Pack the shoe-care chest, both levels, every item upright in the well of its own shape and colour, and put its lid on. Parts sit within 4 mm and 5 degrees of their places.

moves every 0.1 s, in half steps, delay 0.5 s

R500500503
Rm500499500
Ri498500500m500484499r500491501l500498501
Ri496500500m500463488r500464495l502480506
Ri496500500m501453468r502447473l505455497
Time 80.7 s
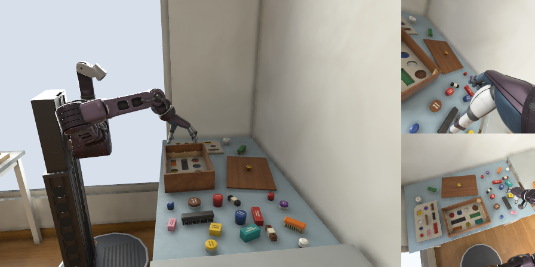C520 R481590481500600500596500528081t513490603i518589604m503590605r489590602l476588586e402555439

Ri497500500m502465463r502458456l506449473
Rm501485474l503469461
Rl502491469
Rm500499495l500500489
Rm500500496r500500496l501500496
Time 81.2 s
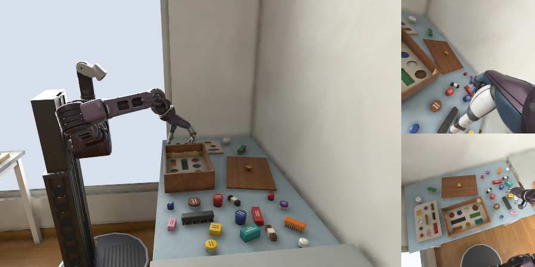C520 R481590481500600500596500528068t513490603i514589604m504551592r489552595l478565591e402556439

R500500500r500500498
R501502490501502499500r500500498
R508508474504508499500r500500498l500500499
R513518457508512497500
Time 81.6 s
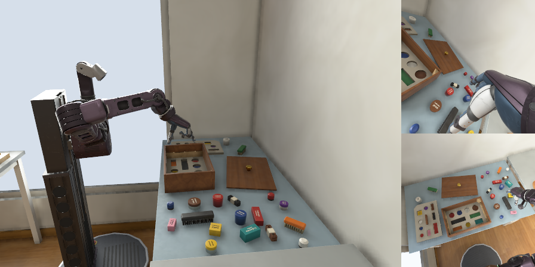C520 R481590481500600500596500528061t513489603i513589604m505536566r491534559l482533552e402556439

R519530443513514498500
R524544437516516498500e501574470
R530560440516516498500e512588473
R539574454514514500500e522594480
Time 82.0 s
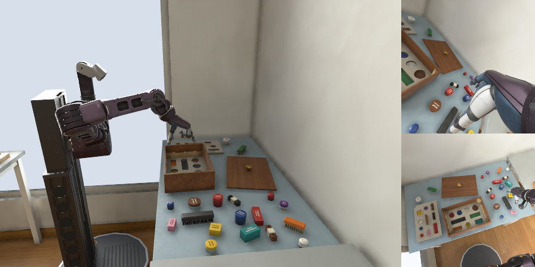C520 R481591479501600502597499526061t513489603i513589604m505537563r491533556l482533551e401557438

R546586472513510504500e535594489
R554592496509504506500e552588500
R560592522504498504500
R566584544499494504500
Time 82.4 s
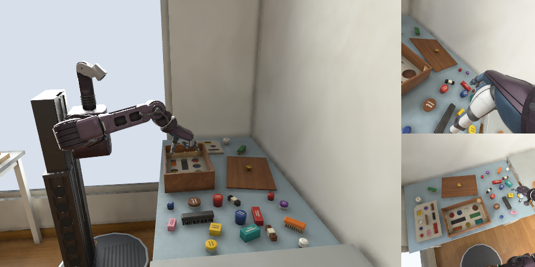C520 R486600466503599512599496515061t513489603i513589604m505537563r491533555l482533550e402571432

R566570561493490504500e584570537
R565550571489488500500e580530541
R562530574483486497500e573498543
R554516568482486496500e569490544
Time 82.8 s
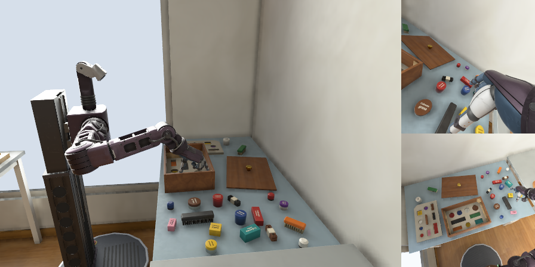C520 R497617464500598520599497512061t513489603i513589604m505537563r491533555l482533550e411589432

R543506559482488496500e557492541
R535498547484490496500e544490535
R526494533487492496500e530492526
R514494520491496494500e519494515
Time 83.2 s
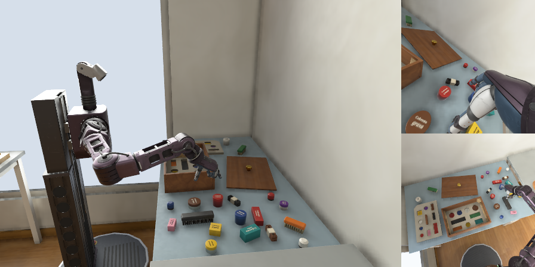C520 R510629477497599513598500520061t513489603i513589604m505537563r491533555l482533550e428597441

hold
hold
R497498500500500500500
hold
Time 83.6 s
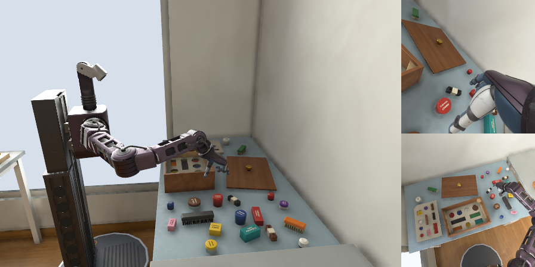C520 R518629487499600502596501527061t513489603i513589604m505537563r491533555l482533550e437596448

hold
hold
R497498503
R497496503
R497496503
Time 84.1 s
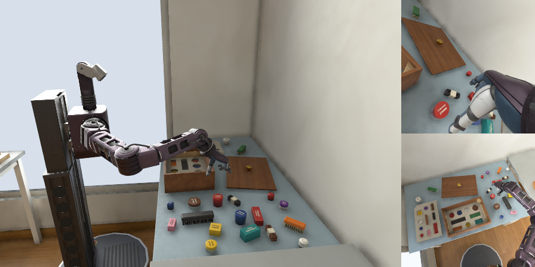C520 R518629487500600500596500528061t513489603i513589604m505537563r491533555l482533550e438595449

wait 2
R496518501t500505501i500495501
R496538501t500512501i500489501
R497558500t500508501i500492501
R499566501t500505500i500494500
R499568501i500498500
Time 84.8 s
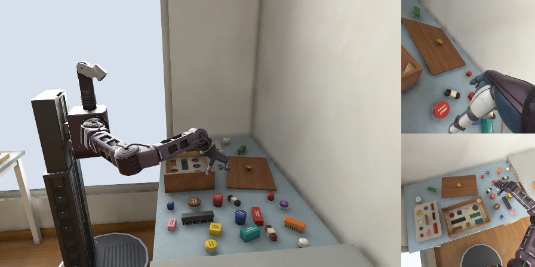C520 R518629488500600500596500528061t513489603i513589604m505537563r491533555l482533550e438595449

R497564503t500511501i500489501m500500499l500500499
R497556503t500503500i500498500m501500500l501500500
R499546501t500512500i500488500m500500499r500500499l500500499
R499528501t500498499i500504499m500500501r500501500l500500501
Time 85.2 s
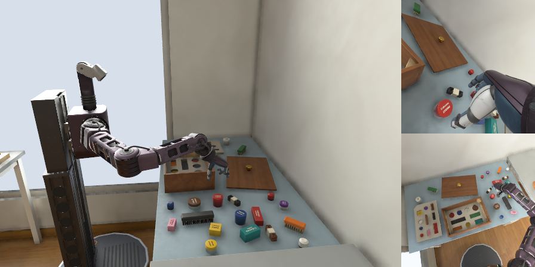C520 R518637487500600500596500528046t513499605i513579605m505537563r491533555l482533550e437598448

hold
Ri500507500r500500501
Rt500497500
Rm500500499
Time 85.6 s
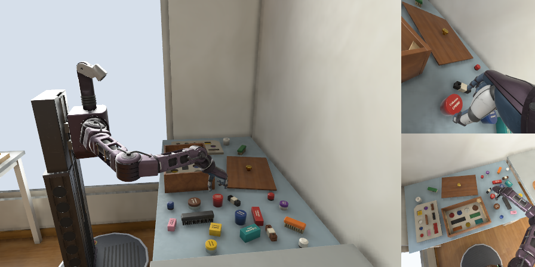C520 R518650488500600500596500528037t513505605i513572606m505537562r491533555l482533550e437602449

R499502501
R497512503
R497520503
R497524503
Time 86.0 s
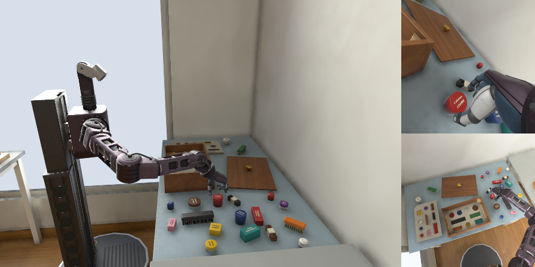C520 R518652488500600500596500528041t513503604i513576605m505537563r492534556l482533551e437603449

R499524501
R499520501
R499512501
hold
hold
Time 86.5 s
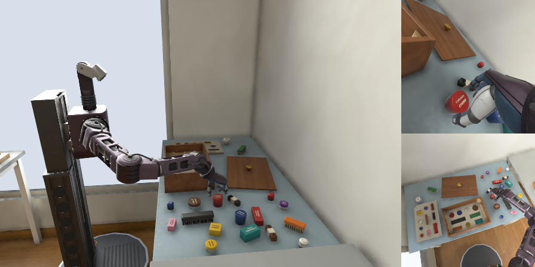C520 R518655488500600500596500528041t513503604i513576606m505537562r492534556l482533551e437604449

hold
Rt500505500i500496500
R499500501
Ri500496500
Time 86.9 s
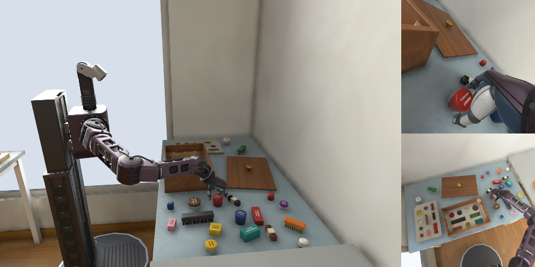C520 R518659488500600500596500528041t513503604i513576606m505537562r492534556l482533551e437605449

Rt500504500i500496500
Ri500496500
Rt500504500i500496500
Rt500504500i500496500
Rt500504500i500495500
Rt500499500i500495500
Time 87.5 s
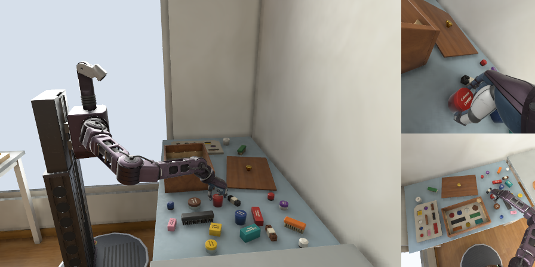C520 R518659488500600500596500528034t513507604i513572606m505537562r492534556l482533551e437605450

Rt500504500r500500499l500500499
Rt501511499i501490499m500500498r500500498l501500498
Rt501517497i501486497m500500497r500500497
Rl501500498
R496484501t501517497i502484497m500500497r500500498l501500498
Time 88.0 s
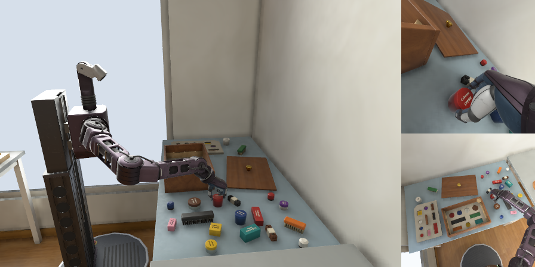C520 R518659488500600500596500528028t513511604i513567606m505537562r492534556l482533551e437605450

R496460501r500500498l501500498
R497430503m500500497r500500498l500500498e498470493
R499408504r500500498l500500498
R495398517
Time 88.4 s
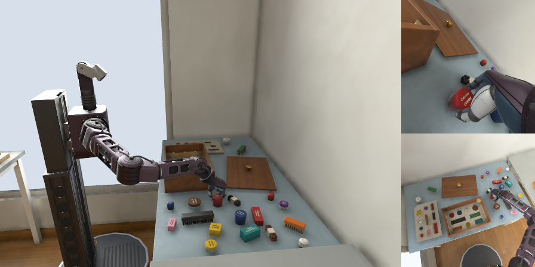C520 R518659488500600500596500528026t513512604i513565605m505537560r492534554l482533549e437605450

R488400538m500500498r500500498l500500498
R483416564
R478438587
R474464602m500501498r500501499l500501499
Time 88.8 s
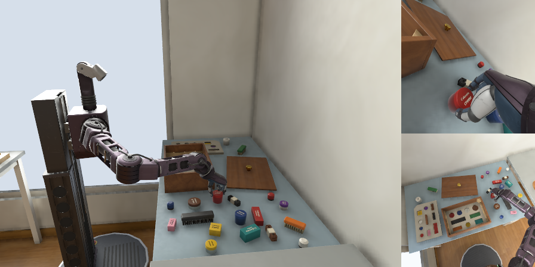C520 R518650488500600500596500528026t513513604i513565605m505537557r492533551l483533546e437600448

R471480611
R469492612e539494546
R469496612e539480549
R471498614i501484497r500501499l500501499e541466553
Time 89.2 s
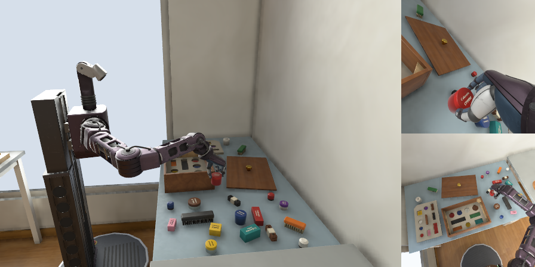C520 R515632497500600500596500528026t513513604i513565605m505537555r492533549l482533544e440596451

R469498612
R469498612
R468500614
R469500612r499501499
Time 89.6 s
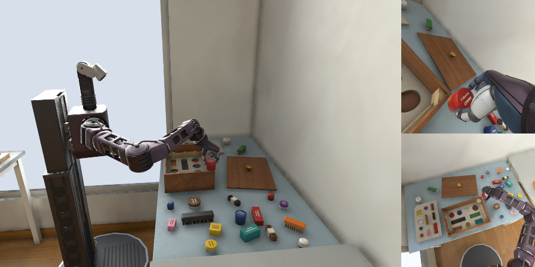C520 R510628518500600500596500527026t513513604i513565605m505538553r492534548l482534544e448595460

R468500611
R469504609
R469510609
R471518608
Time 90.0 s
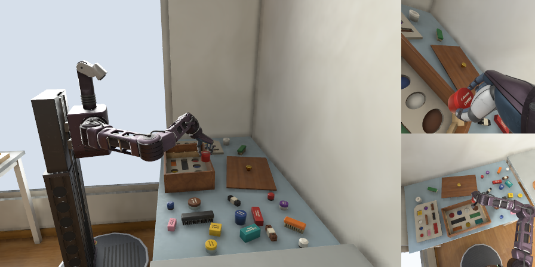C520 R504628541500600500596500527026t513513604i513565605m505538553r492535548l482535543e456592474

R471528605
R472540595
R477554578
R484560554
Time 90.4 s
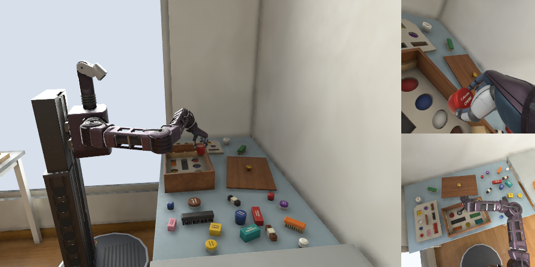C520 R498629563500600500596500528026t513513604i513565605m505538553r491536547l482535543e461592493

R489560531
R493546516
R496524504
hold
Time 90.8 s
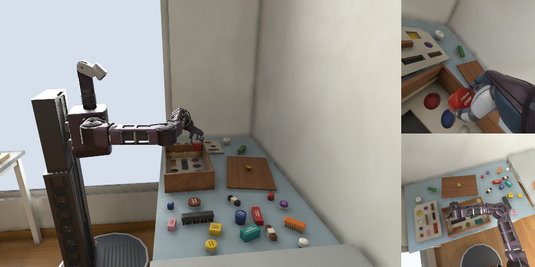C520 R493636583500600500596501528026t513513604i513565605m505538553r491536547l482535543e462595510

hold
hold
R499514501e500498500
R501530501e500496503
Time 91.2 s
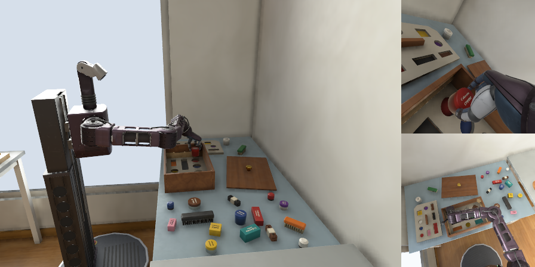C520 R491647589500600500596500528026t513513604i513565605m505538553r491536547l482535543e461601515

R500530500e500494500
R499520501e500494500
R497512500e500494500
R499510501e500492500
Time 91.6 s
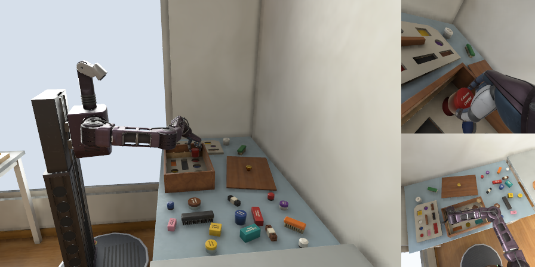C520 R491647589500600500596500528026t513513604i513565605m505538553r491536547l482535543e461601514

R499510501e500490500
R497512500e500494503
R497512500e500494503
R497514500e500494503
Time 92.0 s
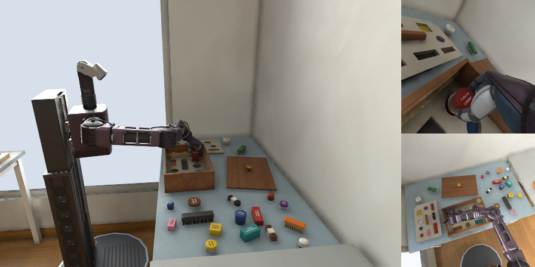C520 R492653589500600500596500528026t513513604i513565605m505538553r491536547l482535543e461600515

R499508501e500496503
Re500498500
hold
hold
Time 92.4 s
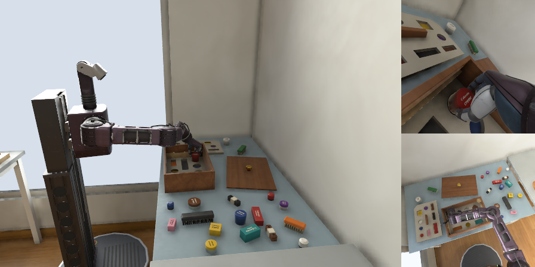C520 R492656589500600500596500528026t513513604i513565605m505538553r491536547l482535543e461598516

hold
Rt500508499i500492499
R499498501t499500500i500499500
R499496501t500498500i500502500
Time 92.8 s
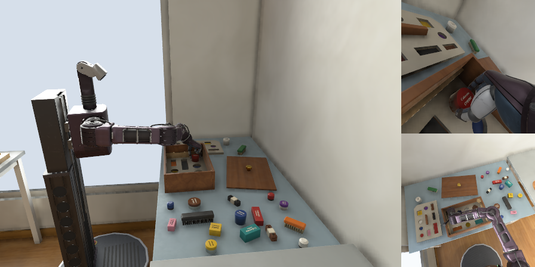C520 R492657589500600500596500528026t513513604i513565605m505538553r491536547l482535543e461598516

R497490500t500496500i500504500
R497468497t500494500i500507500m500499502r500500501l500500501e501476493
R498444490m500499506r501497503l501499504e504446487
R501424470t500497500m500499506r500498505l500499503e504430470
R503420448500502500500m500500505r500499503l501498503e501422450
R504426424m500500504r500500502l500499504e496428427
R507440404500504500500m500500503r500500502e493450410
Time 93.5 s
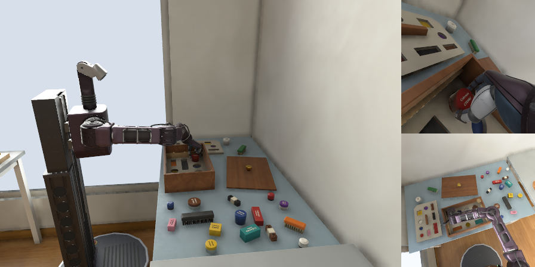C520 R492656589500600500596500528031t513509604i513568605m505538553r491536547l482535543e461596516

R508458391e488474397
R509472387499504501500r500500502l501500501e481484393
R508484385r500500502e474488394
R509492387499504501500
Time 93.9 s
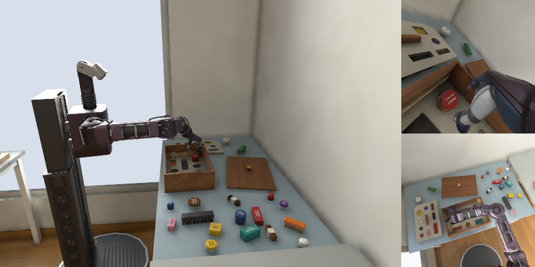C520 R492641582500600500596500527037t512505604i513573605m505536560r491534551l482533546e462581506

R509494387r500500502
R509498384500504500500
R508500385
R508500385499504499500
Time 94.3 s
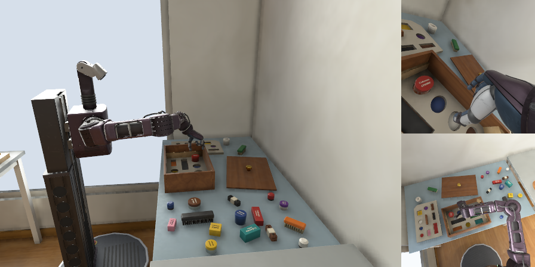C520 R495634560500600500597500525037t513505604i513573605m505536562r492534554l482533549e458577485

R509498387497504500500
R509498387499504501500
R509500387499504501500
R509500387500504500500
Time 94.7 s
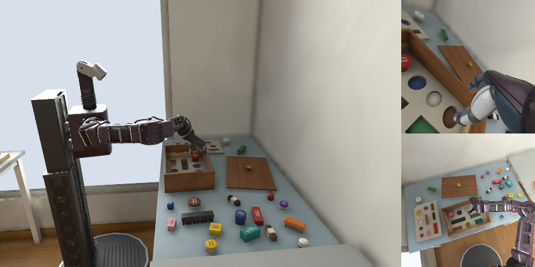C520 R497633536500600501597500522037t513505604i513573605m505536562r492533556l482533550e450580464

R509498384500504500500
R509498387500504500500
R509500387
R511500385499504499500
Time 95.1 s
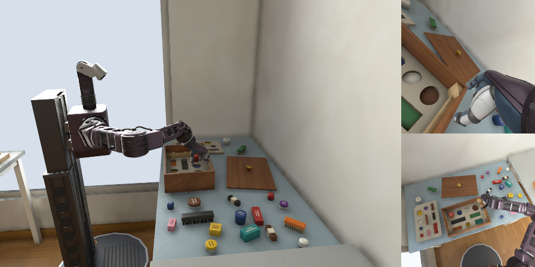C520 R499633513500600500598500520037t513505604i513573605m505536562r492533556l482533550e438584449

R511498385499504499500
R509498387499504501500
R509500387499504501500
R511502385499504499500
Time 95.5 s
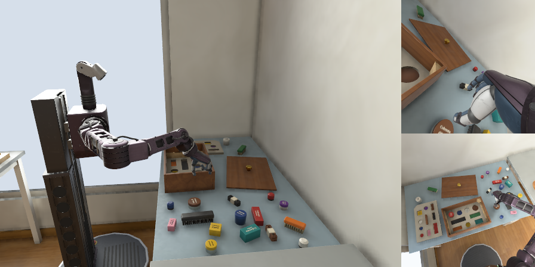C520 R502633489500600501598500518037t513505604i513573605m505536562r492533556l482533550e426588439

R511506388499504499500
R511514388
R511524391499504499500
R508534394
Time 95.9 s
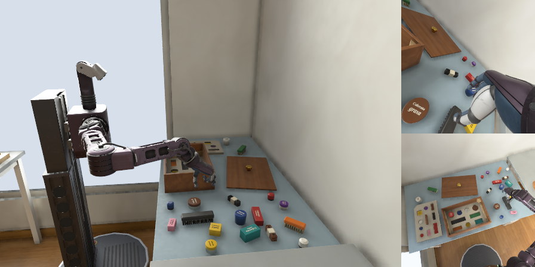C520 R504633465500600501599500515037t513505604i513573605m505536562r492533556l482533550e418590435

R507548409499504499500
R507558429
R505562455
R501558476
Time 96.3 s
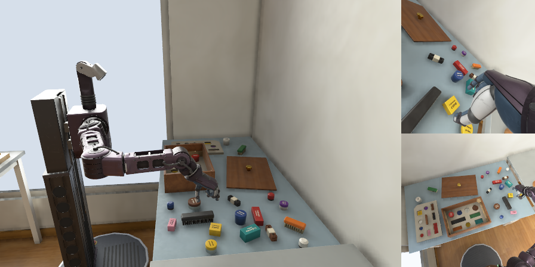C520 R506635442500600501599500513037t513505604i513573605m505536562r492533556l482533550e417591435

R498536493
R497512500
Re506492506
Re506492506
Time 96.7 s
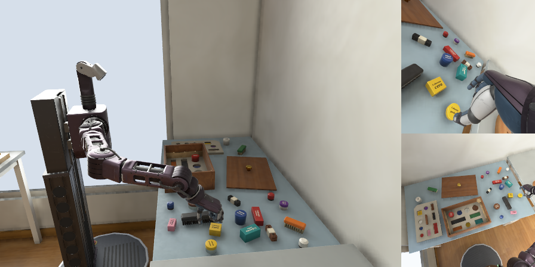C520 R508646425501600501599499511037t513505604i513573605m505536562r492533556l482533550e422593437

Re509492503
Re509492503
Re509492503
R500498506
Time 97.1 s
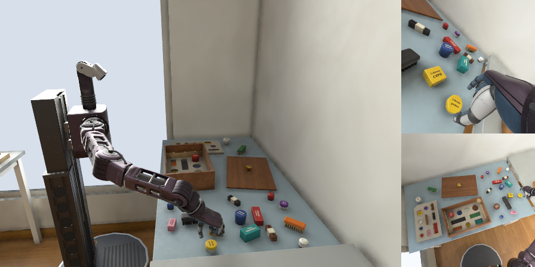C520 R508652423501600500599499511037t513505604i513573605m505536562r492533556l482533550e423594438

Re510490504
Re510490504
Re509492503
Re509492503
Re509492503
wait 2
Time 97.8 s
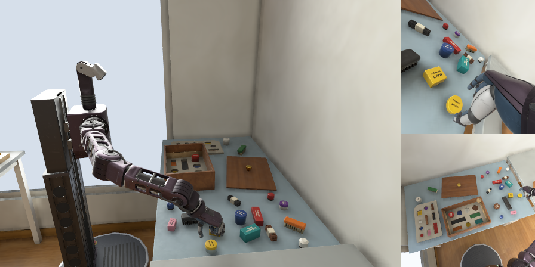C520 R509652423501600500599499511037t513505604i513573605m505536562r492533556l482533550e423594438

R496512501
R494526500
R496536501
R499538501
R499534501
R499524501
R497512503
hold
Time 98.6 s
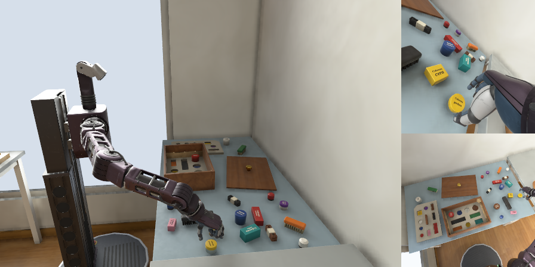C520 R508656423501600500599499511037t513505604i513573605m505536562r492533556l482533550e424595438

hold
hold
Rt500505500i500496500
R499500501
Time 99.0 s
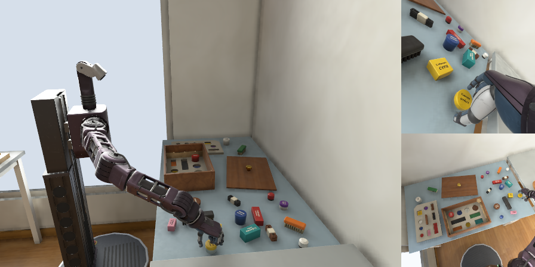C520 R508662423501600500599499511037t513505604i513573605m505536562r492533556l482533550e425597439

Rt500505500i500496500
Rt500504500i500495500
Rt500504500
Rt500504500i500495500
Rt500504500i500495500
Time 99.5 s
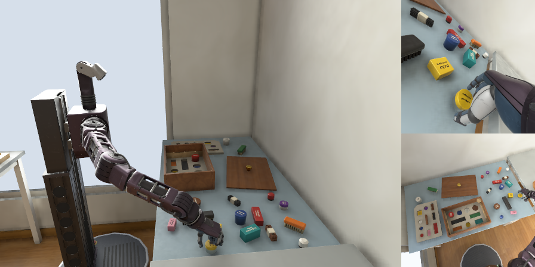C520 R508662423501600500599499511033t513508604i513570605m505536562r492533556l482533550e425598439

Rt500504500i500495500
Rt500501500i500499500
Rt500505500i500494499r500500499
Rt500511499i501488498m500500498r500500498l500500498
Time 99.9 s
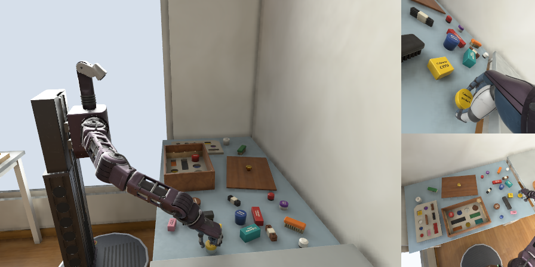C520 R508662423501600500599499511025t513513604i513565606m505536562r492533556l482533550e425598439

Rt501515497i502484496m500500497r500500497
Rl501500498
R497482506t501516496i502484496m500500497r500500498l501500498
R495456511499498501500t501517497r500500498
R491430524500494500500m500500497r500500498l500500498
R485416541500486500500
R480414564500480500500m500500497r500500498l500500498
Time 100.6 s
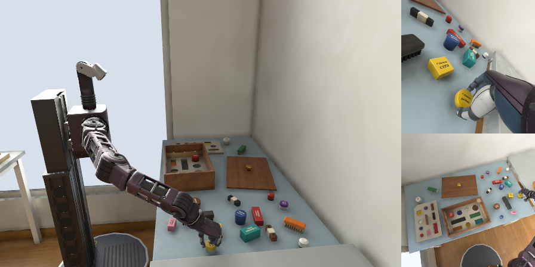C520 R508662423501600500599499511021t513515605i513561605m505536559r492533553l482533548e425598439

R473424583501474501500
R468434597501468501500
R465446602501464501500m500501498r500501498l500501499
R465456608500464500500
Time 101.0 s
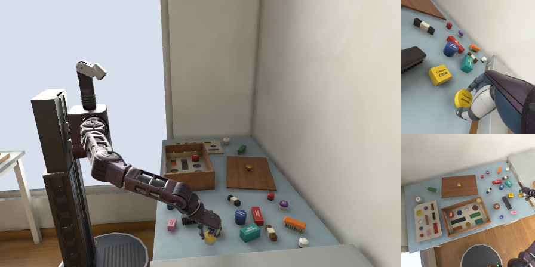C520 R507651427501600500599499516021t513515605i513561605m505536556r492533551l482533546e420594436

R464466612501464501500
R464474615501462501500
R462478614501462501500
R464482615501460501500
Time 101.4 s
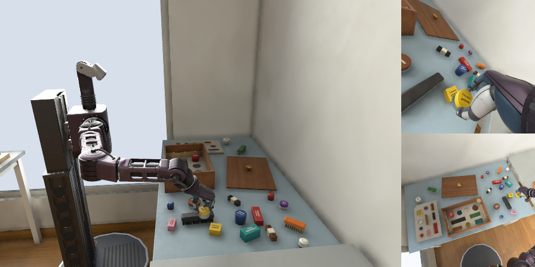C520 R501637444500600500594500535021t513515605i513561605m505537554r492533549l482533544e413592433

R463484617501460501500
R463488619501460501500
R463490617501462501500
R463492617501462501500
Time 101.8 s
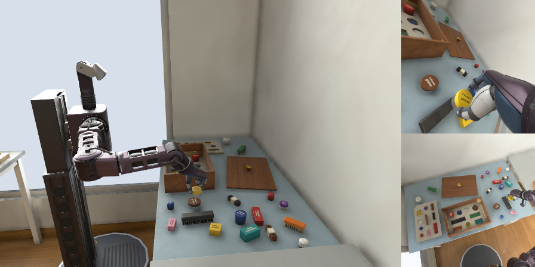C520 R494631466501600499582500557022t513515605i513561605m505538553r492534548l482534544e412591433

R462494614501462501500
R461496615501462501500
R462498614501462501500
R463500617501462501500
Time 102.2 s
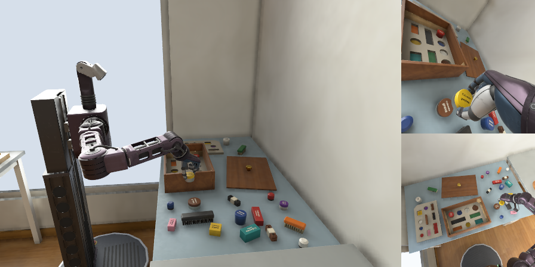C520 R486629489501600499563500577022t513515605i513561605m505538553r492534548l482534544e417591435

R464502615500462500500
R463506617500462500500
R462514614500462500500t502517497i501485497r500501499l500501499
R464526610501464501500
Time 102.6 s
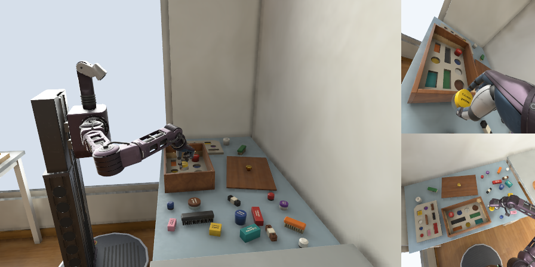C520 R478628512500600500541500591022t513515605i513561605m505538553r492534548l482534544e428590441

R465538605503464500500
R469554592501470499500
R474568573501476499500i502483496r499501500e539482560
R481572548500484500500e528476546
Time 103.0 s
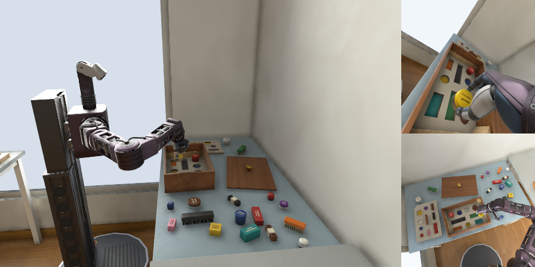C520 R471629535500600499515501599022t513515605i513561605m505538553r492534548l482534543e442591452

R492566526500492500500
R496550510
R499526501
R497506500501500499500
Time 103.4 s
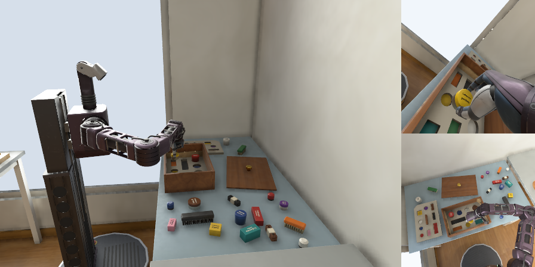C520 R465640554500600500493500600021t513516605i512562605m505538553r492535547l482535543e452594467

hold
Rt500516496i503483496
hold
hold
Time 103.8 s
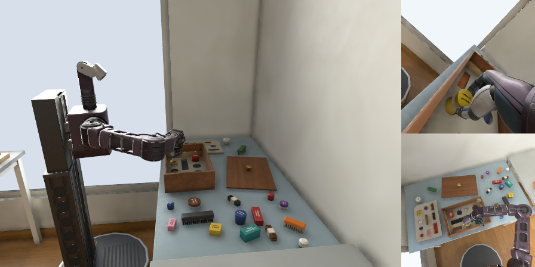C520 R464650557500600500490500599021t513516605i512562605m505538553r491536547l482535543e454595471

hold
R499500499
hold
hold
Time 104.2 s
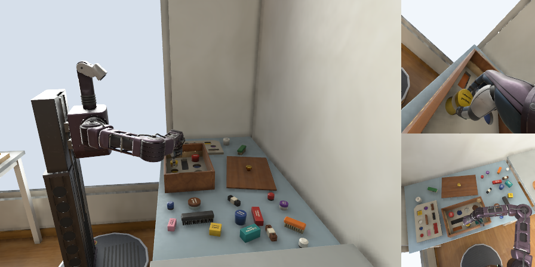C520 R464650557500600500490500599021t513516605i512562605m505538553r491536547l482535543e454595471

hold
R500516503
R500532506
R499532504
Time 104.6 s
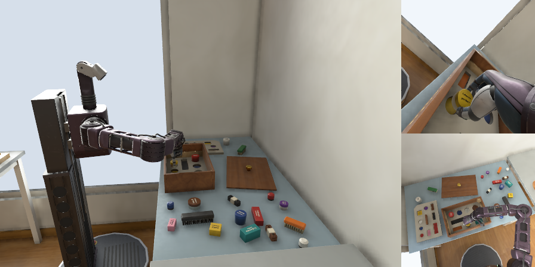C520 R464650557500600500490500599021t513516604i512562605m505538553r491536547l482535543e454595470

R499522501
R499514501
R499510501
R499512501
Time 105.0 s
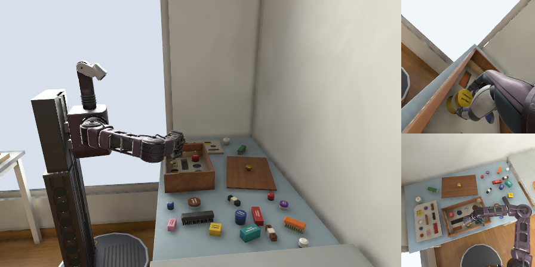C520 R464653557500600500490500599021t513516604i512562605m505538553r491536547l482535543e454596471

R499514501
R499514501
R499512501
R497508500
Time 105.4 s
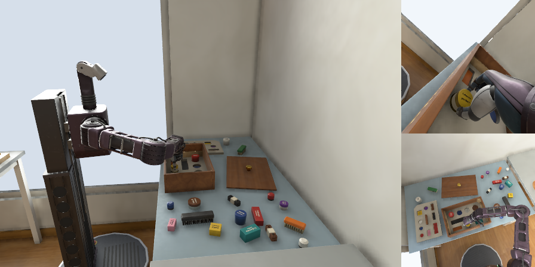C520 R464657557500600500490500599021t513516604i512562605m505538553r491536547l482535543e454598471

R497504500
hold
hold
R499500501t500508499i501492499
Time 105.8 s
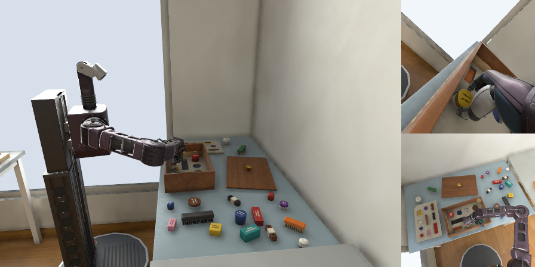C520 R464660557500600500490500599021t513516604i512562605m505538553r491536547l482535543e454600472

R499498501t501500500i500499500
R499496501t500498500i500502500
R499492501t500496500i500504500
R497470500t500490500i500510500m500499502r500500501l500500501
R499444496t500484500i500517500m500500505r500499504l500499504
R505422483500502500500t500487500i500513500m500500505r500499503e491460478
R512414467500504500500m500500505r500499505l500499502e484454465
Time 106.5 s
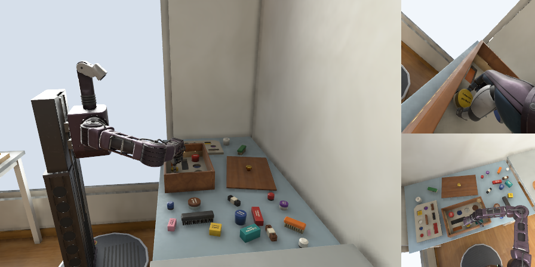C520 R464660557500600500490500599024t513514605i512563606m505538553r491536547l482535543e454600472

R520418444500508500500m500500505r500499504l501499503
R528430425500510500500r500499504
R534446407499512501500r500500502l501499502
R536462402499514501500m500500501r500500501l500500502
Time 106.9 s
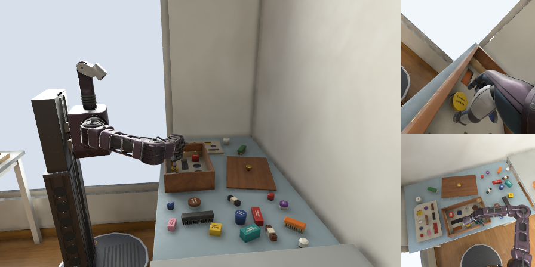C520 R465651556500600500490500600046t513500605i512579606m505537557r491535550l482534546e453595469

R539476399500514500500
R539488396499514499500
R539496396499516499500
R539500396497516500500e457500464
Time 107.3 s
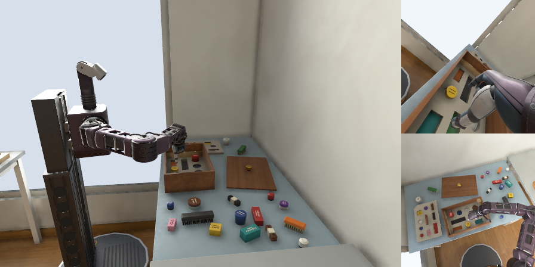C520 R470637541500600501497499600049t513497605i512580606m505537561r491534555l482533549e446590458

R539506396499514501500e460500470
R539514396500514500500e466502475
R539526399500514500500
R536536405497514500500
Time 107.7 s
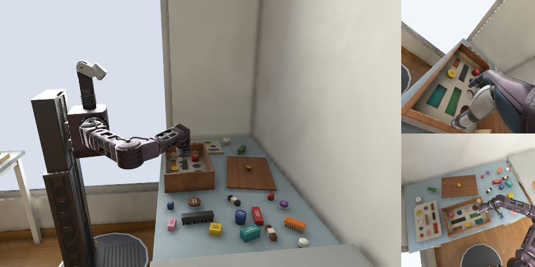C520 R479633520501600501507499600049t513497605i512580606m505537562r491534555l482533550e436590447

R531550419497512500500
R524560437499510499500
R513562463
R507556481
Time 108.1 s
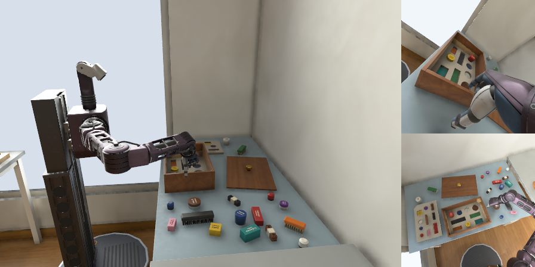C520 R487636499500600501517499599049t513497605i512580606m505537562r491534555l482533550e429591441

R501534496
R500512500
hold
hold
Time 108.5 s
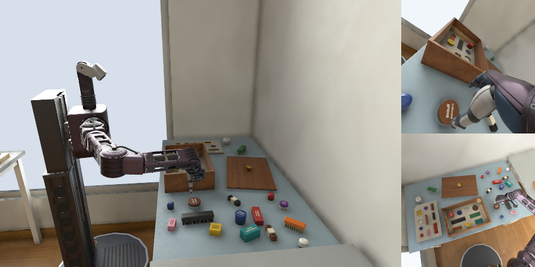C520 R492648485500600501524499597049t513497605i512580606m505537562r491534555l482533550e428594441

hold
hold
hold
R500498503
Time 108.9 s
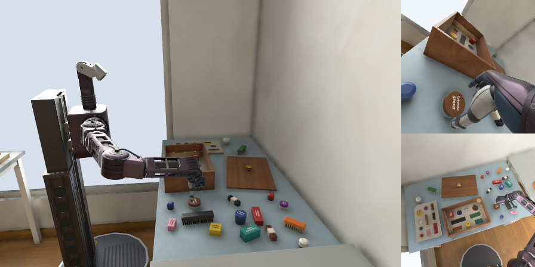C520 R493652484500600500524500597049t513497605i512580606m505537562r491534555l482533550e428595441

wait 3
R497512503
R494526503
R496536501
R499538501
R499534501
R499524501
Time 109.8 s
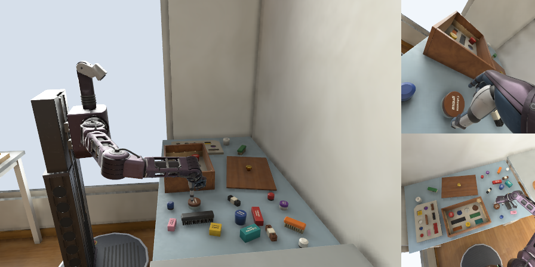C520 R493653485500600500524500597049t513497605i512580606m505537562r491534555l482533550e428595441

R499512501
R499504501
hold
hold
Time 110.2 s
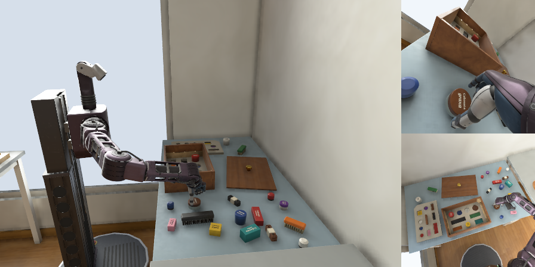C520 R492660485500600500524500597049t513497605i512580606m505537562r491534555l482533550e429598442

hold
Rt500505500i500497500
R499500501
Ri500497500
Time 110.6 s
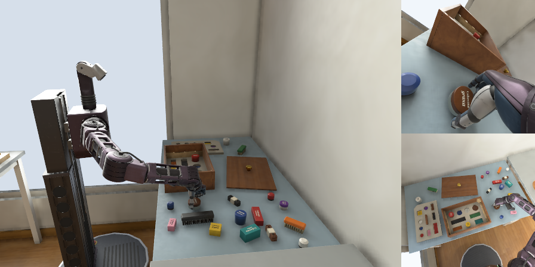C520 R492662485500600500524500597045t513500605i512578606m505537562r491534555l482533550e430598442

Rt500504500i500497500
Rt500504500
Ri500497500
Rt500503500i500497500
Rt500503500
Rt500503500i500497500
Rt500498500i500497500
Rt500498500i500502500
Rt500505500i500497500
Rt501512499i501491499m500500498r500500498l501500498
Rt501516499i501485499m500500497
Rr500500497
Rt500516498i501484498m500500497l501500498
Rr500500498
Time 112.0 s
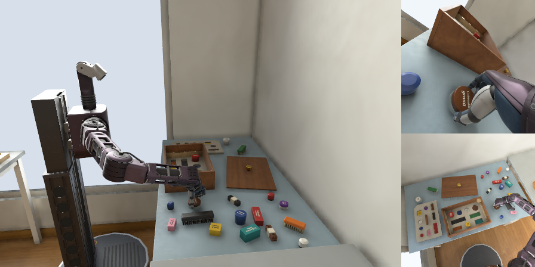C520 R492662485500600500524500597034t513507605i512572606m505537562r491534555l482533550e430598442

Rt501516498m500500497r500500498l500500498
Rr500500498l500500498
hold
R500494503m500500498r500500498l500501498
R499472504500502500500
R499444507
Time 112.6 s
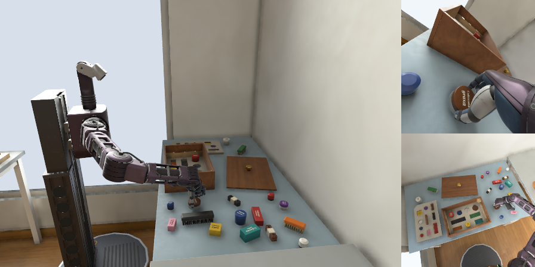C520 R492662485500600500524500597032t513509605i512571605m505537557r492533551l482533546e430598442

R500418514500506500500m500501498r500501499l500501499
R502404524500510500500e493472493
R504402542500516500500e500472497
R507406559500522500500e506474506
R508422578500530500500t500516498r500501499e517478514
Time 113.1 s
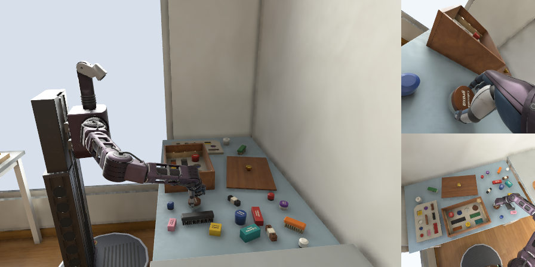C520 R492659485500600500524500597032t513509605i512571605m505537554r492533549l482534544e429597441

R512436589500536500500e526478519
R510456596500538500500e532478525
R510472596501538501500e539484532
R510486596501540501500e545484540
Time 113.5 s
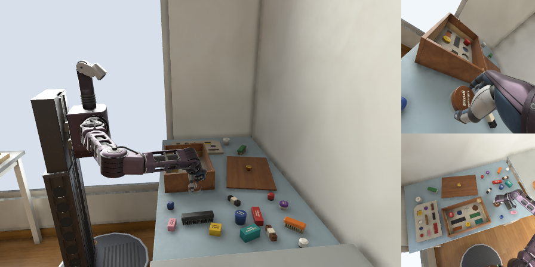C520 R493640491500600500532500595033t513509605i512570605m505538553r492534548l482535543e428592441

R510500596500540500500
R509524592501538499500
R509552583501534499500
R507574559501524499500
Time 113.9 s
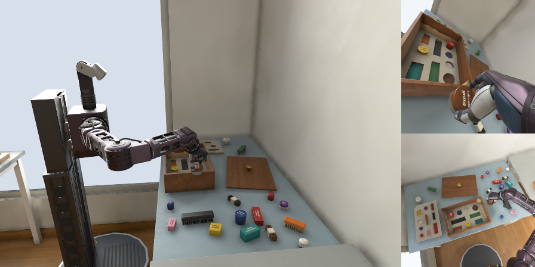C520 R495629508500600500554500584033t512509605i512571605m505538553r492535547l482535543e435587446

R503584537500514500500
R499578516500508500500
R497564506
R497536503
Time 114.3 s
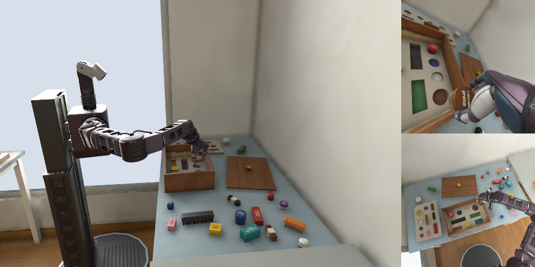C520 R498631527500600500574500567033t512509605i512571605m505538553r492535547l482535543e445586457

hold
hold
R497500500
hold
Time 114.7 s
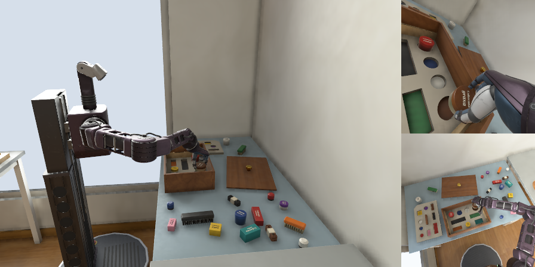C520 R499647534500600500581500559033t512509605i512571605m505538553r492535547l482535543e449592461

R497508500
R497522500
R497530497e500508500
R499526499
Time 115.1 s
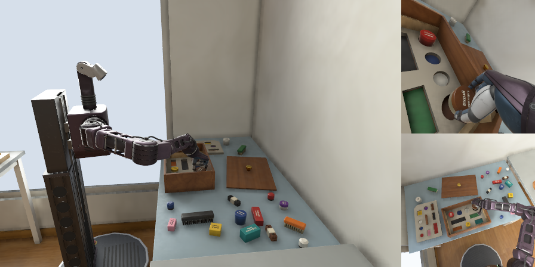C520 R499650534500600500581500559033t512509605i512571605m505538553r492535547l482535543e449593461

R499516501
R496512501
R497510500
R497510500
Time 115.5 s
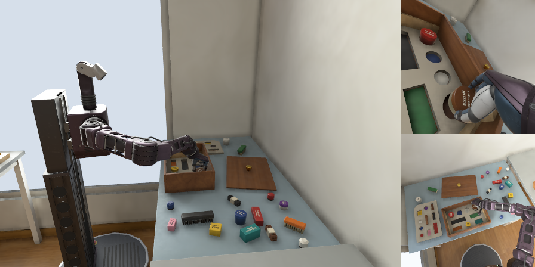C520 R498653534500600500581500559033t512509605i512571605m505538553r492535547l482535543e449595461

R499512501
R499514501
R499512501
hold
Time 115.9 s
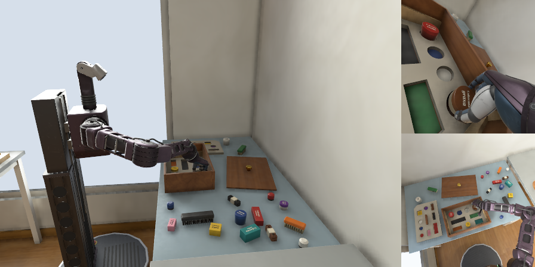C520 R498657533500600500581500559033t512509605i512571605m505538553r492535547l482535543e449596462

hold
Rt501512499i501488499r500501500
R499498501t500504500i500496500
R499496501t500499500i500501500r500499500
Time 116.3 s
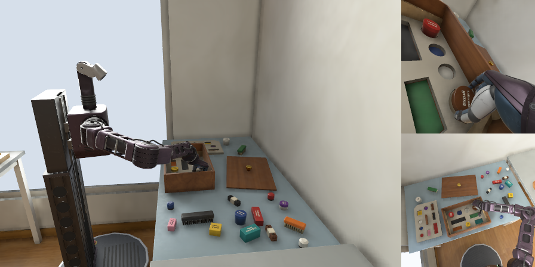C520 R498660533500600500581500559033t512509605i512571605m505538553r492535547l482535543e449597462

R499490501t500497500i500503500r500499500
R499472501t500495500i500505500
R499452501t500493500i500506500m500499504r500500503l500500501
R496432501t500495500i500504500m500498506r500499503l500499504
R496420501m500499506r500499506
R499416501m500500505l500499502
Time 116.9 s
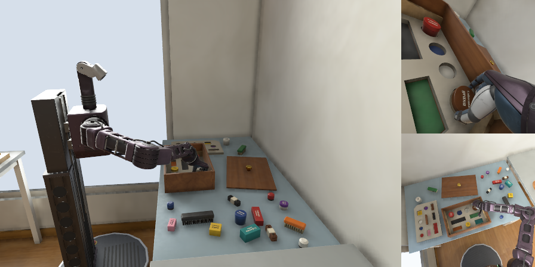C520 R498660533500600500581500559035t512507605i512572605m505538553r492535547l482535543e449597462

R499422501m500500504l500500501e496462496
R499432501r500500502l500500501e496466496
R499446501e496474496
R499468501l501499503
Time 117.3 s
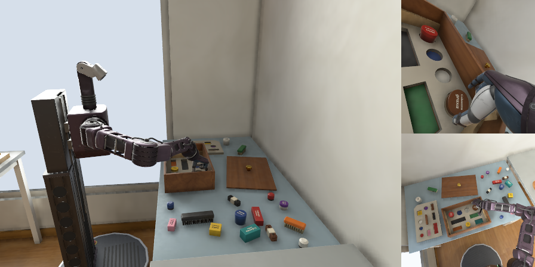C520 R498649533500600500581500559043t512501605i512578605m505536557r492534550l482534546e448592461

hold
hold
R499498501
hold
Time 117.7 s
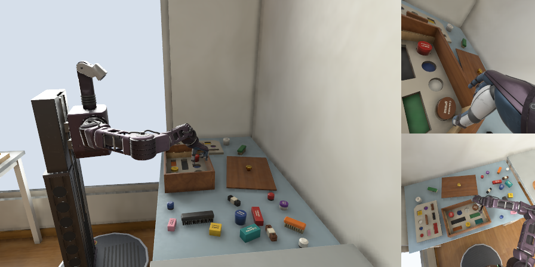C520 R498635533500600500581500559044t512501605i512578605m505536562r492534555l482534547e448586460

B502498501
B507491504
B515481508
B523471513
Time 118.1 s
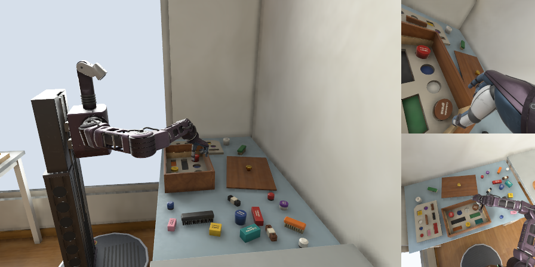C520 R498632533500600500581500559044t512501605i512578605m505536562r492534555l482533550e448585460

B529464517
B535457520
B539452522
B542448524
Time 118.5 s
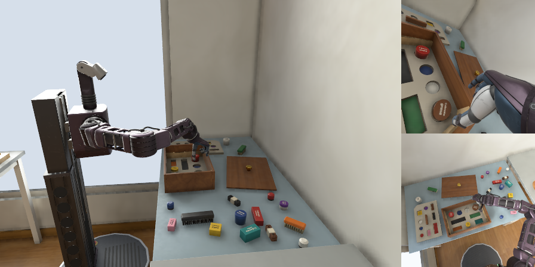C520 R501631533501600500580500560044t512501605i512578605m505536562r492534555l482533550e452585458

B543448524
B542450523
B539452522
B534458520
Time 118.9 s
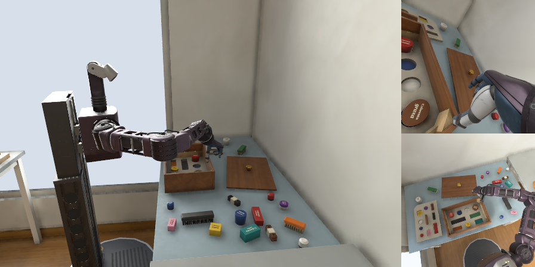C520 R520632528500600500577500564044t512501605i512578605m505536562r492534555l482533550e475585451

B529464517
B522473512
B514482508
B507491504
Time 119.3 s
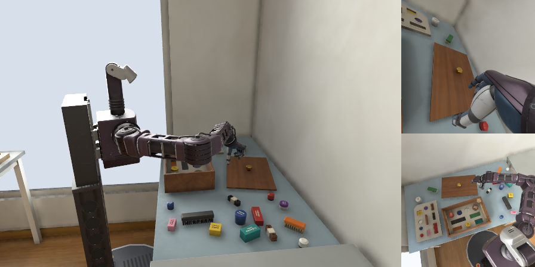C520 R544632524500600500572500569044t512501605i512578605m505536562r492534555l482533550e503585444

hold
hold
hold
hold
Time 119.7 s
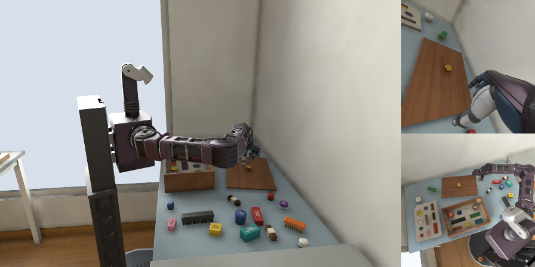C520 R558632522500600500569500572044t512501605i512578605m505536562r492534555l482533550e520585441

R509500476i500499500
R519498452500498500500t501505501i501494501l500500499
R528498427500496500500t501500500i500499500l500501500
R535498414500494500500t500505500i500495500
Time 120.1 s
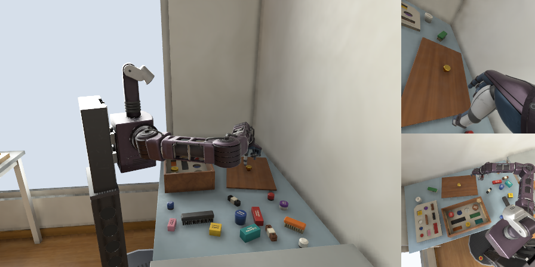C520 R557632522500600500569500572044t512501605i512578605m505536562r492534555l482533550e520585441

R541498406500494500500t500510500i500490500m500500498r500500498l500500498
R542500402500494500500t500499500i500502500m500500501r500500501l500499500
R542500399500496500500m500500501r500500501
R542500399500496500500l500500501
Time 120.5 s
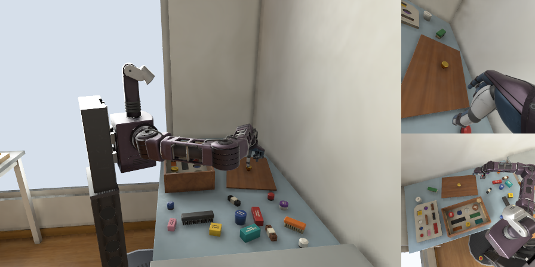C520 R561632514500600500568500573040t513503605i513574606m505536562r492534555l482533550e517586435

R543500397500494500500
R542504399499494499500e484500485
R542510399499494499500
R543516400499496499500
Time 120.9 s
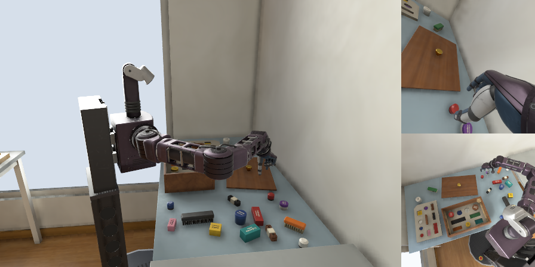C520 R570632494500600500565500576038t513505605i512574606m505536562r492533555l482532550e511588426

R541528403500496500500
R538540412497496500500
R531554427497496500500
R523564444499496499500
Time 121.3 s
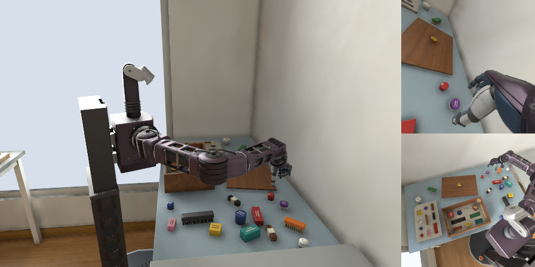C520 R579633473500600501562500578042t513502605i512576606m505536563r492534556l482533550e508589422

R514564466
R505554483
R500534494
hold
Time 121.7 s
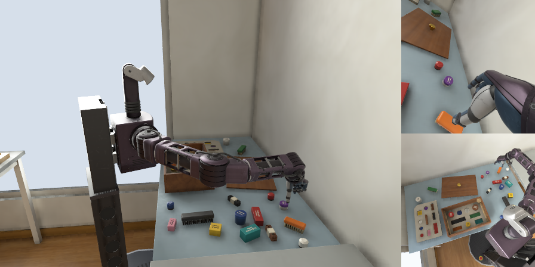C520 R587641455499600500560500580042t513502605i512576606m505536563r492534556l482533550e510593425

R499500501
hold
hold
R497504500t500503500i500496500
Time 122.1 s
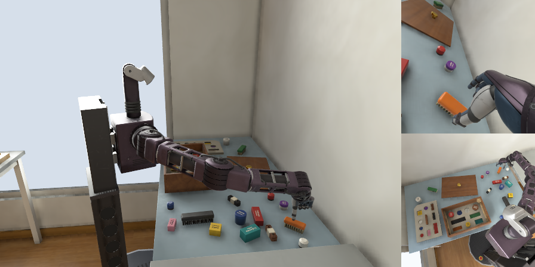C520 R590652450500600500559500581042t513502605i512576606m505536563r492534556l482533550e513598428

R497510500
R494514500i500496500
R494514500t500502500i500496500
R497522500t500502500i500496500
R499530501500502500500t500502500i500496500
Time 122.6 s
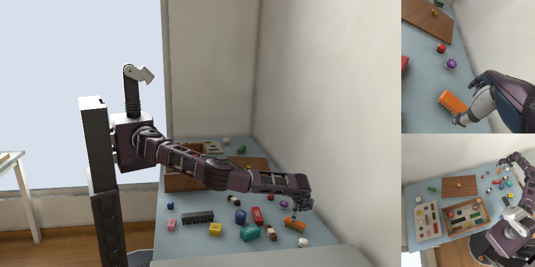C520 R590653450500600500559500581041t513502605i512575606m505536563r492534556l482533550e513598428

R499532501t500503500i500496500
R496524501i500495500
R496514501t500503500i500495500
Rt500503500i500494500
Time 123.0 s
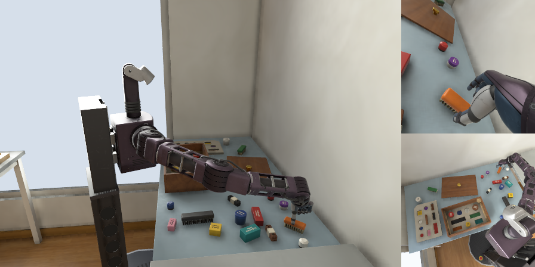C520 R589656449500600500559500581035t513506605i512570606m505536563r492534556l482533550e513600428

R499498501t500503500i500494500
Rt500504500i500494500
Rt500504500i500494500
Rt500505500i500494500
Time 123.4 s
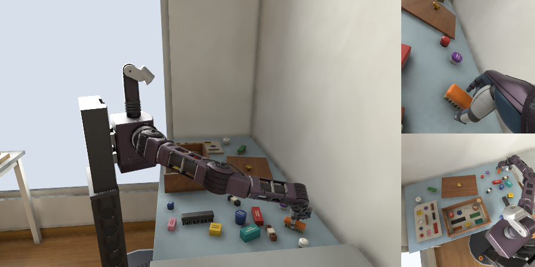C520 R589662449500600500560500580029t513508605i512564606m505536563r492534556l482533550e513602429

Rt499505500i500494500
Rt500505500i501493500
Rt500502499i500497499
Rt500507499i501493498m500500499r500500499
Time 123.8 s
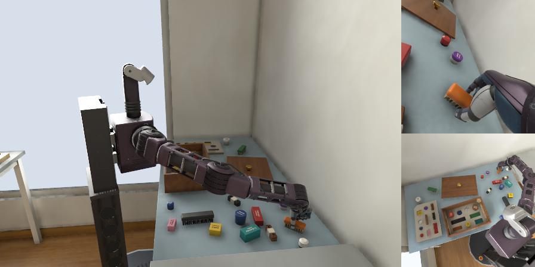C520 R589662449500600500560500580022t513513605i513557606m505536563r492534556l482533550e513602430

Rt501513497i502488495m500500497r500500498l500500498
Rt502517496i503485494r500500497l501500498
Rm500500497
R499484501t501517496i502485495m500500497r500500498l501500498
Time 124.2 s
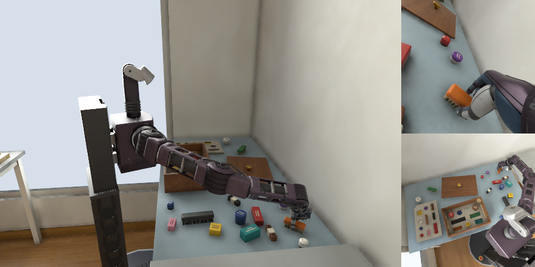C520 R589662450500600500560500580017t513515605i513553606m505536563r492534556l482533550e513602430

R499460501r500500498e500474494
R497432503m500500497r500500498l500500498e496464487
R496410501
R496402501m500500497r499500498l500500498
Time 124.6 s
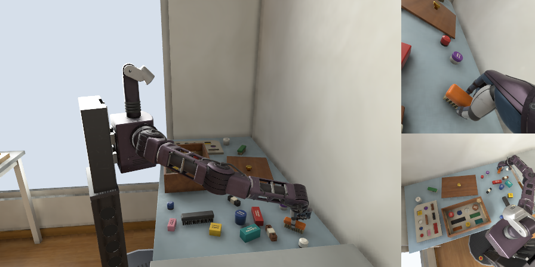C520 R589662449500600500560500580015t513517604i514552605m505536560r492534553l483533548e513602430

R497402500
R499414501m500500498r500500498l500501498
R499426501
R497448503
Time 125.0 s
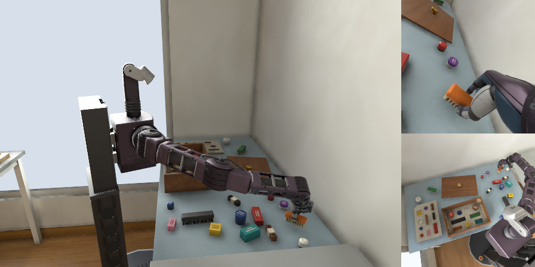C520 R589650450500600500560500580015t513517604i513552605m505537556r492533551l483533546e512596427

R497474503t502516497m500501499r500501499l500501499
hold
hold
hold
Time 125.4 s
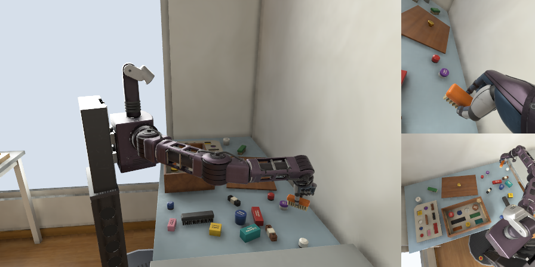C520 R589633449500600500560500580015t513517604i513552605m505537554r492533549l482534544e511590426

Ri503484494r499501499 B499500500
B493502500
B483506500
B470512500
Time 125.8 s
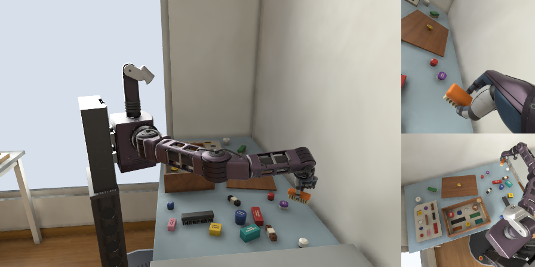C520 R589630449500600500560500580015t513517605i513552605m505538553r492534548l482535543e511589426

B458516499
B448519499
B443520499
B440521500
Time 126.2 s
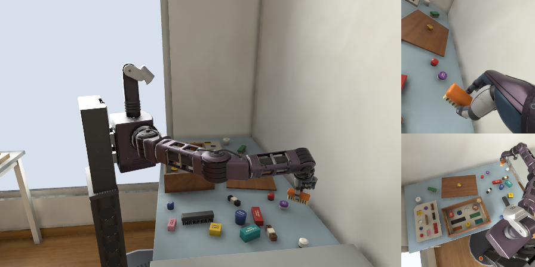C520 R587631449499600500560500580015t513517605i514552605m505538553r491535547l482535543e508589426

B440522500
B442521499
B449519499
B458516500
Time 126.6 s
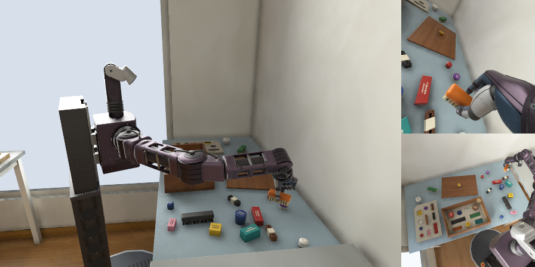C520 R564629446500600500560500580015t513517605i514552605m505538553r491535547l482535543e486589423

B469511500
B482506500
hold
hold
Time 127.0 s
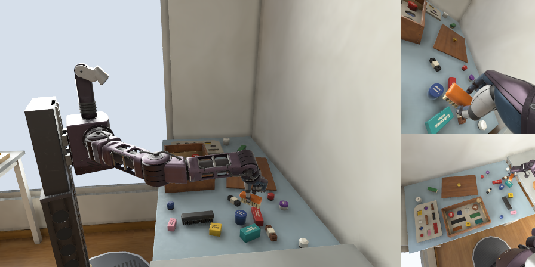C520 R539629444500600500560500580015t513517605i514552605m505538553r491535547l482535543e461589421

hold
hold
hold
hold
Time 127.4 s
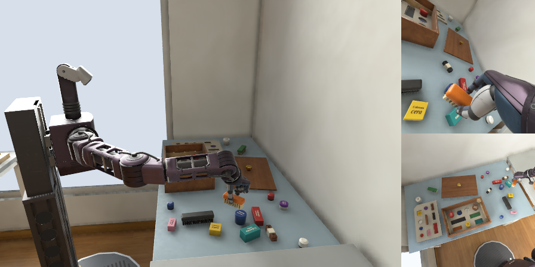C520 R529629442500600500560500580015t513517605i514552605m505538553r491535547l482535543e452589420

hold
R486498526500504500500
R471498553499508499500
R460498579499512499500
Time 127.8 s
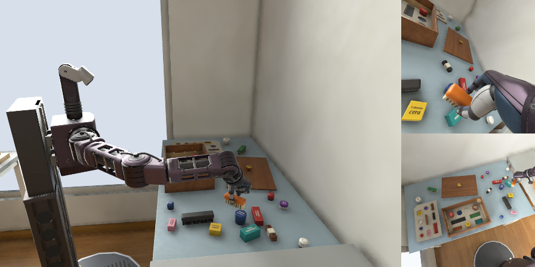C520 R530630443500600500560500580015t513517605i514552605m505538553r491535547l482535543e452589420

R454498591500514500500
R449498601501516501500
R447498604501518501500
R447498607500518500500
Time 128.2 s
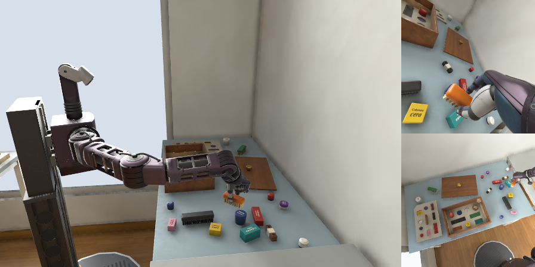C520 R528630447500600500562500578015t513517605i514552605m505538553r491535547l482535543e450589417

R445498608501518499500e512490514
R447500607503516500500
R447500607501516501500
R448500606501518501500
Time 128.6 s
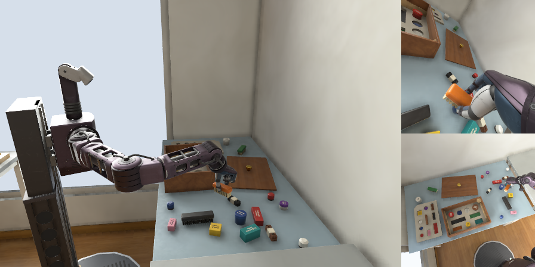C520 R518630466500600499570501571015t513517605i514552605m505538553r491535547l482535543e447589414

R448498606501518501500
R447498607501518501500
R447498607500518500500e545484577
R447500607500518500500e544480587
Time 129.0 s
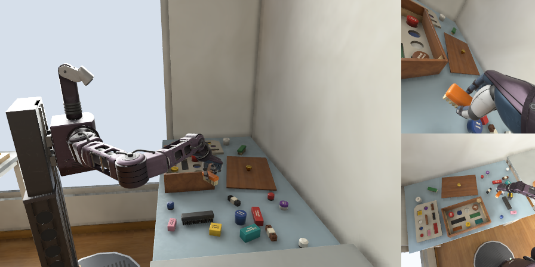C520 R508630488500600500578500562015t513517605i514552605m505538553r491535547l482535543e451588418

R447500607500516500500e538466593
R447500607501516501500e532450608
R447498604500518500500e521434617
R447498604500518500500e508428627
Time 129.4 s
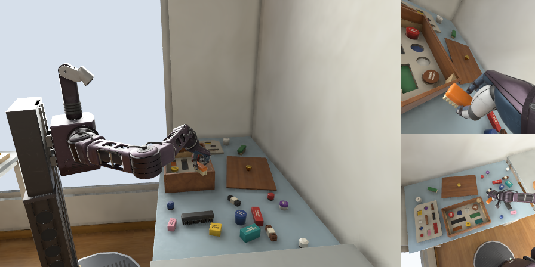C520 R497630509500600500585500552015t513517605i514552605m505538553r491535547l482535543e460586431

R445498606500518500500e494428633
R445498606500516500500t503516496i502485495r500501500e480434639
R445500606500516500500e466440639
R447506604501518499500e453452641
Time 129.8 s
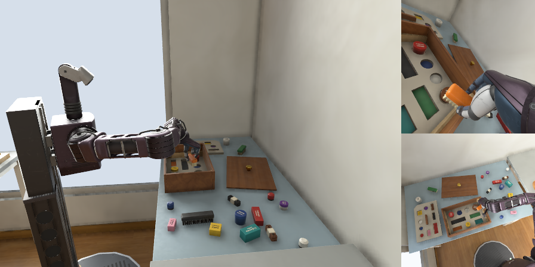C520 R487630530500600500591500541015t513517605i514552605m505538553r491535547l482535543e466576453

R447514604501518499500e451480631
R449524601500516500500e460520620
R451536597500514500500t500515496i502484494e474560602
R458554581501512499500e486590584
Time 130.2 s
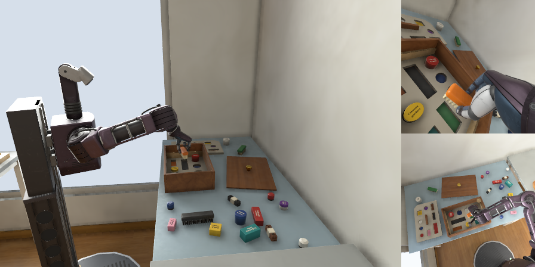C520 R476630551499600499595501530015t515517605i513553606m505538553r491536547l482535543e463563481

R469564561501510499500e491600564
R479566539e494584541
R488558519501504499500e496562521
R493536504t499516497
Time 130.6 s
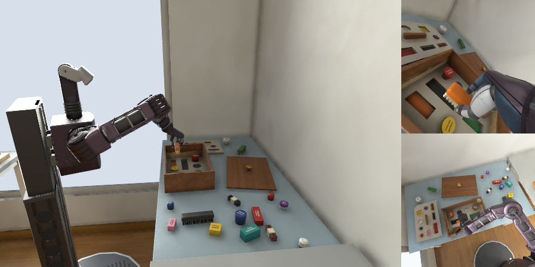C520 R466635572500600499598500519015t515518604i513553606m505538553r491536547l482535543e454565505

R497514500
hold
hold
hold
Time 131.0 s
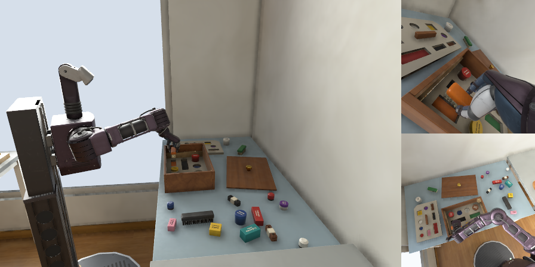C520 R462648581500600499599500513015t515517604i513552605m505538553r491536547l482535543e453582515

hold
R499498499
R499500496
hold
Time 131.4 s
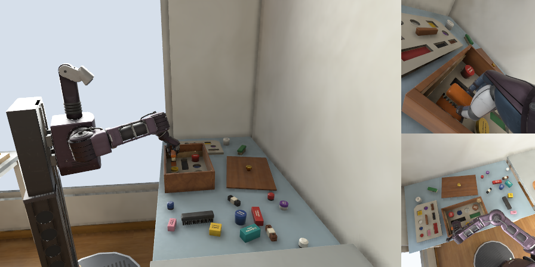C520 R461650581500600500599500513015t514517605i513552605m505538553r491536547l482535543e453584515

R499500499
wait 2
R499508499503498511500
R501520496505496521500
R506528494506496525500
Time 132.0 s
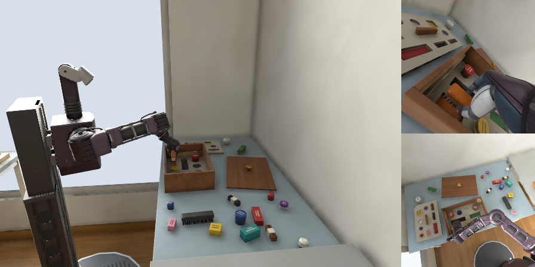C520 R461650581500600500599500513015t514517605i513552605m505538553r491536547l482535543e453584515

R503526497505496524500
R500522497505498515500
R501516499
R500510497500500500500e504518496
R503504497499500496500e506518497
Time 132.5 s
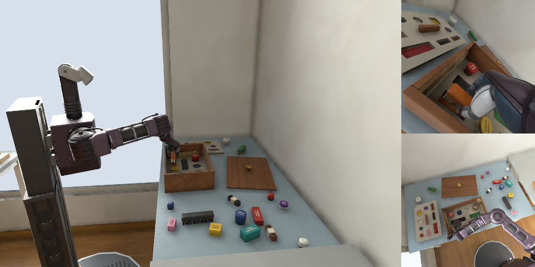C520 R462653581489599502598511515015t514517605i513552605m505538553r491536547l482535543e456587512

R500504497497500486500
R493508499495500479500
R486510503495500476500
R487514504495500479500
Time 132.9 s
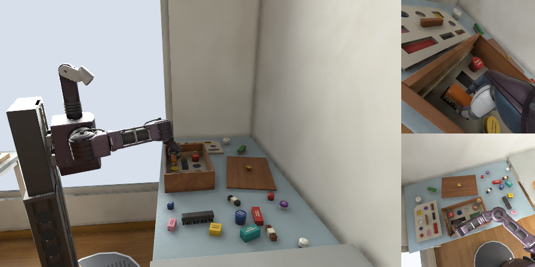C520 R462657580482598504597517516015t514517605i513552605m505538553r491536547l482535543e457591510

R493510502497500486500
R497504500
hold
Rt500516496
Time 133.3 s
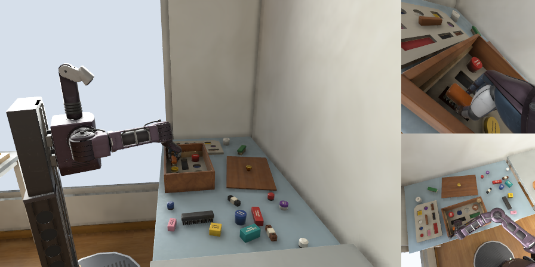C520 R462659580494600501599506516015t514517605i513552605m505538553r491536547l482535543e455592512

hold
Rt499508499i501492498
Rt500500501i500499500
R497498500t500498500i500502500
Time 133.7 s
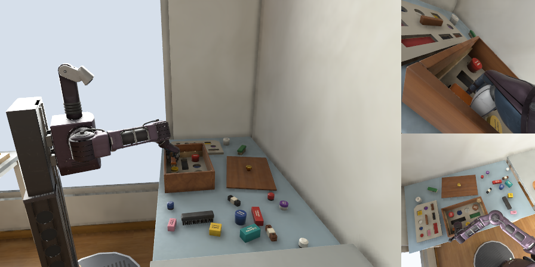C520 R461660580500600500599500516017t513516605i513553606m505538553r491536547l482535543e454593514

R497496500t500496500i500504500
R499480499t500491499i500514499m500500502r500500501l500500501
R501454496t500484499i500523499m500498504r500497503l501498502e504462493
R508430486t500490500i500518500m500498506r500498505l500499504e508436483
R516414471t499496500i500509500m500499506r500499503l500499503e511414469
R529414450500498500500m500501505r500500502e512400453
R541426431r500500502l500500501e509392436
R551442416m500501502l500500501e511408422
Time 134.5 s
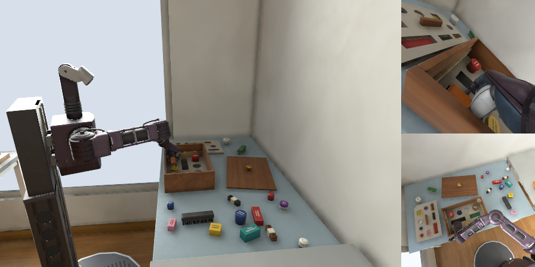C520 R462656580500600500599500516032t513507605i513567605m505537555r491535548l482534544e455589513

R558458406499498501500r500500502l501500501e520440408
R560472400r500500502l501500501e526468398
R560484400497496500500l500500501e526486395
R560492400l500500501
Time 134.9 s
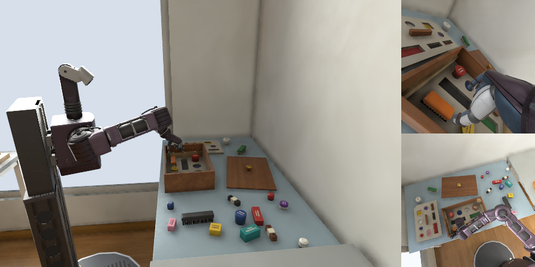C520 R467640571500600500599500517041t512503605i513576605m505536561r491533552l482533547e457570504

R560498400500498500500r500500501l500500501
R562500398500498500500l500500501
R559498401
R559498401499498499500e498524395
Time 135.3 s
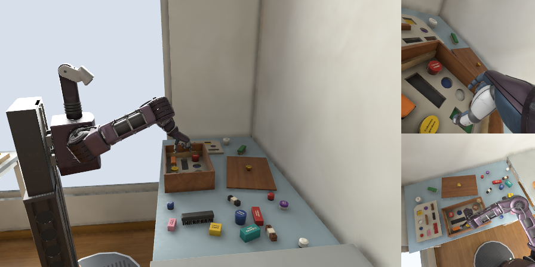C520 R480634551500600500598500518041t512503605i513576605m505537562r492533555l482533548e461562485

R562498401499498499500l501500501e494534397
R562500401500496500500e488536403
R560500400e484540407
R560500400
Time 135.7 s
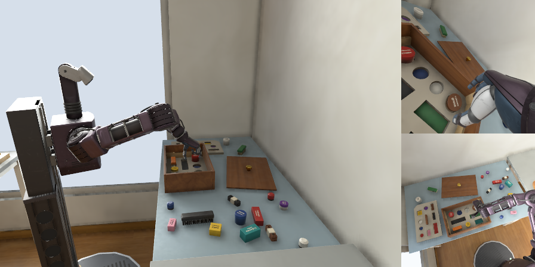C520 R492633531500600500598500520041t512503605i513576605m505537562r492533555l482533549e464564463

R560498400499498499500
R560498403
R560500400499498499500
R560504400500498500500
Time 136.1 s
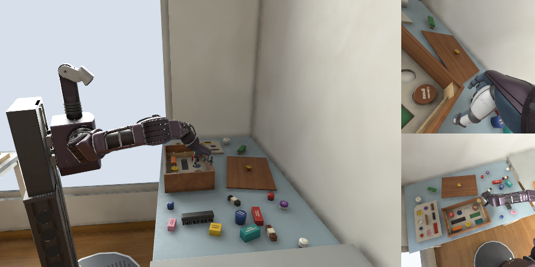C520 R505633511500600500597500523041t512503605i513576605m505537562r492533556l482533550e462571443

R559508401500496500500e484518468
R560516403e488518478
R559526404e496522487
R554540413499498499500e501528496
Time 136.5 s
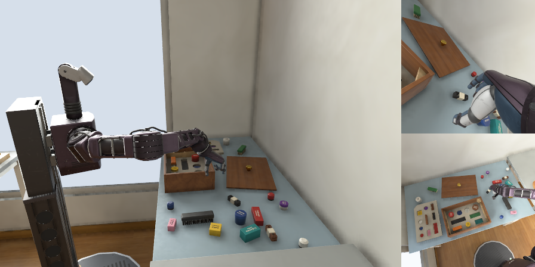C520 R518634490500600500597500524041t512503605i513576605m505537562r492533556l482533550e457576430

R545554427e507532504
R530562449e510530510
R516562471
R507548487
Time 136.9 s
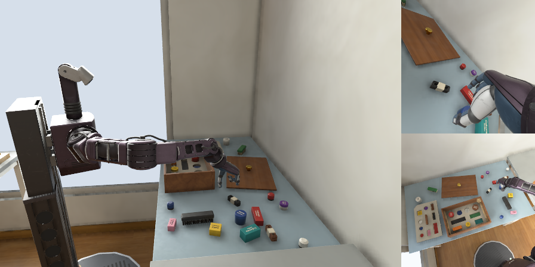C520 R531637470499600500597501526041t512503605i513576605m505537562r492533556l482533550e455580425

R500524497
hold
hold
hold
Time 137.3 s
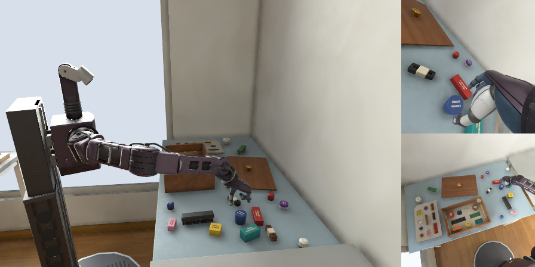C520 R538649459499600500596501526041t512503605i513576605m505537562r492533556l482533550e457586426

hold
hold
R497498503
hold
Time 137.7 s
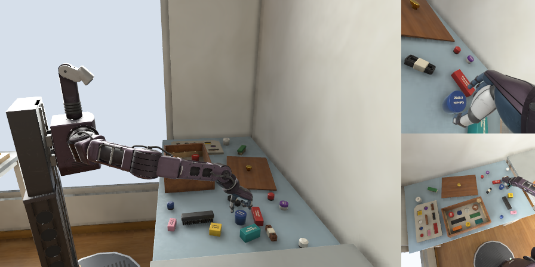C520 R539652458500600500596500526041t512503605i513576605m505537562r492533556l482533550e457588427

hold
R497498503
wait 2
R497506503
R499516504
R499526504
R497528503
R497522503
R499514501
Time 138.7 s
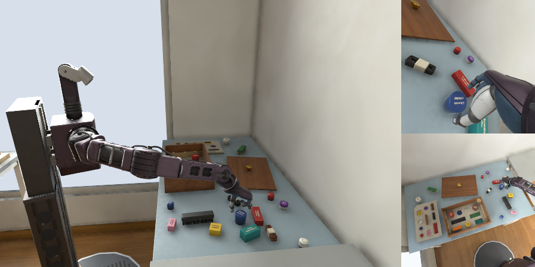C520 R538652459500600500596500526041t512503605i513576605m505537562r492533556l482533550e457588427

R499506501
hold
hold
R496500501t500504500i500495500
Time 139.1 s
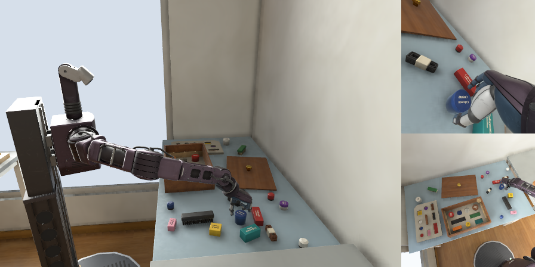C520 R539657459500600500596500526041t512503605i513576605m505537562r492533556l482533550e458590428

hold
R497500500t500504500i500495500
Rt500503500i500495500
Rt500503500i500495500
Rt500503500i500495500
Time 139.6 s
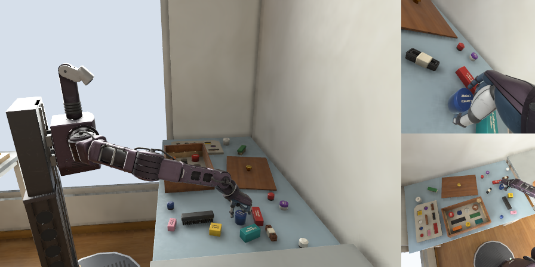C520 R539659459500600500596500526041t512503605i513576605m505537562r492533556l482533550e459591429

Rt500504500i500495500
Rt500504500i500495500
Rt500501500i500499500
Rt501506499i501494499m500500499r500500499l500500499
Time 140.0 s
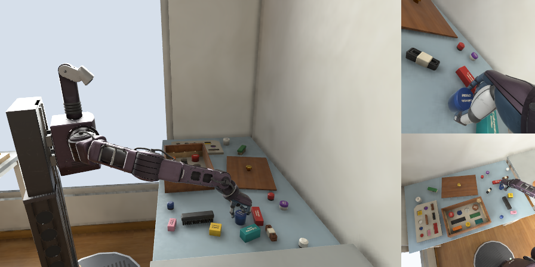C520 R539659459500600500596500526033t512507605i513568605m505537562r492533556l482533550e459591429

Rt501512499i501488498m500500497r500500497l500500498
Rt501516498i501485497
Rt501515498m500500497l501500498
R496484504t501517498i502484497m500500497r500500498l501500498
R496458507t501516498r500500498
R490432519m500500497r500500498l500500498
R484416534
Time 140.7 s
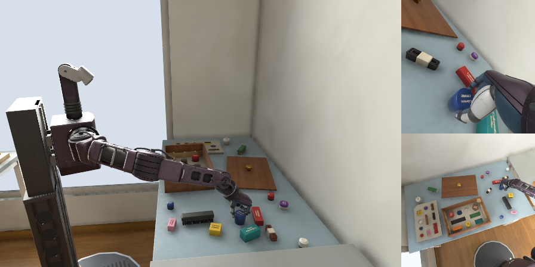C520 R539659459500600500596500526027t512511604i513564605m505537560r492533554l482533549e459591429

R477414553m500500498r500500498l500500498
R472420570500498500500m500500498r500500498
R466432584
R462444594
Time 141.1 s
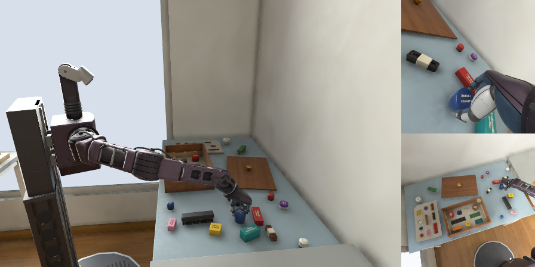C520 R538654460500600500596500526026t513511605i512564605m505537557r492533551l483533547e458588427

R458454598m500501499r500501499l500501499
R458462601
R458470604e518474545
R458476604e519470555
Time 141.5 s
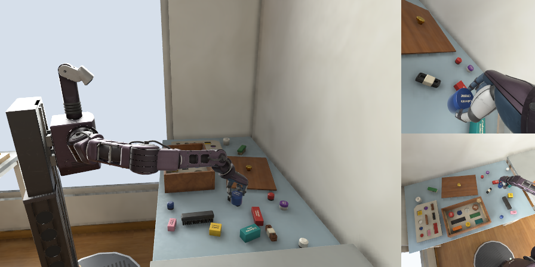C520 R534638471500600500596500527027t513511605i512564605m505537554r492533549l482533545e457581427

R457480605r500501499l500501499
R457482605
R455486607
R455490607e516482576
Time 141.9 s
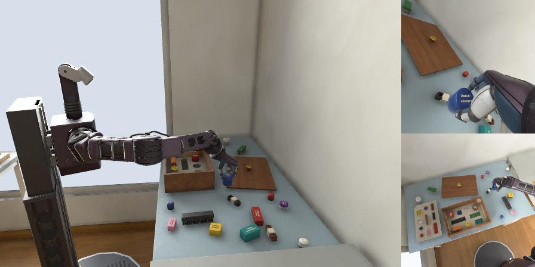C520 R526630491500600500596500527027t513511605i512564605m505538553r492534548l482534544e460576434

R457492605t500516498r499501500e513482582
R457494605e509486583
R455496607e506492589
R455500607e502496590
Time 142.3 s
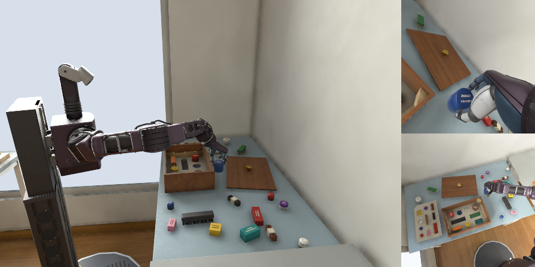C520 R518626512500600500596500527027t513511605i512564605m505538553r492535547l482535543e464572448

R457504605e497500592
R458512604e493508593
R458526601e490520594
R459542594e486526592
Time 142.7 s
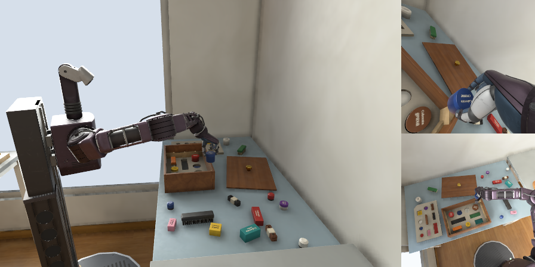C520 R509625533500600500596500527027t512511605i512564605m505538553r491535547l482535543e466569465

R465556580501500499500
R473566560
R482572539
R490566521
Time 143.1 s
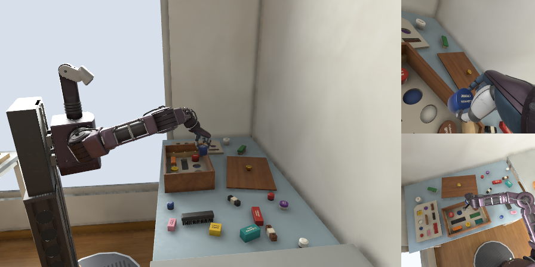C520 R501627554500600499596501527027t512511605i513564605m505538553r491536547l482535543e464570485

R494546509
R496522501
hold
hold
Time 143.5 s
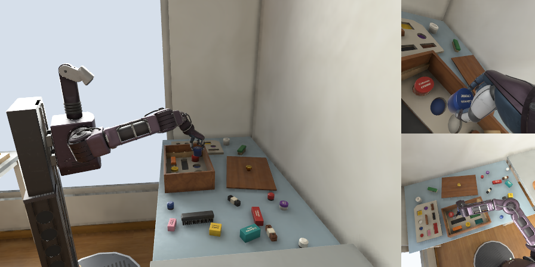C520 R494639569500600500596500527027t512511605i513563605m505538553r491536547l482535543e462578498

hold
hold
hold
R501516501
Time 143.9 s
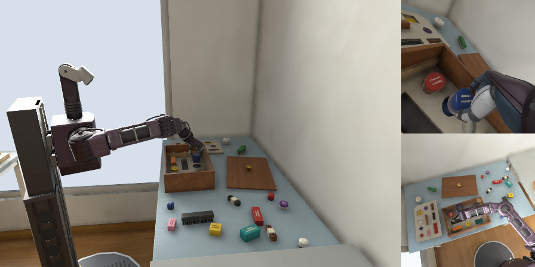C520 R494648571500600500596500527027t512511605i513563605m505538553r491536547l482535543e462583500

R501532501
R501532501
R499522501
R497512500t502516497r500501499
R497510500e499504507
R497510500e499504507
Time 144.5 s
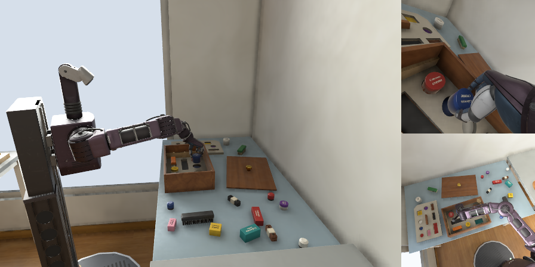C520 R494650571500600500596500527027t512511605i513563605m505538553r491536547l482535543e462585500

R499512501e497502506
R497514500e499506504
R497512500e500510500
R497508500e500508503
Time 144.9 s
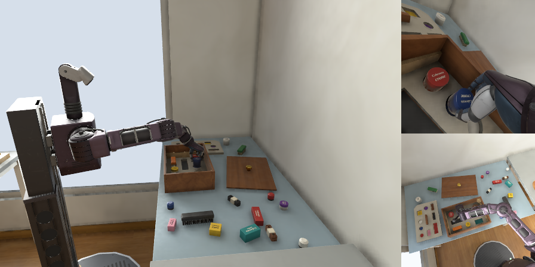C520 R494654571500600500596500527027t512511604i513564605m505538553r491536547l482535543e462587501

hold
hold
hold
Rt501508499i501492499
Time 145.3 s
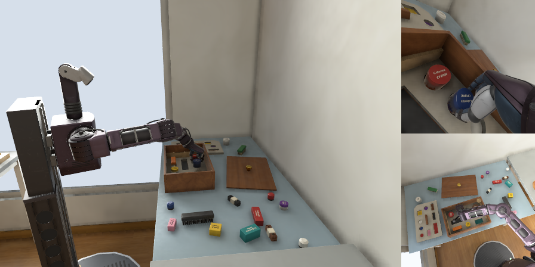C520 R494657571500600500596500527027t512511604i513564605m505538553r491536547l482535543e461588502

R497500500t500501500i500500501
R497498500t500498500i500502500
R497492500t500496500i500504500
R499470501t500490500i500511499m500499502r500500501l500500501
R499444499t500492500i500511500m500499505r500497503l501497503
R498422487500496500500t500496500i500507500m500498506r500499504l500499504
R498412470500488500500m500499506r500498504l501498503
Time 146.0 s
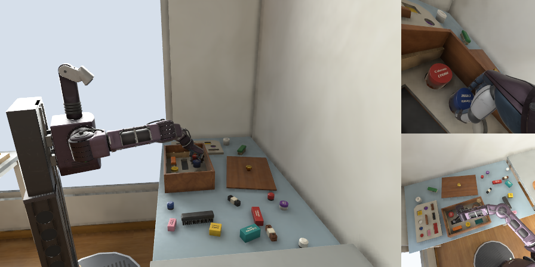C520 R494657571500600500596500527029t512510604i512565606m505538553r491536547l482535543e461588502

R499418443500478500500m500500504r500500505l500500504e518440420
R499436421499470501500m500501503e519448396
R500456405499464501500e516460379
R498476401500462500500r500500502l500500501
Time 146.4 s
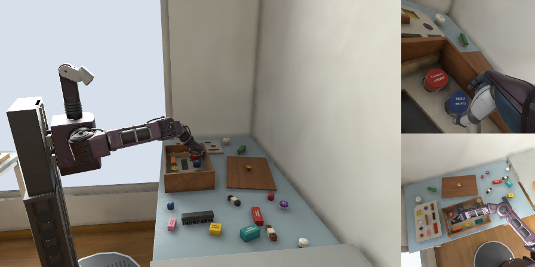C520 R494648570500600500596500528042t512502604i512576605m505537557r491534550l482533545e462583499

R498490398500460500500
R498498398499460501500l501500501
R500500400499460501500
R498500401499462501500
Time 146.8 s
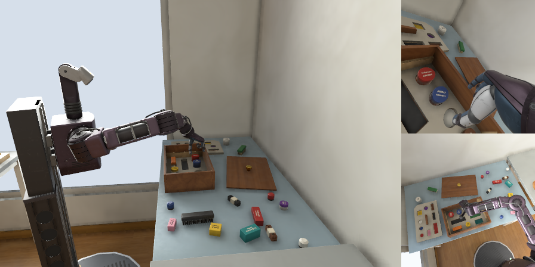C520 R495635556500600500589500546042t512502604i512577605m505537562r491534554l482533549e466572480

R498500401499462501500e473510393
R498500401499460501500e467512402
R500498400500460500500e463520406
R498500401500460500500
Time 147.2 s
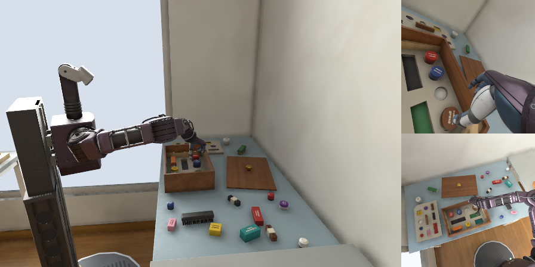C520 R495633535500600500573500568042t512502604i512577605m505537562r491534556l482533550e466573455

R500500400500460500500
R500500400499460501500
R498502401499462501500
R500504402499460501500
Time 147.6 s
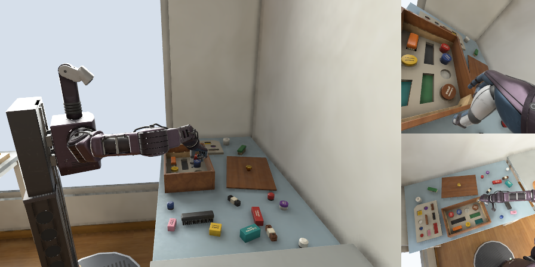C520 R495633515500600500552500585042t512502604i512577605m505537562r491534556l482533550e460576434

R500510400497460500500
R501514401497460500500
R500524402499460501500
R500534405499462501500
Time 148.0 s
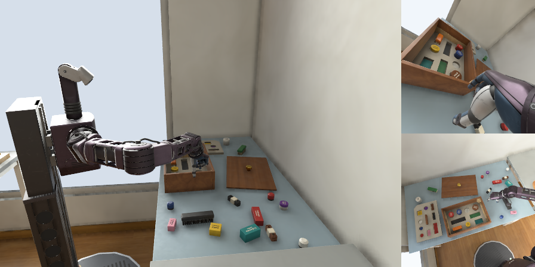C520 R495633495500600501527499596042t512502604i512577605m505537562r491534556l482533550e451583419

R500548417499468499500
R500560434499474499500e497512500
R499562458497482500500e506508506
R500556477497490500500e509508508
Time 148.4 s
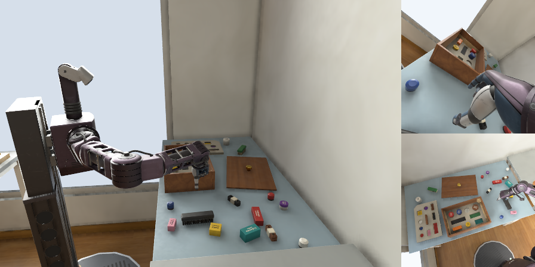C520 R496636474500600500500500600042t512502604i512577605m505537562r491534556l482533550e446587412

R498536493
R499514499500498500500
hold
hold
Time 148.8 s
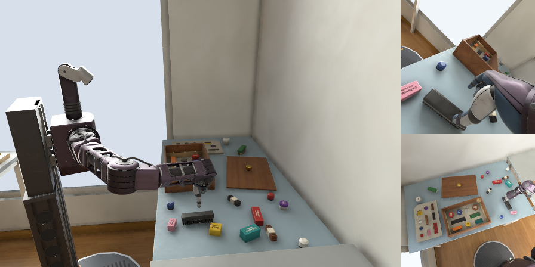C520 R496647460500600500481500598042t512502604i512577605m505537562r491534556l482533550e445590411

hold
R499510504500506500500t500505500i500496500
R499522507500510500500
R497534506t500505500i500496500
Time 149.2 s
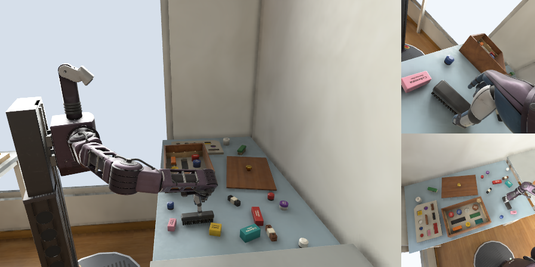C520 R496652459500600500479500598042t512502604i512577605m505537562r491534556l482533550e445591412

R499536504t500504500i500496500
R499532501t500504500i500495500
R500524500t500504500
R500512500t500504500i500495500
R499504501t500504500i500495500
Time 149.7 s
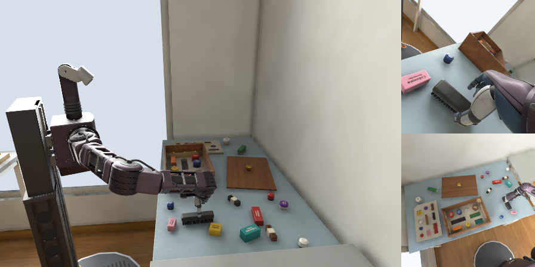C520 R496656460500600500483500599036t512506604i512573605m505537562r491534556l482533550e446592412

Rt500504500i500495500
Rt500504500i500495500
Rt500504500i500494500
Rt500504500i500494500
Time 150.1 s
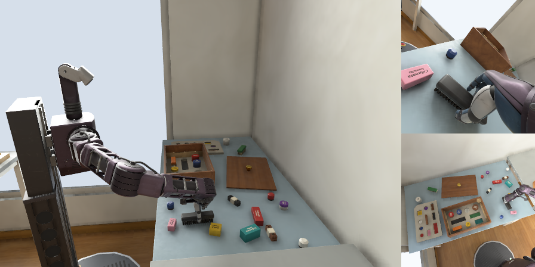C520 R496661460500600500483500599028t512511604i512567605m505537562r491534556l482533550e447593413

Rt500504500i500497500
Ri501496499
Rt501509499i502490498m500500498r500500498l500500498
Rt501514497i502484496m500500497
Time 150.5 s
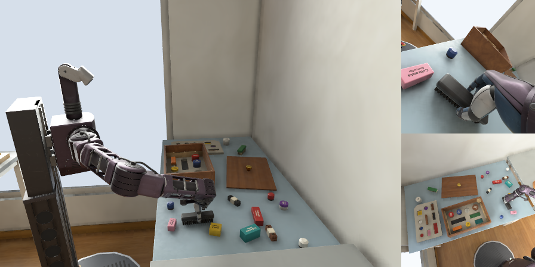C520 R496662460500600500483500599021t512516604i512561606m505537562r491534556l482533550e447593413

Rt501515497r500500497
R499484504499502499500t501516496i501484495m500500497l501500498
R497456509r500500498
R495428523500508500500i502484496m500500497r500500498l501500498
R491414538500516500500r500500498l500500498
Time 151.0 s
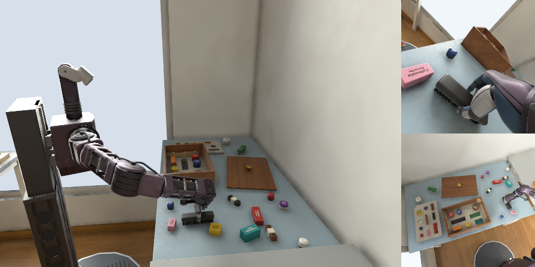C520 R496662460500600500483500599018t513517605i513559605m506537560r491534554l482533549e447593413

R488412561500524500500
R486420581500530500500m500500498r500500498l500500498e499476501
R483432595501536501500e509476508
R482446602501540501500e514472517
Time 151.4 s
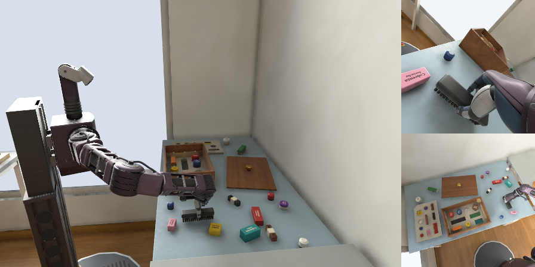C520 R496654462500600500486500599018t512517604i512558605m506537557r492534552l483533547e445592412

R481458604501542501500m500501498r500501498l500501499e522474524
R481464606500542500500
R482472605500540500500
R482478605501540499500
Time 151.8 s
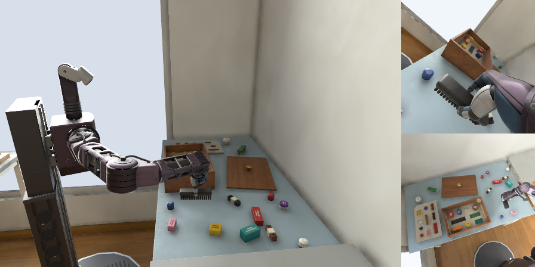C520 R494638476500600499505501600018t513517604i512559605m506537555r492534550l482533544e444587411

R481482604503542500500
R479484605503542500500
R479488605501542501500
R481492606500542500500e541464604
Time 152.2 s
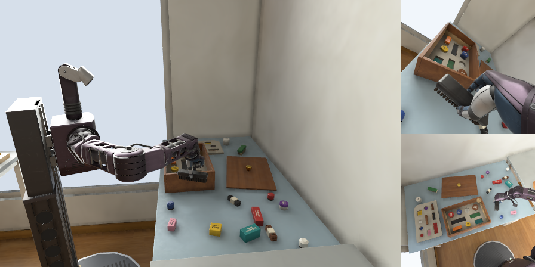C520 R490631497500600499534501594018t513517604i512559605m506538553r492535548l482534543e450581418

R482494605501542499500e535466614
R482494605501542499500e528472618
R479496605501542499500e519480627
R479498605501542499500e509484631
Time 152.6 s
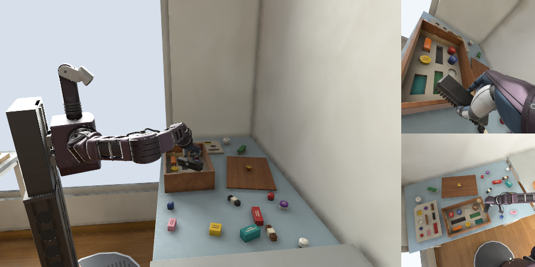C520 R486628518500600499559501581018t513517604i512559605m506538553r492535548l482534543e459574434

R481504604500542500500e500490633
R481510604500542500500e490498635
R481522604501542499500e476498638
R479538602501540499500e466512639
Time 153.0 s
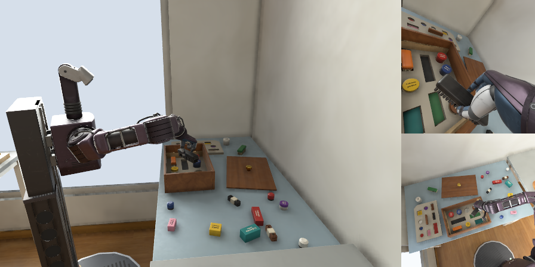C520 R483627539500600499579500561018t513518604i512559605m506538553r492535548l482534543e465568459

R482554591501536499500e465532622
R484570571500528500500e472554598
R492576545501518499500e480558570
R496572524501510499500e491556538
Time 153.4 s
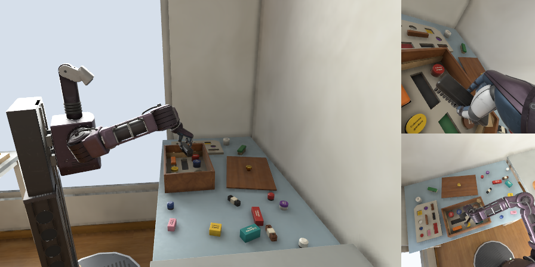C520 R479630560499600499594501535018t513518604i512559605m506538553r492535548l482534543e463567486

R497552509e500546514
R497524500
R499506499
hold
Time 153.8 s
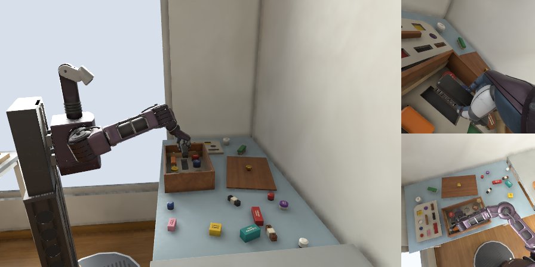C520 R476643575499600499599501515018t513518604i512559605m506538553r492535548l482534543e457575507

hold
hold
hold
R499500499
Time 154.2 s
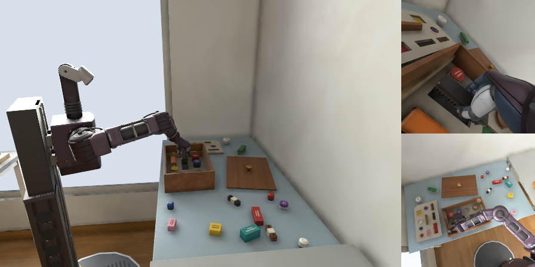C520 R476650576500600500599500514018t513518604i512559605m506538553r492535548l482534543e457581509

hold
hold
Rt500516496r500501499l500501499
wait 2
R500508500502500510500
R504518501503502520500
R507524501503502525500
R506522500503500523500
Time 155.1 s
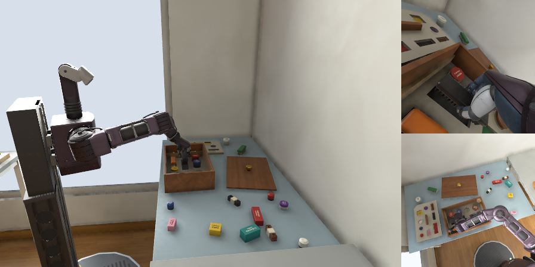C520 R477650576500600500599500514018t512518604i512559605m506538553r492535547l482535543e457582509

R500520500502500516500
R499518499
R503512497500500500500
R504506496500500494500
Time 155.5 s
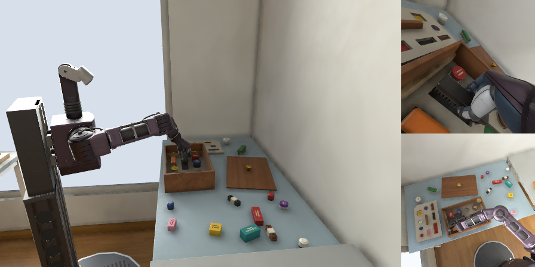C520 R477652576491600501599509513018t512518604i512559606m506538553r492535547l482535542e458585508

R500504497498500487500
R492506500498500479500
R487510502497500475500
R487514502497500477500
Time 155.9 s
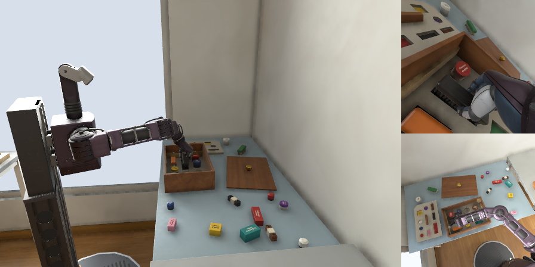C520 R477657576482598502598518513018t512518604i512559606m506538553r492535547l482535542e459588507

R493510502498500487500
R496504501
hold
hold
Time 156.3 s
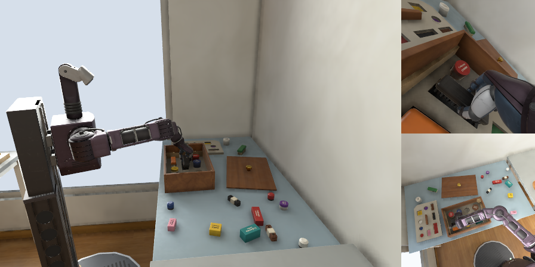C520 R478658576492600501599508513018t512518604i512559606m506538553r492535547l482535542e458588509

Rt501512498i502488497e501506499
Rt501504499i501496499
R497498500t500499500i500501500e503508497
R497492500499500499500t500497500i500503500e506502497
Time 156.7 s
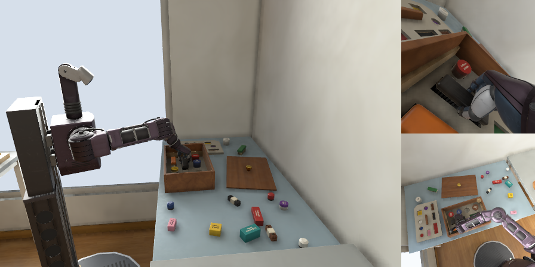C520 R477660576500600500599500513018t511518604i512559606m506538553r492535547l482535542e457589510

R500468497t500495500i500505500e501480499
R506440494500502500500t501485500i501516499m500499504r500500503l500499503e503452489
R517418480500506500500t501490500i501513500m500500505r500499503e501424484
R529412464500510500500i500508500m500500505r500498506l500498505e505422469
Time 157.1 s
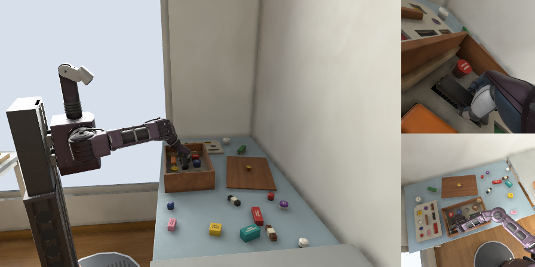C520 R477660576500600500599500513019t511517604i512560605m506538553r492535547l482535542e457589510

R544418445500518500500i500501500m500500505l500499502e508428457
R555434428500522500500r500500504l500500501e510440449
R565452415500524500500m500499503l501500503e514454439
R566468408499526501500r500500502l501499502e517472436
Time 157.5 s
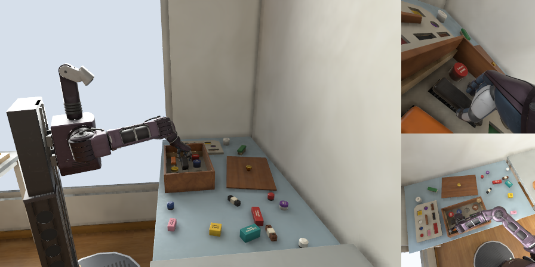C520 R478652575500600500599500512034t512507605i512571605m506537555r492535549l482534544e458581508

R566480405499528501500l501499502e514478439
R565490404499526499500l500500501e509478445
R563496403499526499500e510486443
R559496401500526500500e512494442
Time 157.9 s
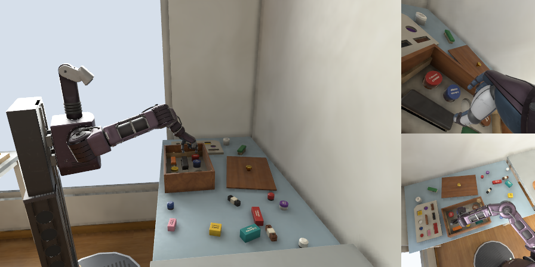C520 R488637563500600500600500500039t512504604i513574605m506537561r492534554l482533547e460569497

R558498400500528500500
R556498399499528499500
R555498397499526499500
R552498394499526499500e505506443
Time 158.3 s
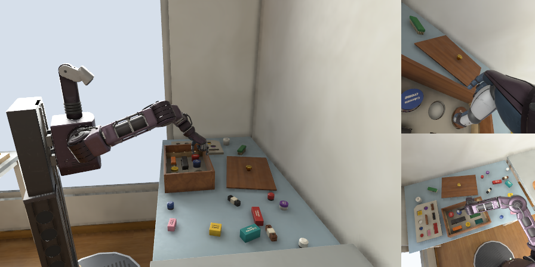C520 R502634544500600500598500481039t512504604i513574605m506536562r492534556l482533550e462565485

R549498394500526500500e503510442
R548498393500526500500
R545500390499526499500
R543498389499526499500
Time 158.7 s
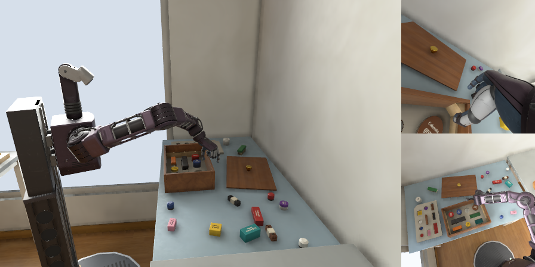C520 R514634523500600500593500463039t512504604i513574605m506536562r492534556l482533550e465566472

R539498390499526499500
R536498390500526500500e496510460
R535500389500526500500
R532500389499526499500
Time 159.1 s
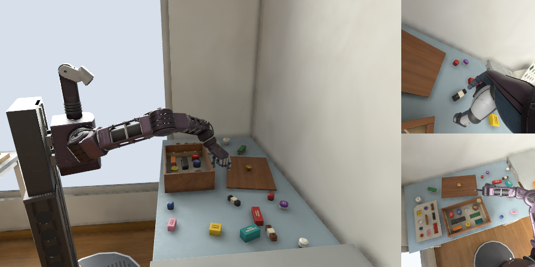C520 R525634502500600501585501447039t512504604i513574605m506536562r492534556l482533550e465568461

R530506385497526500500
R526512386499526499500
R523520389499526499500
R521530395499524499500
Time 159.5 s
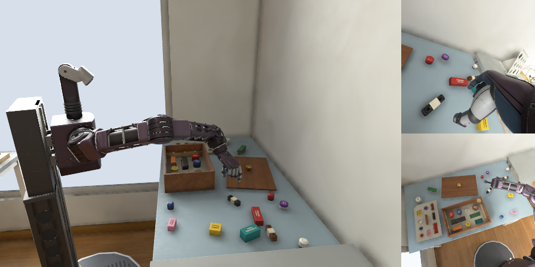C520 R533634479500600501574501432039t512504604i513574605m506536562r492534556l482533550e465571452

R517546408499520499500
R511558425499516499500e507562498
R506564453499512499500
R501558476
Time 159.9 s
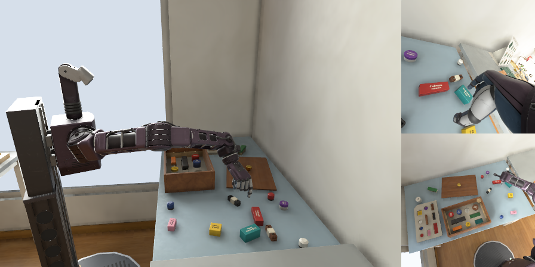C520 R540636456500600500560500420039t512504604i513574605m506536562r492534556l482533550e465577446

R498536493
hold
hold
hold
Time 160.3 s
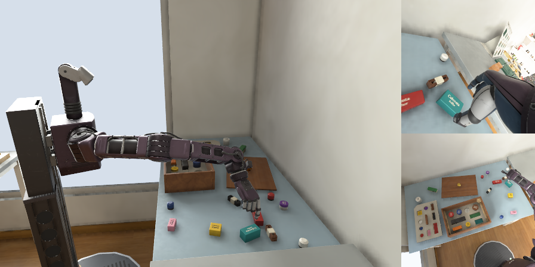C520 R543646438500600500549500413039t512504604i513574605m506536562r492534556l482533550e466588446

hold
hold
R497496503
hold
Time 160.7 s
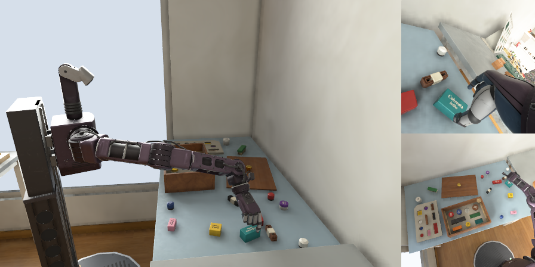C520 R544652436500600500547500412039t512504604i513574605m506536562r492534556l482533550e466591447

hold
R496498501
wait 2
R502510507500502500500
R503522511
R503534511
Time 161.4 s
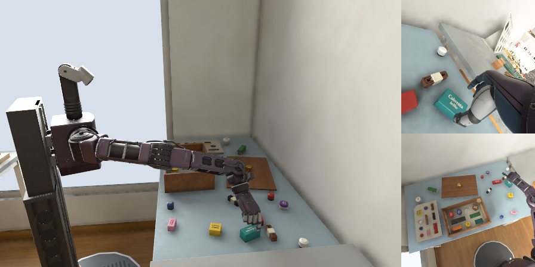C520 R544652436500600500547500412039t512504604i513574605m506536562r492534556l482533550e466591447

R501534504
R499530501
R497522500
hold
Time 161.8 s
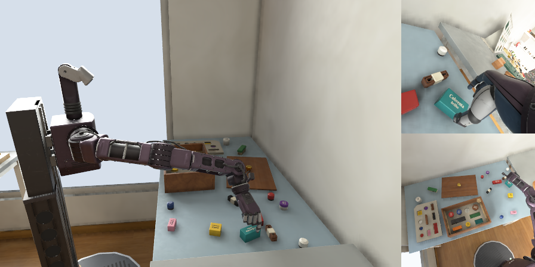C520 R544654437500600500547500412039t512504604i513574605m506536562r492534556l482533550e467593449

R496502501
hold
hold
hold
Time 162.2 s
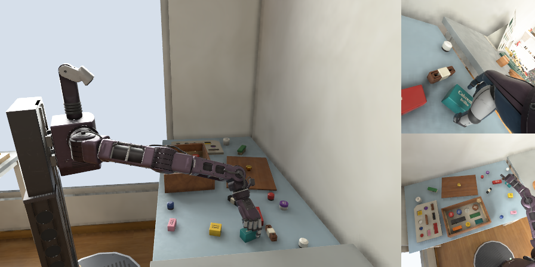C520 R545661438500600500547500412039t512504604i513574605m506536562r492534556l482533550e467598453

R497498500t500505500i500495500
hold
Rt500505500i500495500
Rt500504500i500495500
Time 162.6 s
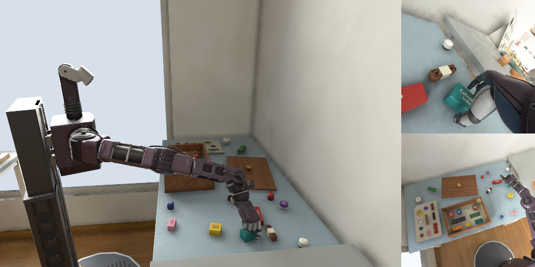C520 R545661438500600500547500412039t512504604i513574605m506536562r492534556l482533550e467599453

Rt500504500i500495500
Rt500504500i500495500
Rt500504500i500495500
Rt500504500i500495500
Rt500504500i500495500
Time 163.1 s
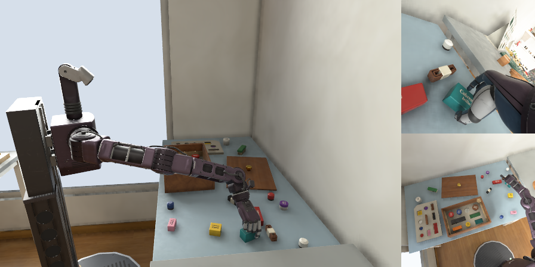C520 R545661438500600500547500412030t512510604i513568605m506536562r492534556l482533550e467599453

Rt500504500i500495500
hold
Rt501509499i501491498m500500498r500500498l500500499
Rt501514497i502486496m500500497l501500498
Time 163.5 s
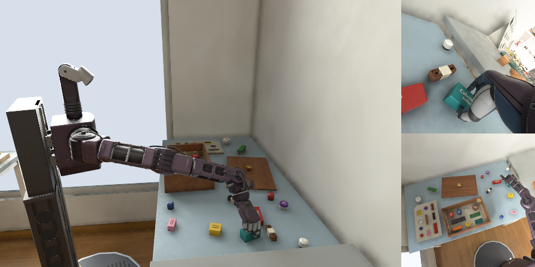C520 R545661438500600500547500412022t512514604i513562605m506536562r492534556l482533550e467599453

Rt501515497i502486496r500500497
Rt501517496i502485496m500500497l501500498
R494484503r500500498l500500498
R493458507500498500500t501516497m500500497r500500498l500500498
R485430516500494500500
R472416532500488500500m500500497r500500498l500500498
R457416547500482500500
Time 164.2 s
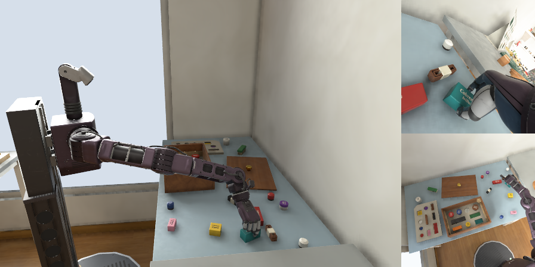C520 R545662438500600500547500412019t512516604i513559605m506537559r492534553l483533548e467599453

R446424562500478500500m500500498r500500498l500501498
R439436575501474501500
R435446582501470501500e477460464
R431454586501468501500m500501499r499501499l500501499e480460475
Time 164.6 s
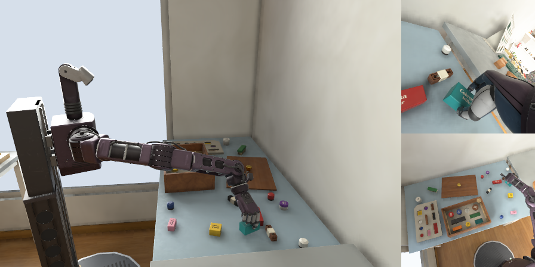C520 R542650441500600499550500414019t512516604i513559605m506537555r492533551l483533546e466588445

R428464586501468501500e483458486
R427470590501468501500e489462497
R427476590499468501500e492462506
R425480592499466501500r500501499e496466513
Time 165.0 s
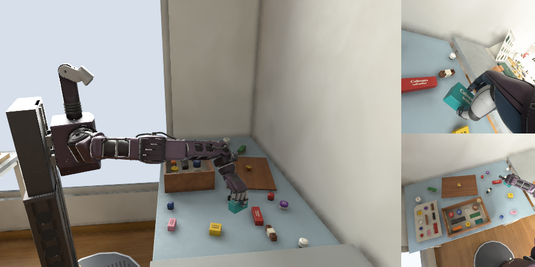C520 R531637455501600500565499424019t512516604i513559605m506537553r492533549l482534544e460578434

R425484592500466503500e498466520
R425488592501466501500e499458533
R424490593501466501500e501460537
R425490592500466503500e504466542
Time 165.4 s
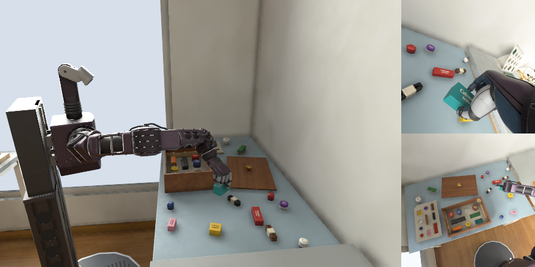C520 R517631472501600500580499440019t512516604i513559605m506538553r491534548l482535543e458570433

R425494592500468503500e502460555
R425496592501466501500e501460562
R425496592500466500500e504470562
R425500592500466500500e505482564
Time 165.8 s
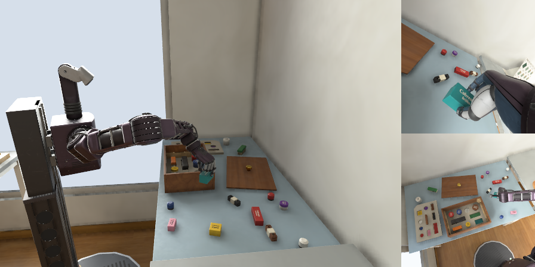C520 R502628490501600500592499461019t512516604i513559605m506538553r492535547l482535543e457562439

R425506592501466501500e506488572
R428520589501468501500
R434540583501470501500
R446562567500476500500
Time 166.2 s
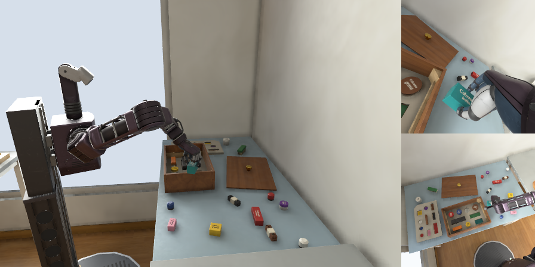C520 R487627508501600500599499483019t512516604i513559605m506538553r492535547l482535543e458555451

R464576543500484500500
R479578522501490501500e518548545
R492570509501496501500
R496550504
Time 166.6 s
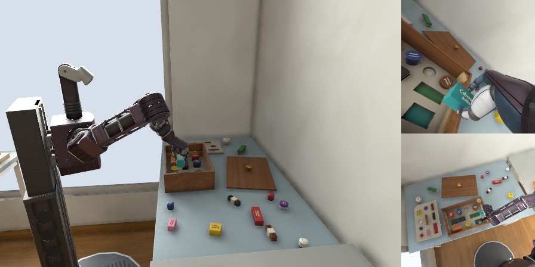C520 R473631526500600500600500505019t512516604i513559605m506538553r492535547l482535543e460554466

hold
R497504500
R497498500
hold
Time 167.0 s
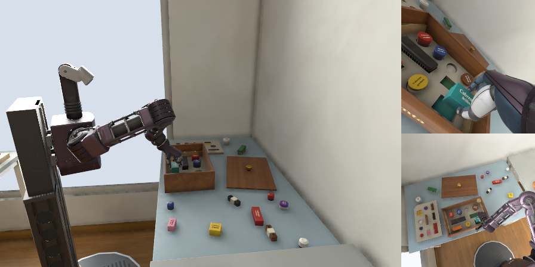C520 R468646532500600500599500514019t512516604i513559605m506538553r492535547l482535543e463563477

R499500501501500501500
R499508501504498510500
R501518501507498518500
R503522500508498524500
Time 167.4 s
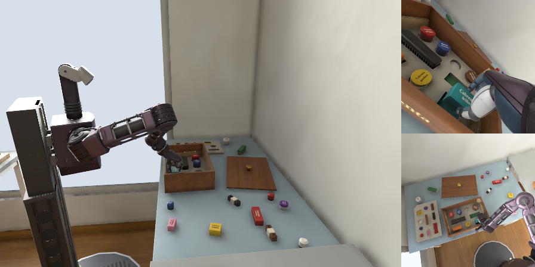C520 R468650532500600500599500513019t512516604i513559605m506538553r492535547l482535543e464566478

R503522500509498522500
R500522500506498514500e511534472
R499520499503500506500e510534481
R501512496e505522489
R504506496499500496500
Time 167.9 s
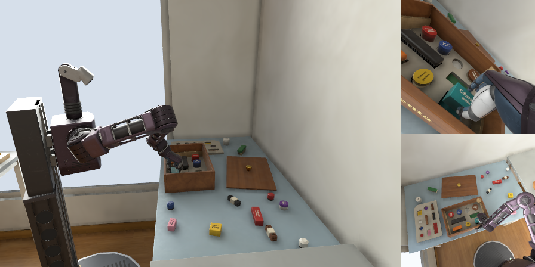C520 R468652532491600503599508515019t512516604i513559605m506538553r492535547l482535543e466568473

R499504499496500487500
R492508503493500479500
R489512506490500476500e495496554
R489514506491500478500
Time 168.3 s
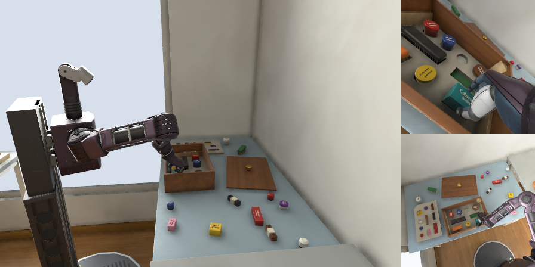C520 R468656532482598507597516516019t512516604i513559605m506538553r492535547l482535543e467574469

R493510504
R496504501
hold
hold
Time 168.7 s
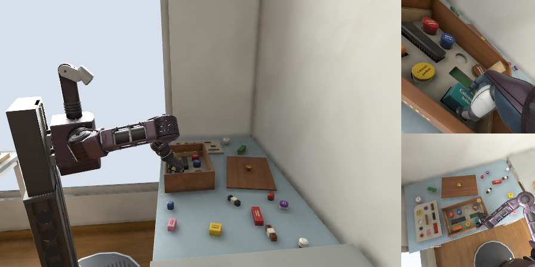C520 R468658532492600503599507515020t513516605i513559605m506538553r492535547l482535543e467574475

R499502501499500504500t501512498i501489498r500501500
R499500501499500507500t500504499i500496499
R500498500497500511500t500499500i500501500r500499500
R500494500497500511500t500497500i500503500r500499500
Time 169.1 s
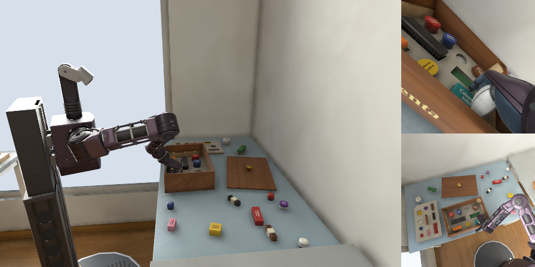C520 R467659532500600500599500515019t513516604i513559605m506538553r492535547l482535543e467575479

R499476501499500510500t500495500i500505500
R497454503t500493500i500509500m500499504r500499503l500500502
R497432500500500497500t500495500i500507500m500498506l500499503e486450489
R497422500501500490500t500498500m500499506r500501504l500499505e481442490
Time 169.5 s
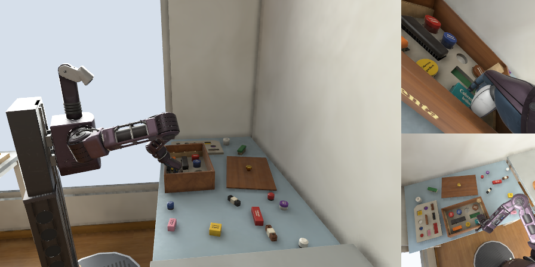C520 R467659532497600500599503515021t512516604i512560605m506538553r492536547l482535543e467574478

R496420501501500487500m500500505r500500505l500499504e480442489
R496424501500500489500t500501500m500501504e474440495
R497434500500500492500e470436496
R496446501500500497500r500500502l500500501e473448493
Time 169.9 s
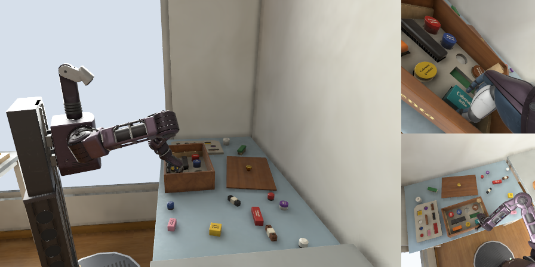C520 R467653532491600499599509515030t512510605i512568605m506537555r492534549l482534544e465568475

R497468500r500500501
R499488501
Rl501500501
hold
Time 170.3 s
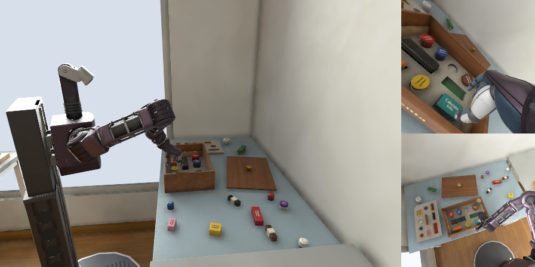C520 R468638532499600500599501515031t512509604i512570605m506536561r492534554l482533548e460556473

hold
hold
hold
R499500501
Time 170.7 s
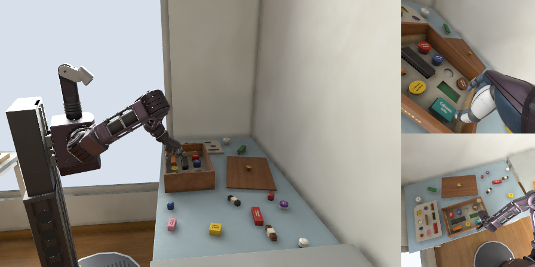C520 R467632532500600500599500515031t512509605i512570605m506537562r492534555l482533549e459552472

hold
R499500501
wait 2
B502501500
B506506500
B512513500
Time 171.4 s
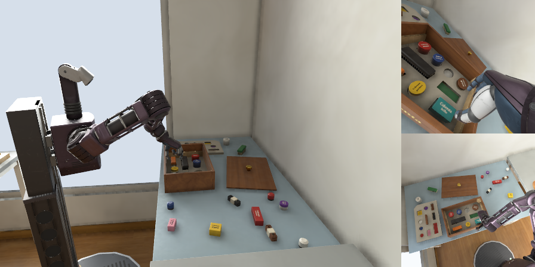C520 R468632532500600500599500515031t512509605i512570605m506537562r492534555l482533550e459553473

B519520500
B525526500
B531532499
B536537499
B540542499
B544546500
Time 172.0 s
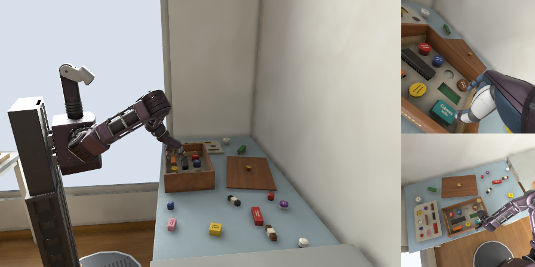C520 R469632536500600500599500515031t512509605i512570605m506537562r492534555l482533550e461553479

B547549500
B548550500
B549552499
B550552499
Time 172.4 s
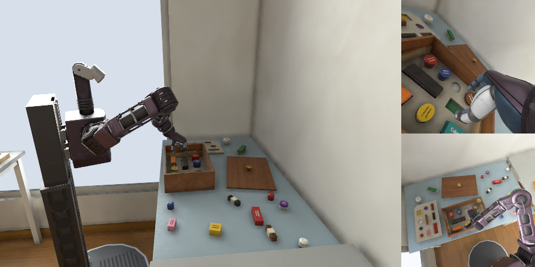C520 R475632554500600500599500515031t512509605i512570605m506537562r492534555l482533550e467553499

B550552499
R499500501 B548550500
B545547500
B542544500
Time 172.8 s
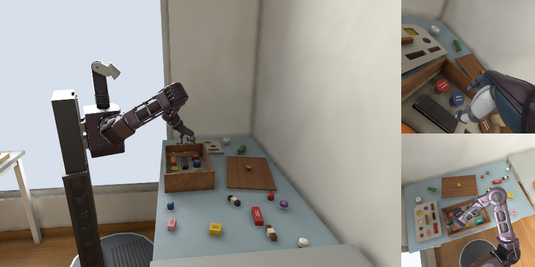C520 R484633582500600500599500515031t512509605i512570605m506537562r492534555l482533550e476553526

B538539499
B534535499
B528529500
B522523500
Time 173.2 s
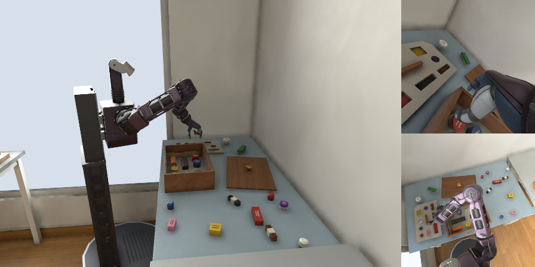C520 R493633610500600500599500514031t512509605i512570605m506537562r492534555l482533550e485553553

B515516500
B509509500
hold
hold
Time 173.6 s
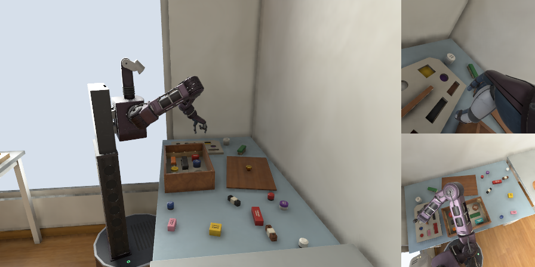C520 R500633631500600500599500514031t512509605i512570605m506537562r492534555l482533550e491553573

hold
hold
hold
hold
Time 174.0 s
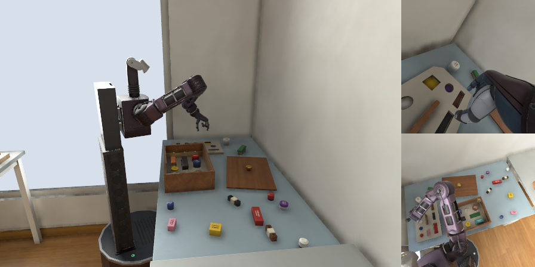C520 R503633639500600500599500514031t512509605i512570605m506537562r492534555l482533550e494553579

hold
R521498515500494500500t500496500i500503500
R547498532500490500500t500494500i500506500
R573500545500486500500
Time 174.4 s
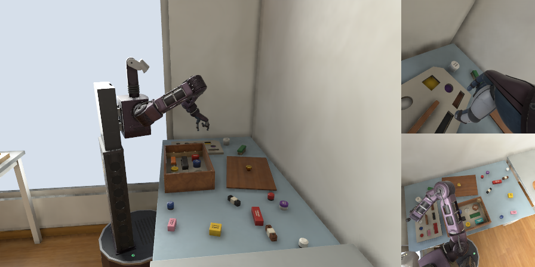C520 R503633638500600500599500514031t512509605i512570605m506537562r492534555l482533550e494553579

R584500554501482499500
R596500559501478499500e521546512
R599504559501478499500
R599520556501478499500
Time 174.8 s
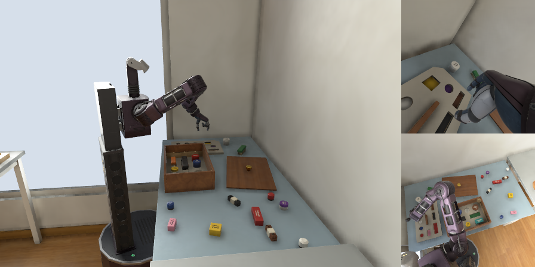C520 R506632640500600500599500517034t512508605i512571605m506537562r492534555l482533550e494554579

R593536553501480499500
R576558542500484497500
R556572532500488497500e508562541
R530572518e506558528
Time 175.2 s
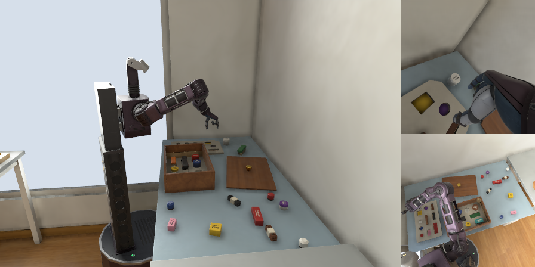C520 R523633651499600500596501529040t512503605i512575605m506537562r492534555l482533550e498562583

R512562511e506556511
R501538504501498499500e506540497
hold
R497500500501500499500
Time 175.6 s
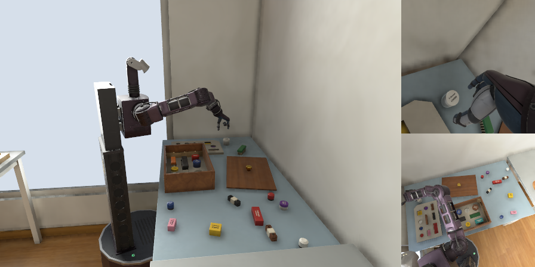C520 R540642660499600499591501541040t512503605i512575605m506537562r492534555l482533550e501575591

hold
hold
hold
R499508501
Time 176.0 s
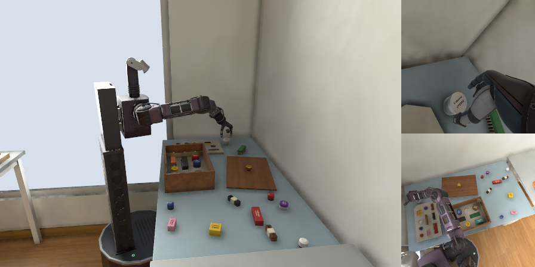C520 R544652662500600499590501543040t512503605i512575605m506537562r492534555l482533550e502583593

R500518500
R499526501
R499526501
R499522501
R497518500
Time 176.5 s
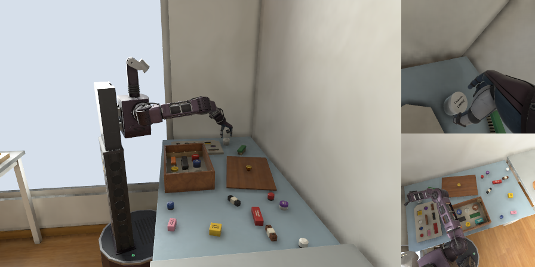C520 R544652662500600500590500543040t512503605i512575605m506537562r492534555l482533550e502583592

hold
hold
hold
hold
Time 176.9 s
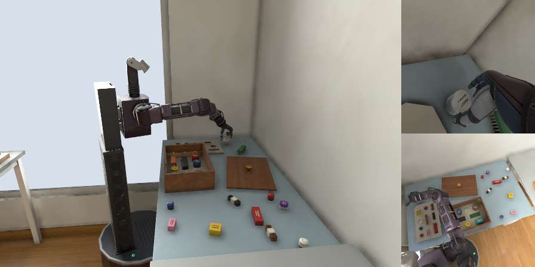C520 R544657662500600500590500543040t512503605i512575605m506537562r492534555l482533550e502586593

R499500501t500505500i500495500
hold
Ri500495500
Rt500503500i500495500
Rt500503500i500495500
Rt500503500i500495500
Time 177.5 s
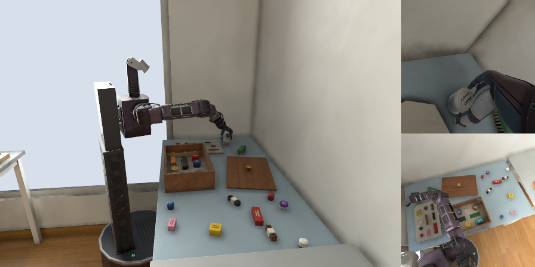C520 R544659662500600500590500543040t512503605i512575605m506537562r492534555l482533550e502587594

Rt500504500i500495500
R497500500t500504500i501500500
Rt501505500i501495500
Rt501510499i501489499m500500498r500500498l500500498
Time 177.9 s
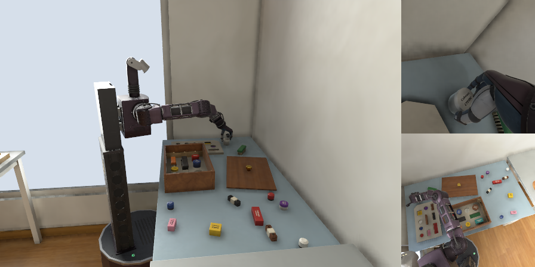C520 R544659662500600500590500543031t512509605i512568605m506537562r492534555l482533550e502587594

Rt501514498i501484497m500500497
Rt501514498i502485497r500500497l500500498
Rt501516498i502483497m500500497l500500498
R496484499t501516497i502484497r500500498
R494458494m500500497r500500498l501500498
R491432483e501450473
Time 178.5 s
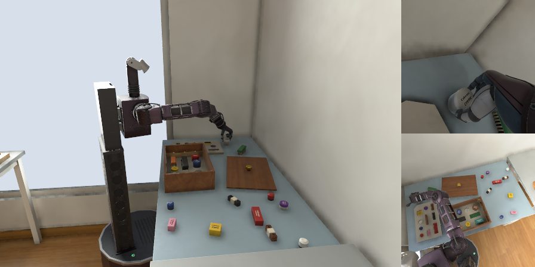C520 R544659662500600500590500543026t512512605i512565605m506537560r492534554l482533549e502587594

R482418466500498500500m500500497r500500498l500500498
R474416447
R468422430500496500500m500500498r500500498l500500498
R462434419
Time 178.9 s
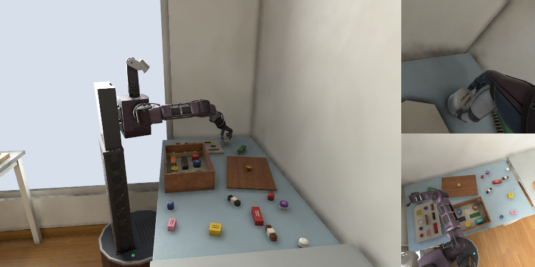C520 R543656662500600500590500543026t512512604i512564605m506537557r492534551l482533546e502585592

R457444409499496501500e483452397
R454454403499496501500m500501499r500501499l500501499
R453464402499494501500
R451470398499494501500
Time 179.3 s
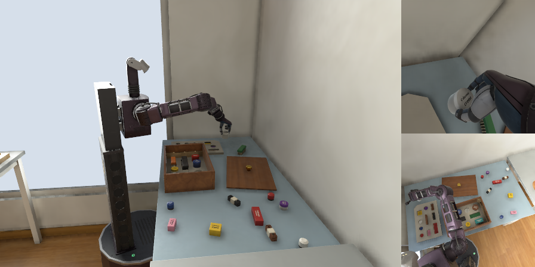C520 R539641652500600500590499544026t512512604i512564605m506537554r492534549l482533544e502573579

R451476398499494501500e462516380
R451480398499496501500r499501499l500501500e455528382
R451484398499496501500
R453486396499496501500
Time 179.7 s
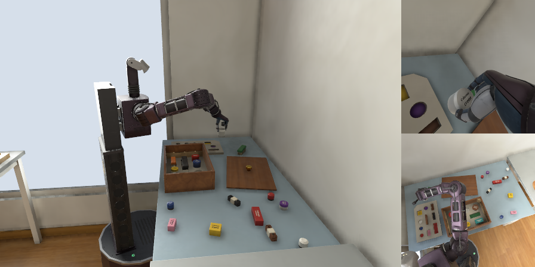C520 R531631633501600500588499547027t512512604i512564605m506538553r492534548l482534543e498566558

R453488396499494501500
R451492395
R451494395499496501500
R451496398499494501500
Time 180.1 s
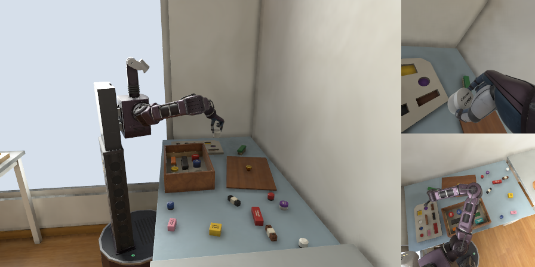C520 R522627612500600501587499550027t512512604i512564605m506538553r491535547l482535543e489571534

R451498398499494501500
R451502398499494501500e387592450
R451508398e379572461
R454524400497496500500e369550468
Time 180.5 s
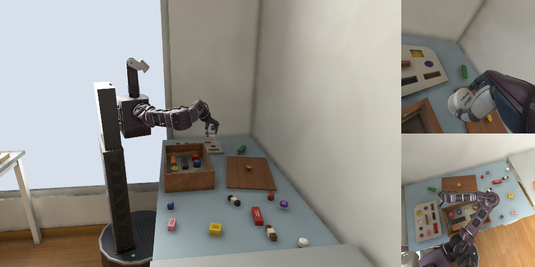C520 R513625591500600501585499552027t512512604i512564605m506538553r491535547l482535543e473584513

R459542407497496500500e371526478
R466562423497496500500e381502485
R478574448
R488576475
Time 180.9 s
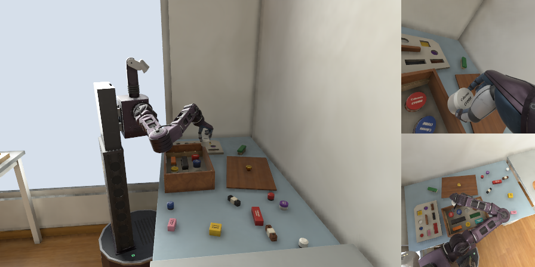C520 R503625570500600501583499556027t512512604i512564605m506538553r491535547l482535543e450602502

R497570492499500501500
R500550500
R499524501
hold
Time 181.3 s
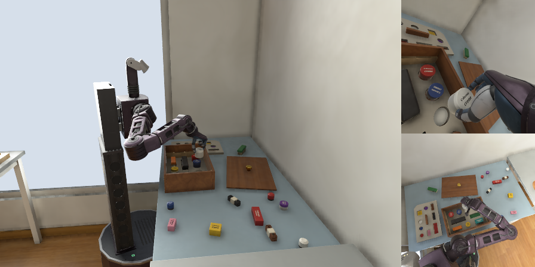C520 R496637554501600500582499558027t512512604i512564605m506538553r491535547l482535543e427605499

R500498503
hold
hold
R500500503
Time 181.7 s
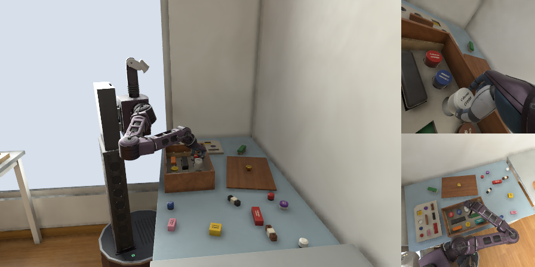C520 R496647553500600500582500558027t512512604i512564605m506538553r491535547l482535543e424605499

R501508504
R504526504e500510500
R506532503
R503526503
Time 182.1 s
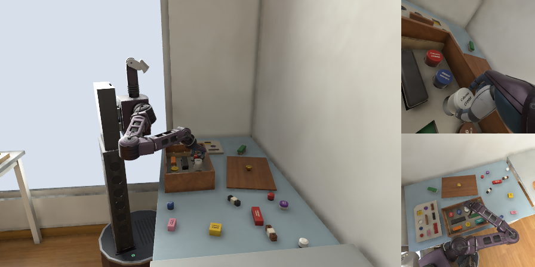C520 R496647553500600500582500558027t512512604i512564605m506538553r491535547l482535543e424605499

R500516503
R499512501
R499512501
R500512503
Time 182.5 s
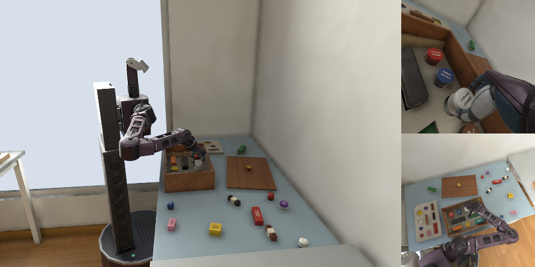C520 R497651553500600500582500558027t512512604i512564605m506538553r491535547l482535543e425606499

R500514503
R500516503
R501512501
hold
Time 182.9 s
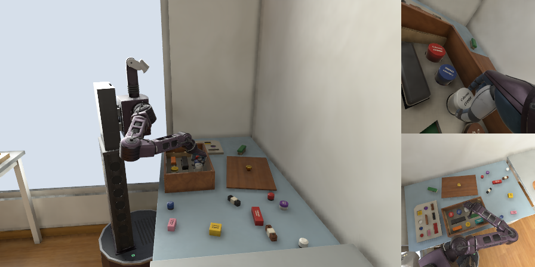C520 R497654553500600500582500558027t512512604i512564605m506538553r491535547l482535543e425607499

hold
Rt501512499i501488498r500501500
R500500503t500504500i500496500
R500498503t500499500i500501500r500499500
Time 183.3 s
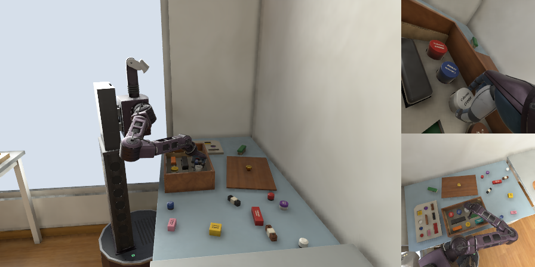C520 R497657553500600500582500558027t512512604i512564605m506538553r491535547l482535543e425607499

R500492503t500497500i500503500r500499500
R499470501t500495500i500505500
R500442503t500490500i500511500m500499504r500500503l500498502e496498499
R503418506t500493500i500509500m500500505r500499503l500499502e504496499
R512406514500504500500t500497500m500500505r500499506l500498504e523492497
R532416536500514500500m500500505
R553436560500524500500l500500502
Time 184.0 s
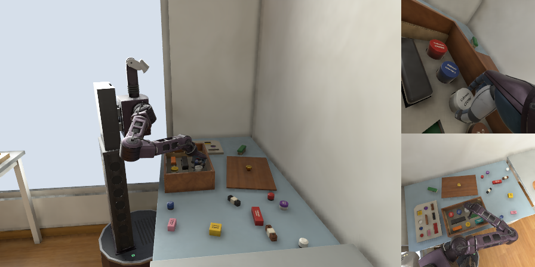C520 R497656553500600500582500558031t512509604i512567605m506538553r491535547l482535543e425606499

R571464579499530501500m499499503r500500502l501500501
R578486586500534500500l501500501
R581498589500536500500m500500501l500500501
R579500588501536499500r500500501l500500501
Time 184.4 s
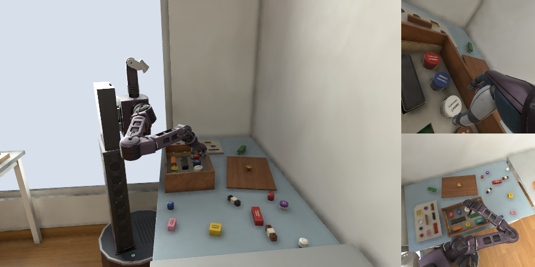C520 R498640554501600500583500556042t512502605i512576605m506537558r492534552l482533546e431604499

R578500589501536499500l500500501
R578500589500536497500l500500501
R579500588499536499500l500500501e607458603
R578500586500536500500e591452610
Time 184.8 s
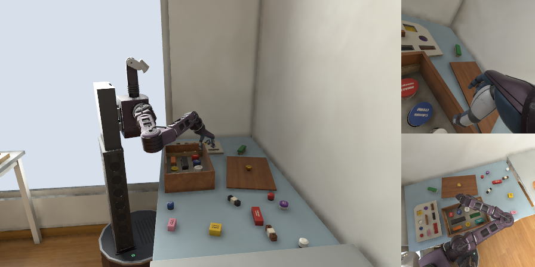C520 R512633570500600500593500537042t512502605i512576605m505536562r492534555l482533548e459594505

R579500588500536500500e577440619
R578504586500536497500e565440629
R578506583500536497500e553458635
R579512585500536497500e542474638
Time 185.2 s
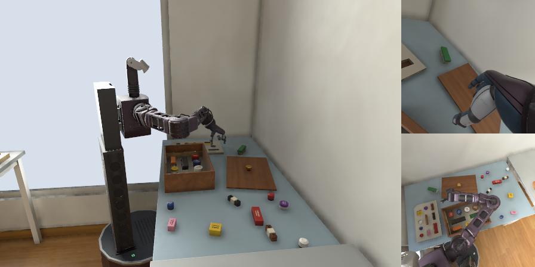C520 R528633587500600500599500513042t512502605i512576605m505537562r492534556l482533549e484585523

R578524583499534499500e534500641
R574534579499534499500e524522637
R561550567501528499500
R548562551501522499500
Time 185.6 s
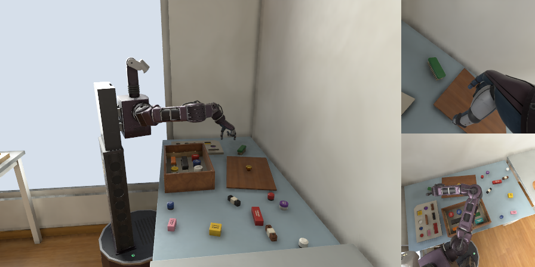C520 R544634605499600500599501488042t512502605i512576605m505537562r492534556l482533550e497574549

R532566531500514497500
R516558515500508497500
R506536503
R501514499
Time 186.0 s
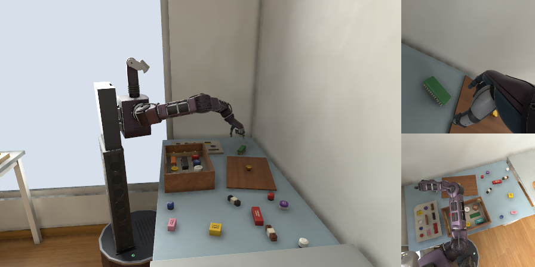C520 R559639622499600500594501465042t512502605i512576605m505537562r492534556l482533550e503577576

hold
hold
R497512503500502500500t500504500i500496500
R499524504500504500500
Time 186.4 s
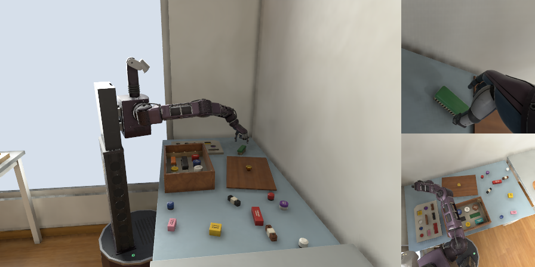C520 R565651628499600500590501456042t512502605i512576605m505537562r492534556l482533550e503587586

R499534504t500504500i500496500
R499534501t500503500i500496500
R497532500t500503500i500495500
R499524501t500503500i500495500
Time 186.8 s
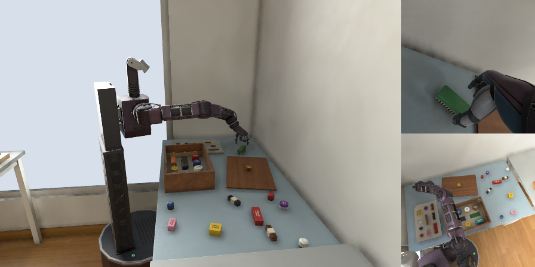C520 R565652628500600500590500456042t512502605i512576605m505537562r492534556l482533550e503588587

R499512501t500503500i500495500
Rt500504500i500495500
R497498500t500504500i500495500
Rt500504500i500495500
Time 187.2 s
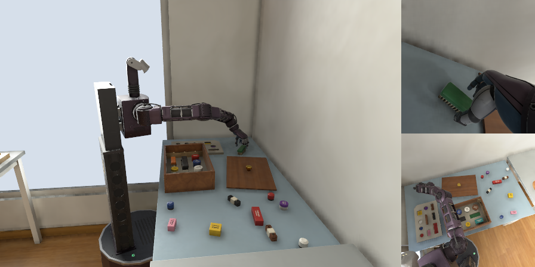C520 R565659628500600500589500455034t512507605i512571605m505537562r492534556l482533550e503592589

Rt500504500i500494500
Rt500504500i500494500
Rt500505500i500494500
Rt500501500i500497500
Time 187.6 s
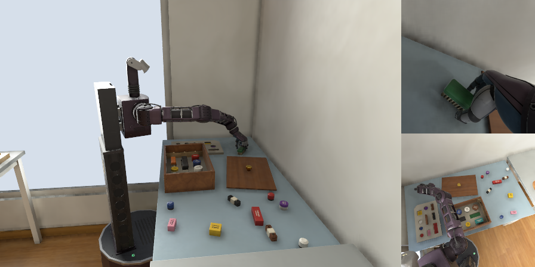C520 R565662628500600500589500455027t512511605i512564605m505537562r492534556l482533550e503594589

Rt501507499i502492498m500500499r500500499
Rt501512497i502487496m500500497r500500497l501500498
Rt501516496i502485495
Rt501516497m500500497
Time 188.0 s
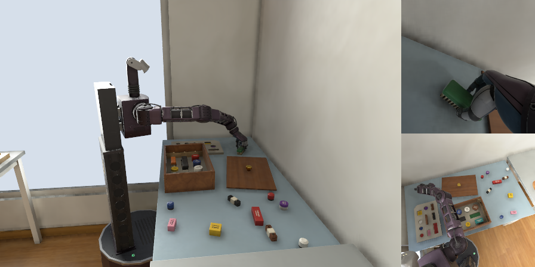C520 R565662628500600500589500455020t512515605i512559606m506537562r492534556l482533550e503594589

Rt501517497i502485496m500500497r500500498l501500498
Rr500500498
Rm500500497r500500498l500500498
R497496500
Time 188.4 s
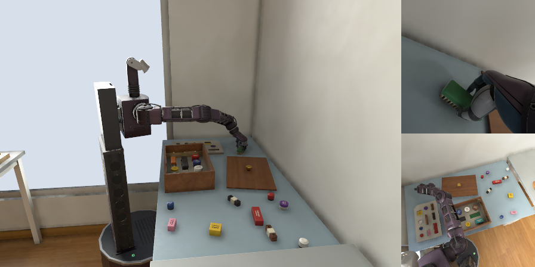C520 R565662628500600500589500455019t513515604i513557605m506537560r492533553l482533548e503594589

Rt501515497m500500498r500500498l500500498
Rm500500498r500500498
hold
hold
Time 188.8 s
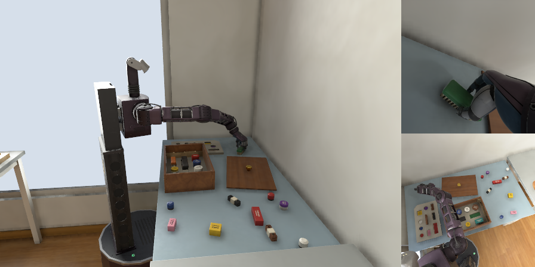C520 R565662628500600500589500455018t513516604i512558605m506537556r492533551l483533546e503594589

R497472500m500501499r500501499l500501499
R497444500e501462493
R499416501e501446493
R497404500
R497402500r500501499l500501499
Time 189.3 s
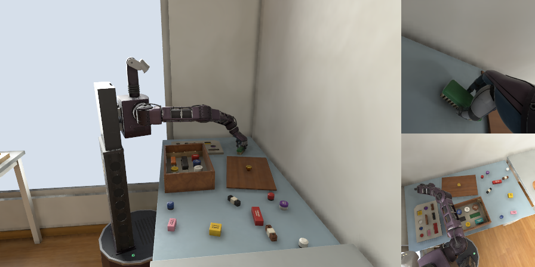C520 R565661628500600500589500455018t513516604i512558605m506537554r492533549l482533544e503593589

R497408500e494448494
R497420503e492448506
R497436503e492458506
R497462500r499501500
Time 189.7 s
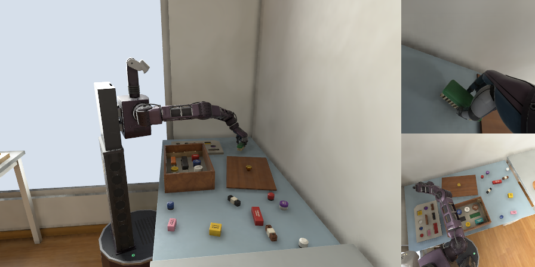C520 R565650628500600500589500455019t513516604i512558605m506538553r492534548l482534543e503584587

R497484500
hold
hold
hold
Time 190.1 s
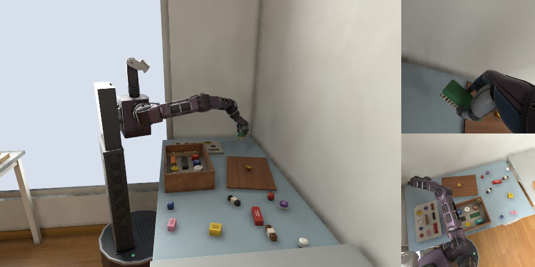C520 R565632628500600500589500455019t513516604i512558605m506538553r492535547l482535543e501574586

R497498500 B499500499
B494498491
B484495476
B472492458
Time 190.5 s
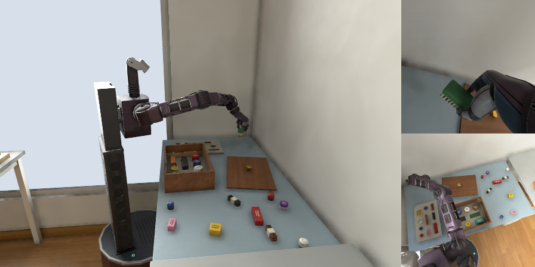C520 R565629628500600500589500455019t513516604i512558605m506538553r491536547l482535543e501573586

B462490444
B456488435
B454488432
B455488433
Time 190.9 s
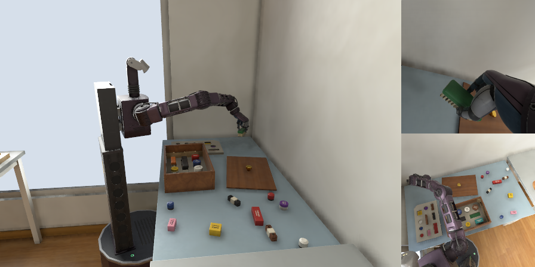C520 R564630622500600500588500452019t513516604i512558605m506538553r491536547l482535543e498573581

B461490441
B469492454
B480495471
B492497488
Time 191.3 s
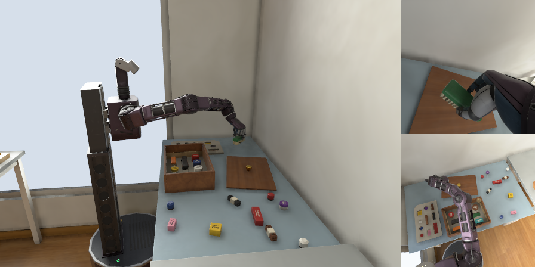C520 R550629579500600500578500437019t513516604i512558605m506538553r491536547l482535543e479573551

hold
hold
hold
Rt500515497
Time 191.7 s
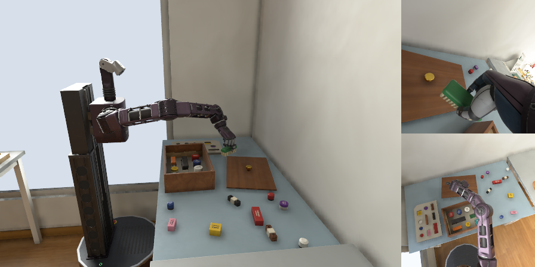C520 R533629549500600500569500427019t513516604i512558605m506538553r491536547l482535543e460573532

hold
hold
hold
R473498496500486500500
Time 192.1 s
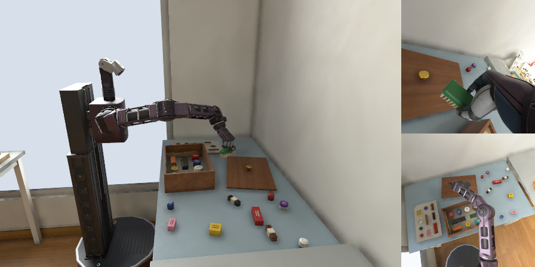C520 R534630549500600500568500427019t513516604i512558605m506538553r491536547l482535543e459573531

R445498491500472500500
R423496484500462500500
R421496484500460500500
R419498486500458500500e450482413
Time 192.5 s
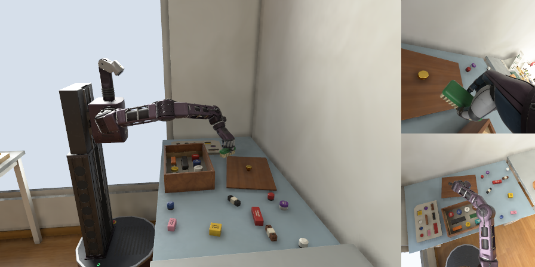C520 R534629548500600500568500427019t512516604i512558605m506538553r491536547l482535543e459573531

R421498487500458500500e448488419
R418500487499458501500e445494422
R418500487500458503500e442502425
R418504487501458501500e439516425
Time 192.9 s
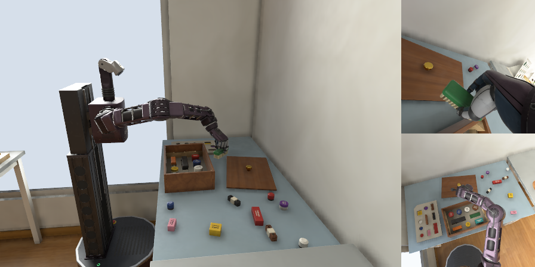C520 R521629545500600500583500444019t512516604i512558605m506538553r491536547l482535543e452568514

R421510487501458501500e438538423
R422522486500458500500e438550429
R422536486499460501500e437558433
R432554487499464501500
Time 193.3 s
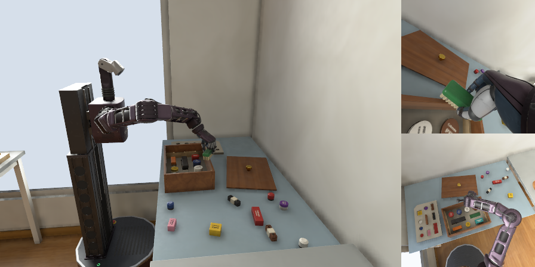C520 R506629542500600499596499470019t512516604i512558605m506538553r491536547l482535543e442567498

R443568490501470501500
R463572495501482501500e474548478
R482564499500492500500e490540487
R493538502500496500500
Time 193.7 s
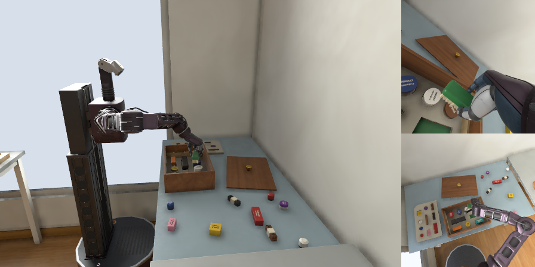C520 R490634539501600500600499499019t512516604i512558605m506538553r491536547l482535543e429576484

R499514501
hold
hold
hold
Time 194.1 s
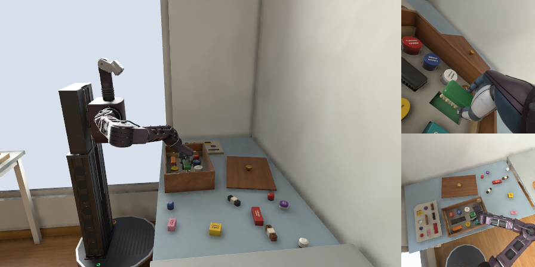C520 R482647537500600500599500514019t512516604i512558605m506538553r491536547l482535543e424585479

hold
hold
R500500503
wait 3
R503508503502502510500
R507518504503502520500
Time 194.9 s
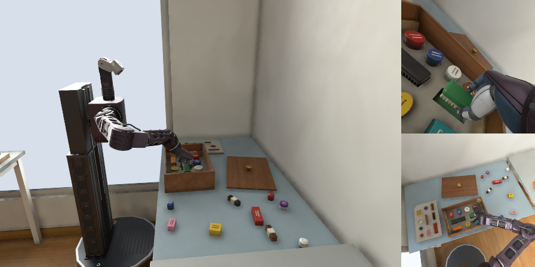C520 R482649537500600500599500514019t512516604i512558605m506538553r491536547l482535543e424586479

R509522506505502527500
R506522503505500524500t502516497
R501520501503500514500
R500518500
R503512497
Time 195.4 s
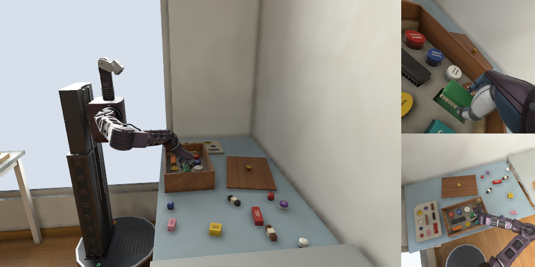C520 R482651538496600501599504514019t512516604i512558605m506538553r491536547l482535543e426586480

R504506496500500497500
R500504500497500489500
R493508502494500477500
R487512504494500475500
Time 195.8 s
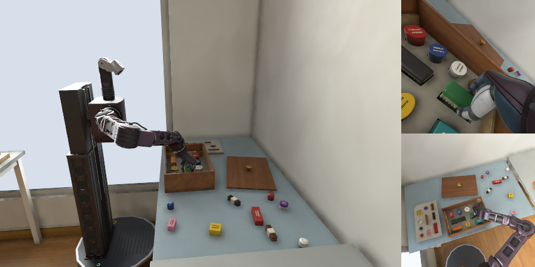C520 R483655538482598504598517514019t512516605i512558605m506538553r491536547l482535543e429586482

R489514506495500479500
R493510504498500487500
hold
hold
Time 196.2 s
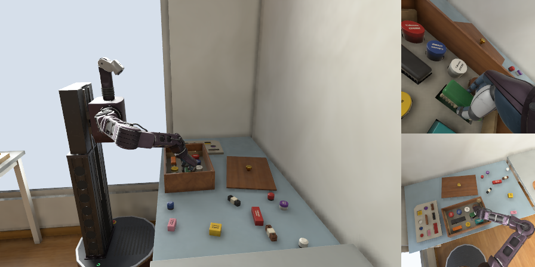C520 R484657537487599502598512513019t513516605i512558605m506538553r491536547l482535543e428588481

hold
Rt500508498i501492498
R499496501t499500500i500499500
Rt500498500i500502500
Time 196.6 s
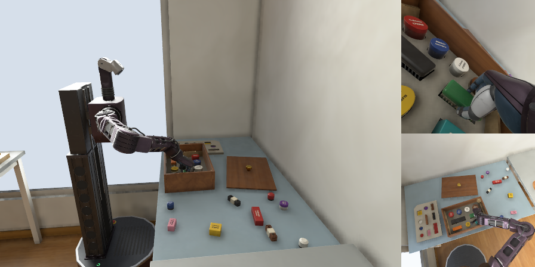C520 R482660538500600500599500513019t513516605i512558605m506538553r491536547l482535543e427590480

R500490503t500496500i500504500
R500470506t500492500i500510500m500499502r500500501l500500501
R499446510499496499500m500499505r500499504l500498504e494474500
R500426525500490500500t501498500m500498506r500499503l500499503
R502418541500484500500t501502500i501501500m500499506r500499505l501499505
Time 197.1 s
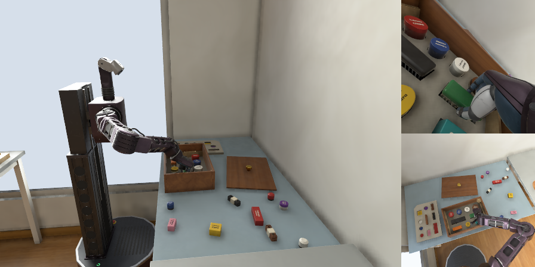C520 R482659538500600500599500513021t512515605i512559606m506538553r491536547l482535543e427590480

R504422565500474500500m500500504r500499504
R506436583500466500500m500501503r500499504l501499503
R509452595499462501500r500500502
R509466595500462500500l500500501
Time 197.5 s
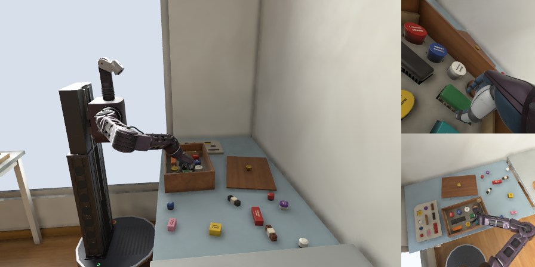C520 R482652539500600500599500515032t512508605i512568606m506537556r491535550l481534545e426586480

R509478595500462500500e552470553
R507488593500462500500e551474557
R506492595500462500500
R506496597503462500500
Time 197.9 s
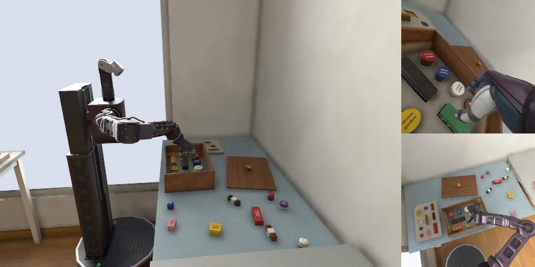C520 R483638552500600500594500533030t513510605i513568606m506537562r491534555l482533549e433579486

R506498595503462500500
R509498595501462499500
R507498596500462500500e541496573
R506500595500462500500e538498579
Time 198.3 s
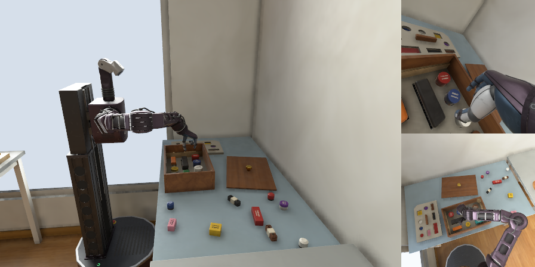C520 R485634571500600499582501557030t513510605i513568606m506537562r491534555l482533550e444573498

R506500595501462499500
R506500595501460499500
R507502593501462499500
R507506593500462500500
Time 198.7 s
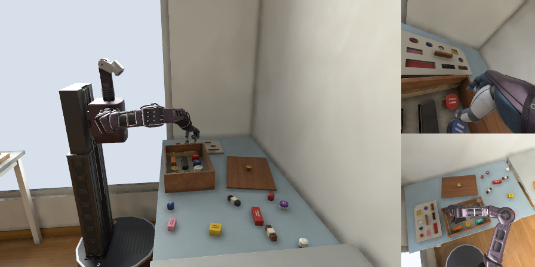C520 R487633590500600500564500577030t513510605i513568606m506537562r491534555l482533550e453573512

R507510593500462500500
R506514595501460499500
R506524595501462499500
R506534592500464497500e501552606
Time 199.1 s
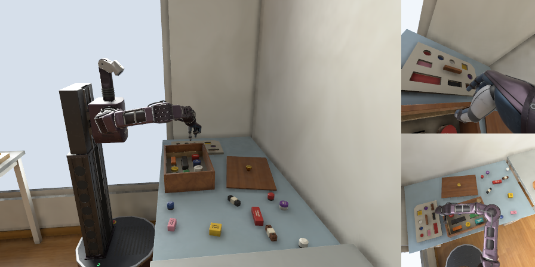C520 R488633609500600500540500591030t513510605i513568606m506537562r491534555l482533550e459576528

R504550582500466497500e492552603
R503560566500472497500
R502562541501484499500
R502552521501492499500
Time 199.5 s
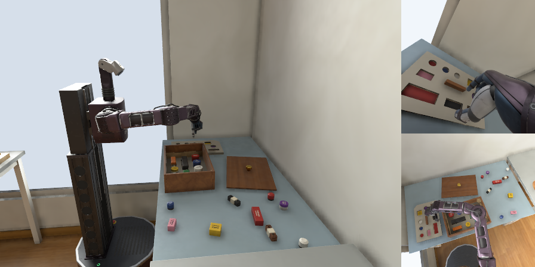C520 R490636628499600500514500599030t513510605i513568606m506537562r491534555l482533550e463586547

R500534506
R499512501
hold
hold
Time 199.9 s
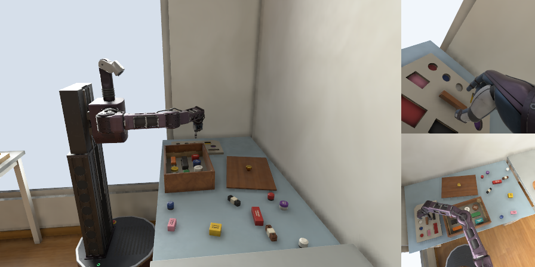C520 R491646643499600500493500600030t513510605i513568606m506537562r491534555l482533550e460597566

hold
Ri500501500m499500501
Rt500495501i501506501m499500510
R499500501t500488501i504512501m499508527
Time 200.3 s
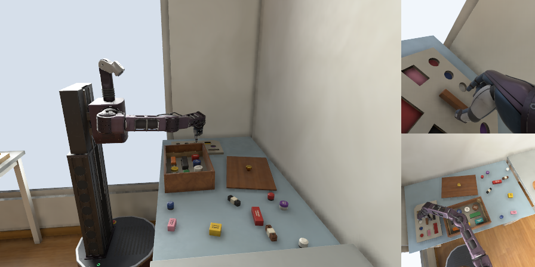C520 R491652645500600500491500600030t513510605i513568606m506537562r491534555l482533550e460600567

Rt500483499i505518499m499532539
Rt500485498i505513498m501550531
Ri504508498m501539515
Rm501524502
Rm500510499
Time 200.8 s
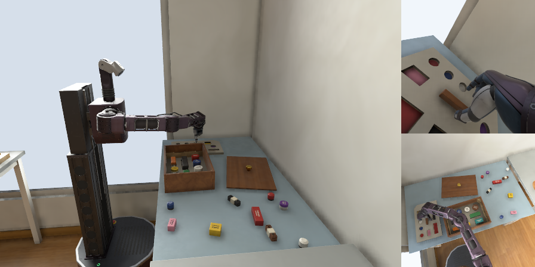C520 R491652645500600500491500600039t513505606i514575607m504537575r491534555l482533550e460600567

Rt500499500m500505499
Rt500511501i500486501m500489500
Rm500488500
R500502500t500512501i500488500m500488500
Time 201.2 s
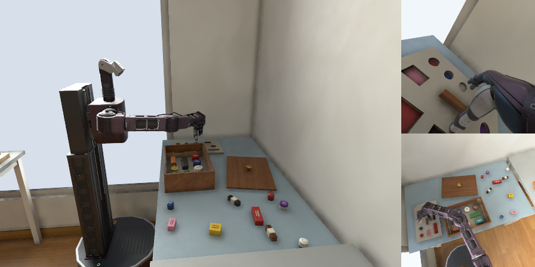C520 R491652645500600500491500600081t513490604i520589605m505585606r491534555l482533550e460600567

Ri500490500m500488500
Rt500505499i500489500m500488500
R497502500t500503498i500489500m500488500
Rt500508499i500495499m500495499
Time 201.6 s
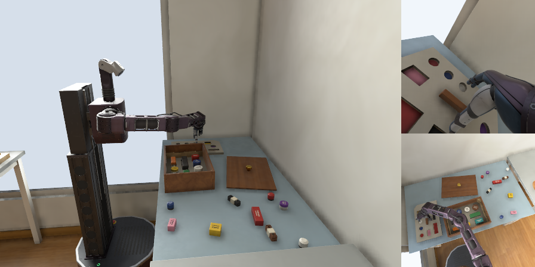C520 R491652645500600500491500600069t513496604i520577606m505580606r491534555l482533550e460600567

R500502500t500510500i500495500m500495500
R500502500t500511500m500496500
R499502501t500502500i500497500m500497500
Rt500503500i500499500m500498500
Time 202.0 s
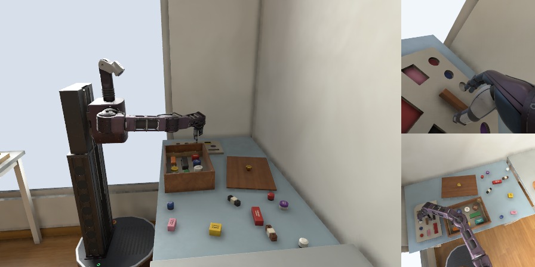C520 R492653645500600500491500600047t513506605i520564606m505566606r491534555l482533550e460600568

R499502501t500503499i500498499m500498499
Rt500510498i499496499m500496499r500500498l500500499
Rt500502500i500499500m500499500r501500500l501500500
R499500499t500506500i500498500m500497500r500500499l500500499
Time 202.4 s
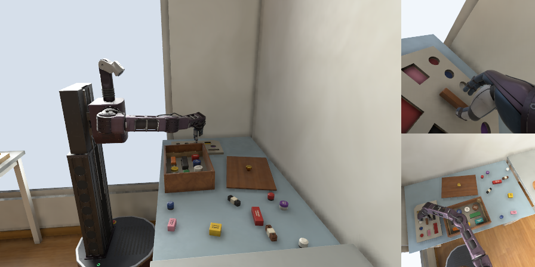C520 R492653645500600500491500600032t513515605i520559605m505560605r491534555l482533550e459601568

R499502499t500497501i500503501m500502501r500500501l500500501
hold
R499502501
R499502501i500501500
R499502501
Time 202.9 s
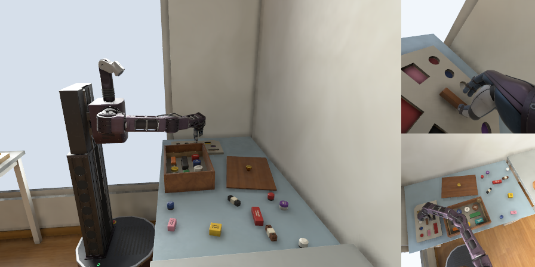C520 R492654645500600500491500600024t513521604i520557605m505558605r492534554l482533549e459601568

R497502500
R497502500
R497510500
R499522501
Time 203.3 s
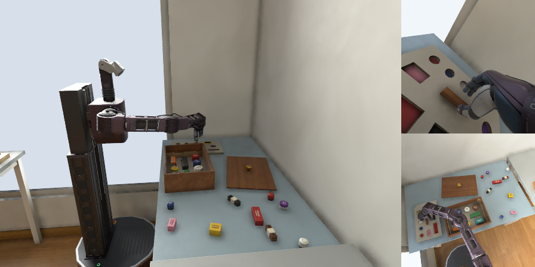C520 R492654645500600500491500600028t513519604i520559606m505559605r492534555l482533550e459601568

R499528501
R499524501
R497516500
hold
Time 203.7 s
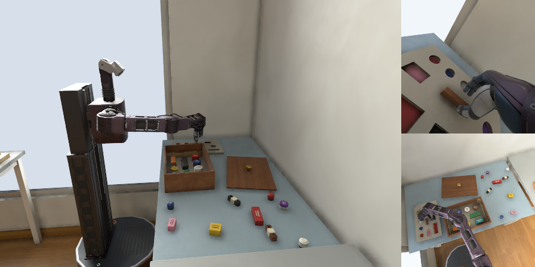C520 R492655645500600500491500600028t513519604i520560606m505559605r492534555l482533550e459602568

hold
hold
hold
hold
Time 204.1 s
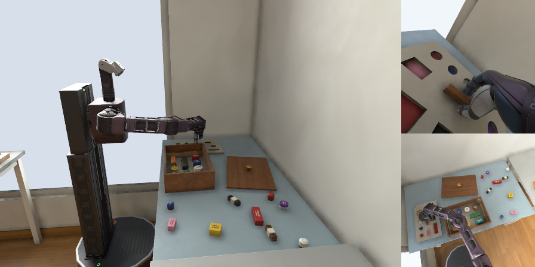C520 R492660645500600500491500600028t513519604i520560606m505559605r492534555l482533550e458605569

R499498499
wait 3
R499500501t500505500i500494500m500495500
R499502501
Rt500505500i500494500m500494500
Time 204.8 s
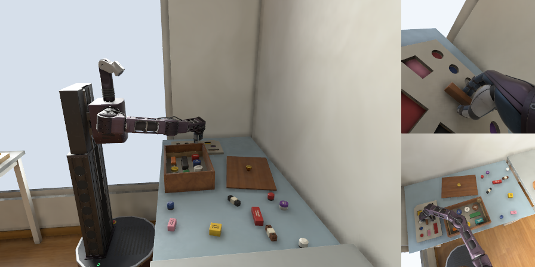C520 R492661645500600500491500600028t513519604i520560606m505559605r492534555l482533550e458605569

R497500500t500504500i500494500m500494500
Rt500504500i500494500m500494500
Rt500504500i500494500m500494500
Rt500504500i500499499m500499499
Rt500504499i500496499m500497499
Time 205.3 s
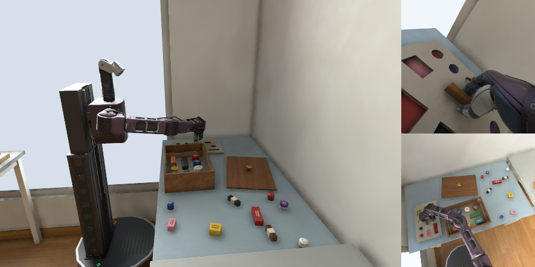C520 R492661645500600500491500600019t513523604i520555606m505555606r492534555l482533550e458606569

Rt501510497i499493498m500494497r500500498l501500498
Rt501515495i498490497m500491496
Rt501516494i498490496r500500497
Rl500500498
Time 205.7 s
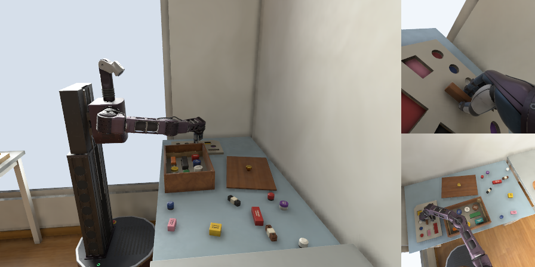C520 R492661645500600500491500600011t513526605i520550606m505550606r492534555l482533550e458606569

Rm499492496r500500498
R497482500r500500498l500500498
R497454500r500500498l501501498
R499422501e510448493
R499398501r500500498l500500498
R497384500
R497380500
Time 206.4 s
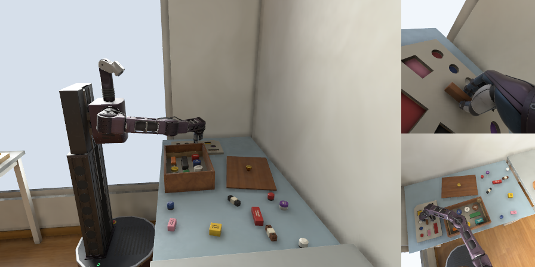C520 R492660645500600500491500600009t513527604i520549606m506549605r492534551l482533547e459605569

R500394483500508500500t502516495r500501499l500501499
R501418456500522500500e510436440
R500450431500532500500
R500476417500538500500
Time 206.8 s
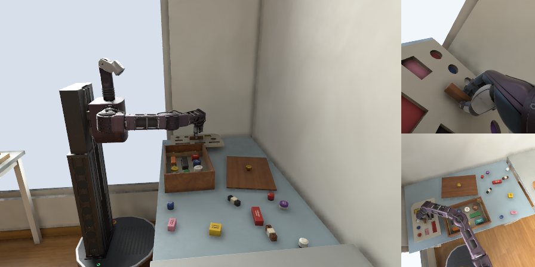C520 R492642645500600500491500600009t513527604i520549606m506549605r492534549l482533544e460594566

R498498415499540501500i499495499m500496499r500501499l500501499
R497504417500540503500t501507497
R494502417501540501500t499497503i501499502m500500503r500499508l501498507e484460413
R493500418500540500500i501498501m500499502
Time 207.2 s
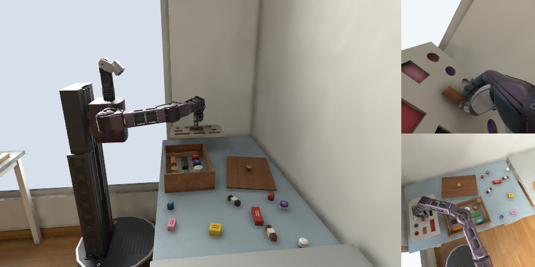C520 R492625637501600500504500600000t514536602i519543604m505544603r492535548l482534544e462581555

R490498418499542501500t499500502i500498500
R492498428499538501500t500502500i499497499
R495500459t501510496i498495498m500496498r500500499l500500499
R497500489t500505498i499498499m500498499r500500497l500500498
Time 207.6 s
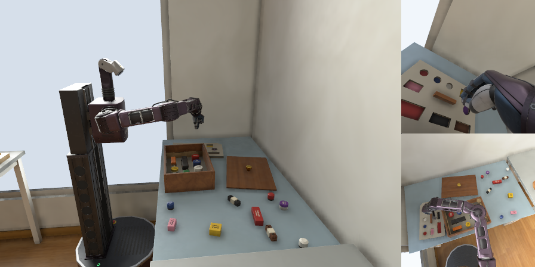C520 R492625620500600501531499595000t513536603i520543605m505543604r492535549l482534544e461575536

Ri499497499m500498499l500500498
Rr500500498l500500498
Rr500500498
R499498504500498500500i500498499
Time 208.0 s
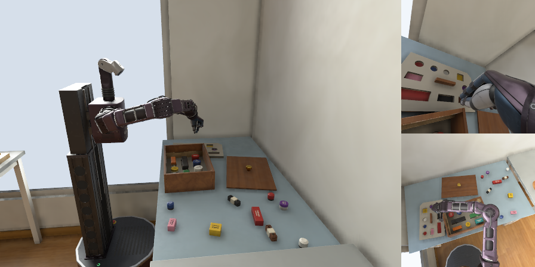C520 R491625606500600501553499585000t513535605i520542605m505542605r492534556l483533550e456569524

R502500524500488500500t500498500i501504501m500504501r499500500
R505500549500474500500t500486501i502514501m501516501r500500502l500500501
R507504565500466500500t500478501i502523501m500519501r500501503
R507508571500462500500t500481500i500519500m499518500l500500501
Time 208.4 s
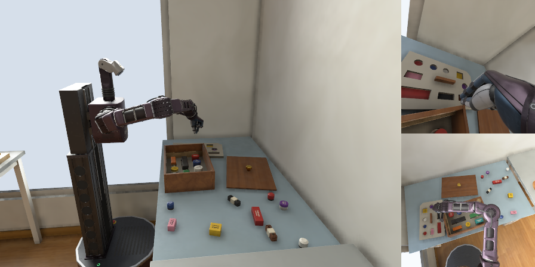C520 R491625606500600500553500585000t513535604i520542605m506542605r492534552l482533547e456569524

R504518571500462500500i498512498m499511499r500500502l500500502
R501530571501462499500
R500550569501464499500
R498568562500468497500t500499500i500501500e505556569
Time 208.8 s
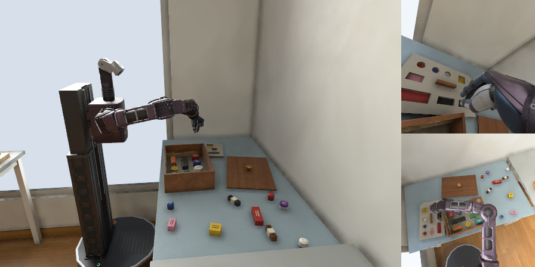C520 R492625614500600500539500592018t513524605i522554607m506555606r492534553l482533548e459573531

R497580547500478497500
R496580530501486499500
R497572514500492500500
R499558504
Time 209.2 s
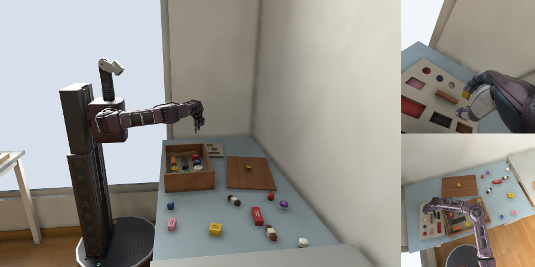C520 R493631628499600500514500599040t513513605i520566605m505566605r492534555l482533550e463583545

R499534501
hold
hold
hold
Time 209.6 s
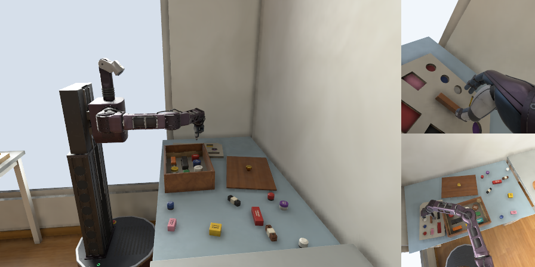C520 R493647635499600500502500600041t513513605i520566605m505566605r492534555l482533550e463595554

R499510501t500506500i500495500m500495500
R499522501
R499532501i500495500m500495500
R499534501t500505500i500496500m500495500
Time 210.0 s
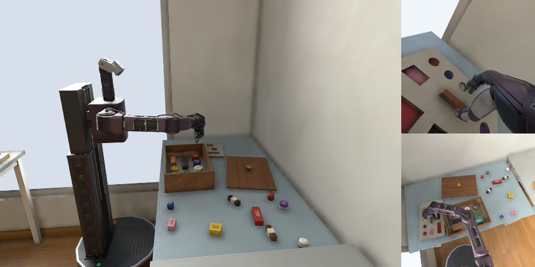C520 R493652635500600500501500600041t513512605i520566605m505566605r492534555l482533550e462598555

R497530500t500505500i500496500m500496500
R497522500i500496500m500495500
R499512501t500505500i500496500m500495500
Rt500505500i500496500m500495500
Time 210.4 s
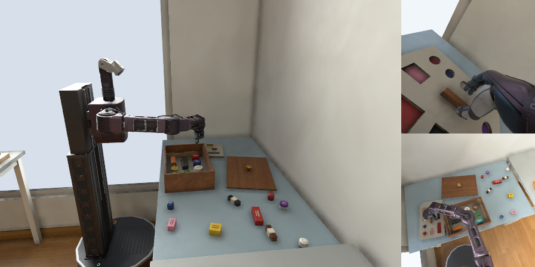C520 R493656635500600500501500600031t513518605i520562605m505561605r492534555l482533550e462600556

Rt500505500i500496500m500495500
R497498500t500505500i500496500m500495500
Rt500505500i500496500m500495500
Rt500500499i500496500m500500499
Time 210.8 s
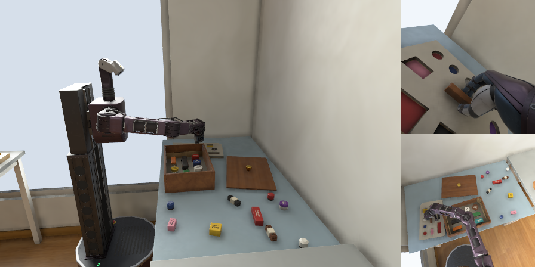C520 R493661635500600500502500600021t513523605i520557605m505555605r492534555l482533550e461603556

Ri500495500m500500499
Rt500507498i500499499m500496498
Rt501514496i499497498m500493498r500500498l500500499
Rt502519494i498494497m499491497l501500498
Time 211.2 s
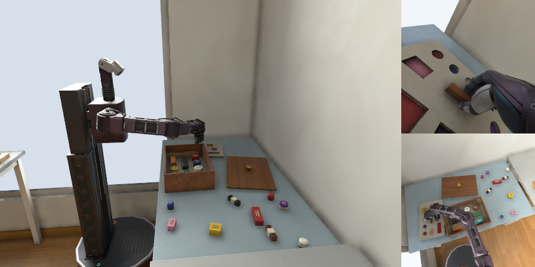C520 R493661635500600500502500600012t513527605i520552605m505551606r492534555l482533550e461603556

Rt502519494i498493498m499491497r500500497
R499486501t502518494m499490496l501501498e501484499
R499460501t502517494r500500498l501500498
R499430501i499492497r500500498l500500498
R497406500r500500498l500500498
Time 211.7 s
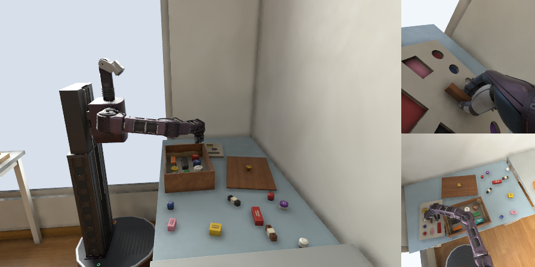C520 R493661635500600500502500600010t513528604i520551605m506551605r492534554l482533549e462603556

R497392500500502500500
R496388496500504500500t501517494r500500498l500500498e501432487
R494394480500510500500e499426472
R492408459500522500500
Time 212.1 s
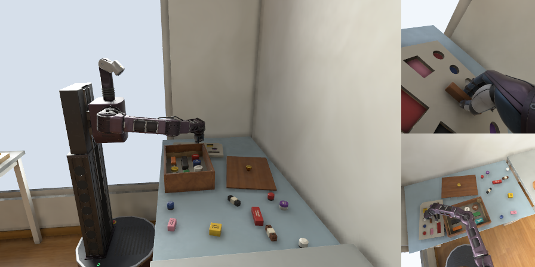C520 R493656635500600500502500600009t513529605i519551605m505551606r492534552l483533547e462598555

R489428439500532500500r499501498l500501499
R486450431500536500500i500495498
R485468430500538500500
R486482431500538500500e477452428
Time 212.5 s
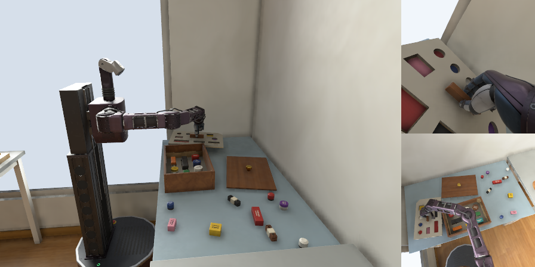C520 R493635634500600500503500600009t513529605i519551605m505551606r492534550l482533544e463585552

R486488431499538501500e473454433
R485494432500538503500e473462441
R486496431500538500500e471466441
R486496431500538500500
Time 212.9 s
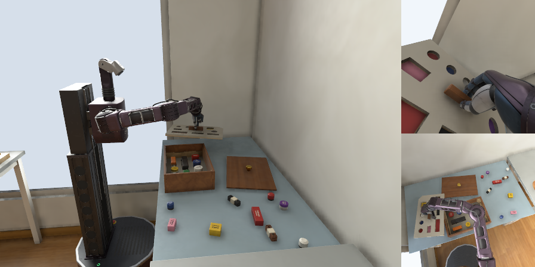C520 R491623622501600500525500597009t512529605i520550605m505551606r491535548l482534543e460573536

R485496430499538501500
R485498432499538501500
R485498432499538501500
R485498432500538500500
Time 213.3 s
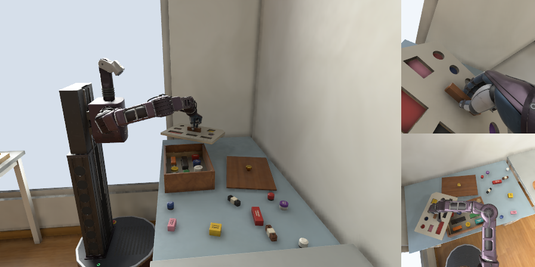C520 R489621608500600501550499587009t513529605i520551605m505550606r491535548l482534543e455565523

R486498431500538500500e468492455
R486502431497538500500
R485502432497538500500
R485504432499538501500
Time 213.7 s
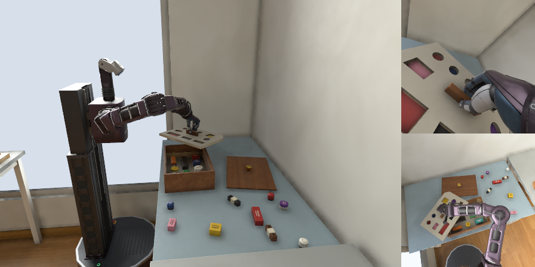C520 R486621593500600500571500571009t513529605i520551605m505550606r491535548l482534543e449562512

R486508431500538500500
R486512431500538500500
R486518439500534500500e474512467
R489526451499528501500
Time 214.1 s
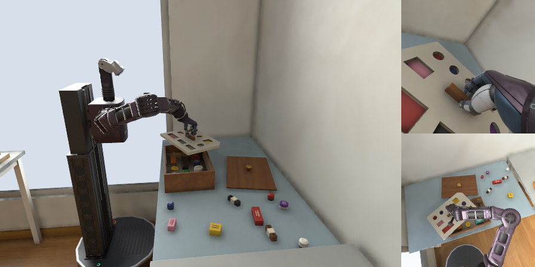C520 R484622579500600500587500549009t513529605i520551605m505550606r491535548l482534543e443562503

R492526470497518500500
R496514487
hold
hold
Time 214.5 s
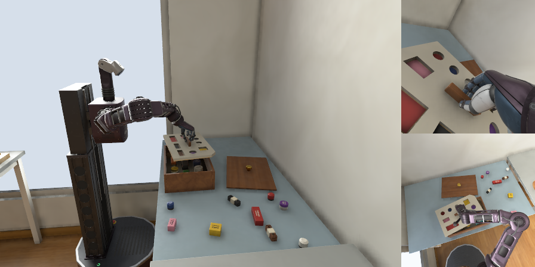C520 R481624564500600501597500524009t513529605i520551605m505550606r491535548l482534543e437565494

hold
hold
hold
R499498504
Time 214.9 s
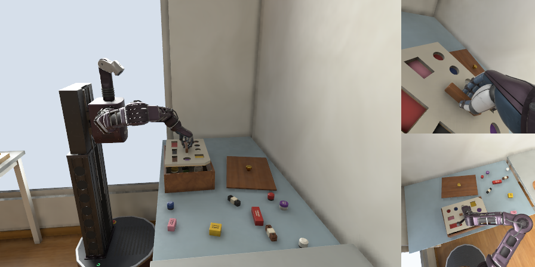C520 R480629559500600500599500514009t513529605i520551605m505550606r491535548l482534543e436567493

hold
hold
hold
R494500497496500504500
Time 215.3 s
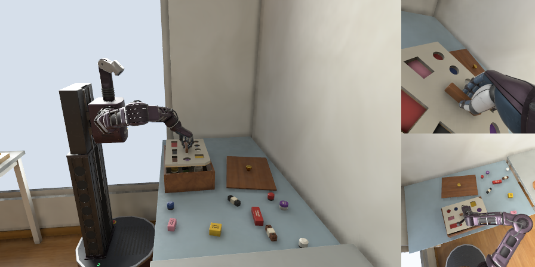C520 R480629559500600500599500514009t513529605i520551605m505550606r491535548l482534543e436567493

R491502494494498509500
R489502495493498510500
R489504495493498510500
R491512497493498507500
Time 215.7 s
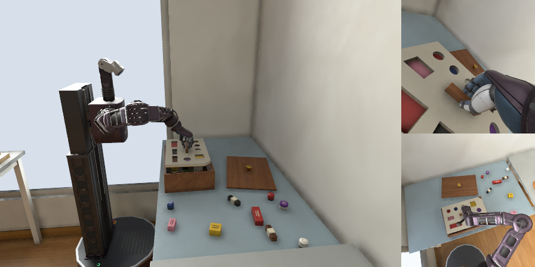C520 R480629559500600500599500514009t513529605i520551605m505550606r491535548l482534543e436567493

R497520500
R504518507
R510510513
R514502517
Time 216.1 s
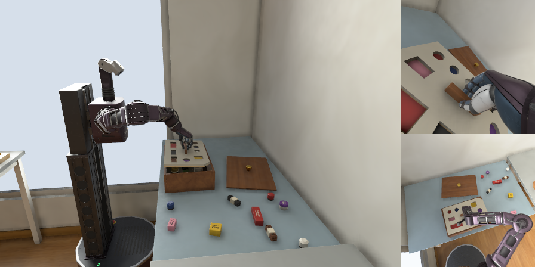C520 R479630557495600496599506515009t513529605i520551605m505550606r491535548l482534543e437566493

R512500517
R509500511
R504502507
R500506503
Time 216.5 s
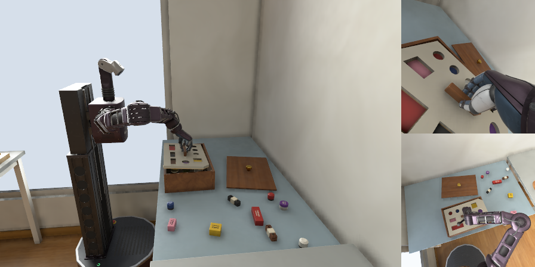C520 R479633557492599494598509515009t513529605i520551605m505550606r491535548l482534543e439567495

R496508501503500497500
R494510500504500493500
R494512500506500491500e494510489
R493514499506500491500
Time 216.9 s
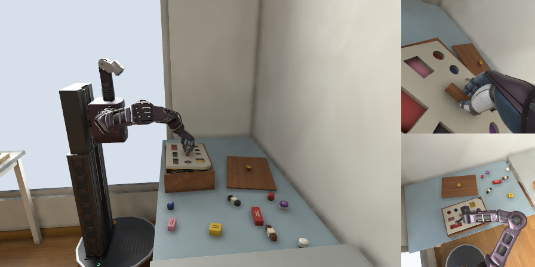C520 R482634560492599494598509515009t513529605i520551605m505550606r491535548l482534543e441567497

R493514499507500493500
R494508500
Ri498493498m500489495r500501499l500501500
hold
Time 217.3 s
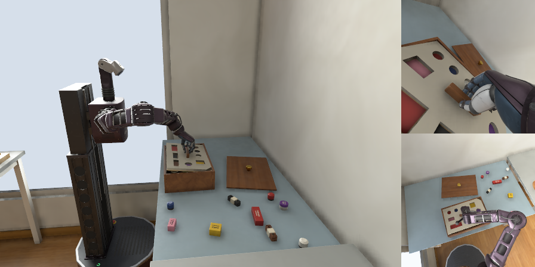C520 R481637559495600496599506515009t513529605i520551605m505550606r491535548l482534543e441569496

hold
R496510501500500497500
R494522500
R494528500501500499500e501534490
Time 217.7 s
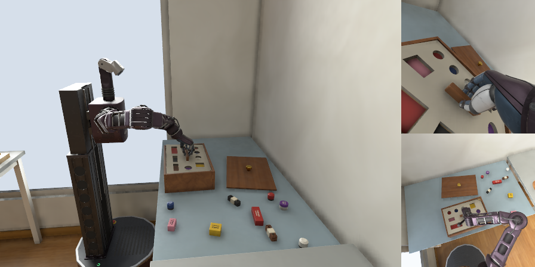C520 R481640559499600499599501515009t513529605i520551605m505550606r491535547l482534543e440572494

R496524501e500534489
R497518500
R499510501
hold
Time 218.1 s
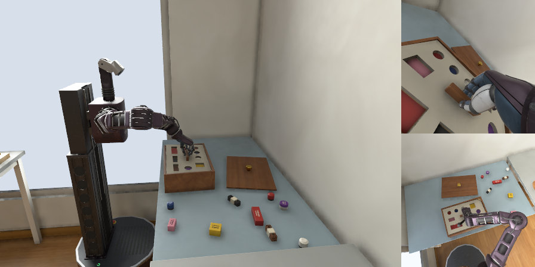C520 R481641559500600499599500515009t512529605i519551605m506550606r491535547l482535543e440573494

hold
hold
R499498501t501509497i500497499m499495497
Rt500501500i500499500m500499500
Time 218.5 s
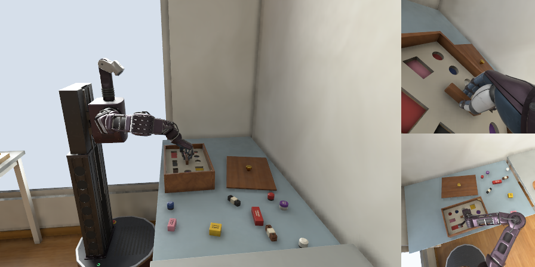C520 R480646559500600500599500515009t513529605i519551605m507550606r491536547l482535543e441578493

R499496501t500498500i500502500m500502500
R499494501t500496500i500504500m500504500
R499494501t500490499i500511500m500511499r500500501l500500501
R499490501t500478499i500522500m500521499r500499505l500499503
R499470501m499520499r500499504l500499502
R499448501i500511500m499512500l501499504
R496436501t500496500r500498503l500500503
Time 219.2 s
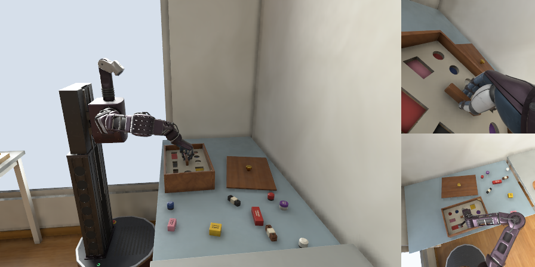C520 R480646559500600500599500515013t512526605i519552605m507552606r491536547l482535543e441578493

R497440503
R499462501
Rr500500501l500500501
Rr500501502l501499502
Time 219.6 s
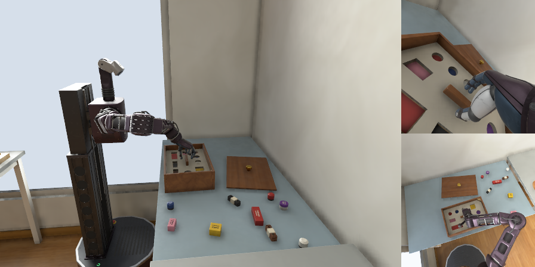C520 R480642559500600500599500515053t512507605i520573605m506572605r492534551l481534545e439576492

R499500501
hold
Rt500499500i500501500m500499500
Rt500496500i498505500m499489497
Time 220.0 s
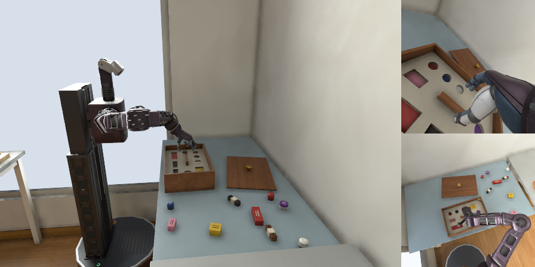C520 R480632559500600500599500515057t512505605i520574605m506574605r492533553l481534548e437572492

Rt500491500i496510500m498472484
Rt500488499i494512499m499467469
Rt500489498i495509498m501477465
Rm501490477
hold
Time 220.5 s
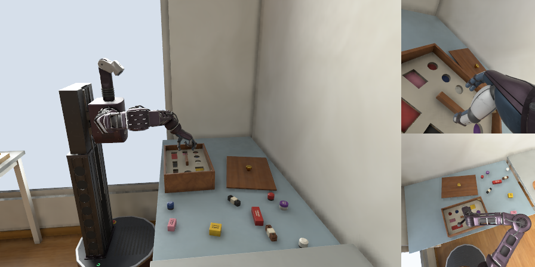C520 R480632559500600500599500515057t512504605i520575605m506573605r492533555l482533550e437572492

Rm500499495
Rm500500496
Ri500504499
hold
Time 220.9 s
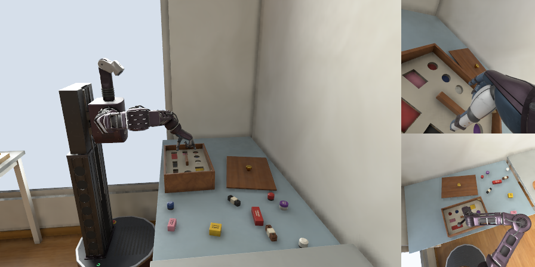C520 R480632559500600500599500515059t512492604i513587605m505538571r492533555l482533550e437572492

B498496500
B493486500
B487474500
B481463500
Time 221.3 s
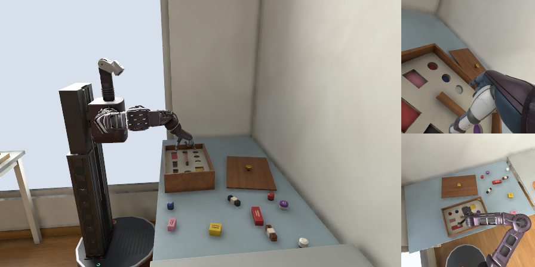C520 R480632559500600500599500515059t512489603i513585605m505537563r492533555l482533550e437572492

B476454500
B473447500
B471443500
B470441499
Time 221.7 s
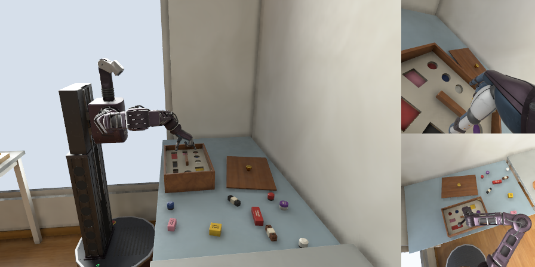C520 R479632556500600500599500515061t512489603i513588604m505537562r492533555l482533550e435572486

B470443499
B472445500
B475452500
B479459500
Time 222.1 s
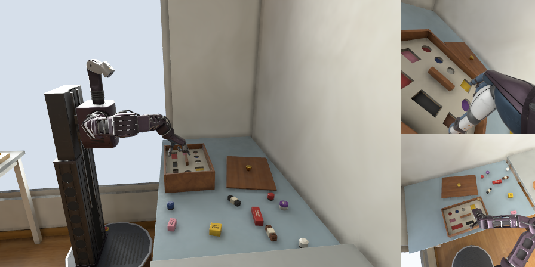C520 R471632534500600500599500515061t512489603i513588604m505537562r492533555l482533550e426572464

B484469500
B490481500
B496492500
R502500507
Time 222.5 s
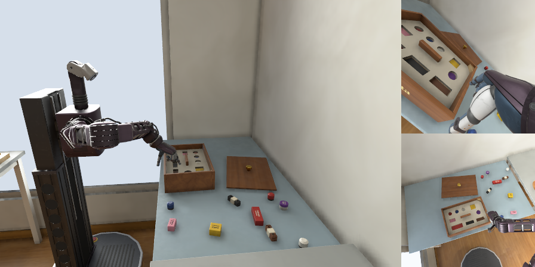C520 R460632509500600500599500515061t512489603i513588604m505537562r492533555l482533550e417572440

hold
hold
hold
hold
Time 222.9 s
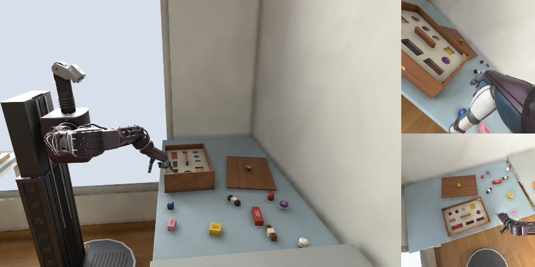C520 R455632497500600500599500515061t512489603i513588604m505537562r492533555l482533550e413572431

hold
hold
hold
hold
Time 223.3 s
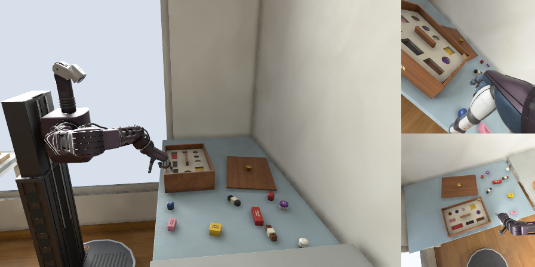C520 R456632498500600500599500515061t512489603i513588604m505537562r492533555l482533550e413572431

hold
hold
hold
hold
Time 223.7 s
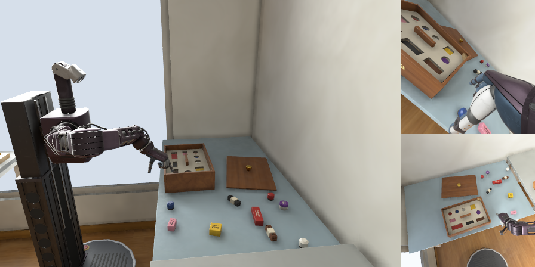C520 R456632498500600500599500515061t512489603i513588604m505537562r492533555l482533550e413572431

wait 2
R514500480500496500500t500509502i500495501
R530502454500490500500t500511501i500488501
R543514433500486500500t500509501i500488501
R543532427499484499500t500506500i500492499
R533558443499488499500t500505500i500498499
R518578464t500506500i500498500e494534489
R507578484500496500500t500503500i499500500e504530499
R503564494e506538500
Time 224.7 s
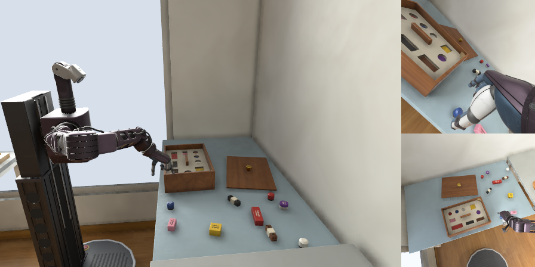C520 R461633490500600500598500521045t512499604i513577606m505537562r492533555l482533550e408575426

R500538500i500501500
hold
hold
hold
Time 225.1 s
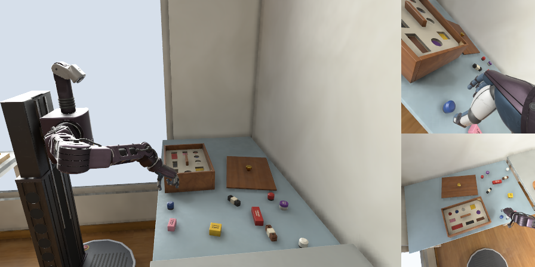C520 R466647481500600500596500527038t512505604i513574605m505537562r492533555l482533550e406582423

R500514503t500505500i500495500
R501528504
R500540503t500505500i500495500
R500540503t500504500i500495500
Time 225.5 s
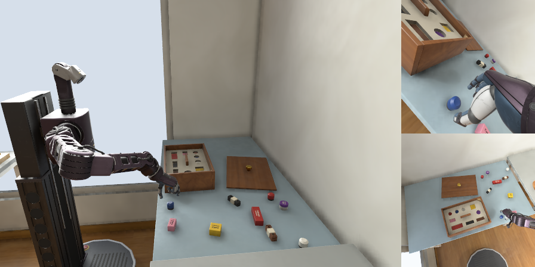C520 R466652481500600500596500527038t512505604i513574605m505537562r492533555l482533550e407585423

R499536501t500504500i500495500
R497526503t500504500i500495500
R499514501t500504500i500495500
R499504501t500504500i500495500
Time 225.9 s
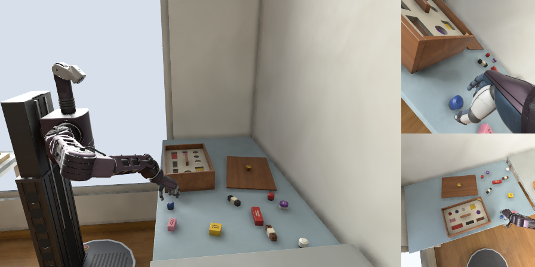C520 R467657481500600500596500527031t512509604i513570605m505537562r492533555l482533550e408588423

Rt500504500i500495500
Rt500504500i500495500
Rt500504500i500495500
Rt500504500i500495500
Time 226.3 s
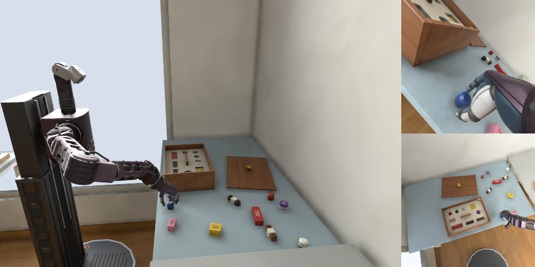C520 R467663481500600500596500527024t512514604i513564605m505537562r492533555l482533550e409590424

Rt500502500i500497499
Rt501507499i501492498m500500499r500501499l500500499
Rt501513497i502487496m500500497r500500497l500500498
Rt501515496i502486496
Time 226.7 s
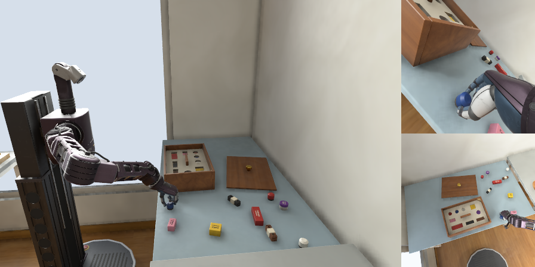C520 R466663481500600500596500527017t512518604i513558606m505537562r492533555l482533550e409591424

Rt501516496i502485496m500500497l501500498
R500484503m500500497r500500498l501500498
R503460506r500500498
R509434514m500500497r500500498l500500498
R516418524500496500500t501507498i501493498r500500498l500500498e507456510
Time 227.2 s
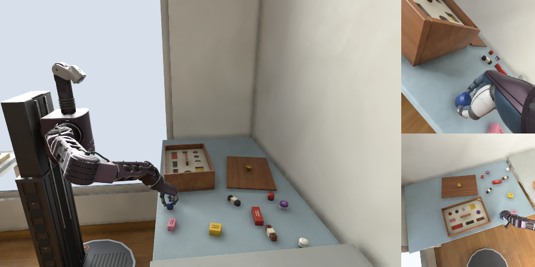C520 R466663481500600500596500527015t513519604i513557605m505537560r492534554l482533549e409591424

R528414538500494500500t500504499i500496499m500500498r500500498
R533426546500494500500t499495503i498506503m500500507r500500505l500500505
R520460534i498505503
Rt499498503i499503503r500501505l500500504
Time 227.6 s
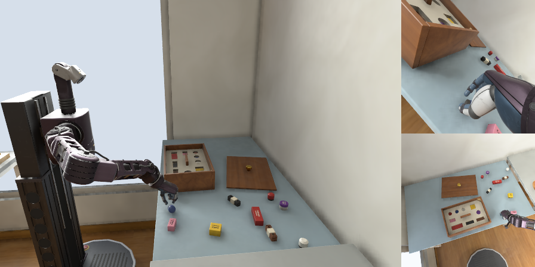C520 R467658482500600500596500527000t513531602i515544602m505537557r492533551l483533547e409588424

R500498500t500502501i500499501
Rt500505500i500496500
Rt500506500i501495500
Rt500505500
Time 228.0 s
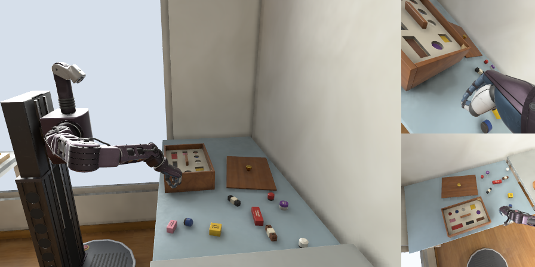C520 R473642489500600500595500531000t513531603i514546604m505536559r492533553l482533548e413580429

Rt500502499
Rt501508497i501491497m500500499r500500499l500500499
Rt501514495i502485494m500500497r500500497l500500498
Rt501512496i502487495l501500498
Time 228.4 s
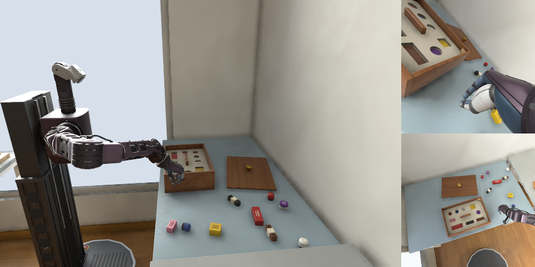C520 R473642489500600500595500531000t512532604i514545606m505537562r492534556l482533550e413580429

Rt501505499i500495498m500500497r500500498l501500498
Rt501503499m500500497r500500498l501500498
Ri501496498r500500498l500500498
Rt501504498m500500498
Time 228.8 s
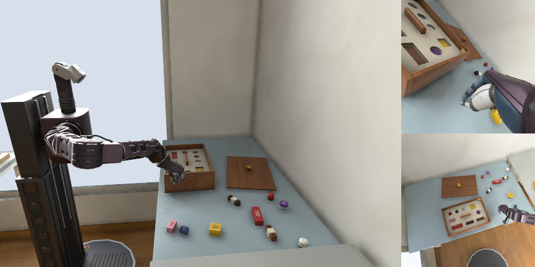C520 R473642489500600500595500531000t512535604i514543605m505537562r492534555l482533550e413580429

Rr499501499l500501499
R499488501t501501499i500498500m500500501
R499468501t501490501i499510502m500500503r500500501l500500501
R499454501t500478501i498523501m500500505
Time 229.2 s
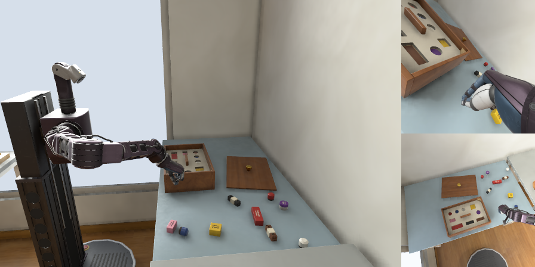C520 R473642489500600500595500531000t512535605i515543605m505537558r492534552l483533547e413580429

R497452503t500475500i498526500m500500504r500500502
R497462503i499519498m500500503r500500502l500500501
Rt500492499i499508498l500500501
R500494503r500500502l500500501
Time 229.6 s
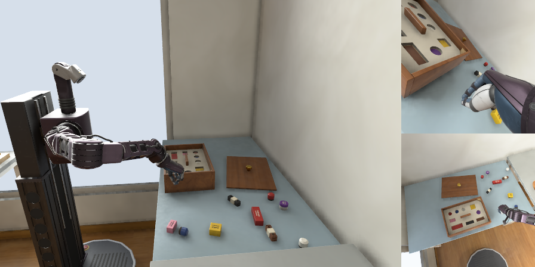C520 R473640489500600500595500531000t512534604i515544606m505537557r491534551l482534546e413579428

Rl500500501
Rr500500502l500500501
Rl500500501
B504494500
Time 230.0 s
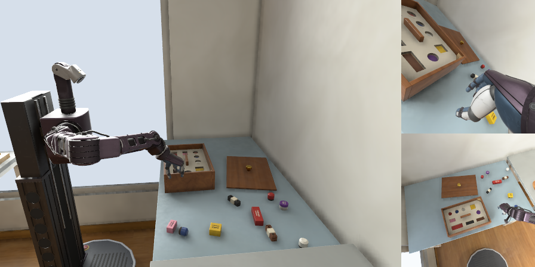C520 R473632489500600500595500531031t512510604i513570606m505537562r492534553l482533547e411576428

B511483500
Rl501500501 B519471500
Rl501499501 B526462501
B531454501
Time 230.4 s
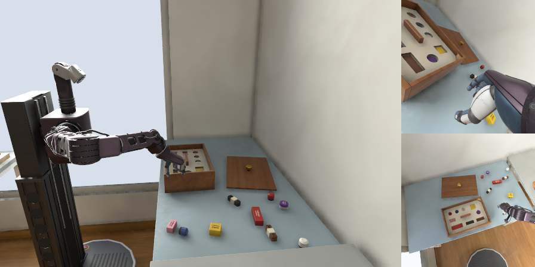C520 R473632489500600500595500531032t512509604i512570605m505537562r492534555l482533549e412576428

B534449501
B535448501
B534449501
B531453500
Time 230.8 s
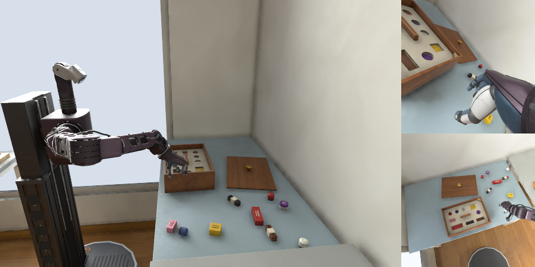C520 R479632482500600500595500531032t512509604i512570605m505537562r492534556l482533550e419576418

B526461500
B519471500
B512482501
hold
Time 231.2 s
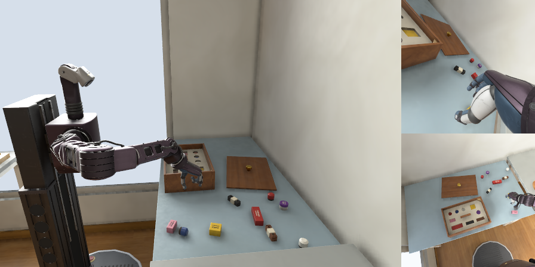C520 R496632462500600500595500531032t512509604i512570605m505537562r492534556l482532550e436576399

hold
hold
hold
hold
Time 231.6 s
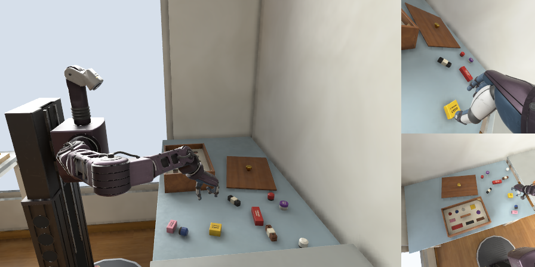C520 R507632448500600500595500531032t512509604i512570605m505537562r492534556l482532550e446576387

hold
hold
R497498503
hold
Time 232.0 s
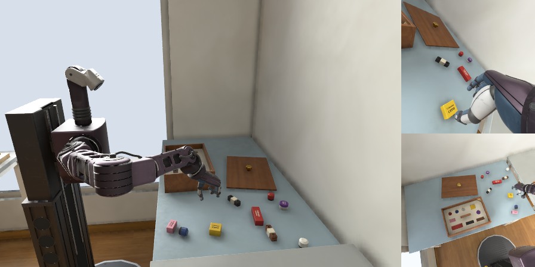C520 R507632449500600500595500531032t512509604i512570605m505537562r492534556l482532550e447576386

hold
R486498497500486500500
R473498496500470500500
R465500494501462499500
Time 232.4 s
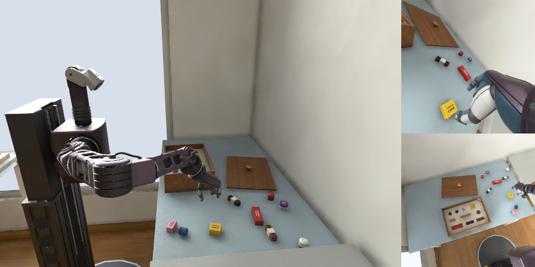C520 R508632448500600500595500531032t512509604i512570605m505537562r492534556l482532550e446576386

R465500494500462500500
R465502494500462500500
R466504495500460500500
R466508495500462500500
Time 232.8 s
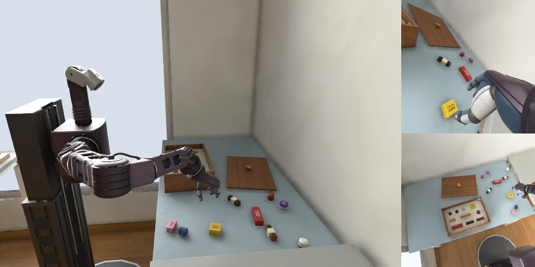C520 R505632447500600500592500540032t512509604i512570605m505537563r492534556l482532550e444577384

R466510492500462500500
R466512492500462500500
R467516494500462500500
R467526494499462501500
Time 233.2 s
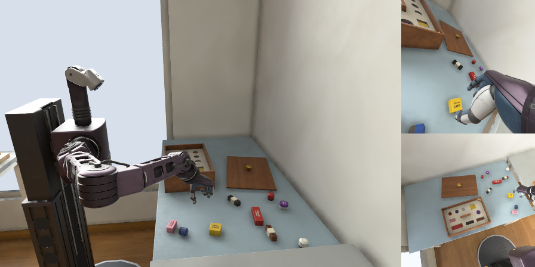C520 R498633446500600500578500563032t512509604i512570605m505537563r492534556l482532550e438580379

R467534494499462501500
R469550495500464500500e491512494
R472562495500468500500e496514496
R480566498500478500500
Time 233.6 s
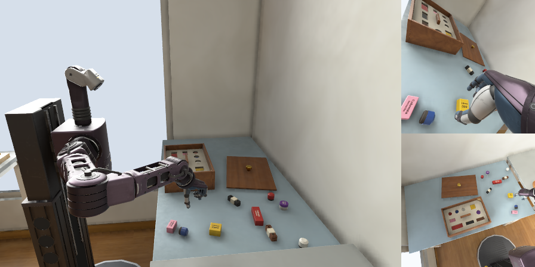C520 R492635444501600500558499581032t512509604i512570605m505537563r492534556l482532550e434583376

R490558499499488501500
R496536501
hold
hold
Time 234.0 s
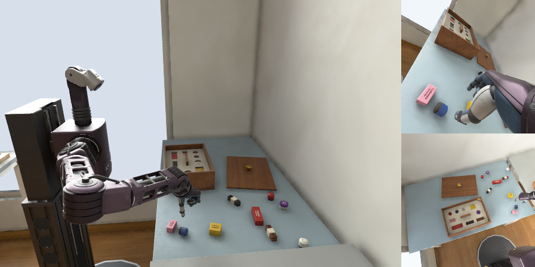C520 R486645442501600500537500593032t512509604i512570605m505537563r492534556l482532550e433586375

hold
R501502499506502514500
R503506497510504527500
R506510497515504534500
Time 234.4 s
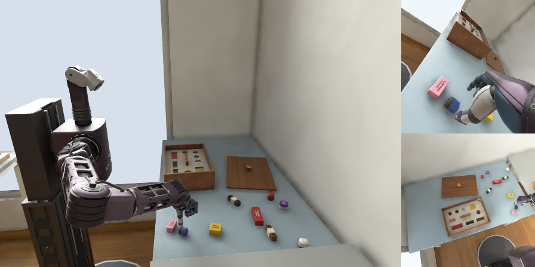C520 R484653442500600500531500595032t512509604i512570605m505537563r492534556l482532550e434588376

R504508499513504532500
R504508499512504534500
R504508499512504534500
R503510497513504535500
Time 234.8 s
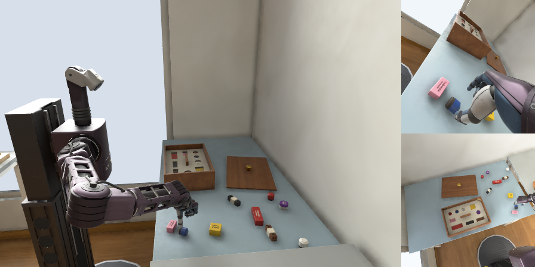C520 R484653442491600503533500594032t512509604i512570605m505537563r492534556l482532550e435589376

R503510497512504534500
R503516500512504531500
R503522500509504525500
R500536500505502515500
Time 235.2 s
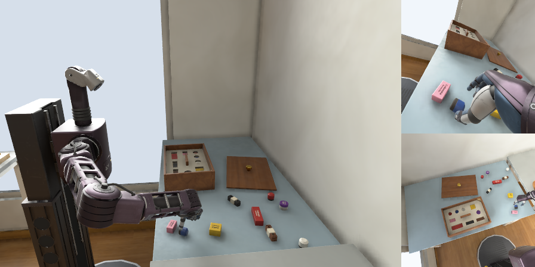C520 R485655441468594513535499594032t512509604i512570605m505537563r492534556l482532550e441592380

R497544500
R496532501
R499512501
hold
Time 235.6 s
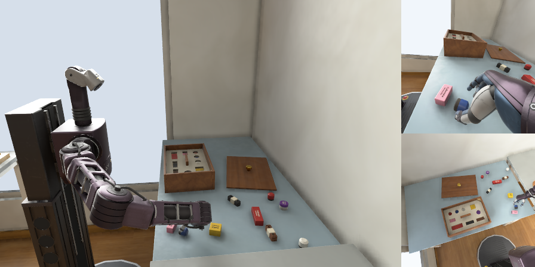C520 R485658441449583521538500592032t512509604i512570605m505537563r492534556l482532550e445596384

hold
hold
Rt500506500i500495500
hold
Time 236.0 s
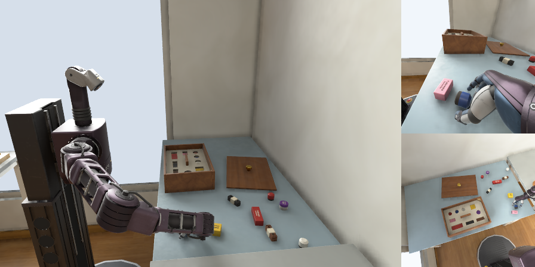C520 R485664441447582522538500592032t512509604i512570605m505537563r492534556l482532550e447600385

Ri500495500
Rt500504500i500495500
Rt500504500i500495500
Ri500495500
Rt500503500i500495500
Rt500503500i500494500
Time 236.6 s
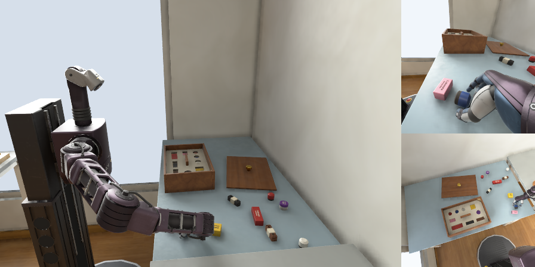C520 R485664441447582522538500592025t512514604i512565605m505537562r492534556l482532550e447600385

Rt500503500i500494500
Rt501500500i500498499
Rt501506499i501493498m500500499r500500499l500500499
Rt501512497i502488496m500500497r500500497l500500498
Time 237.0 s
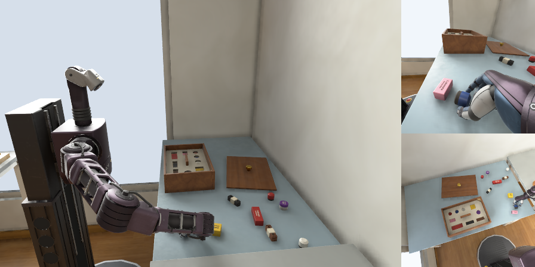C520 R485664441447582522538500592018t512517604i513560605m505537562r492534556l482532550e447600385

Rt501516496i502486496
Rm500500497l501500498
Rm500500497r500500498l501500498
Ri502486496r500500498
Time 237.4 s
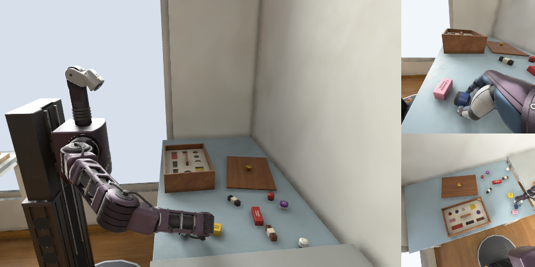C520 R485664441447582522538500592017t513518604i513557605m505537562r492534555l482532550e447600385

Rm500500497r500500498l500500498
hold
Rm500500498r500500498l500500498
Rm500500498r500500498
hold
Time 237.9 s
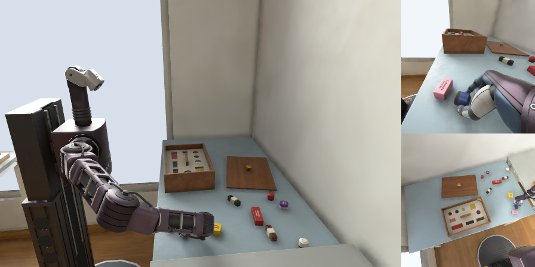C520 R485664441447582522538500592015t513519604i513556605m505537557r492534551l483533546e447600385

hold
Rm500501498r499501499l500501499
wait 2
R501482499496502490500
R506466494490502479500r500501499l500501499
R507466490484502471500
R507478487481502468500
R507488487481502468500
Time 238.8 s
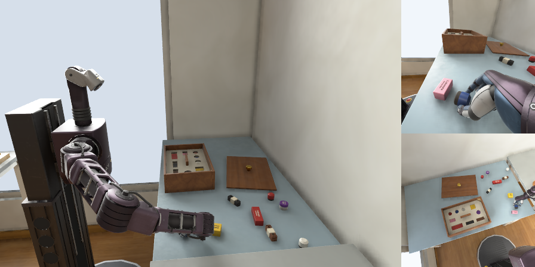C520 R485664441447582522538500592015t513519604i513556605m505538552r491534548l482534544e447600385

R510490487482502466500
R510494487482502466500
R508496489481500465500
R507498487481502465500
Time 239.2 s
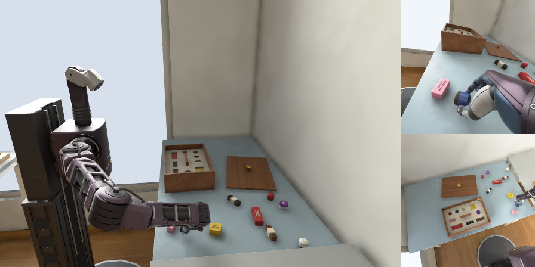C520 R487659438463592514540502592015t513519604i513556605m505538552r491535547l482534543e442595381

R510498487481502465500
R508500486482502466500
R508500489482502466500
R508500489481502465500
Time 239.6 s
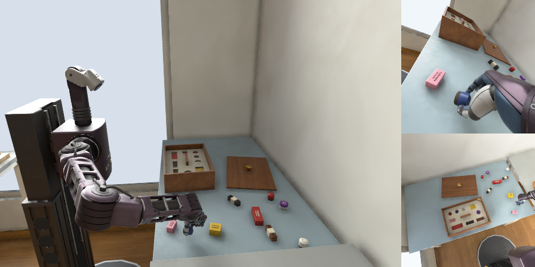C520 R490658435486599502542504591015t513519604i513556605m505538552r491535547l482535543e437592377

R508500489482502464500
R510500487482502464500
R510500487482502464500
R510502487481500465500
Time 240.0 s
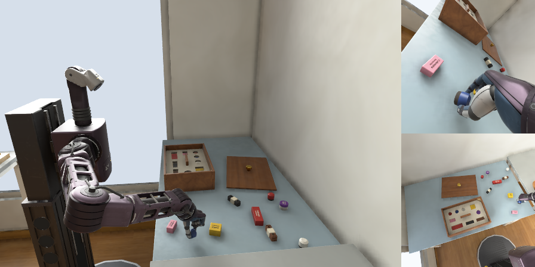C520 R492658432509599490544505590015t513519604i513556605m505538552r491535547l482535543e432591375

R510502487481500465500
R511504486482502464500
R511504486484502462500
R511508486482502464500
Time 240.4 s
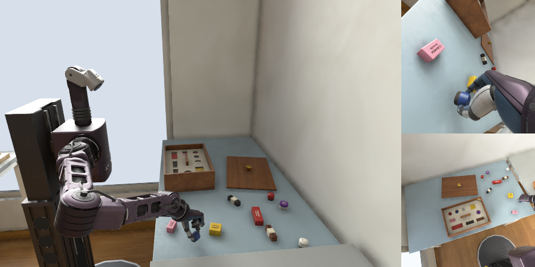C520 R495658429533592478547504588015t513519604i513556605m505538552r491535547l482535543e428593373

R510512487484500465500
R511518488485500466500
R508522489487500471500
R506518494e509512506
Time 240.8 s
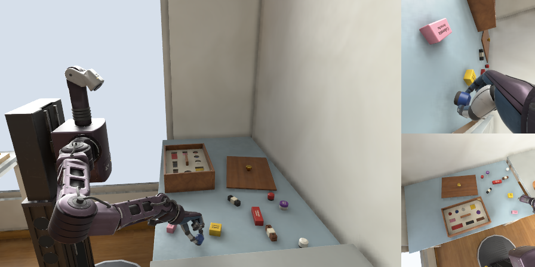C520 R498659425554578468548503588015t513519604i513556605m505538552r491535547l482535543e425596372

R501512501496500493500e507506504
R500504503e507500504
hold
hold
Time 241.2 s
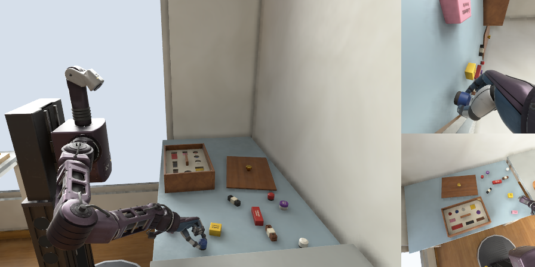C520 R501661422569560460549500587015t513519604i513556605m505538552r491535547l482535543e425601372

hold
Rt500511498i502490498r500501500
Rt500504499i501496499
Rt500499500i500501500r500499500
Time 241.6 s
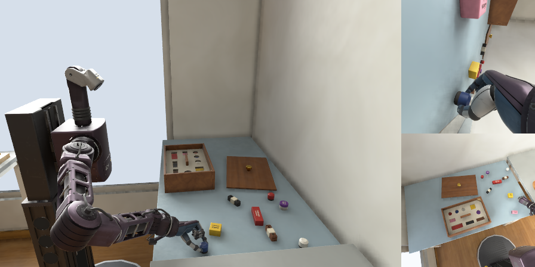C520 R501663422571557459549500587015t513519604i513556605m505538552r491535547l482535543e427601372

Rt500497500i499503500r500499500
Rt500495500i499505500
Rt500489500i499512500m500499504r500500503l500499501
Rt500492500i500510500m500498506r500499503l500499504
Rt500496500m500499507r500499506
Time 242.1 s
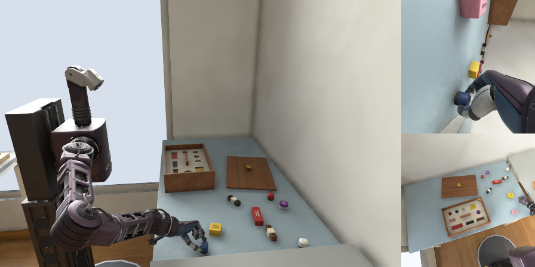C520 R501663422571557459549501587016t512519604i513557605m505538552r492536547l482535543e427601372

Rm500500505
Rm500500504l501499504
Rr500500502
hold
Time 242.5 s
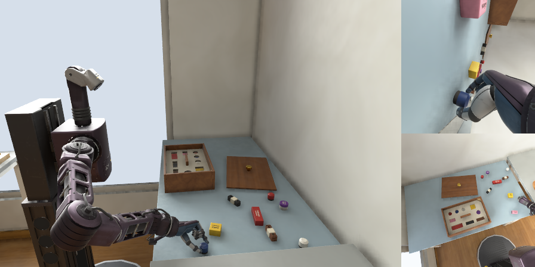C520 R501663422571557459549501587028t512511604i512566605m505537554r492535549l482534543e427601372

R500494500501500501500r500500501
R500478500507500513500
R503458500515500525500
R503446500519500532500
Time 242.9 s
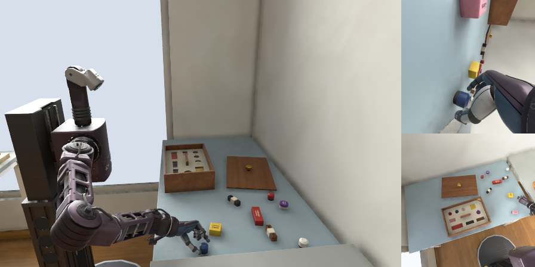C520 R501663422571557459549501587031t512509604i513570605m505536561r492534554l482533548e427601372

R501446501520500534500
R501460501519500535500
R503478500519500535500
R504492501520500534500
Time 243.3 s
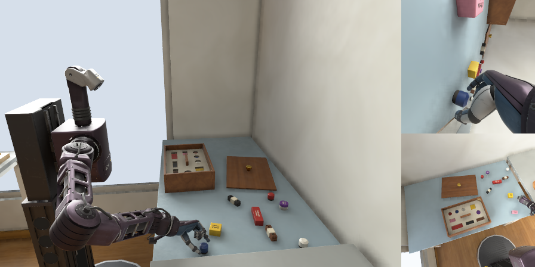C520 R501661421568563461550501587031t512509604i513570605m505536562r492534555l482532550e425598371

R504496501522500535500
R503498500519500535500
R503496500519500535500
R503496500520500534500
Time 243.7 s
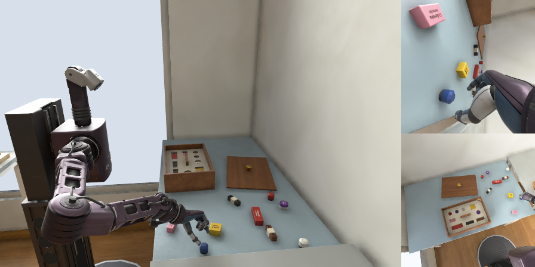C520 R501652422551581470549501587031t512509604i513570605m505536562r492534555l482532550e424593371

R503496500522500535500
R503498500519500535500
R503498503519500532500
R501498504513500521500
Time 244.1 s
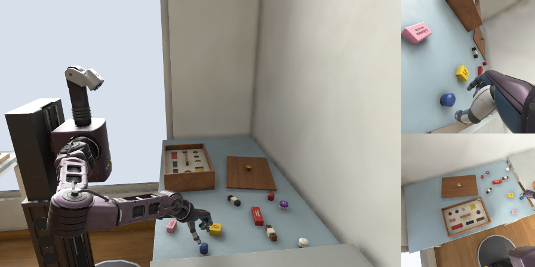C520 R501652421530594482549501587031t512509604i513570605m505536562r492534555l482532550e427590372

hold
hold
hold
R499516499t500504500i500497500
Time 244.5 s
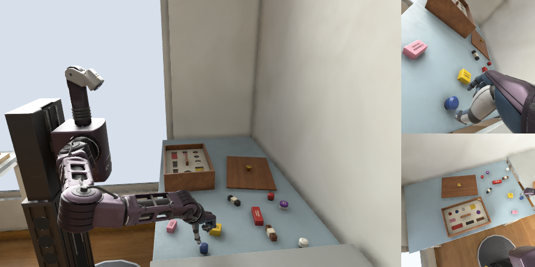C520 R501651421506600496549500587031t512509604i513570605m505536562r492534555l482532550e433590375

R500532494t501509500i501492500m500500499r500500499l500501499e504504504
R501542496t500504500i500497500m500501500r500501500l500501500
R500540500t500498500i500501500m500500501r500500501l500500501
R497536503m500500501r500500501
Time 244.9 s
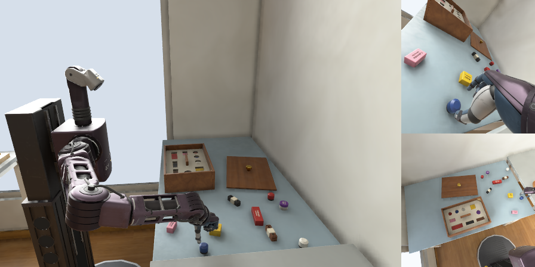C520 R501651422500600500549500587031t512509604i513570605m505536562r492534555l482532550e434590375

R499524501
R499512501
hold
hold
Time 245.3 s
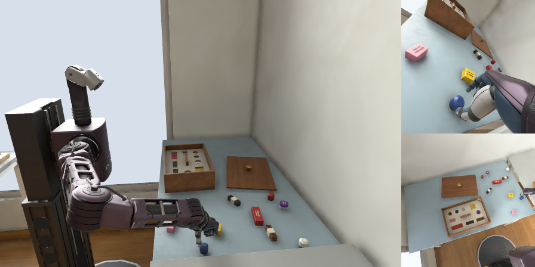C520 R502658421500600500549500587024t513515604i513565605m505537562r492534555l482533549e435592376

R499498501
hold
Rt500506500i500495500
R499500501
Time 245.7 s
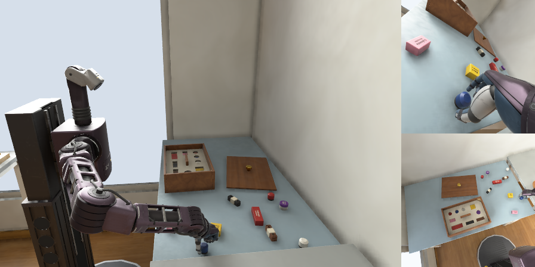C520 R502662421500600500549500587028t512511604i513567605m505536562r492534556l482533550e436593377

Ri500495500
Rt500504500i500495500
R500500503t500503500i500495500
Rt500503500i500495500
Rt500503500i500495500
Rt500499500i500499500
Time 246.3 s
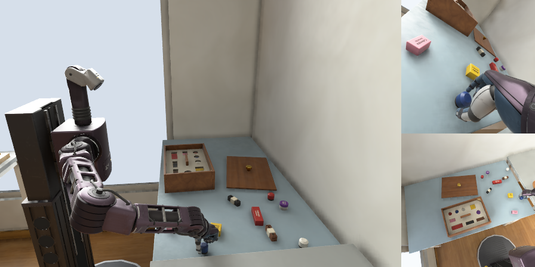C520 R502662421500600500549500587022t513515604i513563605m505536562r492534556l482533550e436593377

Rt501506499i501494498m500500499r500500499l500500499
Rt501512498i502488497m500500497r500500497l500500498
Rt501516497i502486496l501500498
Rm500500497l501500498
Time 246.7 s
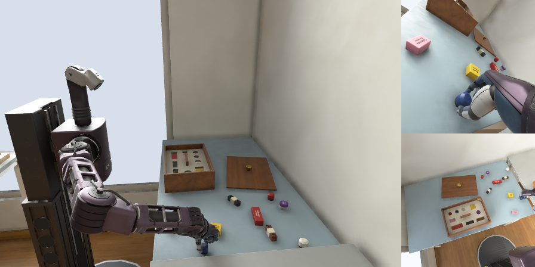C520 R502663421500600500549500587016t513518604i513558606m505536562r492534556l482533550e436593377

Rt501515496i501485496m500500497r500500498l501500498
R499494501r500500498
R499472501m500500497r500500498l500500498
R499446501
R499422501m500500497r500500498l500500498
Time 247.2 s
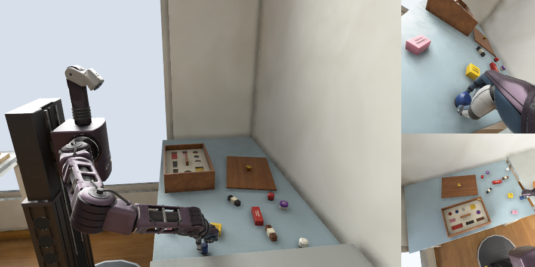C520 R502663421500600500549500587014t513520604i514557605m505536559r492534553l483533548e436593377

R499406501
R499402501e486468495
R499408501m500501499r500501498l500501499
R500422503
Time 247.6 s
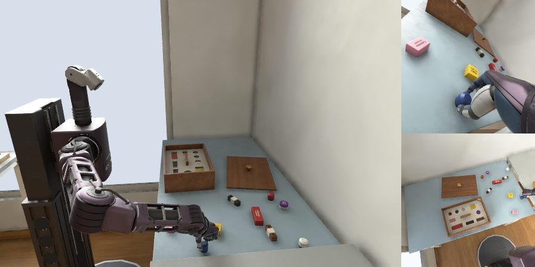C520 R502658421500600500549500587014t513520604i512557605m506537556r492534551l483533546e435591376

R500436503
R499462501
hold
Rr499501499l500501499
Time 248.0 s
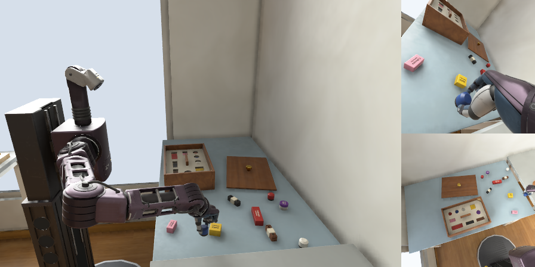C520 R502639421500600500549500587014t513520604i512557605m506537554r492534549l482533544e432586375

hold
hold
B500500504
B501501516
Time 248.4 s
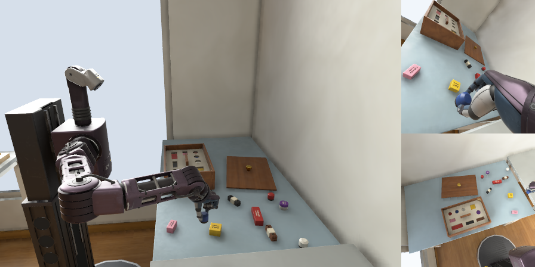C520 R502631421500600500549500587015t513520604i512557605m506537553r492535548l482534544e431584375

B501502534
B502502550
B502502561
B502503568
B502503568
R497498503 B502503563
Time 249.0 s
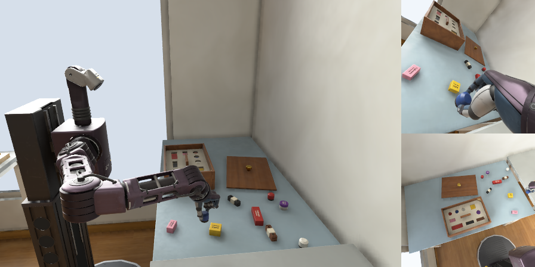C520 R503631424500600500546500589015t513520604i512557605m506537553r491535547l482535543e436584378

B502502551
Rt500514496r500501500 B501502537
R497498500 B501501519
hold
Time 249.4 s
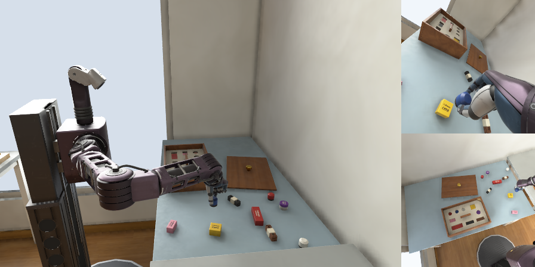C520 R512631450500600500530500596015t513520604i512557605m506537553r491535547l482535543e456584392

hold
hold
hold
hold
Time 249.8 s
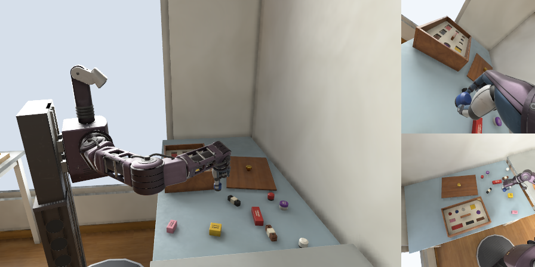C520 R516631470500600500516500599015t512520604i512557605m506537553r491536547l482535543e466584403

R493498527
R487500554500502500500
R483500581
R479500594500502500500
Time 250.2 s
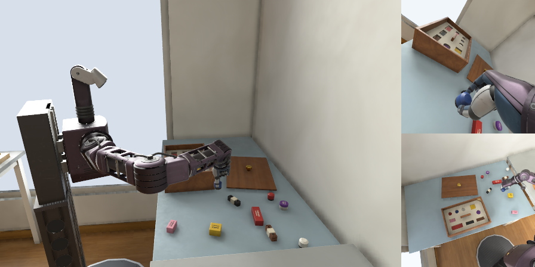C520 R516631470500600500516500599015t512520604i512557605m506537553r491536547l482535543e466584403

R478498604500502500500e536476555
R475498609500504500500e538472564
R475498609e537474571
R475500609501502499500e534478574
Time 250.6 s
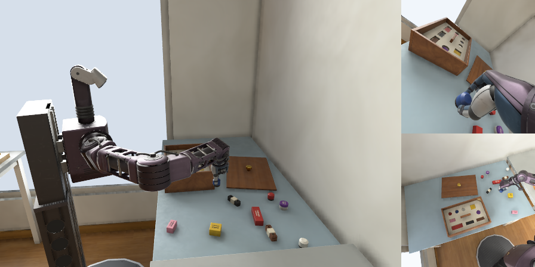C520 R514631479500600500517500599015t512520604i512557605m506537553r491536547l482535543e469583407

R477498611501504499500e531476583
R475498609
R475500609
R475500609501502499500
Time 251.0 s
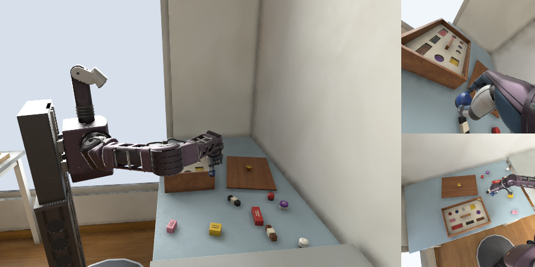C520 R510631501499600499519501598015t512520604i512557605m506537553r491536547l482535543e477578420

R477500611501504499500e512482600
R475498612
R475500609501504499500
R475504609
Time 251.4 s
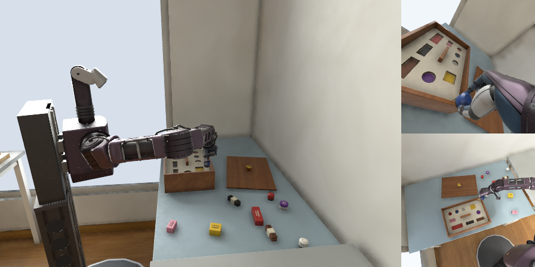C520 R505631523500600500521501598015t512520604i512557605m506537553r491536547l482535543e482573438

R476506608501504499500e488506605
R476512608e481510606
R478518598
R480526587500502500500
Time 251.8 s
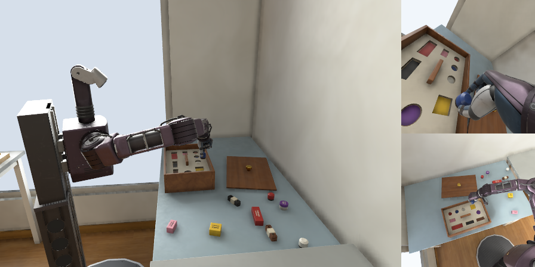C520 R500631545500600500523500597015t512520604i512557605m506537553r491536547l482535543e484571459

R487534562
R491538541501502499500
R496526518
hold
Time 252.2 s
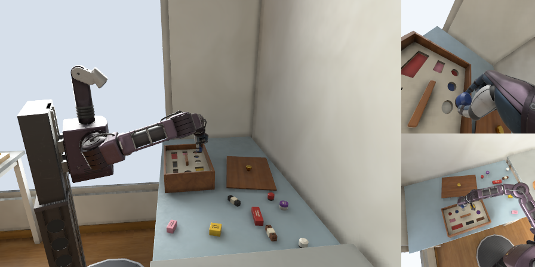C520 R496633567500600500524500597015t512520604i512557605m506537553r491536547l482535543e480574480

hold
R499500499
hold
hold
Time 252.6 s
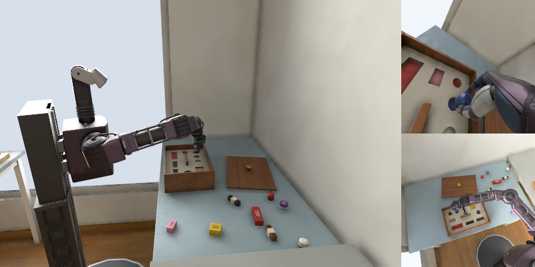C520 R494640576499600500526500597015t512520604i512557605m506537553r491536547l482535543e478580489

hold
R499500499
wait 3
R496510501
R496522501
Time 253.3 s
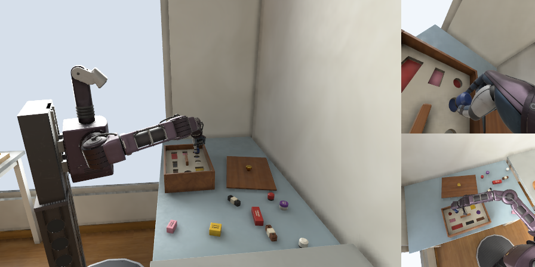C520 R494641576500600500526500597015t512520604i512557605m506537553r491536547l482535543e478580489

R496524501
R496514501
R497508500
R497508500
R497510500
R497512500
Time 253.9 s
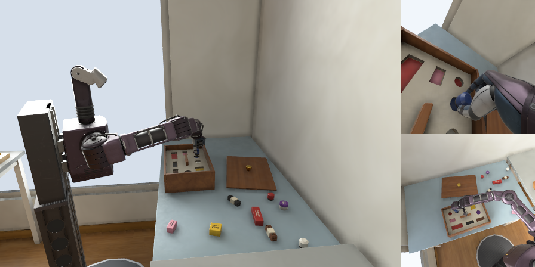C520 R494644576500600500526500597015t512520604i512557605m506537553r491536547l482535543e478582490

R499512501
R499512501e497502506
hold
R497502500499500499500
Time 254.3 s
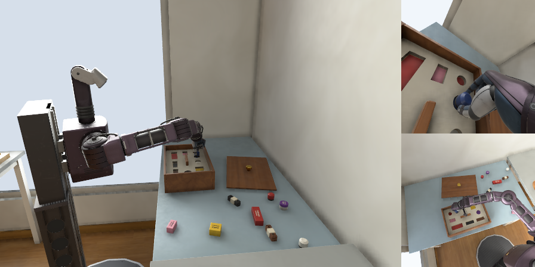C520 R493646576500600500526500597015t512520604i512557605m506537553r491536547l482535543e478583490

hold
hold
Rt501508499i502492498
R497500500t500501500i500500501
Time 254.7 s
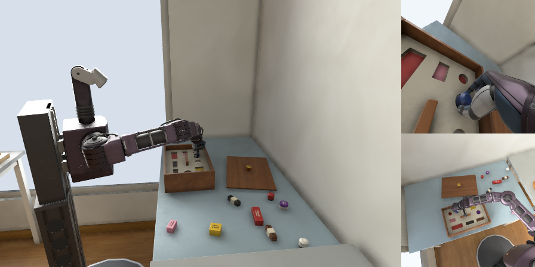C520 R494648576500600500526500597015t512520604i512556605m506537553r491536547l482535543e478584491

R497498500t500498500i500502500
R499494499t500496500i500504500
R504472490500502500500t500490500i500512499m500499502r500500501l500500501
R509452476500506500500t501488500i500513499m500500505r500500503l501498502
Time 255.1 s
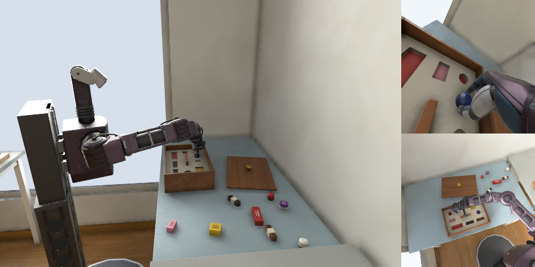C520 R494648576500600500526500597015t512519604i512557605m506537553r491536547l482535543e477584491

R522446449500512500500t501493500m500499506r500498505l500499504
R535454423500518500500i500503500m500500505r500499503l500499503e517448430
R545470404500524500500m500500504r500498503e517452419
R549482397500526500500r500499503l500500501e514462413
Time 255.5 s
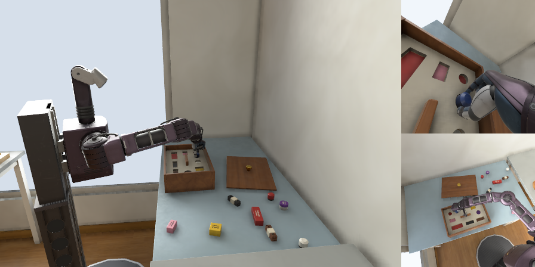C520 R494646576500600500526500597023t512515604i512563606m506537554r491536548l482535543e478582490

R549494394499526501500m500500502l501500501e511474414
R550498393499526501500l501500501
R550498393500526500500r500500501l500500501e510502406
R550498393500526500500r500500501l500500501
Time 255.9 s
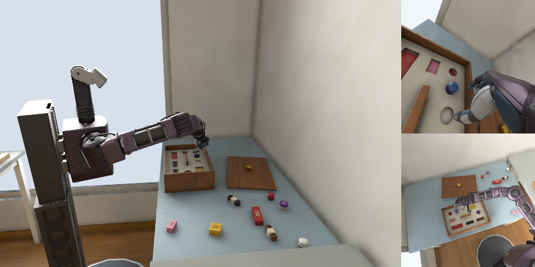C520 R501637562500600500537500593034t512507604i512571605m506537560r491534552l482533547e481572477

R550500393497524500500l500500501
R549500397497524500500l500500501
R549502397499526499500l500500501e494522419
R549508394500526500500e492526422
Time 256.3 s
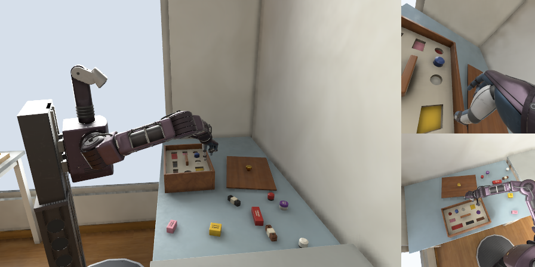C520 R512636540500600501554499584034t512507604i512571605m506537562r492534555l482533548e483569459

R549516394500526500500l501500501
R549524400499524499500
R544536412499522499500e491538449
R535548426500518500500e494544461
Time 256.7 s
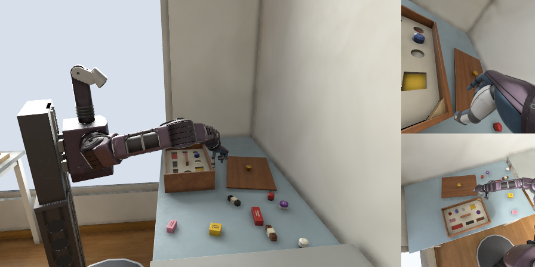C520 R522637519500600500568500574034t512507604i512571605m506537562r492534555l482533549e483572442

R522556449500512500500e497534477
R511554472499508499500e500526492
R504534490
hold
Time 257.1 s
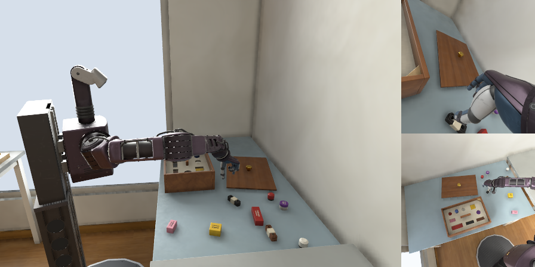C520 R533642498500600500579500561034t512507604i512571605m506537562r492534555l482533550e481578429

hold
hold
hold
hold
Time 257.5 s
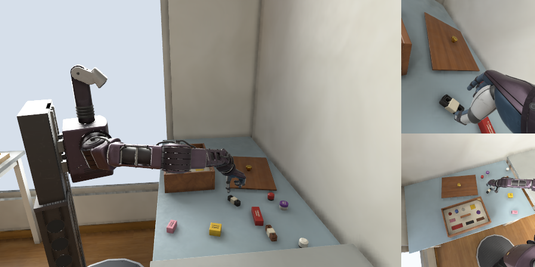C520 R536652491500600500583500556034t512507604i512571605m506537562r492534555l482533550e481584426

R497498503
hold
R497498503
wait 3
R497512500500496500500t500506500i500495500
R496528499500494500500
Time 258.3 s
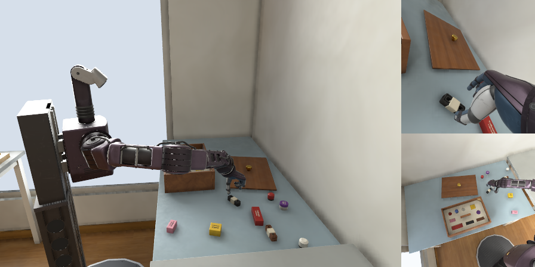C520 R536652491500600500583500556034t512507604i512571605m506537562r492534555l482533550e481584426

R496540499i500495500
R497540500t500504500i500495500
R499534501t500504500i500495500
R497528500i500495500
Rt500504500i500495500
R497504500t500504500i500495500
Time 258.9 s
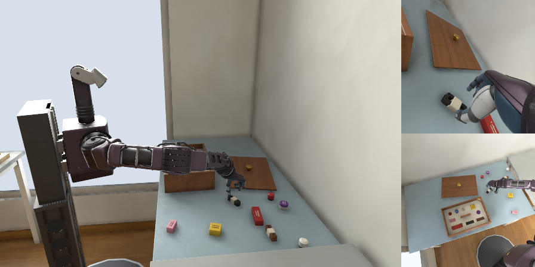C520 R536656491500600500582500558027t513512604i512567605m506537562r492534555l482533550e481586427

R499498501t500504500i500495500
Rt500504500i500495500
Rt500504500i500495500
Rt500504500i501494500
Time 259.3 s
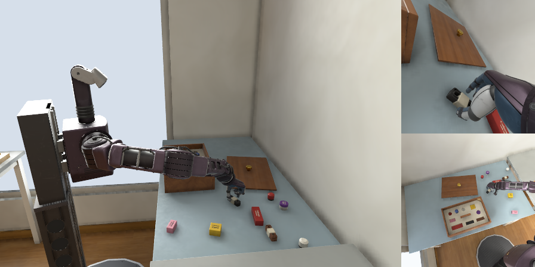C520 R536663491500600500581500558020t513516604i512561605m506537562r492534555l482533550e482589428

Rt500502500i501496499
Rt500508498i501491497m500500498r500500499l500500499
Rt501514496i502487495m500500497r500500497l500500498
Rt501515495i502487495
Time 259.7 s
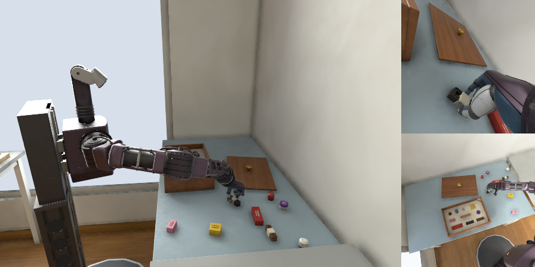C520 R536663491500600500582500558013t513520604i513556606m506537562r492534555l482533550e482589428

Rt501516496i502486496m500500497l501500498
R496482501r500500498l501500498
R494454503t501514496m500500497r500500498
R487426510500502500500i502486495r500500498l500500498e494460492
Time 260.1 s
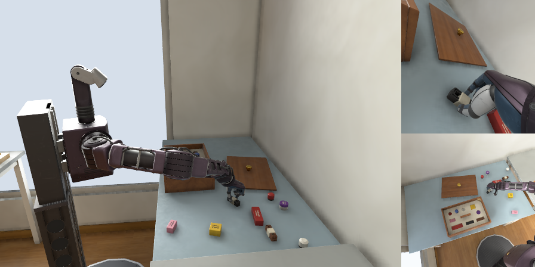C520 R536663491500600500582500558011t513521605i513553605m506537561r492534555l482533549e482589428

R476408522500504500500
R461404535500508500500m500500498r500500498l500500498
R446408548499510501500
R433420558499512501500
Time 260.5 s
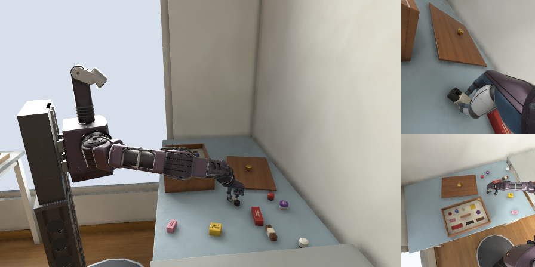C520 R536661491500600500582500558008t513524604i513552605m506537558r492534552l483533547e481588427

R425434566500514500500m500500498r500501498l500501499e502454532
R418448574500516500500
R412460577500516500500
R411470578499518501500
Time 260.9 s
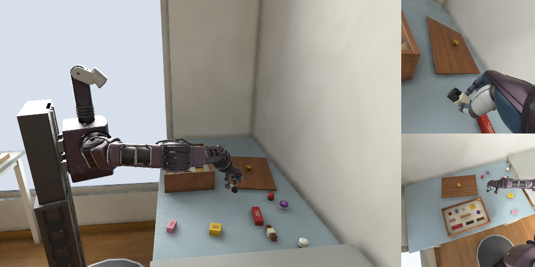C520 R530643496500600500584499554008t513524604i513552605m506537555r492533550l482533545e480578426

R409476579500518500500e507466585
R408482581500518500500e498452598
R408488581500516500500e482434611
R408492581499518501500e464422624
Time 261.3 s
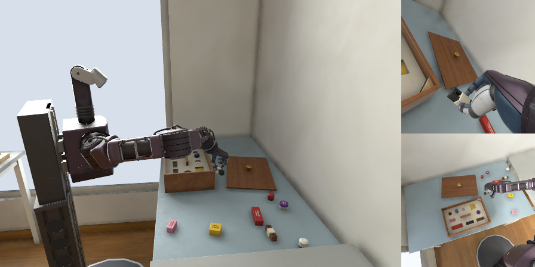C520 R515630509501600500589500546008t513524604i513552605m506537553r492534548l482534544e481570435

R408496581500518500500e453432627
R408504578501518501500t502513496m500501499r500501499l500501499e444448627
R409514577501518501500e446474620
R418528571500516500500e455502610
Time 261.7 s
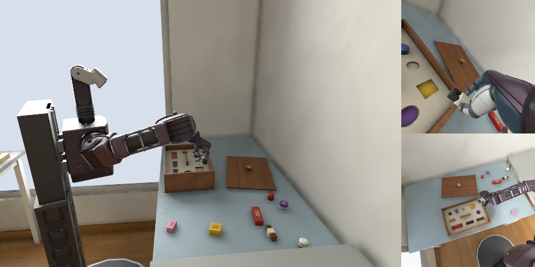C520 R497626525501600500594499534008t513524604i513552605m506537553r492534548l482534543e480561454

R429546562500512500500e476538597
R450556546500508500500e503566569
R469560526501506501500e521580542
R486548512e522568521
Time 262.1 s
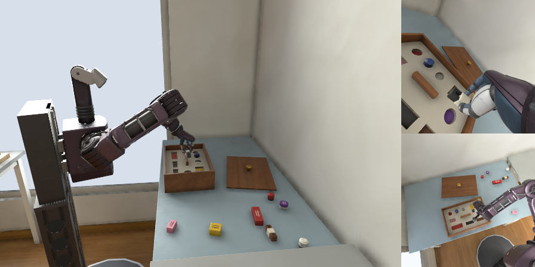C520 R479626540500600500597500522008t513524604i513552605m506537553r492535547l482535543e470550480

R494524503
hold
hold
hold
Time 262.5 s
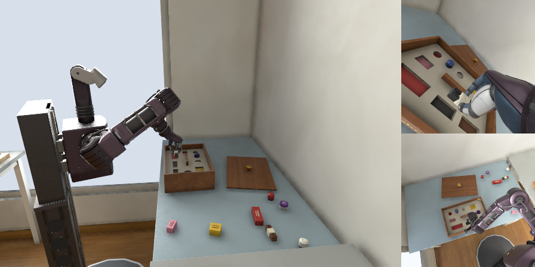C520 R466636552500600500599500514008t513524604i513552605m506538552r492535547l482535543e468561495

hold
hold
R499500499
hold
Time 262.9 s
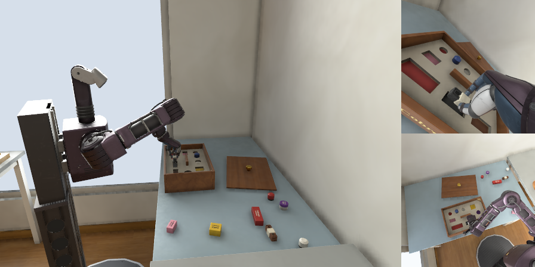C520 R465640553500600500599500513008t514524604i513552605m506538552r492535547l482535543e470565496

hold
R500500500
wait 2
R503506500502500510500e501498496
R506512500503500520500e507494484
R507516501506500525500e515504479
R504516501506500525500
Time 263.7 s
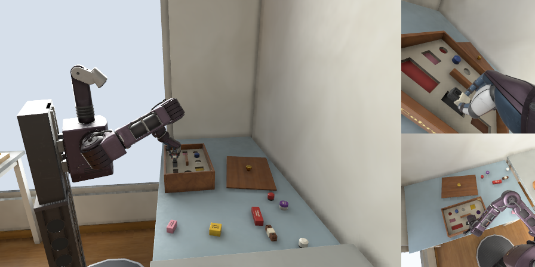C520 R466641552500600500599500513008t514524604i513552605m506538552r492535547l482535543e470565496

R503516500
R501514499
R500508497
R501504496500500497500
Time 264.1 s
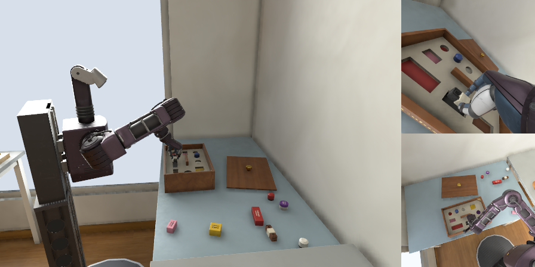C520 R466643552489599502599511513008t514524604i513552605m506538552r492535547l482535543e471565493

R499504496498500487500
R493508502495500479500e485508530
R487510504494500475500e488520533
R489512503494500477500e492528528
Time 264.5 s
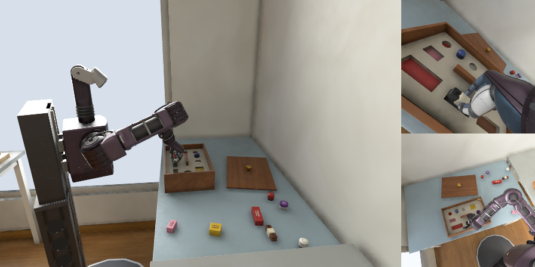C520 R467645552482598504598517514008t514524604i513552605m506538552r492535547l482535543e474567491

R493508502
hold
hold
hold
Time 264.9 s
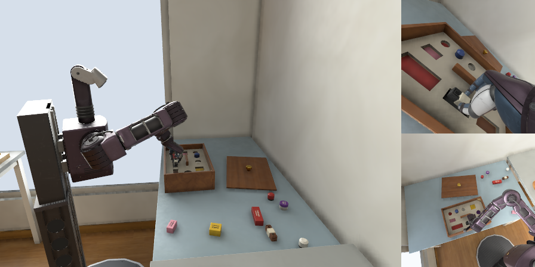C520 R467647552494600501599506513008t514524604i513552605m506538552r492535547l482535543e472569495

Rt500507498i501493498r500501500
R497498500t499500500i500499500r500500499
R499496499t500498500i500502500r500499500
R500492497t500496500i500504500r500499500
R507474490t500490500i500512500m500500502r500499501l500500501e498474487
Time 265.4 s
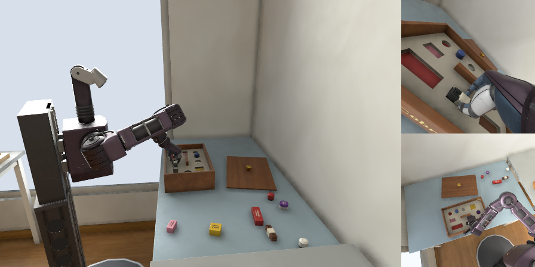C520 R466648552500600500599500513008t514524604i513552605m506538552r492535547l482535543e471571497

R518458478t500484500i500519500m500499505r500499505l500498504e491442478
R536452457t500489500i500514500m499500506l500499503e491422458
R551460438500502500500m499500505l501499505e504436435
R565468421i500501500m500500505r499501504e520460413
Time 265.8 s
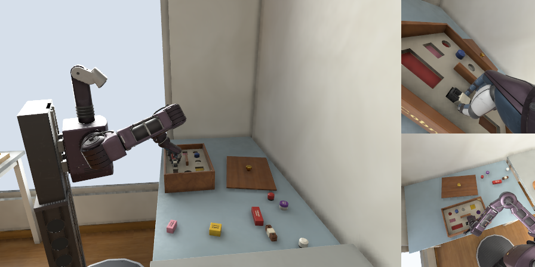C520 R466648552500600500599500513012t513521604i513554605m506538552r492535547l482535542e471571497

R571480415m500499504l500499503e528478405
R572488414
R572492414r500500502l500500501
R572496414
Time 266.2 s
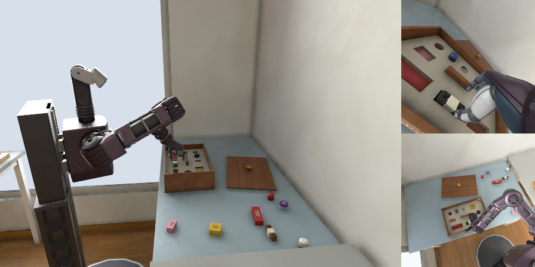C520 R471640546500600500599500513034t513508604i513571606m505537557r492533551l482534546e471558488

R573498415
R572498414
R571498415499502499500e508536394
R571498415e505550391
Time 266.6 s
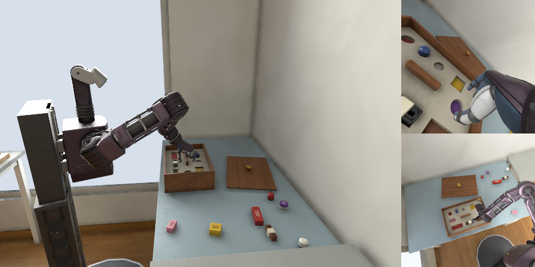C520 R486637529499600500599501512034t513507604i513571606m505536562r491534554l482533549e477555468

R572500417e501562392
R573498415e493558401
R571500415e486554414
R571500415e482550424
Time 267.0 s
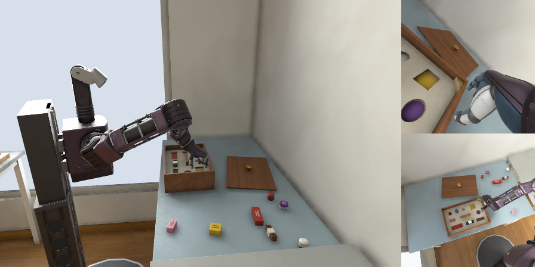C520 R501636512499600500599501512034t513507604i513571606m505536562r491534556l482533550e479559447

R571500415
R572498414
R572498417
R573498415500502497500
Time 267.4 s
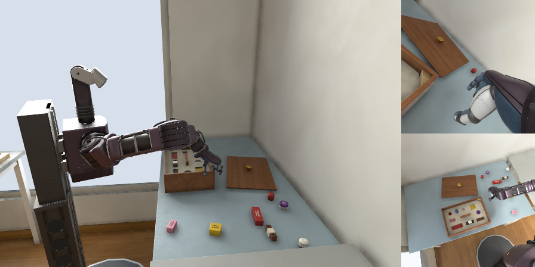C520 R517636494499600500599501512034t513507604i513571606m505536562r491534556l482533550e478571427

R573500415
R572504414e494508489
R572508414
R571516418
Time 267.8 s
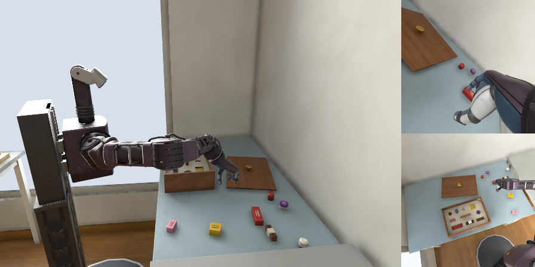C520 R531636477499600500599501512034t513507604i513571606m505536562r491534556l482533550e474577416

R568526421
R560538430
R550548443
R532554464
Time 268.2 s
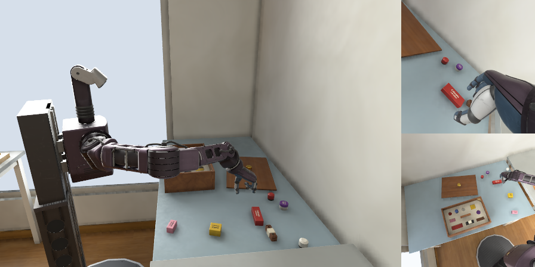C520 R547637459500600500599500511034t513507604i513571606m505536562r491534556l482533550e473580413

R515552481
R504534496
R500512500500502500500
hold
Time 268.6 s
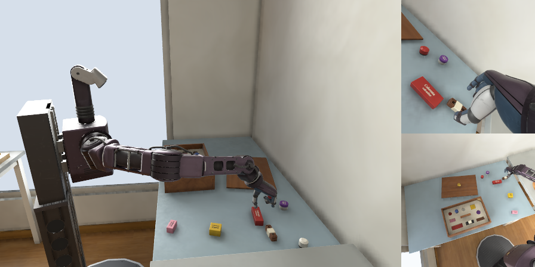C520 R560643444500600500599500511034t513507604i513571606m505536562r491534556l482533550e476586417

hold
hold
hold
hold
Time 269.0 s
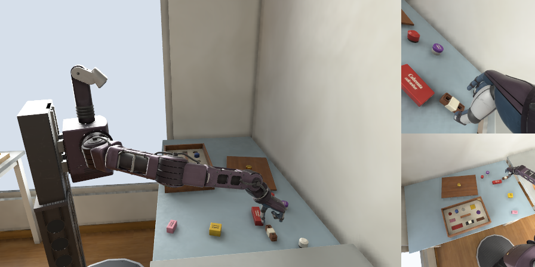C520 R564652440500600500599500511034t513507604i513571606m505536562r491534556l482533550e478590420

R496498504
hold
hold
hold
R497512500500498500500t500506500i500496500
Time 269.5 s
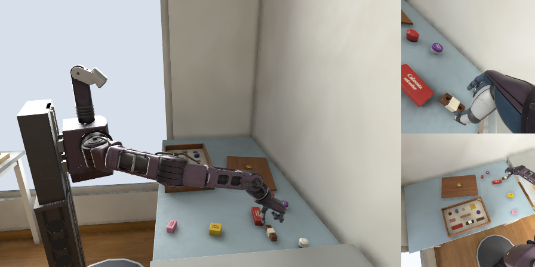C520 R564652440500600500599500510034t513507604i513571606m505536562r491534556l482533550e478590420

R497528500500496500500
R496540501i500496500
R497540503t500504500i500495500
R499534501t500504500i500495500
R499526501t499504500i500495500
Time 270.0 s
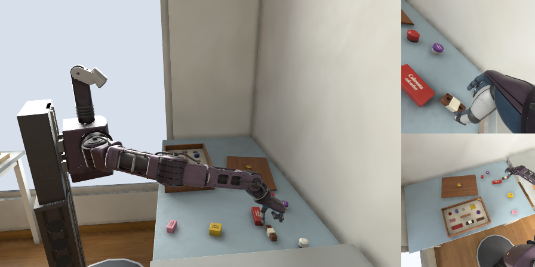C520 R564652440500600500599500510034t513507604i513571606m505536562r491534556l482533550e478591420

R497514500t499504500i500494500
Rt500504500i500494500
Rt500504500i500494500
Rt500504500i500494500
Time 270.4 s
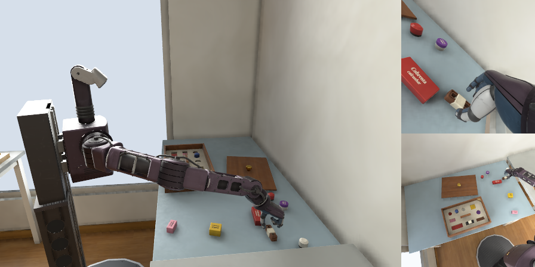C520 R564660440500600500599500512024t513514604i513565606m505536562r491534556l482533550e479595422

Rt500504500i500494500
Rt500504500i500493500
Rt500502500i500495499
Rt501508498i502490497m500500499r500500498l500500499
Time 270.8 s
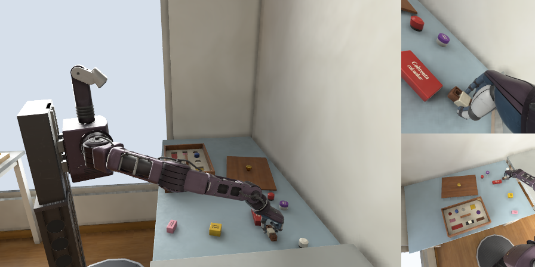C520 R564663440500600500599500512016t513518604i513558606m505536562r491534556l482533550e479596422

Rt501514496i502486494m500500497l500500498
Rt501516495i502486494r500500497l501500498
Rt501517495i502485495m500500497l501501498
R496484501m500500497r500500498l501501498e500488497
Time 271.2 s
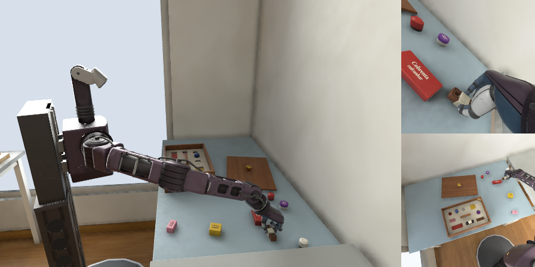C520 R564663440500600500599500512012t513521605i513554606m505536562r491534556l482533550e479596422

R496458501r500500498l500500498e496470490
R496430504m500500497r500500498l500500498
R493410510
R483402523m500500498r500500498l500500498
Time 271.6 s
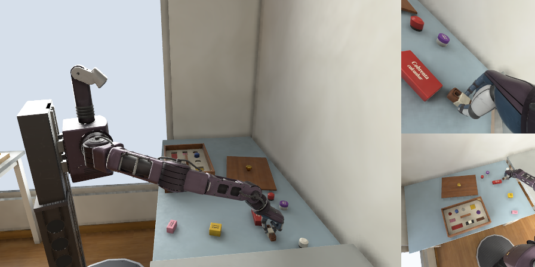C520 R564663440500600500599500512009t513522604i513551605m505537559r492534553l482533548e479596422

R472406543m500500498r500500498
R460418562
R450434577e489456492
R444452584m500501499r500501499l500501499
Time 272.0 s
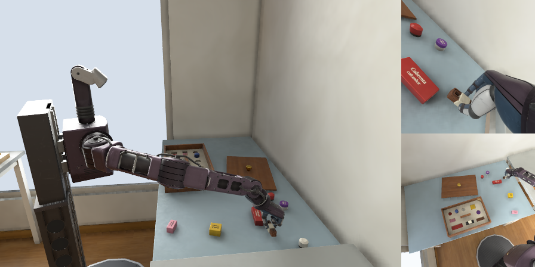C520 R564653441500600500599500512008t512523604i513551605m505537556r492534551l482534545e478589420

R438466590
R432478590
R429486590
R427492590r500501499e506478520
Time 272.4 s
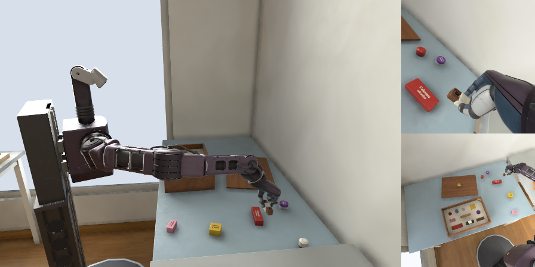C520 R558636450500600500599500512008t512523604i513551605m505537554r492534549l482534544e475580416

R425498589e508478524
R422498586e510480530
R419500583e512484534
R418498582500498500500e513482541
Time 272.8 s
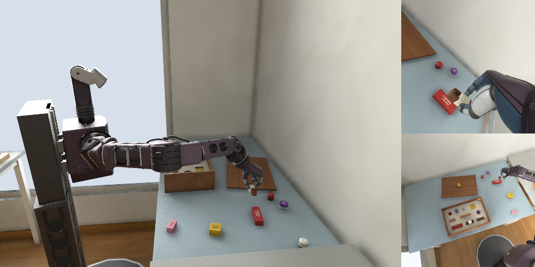C520 R545630467500600500599500512009t512523604i513551605m505538553r492535548l482535543e475575417

R417500578e514482544
R415498577e514480552
R412500574e512476559
R409498574e507462571
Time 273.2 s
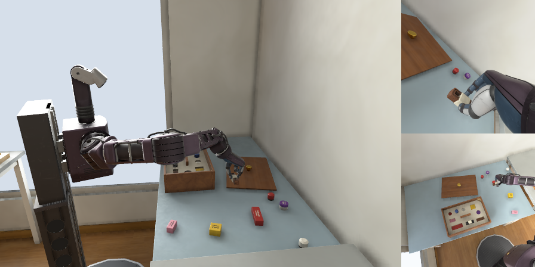C520 R530629485500600500599500512009t512523604i513551605m505538553r492536547l482535543e477571423

R408500572e499448582
R406502568e492444589
R404502565e483442595
R405506561e475444601
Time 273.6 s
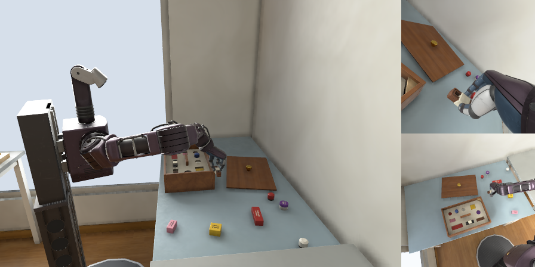C520 R514629500501600500599499512009t512523604i513551605m505538553r492536547l482535543e479567434

R405510558e468450605
R408518555e461460607
R416528547e466480598
R433538535e480504578
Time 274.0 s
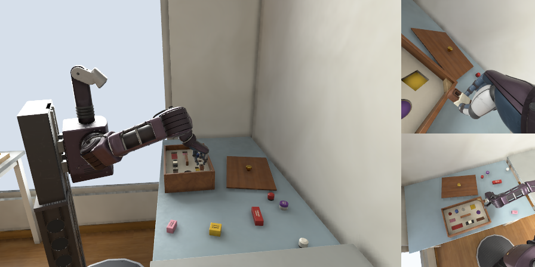C520 R495629514501600500599499512009t512523604i513551605m505538553r492536547l482535543e478556452

R454546522501498501500e495524559
R476538513
R490520504
hold
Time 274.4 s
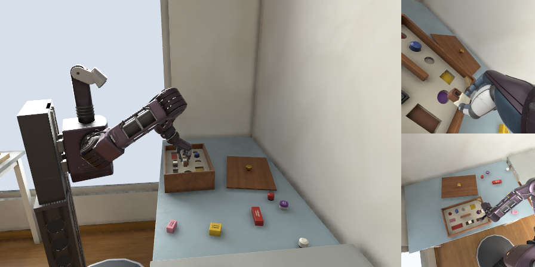C520 R477632525501600500599499512009t512523604i513551605m505538553r492536547l482535543e471548473

hold
R499500501t503515496
R499496501
R503476497
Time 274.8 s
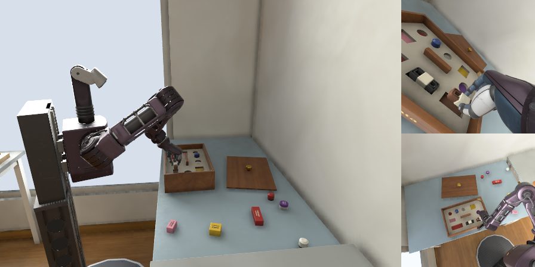C520 R468640530500600500599500513009t512523604i513551605m505538553r492536547l482535543e470552482

R508454489499498501500
R525454466499496504500
R543466441497494509500
R559484424499494510500t500514496e518494381
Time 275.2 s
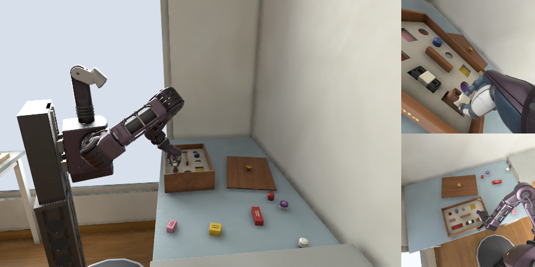C520 R468640530500600500599500513008t513523604i513551605m505538553r492536547l482535543e470552482

R566494417499492513500e522518368
R566498414499492513500e523542358
R565502415497492511500e519560360
R561516420499492510500e512574375
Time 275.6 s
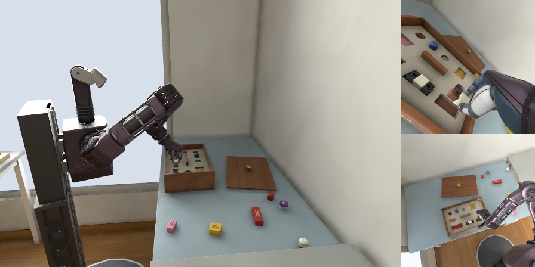C520 R472633525498600500599502515008t514524604i513551605m505538553r492536547l482535543e471548469

R554536430497492509500e508580399
R535568456e515586442
R514592483499498501500e521578484
R500598500e524578504
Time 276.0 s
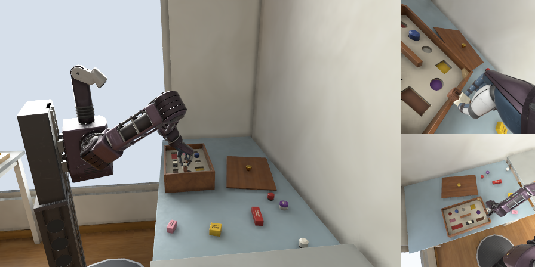C520 R485632508489599499597511520008t513523604i513551605m505538553r492536547l482535543e476555441

R497590503e520570505
R497572500e513554507
R497556500e509536508
R499534501
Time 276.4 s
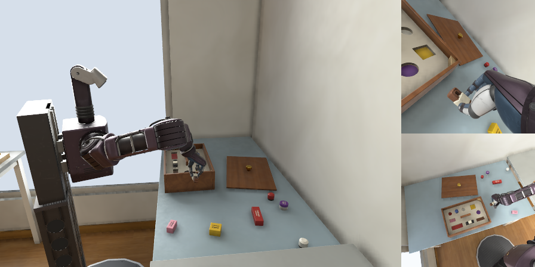C520 R494641496484599497596516524008t513523604i513551605m505538553r492536547l482535543e479571428

R499518501
hold
hold
hold
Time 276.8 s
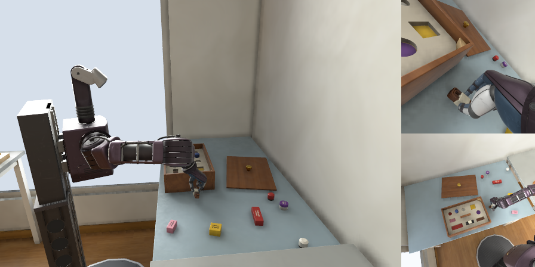C520 R495658496484599497596516524008t513523604i513551605m505538553r492536547l482535543e482582430

Rt500507499i501492498
Rt501500500i500499500
Rt500498500i500502500
Rt500496500i500504500
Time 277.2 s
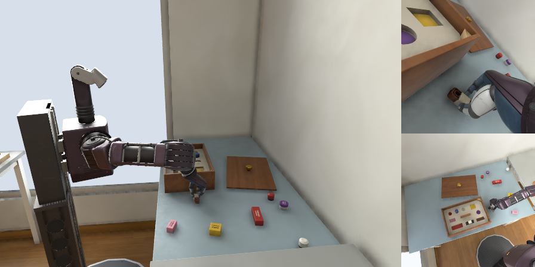C520 R495662496484599497596516525008t513523604i513551605m505538553r492536547l482535543e482584431

Rt500491499i500512499m500500502r500500501l500500501
Rt500490500i500512499m500501503r500498503l501498502
Rt500496500i500508499m500500505r500499505l500498504
Ri500502500m500500505r500499503l500499503
Rm500499504r500500502
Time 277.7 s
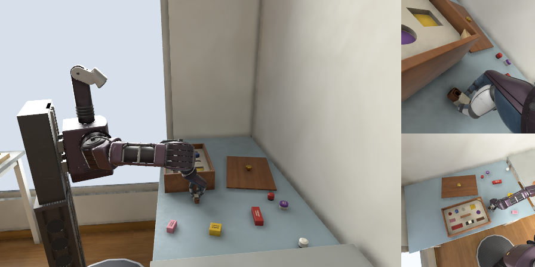C520 R495662496484599497596516525012t513521604i513553606m505538553r492536547l482535543e482584431

Rm500499504r500500502l501500501
R497486503501500499500l500500501
R496468501501500496500r500500502l500500501
R497454500501500493500r500500502l500500501
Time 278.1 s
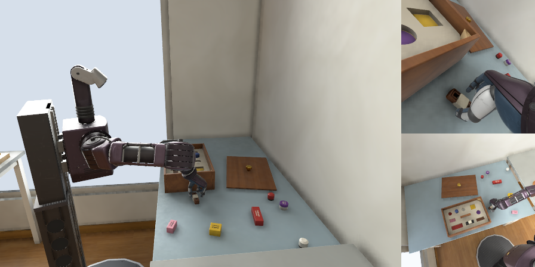C520 R495662496484599497596516525026t513513604i513565605m505538557r492534551l482533546e482584431

R497450500501500493500l500500501
R497460500500500489500l500500501
R496476501502500480500r500500501l500500501
R496490501502500477500l501500501e501500501
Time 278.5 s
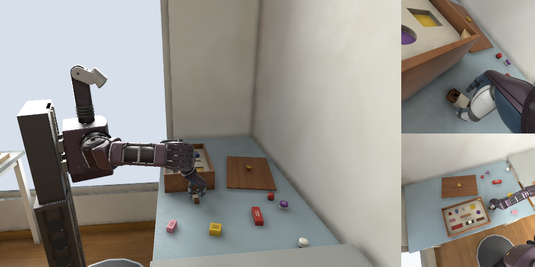C520 R495660496485599498596515525024t513514604i513564605m505537562r492534553l482533547e482582430

R496498501l501500501e501500501
Re500498503
hold
hold
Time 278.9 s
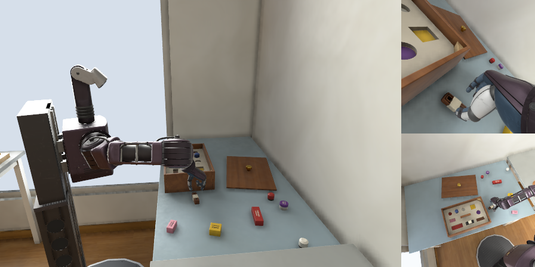C520 R495652496492600498597508525024t513514604i513564605m505537562r492534555l482533549e481580428

hold
hold
hold
R500500500
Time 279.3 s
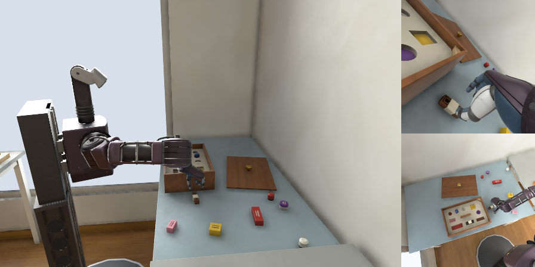C520 R494651496500600500597500525024t513514604i513564605m505537562r492534556l482533550e481580429

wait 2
R497500500
hold
R496500501t500494500i500506500
R493502502i500507500
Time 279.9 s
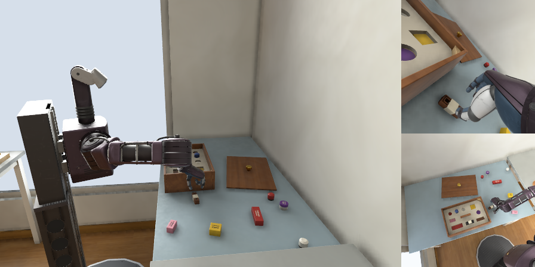C520 R495651496500600500597500525024t513514604i513564605m505537562r492534556l482533550e481580428

R489502500
hold
hold
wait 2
R497514503500502500500t500506500i500495500
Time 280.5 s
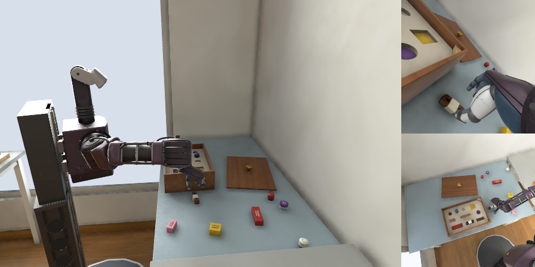C520 R494652496500600499597500525032t513509604i513571605m505537562r492534556l482533550e481580429

R497530503
R499542501500502500500i500495500
R500542500t500504500i500495500
R497536500t499504500i500495500
R496526501i500495500e504512507
R497514503t500504500i500495500
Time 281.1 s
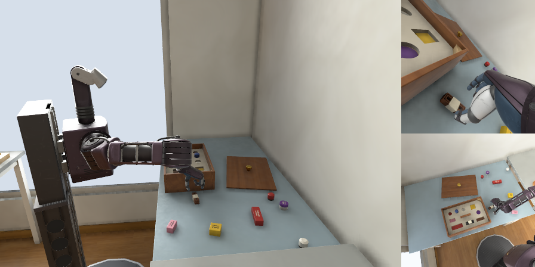C520 R493654496500600500597500524030t513511604i513569605m505537562r492534556l482533550e481582430

R499504501t500504500i500495500
Rt500504500i500495500
Rt500504500i500495500
Rt500504500i500495500
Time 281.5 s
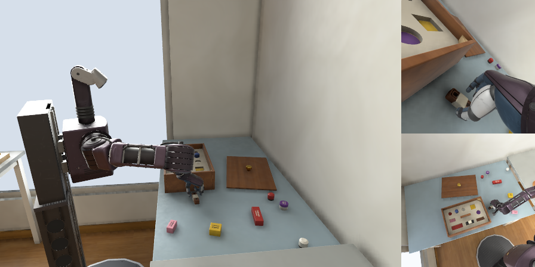C520 R493662496500600499597500523021t513516604i513563605m505537562r492534556l482533550e483587431

Rt500504500i500495500
Rt500503499i500496499
Rt501509498i502491497m500500498r500500498l500500499
Rt501514496i502486495m500500497l500500498
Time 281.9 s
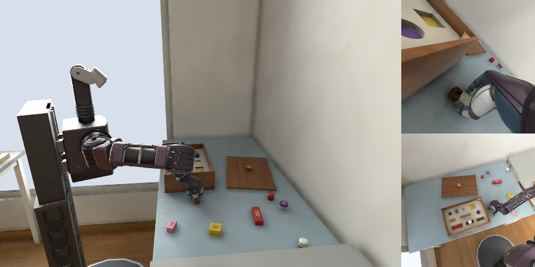C520 R493663496500600500597500523014t513520604i513557605m505537562r492534556l482533550e483587431

Rt501515496r500500497
Rt501515496i502486496m500500497l501500498
R499486501r500500498l501500498
R499464501m500500497r500500498
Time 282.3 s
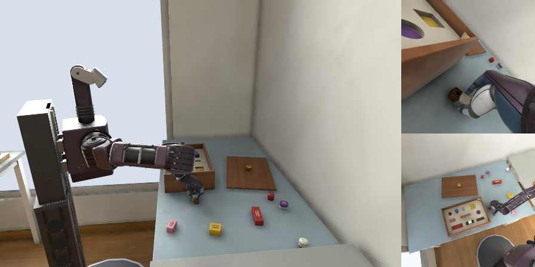C520 R493663496500600500597500524011t513522604i513554605m505537562r492534555l482533550e483587431

R497438503r500500498l500500498
R496418504e487450485
R492406511500502500500m500500498r500500498l500500498e487442493
R486402520e486426509
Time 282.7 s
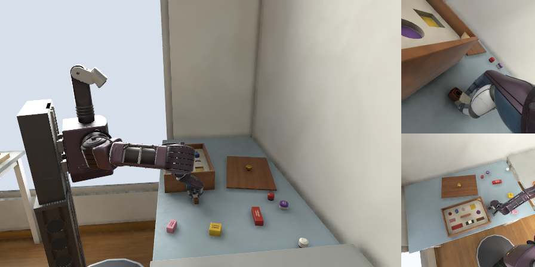C520 R493662496500600500597500524008t513524604i513552605m506537558r492534552l483533547e483586431

R474410536500502500500m500500498r500500498l500501499e487406540
R460420553500504500500e483390572
R449442567500506500500e481398598
R443466579500508500500t502514496m500501499r499501499l500501499e478416618
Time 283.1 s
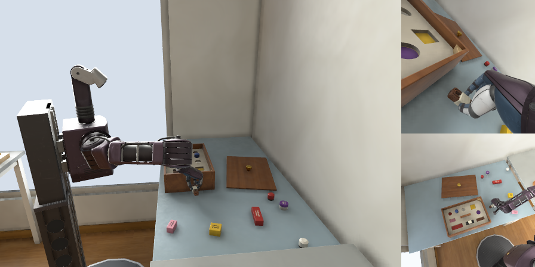C520 R493647496500600500597500523008t513524604i513552605m506537556r492534550l483533545e480577429

R439488583499508501500e473434632
R436502586499506501500e467450638
R442516580500506500500e470474624
R450532569501506499500r500501499e479504608
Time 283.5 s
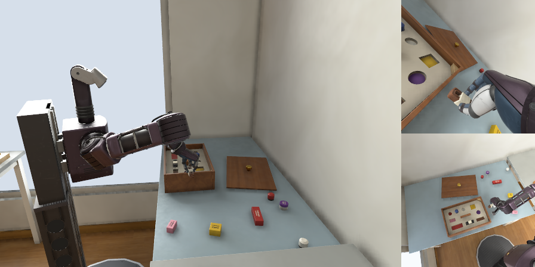C520 R486631506500600500598500520008t513524604i513552605m506537554r492534548l482534544e477557442

R464544549500504500500e492524584
R478548529
R489538514
hold
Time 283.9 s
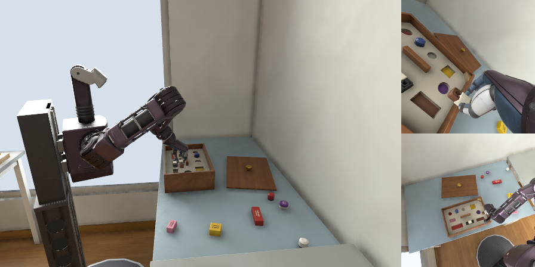C520 R474631522500600500599500515009t513524604i513552605m506538553r491535548l482535543e471547468

R497504500
hold
hold
R503476497
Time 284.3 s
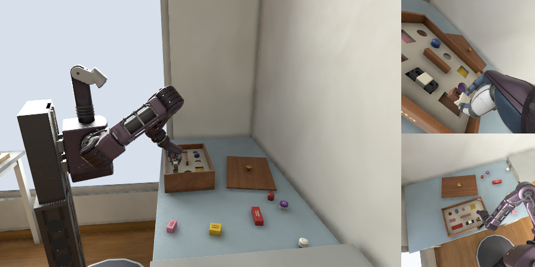C520 R468640529500600499599500513009t513524604i513552605m506538553r491535547l482535543e470552482

R508454489
R525450466499498504500
R543466441499494510500e512480401
R559484424499492513500
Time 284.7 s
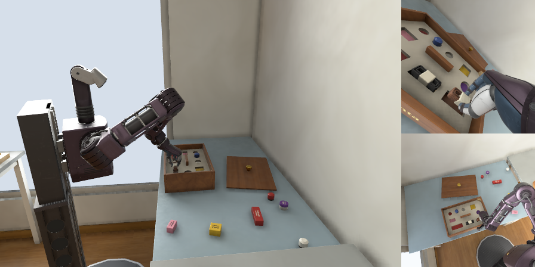C520 R468641529500600500599500514009t513524604i513552605m506538553r491535547l482535543e471553482

R565494415497492511500
R566498414497490511500e522540360
R565502415497490511500e519566357
R562518418499492510500e513582371
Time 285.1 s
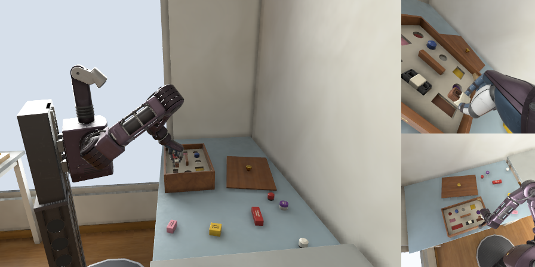C520 R473632523497600499599503515009t513524604i513552605m506538553r491535547l482535543e472548469

R554538430497494509500e508582399
R533568457497496506500e516588443
R512592484e522578485
R501598499e523568508
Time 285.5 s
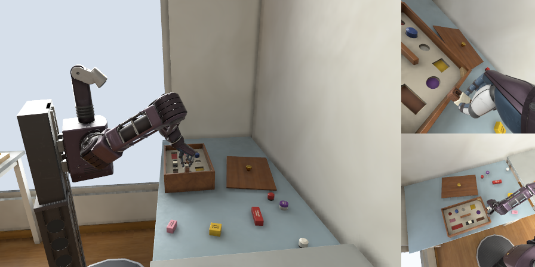C520 R487632506488599498597512522009t513524604i513552605m506538553r491535547l482535543e476555441

R499590501e519566507
R497572500e513558504
R497554500e509538506
R496534501
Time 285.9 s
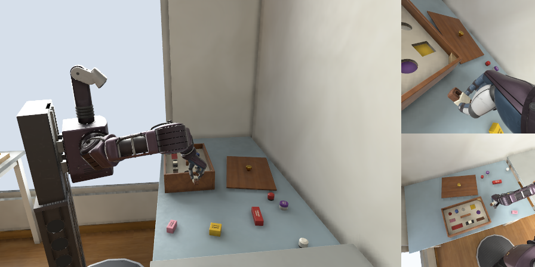C520 R494645496484599496595517525008t513524604i513552605m506538553r491535547l482535543e479572428

R497518503
R499506501
hold
hold
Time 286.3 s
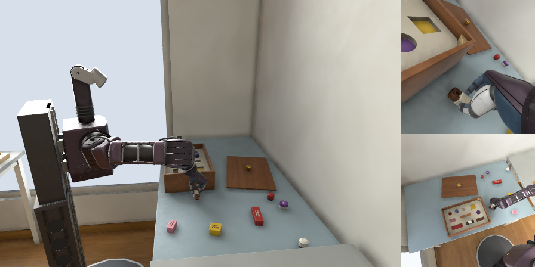C520 R495660496484599496596517524008t513524604i513552605m506538553r491535547l482535543e482582430

hold
Rt502510497i501490496r500501500
Rt500504499i500497499r500501500
Rt500499500i500501500r500499500
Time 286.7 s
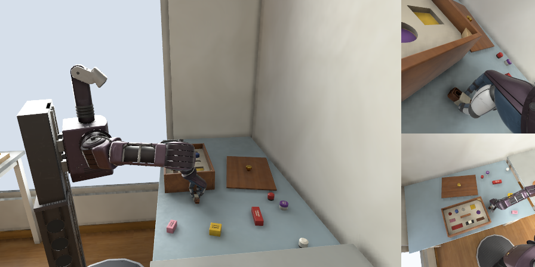C520 R494663496484599496596516524008t513524604i513552605m506538553r491535547l482535543e482584431

Rt499497500i500503500r500499500
R499498501t500495500i501504500
Rt500489500i500512500m500498503r500500503l500500502
Rt500492500i500510500m500500505r500499503l500499503
Rt500496500m500500505r500499506l500498505
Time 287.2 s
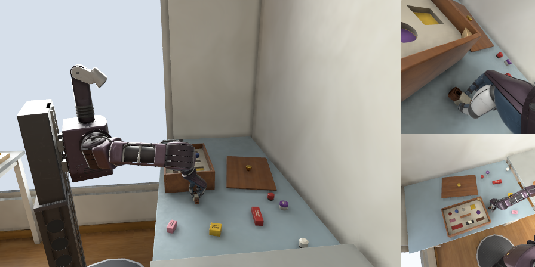C520 R494663496484599496596516524010t513523604i513554605m506538553r492536547l482535543e482584431

Ri500501500m500500505l500499503
Rm500499504l500500503
Rm500499503r500500502
Rr500500502
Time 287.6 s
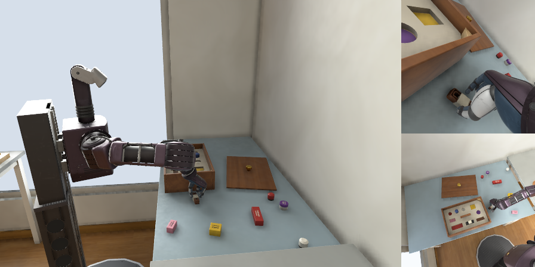C520 R494662496484599496596516524024t513514604i513564605m506537556r492535549l482534545e482584431

R497494500l500500501
R497478500500500497500
R497460500503500494500l501499501
R496450501501500493500
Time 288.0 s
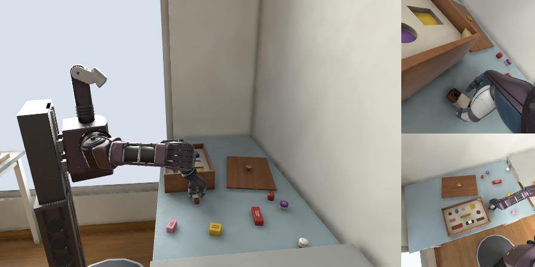C520 R494662496484599496596516524025t513513604i513565605m506536561r492534554l482533549e482584431

R497452500501500490500
R496468501503500483500
R496484501505500477500
R496496501504500482500
hold
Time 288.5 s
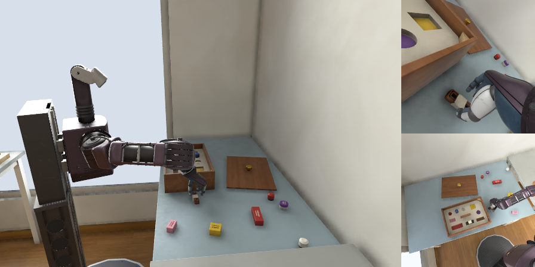C520 R494657496486599497596514525024t513513604i513565605m506536562r492534555l482533550e481581429

hold
R499498501
hold
R496508501
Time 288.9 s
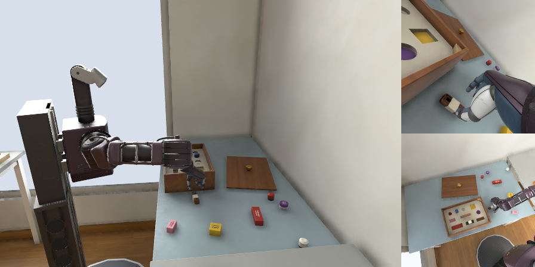C520 R494651496499600500597502525024t513513604i513565605m506536562r492534555l482533550e481581428

R492524500500498500500e503508506
R492538500
R494542500
R497540500
R497530500
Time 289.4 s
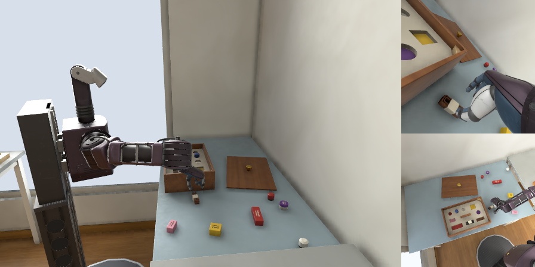C520 R494652496500600500597500525024t513513604i513565605m506536562r492534555l482533550e481581428

R497518500
R499508501
hold
hold
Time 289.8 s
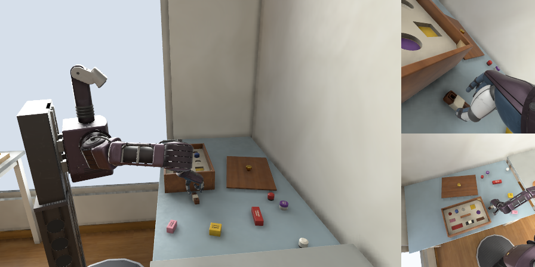C520 R493659496500600500597500526024t513513604i513565605m506536562r492534555l482533550e482585430

hold
Rt500505500i500495500
R497500500
Rt500505500i500495500
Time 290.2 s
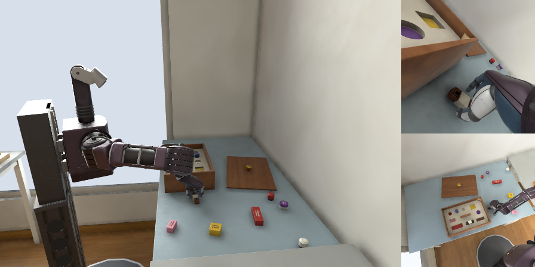C520 R493663495500600500597500525024t513513604i513565605m506536562r492534555l482533550e482587430

Rt500504500i500495500
R499500501t500504500i500495500
Rt500504500i500495500
Rt500504500i500495500
Rt499500500i500498500
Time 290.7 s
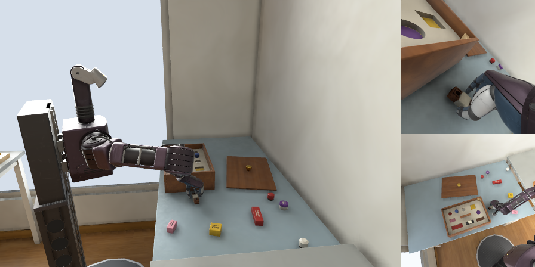C520 R493663495500600500597500526018t513518604i513560605m506536562r492534555l482533550e482587430

Rt500505499i500493498r500500499l500500499
Rt501511497i502488496m500500498r500500497l500500498
Rt501515496i502486495m500500497
Rl501500498
Rt501515496i502486496m500500497r500500498l501500498
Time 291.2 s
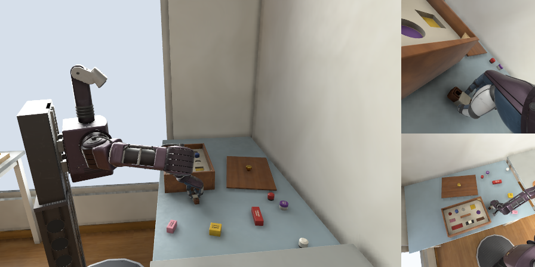C520 R493663495500600500597500525012t513521605i513555606m506536562r492534555l482533550e482587430

R499486501i502487496r500500498
R499464501m500500497r500500498l500500498
R497438503r500500498l500500498e491460489
R496418504e488446486
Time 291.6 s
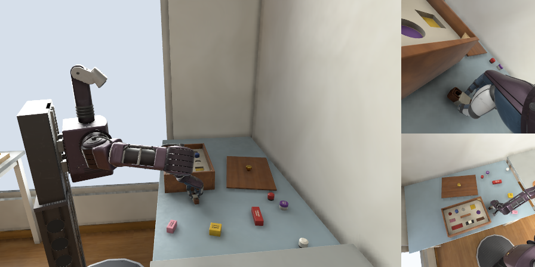C520 R493663495500600500597500525009t513523604i513553605m506536560r492534553l482533548e482587430

R490408510m500500498r500500498l500501498e487442490
R485402519500502500500e487438504
R474408536499504501500e491418536
R461420554499506501500m500501499r500501499l500501499e489398572
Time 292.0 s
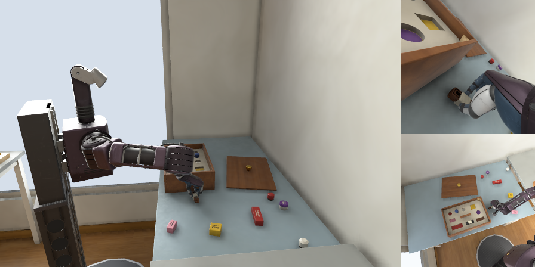C520 R493658496500600500597500525008t513524604i513552605m506536556r492534551l483533546e481583429

R449442570500506500500e483390604
R442466580500508500500e477404625
R438486585500508500500e471424636
R438502585499510501500m500501499r499501499l500501500e466448639
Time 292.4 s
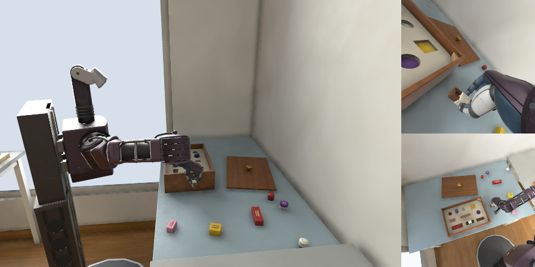C520 R491640498500600500597500525008t513524604i513552605m506536554r492534549l482534544e479570430

R443518579500508500500e461466632
R450532569500508500500e468492617
R463544550e486516589
R476548530e501530559
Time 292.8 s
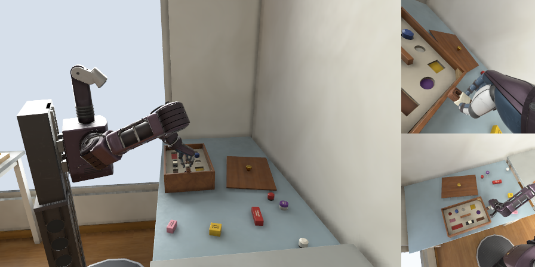C520 R481630512500600500598500520008t513524604i513552605m506537553r492534548l482534543e475551454

R489538514
R494520506
R497504500
R499500499500502500500
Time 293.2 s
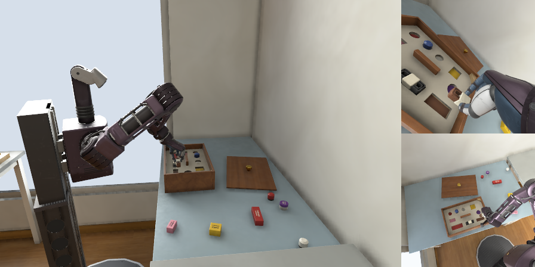C520 R470634527500600500599500514009t513524604i513552605m506538553r491535547l482535543e469548478

hold
R499500501500500500500
R499496501
R500474497
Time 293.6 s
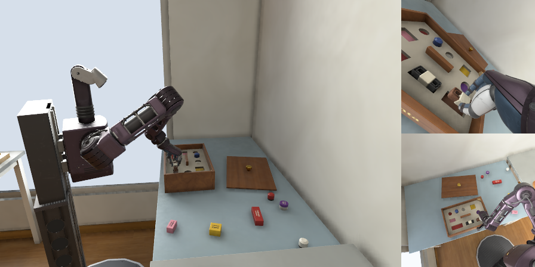C520 R468641530500600500599500514009t513524604i513552605m506538553r491535547l482535543e470551483

R508454489
R525452466500496503500
R543466441499494507500
R558484423499492510500e518494381
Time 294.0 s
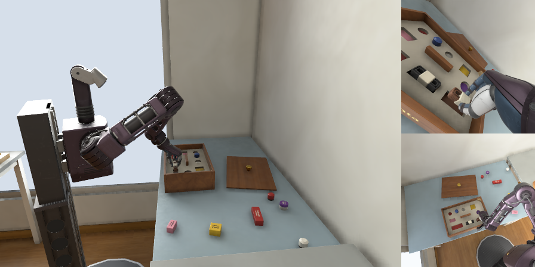C520 R468641529500600500599500513009t513524604i513552605m506538553r491535547l482535543e470551483

R565494415497490511500e523518367
R566498414499490510500e528550352
R565502413499492510500e521568351
R562518418499492510500e513580368
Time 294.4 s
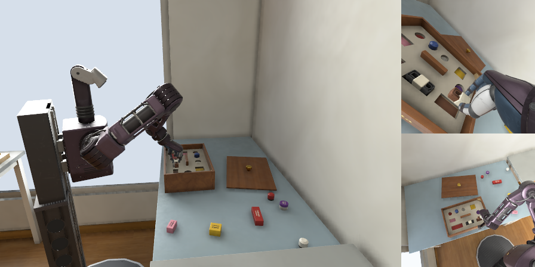C520 R472633525499600500599501515009t513524604i513552605m506538553r491535547l482535543e471547469

R553538431499492510500e508588397
R532568458e515584442
R514592483e521582481
R501598499e523572505
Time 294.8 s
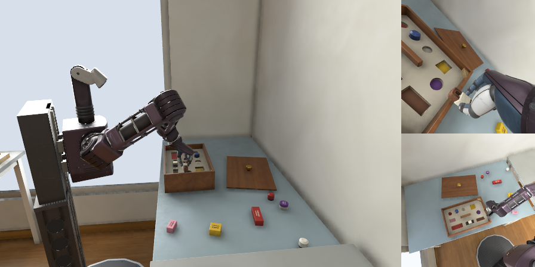C520 R485632508491600499597509521009t513524604i513552605m506538553r491535547l482535543e476555441

R499592501e519564510
R496572501e513554507
R497556500e508550500
R499532501e504534499
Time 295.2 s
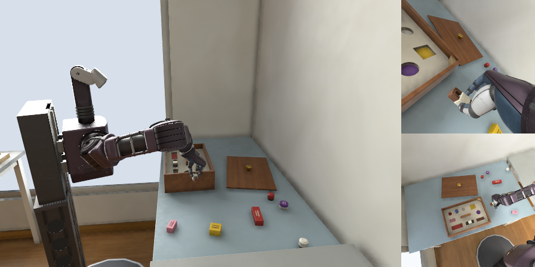C520 R494642496485599498596515525009t513524604i513552605m506538553r491535547l482535543e479572428

R499518501
hold
hold
hold
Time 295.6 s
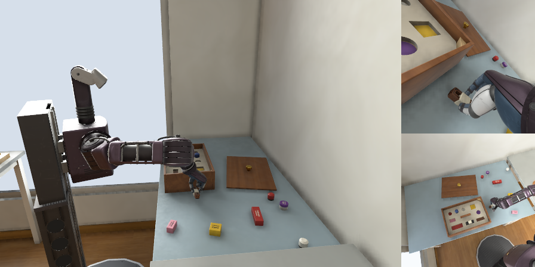C520 R494659496485599497596515525009t513524604i513552605m506538553r491535547l482535543e482583429

Rt501507498i501494498
Rt500501500i500499500
Rt500498500i500502500
Rt500496500i500504500
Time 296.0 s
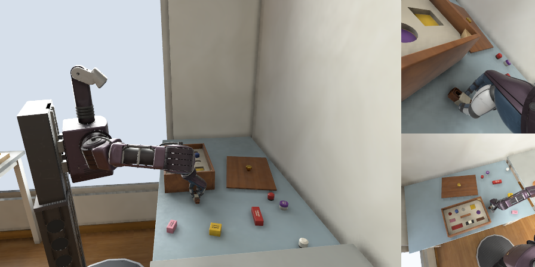C520 R494662496486599498596514525009t513524604i513552605m506538553r491535547l482535543e482586429

Rt500490500i500511500m500500502r500500501l500500501
Rt500489500i500512500m500499505r500498503l500498504
Rt500494500i500508500r500499505l500499503
Ri500502500m499500505l501498504
Rm499500505r500500502l501499503
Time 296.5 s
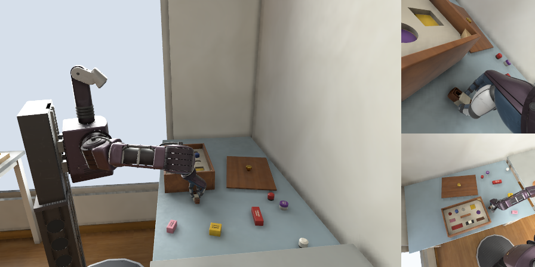C520 R494662496486599498596514525013t512521604i513555605m506538553r491535547l482535543e482586429

Rm500499504r500500502
hold
R499498501r500500502l500500502
R497488500m500500501r500500502
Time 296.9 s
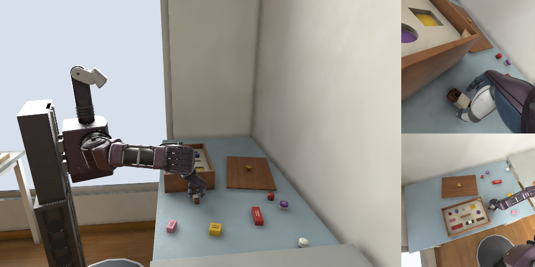C520 R494662496486599498596514525026t512513604i513566605m506537558r491534552l482534547e482586429

R497468500501500496500l500500501
R497454500501500493500
R499450501501500493500
R496460501500500489500
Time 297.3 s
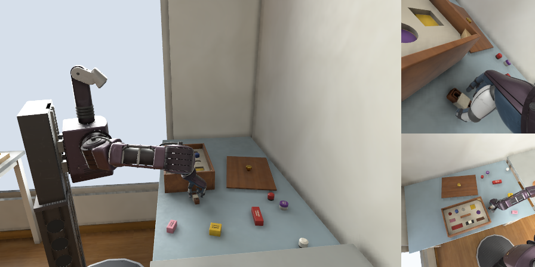C520 R494662496486599498596515525026t512513604i513565605m506536562r491534554l482533549e482586429

R496476501501500482500
R496488501502500480500
hold
hold
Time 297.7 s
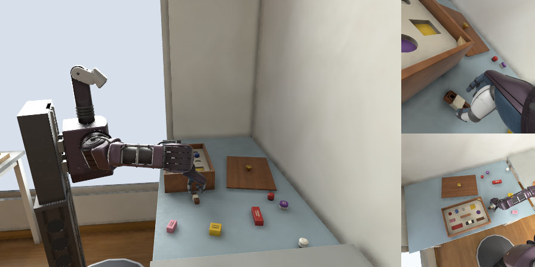C520 R494655496489599499596511525026t512513604i513565605m505536563r491534555l482533550e481582427

hold
R494516500e503502503
R492534500500498500500
R492544500
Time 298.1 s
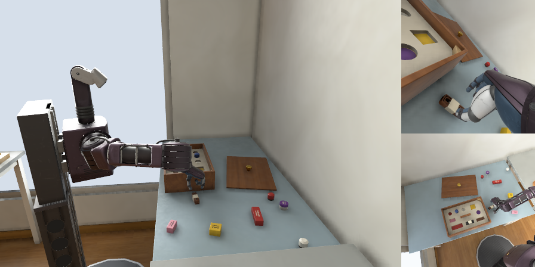C520 R494651496500600500597500525026t512513604i513565605m505536563r491534555l482533550e481582427

R496542501
R499534501
R499524501
R497514500
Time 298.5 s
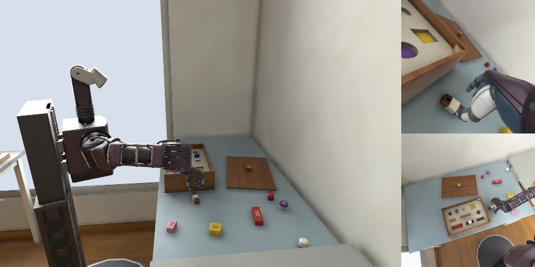C520 R494655496500600500597500526026t512513604i513565605m505536563r491534555l482533550e481583428

hold
hold
R499498501
hold
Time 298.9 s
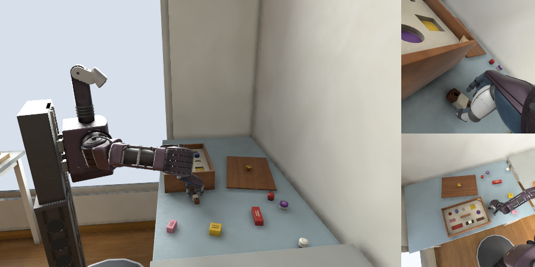C520 R493662496500600500597500526026t512513604i513565605m505536563r491534555l482533550e482588429

Rt500505500i500495500
R499500501
Ri500495500
Rt500504500i500495500
Rt500504500i500495500
Rt500504500i500494500
Rt500504500i500494500
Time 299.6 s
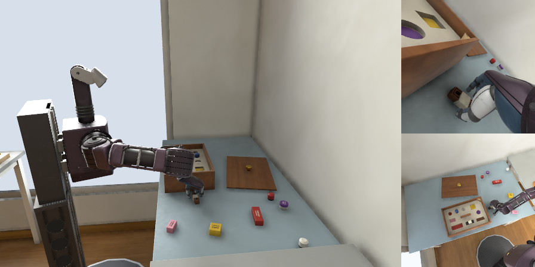C520 R493663496500600500597500526022t512515604i513563605m505536563r491534555l482533550e482588429

Rt500504500i500494500
Rt500503500i500496499
Rt501508498i502491497m500500498r500500499l500500498
Rt501514496i502486495m500500497r500500497l501500498
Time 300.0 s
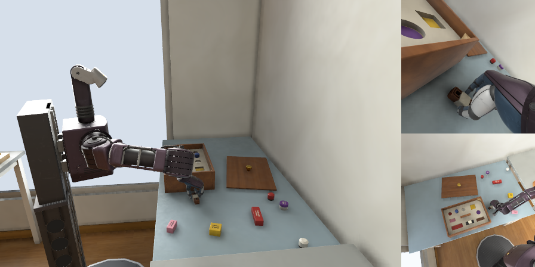C520 R493663496500600500597500526014t513520604i513557606m505536563r491534555l482533550e482588429

Rt501515496i502486495
R499500501t501516495i502485495m500500497r500500498l501501498
R499496501t501515496r500500498
R499476501m500500497r500500498l500500498
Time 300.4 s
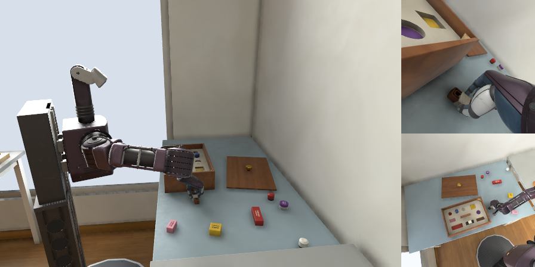C520 R493663496500600500597500526012t513521605i513554606m505536563r491534555l482533550e482588429

R497450500r500500498l500500498e493470490
R497426503e490454487
R494412506m500500497r500500498l500500498e487446490
R488404516499502499500e492442500
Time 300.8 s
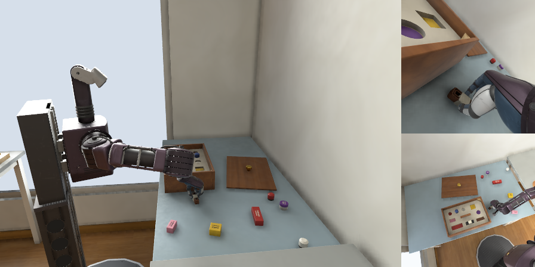C520 R493663496500600500597500526008t513523604i513552605m506537559r491534552l482533547e482588429

R479404527e492422523
R467414546500504500500m500501498r500501498l500501499e490396560
R454430562500506500500e485384588
R445454575499510501500e479394616
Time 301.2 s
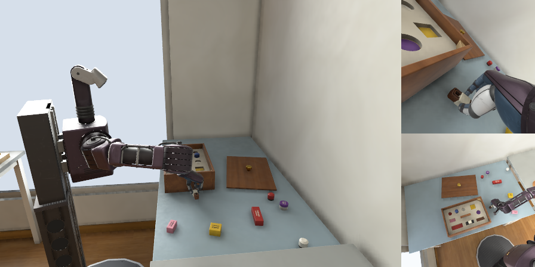C520 R493652496500600500597500526008t513523604i513551605m506537557r492534550l482534545e480580427

R441476582499510501500e471410633
R438496585500510500500e466434639
R439510583500508500500e466458636
R446526573500508500500e477492616
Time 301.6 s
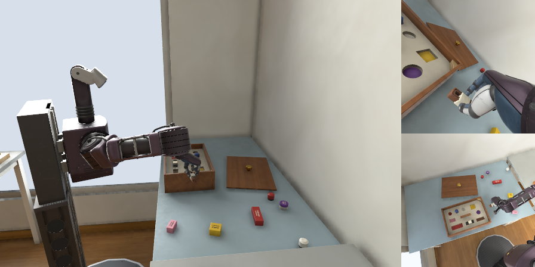C520 R488634502500600500597500524008t512523604i513551605m506537553r492534548l482534544e478561437

R456538560500506500500e489518598
R471546539500504500500e500532569
R483546523e505532547
R492530509e506522523
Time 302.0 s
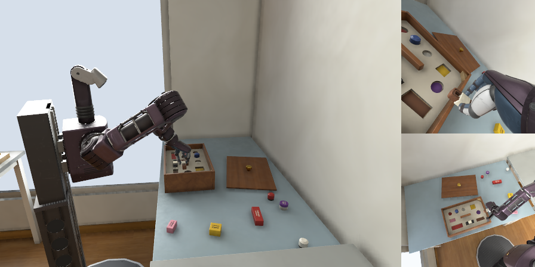C520 R477630518500600500599500517009t512523604i513551605m506538553r492535547l482534543e472547465

Re502506507
hold
hold
R499500501
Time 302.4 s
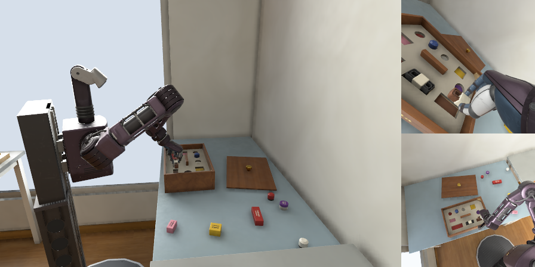C520 R469638529500600499599500513009t512523604i513551605m506538553r492535547l482534543e470552481

R500502503503500506500
R501506504505502515500
R503510503506502523500
R501512501506502525500
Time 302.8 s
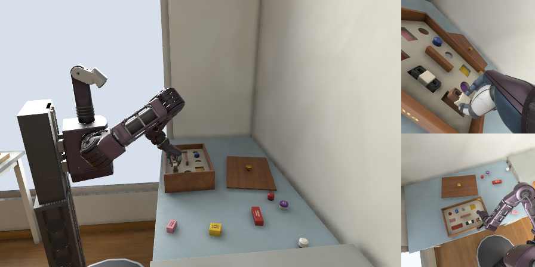C520 R468641529500600499599500513009t512523604i513551605m506538553r492535547l482534543e471553482

R501512501505500521500
R500512500
R499512499500500503500
R503508497
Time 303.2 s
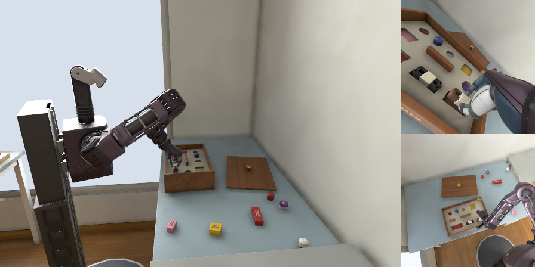C520 R469642530491600502599508513009t512523604i513551605m506538553r492535547l482534543e473555478

R503504497497500492500
R496506499495500482500
R489510503494500475500
R486512506495500476500
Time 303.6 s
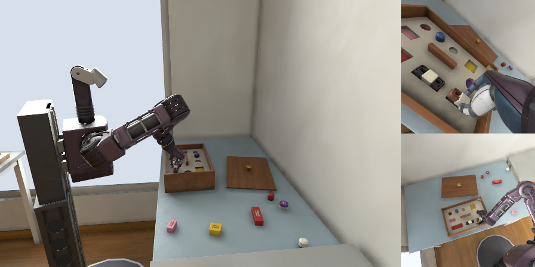C520 R469644530482598504598517513009t512523604i513551605m506538553r492535547l482534543e476558475

R490510504497500483500
R493506502498500490500
R497502500
hold
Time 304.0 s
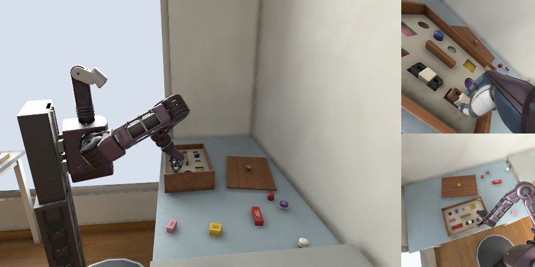C520 R469646529492600501599508512009t512523604i513551605m506538553r492535547l482534543e474558480

hold
Rt501507498i501493498r500501500
R499498501t501500500i500499500r500500499
R499496501t500498500i500502500r500499500
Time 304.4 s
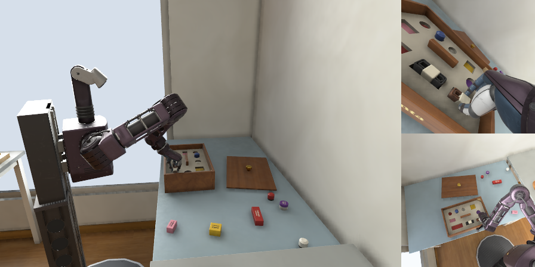C520 R468647530500600500599500512009t512523604i513551605m506538553r492535547l482534543e473559485

R500492500t500496500i500504500r500499500
R508474491t500490500i500512500m500500502r500500501l500500501e495476482
R519458483t500479500i500523500m500500503r500499503l500499503
R542454468500502500500t500485500i500518500m500500505r500500506l500499502
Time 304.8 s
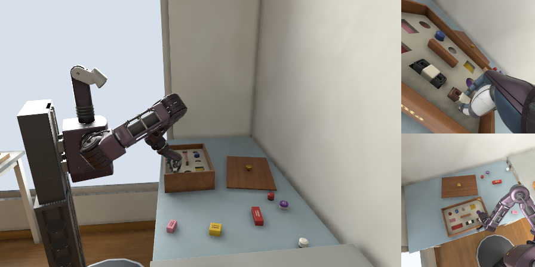C520 R468647530500600500599500512010t513522604i513552605m506538553r492535547l482534543e473559485

R561460454m500500505r500500505l501499504
R577472441t500499500m499500505r500500503
R584480436500502500500m499499504r500500502l501500503e510492404
R587486436m500499503r500500502e512510401
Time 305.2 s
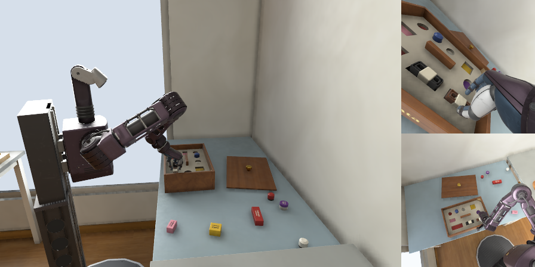C520 R470643528500600500599500512027t513512605i513565606m506538554r492534548l481534544e472554481

R587490436499504499500l500500502e517530396
R585496435e519548396
R588498435e514556399
R587498436500502500500e507556409
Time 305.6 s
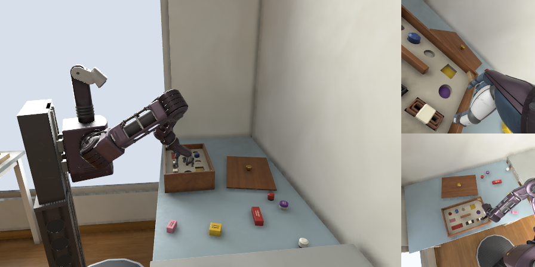C520 R485637517500600500599500511040t513503605i513575606m505537561r492534554l482533548e475551463

R585500435500504500500e500556419
R585498435e497554431
R587500436500502497500e495552439
R587500436500502497500e495550451
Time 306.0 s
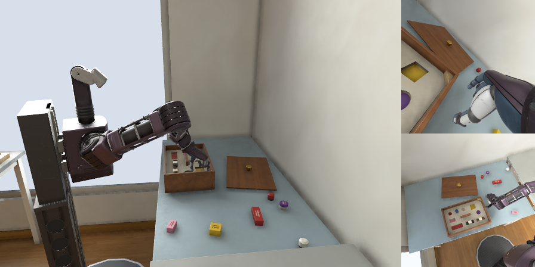C520 R503635504500600500600500509040t513504605i513575605m505537562r492534555l482533550e478559442

R586502433499504499500
R586506433
R587510436
R584520439501502499500
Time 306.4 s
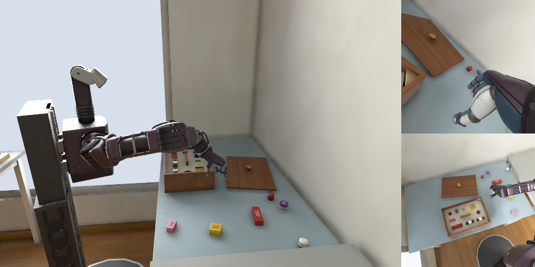C520 R521635491499600500600501507040t513504605i513575605m505537562r492534555l482533550e478570427

R580528441
R568540449500502497500
R554550461500502497500
R535554475e513524521
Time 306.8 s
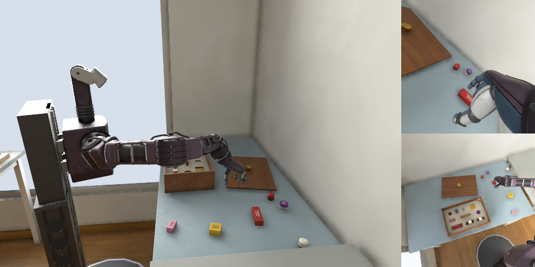C520 R539637477499600499600501506040t513504605i513575605m505537562r492534555l482533550e477577422

R518552490e510522518
R506532500
hold
hold
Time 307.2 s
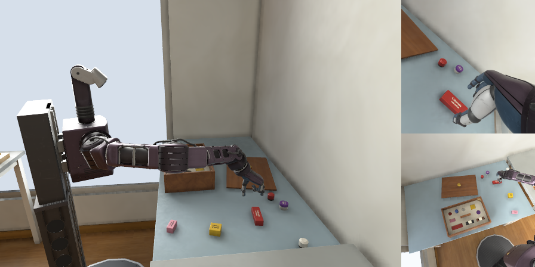C520 R554645466499600500600501504040t513504605i513575605m505537562r492534555l482533550e479583424

hold
R497498500
R497500500t500503500i500496500
R497506500500504500500
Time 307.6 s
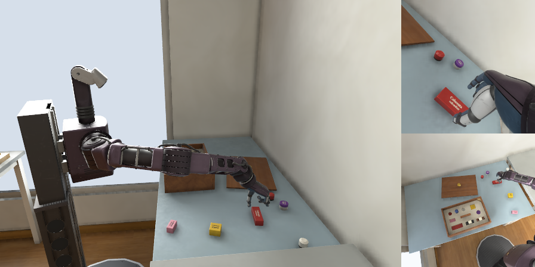C520 R557652465500600500600500504040t513504605i513575605m505537562r492534555l482533550e481586426

R496512501500506500500t500503500i500496500
R496516501500508500500t500503500i500496500e503516503
R497518500499506499500t500503500i500496500e503524500
R497526500500504500500t500503500i500495500e501522501
R497536500500502500500t500503500i500495500
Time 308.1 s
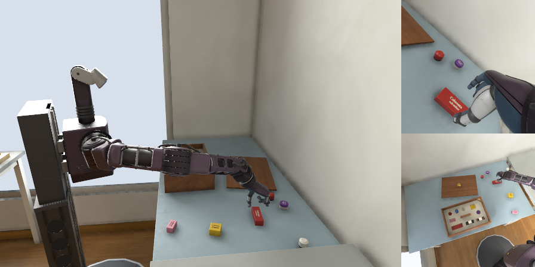C520 R557653465500600500600500503036t513505605i513572605m505537562r492534555l482533550e481586427

R499534501t500504500i500495500
R499526501t500504500i500495500
R497514500t500504500i500495500
Rt500504500i500494500
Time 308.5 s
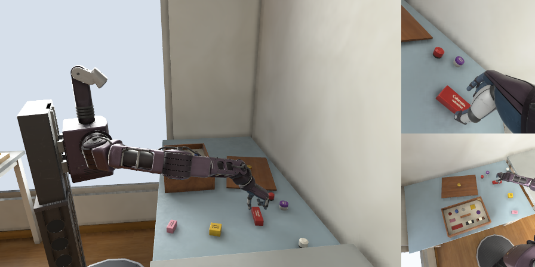C520 R556657465500600500600500499031t513509605i513568606m505537562r492534555l482533550e481589427

Rt500504500i500494500
Rt500505500i500494500
Rt500501500i500498500
Rt501507499i501493498m500500499l500500499
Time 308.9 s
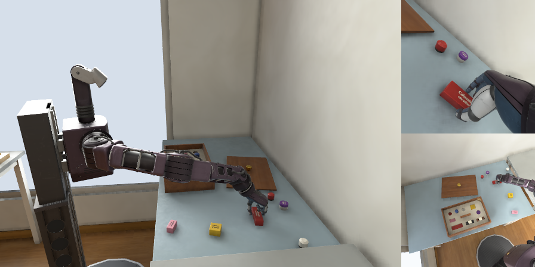C520 R556663465500600500600500498023t513513605i513561606m505537562r492534555l482533550e482592428

Rt501512497i502488496m500500497r500500498l500500498
Rt501516496i502485495
Rm500500497r500500497l501500498
Rt501516497i502485496m500500497l501500498
Rr500500498
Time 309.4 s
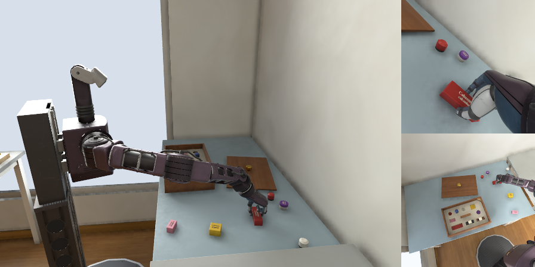C520 R556663465500600500600500499019t513515605i513557606m506537562r492534555l482533550e482592428

Rm500500497r500500498l500500498
hold
R499496501m500500498r500500498l500500498
Rm500500498r500500498
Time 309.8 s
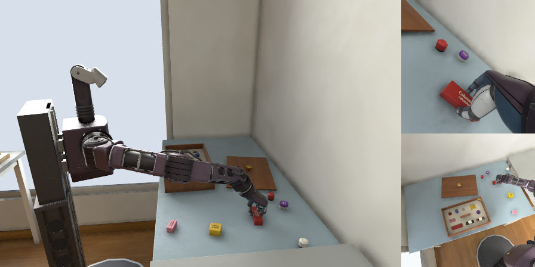C520 R556663465500600500600500499017t513517604i513556605m506537558r492534552l483533547e482592428

hold
Rm500501498r500501498l500501499
hold
hold
R496472501
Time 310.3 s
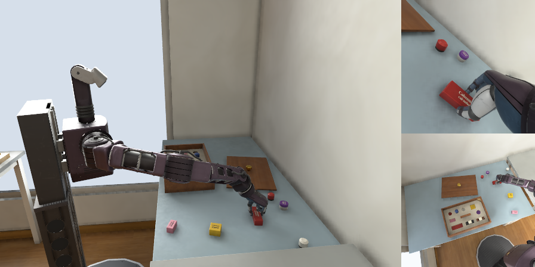C520 R556663465500600500600500499017t513517604i513556606m506537555r492534550l482533545e482592428

R496444501r499501499l500501499
R497416500
R497406500e491456486
R497402500
R497408500
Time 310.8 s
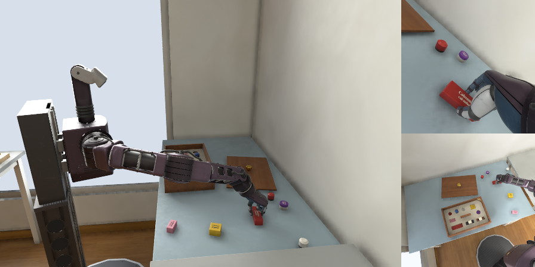C520 R556661465500600500600500499017t513517604i513556606m506538553r492534548l482534544e482592428

R497420500
R497436503
R497462503
hold
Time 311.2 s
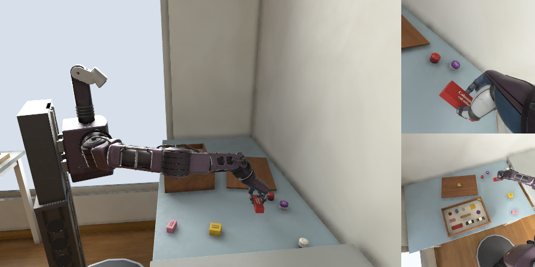C520 R556644465500600500600500499017t513517604i513556606m506538553r491535547l482535543e480584425

hold
hold
hold
hold
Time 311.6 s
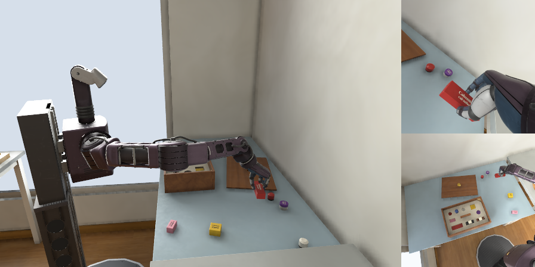C520 R556631465500600500600500499017t513517604i513556606m506538553r491535547l482535543e479579424

B496507500
B489519500
R493494504 B481533500
B476543501
B472550501
B471551501
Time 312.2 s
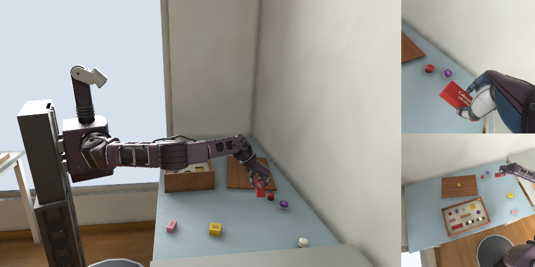C520 R556631465500600500600500499017t513517604i513556606m506538553r491535547l482535543e478579424

B471550500
B475544500
B481534500
B488521500
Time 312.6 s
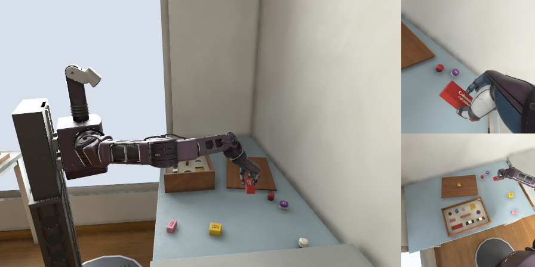C520 R542630475500600500600500499017t513517604i513556606m506538553r491535547l482535543e463579435

hold
Rt502516496r500501500
hold
hold
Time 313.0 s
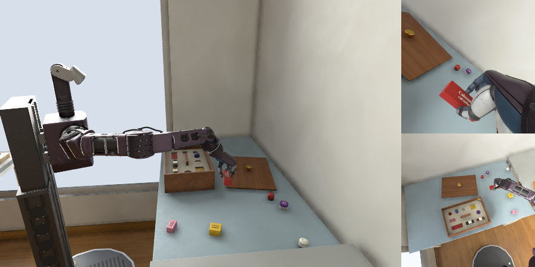C520 R523630488500600500600500499017t513517604i513556606m506538553r491535547l482535543e445579447

hold
hold
hold
hold
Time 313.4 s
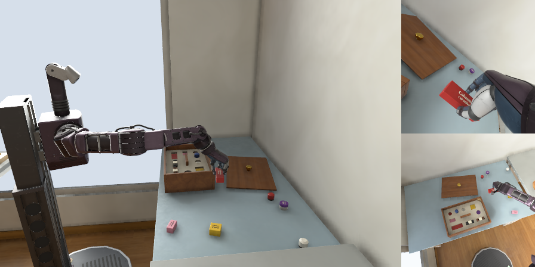C520 R521631489500600500600500499017t513517604i513556606m506538553r491536547l482535543e443579449

R483498523
R468498547500498500500
R455496570500496500500
R446498579500496500500
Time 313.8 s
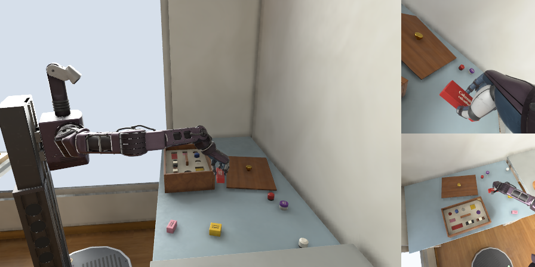C520 R520631490500600500600500499017t513517604i513556606m506538553r491536547l482535543e443579449

R441498587500496500500e508484527
R439498592500496500500e509482534
R437498594500496500500e512484542
R435498596500496500500e512486548
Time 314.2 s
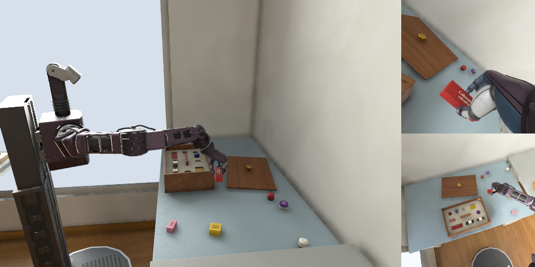C520 R517631495500600500600500500017t513517604i513556606m506538553r491536547l482535543e444578450

R437500594500496500500
R439498594500494500500
R438498593e510488565
R437498594501496501500e503472575
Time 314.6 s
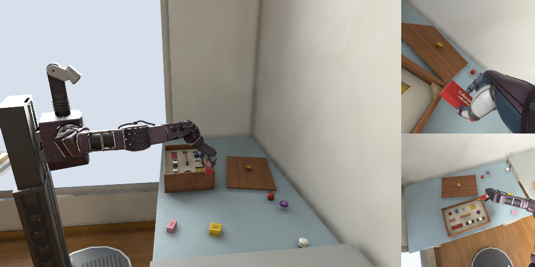C520 R505631513500600500600500502017t513517604i513556606m506538553r491536547l482535543e445575457

R435498596501496501500e499470582
R437500594500494500500e493470585
R438500593500494500500e489472589
R438502593e487484588
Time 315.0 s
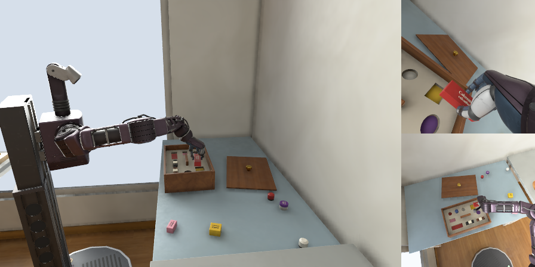C520 R493631532501600500600499506017t513517604i513556606m506538553r491536547l482535543e448573469

R438506593500496500500e482488591
R439514592500496500500e475490592
R445518583500496500500e475498587
R452526573500496500500e480516572
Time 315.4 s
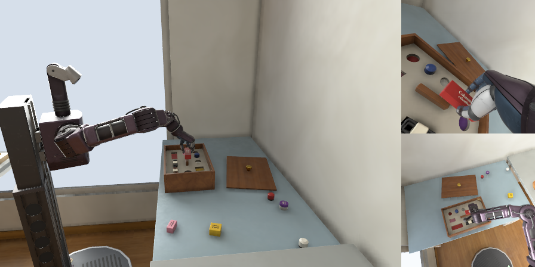C520 R480631551500600500600500509017t513517604i513556606m506538553r491536547l482535543e446567486

R463534553e487524554
R475538534e492526537
R488526516
hold
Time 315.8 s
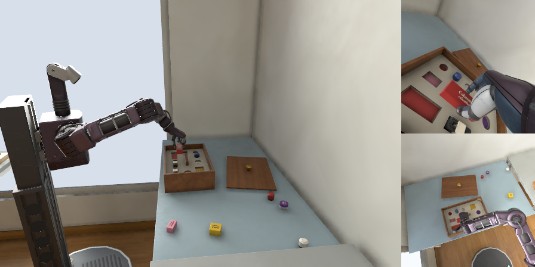C520 R468633570500600500599500511017t513517604i513556606m506538553r491536547l482535543e442565505

R497500500
hold
hold
R503504500503498508500
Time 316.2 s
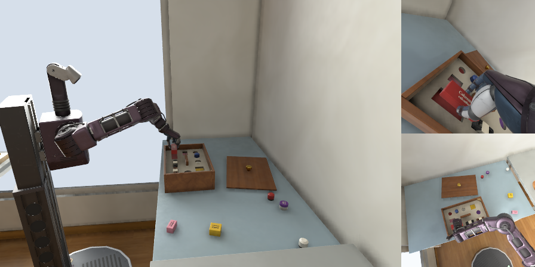C520 R462640579500600500599500513017t513517604i513556606m506538553r491536547l482535543e440570513

R506510500506496520500
R506514500506496525500
R506514500505498524500
R503514500505498515500
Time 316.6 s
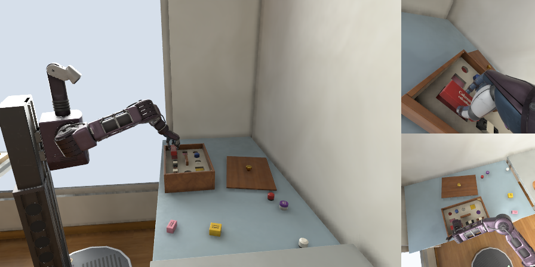C520 R462641580500600500599500513017t513517604i513556606m506538553r491536547l482535543e440570513

R500516500
R500510497500500500500
R503506494499500496500
R500504497497500486500
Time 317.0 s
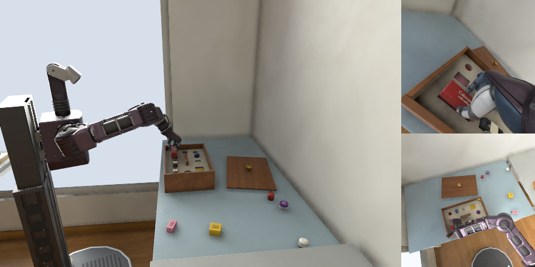C520 R463643580485599503598514515017t513517604i513556606m506538553r491536547l482535543e443574510

R493506502495500479500
R487510504495500476500
R489512503495500479500
R493508502497500486500
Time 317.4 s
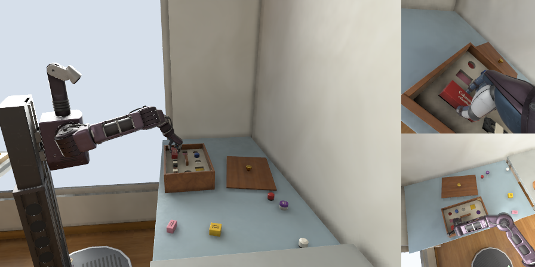C520 R463646579483598504597516516017t513517604i513556606m506538553r491536547l482535543e444576509

hold
hold
hold
hold
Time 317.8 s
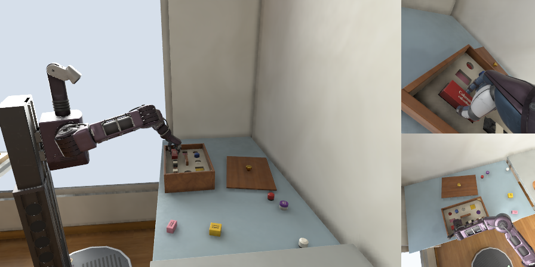C520 R463648579498600501599502515017t514517604i513556606m506538553r491536547l482535543e442575513

hold
R496500499t501515497i502484495
Re497494503
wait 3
Rt500508499i500492498
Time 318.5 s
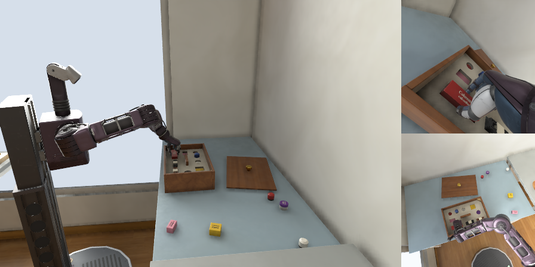C520 R462648579500600500599500515017t514517604i513556606m506538553r491536547l482535543e441575513

R499496501t500501500i500499500
Rt500498500i500502500
R499490499t500496500i501504500
R504472490500502500500t500490500i501512500m500499502r500500501l500500501
R512454479t500488500i500515500m500499506r500499504l500500503
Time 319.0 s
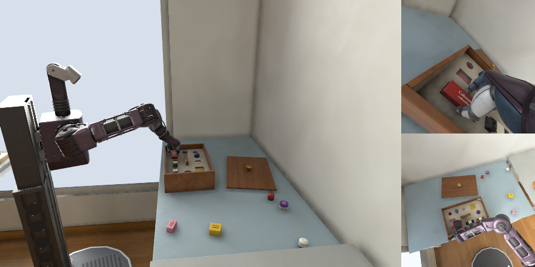C520 R462648579500600500599500515017t514517604i513556606m506538553r491536547l482535543e441574514

R529450453500504500500t499494500i499511500m500499507r500499503l500499503
R543456430500506500500i499504499r500499505l501498504e514466433
R551468410500508500500m500500504r500500503l500499503e517472419
R551480401500510500500t500501500r500500503e515480415
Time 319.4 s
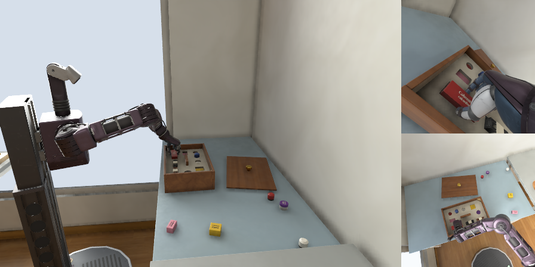C520 R462647579500600500599500515023t513514605i513560606m506538553r491536547l482535543e441573513

R548492399500510500500l500500501e514490411
R545496396499508499500l500500501e510494409
R539498393497508500500r500500501e505498408
R533498390497510500500e500500408
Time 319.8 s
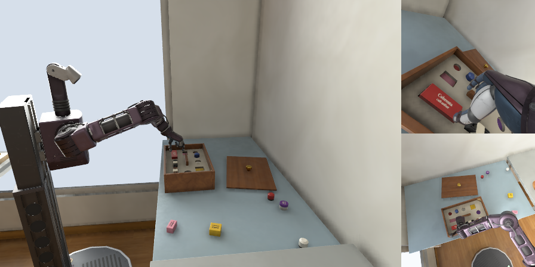C520 R470638568500600501599500512036t513505605i513572605m506536560r492535552l482534547e444566500

R526500389500510500500l501500501
R523500389500510500500r500499501e491520394
R516498388500510500500e485524394
R512498387499510501500l500499500
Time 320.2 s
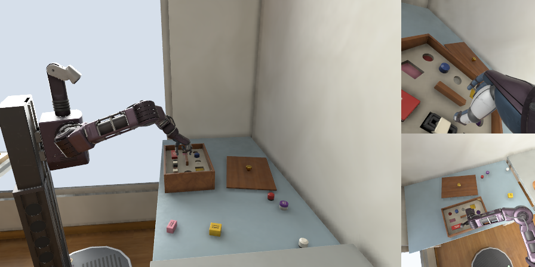C520 R480636547500600501600500506035t513506605i513572605m506536562r492535554l481534549e446565481

R506498387499510499500
R501500387499510499500
R494500386500510500500e453540396
R488498386499510501500
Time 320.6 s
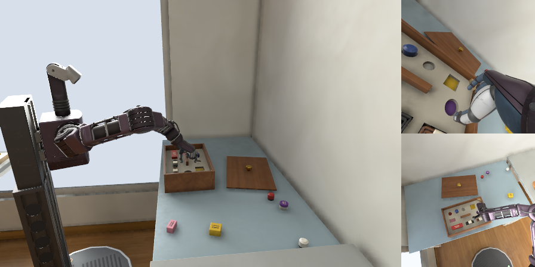C520 R486636525500600501600500499035t513506605i513572605m506536562r492534555l482533550e445568461

R482500386499510501500
R477500389497510500500
R470504390500510500500
R466508392500510500500
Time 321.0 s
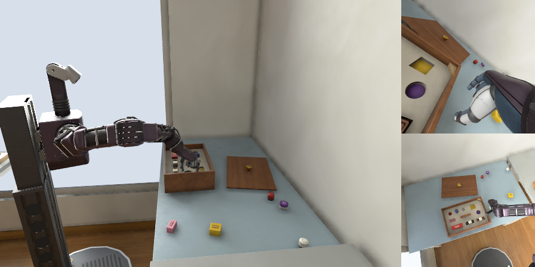C520 R487636502500600500600500492035t513506605i513572605m506536562r492534555l482533550e437573440

R460518395500512500500
R457526403497510500500
R457540414497510500500e417546456
R463550431499508501500e432522470
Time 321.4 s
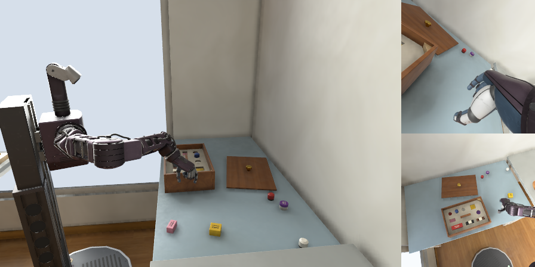C520 R484636479500600500599500486035t513506605i513572605m506536562r492534555l482533550e423584421

R474556455499506501500
R485552478
R493534493
hold
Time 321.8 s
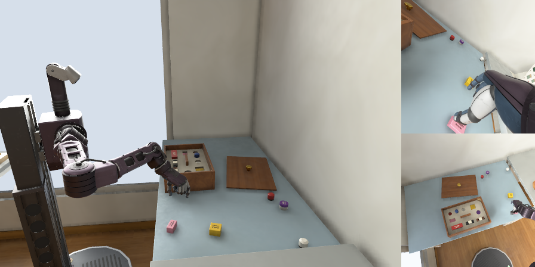C520 R476640457500600501598500479035t513506605i513572605m506536562r492534555l482533550e406597410

hold
hold
hold
R501500501
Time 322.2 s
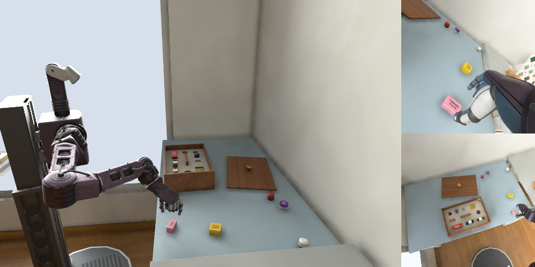C520 R471651449500600500597500475035t513506605i513572605m506536562r492534555l482533550e400598407

R504500504
hold
hold
hold
R500514503t500504500i500494500
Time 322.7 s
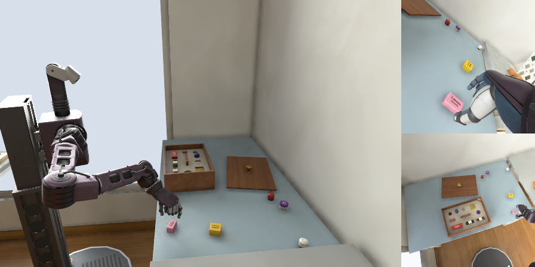C520 R471652449500600500597500475035t513506605i513572605m506536562r492534555l482533550e400598407

R500528503
R500540503i500494500
R499540501t500504500i500495500
R499536501i500495500
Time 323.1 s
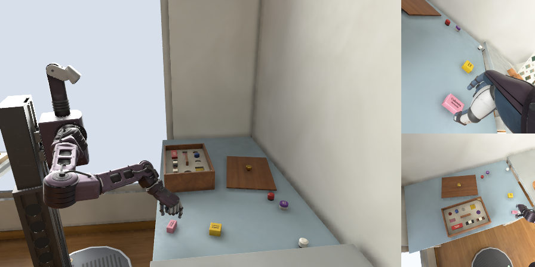C520 R472652449500600500597500475035t513506605i513572605m506536562r492534555l482533550e400598408

R499526501t500504500i500496500
R500514503t500504500i500496500
Rt500504500i500496500
Rt500505500i500496500
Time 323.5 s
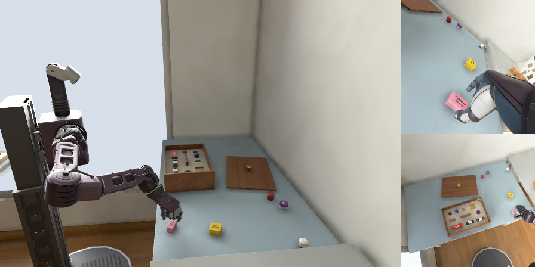C520 R472659449500600500597500475028t513510605i513565605m506536562r492534555l482533550e402598408

R499500501t500505500i500496500
Rt500505500i500496500
Rt500505500i500496500
Rt500503500i500498500
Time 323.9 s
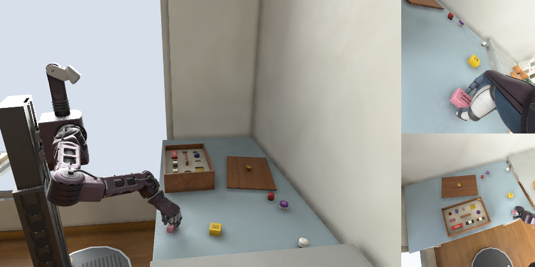C520 R472663449500600500597500475020t513515605i513560605m506536562r492534555l482533550e403597409

Rt500506499i501495499
Rt500511497i501490497m500500498r500500498l501501498
Rt501516495i502485495m500500497
Rr500500497l501500498
R500484503t501515496i502485495m500500497l500500498
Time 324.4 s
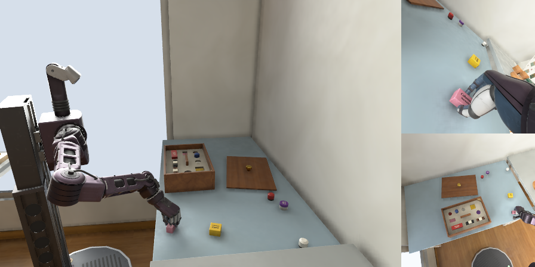C520 R472663449500600500597500475014t513520605i513556606m506536562r492534555l482533550e403597409

R503458508r500500498l500500498
R506434520500498500500m500500497r500500498l500500498
R511422538500496500500
R517420558500494500500m500500497r500500498l500500498
R523426575500494500500
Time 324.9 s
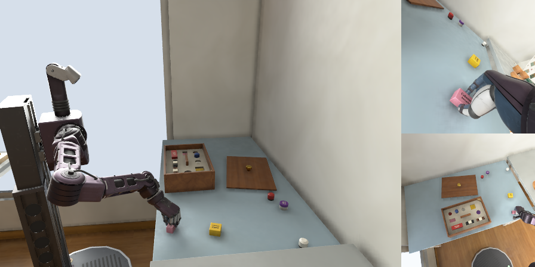C520 R472663449500600500597500475011t513522604i513555605m506536559r492534553l483533548e403597409

R526438589500492500500r500501498l500501498
R527448599500492500500m500501499r500501498
R526458603500492500500
R525466607500492500500
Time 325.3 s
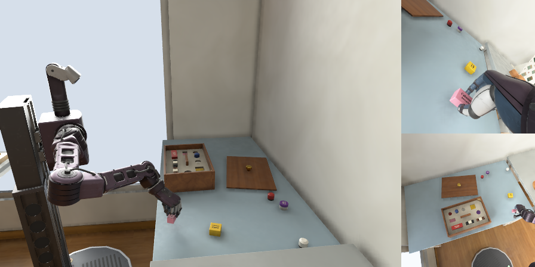C520 R473650454500600500597500477011t513522604i513555605m506537556r492533551l482533545e406596410

R520474611500490500500e576458576
R518478611500490500500e568446582
R515480611500490500500e558434587
R513484610501490499500e550436592
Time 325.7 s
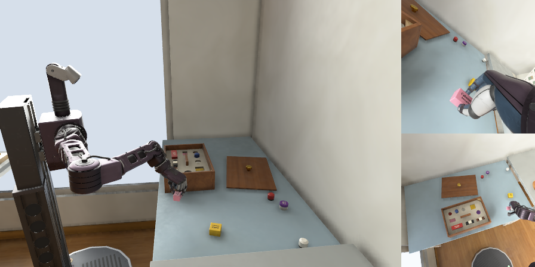C520 R478638472500600500598500482012t513522604i513555605m506537554r492534548l482534543e421589419

R510486610501492499500
R508488613500492500500e539462598
R503492615500492500500e532464606
R502492613501490499500e524474601
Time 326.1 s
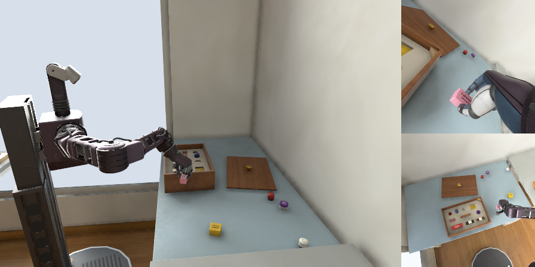C520 R483633494500600500599500488012t513522604i513555605m506537553r492534548l482534543e436578436

R499492613501490499500e520490597
R496496613501490499500e516496599
R492498612500492500500
R488498613501492499500
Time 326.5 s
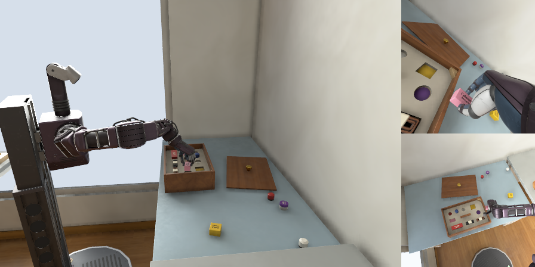C520 R485630517499600500600501494012t513522604i513555605m506537553r492534548l482534543e444569457

R486500612501492499500
R484502612501490499500e492510601
R481506612500490500500
R478512612500492497500
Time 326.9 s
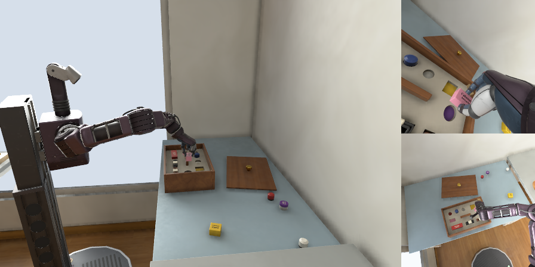C520 R485630540500600500600500501012t513522604i513555605m506537553r492534548l482534543e447567478

R478520604501492499500
R476528591501492499500
R480534572
R487542548501496499500
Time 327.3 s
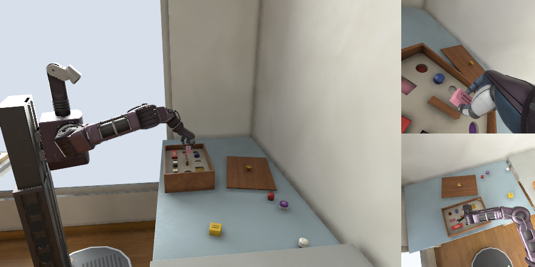C520 R482630562499600500600501507012t513522604i513555605m506537553r492534548l482534543e446570498

R491536527e489522528
R496520510
hold
R499498499
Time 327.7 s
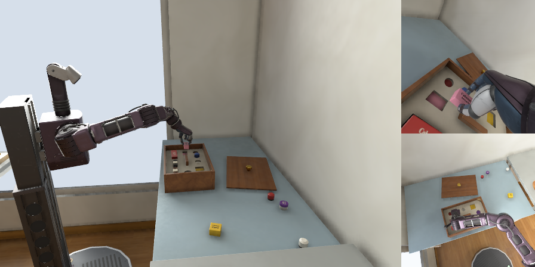C520 R478635582499600500599501512012t513522604i513555605m506537553r492534548l482534543e441577515

hold
hold
hold
R496498499
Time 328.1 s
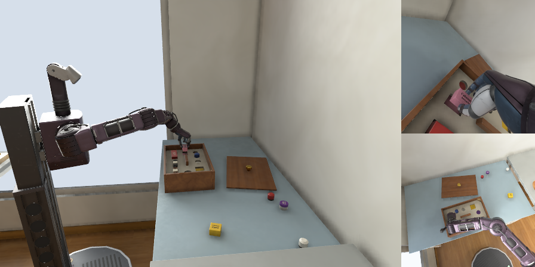C520 R477641588500600500599500514012t513522604i513555605m506537553r492534548l482534543e440580519

hold
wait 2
R500506500503500508500
R503512500506500520500
R503516500510500527500
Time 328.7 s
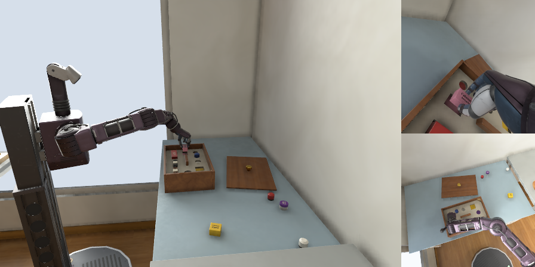C520 R477640587500600500599500514012t513522604i513555605m506537553r492534548l482534543e440580518

R503514500510500524500
R500516500507500515500
R500514500
R503510497
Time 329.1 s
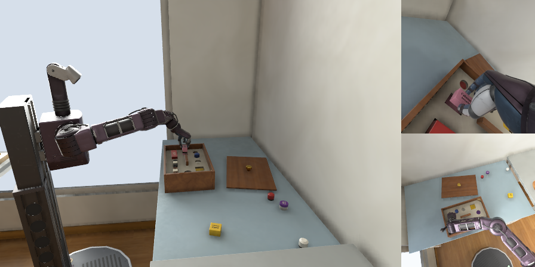C520 R477642587494600502599506514012t513522604i513555605m506537553r492534548l482534543e440581518

R504504496499500496500
R500504497496500487500
R490506502491500478500
R487508504490500473500
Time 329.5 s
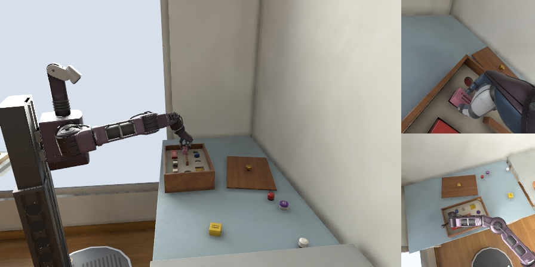C520 R477645587482598507597517514012t513522604i513555605m506537553r492534548l482534543e442585516

R489512506491500478500
R492508503494500486500
hold
hold
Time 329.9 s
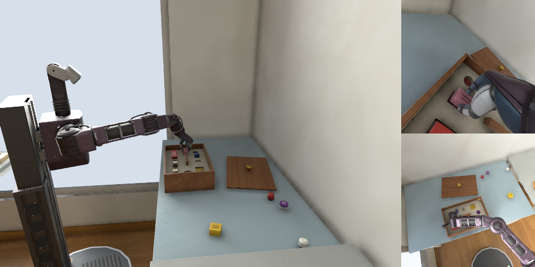C520 R478646587490599504599510514012t513522604i513555605m506537553r492534548l482534543e441585517

hold
Rt500508498i501492498
R499498501t501500500i500499500
R499496501t500498500i500502500
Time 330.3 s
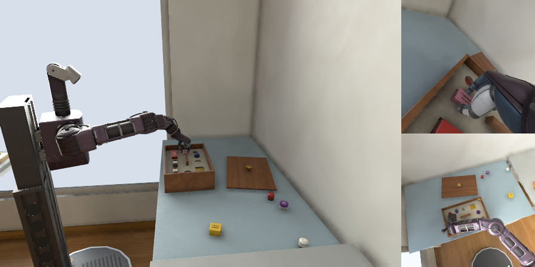C520 R477648587500600500599500514012t513522604i513555605m506537553r492534548l482534543e440585519

R499492499t500496500i500504500
R501474487500502500500t500490500i500511500m500499502r500500502l500500501
R505456472t500485500i500517500m500500505e511464472
R513452443500504500500t500488500i500513500m500499506r500499504l500499504e519452446
R518460418500506500500m499500505l500499503
R524470401500508500500t500498500m499500504
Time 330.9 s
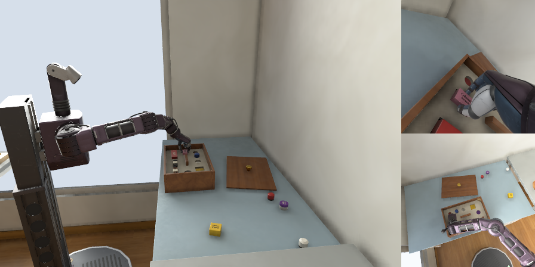C520 R477648587500600500599500514015t513519605i512557605m506537553r492534548l482534543e440584519

R524480395499508501500r500500502l500500501
R525488391499508501500m500500502l500500501e518476403
R525492391499508501500r500500503l501500503e512480404
R525494391500508500500e508488405
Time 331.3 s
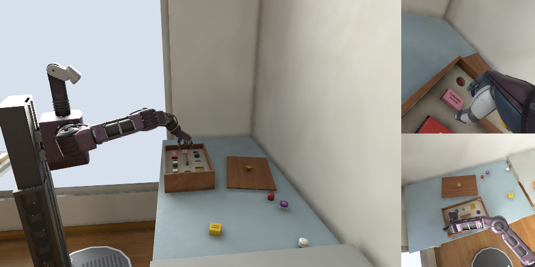C520 R479640580501600500599499512036t513506605i512573605m506537559r492534551l482534546e444576509

R525498391500508500500e503494405
R526498392500508500500
R524498392499508501500
R524498392499506501500
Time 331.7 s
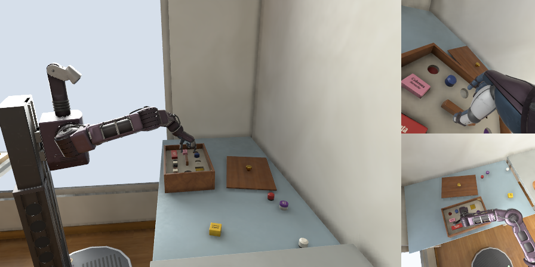C520 R484637558500600500600500506038t513505605i512573605m505537562r492533553l482533548e448572490

R525500391497506500500e483504414
R526500392499508499500e479504418
R525498393500508500500
R525498393500508500500e473528416
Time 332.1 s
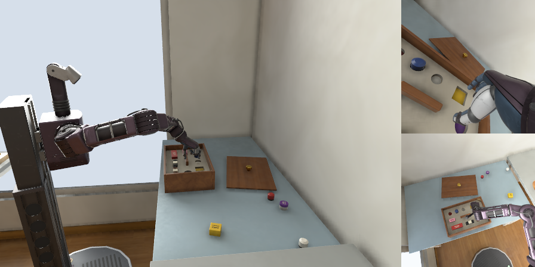C520 R490636536500600501600500501038t513505605i512573605m505537562r492533555l482533550e448571471

R525498391500508500500
R525498391500508500500
R526498392499508499500
R525500393497508500500
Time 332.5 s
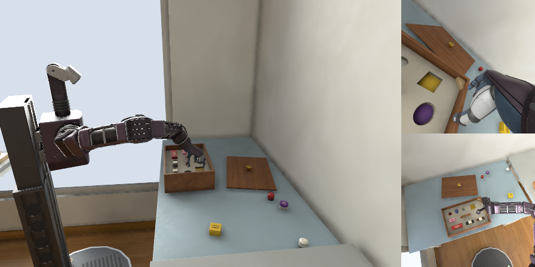C520 R496636514500600500600500496038t513505605i512573605m505537562r492533555l482533550e444573453

R525502393497508500500
R525504391500508500500
R525508391500508500500
R525516393500508500500
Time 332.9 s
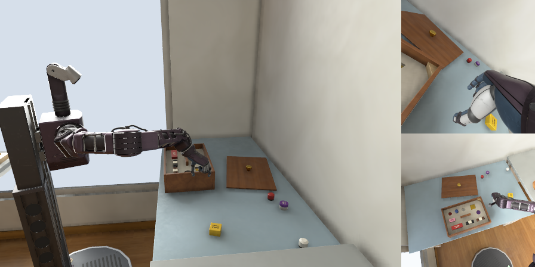C520 R501636492500600501600500491038t513505605i512573605m505537562r492533555l482533550e437578438

R525526399499508499500
R521538412499506499500
R517548428499506499500
R510554452
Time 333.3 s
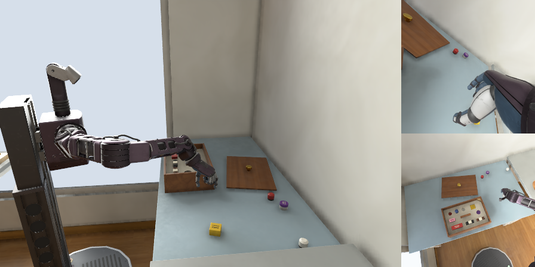C520 R507637470500600501599500485038t513505605i512573605m505537562r492533555l482533550e431583429

R505550474
R501532490
hold
hold
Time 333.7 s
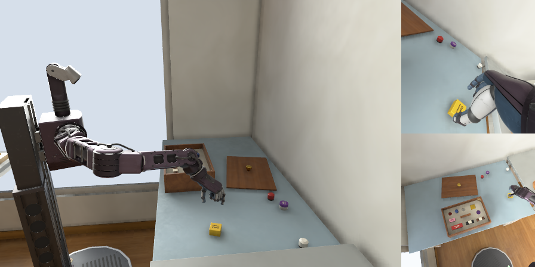C520 R512643450500600500598500481038t513505605i512573605m505537562r492533555l482533550e428587426

hold
hold
hold
R497498503
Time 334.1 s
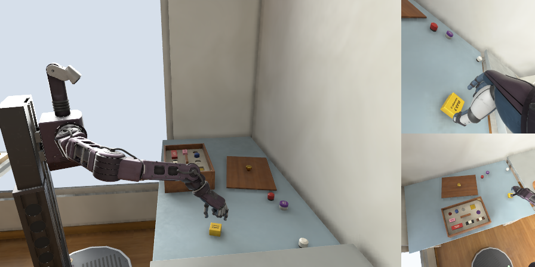C520 R513652445500600500598500479038t513505605i512573605m505537562r492533555l482533550e429589426

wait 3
R499514501
R497530500500498500500
R497540500
R496540501
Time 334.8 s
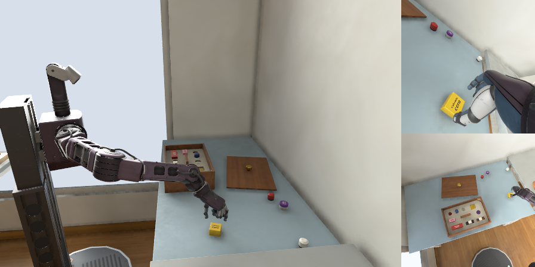C520 R513652445500600500598500479038t513505605i512573605m505537562r492533555l482533550e429589426

R497532503
R499524501
R499512501
hold
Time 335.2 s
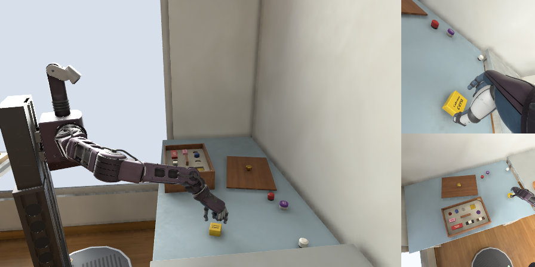C520 R513657444500600500598500480038t513505605i512573605m505537562r492533555l482533550e430590427

hold
hold
R497500500t499504500i500495500
hold
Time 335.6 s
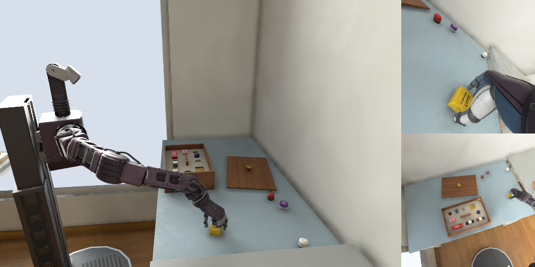C520 R513663445500600500598500480038t513505605i512573605m505537562r492533555l482533550e431592428

Rt500504500i500495500
Rt500503500i500495500
Rt500503500i500495500
Rt500504500i500495500
Rt500504500i500495500
Rt500504500i500498500
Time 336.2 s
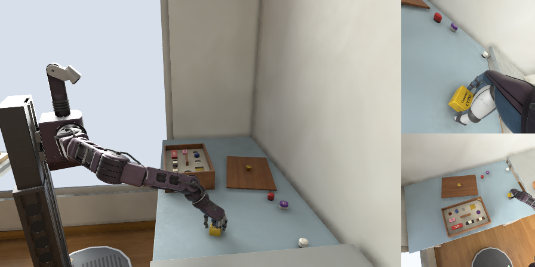C520 R513663445500600500598500480032t512508605i512569605m505537562r492533555l482533550e431592428

Ri500496499
Rt501509499i501490498m500500498r500501498l500500499
Rt501515498i502485497m500500497r500500497l500500498
Rt501515497
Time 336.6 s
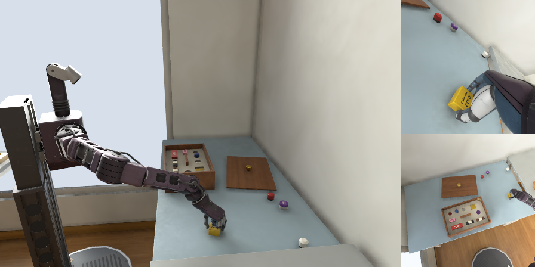C520 R513663444500600500598500480026t512511605i512564605m505537562r492533555l482533550e431592428

Rt501516497i502484497m500500497r500500498l500500498
R499484504r500500498l501500498
R497456509m500500497r500500498
R496430518r500500498l500500498
R492412534500496500500
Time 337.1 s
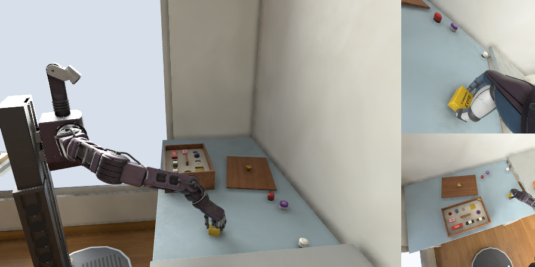C520 R513663444500600500598500480024t513512605i513562605m505537560r492534553l482533548e431592428

R491410555500494500500m500500498r500500498l500500498
R487416574500492500500
R486428592500492500500e512470517
R483442604500490500500m500501498r500501499l500501499e523470528
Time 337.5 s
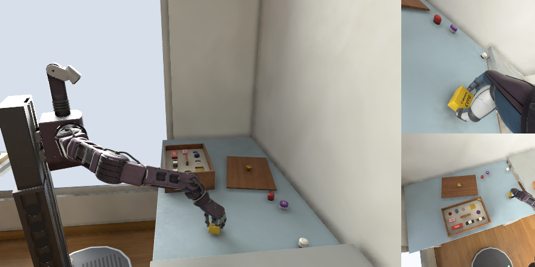C520 R513658445500600500598500480024t513513604i513562605m505537557r492533551l483533546e430590427

R482454611500488500500e528472535
R481468612499488501500e530476540
R481474615501488501500e533476549
R481480615501488501500r499501499l500501499
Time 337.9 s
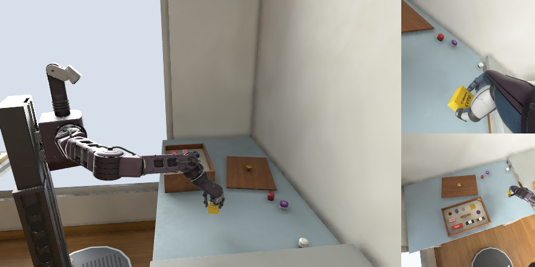C520 R511641457500600500599500484024t513513604i513562605m505537555r492533549l482533544e430586427

R481484615500488500500
R481488615500488500500
R481492615500488500500
R479496616500488500500e531484574
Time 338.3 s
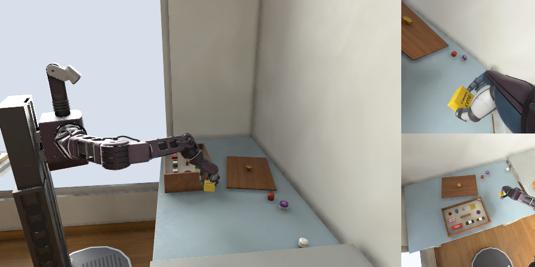C520 R508632479500600499600500492024t513513604i513562605m505538553r492534548l482534544e436580435

R481502618500488500500e528486580
R479506616501488499500e526492583
R481516609503490500500
R483526598501490499500
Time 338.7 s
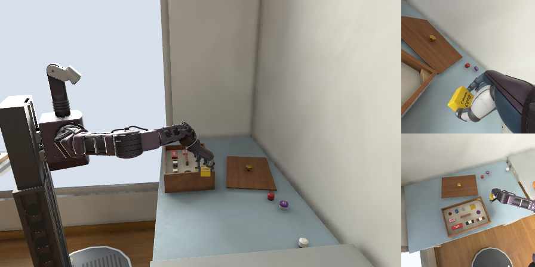C520 R504629502500600500600500500024t513513604i513562605m505538553r491535547l482535543e442577448

R486540575500492500500
R490548548
R493540524
R496520510501498499500
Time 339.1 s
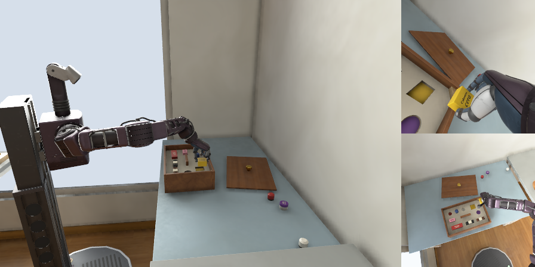C520 R500631526500600500600500508024t513513604i513562605m505538553r491535547l482535543e448575465

R497504503
hold
hold
R501500499507500510500
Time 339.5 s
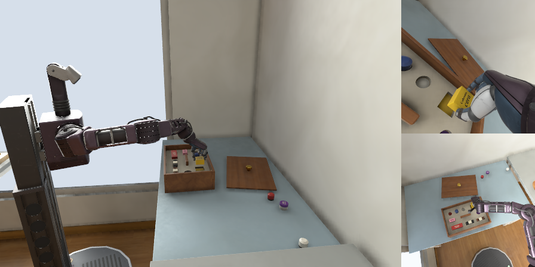C520 R498639539500600500599500513024t513513604i513562605m505538553r491535547l482535543e450580474

R504504496513502518500
R507506493517502522500
R503508494516502521500e501510490
R500510497510500513500
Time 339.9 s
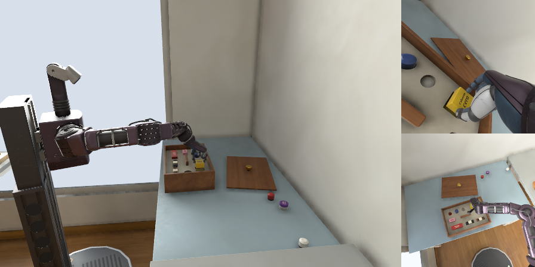C520 R498641540500600500599500513024t513513604i513562605m505538553r491535547l482535543e450580475

R500512500504500504500
R503510497
R503506497497500497500
R497504500491500489500
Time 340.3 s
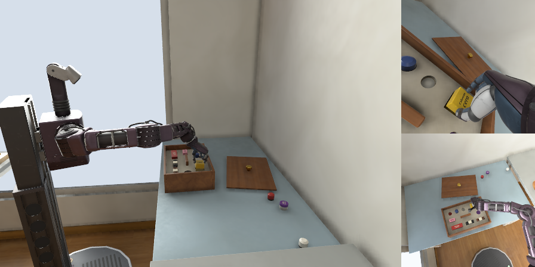C520 R499642539488599509599511513024t513513604i513562605m505538553r491535547l482535543e450583472

R492506506486500480500
R489508509483500478500
R489510509486500480500
R492506506491500489500
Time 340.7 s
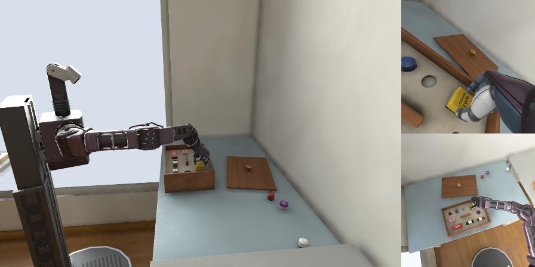C520 R499644539484598512598514513024t513513604i513562605m505538553r491535547l482535543e450584472

hold
R497500500499500499500
hold
hold
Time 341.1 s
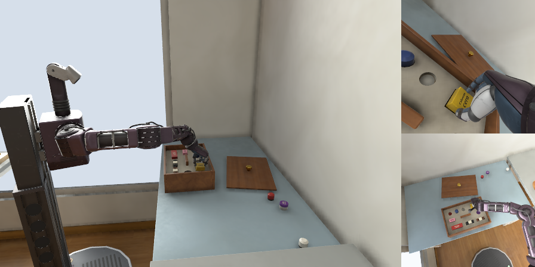C520 R499646539496600503599503513024t513513604i513562605m505538553r491535547l482535543e450583475

Rt501508499i501492499
R497498500t500499500i500499500
R497496500t500498500i500502500
R499492501t500496500i500504500
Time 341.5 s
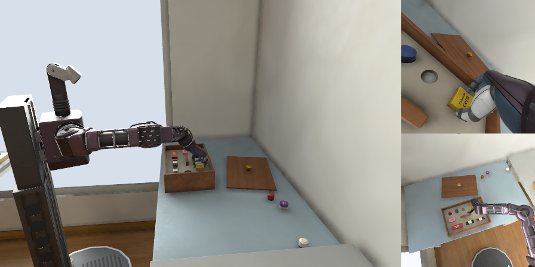C520 R498647539500600500599500512024t513513604i513562605m505538553r491535547l482535543e450583475

R499478501t500491500i500512500m500499502r500500501l500500501
R497462500t500489500i500513500m500500505l501497503
R497450500t500493500m500500505r500499505l500499503e496470496
R497448500t500498500m500500505r500499504l501498503
R497450503m500499504l500500504
R497460503m500499504r500500502
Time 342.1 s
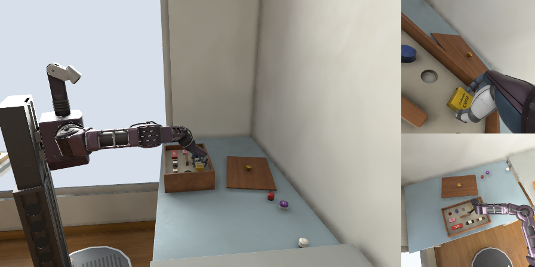C520 R499646539500600500599500512030t513509605i513566606m505538553r491535547l482535543e450583475

R499474501
Rr500500502l500500501
hold
Rr500500502
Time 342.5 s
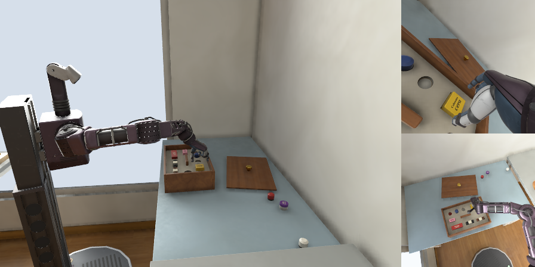C520 R498636539500600500599500512044t513501605i513577606m505537559r492534552l482533547e449577474

Rl501500501
B502499500
B508495500
B517489500
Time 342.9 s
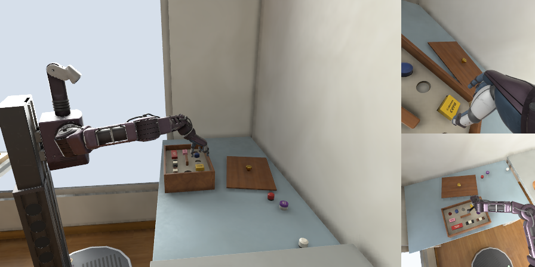C520 R498632539500600500599500512043t513501605i513577606m505536562r492534554l482533549e449576474

B527482500
B535477500
B542473500
B548469500
B553465500
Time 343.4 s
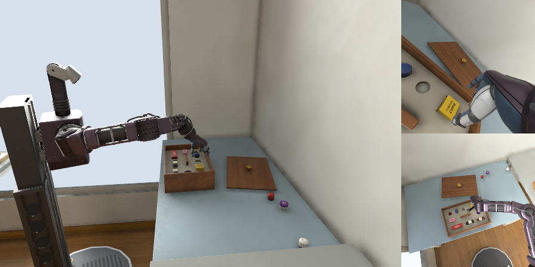C520 R500632539500600500599500512043t513501605i513577606m505536562r492534555l482533550e453576474

B556463500
B558463500
B559463500
B557463500
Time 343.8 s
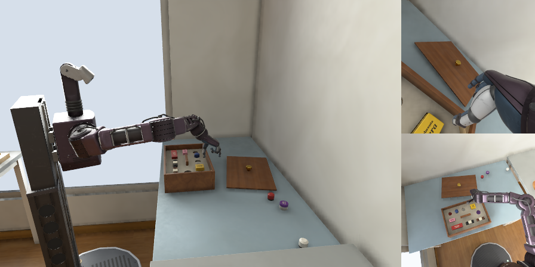C520 R519632537500600500599500512043t513501605i513577606m505536562r492534555l482533550e473576471

R496498501 B554465500
B550468500
B544471500
B537475500
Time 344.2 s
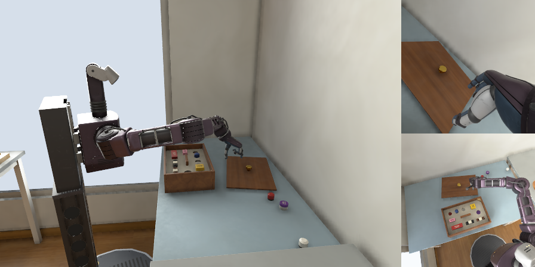C520 R547632533500600500599500512043t513501605i513577606m505536562r492534555l482533550e501576468

B530480500
B521487500
B512493500
hold
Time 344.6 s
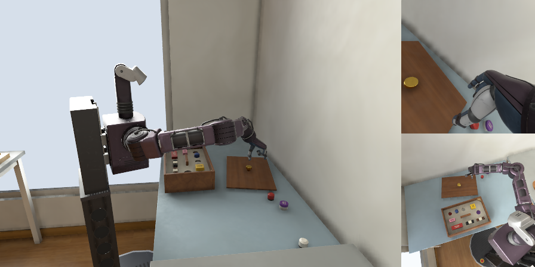C520 R574632530500600500599500512043t513501605i513577606m505536562r492534555l482533550e526576464

hold
hold
hold
hold
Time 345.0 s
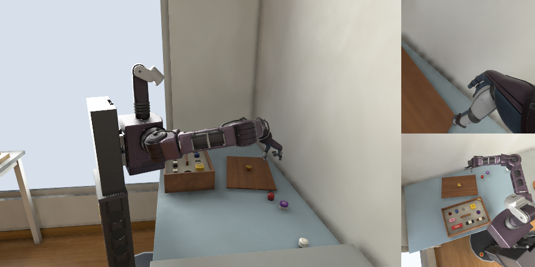C520 R587633528500600500599500512043t513501605i513577606m505536562r492534555l482533550e538576463

hold
hold
R497498475500486500500
R499498446500472500500
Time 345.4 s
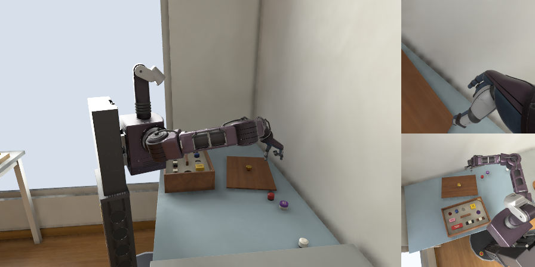C520 R587632528500600500599500512043t513501605i513577606m505536562r492534555l482533550e538576463

R499500426500464500500
R497500422500460500500
R497502422500460500500
R499506424500460500500
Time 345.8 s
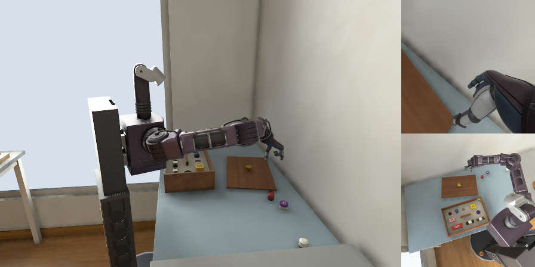C520 R587632528500600500599500513043t513501605i513577606m505536562r492534555l482533550e538576461

R499512421500460500500e469514426
R499516421500458500500
R499520421500458500500
R499530424500460500500
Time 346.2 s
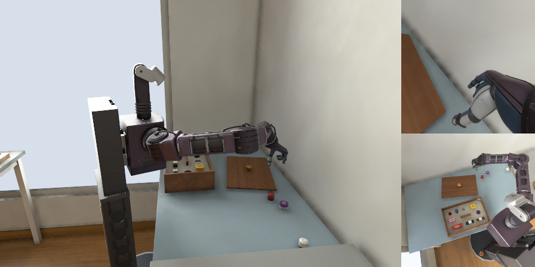C520 R588632513500600500593500538043t513501605i513577606m505536562r492534555l482533550e534579443

R499546429500462500500
R499560438500466500500
R499564458499476499500
R498560476499488499500
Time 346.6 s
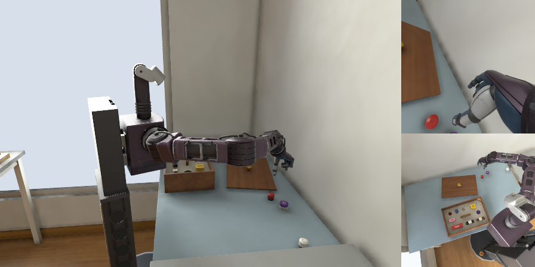C520 R588635497500600500578500563043t513501605i513577606m505536562r492534555l482533550e528582429

R498536493
R499514499500498500500
hold
hold
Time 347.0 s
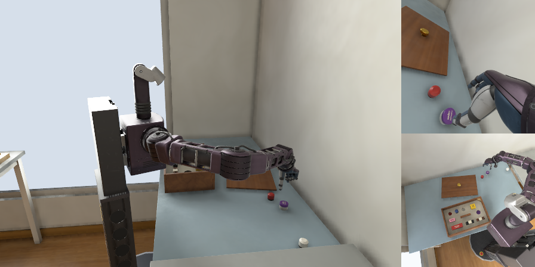C520 R588645484500600501560499580043t513501605i513577606m505536562r492534555l482533550e525589423

hold
R497514500t500504500i500496500
R497528500
R499540499i500496500
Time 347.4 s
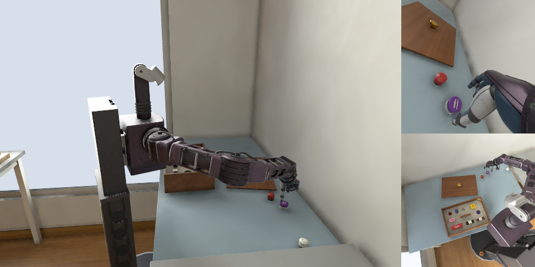C520 R588652482500600501557499582043t513501605i513577606m505536562r492534555l482533550e525591423

R499540501t500503500i500496500
R499534501t500503500i500496500
R497526503t500503500i500496500
R497514500t500503500i500496500
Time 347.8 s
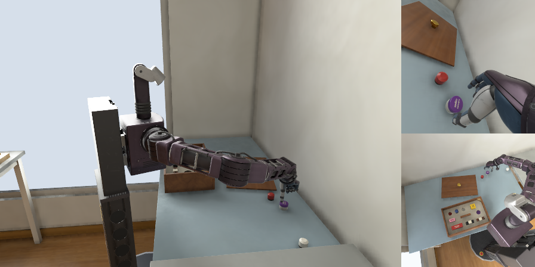C520 R588655481500600500557500582039t513504605i513574606m505536562r492534555l482533550e525592423

Rt500503500i500496500
Rt500504500i500495500
Rt500504500i500495500
Rt500504500i500495500
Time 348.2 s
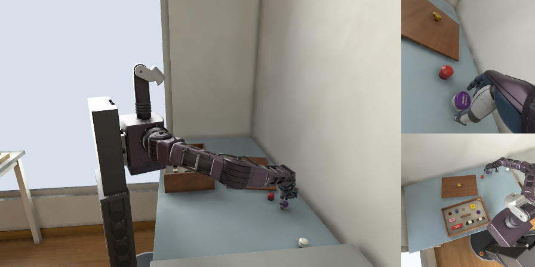C520 R588662481500600500557500582033t512507605i513570606m505536562r492534555l482533550e526595425

Rt500504500i500495500
Rt500504500i500494500
Rt500505500i500494500
Rt500503499i500497499
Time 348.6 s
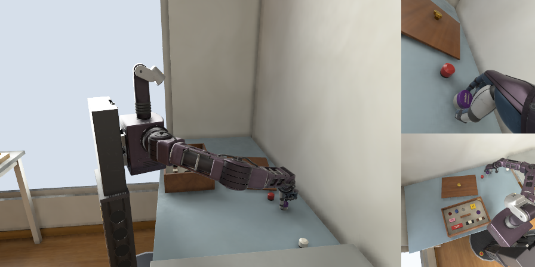C520 R588663481500600500557499582026t513511605i513564606m505536562r492534555l482533550e526596425

Rt501508499i501492498m500500498r500500499l500500499
Rt501514497i502486496m500500497r500500497l500500498
Rt501516497i502485496
Rt501516497i501485496m500500497l501500498
R494484503m500500497r500500498l501500498e501488499
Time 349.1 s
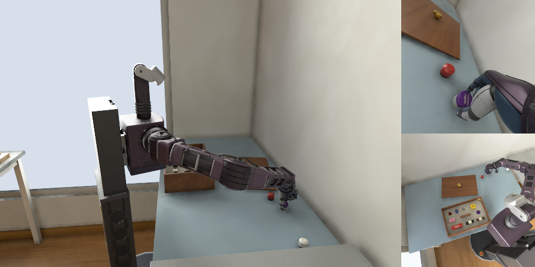C520 R588663481500600500557499582021t512515605i513560606m505536562r492534555l482533550e526596425

R493460504500498500500i502485496r500500498
R483432509500492500500m500500497r500500498l500500498
R468418516500484500500
R448416525500476500500m500500497r500500498l500500498
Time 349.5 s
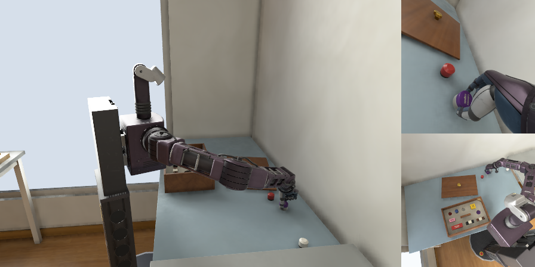C520 R588663481500600500557499582019t512516604i513559605m505536559r492534553l482533548e526596425

R433424532499470501500
R423436537499464501500
R420448540500462500500m500501499r500501498l500501499
R417460540500460500500e491486492
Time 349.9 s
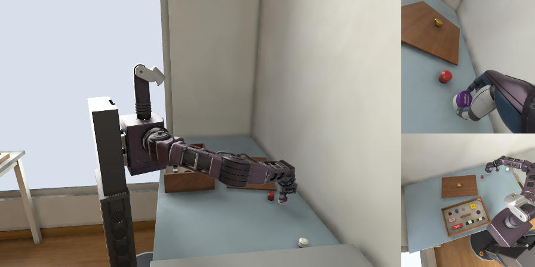C520 R585651483500600501553499585019t512516604i513559605m505536555r492534551l482533546e524591422

R416468541500460500500
R416476541499460501500
R419480541500460503500
R417482543500460503500t502516497r500501499l500501499
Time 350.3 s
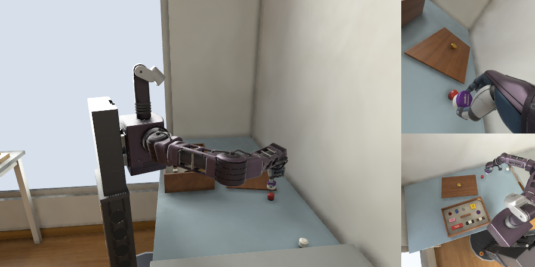C520 R571638489501600500532500595019t512516604i513559605m505537553r492534549l482533544e521588418

R416486541501460501500
R417488540500460500500
R417490540499462501500e516490521
R419492541499462501500e519484527
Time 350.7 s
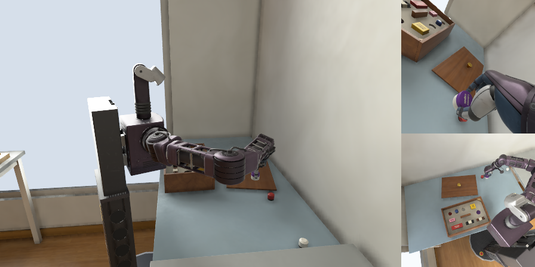C520 R554633497501600500505500600020t512516604i513559605m505537553r492535548l482534544e520586418

R419494541501462501500
R417496540501460501500
R417496540501460501500
R420498540500462500500
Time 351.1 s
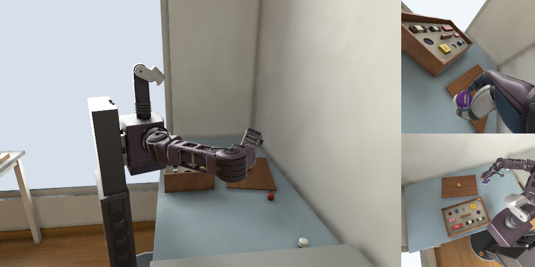C520 R538630505501600499478501597019t513516604i513559605m505537553r492535547l482535543e523585421

R419498541500462500500
R417500540499462501500
R417504540500460503500e530488570
R420506540501462501500
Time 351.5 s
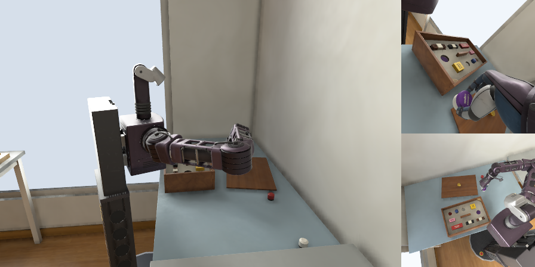C520 R522629512501600500452500588019t513516604i513559605m505537553r492535547l482535543e527582428

R417510540500462500500
R420518540500462500500
R423530537500464500500
R437538531501470501500
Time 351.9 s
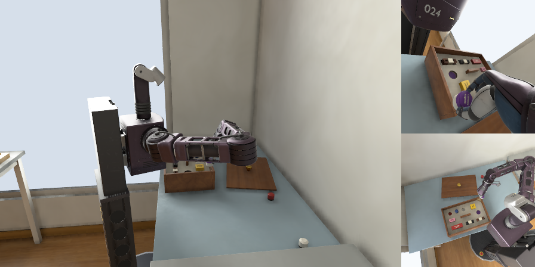C520 R505630520500600500431501572019t513516604i513559605m505537553r492535547l482535543e534580441

R458544521501480501500e507522559
R476538510500490500500
R489522503500496500500
hold
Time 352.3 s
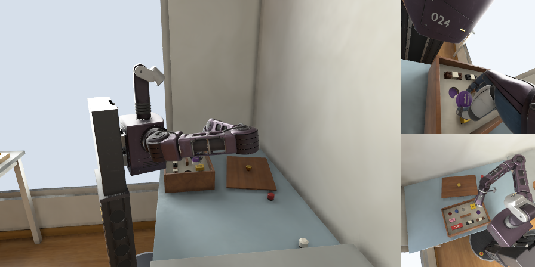C520 R489633528501600500414501551019t513516604i513559605m505537553r492535547l482535543e538580459

hold
hold
R496510501
R496522501
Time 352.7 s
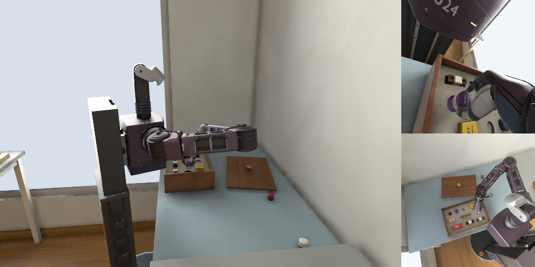C520 R483640530500600500409500542019t513516604i513559605m505537553r492535547l482535543e539584468

R496522501
R497512503
R497508500
R497510500
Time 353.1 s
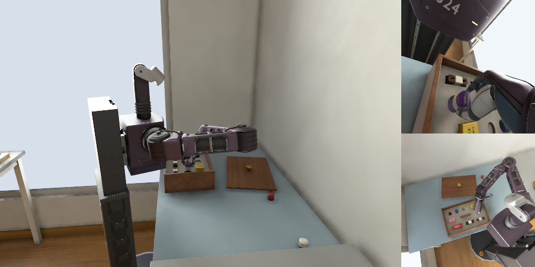C520 R483641530500600500409500542019t513516604i513559605m505537553r492535547l482535543e539584468

R499512501
R499512501
R499512501
R499512501
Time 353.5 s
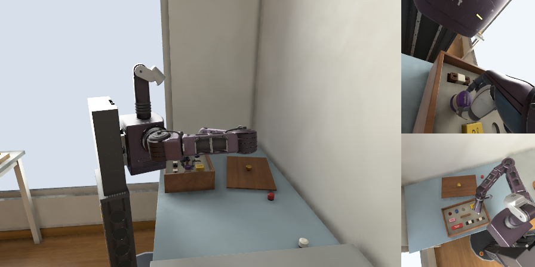C520 R483644531500600500409500542019t513516604i513559605m505537553r492535547l482535543e540586469

hold
hold
R497500500
hold
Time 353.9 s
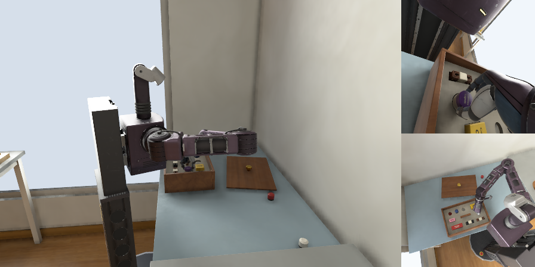C520 R483647530500600500409500542019t513516604i513559605m505537553r492535547l482535543e540588469

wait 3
R499502501
hold
R497502500
hold
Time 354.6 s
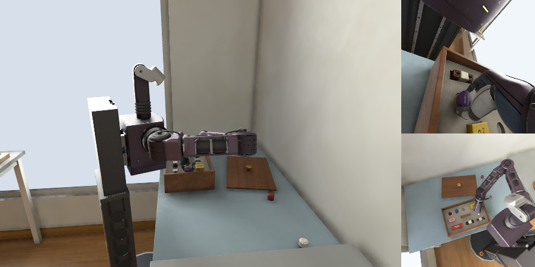C520 R483648530500600500409500542019t513516604i513559605m505537553r492535547l482535543e540589469

hold
R499500501t502512498i501489498
Rt501504499i500496499
R499498501t500499500i500501500
R500494500t499497500i500503500
R510474501500504500500t500495500i501505500
R525456500500510500500t500487500i500515500m500499504r500500503l500499503
R554452499500520500500t500491500i500512500m500499506r500499503e493468452
R579460496500528500500t500495500m500500507r500499506l500498505
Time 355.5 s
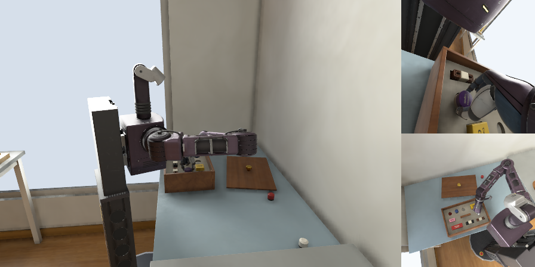C520 R483648530500600500409500542021t513515604i513560605m505537553r492535547l482535543e540589469

R599472493500532500500m500500505r500500504l500500503
R606480488500534500500m500500503l500500502
R610490484499536499500m500500502r500500502l500500501
R610494481499536499500r500499502l501499502e485498444
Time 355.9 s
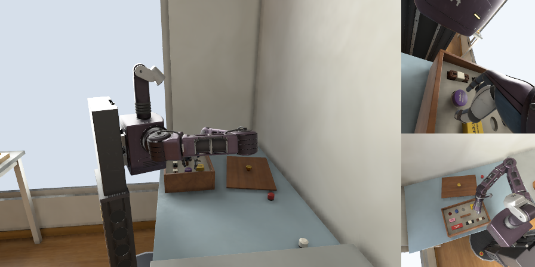C520 R489641530500600500413500549037t512505605i513572606m505536556r492535549l482534545e539585463

R610498475499534499500
R608498471499534499500
R607500467499534499500
R604500464501532499500
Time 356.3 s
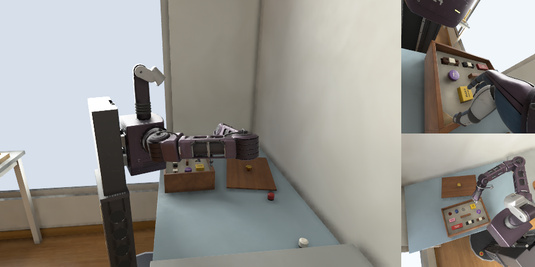C520 R510636528500600500426500568039t513504605i513574605m505536562r492535553l481534548e537584449

R604500461501532499500
R602502457499532499500e491500480
R601506453499532499500
R598510450499532499500
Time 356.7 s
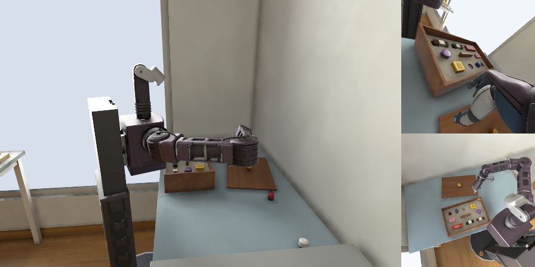C520 R532636522500600500445500583039t513504605i513574605m505536562r492534555l482533550e534585440

R595518445500530497500
R590526445500528497500
R577538449499526499500
R563548458499522499500
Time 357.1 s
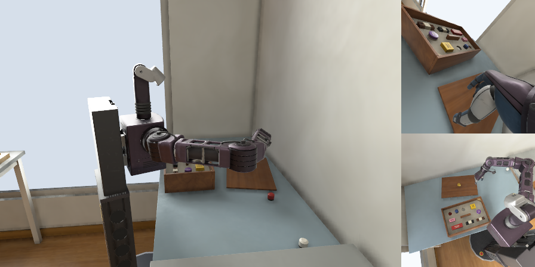C520 R554637513499600500465500594039t513504605i513574605m505536562r492534555l482533550e532586436

R542554471499516499500e503520506
R521552484e506514508
R508534494
hold
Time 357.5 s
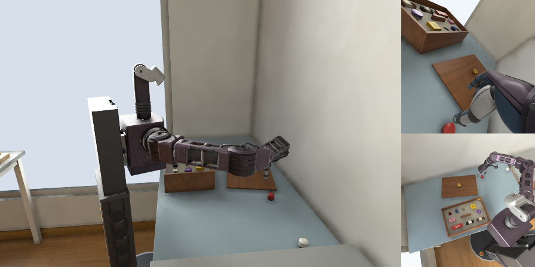C520 R572642502499600501484499599039t513504605i513574605m505536562r492534555l482533550e532590434

hold
hold
hold
hold
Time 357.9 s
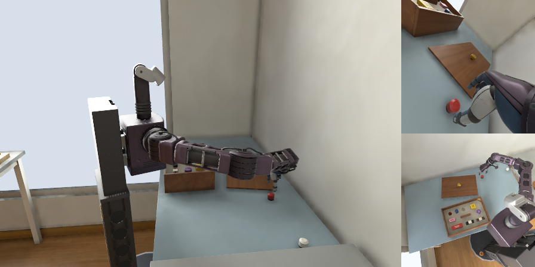C520 R578652498500600500491500600039t513504605i513574605m505536562r492534555l482533550e532594436

R497498503500502500500
hold
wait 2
R499512499t500504500i499495500
R499528499
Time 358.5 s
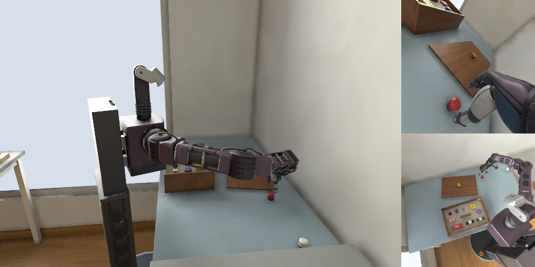C520 R579652498500600500491500600039t513504605i513574605m505536562r492534555l482533550e532594436

R497538500t500504500
R499540501t500503500i500495500
R497536500t500503500
R497528500t500503500i500495500
Rt500504500i500495500
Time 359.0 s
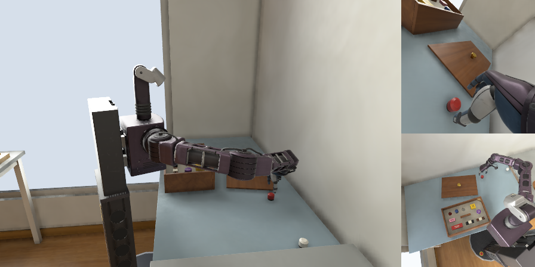C520 R579653498500600500492500600036t513506605i513572605m505536562r492534555l482533550e532595436

R499504501t500504500i500494500
Rt500504500i500494500
Rt500504500i500494500
Rt500505500i500494500
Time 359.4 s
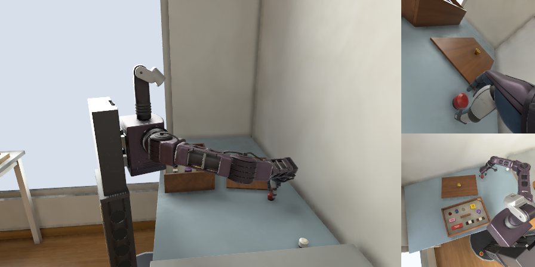C520 R579661498500600500492500600029t513510605i512566605m505536562r492534555l482533550e533599437

R497498500t500505500i500494500
Rt500505500
Rt500505499i501493498
Rt501510498i502488496m500500498r500500498l500500498
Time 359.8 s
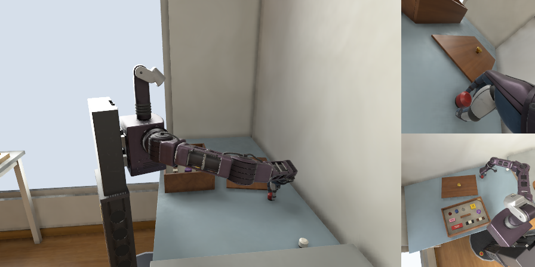C520 R579663498500600500492500600021t513514605i512559606m505536562r492534555l482533550e533599437

Rt501516496i503484494m500500497
Ri502486495r500500497
Rt501517496i502485496m500500497l501500498
Rr500500498
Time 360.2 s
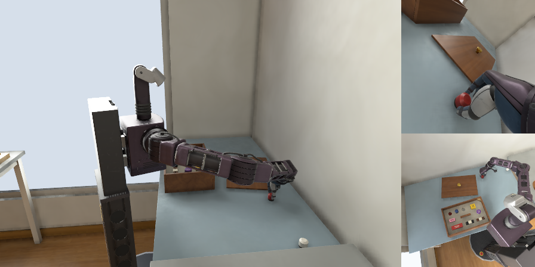C520 R579662498500600500492500600017t513517605i512556606m505536562r492534555l482533550e533599437

R496484504m500500497r500500498l501500498
R493458507
R485434516500496500500i503484494m500500497r499500498l500500498
R474420527500494500500
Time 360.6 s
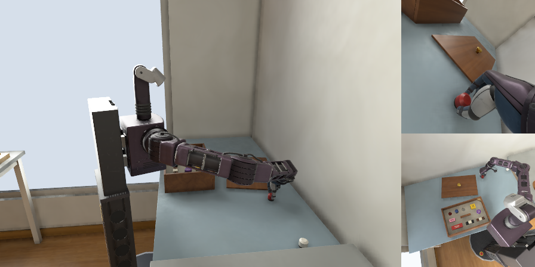C520 R579663498500600500492500600015t513517605i513554605m505537559r492534552l482533548e533599437

R458420543500492500500e498458493
R446426556500492500500m500501498r500501498l500501499e499460499
R438436568500490500500e502464507
R432448573500488500500e506472517
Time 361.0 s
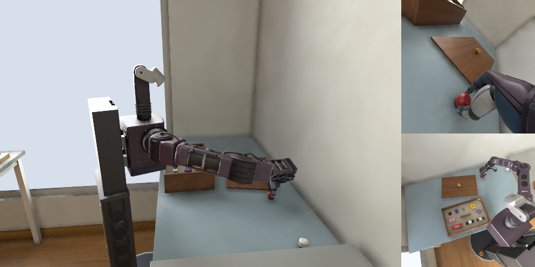C520 R578658498500600500492500600015t513518604i512555606m506537556r492534550l483533546e532596436

R428456578500488500500e509472525
R425464581500488500500t502516496i502485495r500501499l500501499
R422472581500486500500
R424476582501486501500
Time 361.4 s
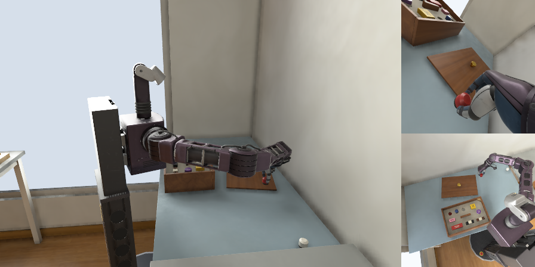C520 R569642508500600500486500599016t513518604i513554605m506537554r492534548l482534544e532588436

R422480583501486501500e515478556
R424486582501488501500e514478563
R421488582500486500500e511476566
R421490582500486500500
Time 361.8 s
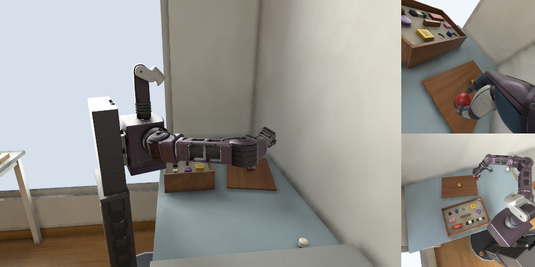C520 R555634523501600500478501598016t513518604i513554605m506538553r492535547l482534543e535583443

R422492583500486500500
R424494582501488501500
R422496583501488501500e497486586
R421496582500486500500e492484589
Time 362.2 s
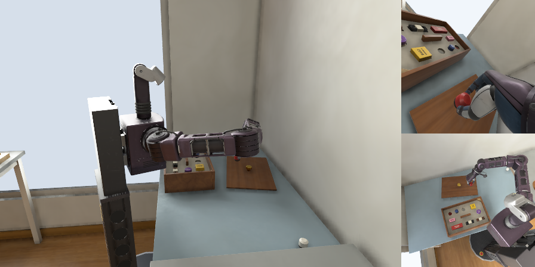C520 R540631539500600500469500595016t513518604i513554605m506538553r492535547l482535543e538579455

R421500582501486499500e486488592
R421502582501488499500
R424506582500488500500
R424512582501486501500
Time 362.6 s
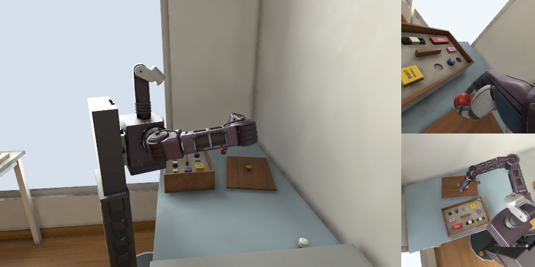C520 R524629556500600500460500592016t513518604i513554605m506538553r492535547l482535543e538576473

R428520578501488501500e468514588
R433528569501490499500
R447538555501492499500
R464546535501494499500
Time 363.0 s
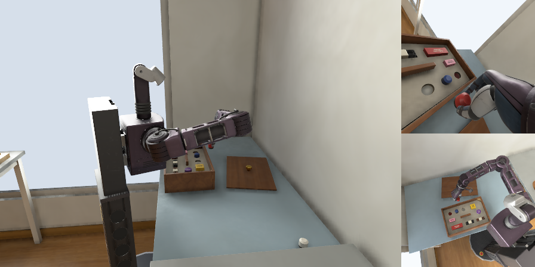C520 R509629572500600499452501588016t513518604i513554605m506538553r492535547l482535543e534574492

R483538517
R494520506
hold
hold
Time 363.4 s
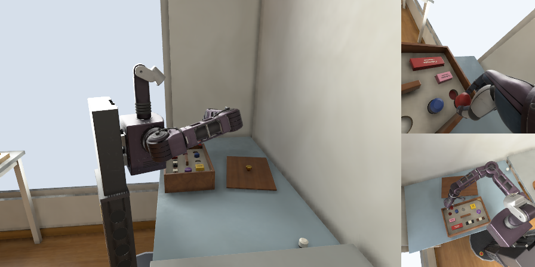C520 R495634587500600499445501583016t513518604i513554605m506538553r492535547l482535543e528579509

hold
hold
hold
R499500499
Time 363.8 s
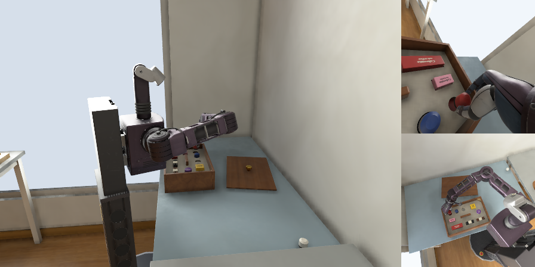C520 R492640591500600500443500582016t513518604i513554605m506538553r492535547l482535543e526582512

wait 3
R496510501e504528499
R494522503e504544501
R494522503e503536500
R496514501e500524503
R497510500e501518499
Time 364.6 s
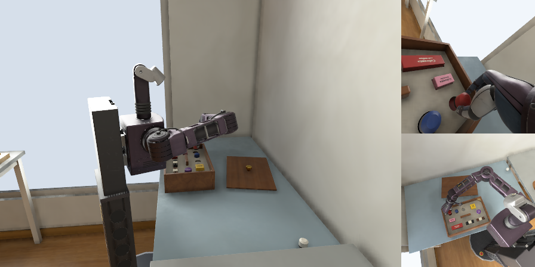C520 R492640591500600500443500582016t513518604i513554605m506538553r492535547l482535543e527582511

R499510499e503522497
R499510499e503520500
R497512500
R499512501e499524501
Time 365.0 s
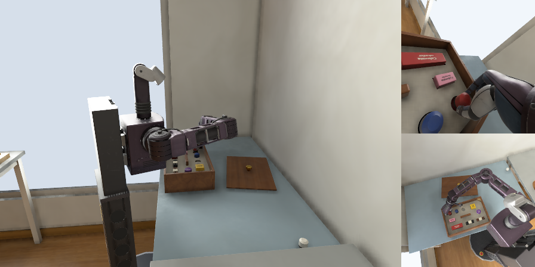C520 R491644591500600500443500582016t513518604i513554605m506538553r492535547l482535543e527589511

R497512500
R499508499
hold
hold
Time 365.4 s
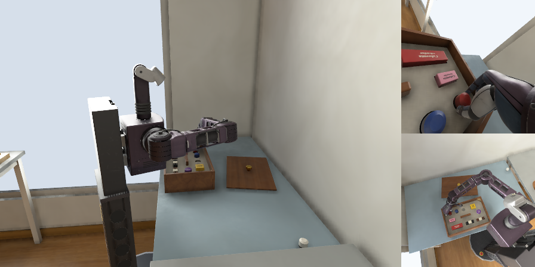C520 R491646591500600500443500582016t513518604i513554605m506538553r492535547l482535543e527593511

Rt501508499i501492498
R499498501t500499500i500499500
R499496501t500498500i500502500
R500492500t500496500i500504500
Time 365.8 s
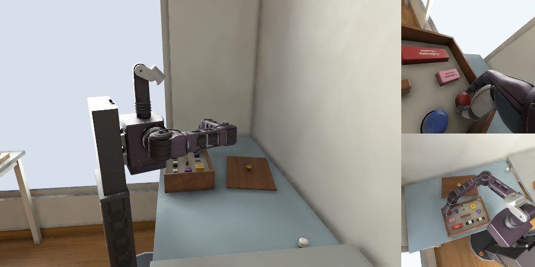C520 R491648591500600500443500582016t513518604i513554605m506538553r492535547l482535543e527595511

R504472496t500491500i500513500m500499502r500500501l500500501
R514450488500502500500t500486500i500518500m500500505r500499505l501498502
R536442471500510500500t500491500m500500505r500499504l500498504
R560452452500516500500t500497500i500507500m500500505l500499503
R577470438500520500500m500500504r500500502l500500502
R585488429500520500500m500499504l500500501
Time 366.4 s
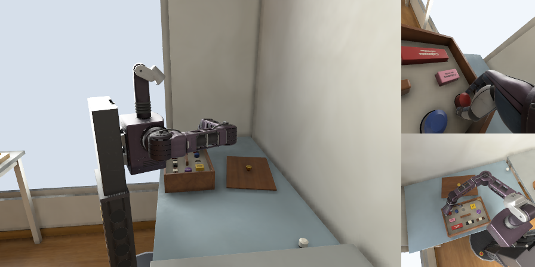C520 R492647591501600500443500582021t513514605i513558606m506538553r492535547l482535543e528594511

R586498428499520501500r500500502l500500501e529494409
R585500423499520501500r500500502l500500501e524492406
R582500421500520500500l500500501
R581498419500522500500r500500502l501500501
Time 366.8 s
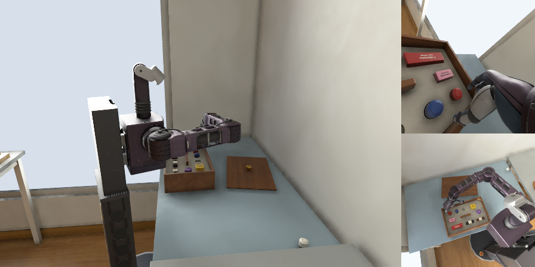C520 R500637584501600500449500586039t513504605i513575606m506537559r492534551l482533546e534589499

R578498417499522499500l501500502
R576498415497520500500
R573500412497520500500e496500412
R571500412500520500500e490500412
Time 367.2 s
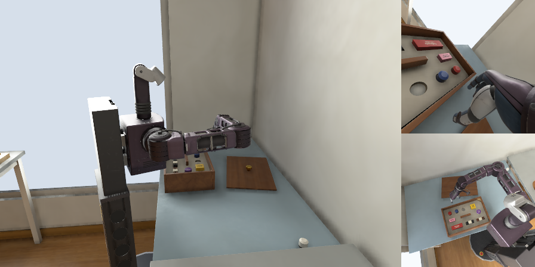C520 R518636569500600500462500593038t513505605i513575606m506536562r492534554l482533548e539588480

R568500410499520499500e486500417
R566500408499520499500e482504421
R565498407500520500500e477502423
R562500404500520500500
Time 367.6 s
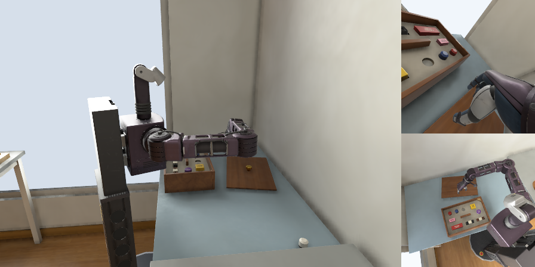C520 R535636552500600500476500597038t513505605i513575606m506536562r492534555l482533550e539589462

R558498403500520500500
R556498401499520499500
R555498400499520499500
R552500397497520500500
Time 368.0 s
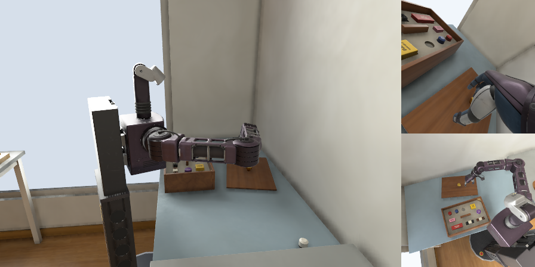C520 R549636534500600500491500600038t513505605i513575606m506536562r492534555l482533550e536589445

R548500399499520501500
R546498397500520500500
R542498396499520499500
R542498393499520499500
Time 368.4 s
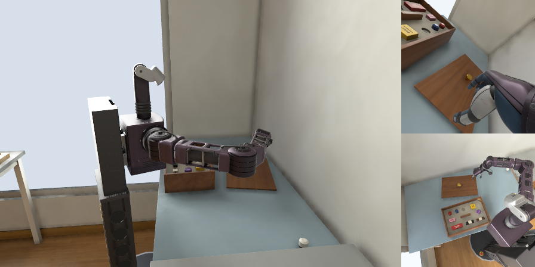C520 R562636513500600501505499600038t513505605i513575606m506536562r492534555l482533550e530591431

R538500392499520499500
R535500392500520500500
R532498392500520500500
R531500391499522501500
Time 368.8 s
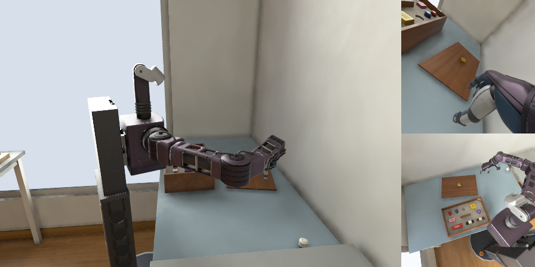C520 R572636492500600501519499598038t513505605i513575606m506536562r492534555l482533550e523592420

R526504389499522499500
R523510389499520499500
R519516391499520499500
R516524394497520500500
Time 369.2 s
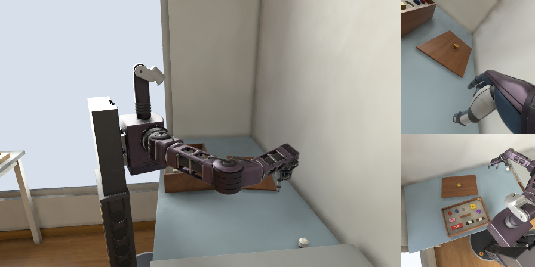C520 R580636470500600501533499595038t513505605i513575606m506536562r492534555l482533550e517593414

R512538406499518501500e494500494
R510550421500514500500
R506554448499510499500
R502554472499506499500
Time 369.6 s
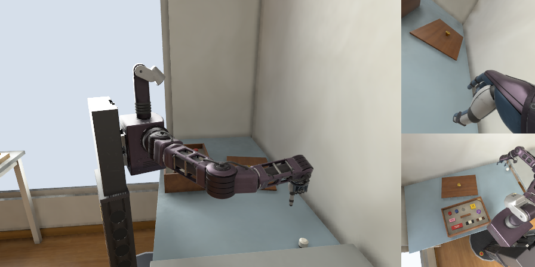C520 R586637447500600501546499589038t513505605i513575606m506536562r492534555l482533550e512593410

R500534492
hold
hold
hold
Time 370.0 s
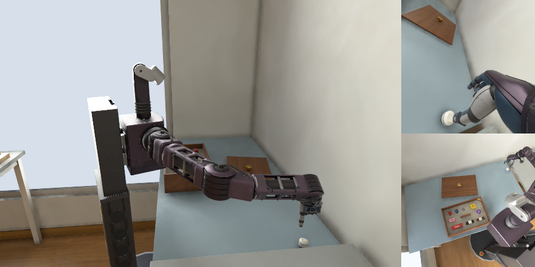C520 R589646429500600501556499583038t513505605i513575606m506536562r492534555l482533550e512594410

hold
hold
R499498504
hold
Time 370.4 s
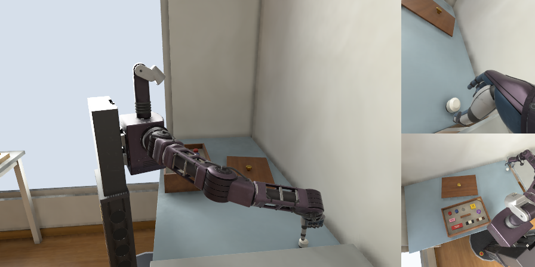C520 R589652427500600500557499582038t513505605i513575606m506536562r492534555l482533550e513595410

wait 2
R499502501500516500500t500503500i500497500
R497506500500530500500
R494508500500536500500t500503500
R496506499500536500500t500503500i500497500
R497508500500538500500t500503500
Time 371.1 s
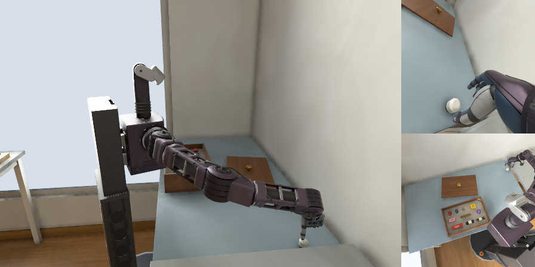C520 R589652427500600500557500582038t513505605i513575606m506536562r492534555l482533550e513595410

R499508501500538500500t500503500
R497508503500538500500t500501500
R497510500500534500500t500506499i500494499m500500499r500500499l500500499
R497522500500522500500t500502500i500498500m500501500r499500500l500500501
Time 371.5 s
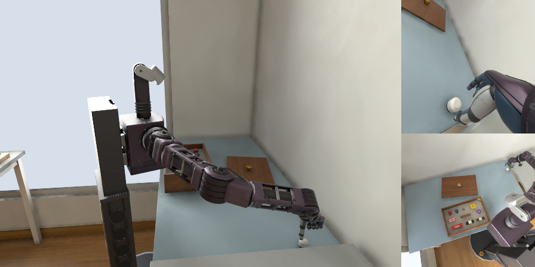C520 R589653427500600500572500569034t513507605i513572606m506536562r492534555l482533550e508594407

R499532501t500508499i501492499m500500499r500500499l500500499
R500532503t499498500i500502500m500500501r500500501l500500501
R499526501
R499512501499500499500
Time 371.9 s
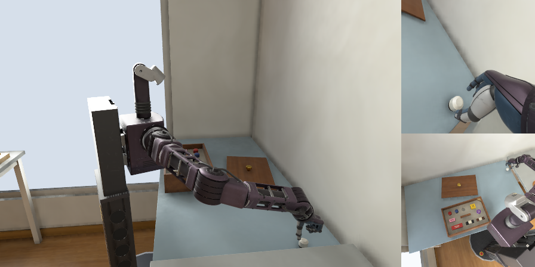C520 R588655426500600500588500548030t513510605i513569606m506536562r492534555l482533550e505594404

Rt500498500
hold
hold
R497500503t500505500i500495500
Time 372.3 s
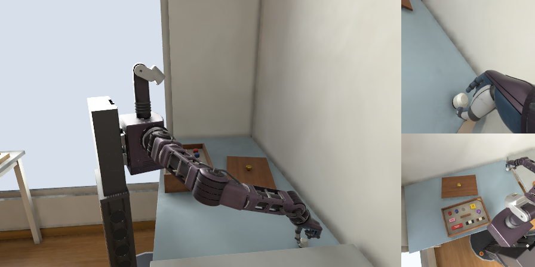C520 R588661426500600500591500542024t513514604i513565605m506536562r492534555l482533550e506595405

hold
Rt500505500i500495500
R500500503t500504500i500495500
Rt500504500i500495500
Ri500495500
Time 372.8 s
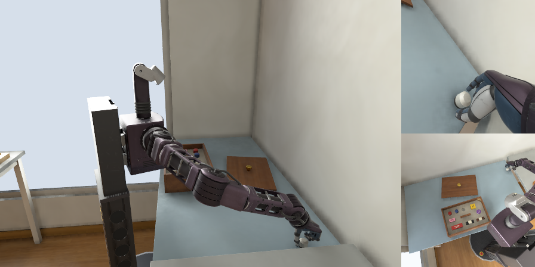C520 R588662426500600500591500542028t513511604i513568605m506536563r492534556l482533550e506595405

R499498501t500504500i500495500
Rt500501500i500498500
Rt501506499i501493498m500500499r500500499l500500499
Rt501512497i502488496m500500497r500500497l500500498
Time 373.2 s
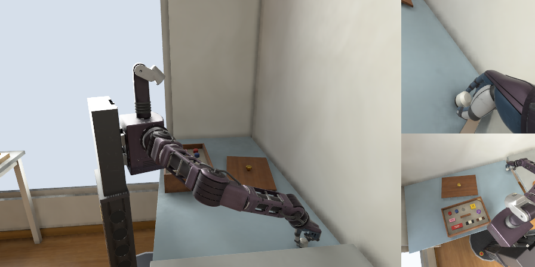C520 R588663426500600500591500542019t513517604i513561605m506536563r492534556l482533550e506595405

Rt501515496i502486496
Rm500500497l501500498
Rt501515496i501486496m500500497r500500498l501501498
R497484506r500500498
R496458510500498500500m500500497r500500498l500500498
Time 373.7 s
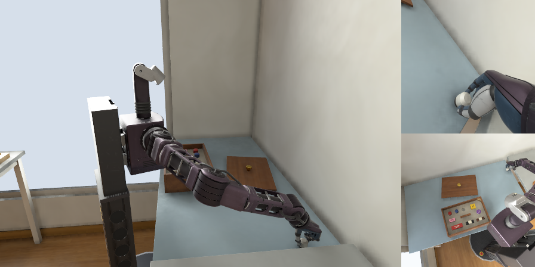C520 R588662426500600500591500542015t513519605i513557605m506536562r492534555l482533550e506595405

R493434524500494500500
R491420544500488500500m500500497r500500498l500500498
R486420567500480500500
R480428584500476500500
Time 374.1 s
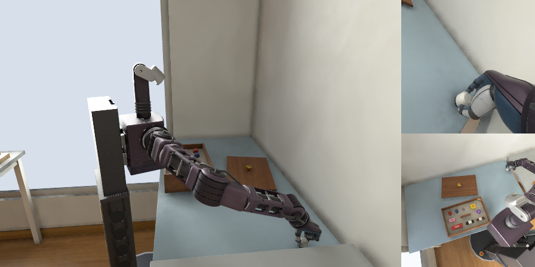C520 R588662426500600500591500542014t513520604i513557605m506536558r492534552l483534547e506595405

R475440595500472500500m500501498r500501498l500501498
R471450602501470501500
R468462605501468501500
R464468607500468500500
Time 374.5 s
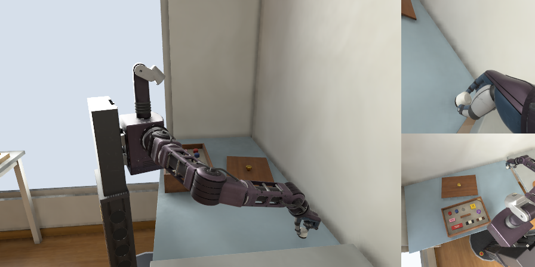C520 R587649432500600500588500547014t513520604i512557605m506536555r492534550l482534545e504593404

R460472608500468500500t500514496r499501499
R455476607501468501500
R452482607501468501500
R451484606500468500500e534496528
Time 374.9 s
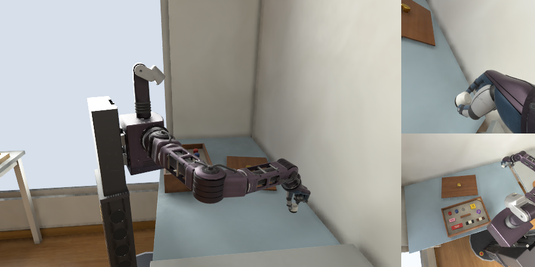C520 R582638451500600500577500564014t513520604i512557605m506537553r492535548l482535543e506592405

R447486604500466500500e536494532
R444488601500466500500e539496535
R440492600501466501500e537500536
R435492599501468501500
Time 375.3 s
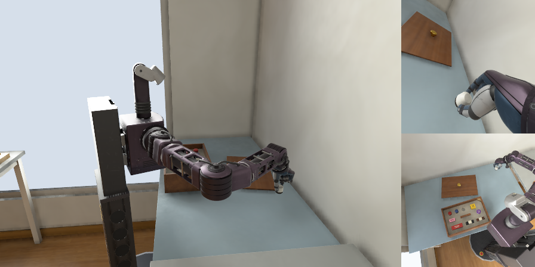C520 R574633472500600500561500579014t512520604i512557605m506537553r491536547l482535543e512592410

R434494597501468501500
R431496595500466500500
R430496593500466500500
R425498592500466500500
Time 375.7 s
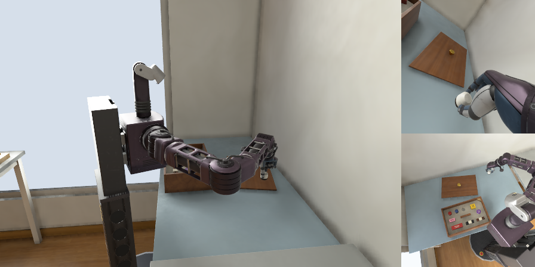C520 R563630493501600500541500591014t512520604i512557605m506537553r491536547l482535543e520591417

R425498589500466500500e538496567
R422500586501466501500
R419500583501464501500
R415500582500464500500
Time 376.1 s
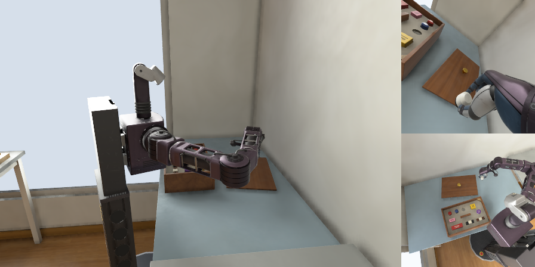C520 R549629512501600500519500598014t512520604i512557605m506537553r491536547l482535543e528592428

R412500579500464500500
R411502578500464500500
R409506574501464501500e513500596
R408512572501464501500
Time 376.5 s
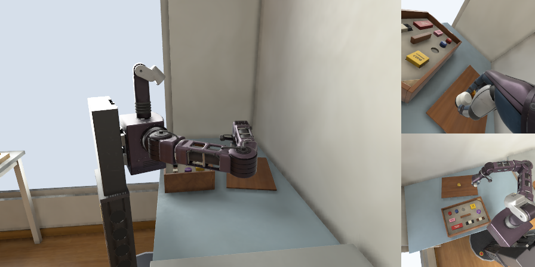C520 R534629530500600500495500600014t512520604i512557605m506537553r491536547l482535543e535592443

R412520565500464500500
R419528558500466500500
R434538545500474500500
R455546529501484501500
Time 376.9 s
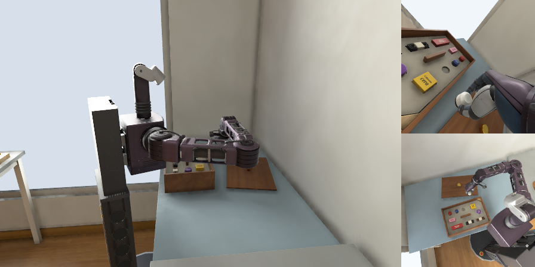C520 R517629546501600499470501595014t512520604i512557605m506537553r491536547l482535543e540592463

R475538515503492500500
R487520504501496499500
hold
R497500500500500500500
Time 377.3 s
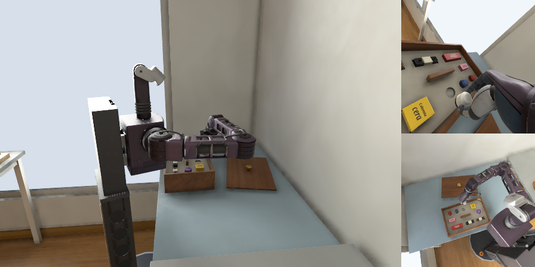C520 R500634558500600499448501585014t512520604i512557605m506537553r491536547l482535543e539595480

hold
hold
hold
hold
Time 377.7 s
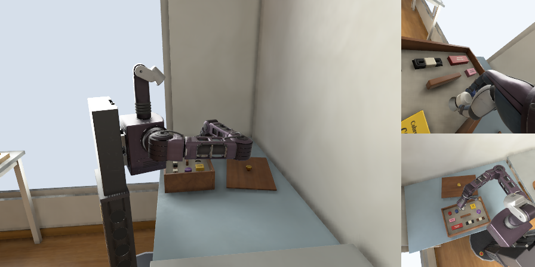C520 R495640561501600500443500582014t512520604i512557605m506537553r491536547l482535543e538599483

R500500500
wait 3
R497512500
R496522499
R496522499
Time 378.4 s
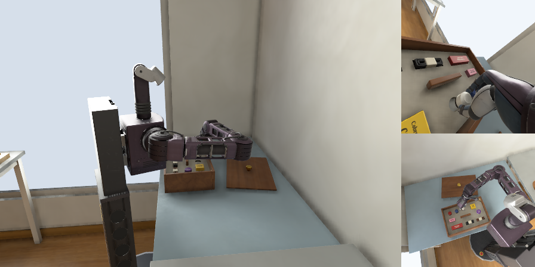C520 R496640561500600500443500582014t512520604i512557605m506537553r491536547l482535543e538599483

R497514500
R499510501
R499510501
R497510500
R497512500
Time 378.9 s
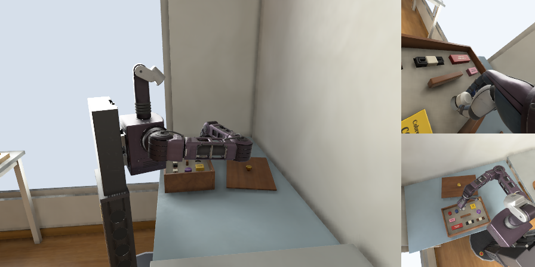C520 R496643561500600500443500582014t512520604i512557605m506537553r491536547l482535543e538601482

R499512501
R499512501
hold
hold
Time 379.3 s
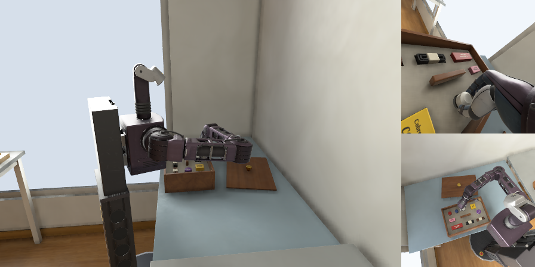C520 R496646561500600500443500582014t512520604i512557605m506537553r491536547l482535543e538602482

hold
Rt500507499i501493499
Rt500499500i500499500
R499498501t500498500i500502500
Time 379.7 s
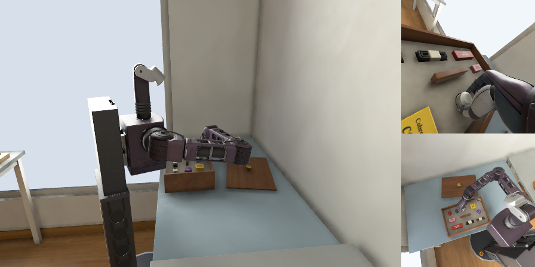C520 R496648561500600500443500582014t512520604i512557605m506537553r491536547l482535543e538604482

R499492501t500496500i500504500
R504470501t500490500i500511500m500499502r500500501l500500501
R517450500500502500500t500486500i500515500m500500505r501497503l501498502
R547444501500508500500t501489500m500500506r500499505l500499504e507462481
R576452501500512500500i501505500m500500505r500499503l500499503e507466473
R600472502500516500500m500500505r500500502
R610490501500516500500r500500502l500500501
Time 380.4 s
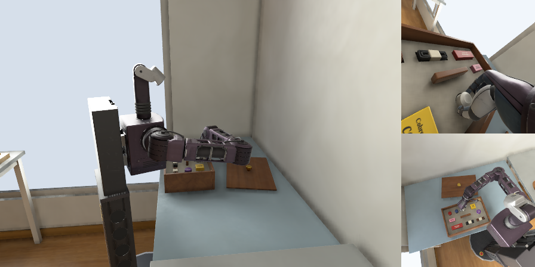C520 R496647561500600500443500582020t512517604i512561605m506537553r491536547l482535543e538602482

R617498502500518500500l500500501
R617500502499518499500r500500502l500500501
R616504501499518499500t500501500r500500502l501500501
R612508502500516497500l501500501
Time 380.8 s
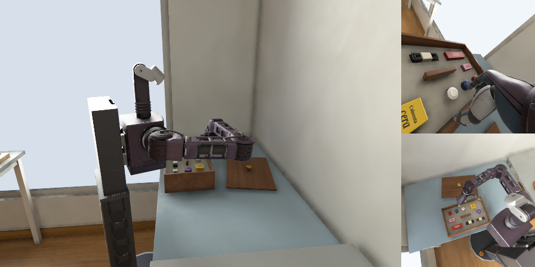C520 R507637561500600500448500585038t513504604i513574605m506537559r492534552l482533547e539597478

R612516502500516497500l500500501e499504518
R609526502500516497500r500500501l500500501e498506526
R598540502501516499500l500500501e496512530
R579550501500514497500e493522530
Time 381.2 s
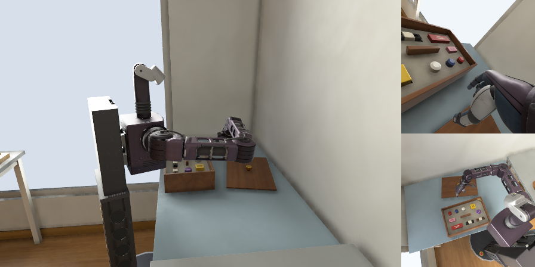C520 R531636561499600500459500591039t513504604i513574605m506537562r492534554l481533548e539598475

R551556502e492528528
R526554502500504497500e493526519
R509536503e496518510
R501514501
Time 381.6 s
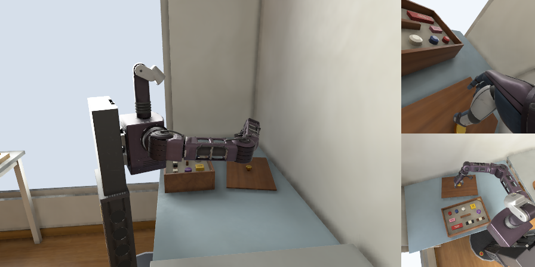C520 R554640561500600500469500595038t513505604i513574605m506537562r492534555l482533549e539600480

hold
hold
hold
hold
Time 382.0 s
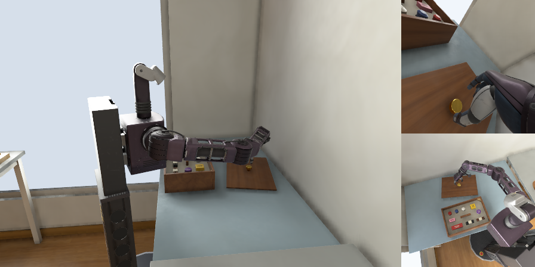C520 R564651561500600500474500597038t513505604i513574605m506537562r492534556l482533549e537605484

Rt500499500i500501500m499500501
Rt500496500i501505500m499500510r500499504l500500501
Rt500491500i503510500m498508527r499501521l501498513
Rt500488500i504510500m498532539r498523542l499508532
Rt500489499i504510499m499550531r498552540l495535539
Rm500543515r499551523l493554522
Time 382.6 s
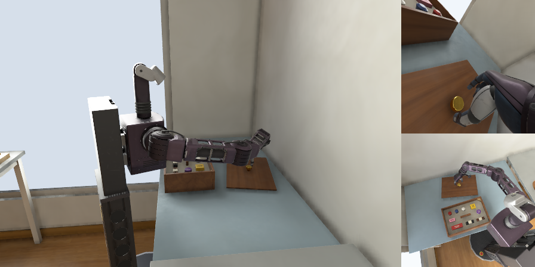C520 R564652561500600500474500597038t513505604i513574605m505537562r492534556l482533549e537605484

Ri501503499m501521501r500530505l496543505
Rm500508499r500512499l499521495
Rr500507499l500507497
Rm500503500r500505499l500504497
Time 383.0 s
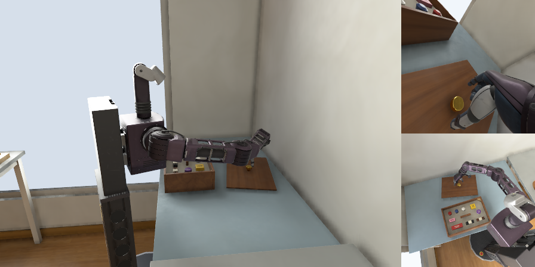C520 R564652561500600500474500597071t513492604i517586605m503565603r490555598l481542583e537605484

Rt500507501i500496501m500495500r500497499l500495502
R499502501t500516501i500488501m500488500r500488500l500490504
R499504501i500488500m500488500r500488500l500488503
R497504500t500511500i500492499m500488500r500488500l500495501
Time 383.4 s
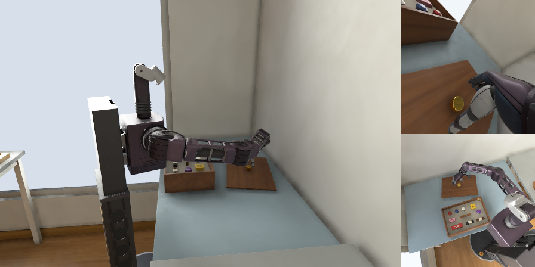C520 R564652561500600500474500597081t513490603i518588604m503588605r490588603l477584588e537605484

R497504500i500492499m500489500r500489500l500497500
R497504500t500506500i500495500m500495500r500495500l500498500
R499504501t500504500i500495500m500496500r500496500
R499504501t500504500i500499500m500499500
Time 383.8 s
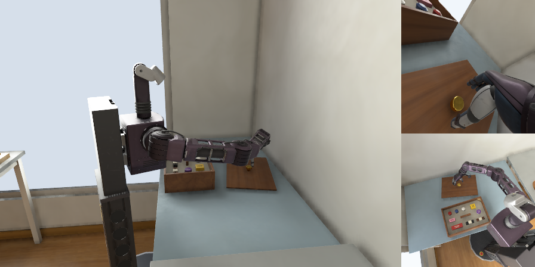C520 R564652561500600500474500597062t513503605i518577606m503579605r490579602l477574592e537605484

R499504501t500501500i500498500m500498500
R497504500t500505500i500497500
R497504500t500499500i500498500
R497504500t500499500
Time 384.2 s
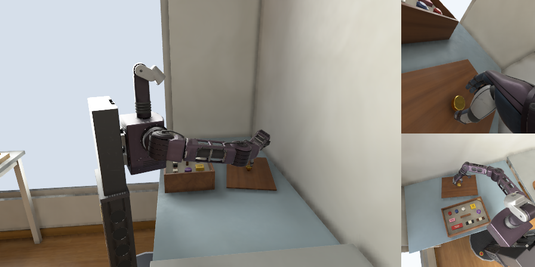C520 R564653561500600500474500597047t513510605i518570605m503570605r490570602l477570592e537606484

R499504501
R499504501
R497506500
R497518500
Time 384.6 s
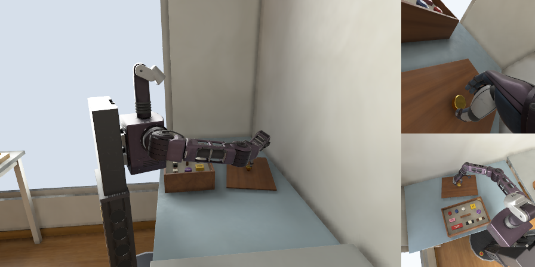C520 R564654561500600500474500597042t513513605i518567605m504568605r490569602l477570592e537606484

R497532500
R499534501
R497526500
R497512500
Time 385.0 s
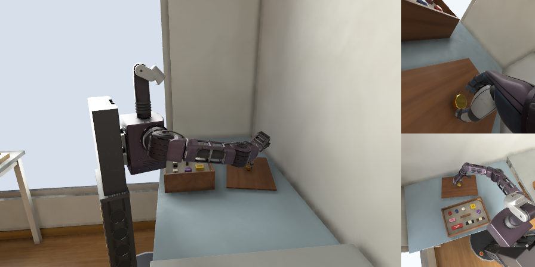C520 R564656561500600500474500597044t513511605i518567605m504568605r490569602l477570592e537607484

R497504500
hold
hold
R497500503t500505500i500495500m500495500r500495500l500496500
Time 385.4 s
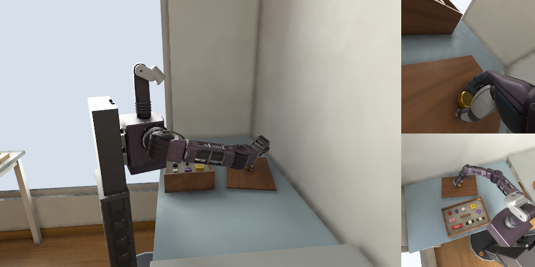C520 R564662561500600500474500597044t513511605i518567605m504568605r490569602l477570592e536610485

hold
Ri500495500m500495500r500495500
R497500500t500504500i500495500m500495500r500495500l500497500
Rt500504500i500495500m500495500r500495500l500496500
Rt500504500i500495500m500495500r500495500
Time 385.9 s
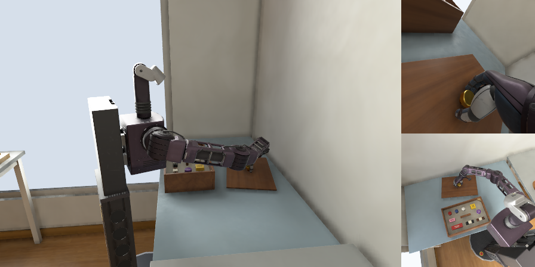C520 R564662561500600500474500597042t513512605i518566605m504567605r490567602l477569592e536611485

Rt500504500i500495500m500495500r500495500l500496500
Rt500505500i500495500m500495500r500495500l500496500
Rt500499500i500495500m500495500r500495500l500496500
Ri500500499m500495500r500495500l500495500
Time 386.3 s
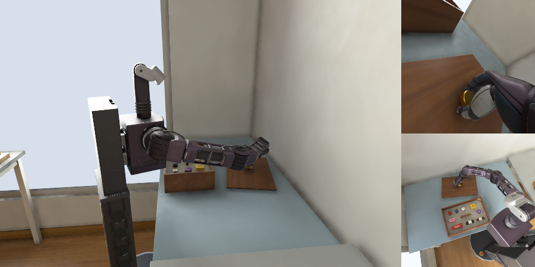C520 R564663561500600500474500597029t513518605i518559605m504560605r490561602l477564592e535611485

Rm500495500r500495500l500495500
Rt500508498i500496499m500500499r500495500l500492500
Rt501515497i500492499m500498499
Rt501517496i499490498m500497498
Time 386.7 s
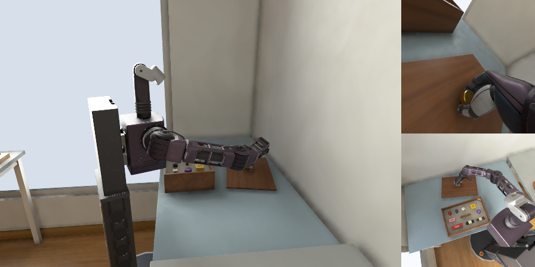C520 R564663561500600500474500597022t513520605i518555606m504554605r490554602l477559592e535611485

Rm500496498
Ri499490497m500495498r500499500l500499500
R499496501
Rt501515496i500491498r501492496
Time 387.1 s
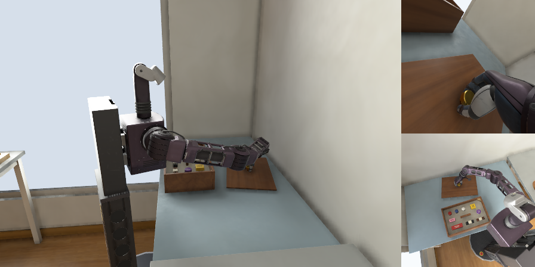C520 R564663561500600500474500597019t513521604i518554605m504552605r490549602l477551592e535611485

Rm500497499
hold
Rr500495497
Rr500494496
Ri499495499r500494496
hold
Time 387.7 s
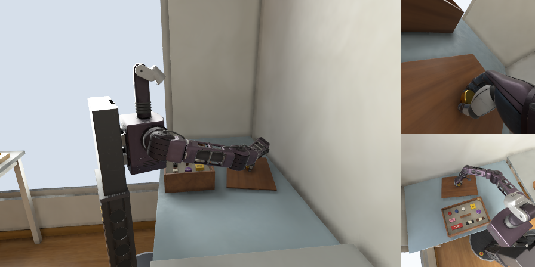C520 R564663561500600500474500597017t513522604i518553606m503551605r490543600l477549592e535611485

Rr500501499
hold
hold
Ri500496499
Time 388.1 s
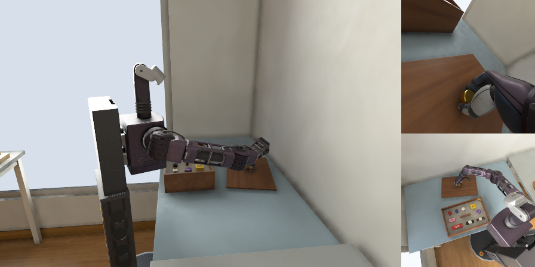C520 R564663561500600500474500597017t513522604i518554606m503551605r490537596l477549592e535611485

hold
R496496501
hold
hold
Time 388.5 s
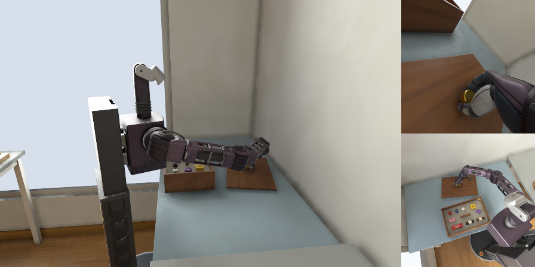C520 R564663561500600500474500597018t513523604i518555606m503552605r490537595l477549592e535611485

hold
R496468501
R496438501
R499408501
R497392500e513442493
R494382500e511436494
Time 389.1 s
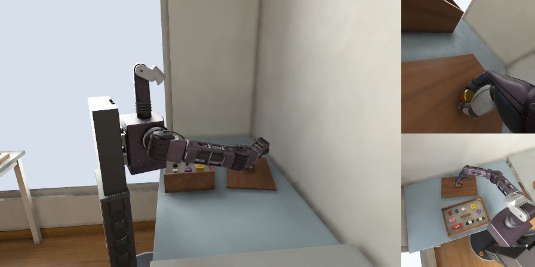C520 R564663561500600500474500597018t513523604i518555606m503552605r490537595l477549592e535611485

R484388502e507440490
R450416499500496500500e508458480
R416448497499492501500i500495499e505476463
R392476496499490501500e505490466
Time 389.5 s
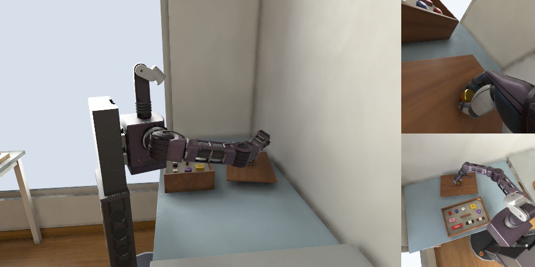C520 R564648561500600500474500597018t514524604i518556606m503553606r490537595l477549592e538603483

R387488496500490500500e504494470
R383496498500488500500e501500476
R381498496501488501500e501498484
R381496499501488501500e500492497
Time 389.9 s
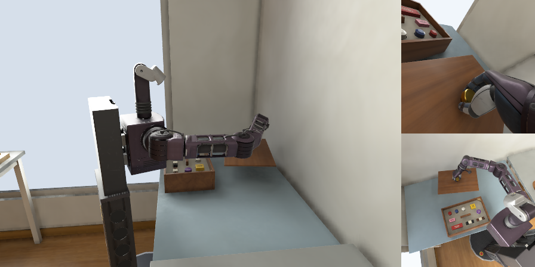C520 R556631561501600500472500596018t514524604i519556606m503553606r490537595l477549592e539594479

R381500496499490501500e500496506
R384494499499490501500e499490516
R384498499500490503500e499490521
R383494498501488501500
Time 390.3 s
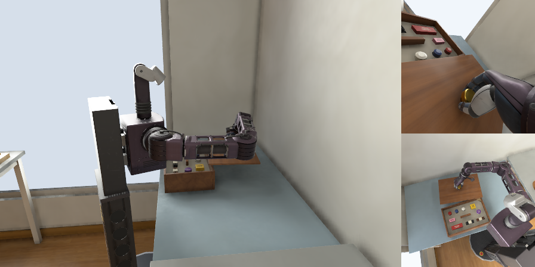C520 R533630560501600500465500594017t513525604i519557606m503553606r490537595l477549592e540593474

R384498496500488500500
R391496498500490500500
R401496499500490500500
R418496499501492501500
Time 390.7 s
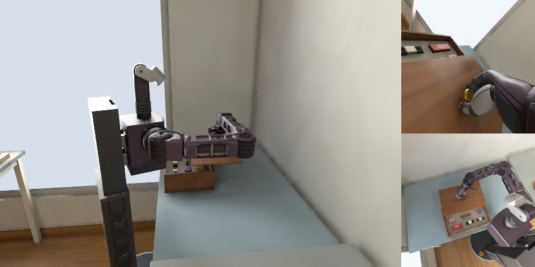C520 R510630559500600500458500591017t514525604i519557606m503553606r490537595l477549592e540591476

R436496497501494501500
R460496498
hold
hold
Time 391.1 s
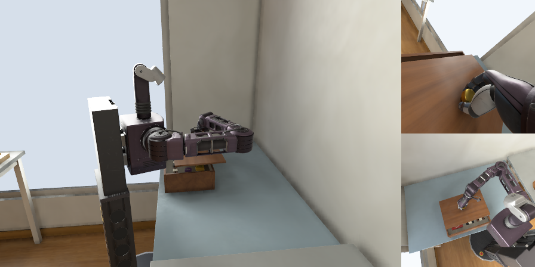C520 R488630559501600500451500587017t514525604i519557606m503553606r490537595l477549592e538590484

hold
hold
hold
R497498500
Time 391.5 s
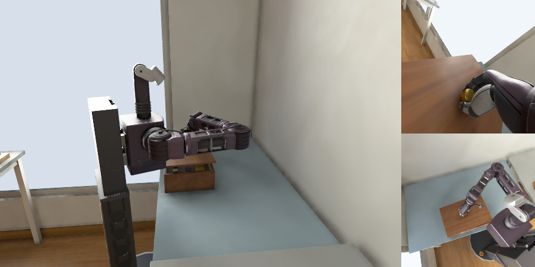C520 R480630558500600500449500586017t514525604i519557606m503553606r490537595l477549592e537590489

hold
hold
hold
R497502497497502503500
R496508493496504507500
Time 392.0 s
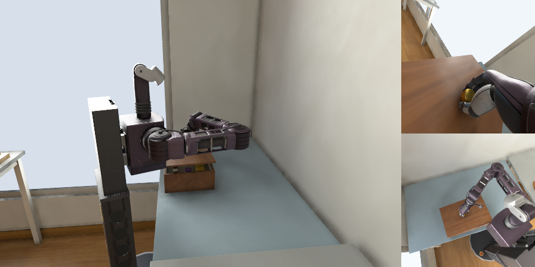C520 R480631558500600501449500586017t514525604i519557606m503553606r490537595l477549592e537590489

R493510490495504511500
R493510490495504511500
R494512494497504509500
R497516500
R499514501
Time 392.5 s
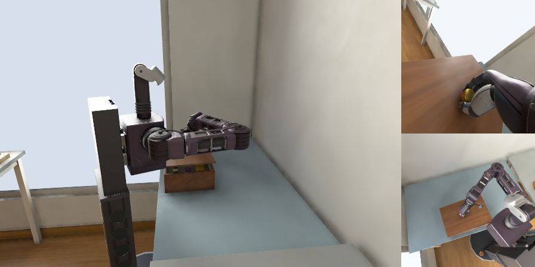C520 R480631558499600499450500587017t513525604i519557606m503553606r490537595l477549592e537591489

R500508503
R503502506
R507500510
R509498511
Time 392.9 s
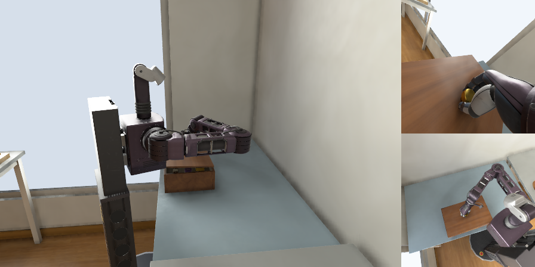C520 R479635556492600497452499588017t513525604i519557606m503553606r490537595l477549592e538595487

R507498510
R503500506501500499500
R499502501501500496500
R497502500503500494500
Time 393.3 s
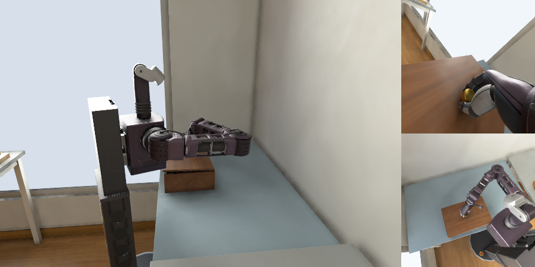C520 R479637557492600497452499588017t513525604i519557606m503553606r490537595l477549592e538596487

R496502499504500493500
R494502497504500493500
R494502497503500491500
R493502499501500493500
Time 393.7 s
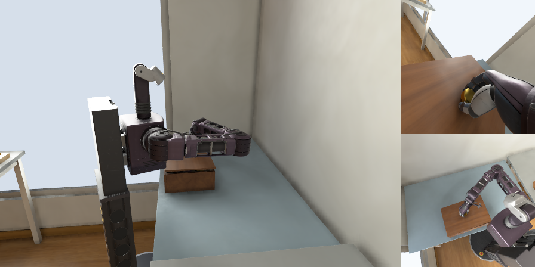C520 R481638558492600498452498588017t514525604i519557606m503553606r490537595l477549592e537597487

R496502499500500494500
R496502499i500496499
hold
hold
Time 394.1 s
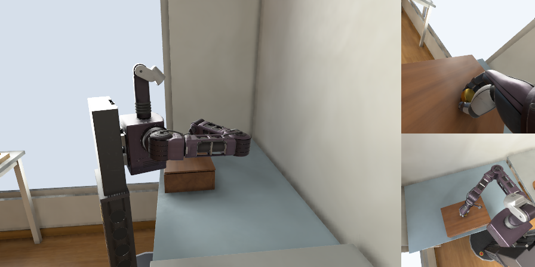C520 R481639558497600500452499588017t514525604i519557606m503553606r490537595l477549592e537597488

R496506499t500506498i500498500m500497499
Rt500499500i500499500m500499500
R496504499t500498500i500502500m500502500r500502500l500502500
Rt500496500i500505500m500505500r499504501l500505500
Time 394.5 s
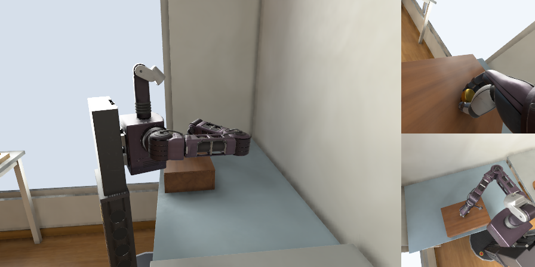C520 R480639558500600501452499588018t513524604i519557606m502553606r490537595l477549592e537596488

Rt500490500i500511500m500512500r497518504l499514500
Rt500482500i500521499m501521499r498532506l499521500
Rt500486500i499522498m501520498r498533505l499519500
Rt499492500i498517498m502517498r502518503l501510500
Rt499497500i498504499m501508499r502507501l502503499
Rt499497500i500495501m500498501l502502499
Ri500493501m499494501
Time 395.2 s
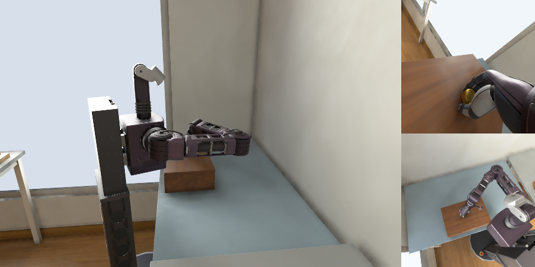C520 R480639558500600501452499588032t513517604i519562606m502561606r488548598l476559592e537596488

Ri500494501m499494501
Rt500498500
R499500501t500498500m500497500
Rt500499500m500497501
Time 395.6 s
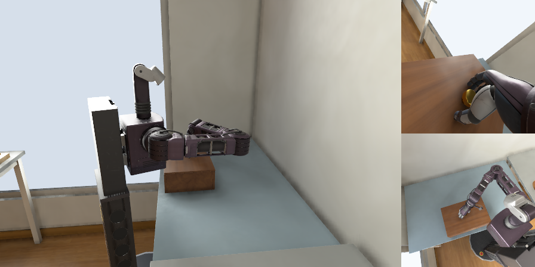C520 R480639558500600500452500588061t513507604i517580604m504580604r489573602l477572592e537596488

R500498500t500501500
R500484500
R497464500
R496440501m500501500
R494422500e499438501
R487412496
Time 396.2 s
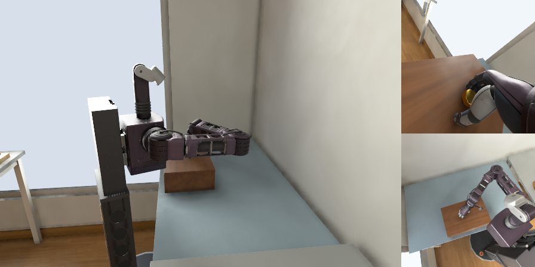C520 R480639558500600500452500588056t512504604i517573605m503573605r490574602l478572592e537596488

R472410489
R456424482
R443446476
R440470473
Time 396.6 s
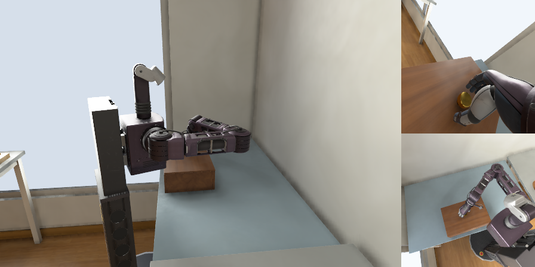C520 R480631558500600500452500588055t513505604i517573605m503572606r490574602l478573592e537588489

R444486474
R459496482
hold
hold
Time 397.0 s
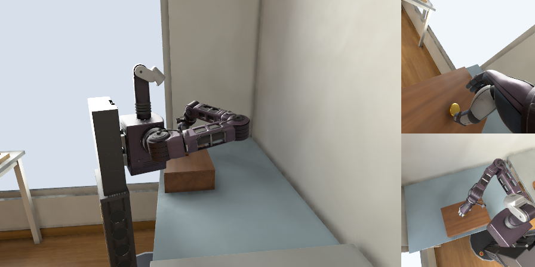C520 R474614555500600500452500588055t513505604i517573605m503573606r490574602l478573592e535576491

hold
hold
hold
hold
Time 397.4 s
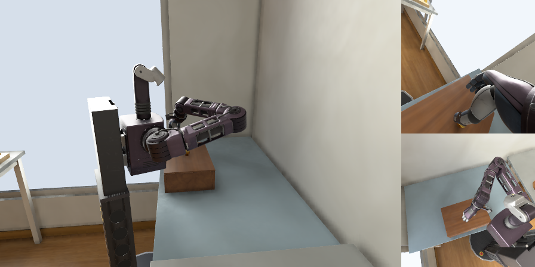C520 R464611550500600500452500588055t513505604i517573605m503573606r490574602l478573592e533572494

hold
hold
hold
hold
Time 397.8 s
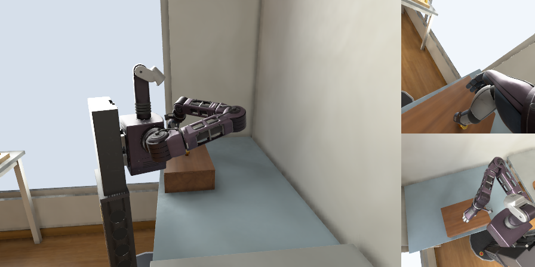C520 R464611550500600500452500588055t513505604i517573605m503573606r490574602l478573592e533572494

hold
hold
hold
hold
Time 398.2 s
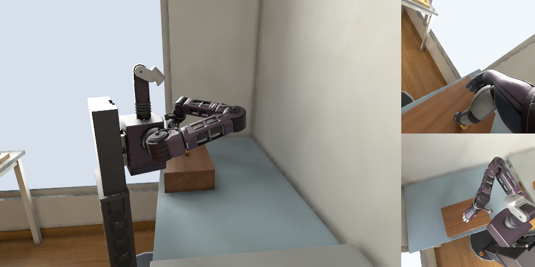C520 R464611550500600500452500588055t513505604i517573605m503573606r490574602l478573592e533572494

hold
hold
hold
hold
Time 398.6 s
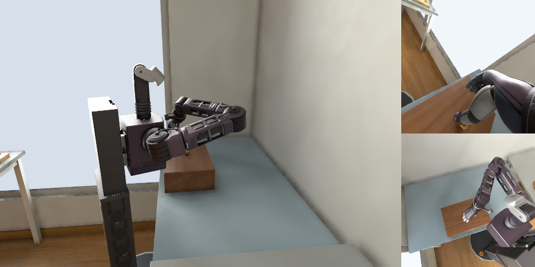C520 R464611550500600500452500588055t513505604i517573605m503573606r490574602l478573592e533572494

done
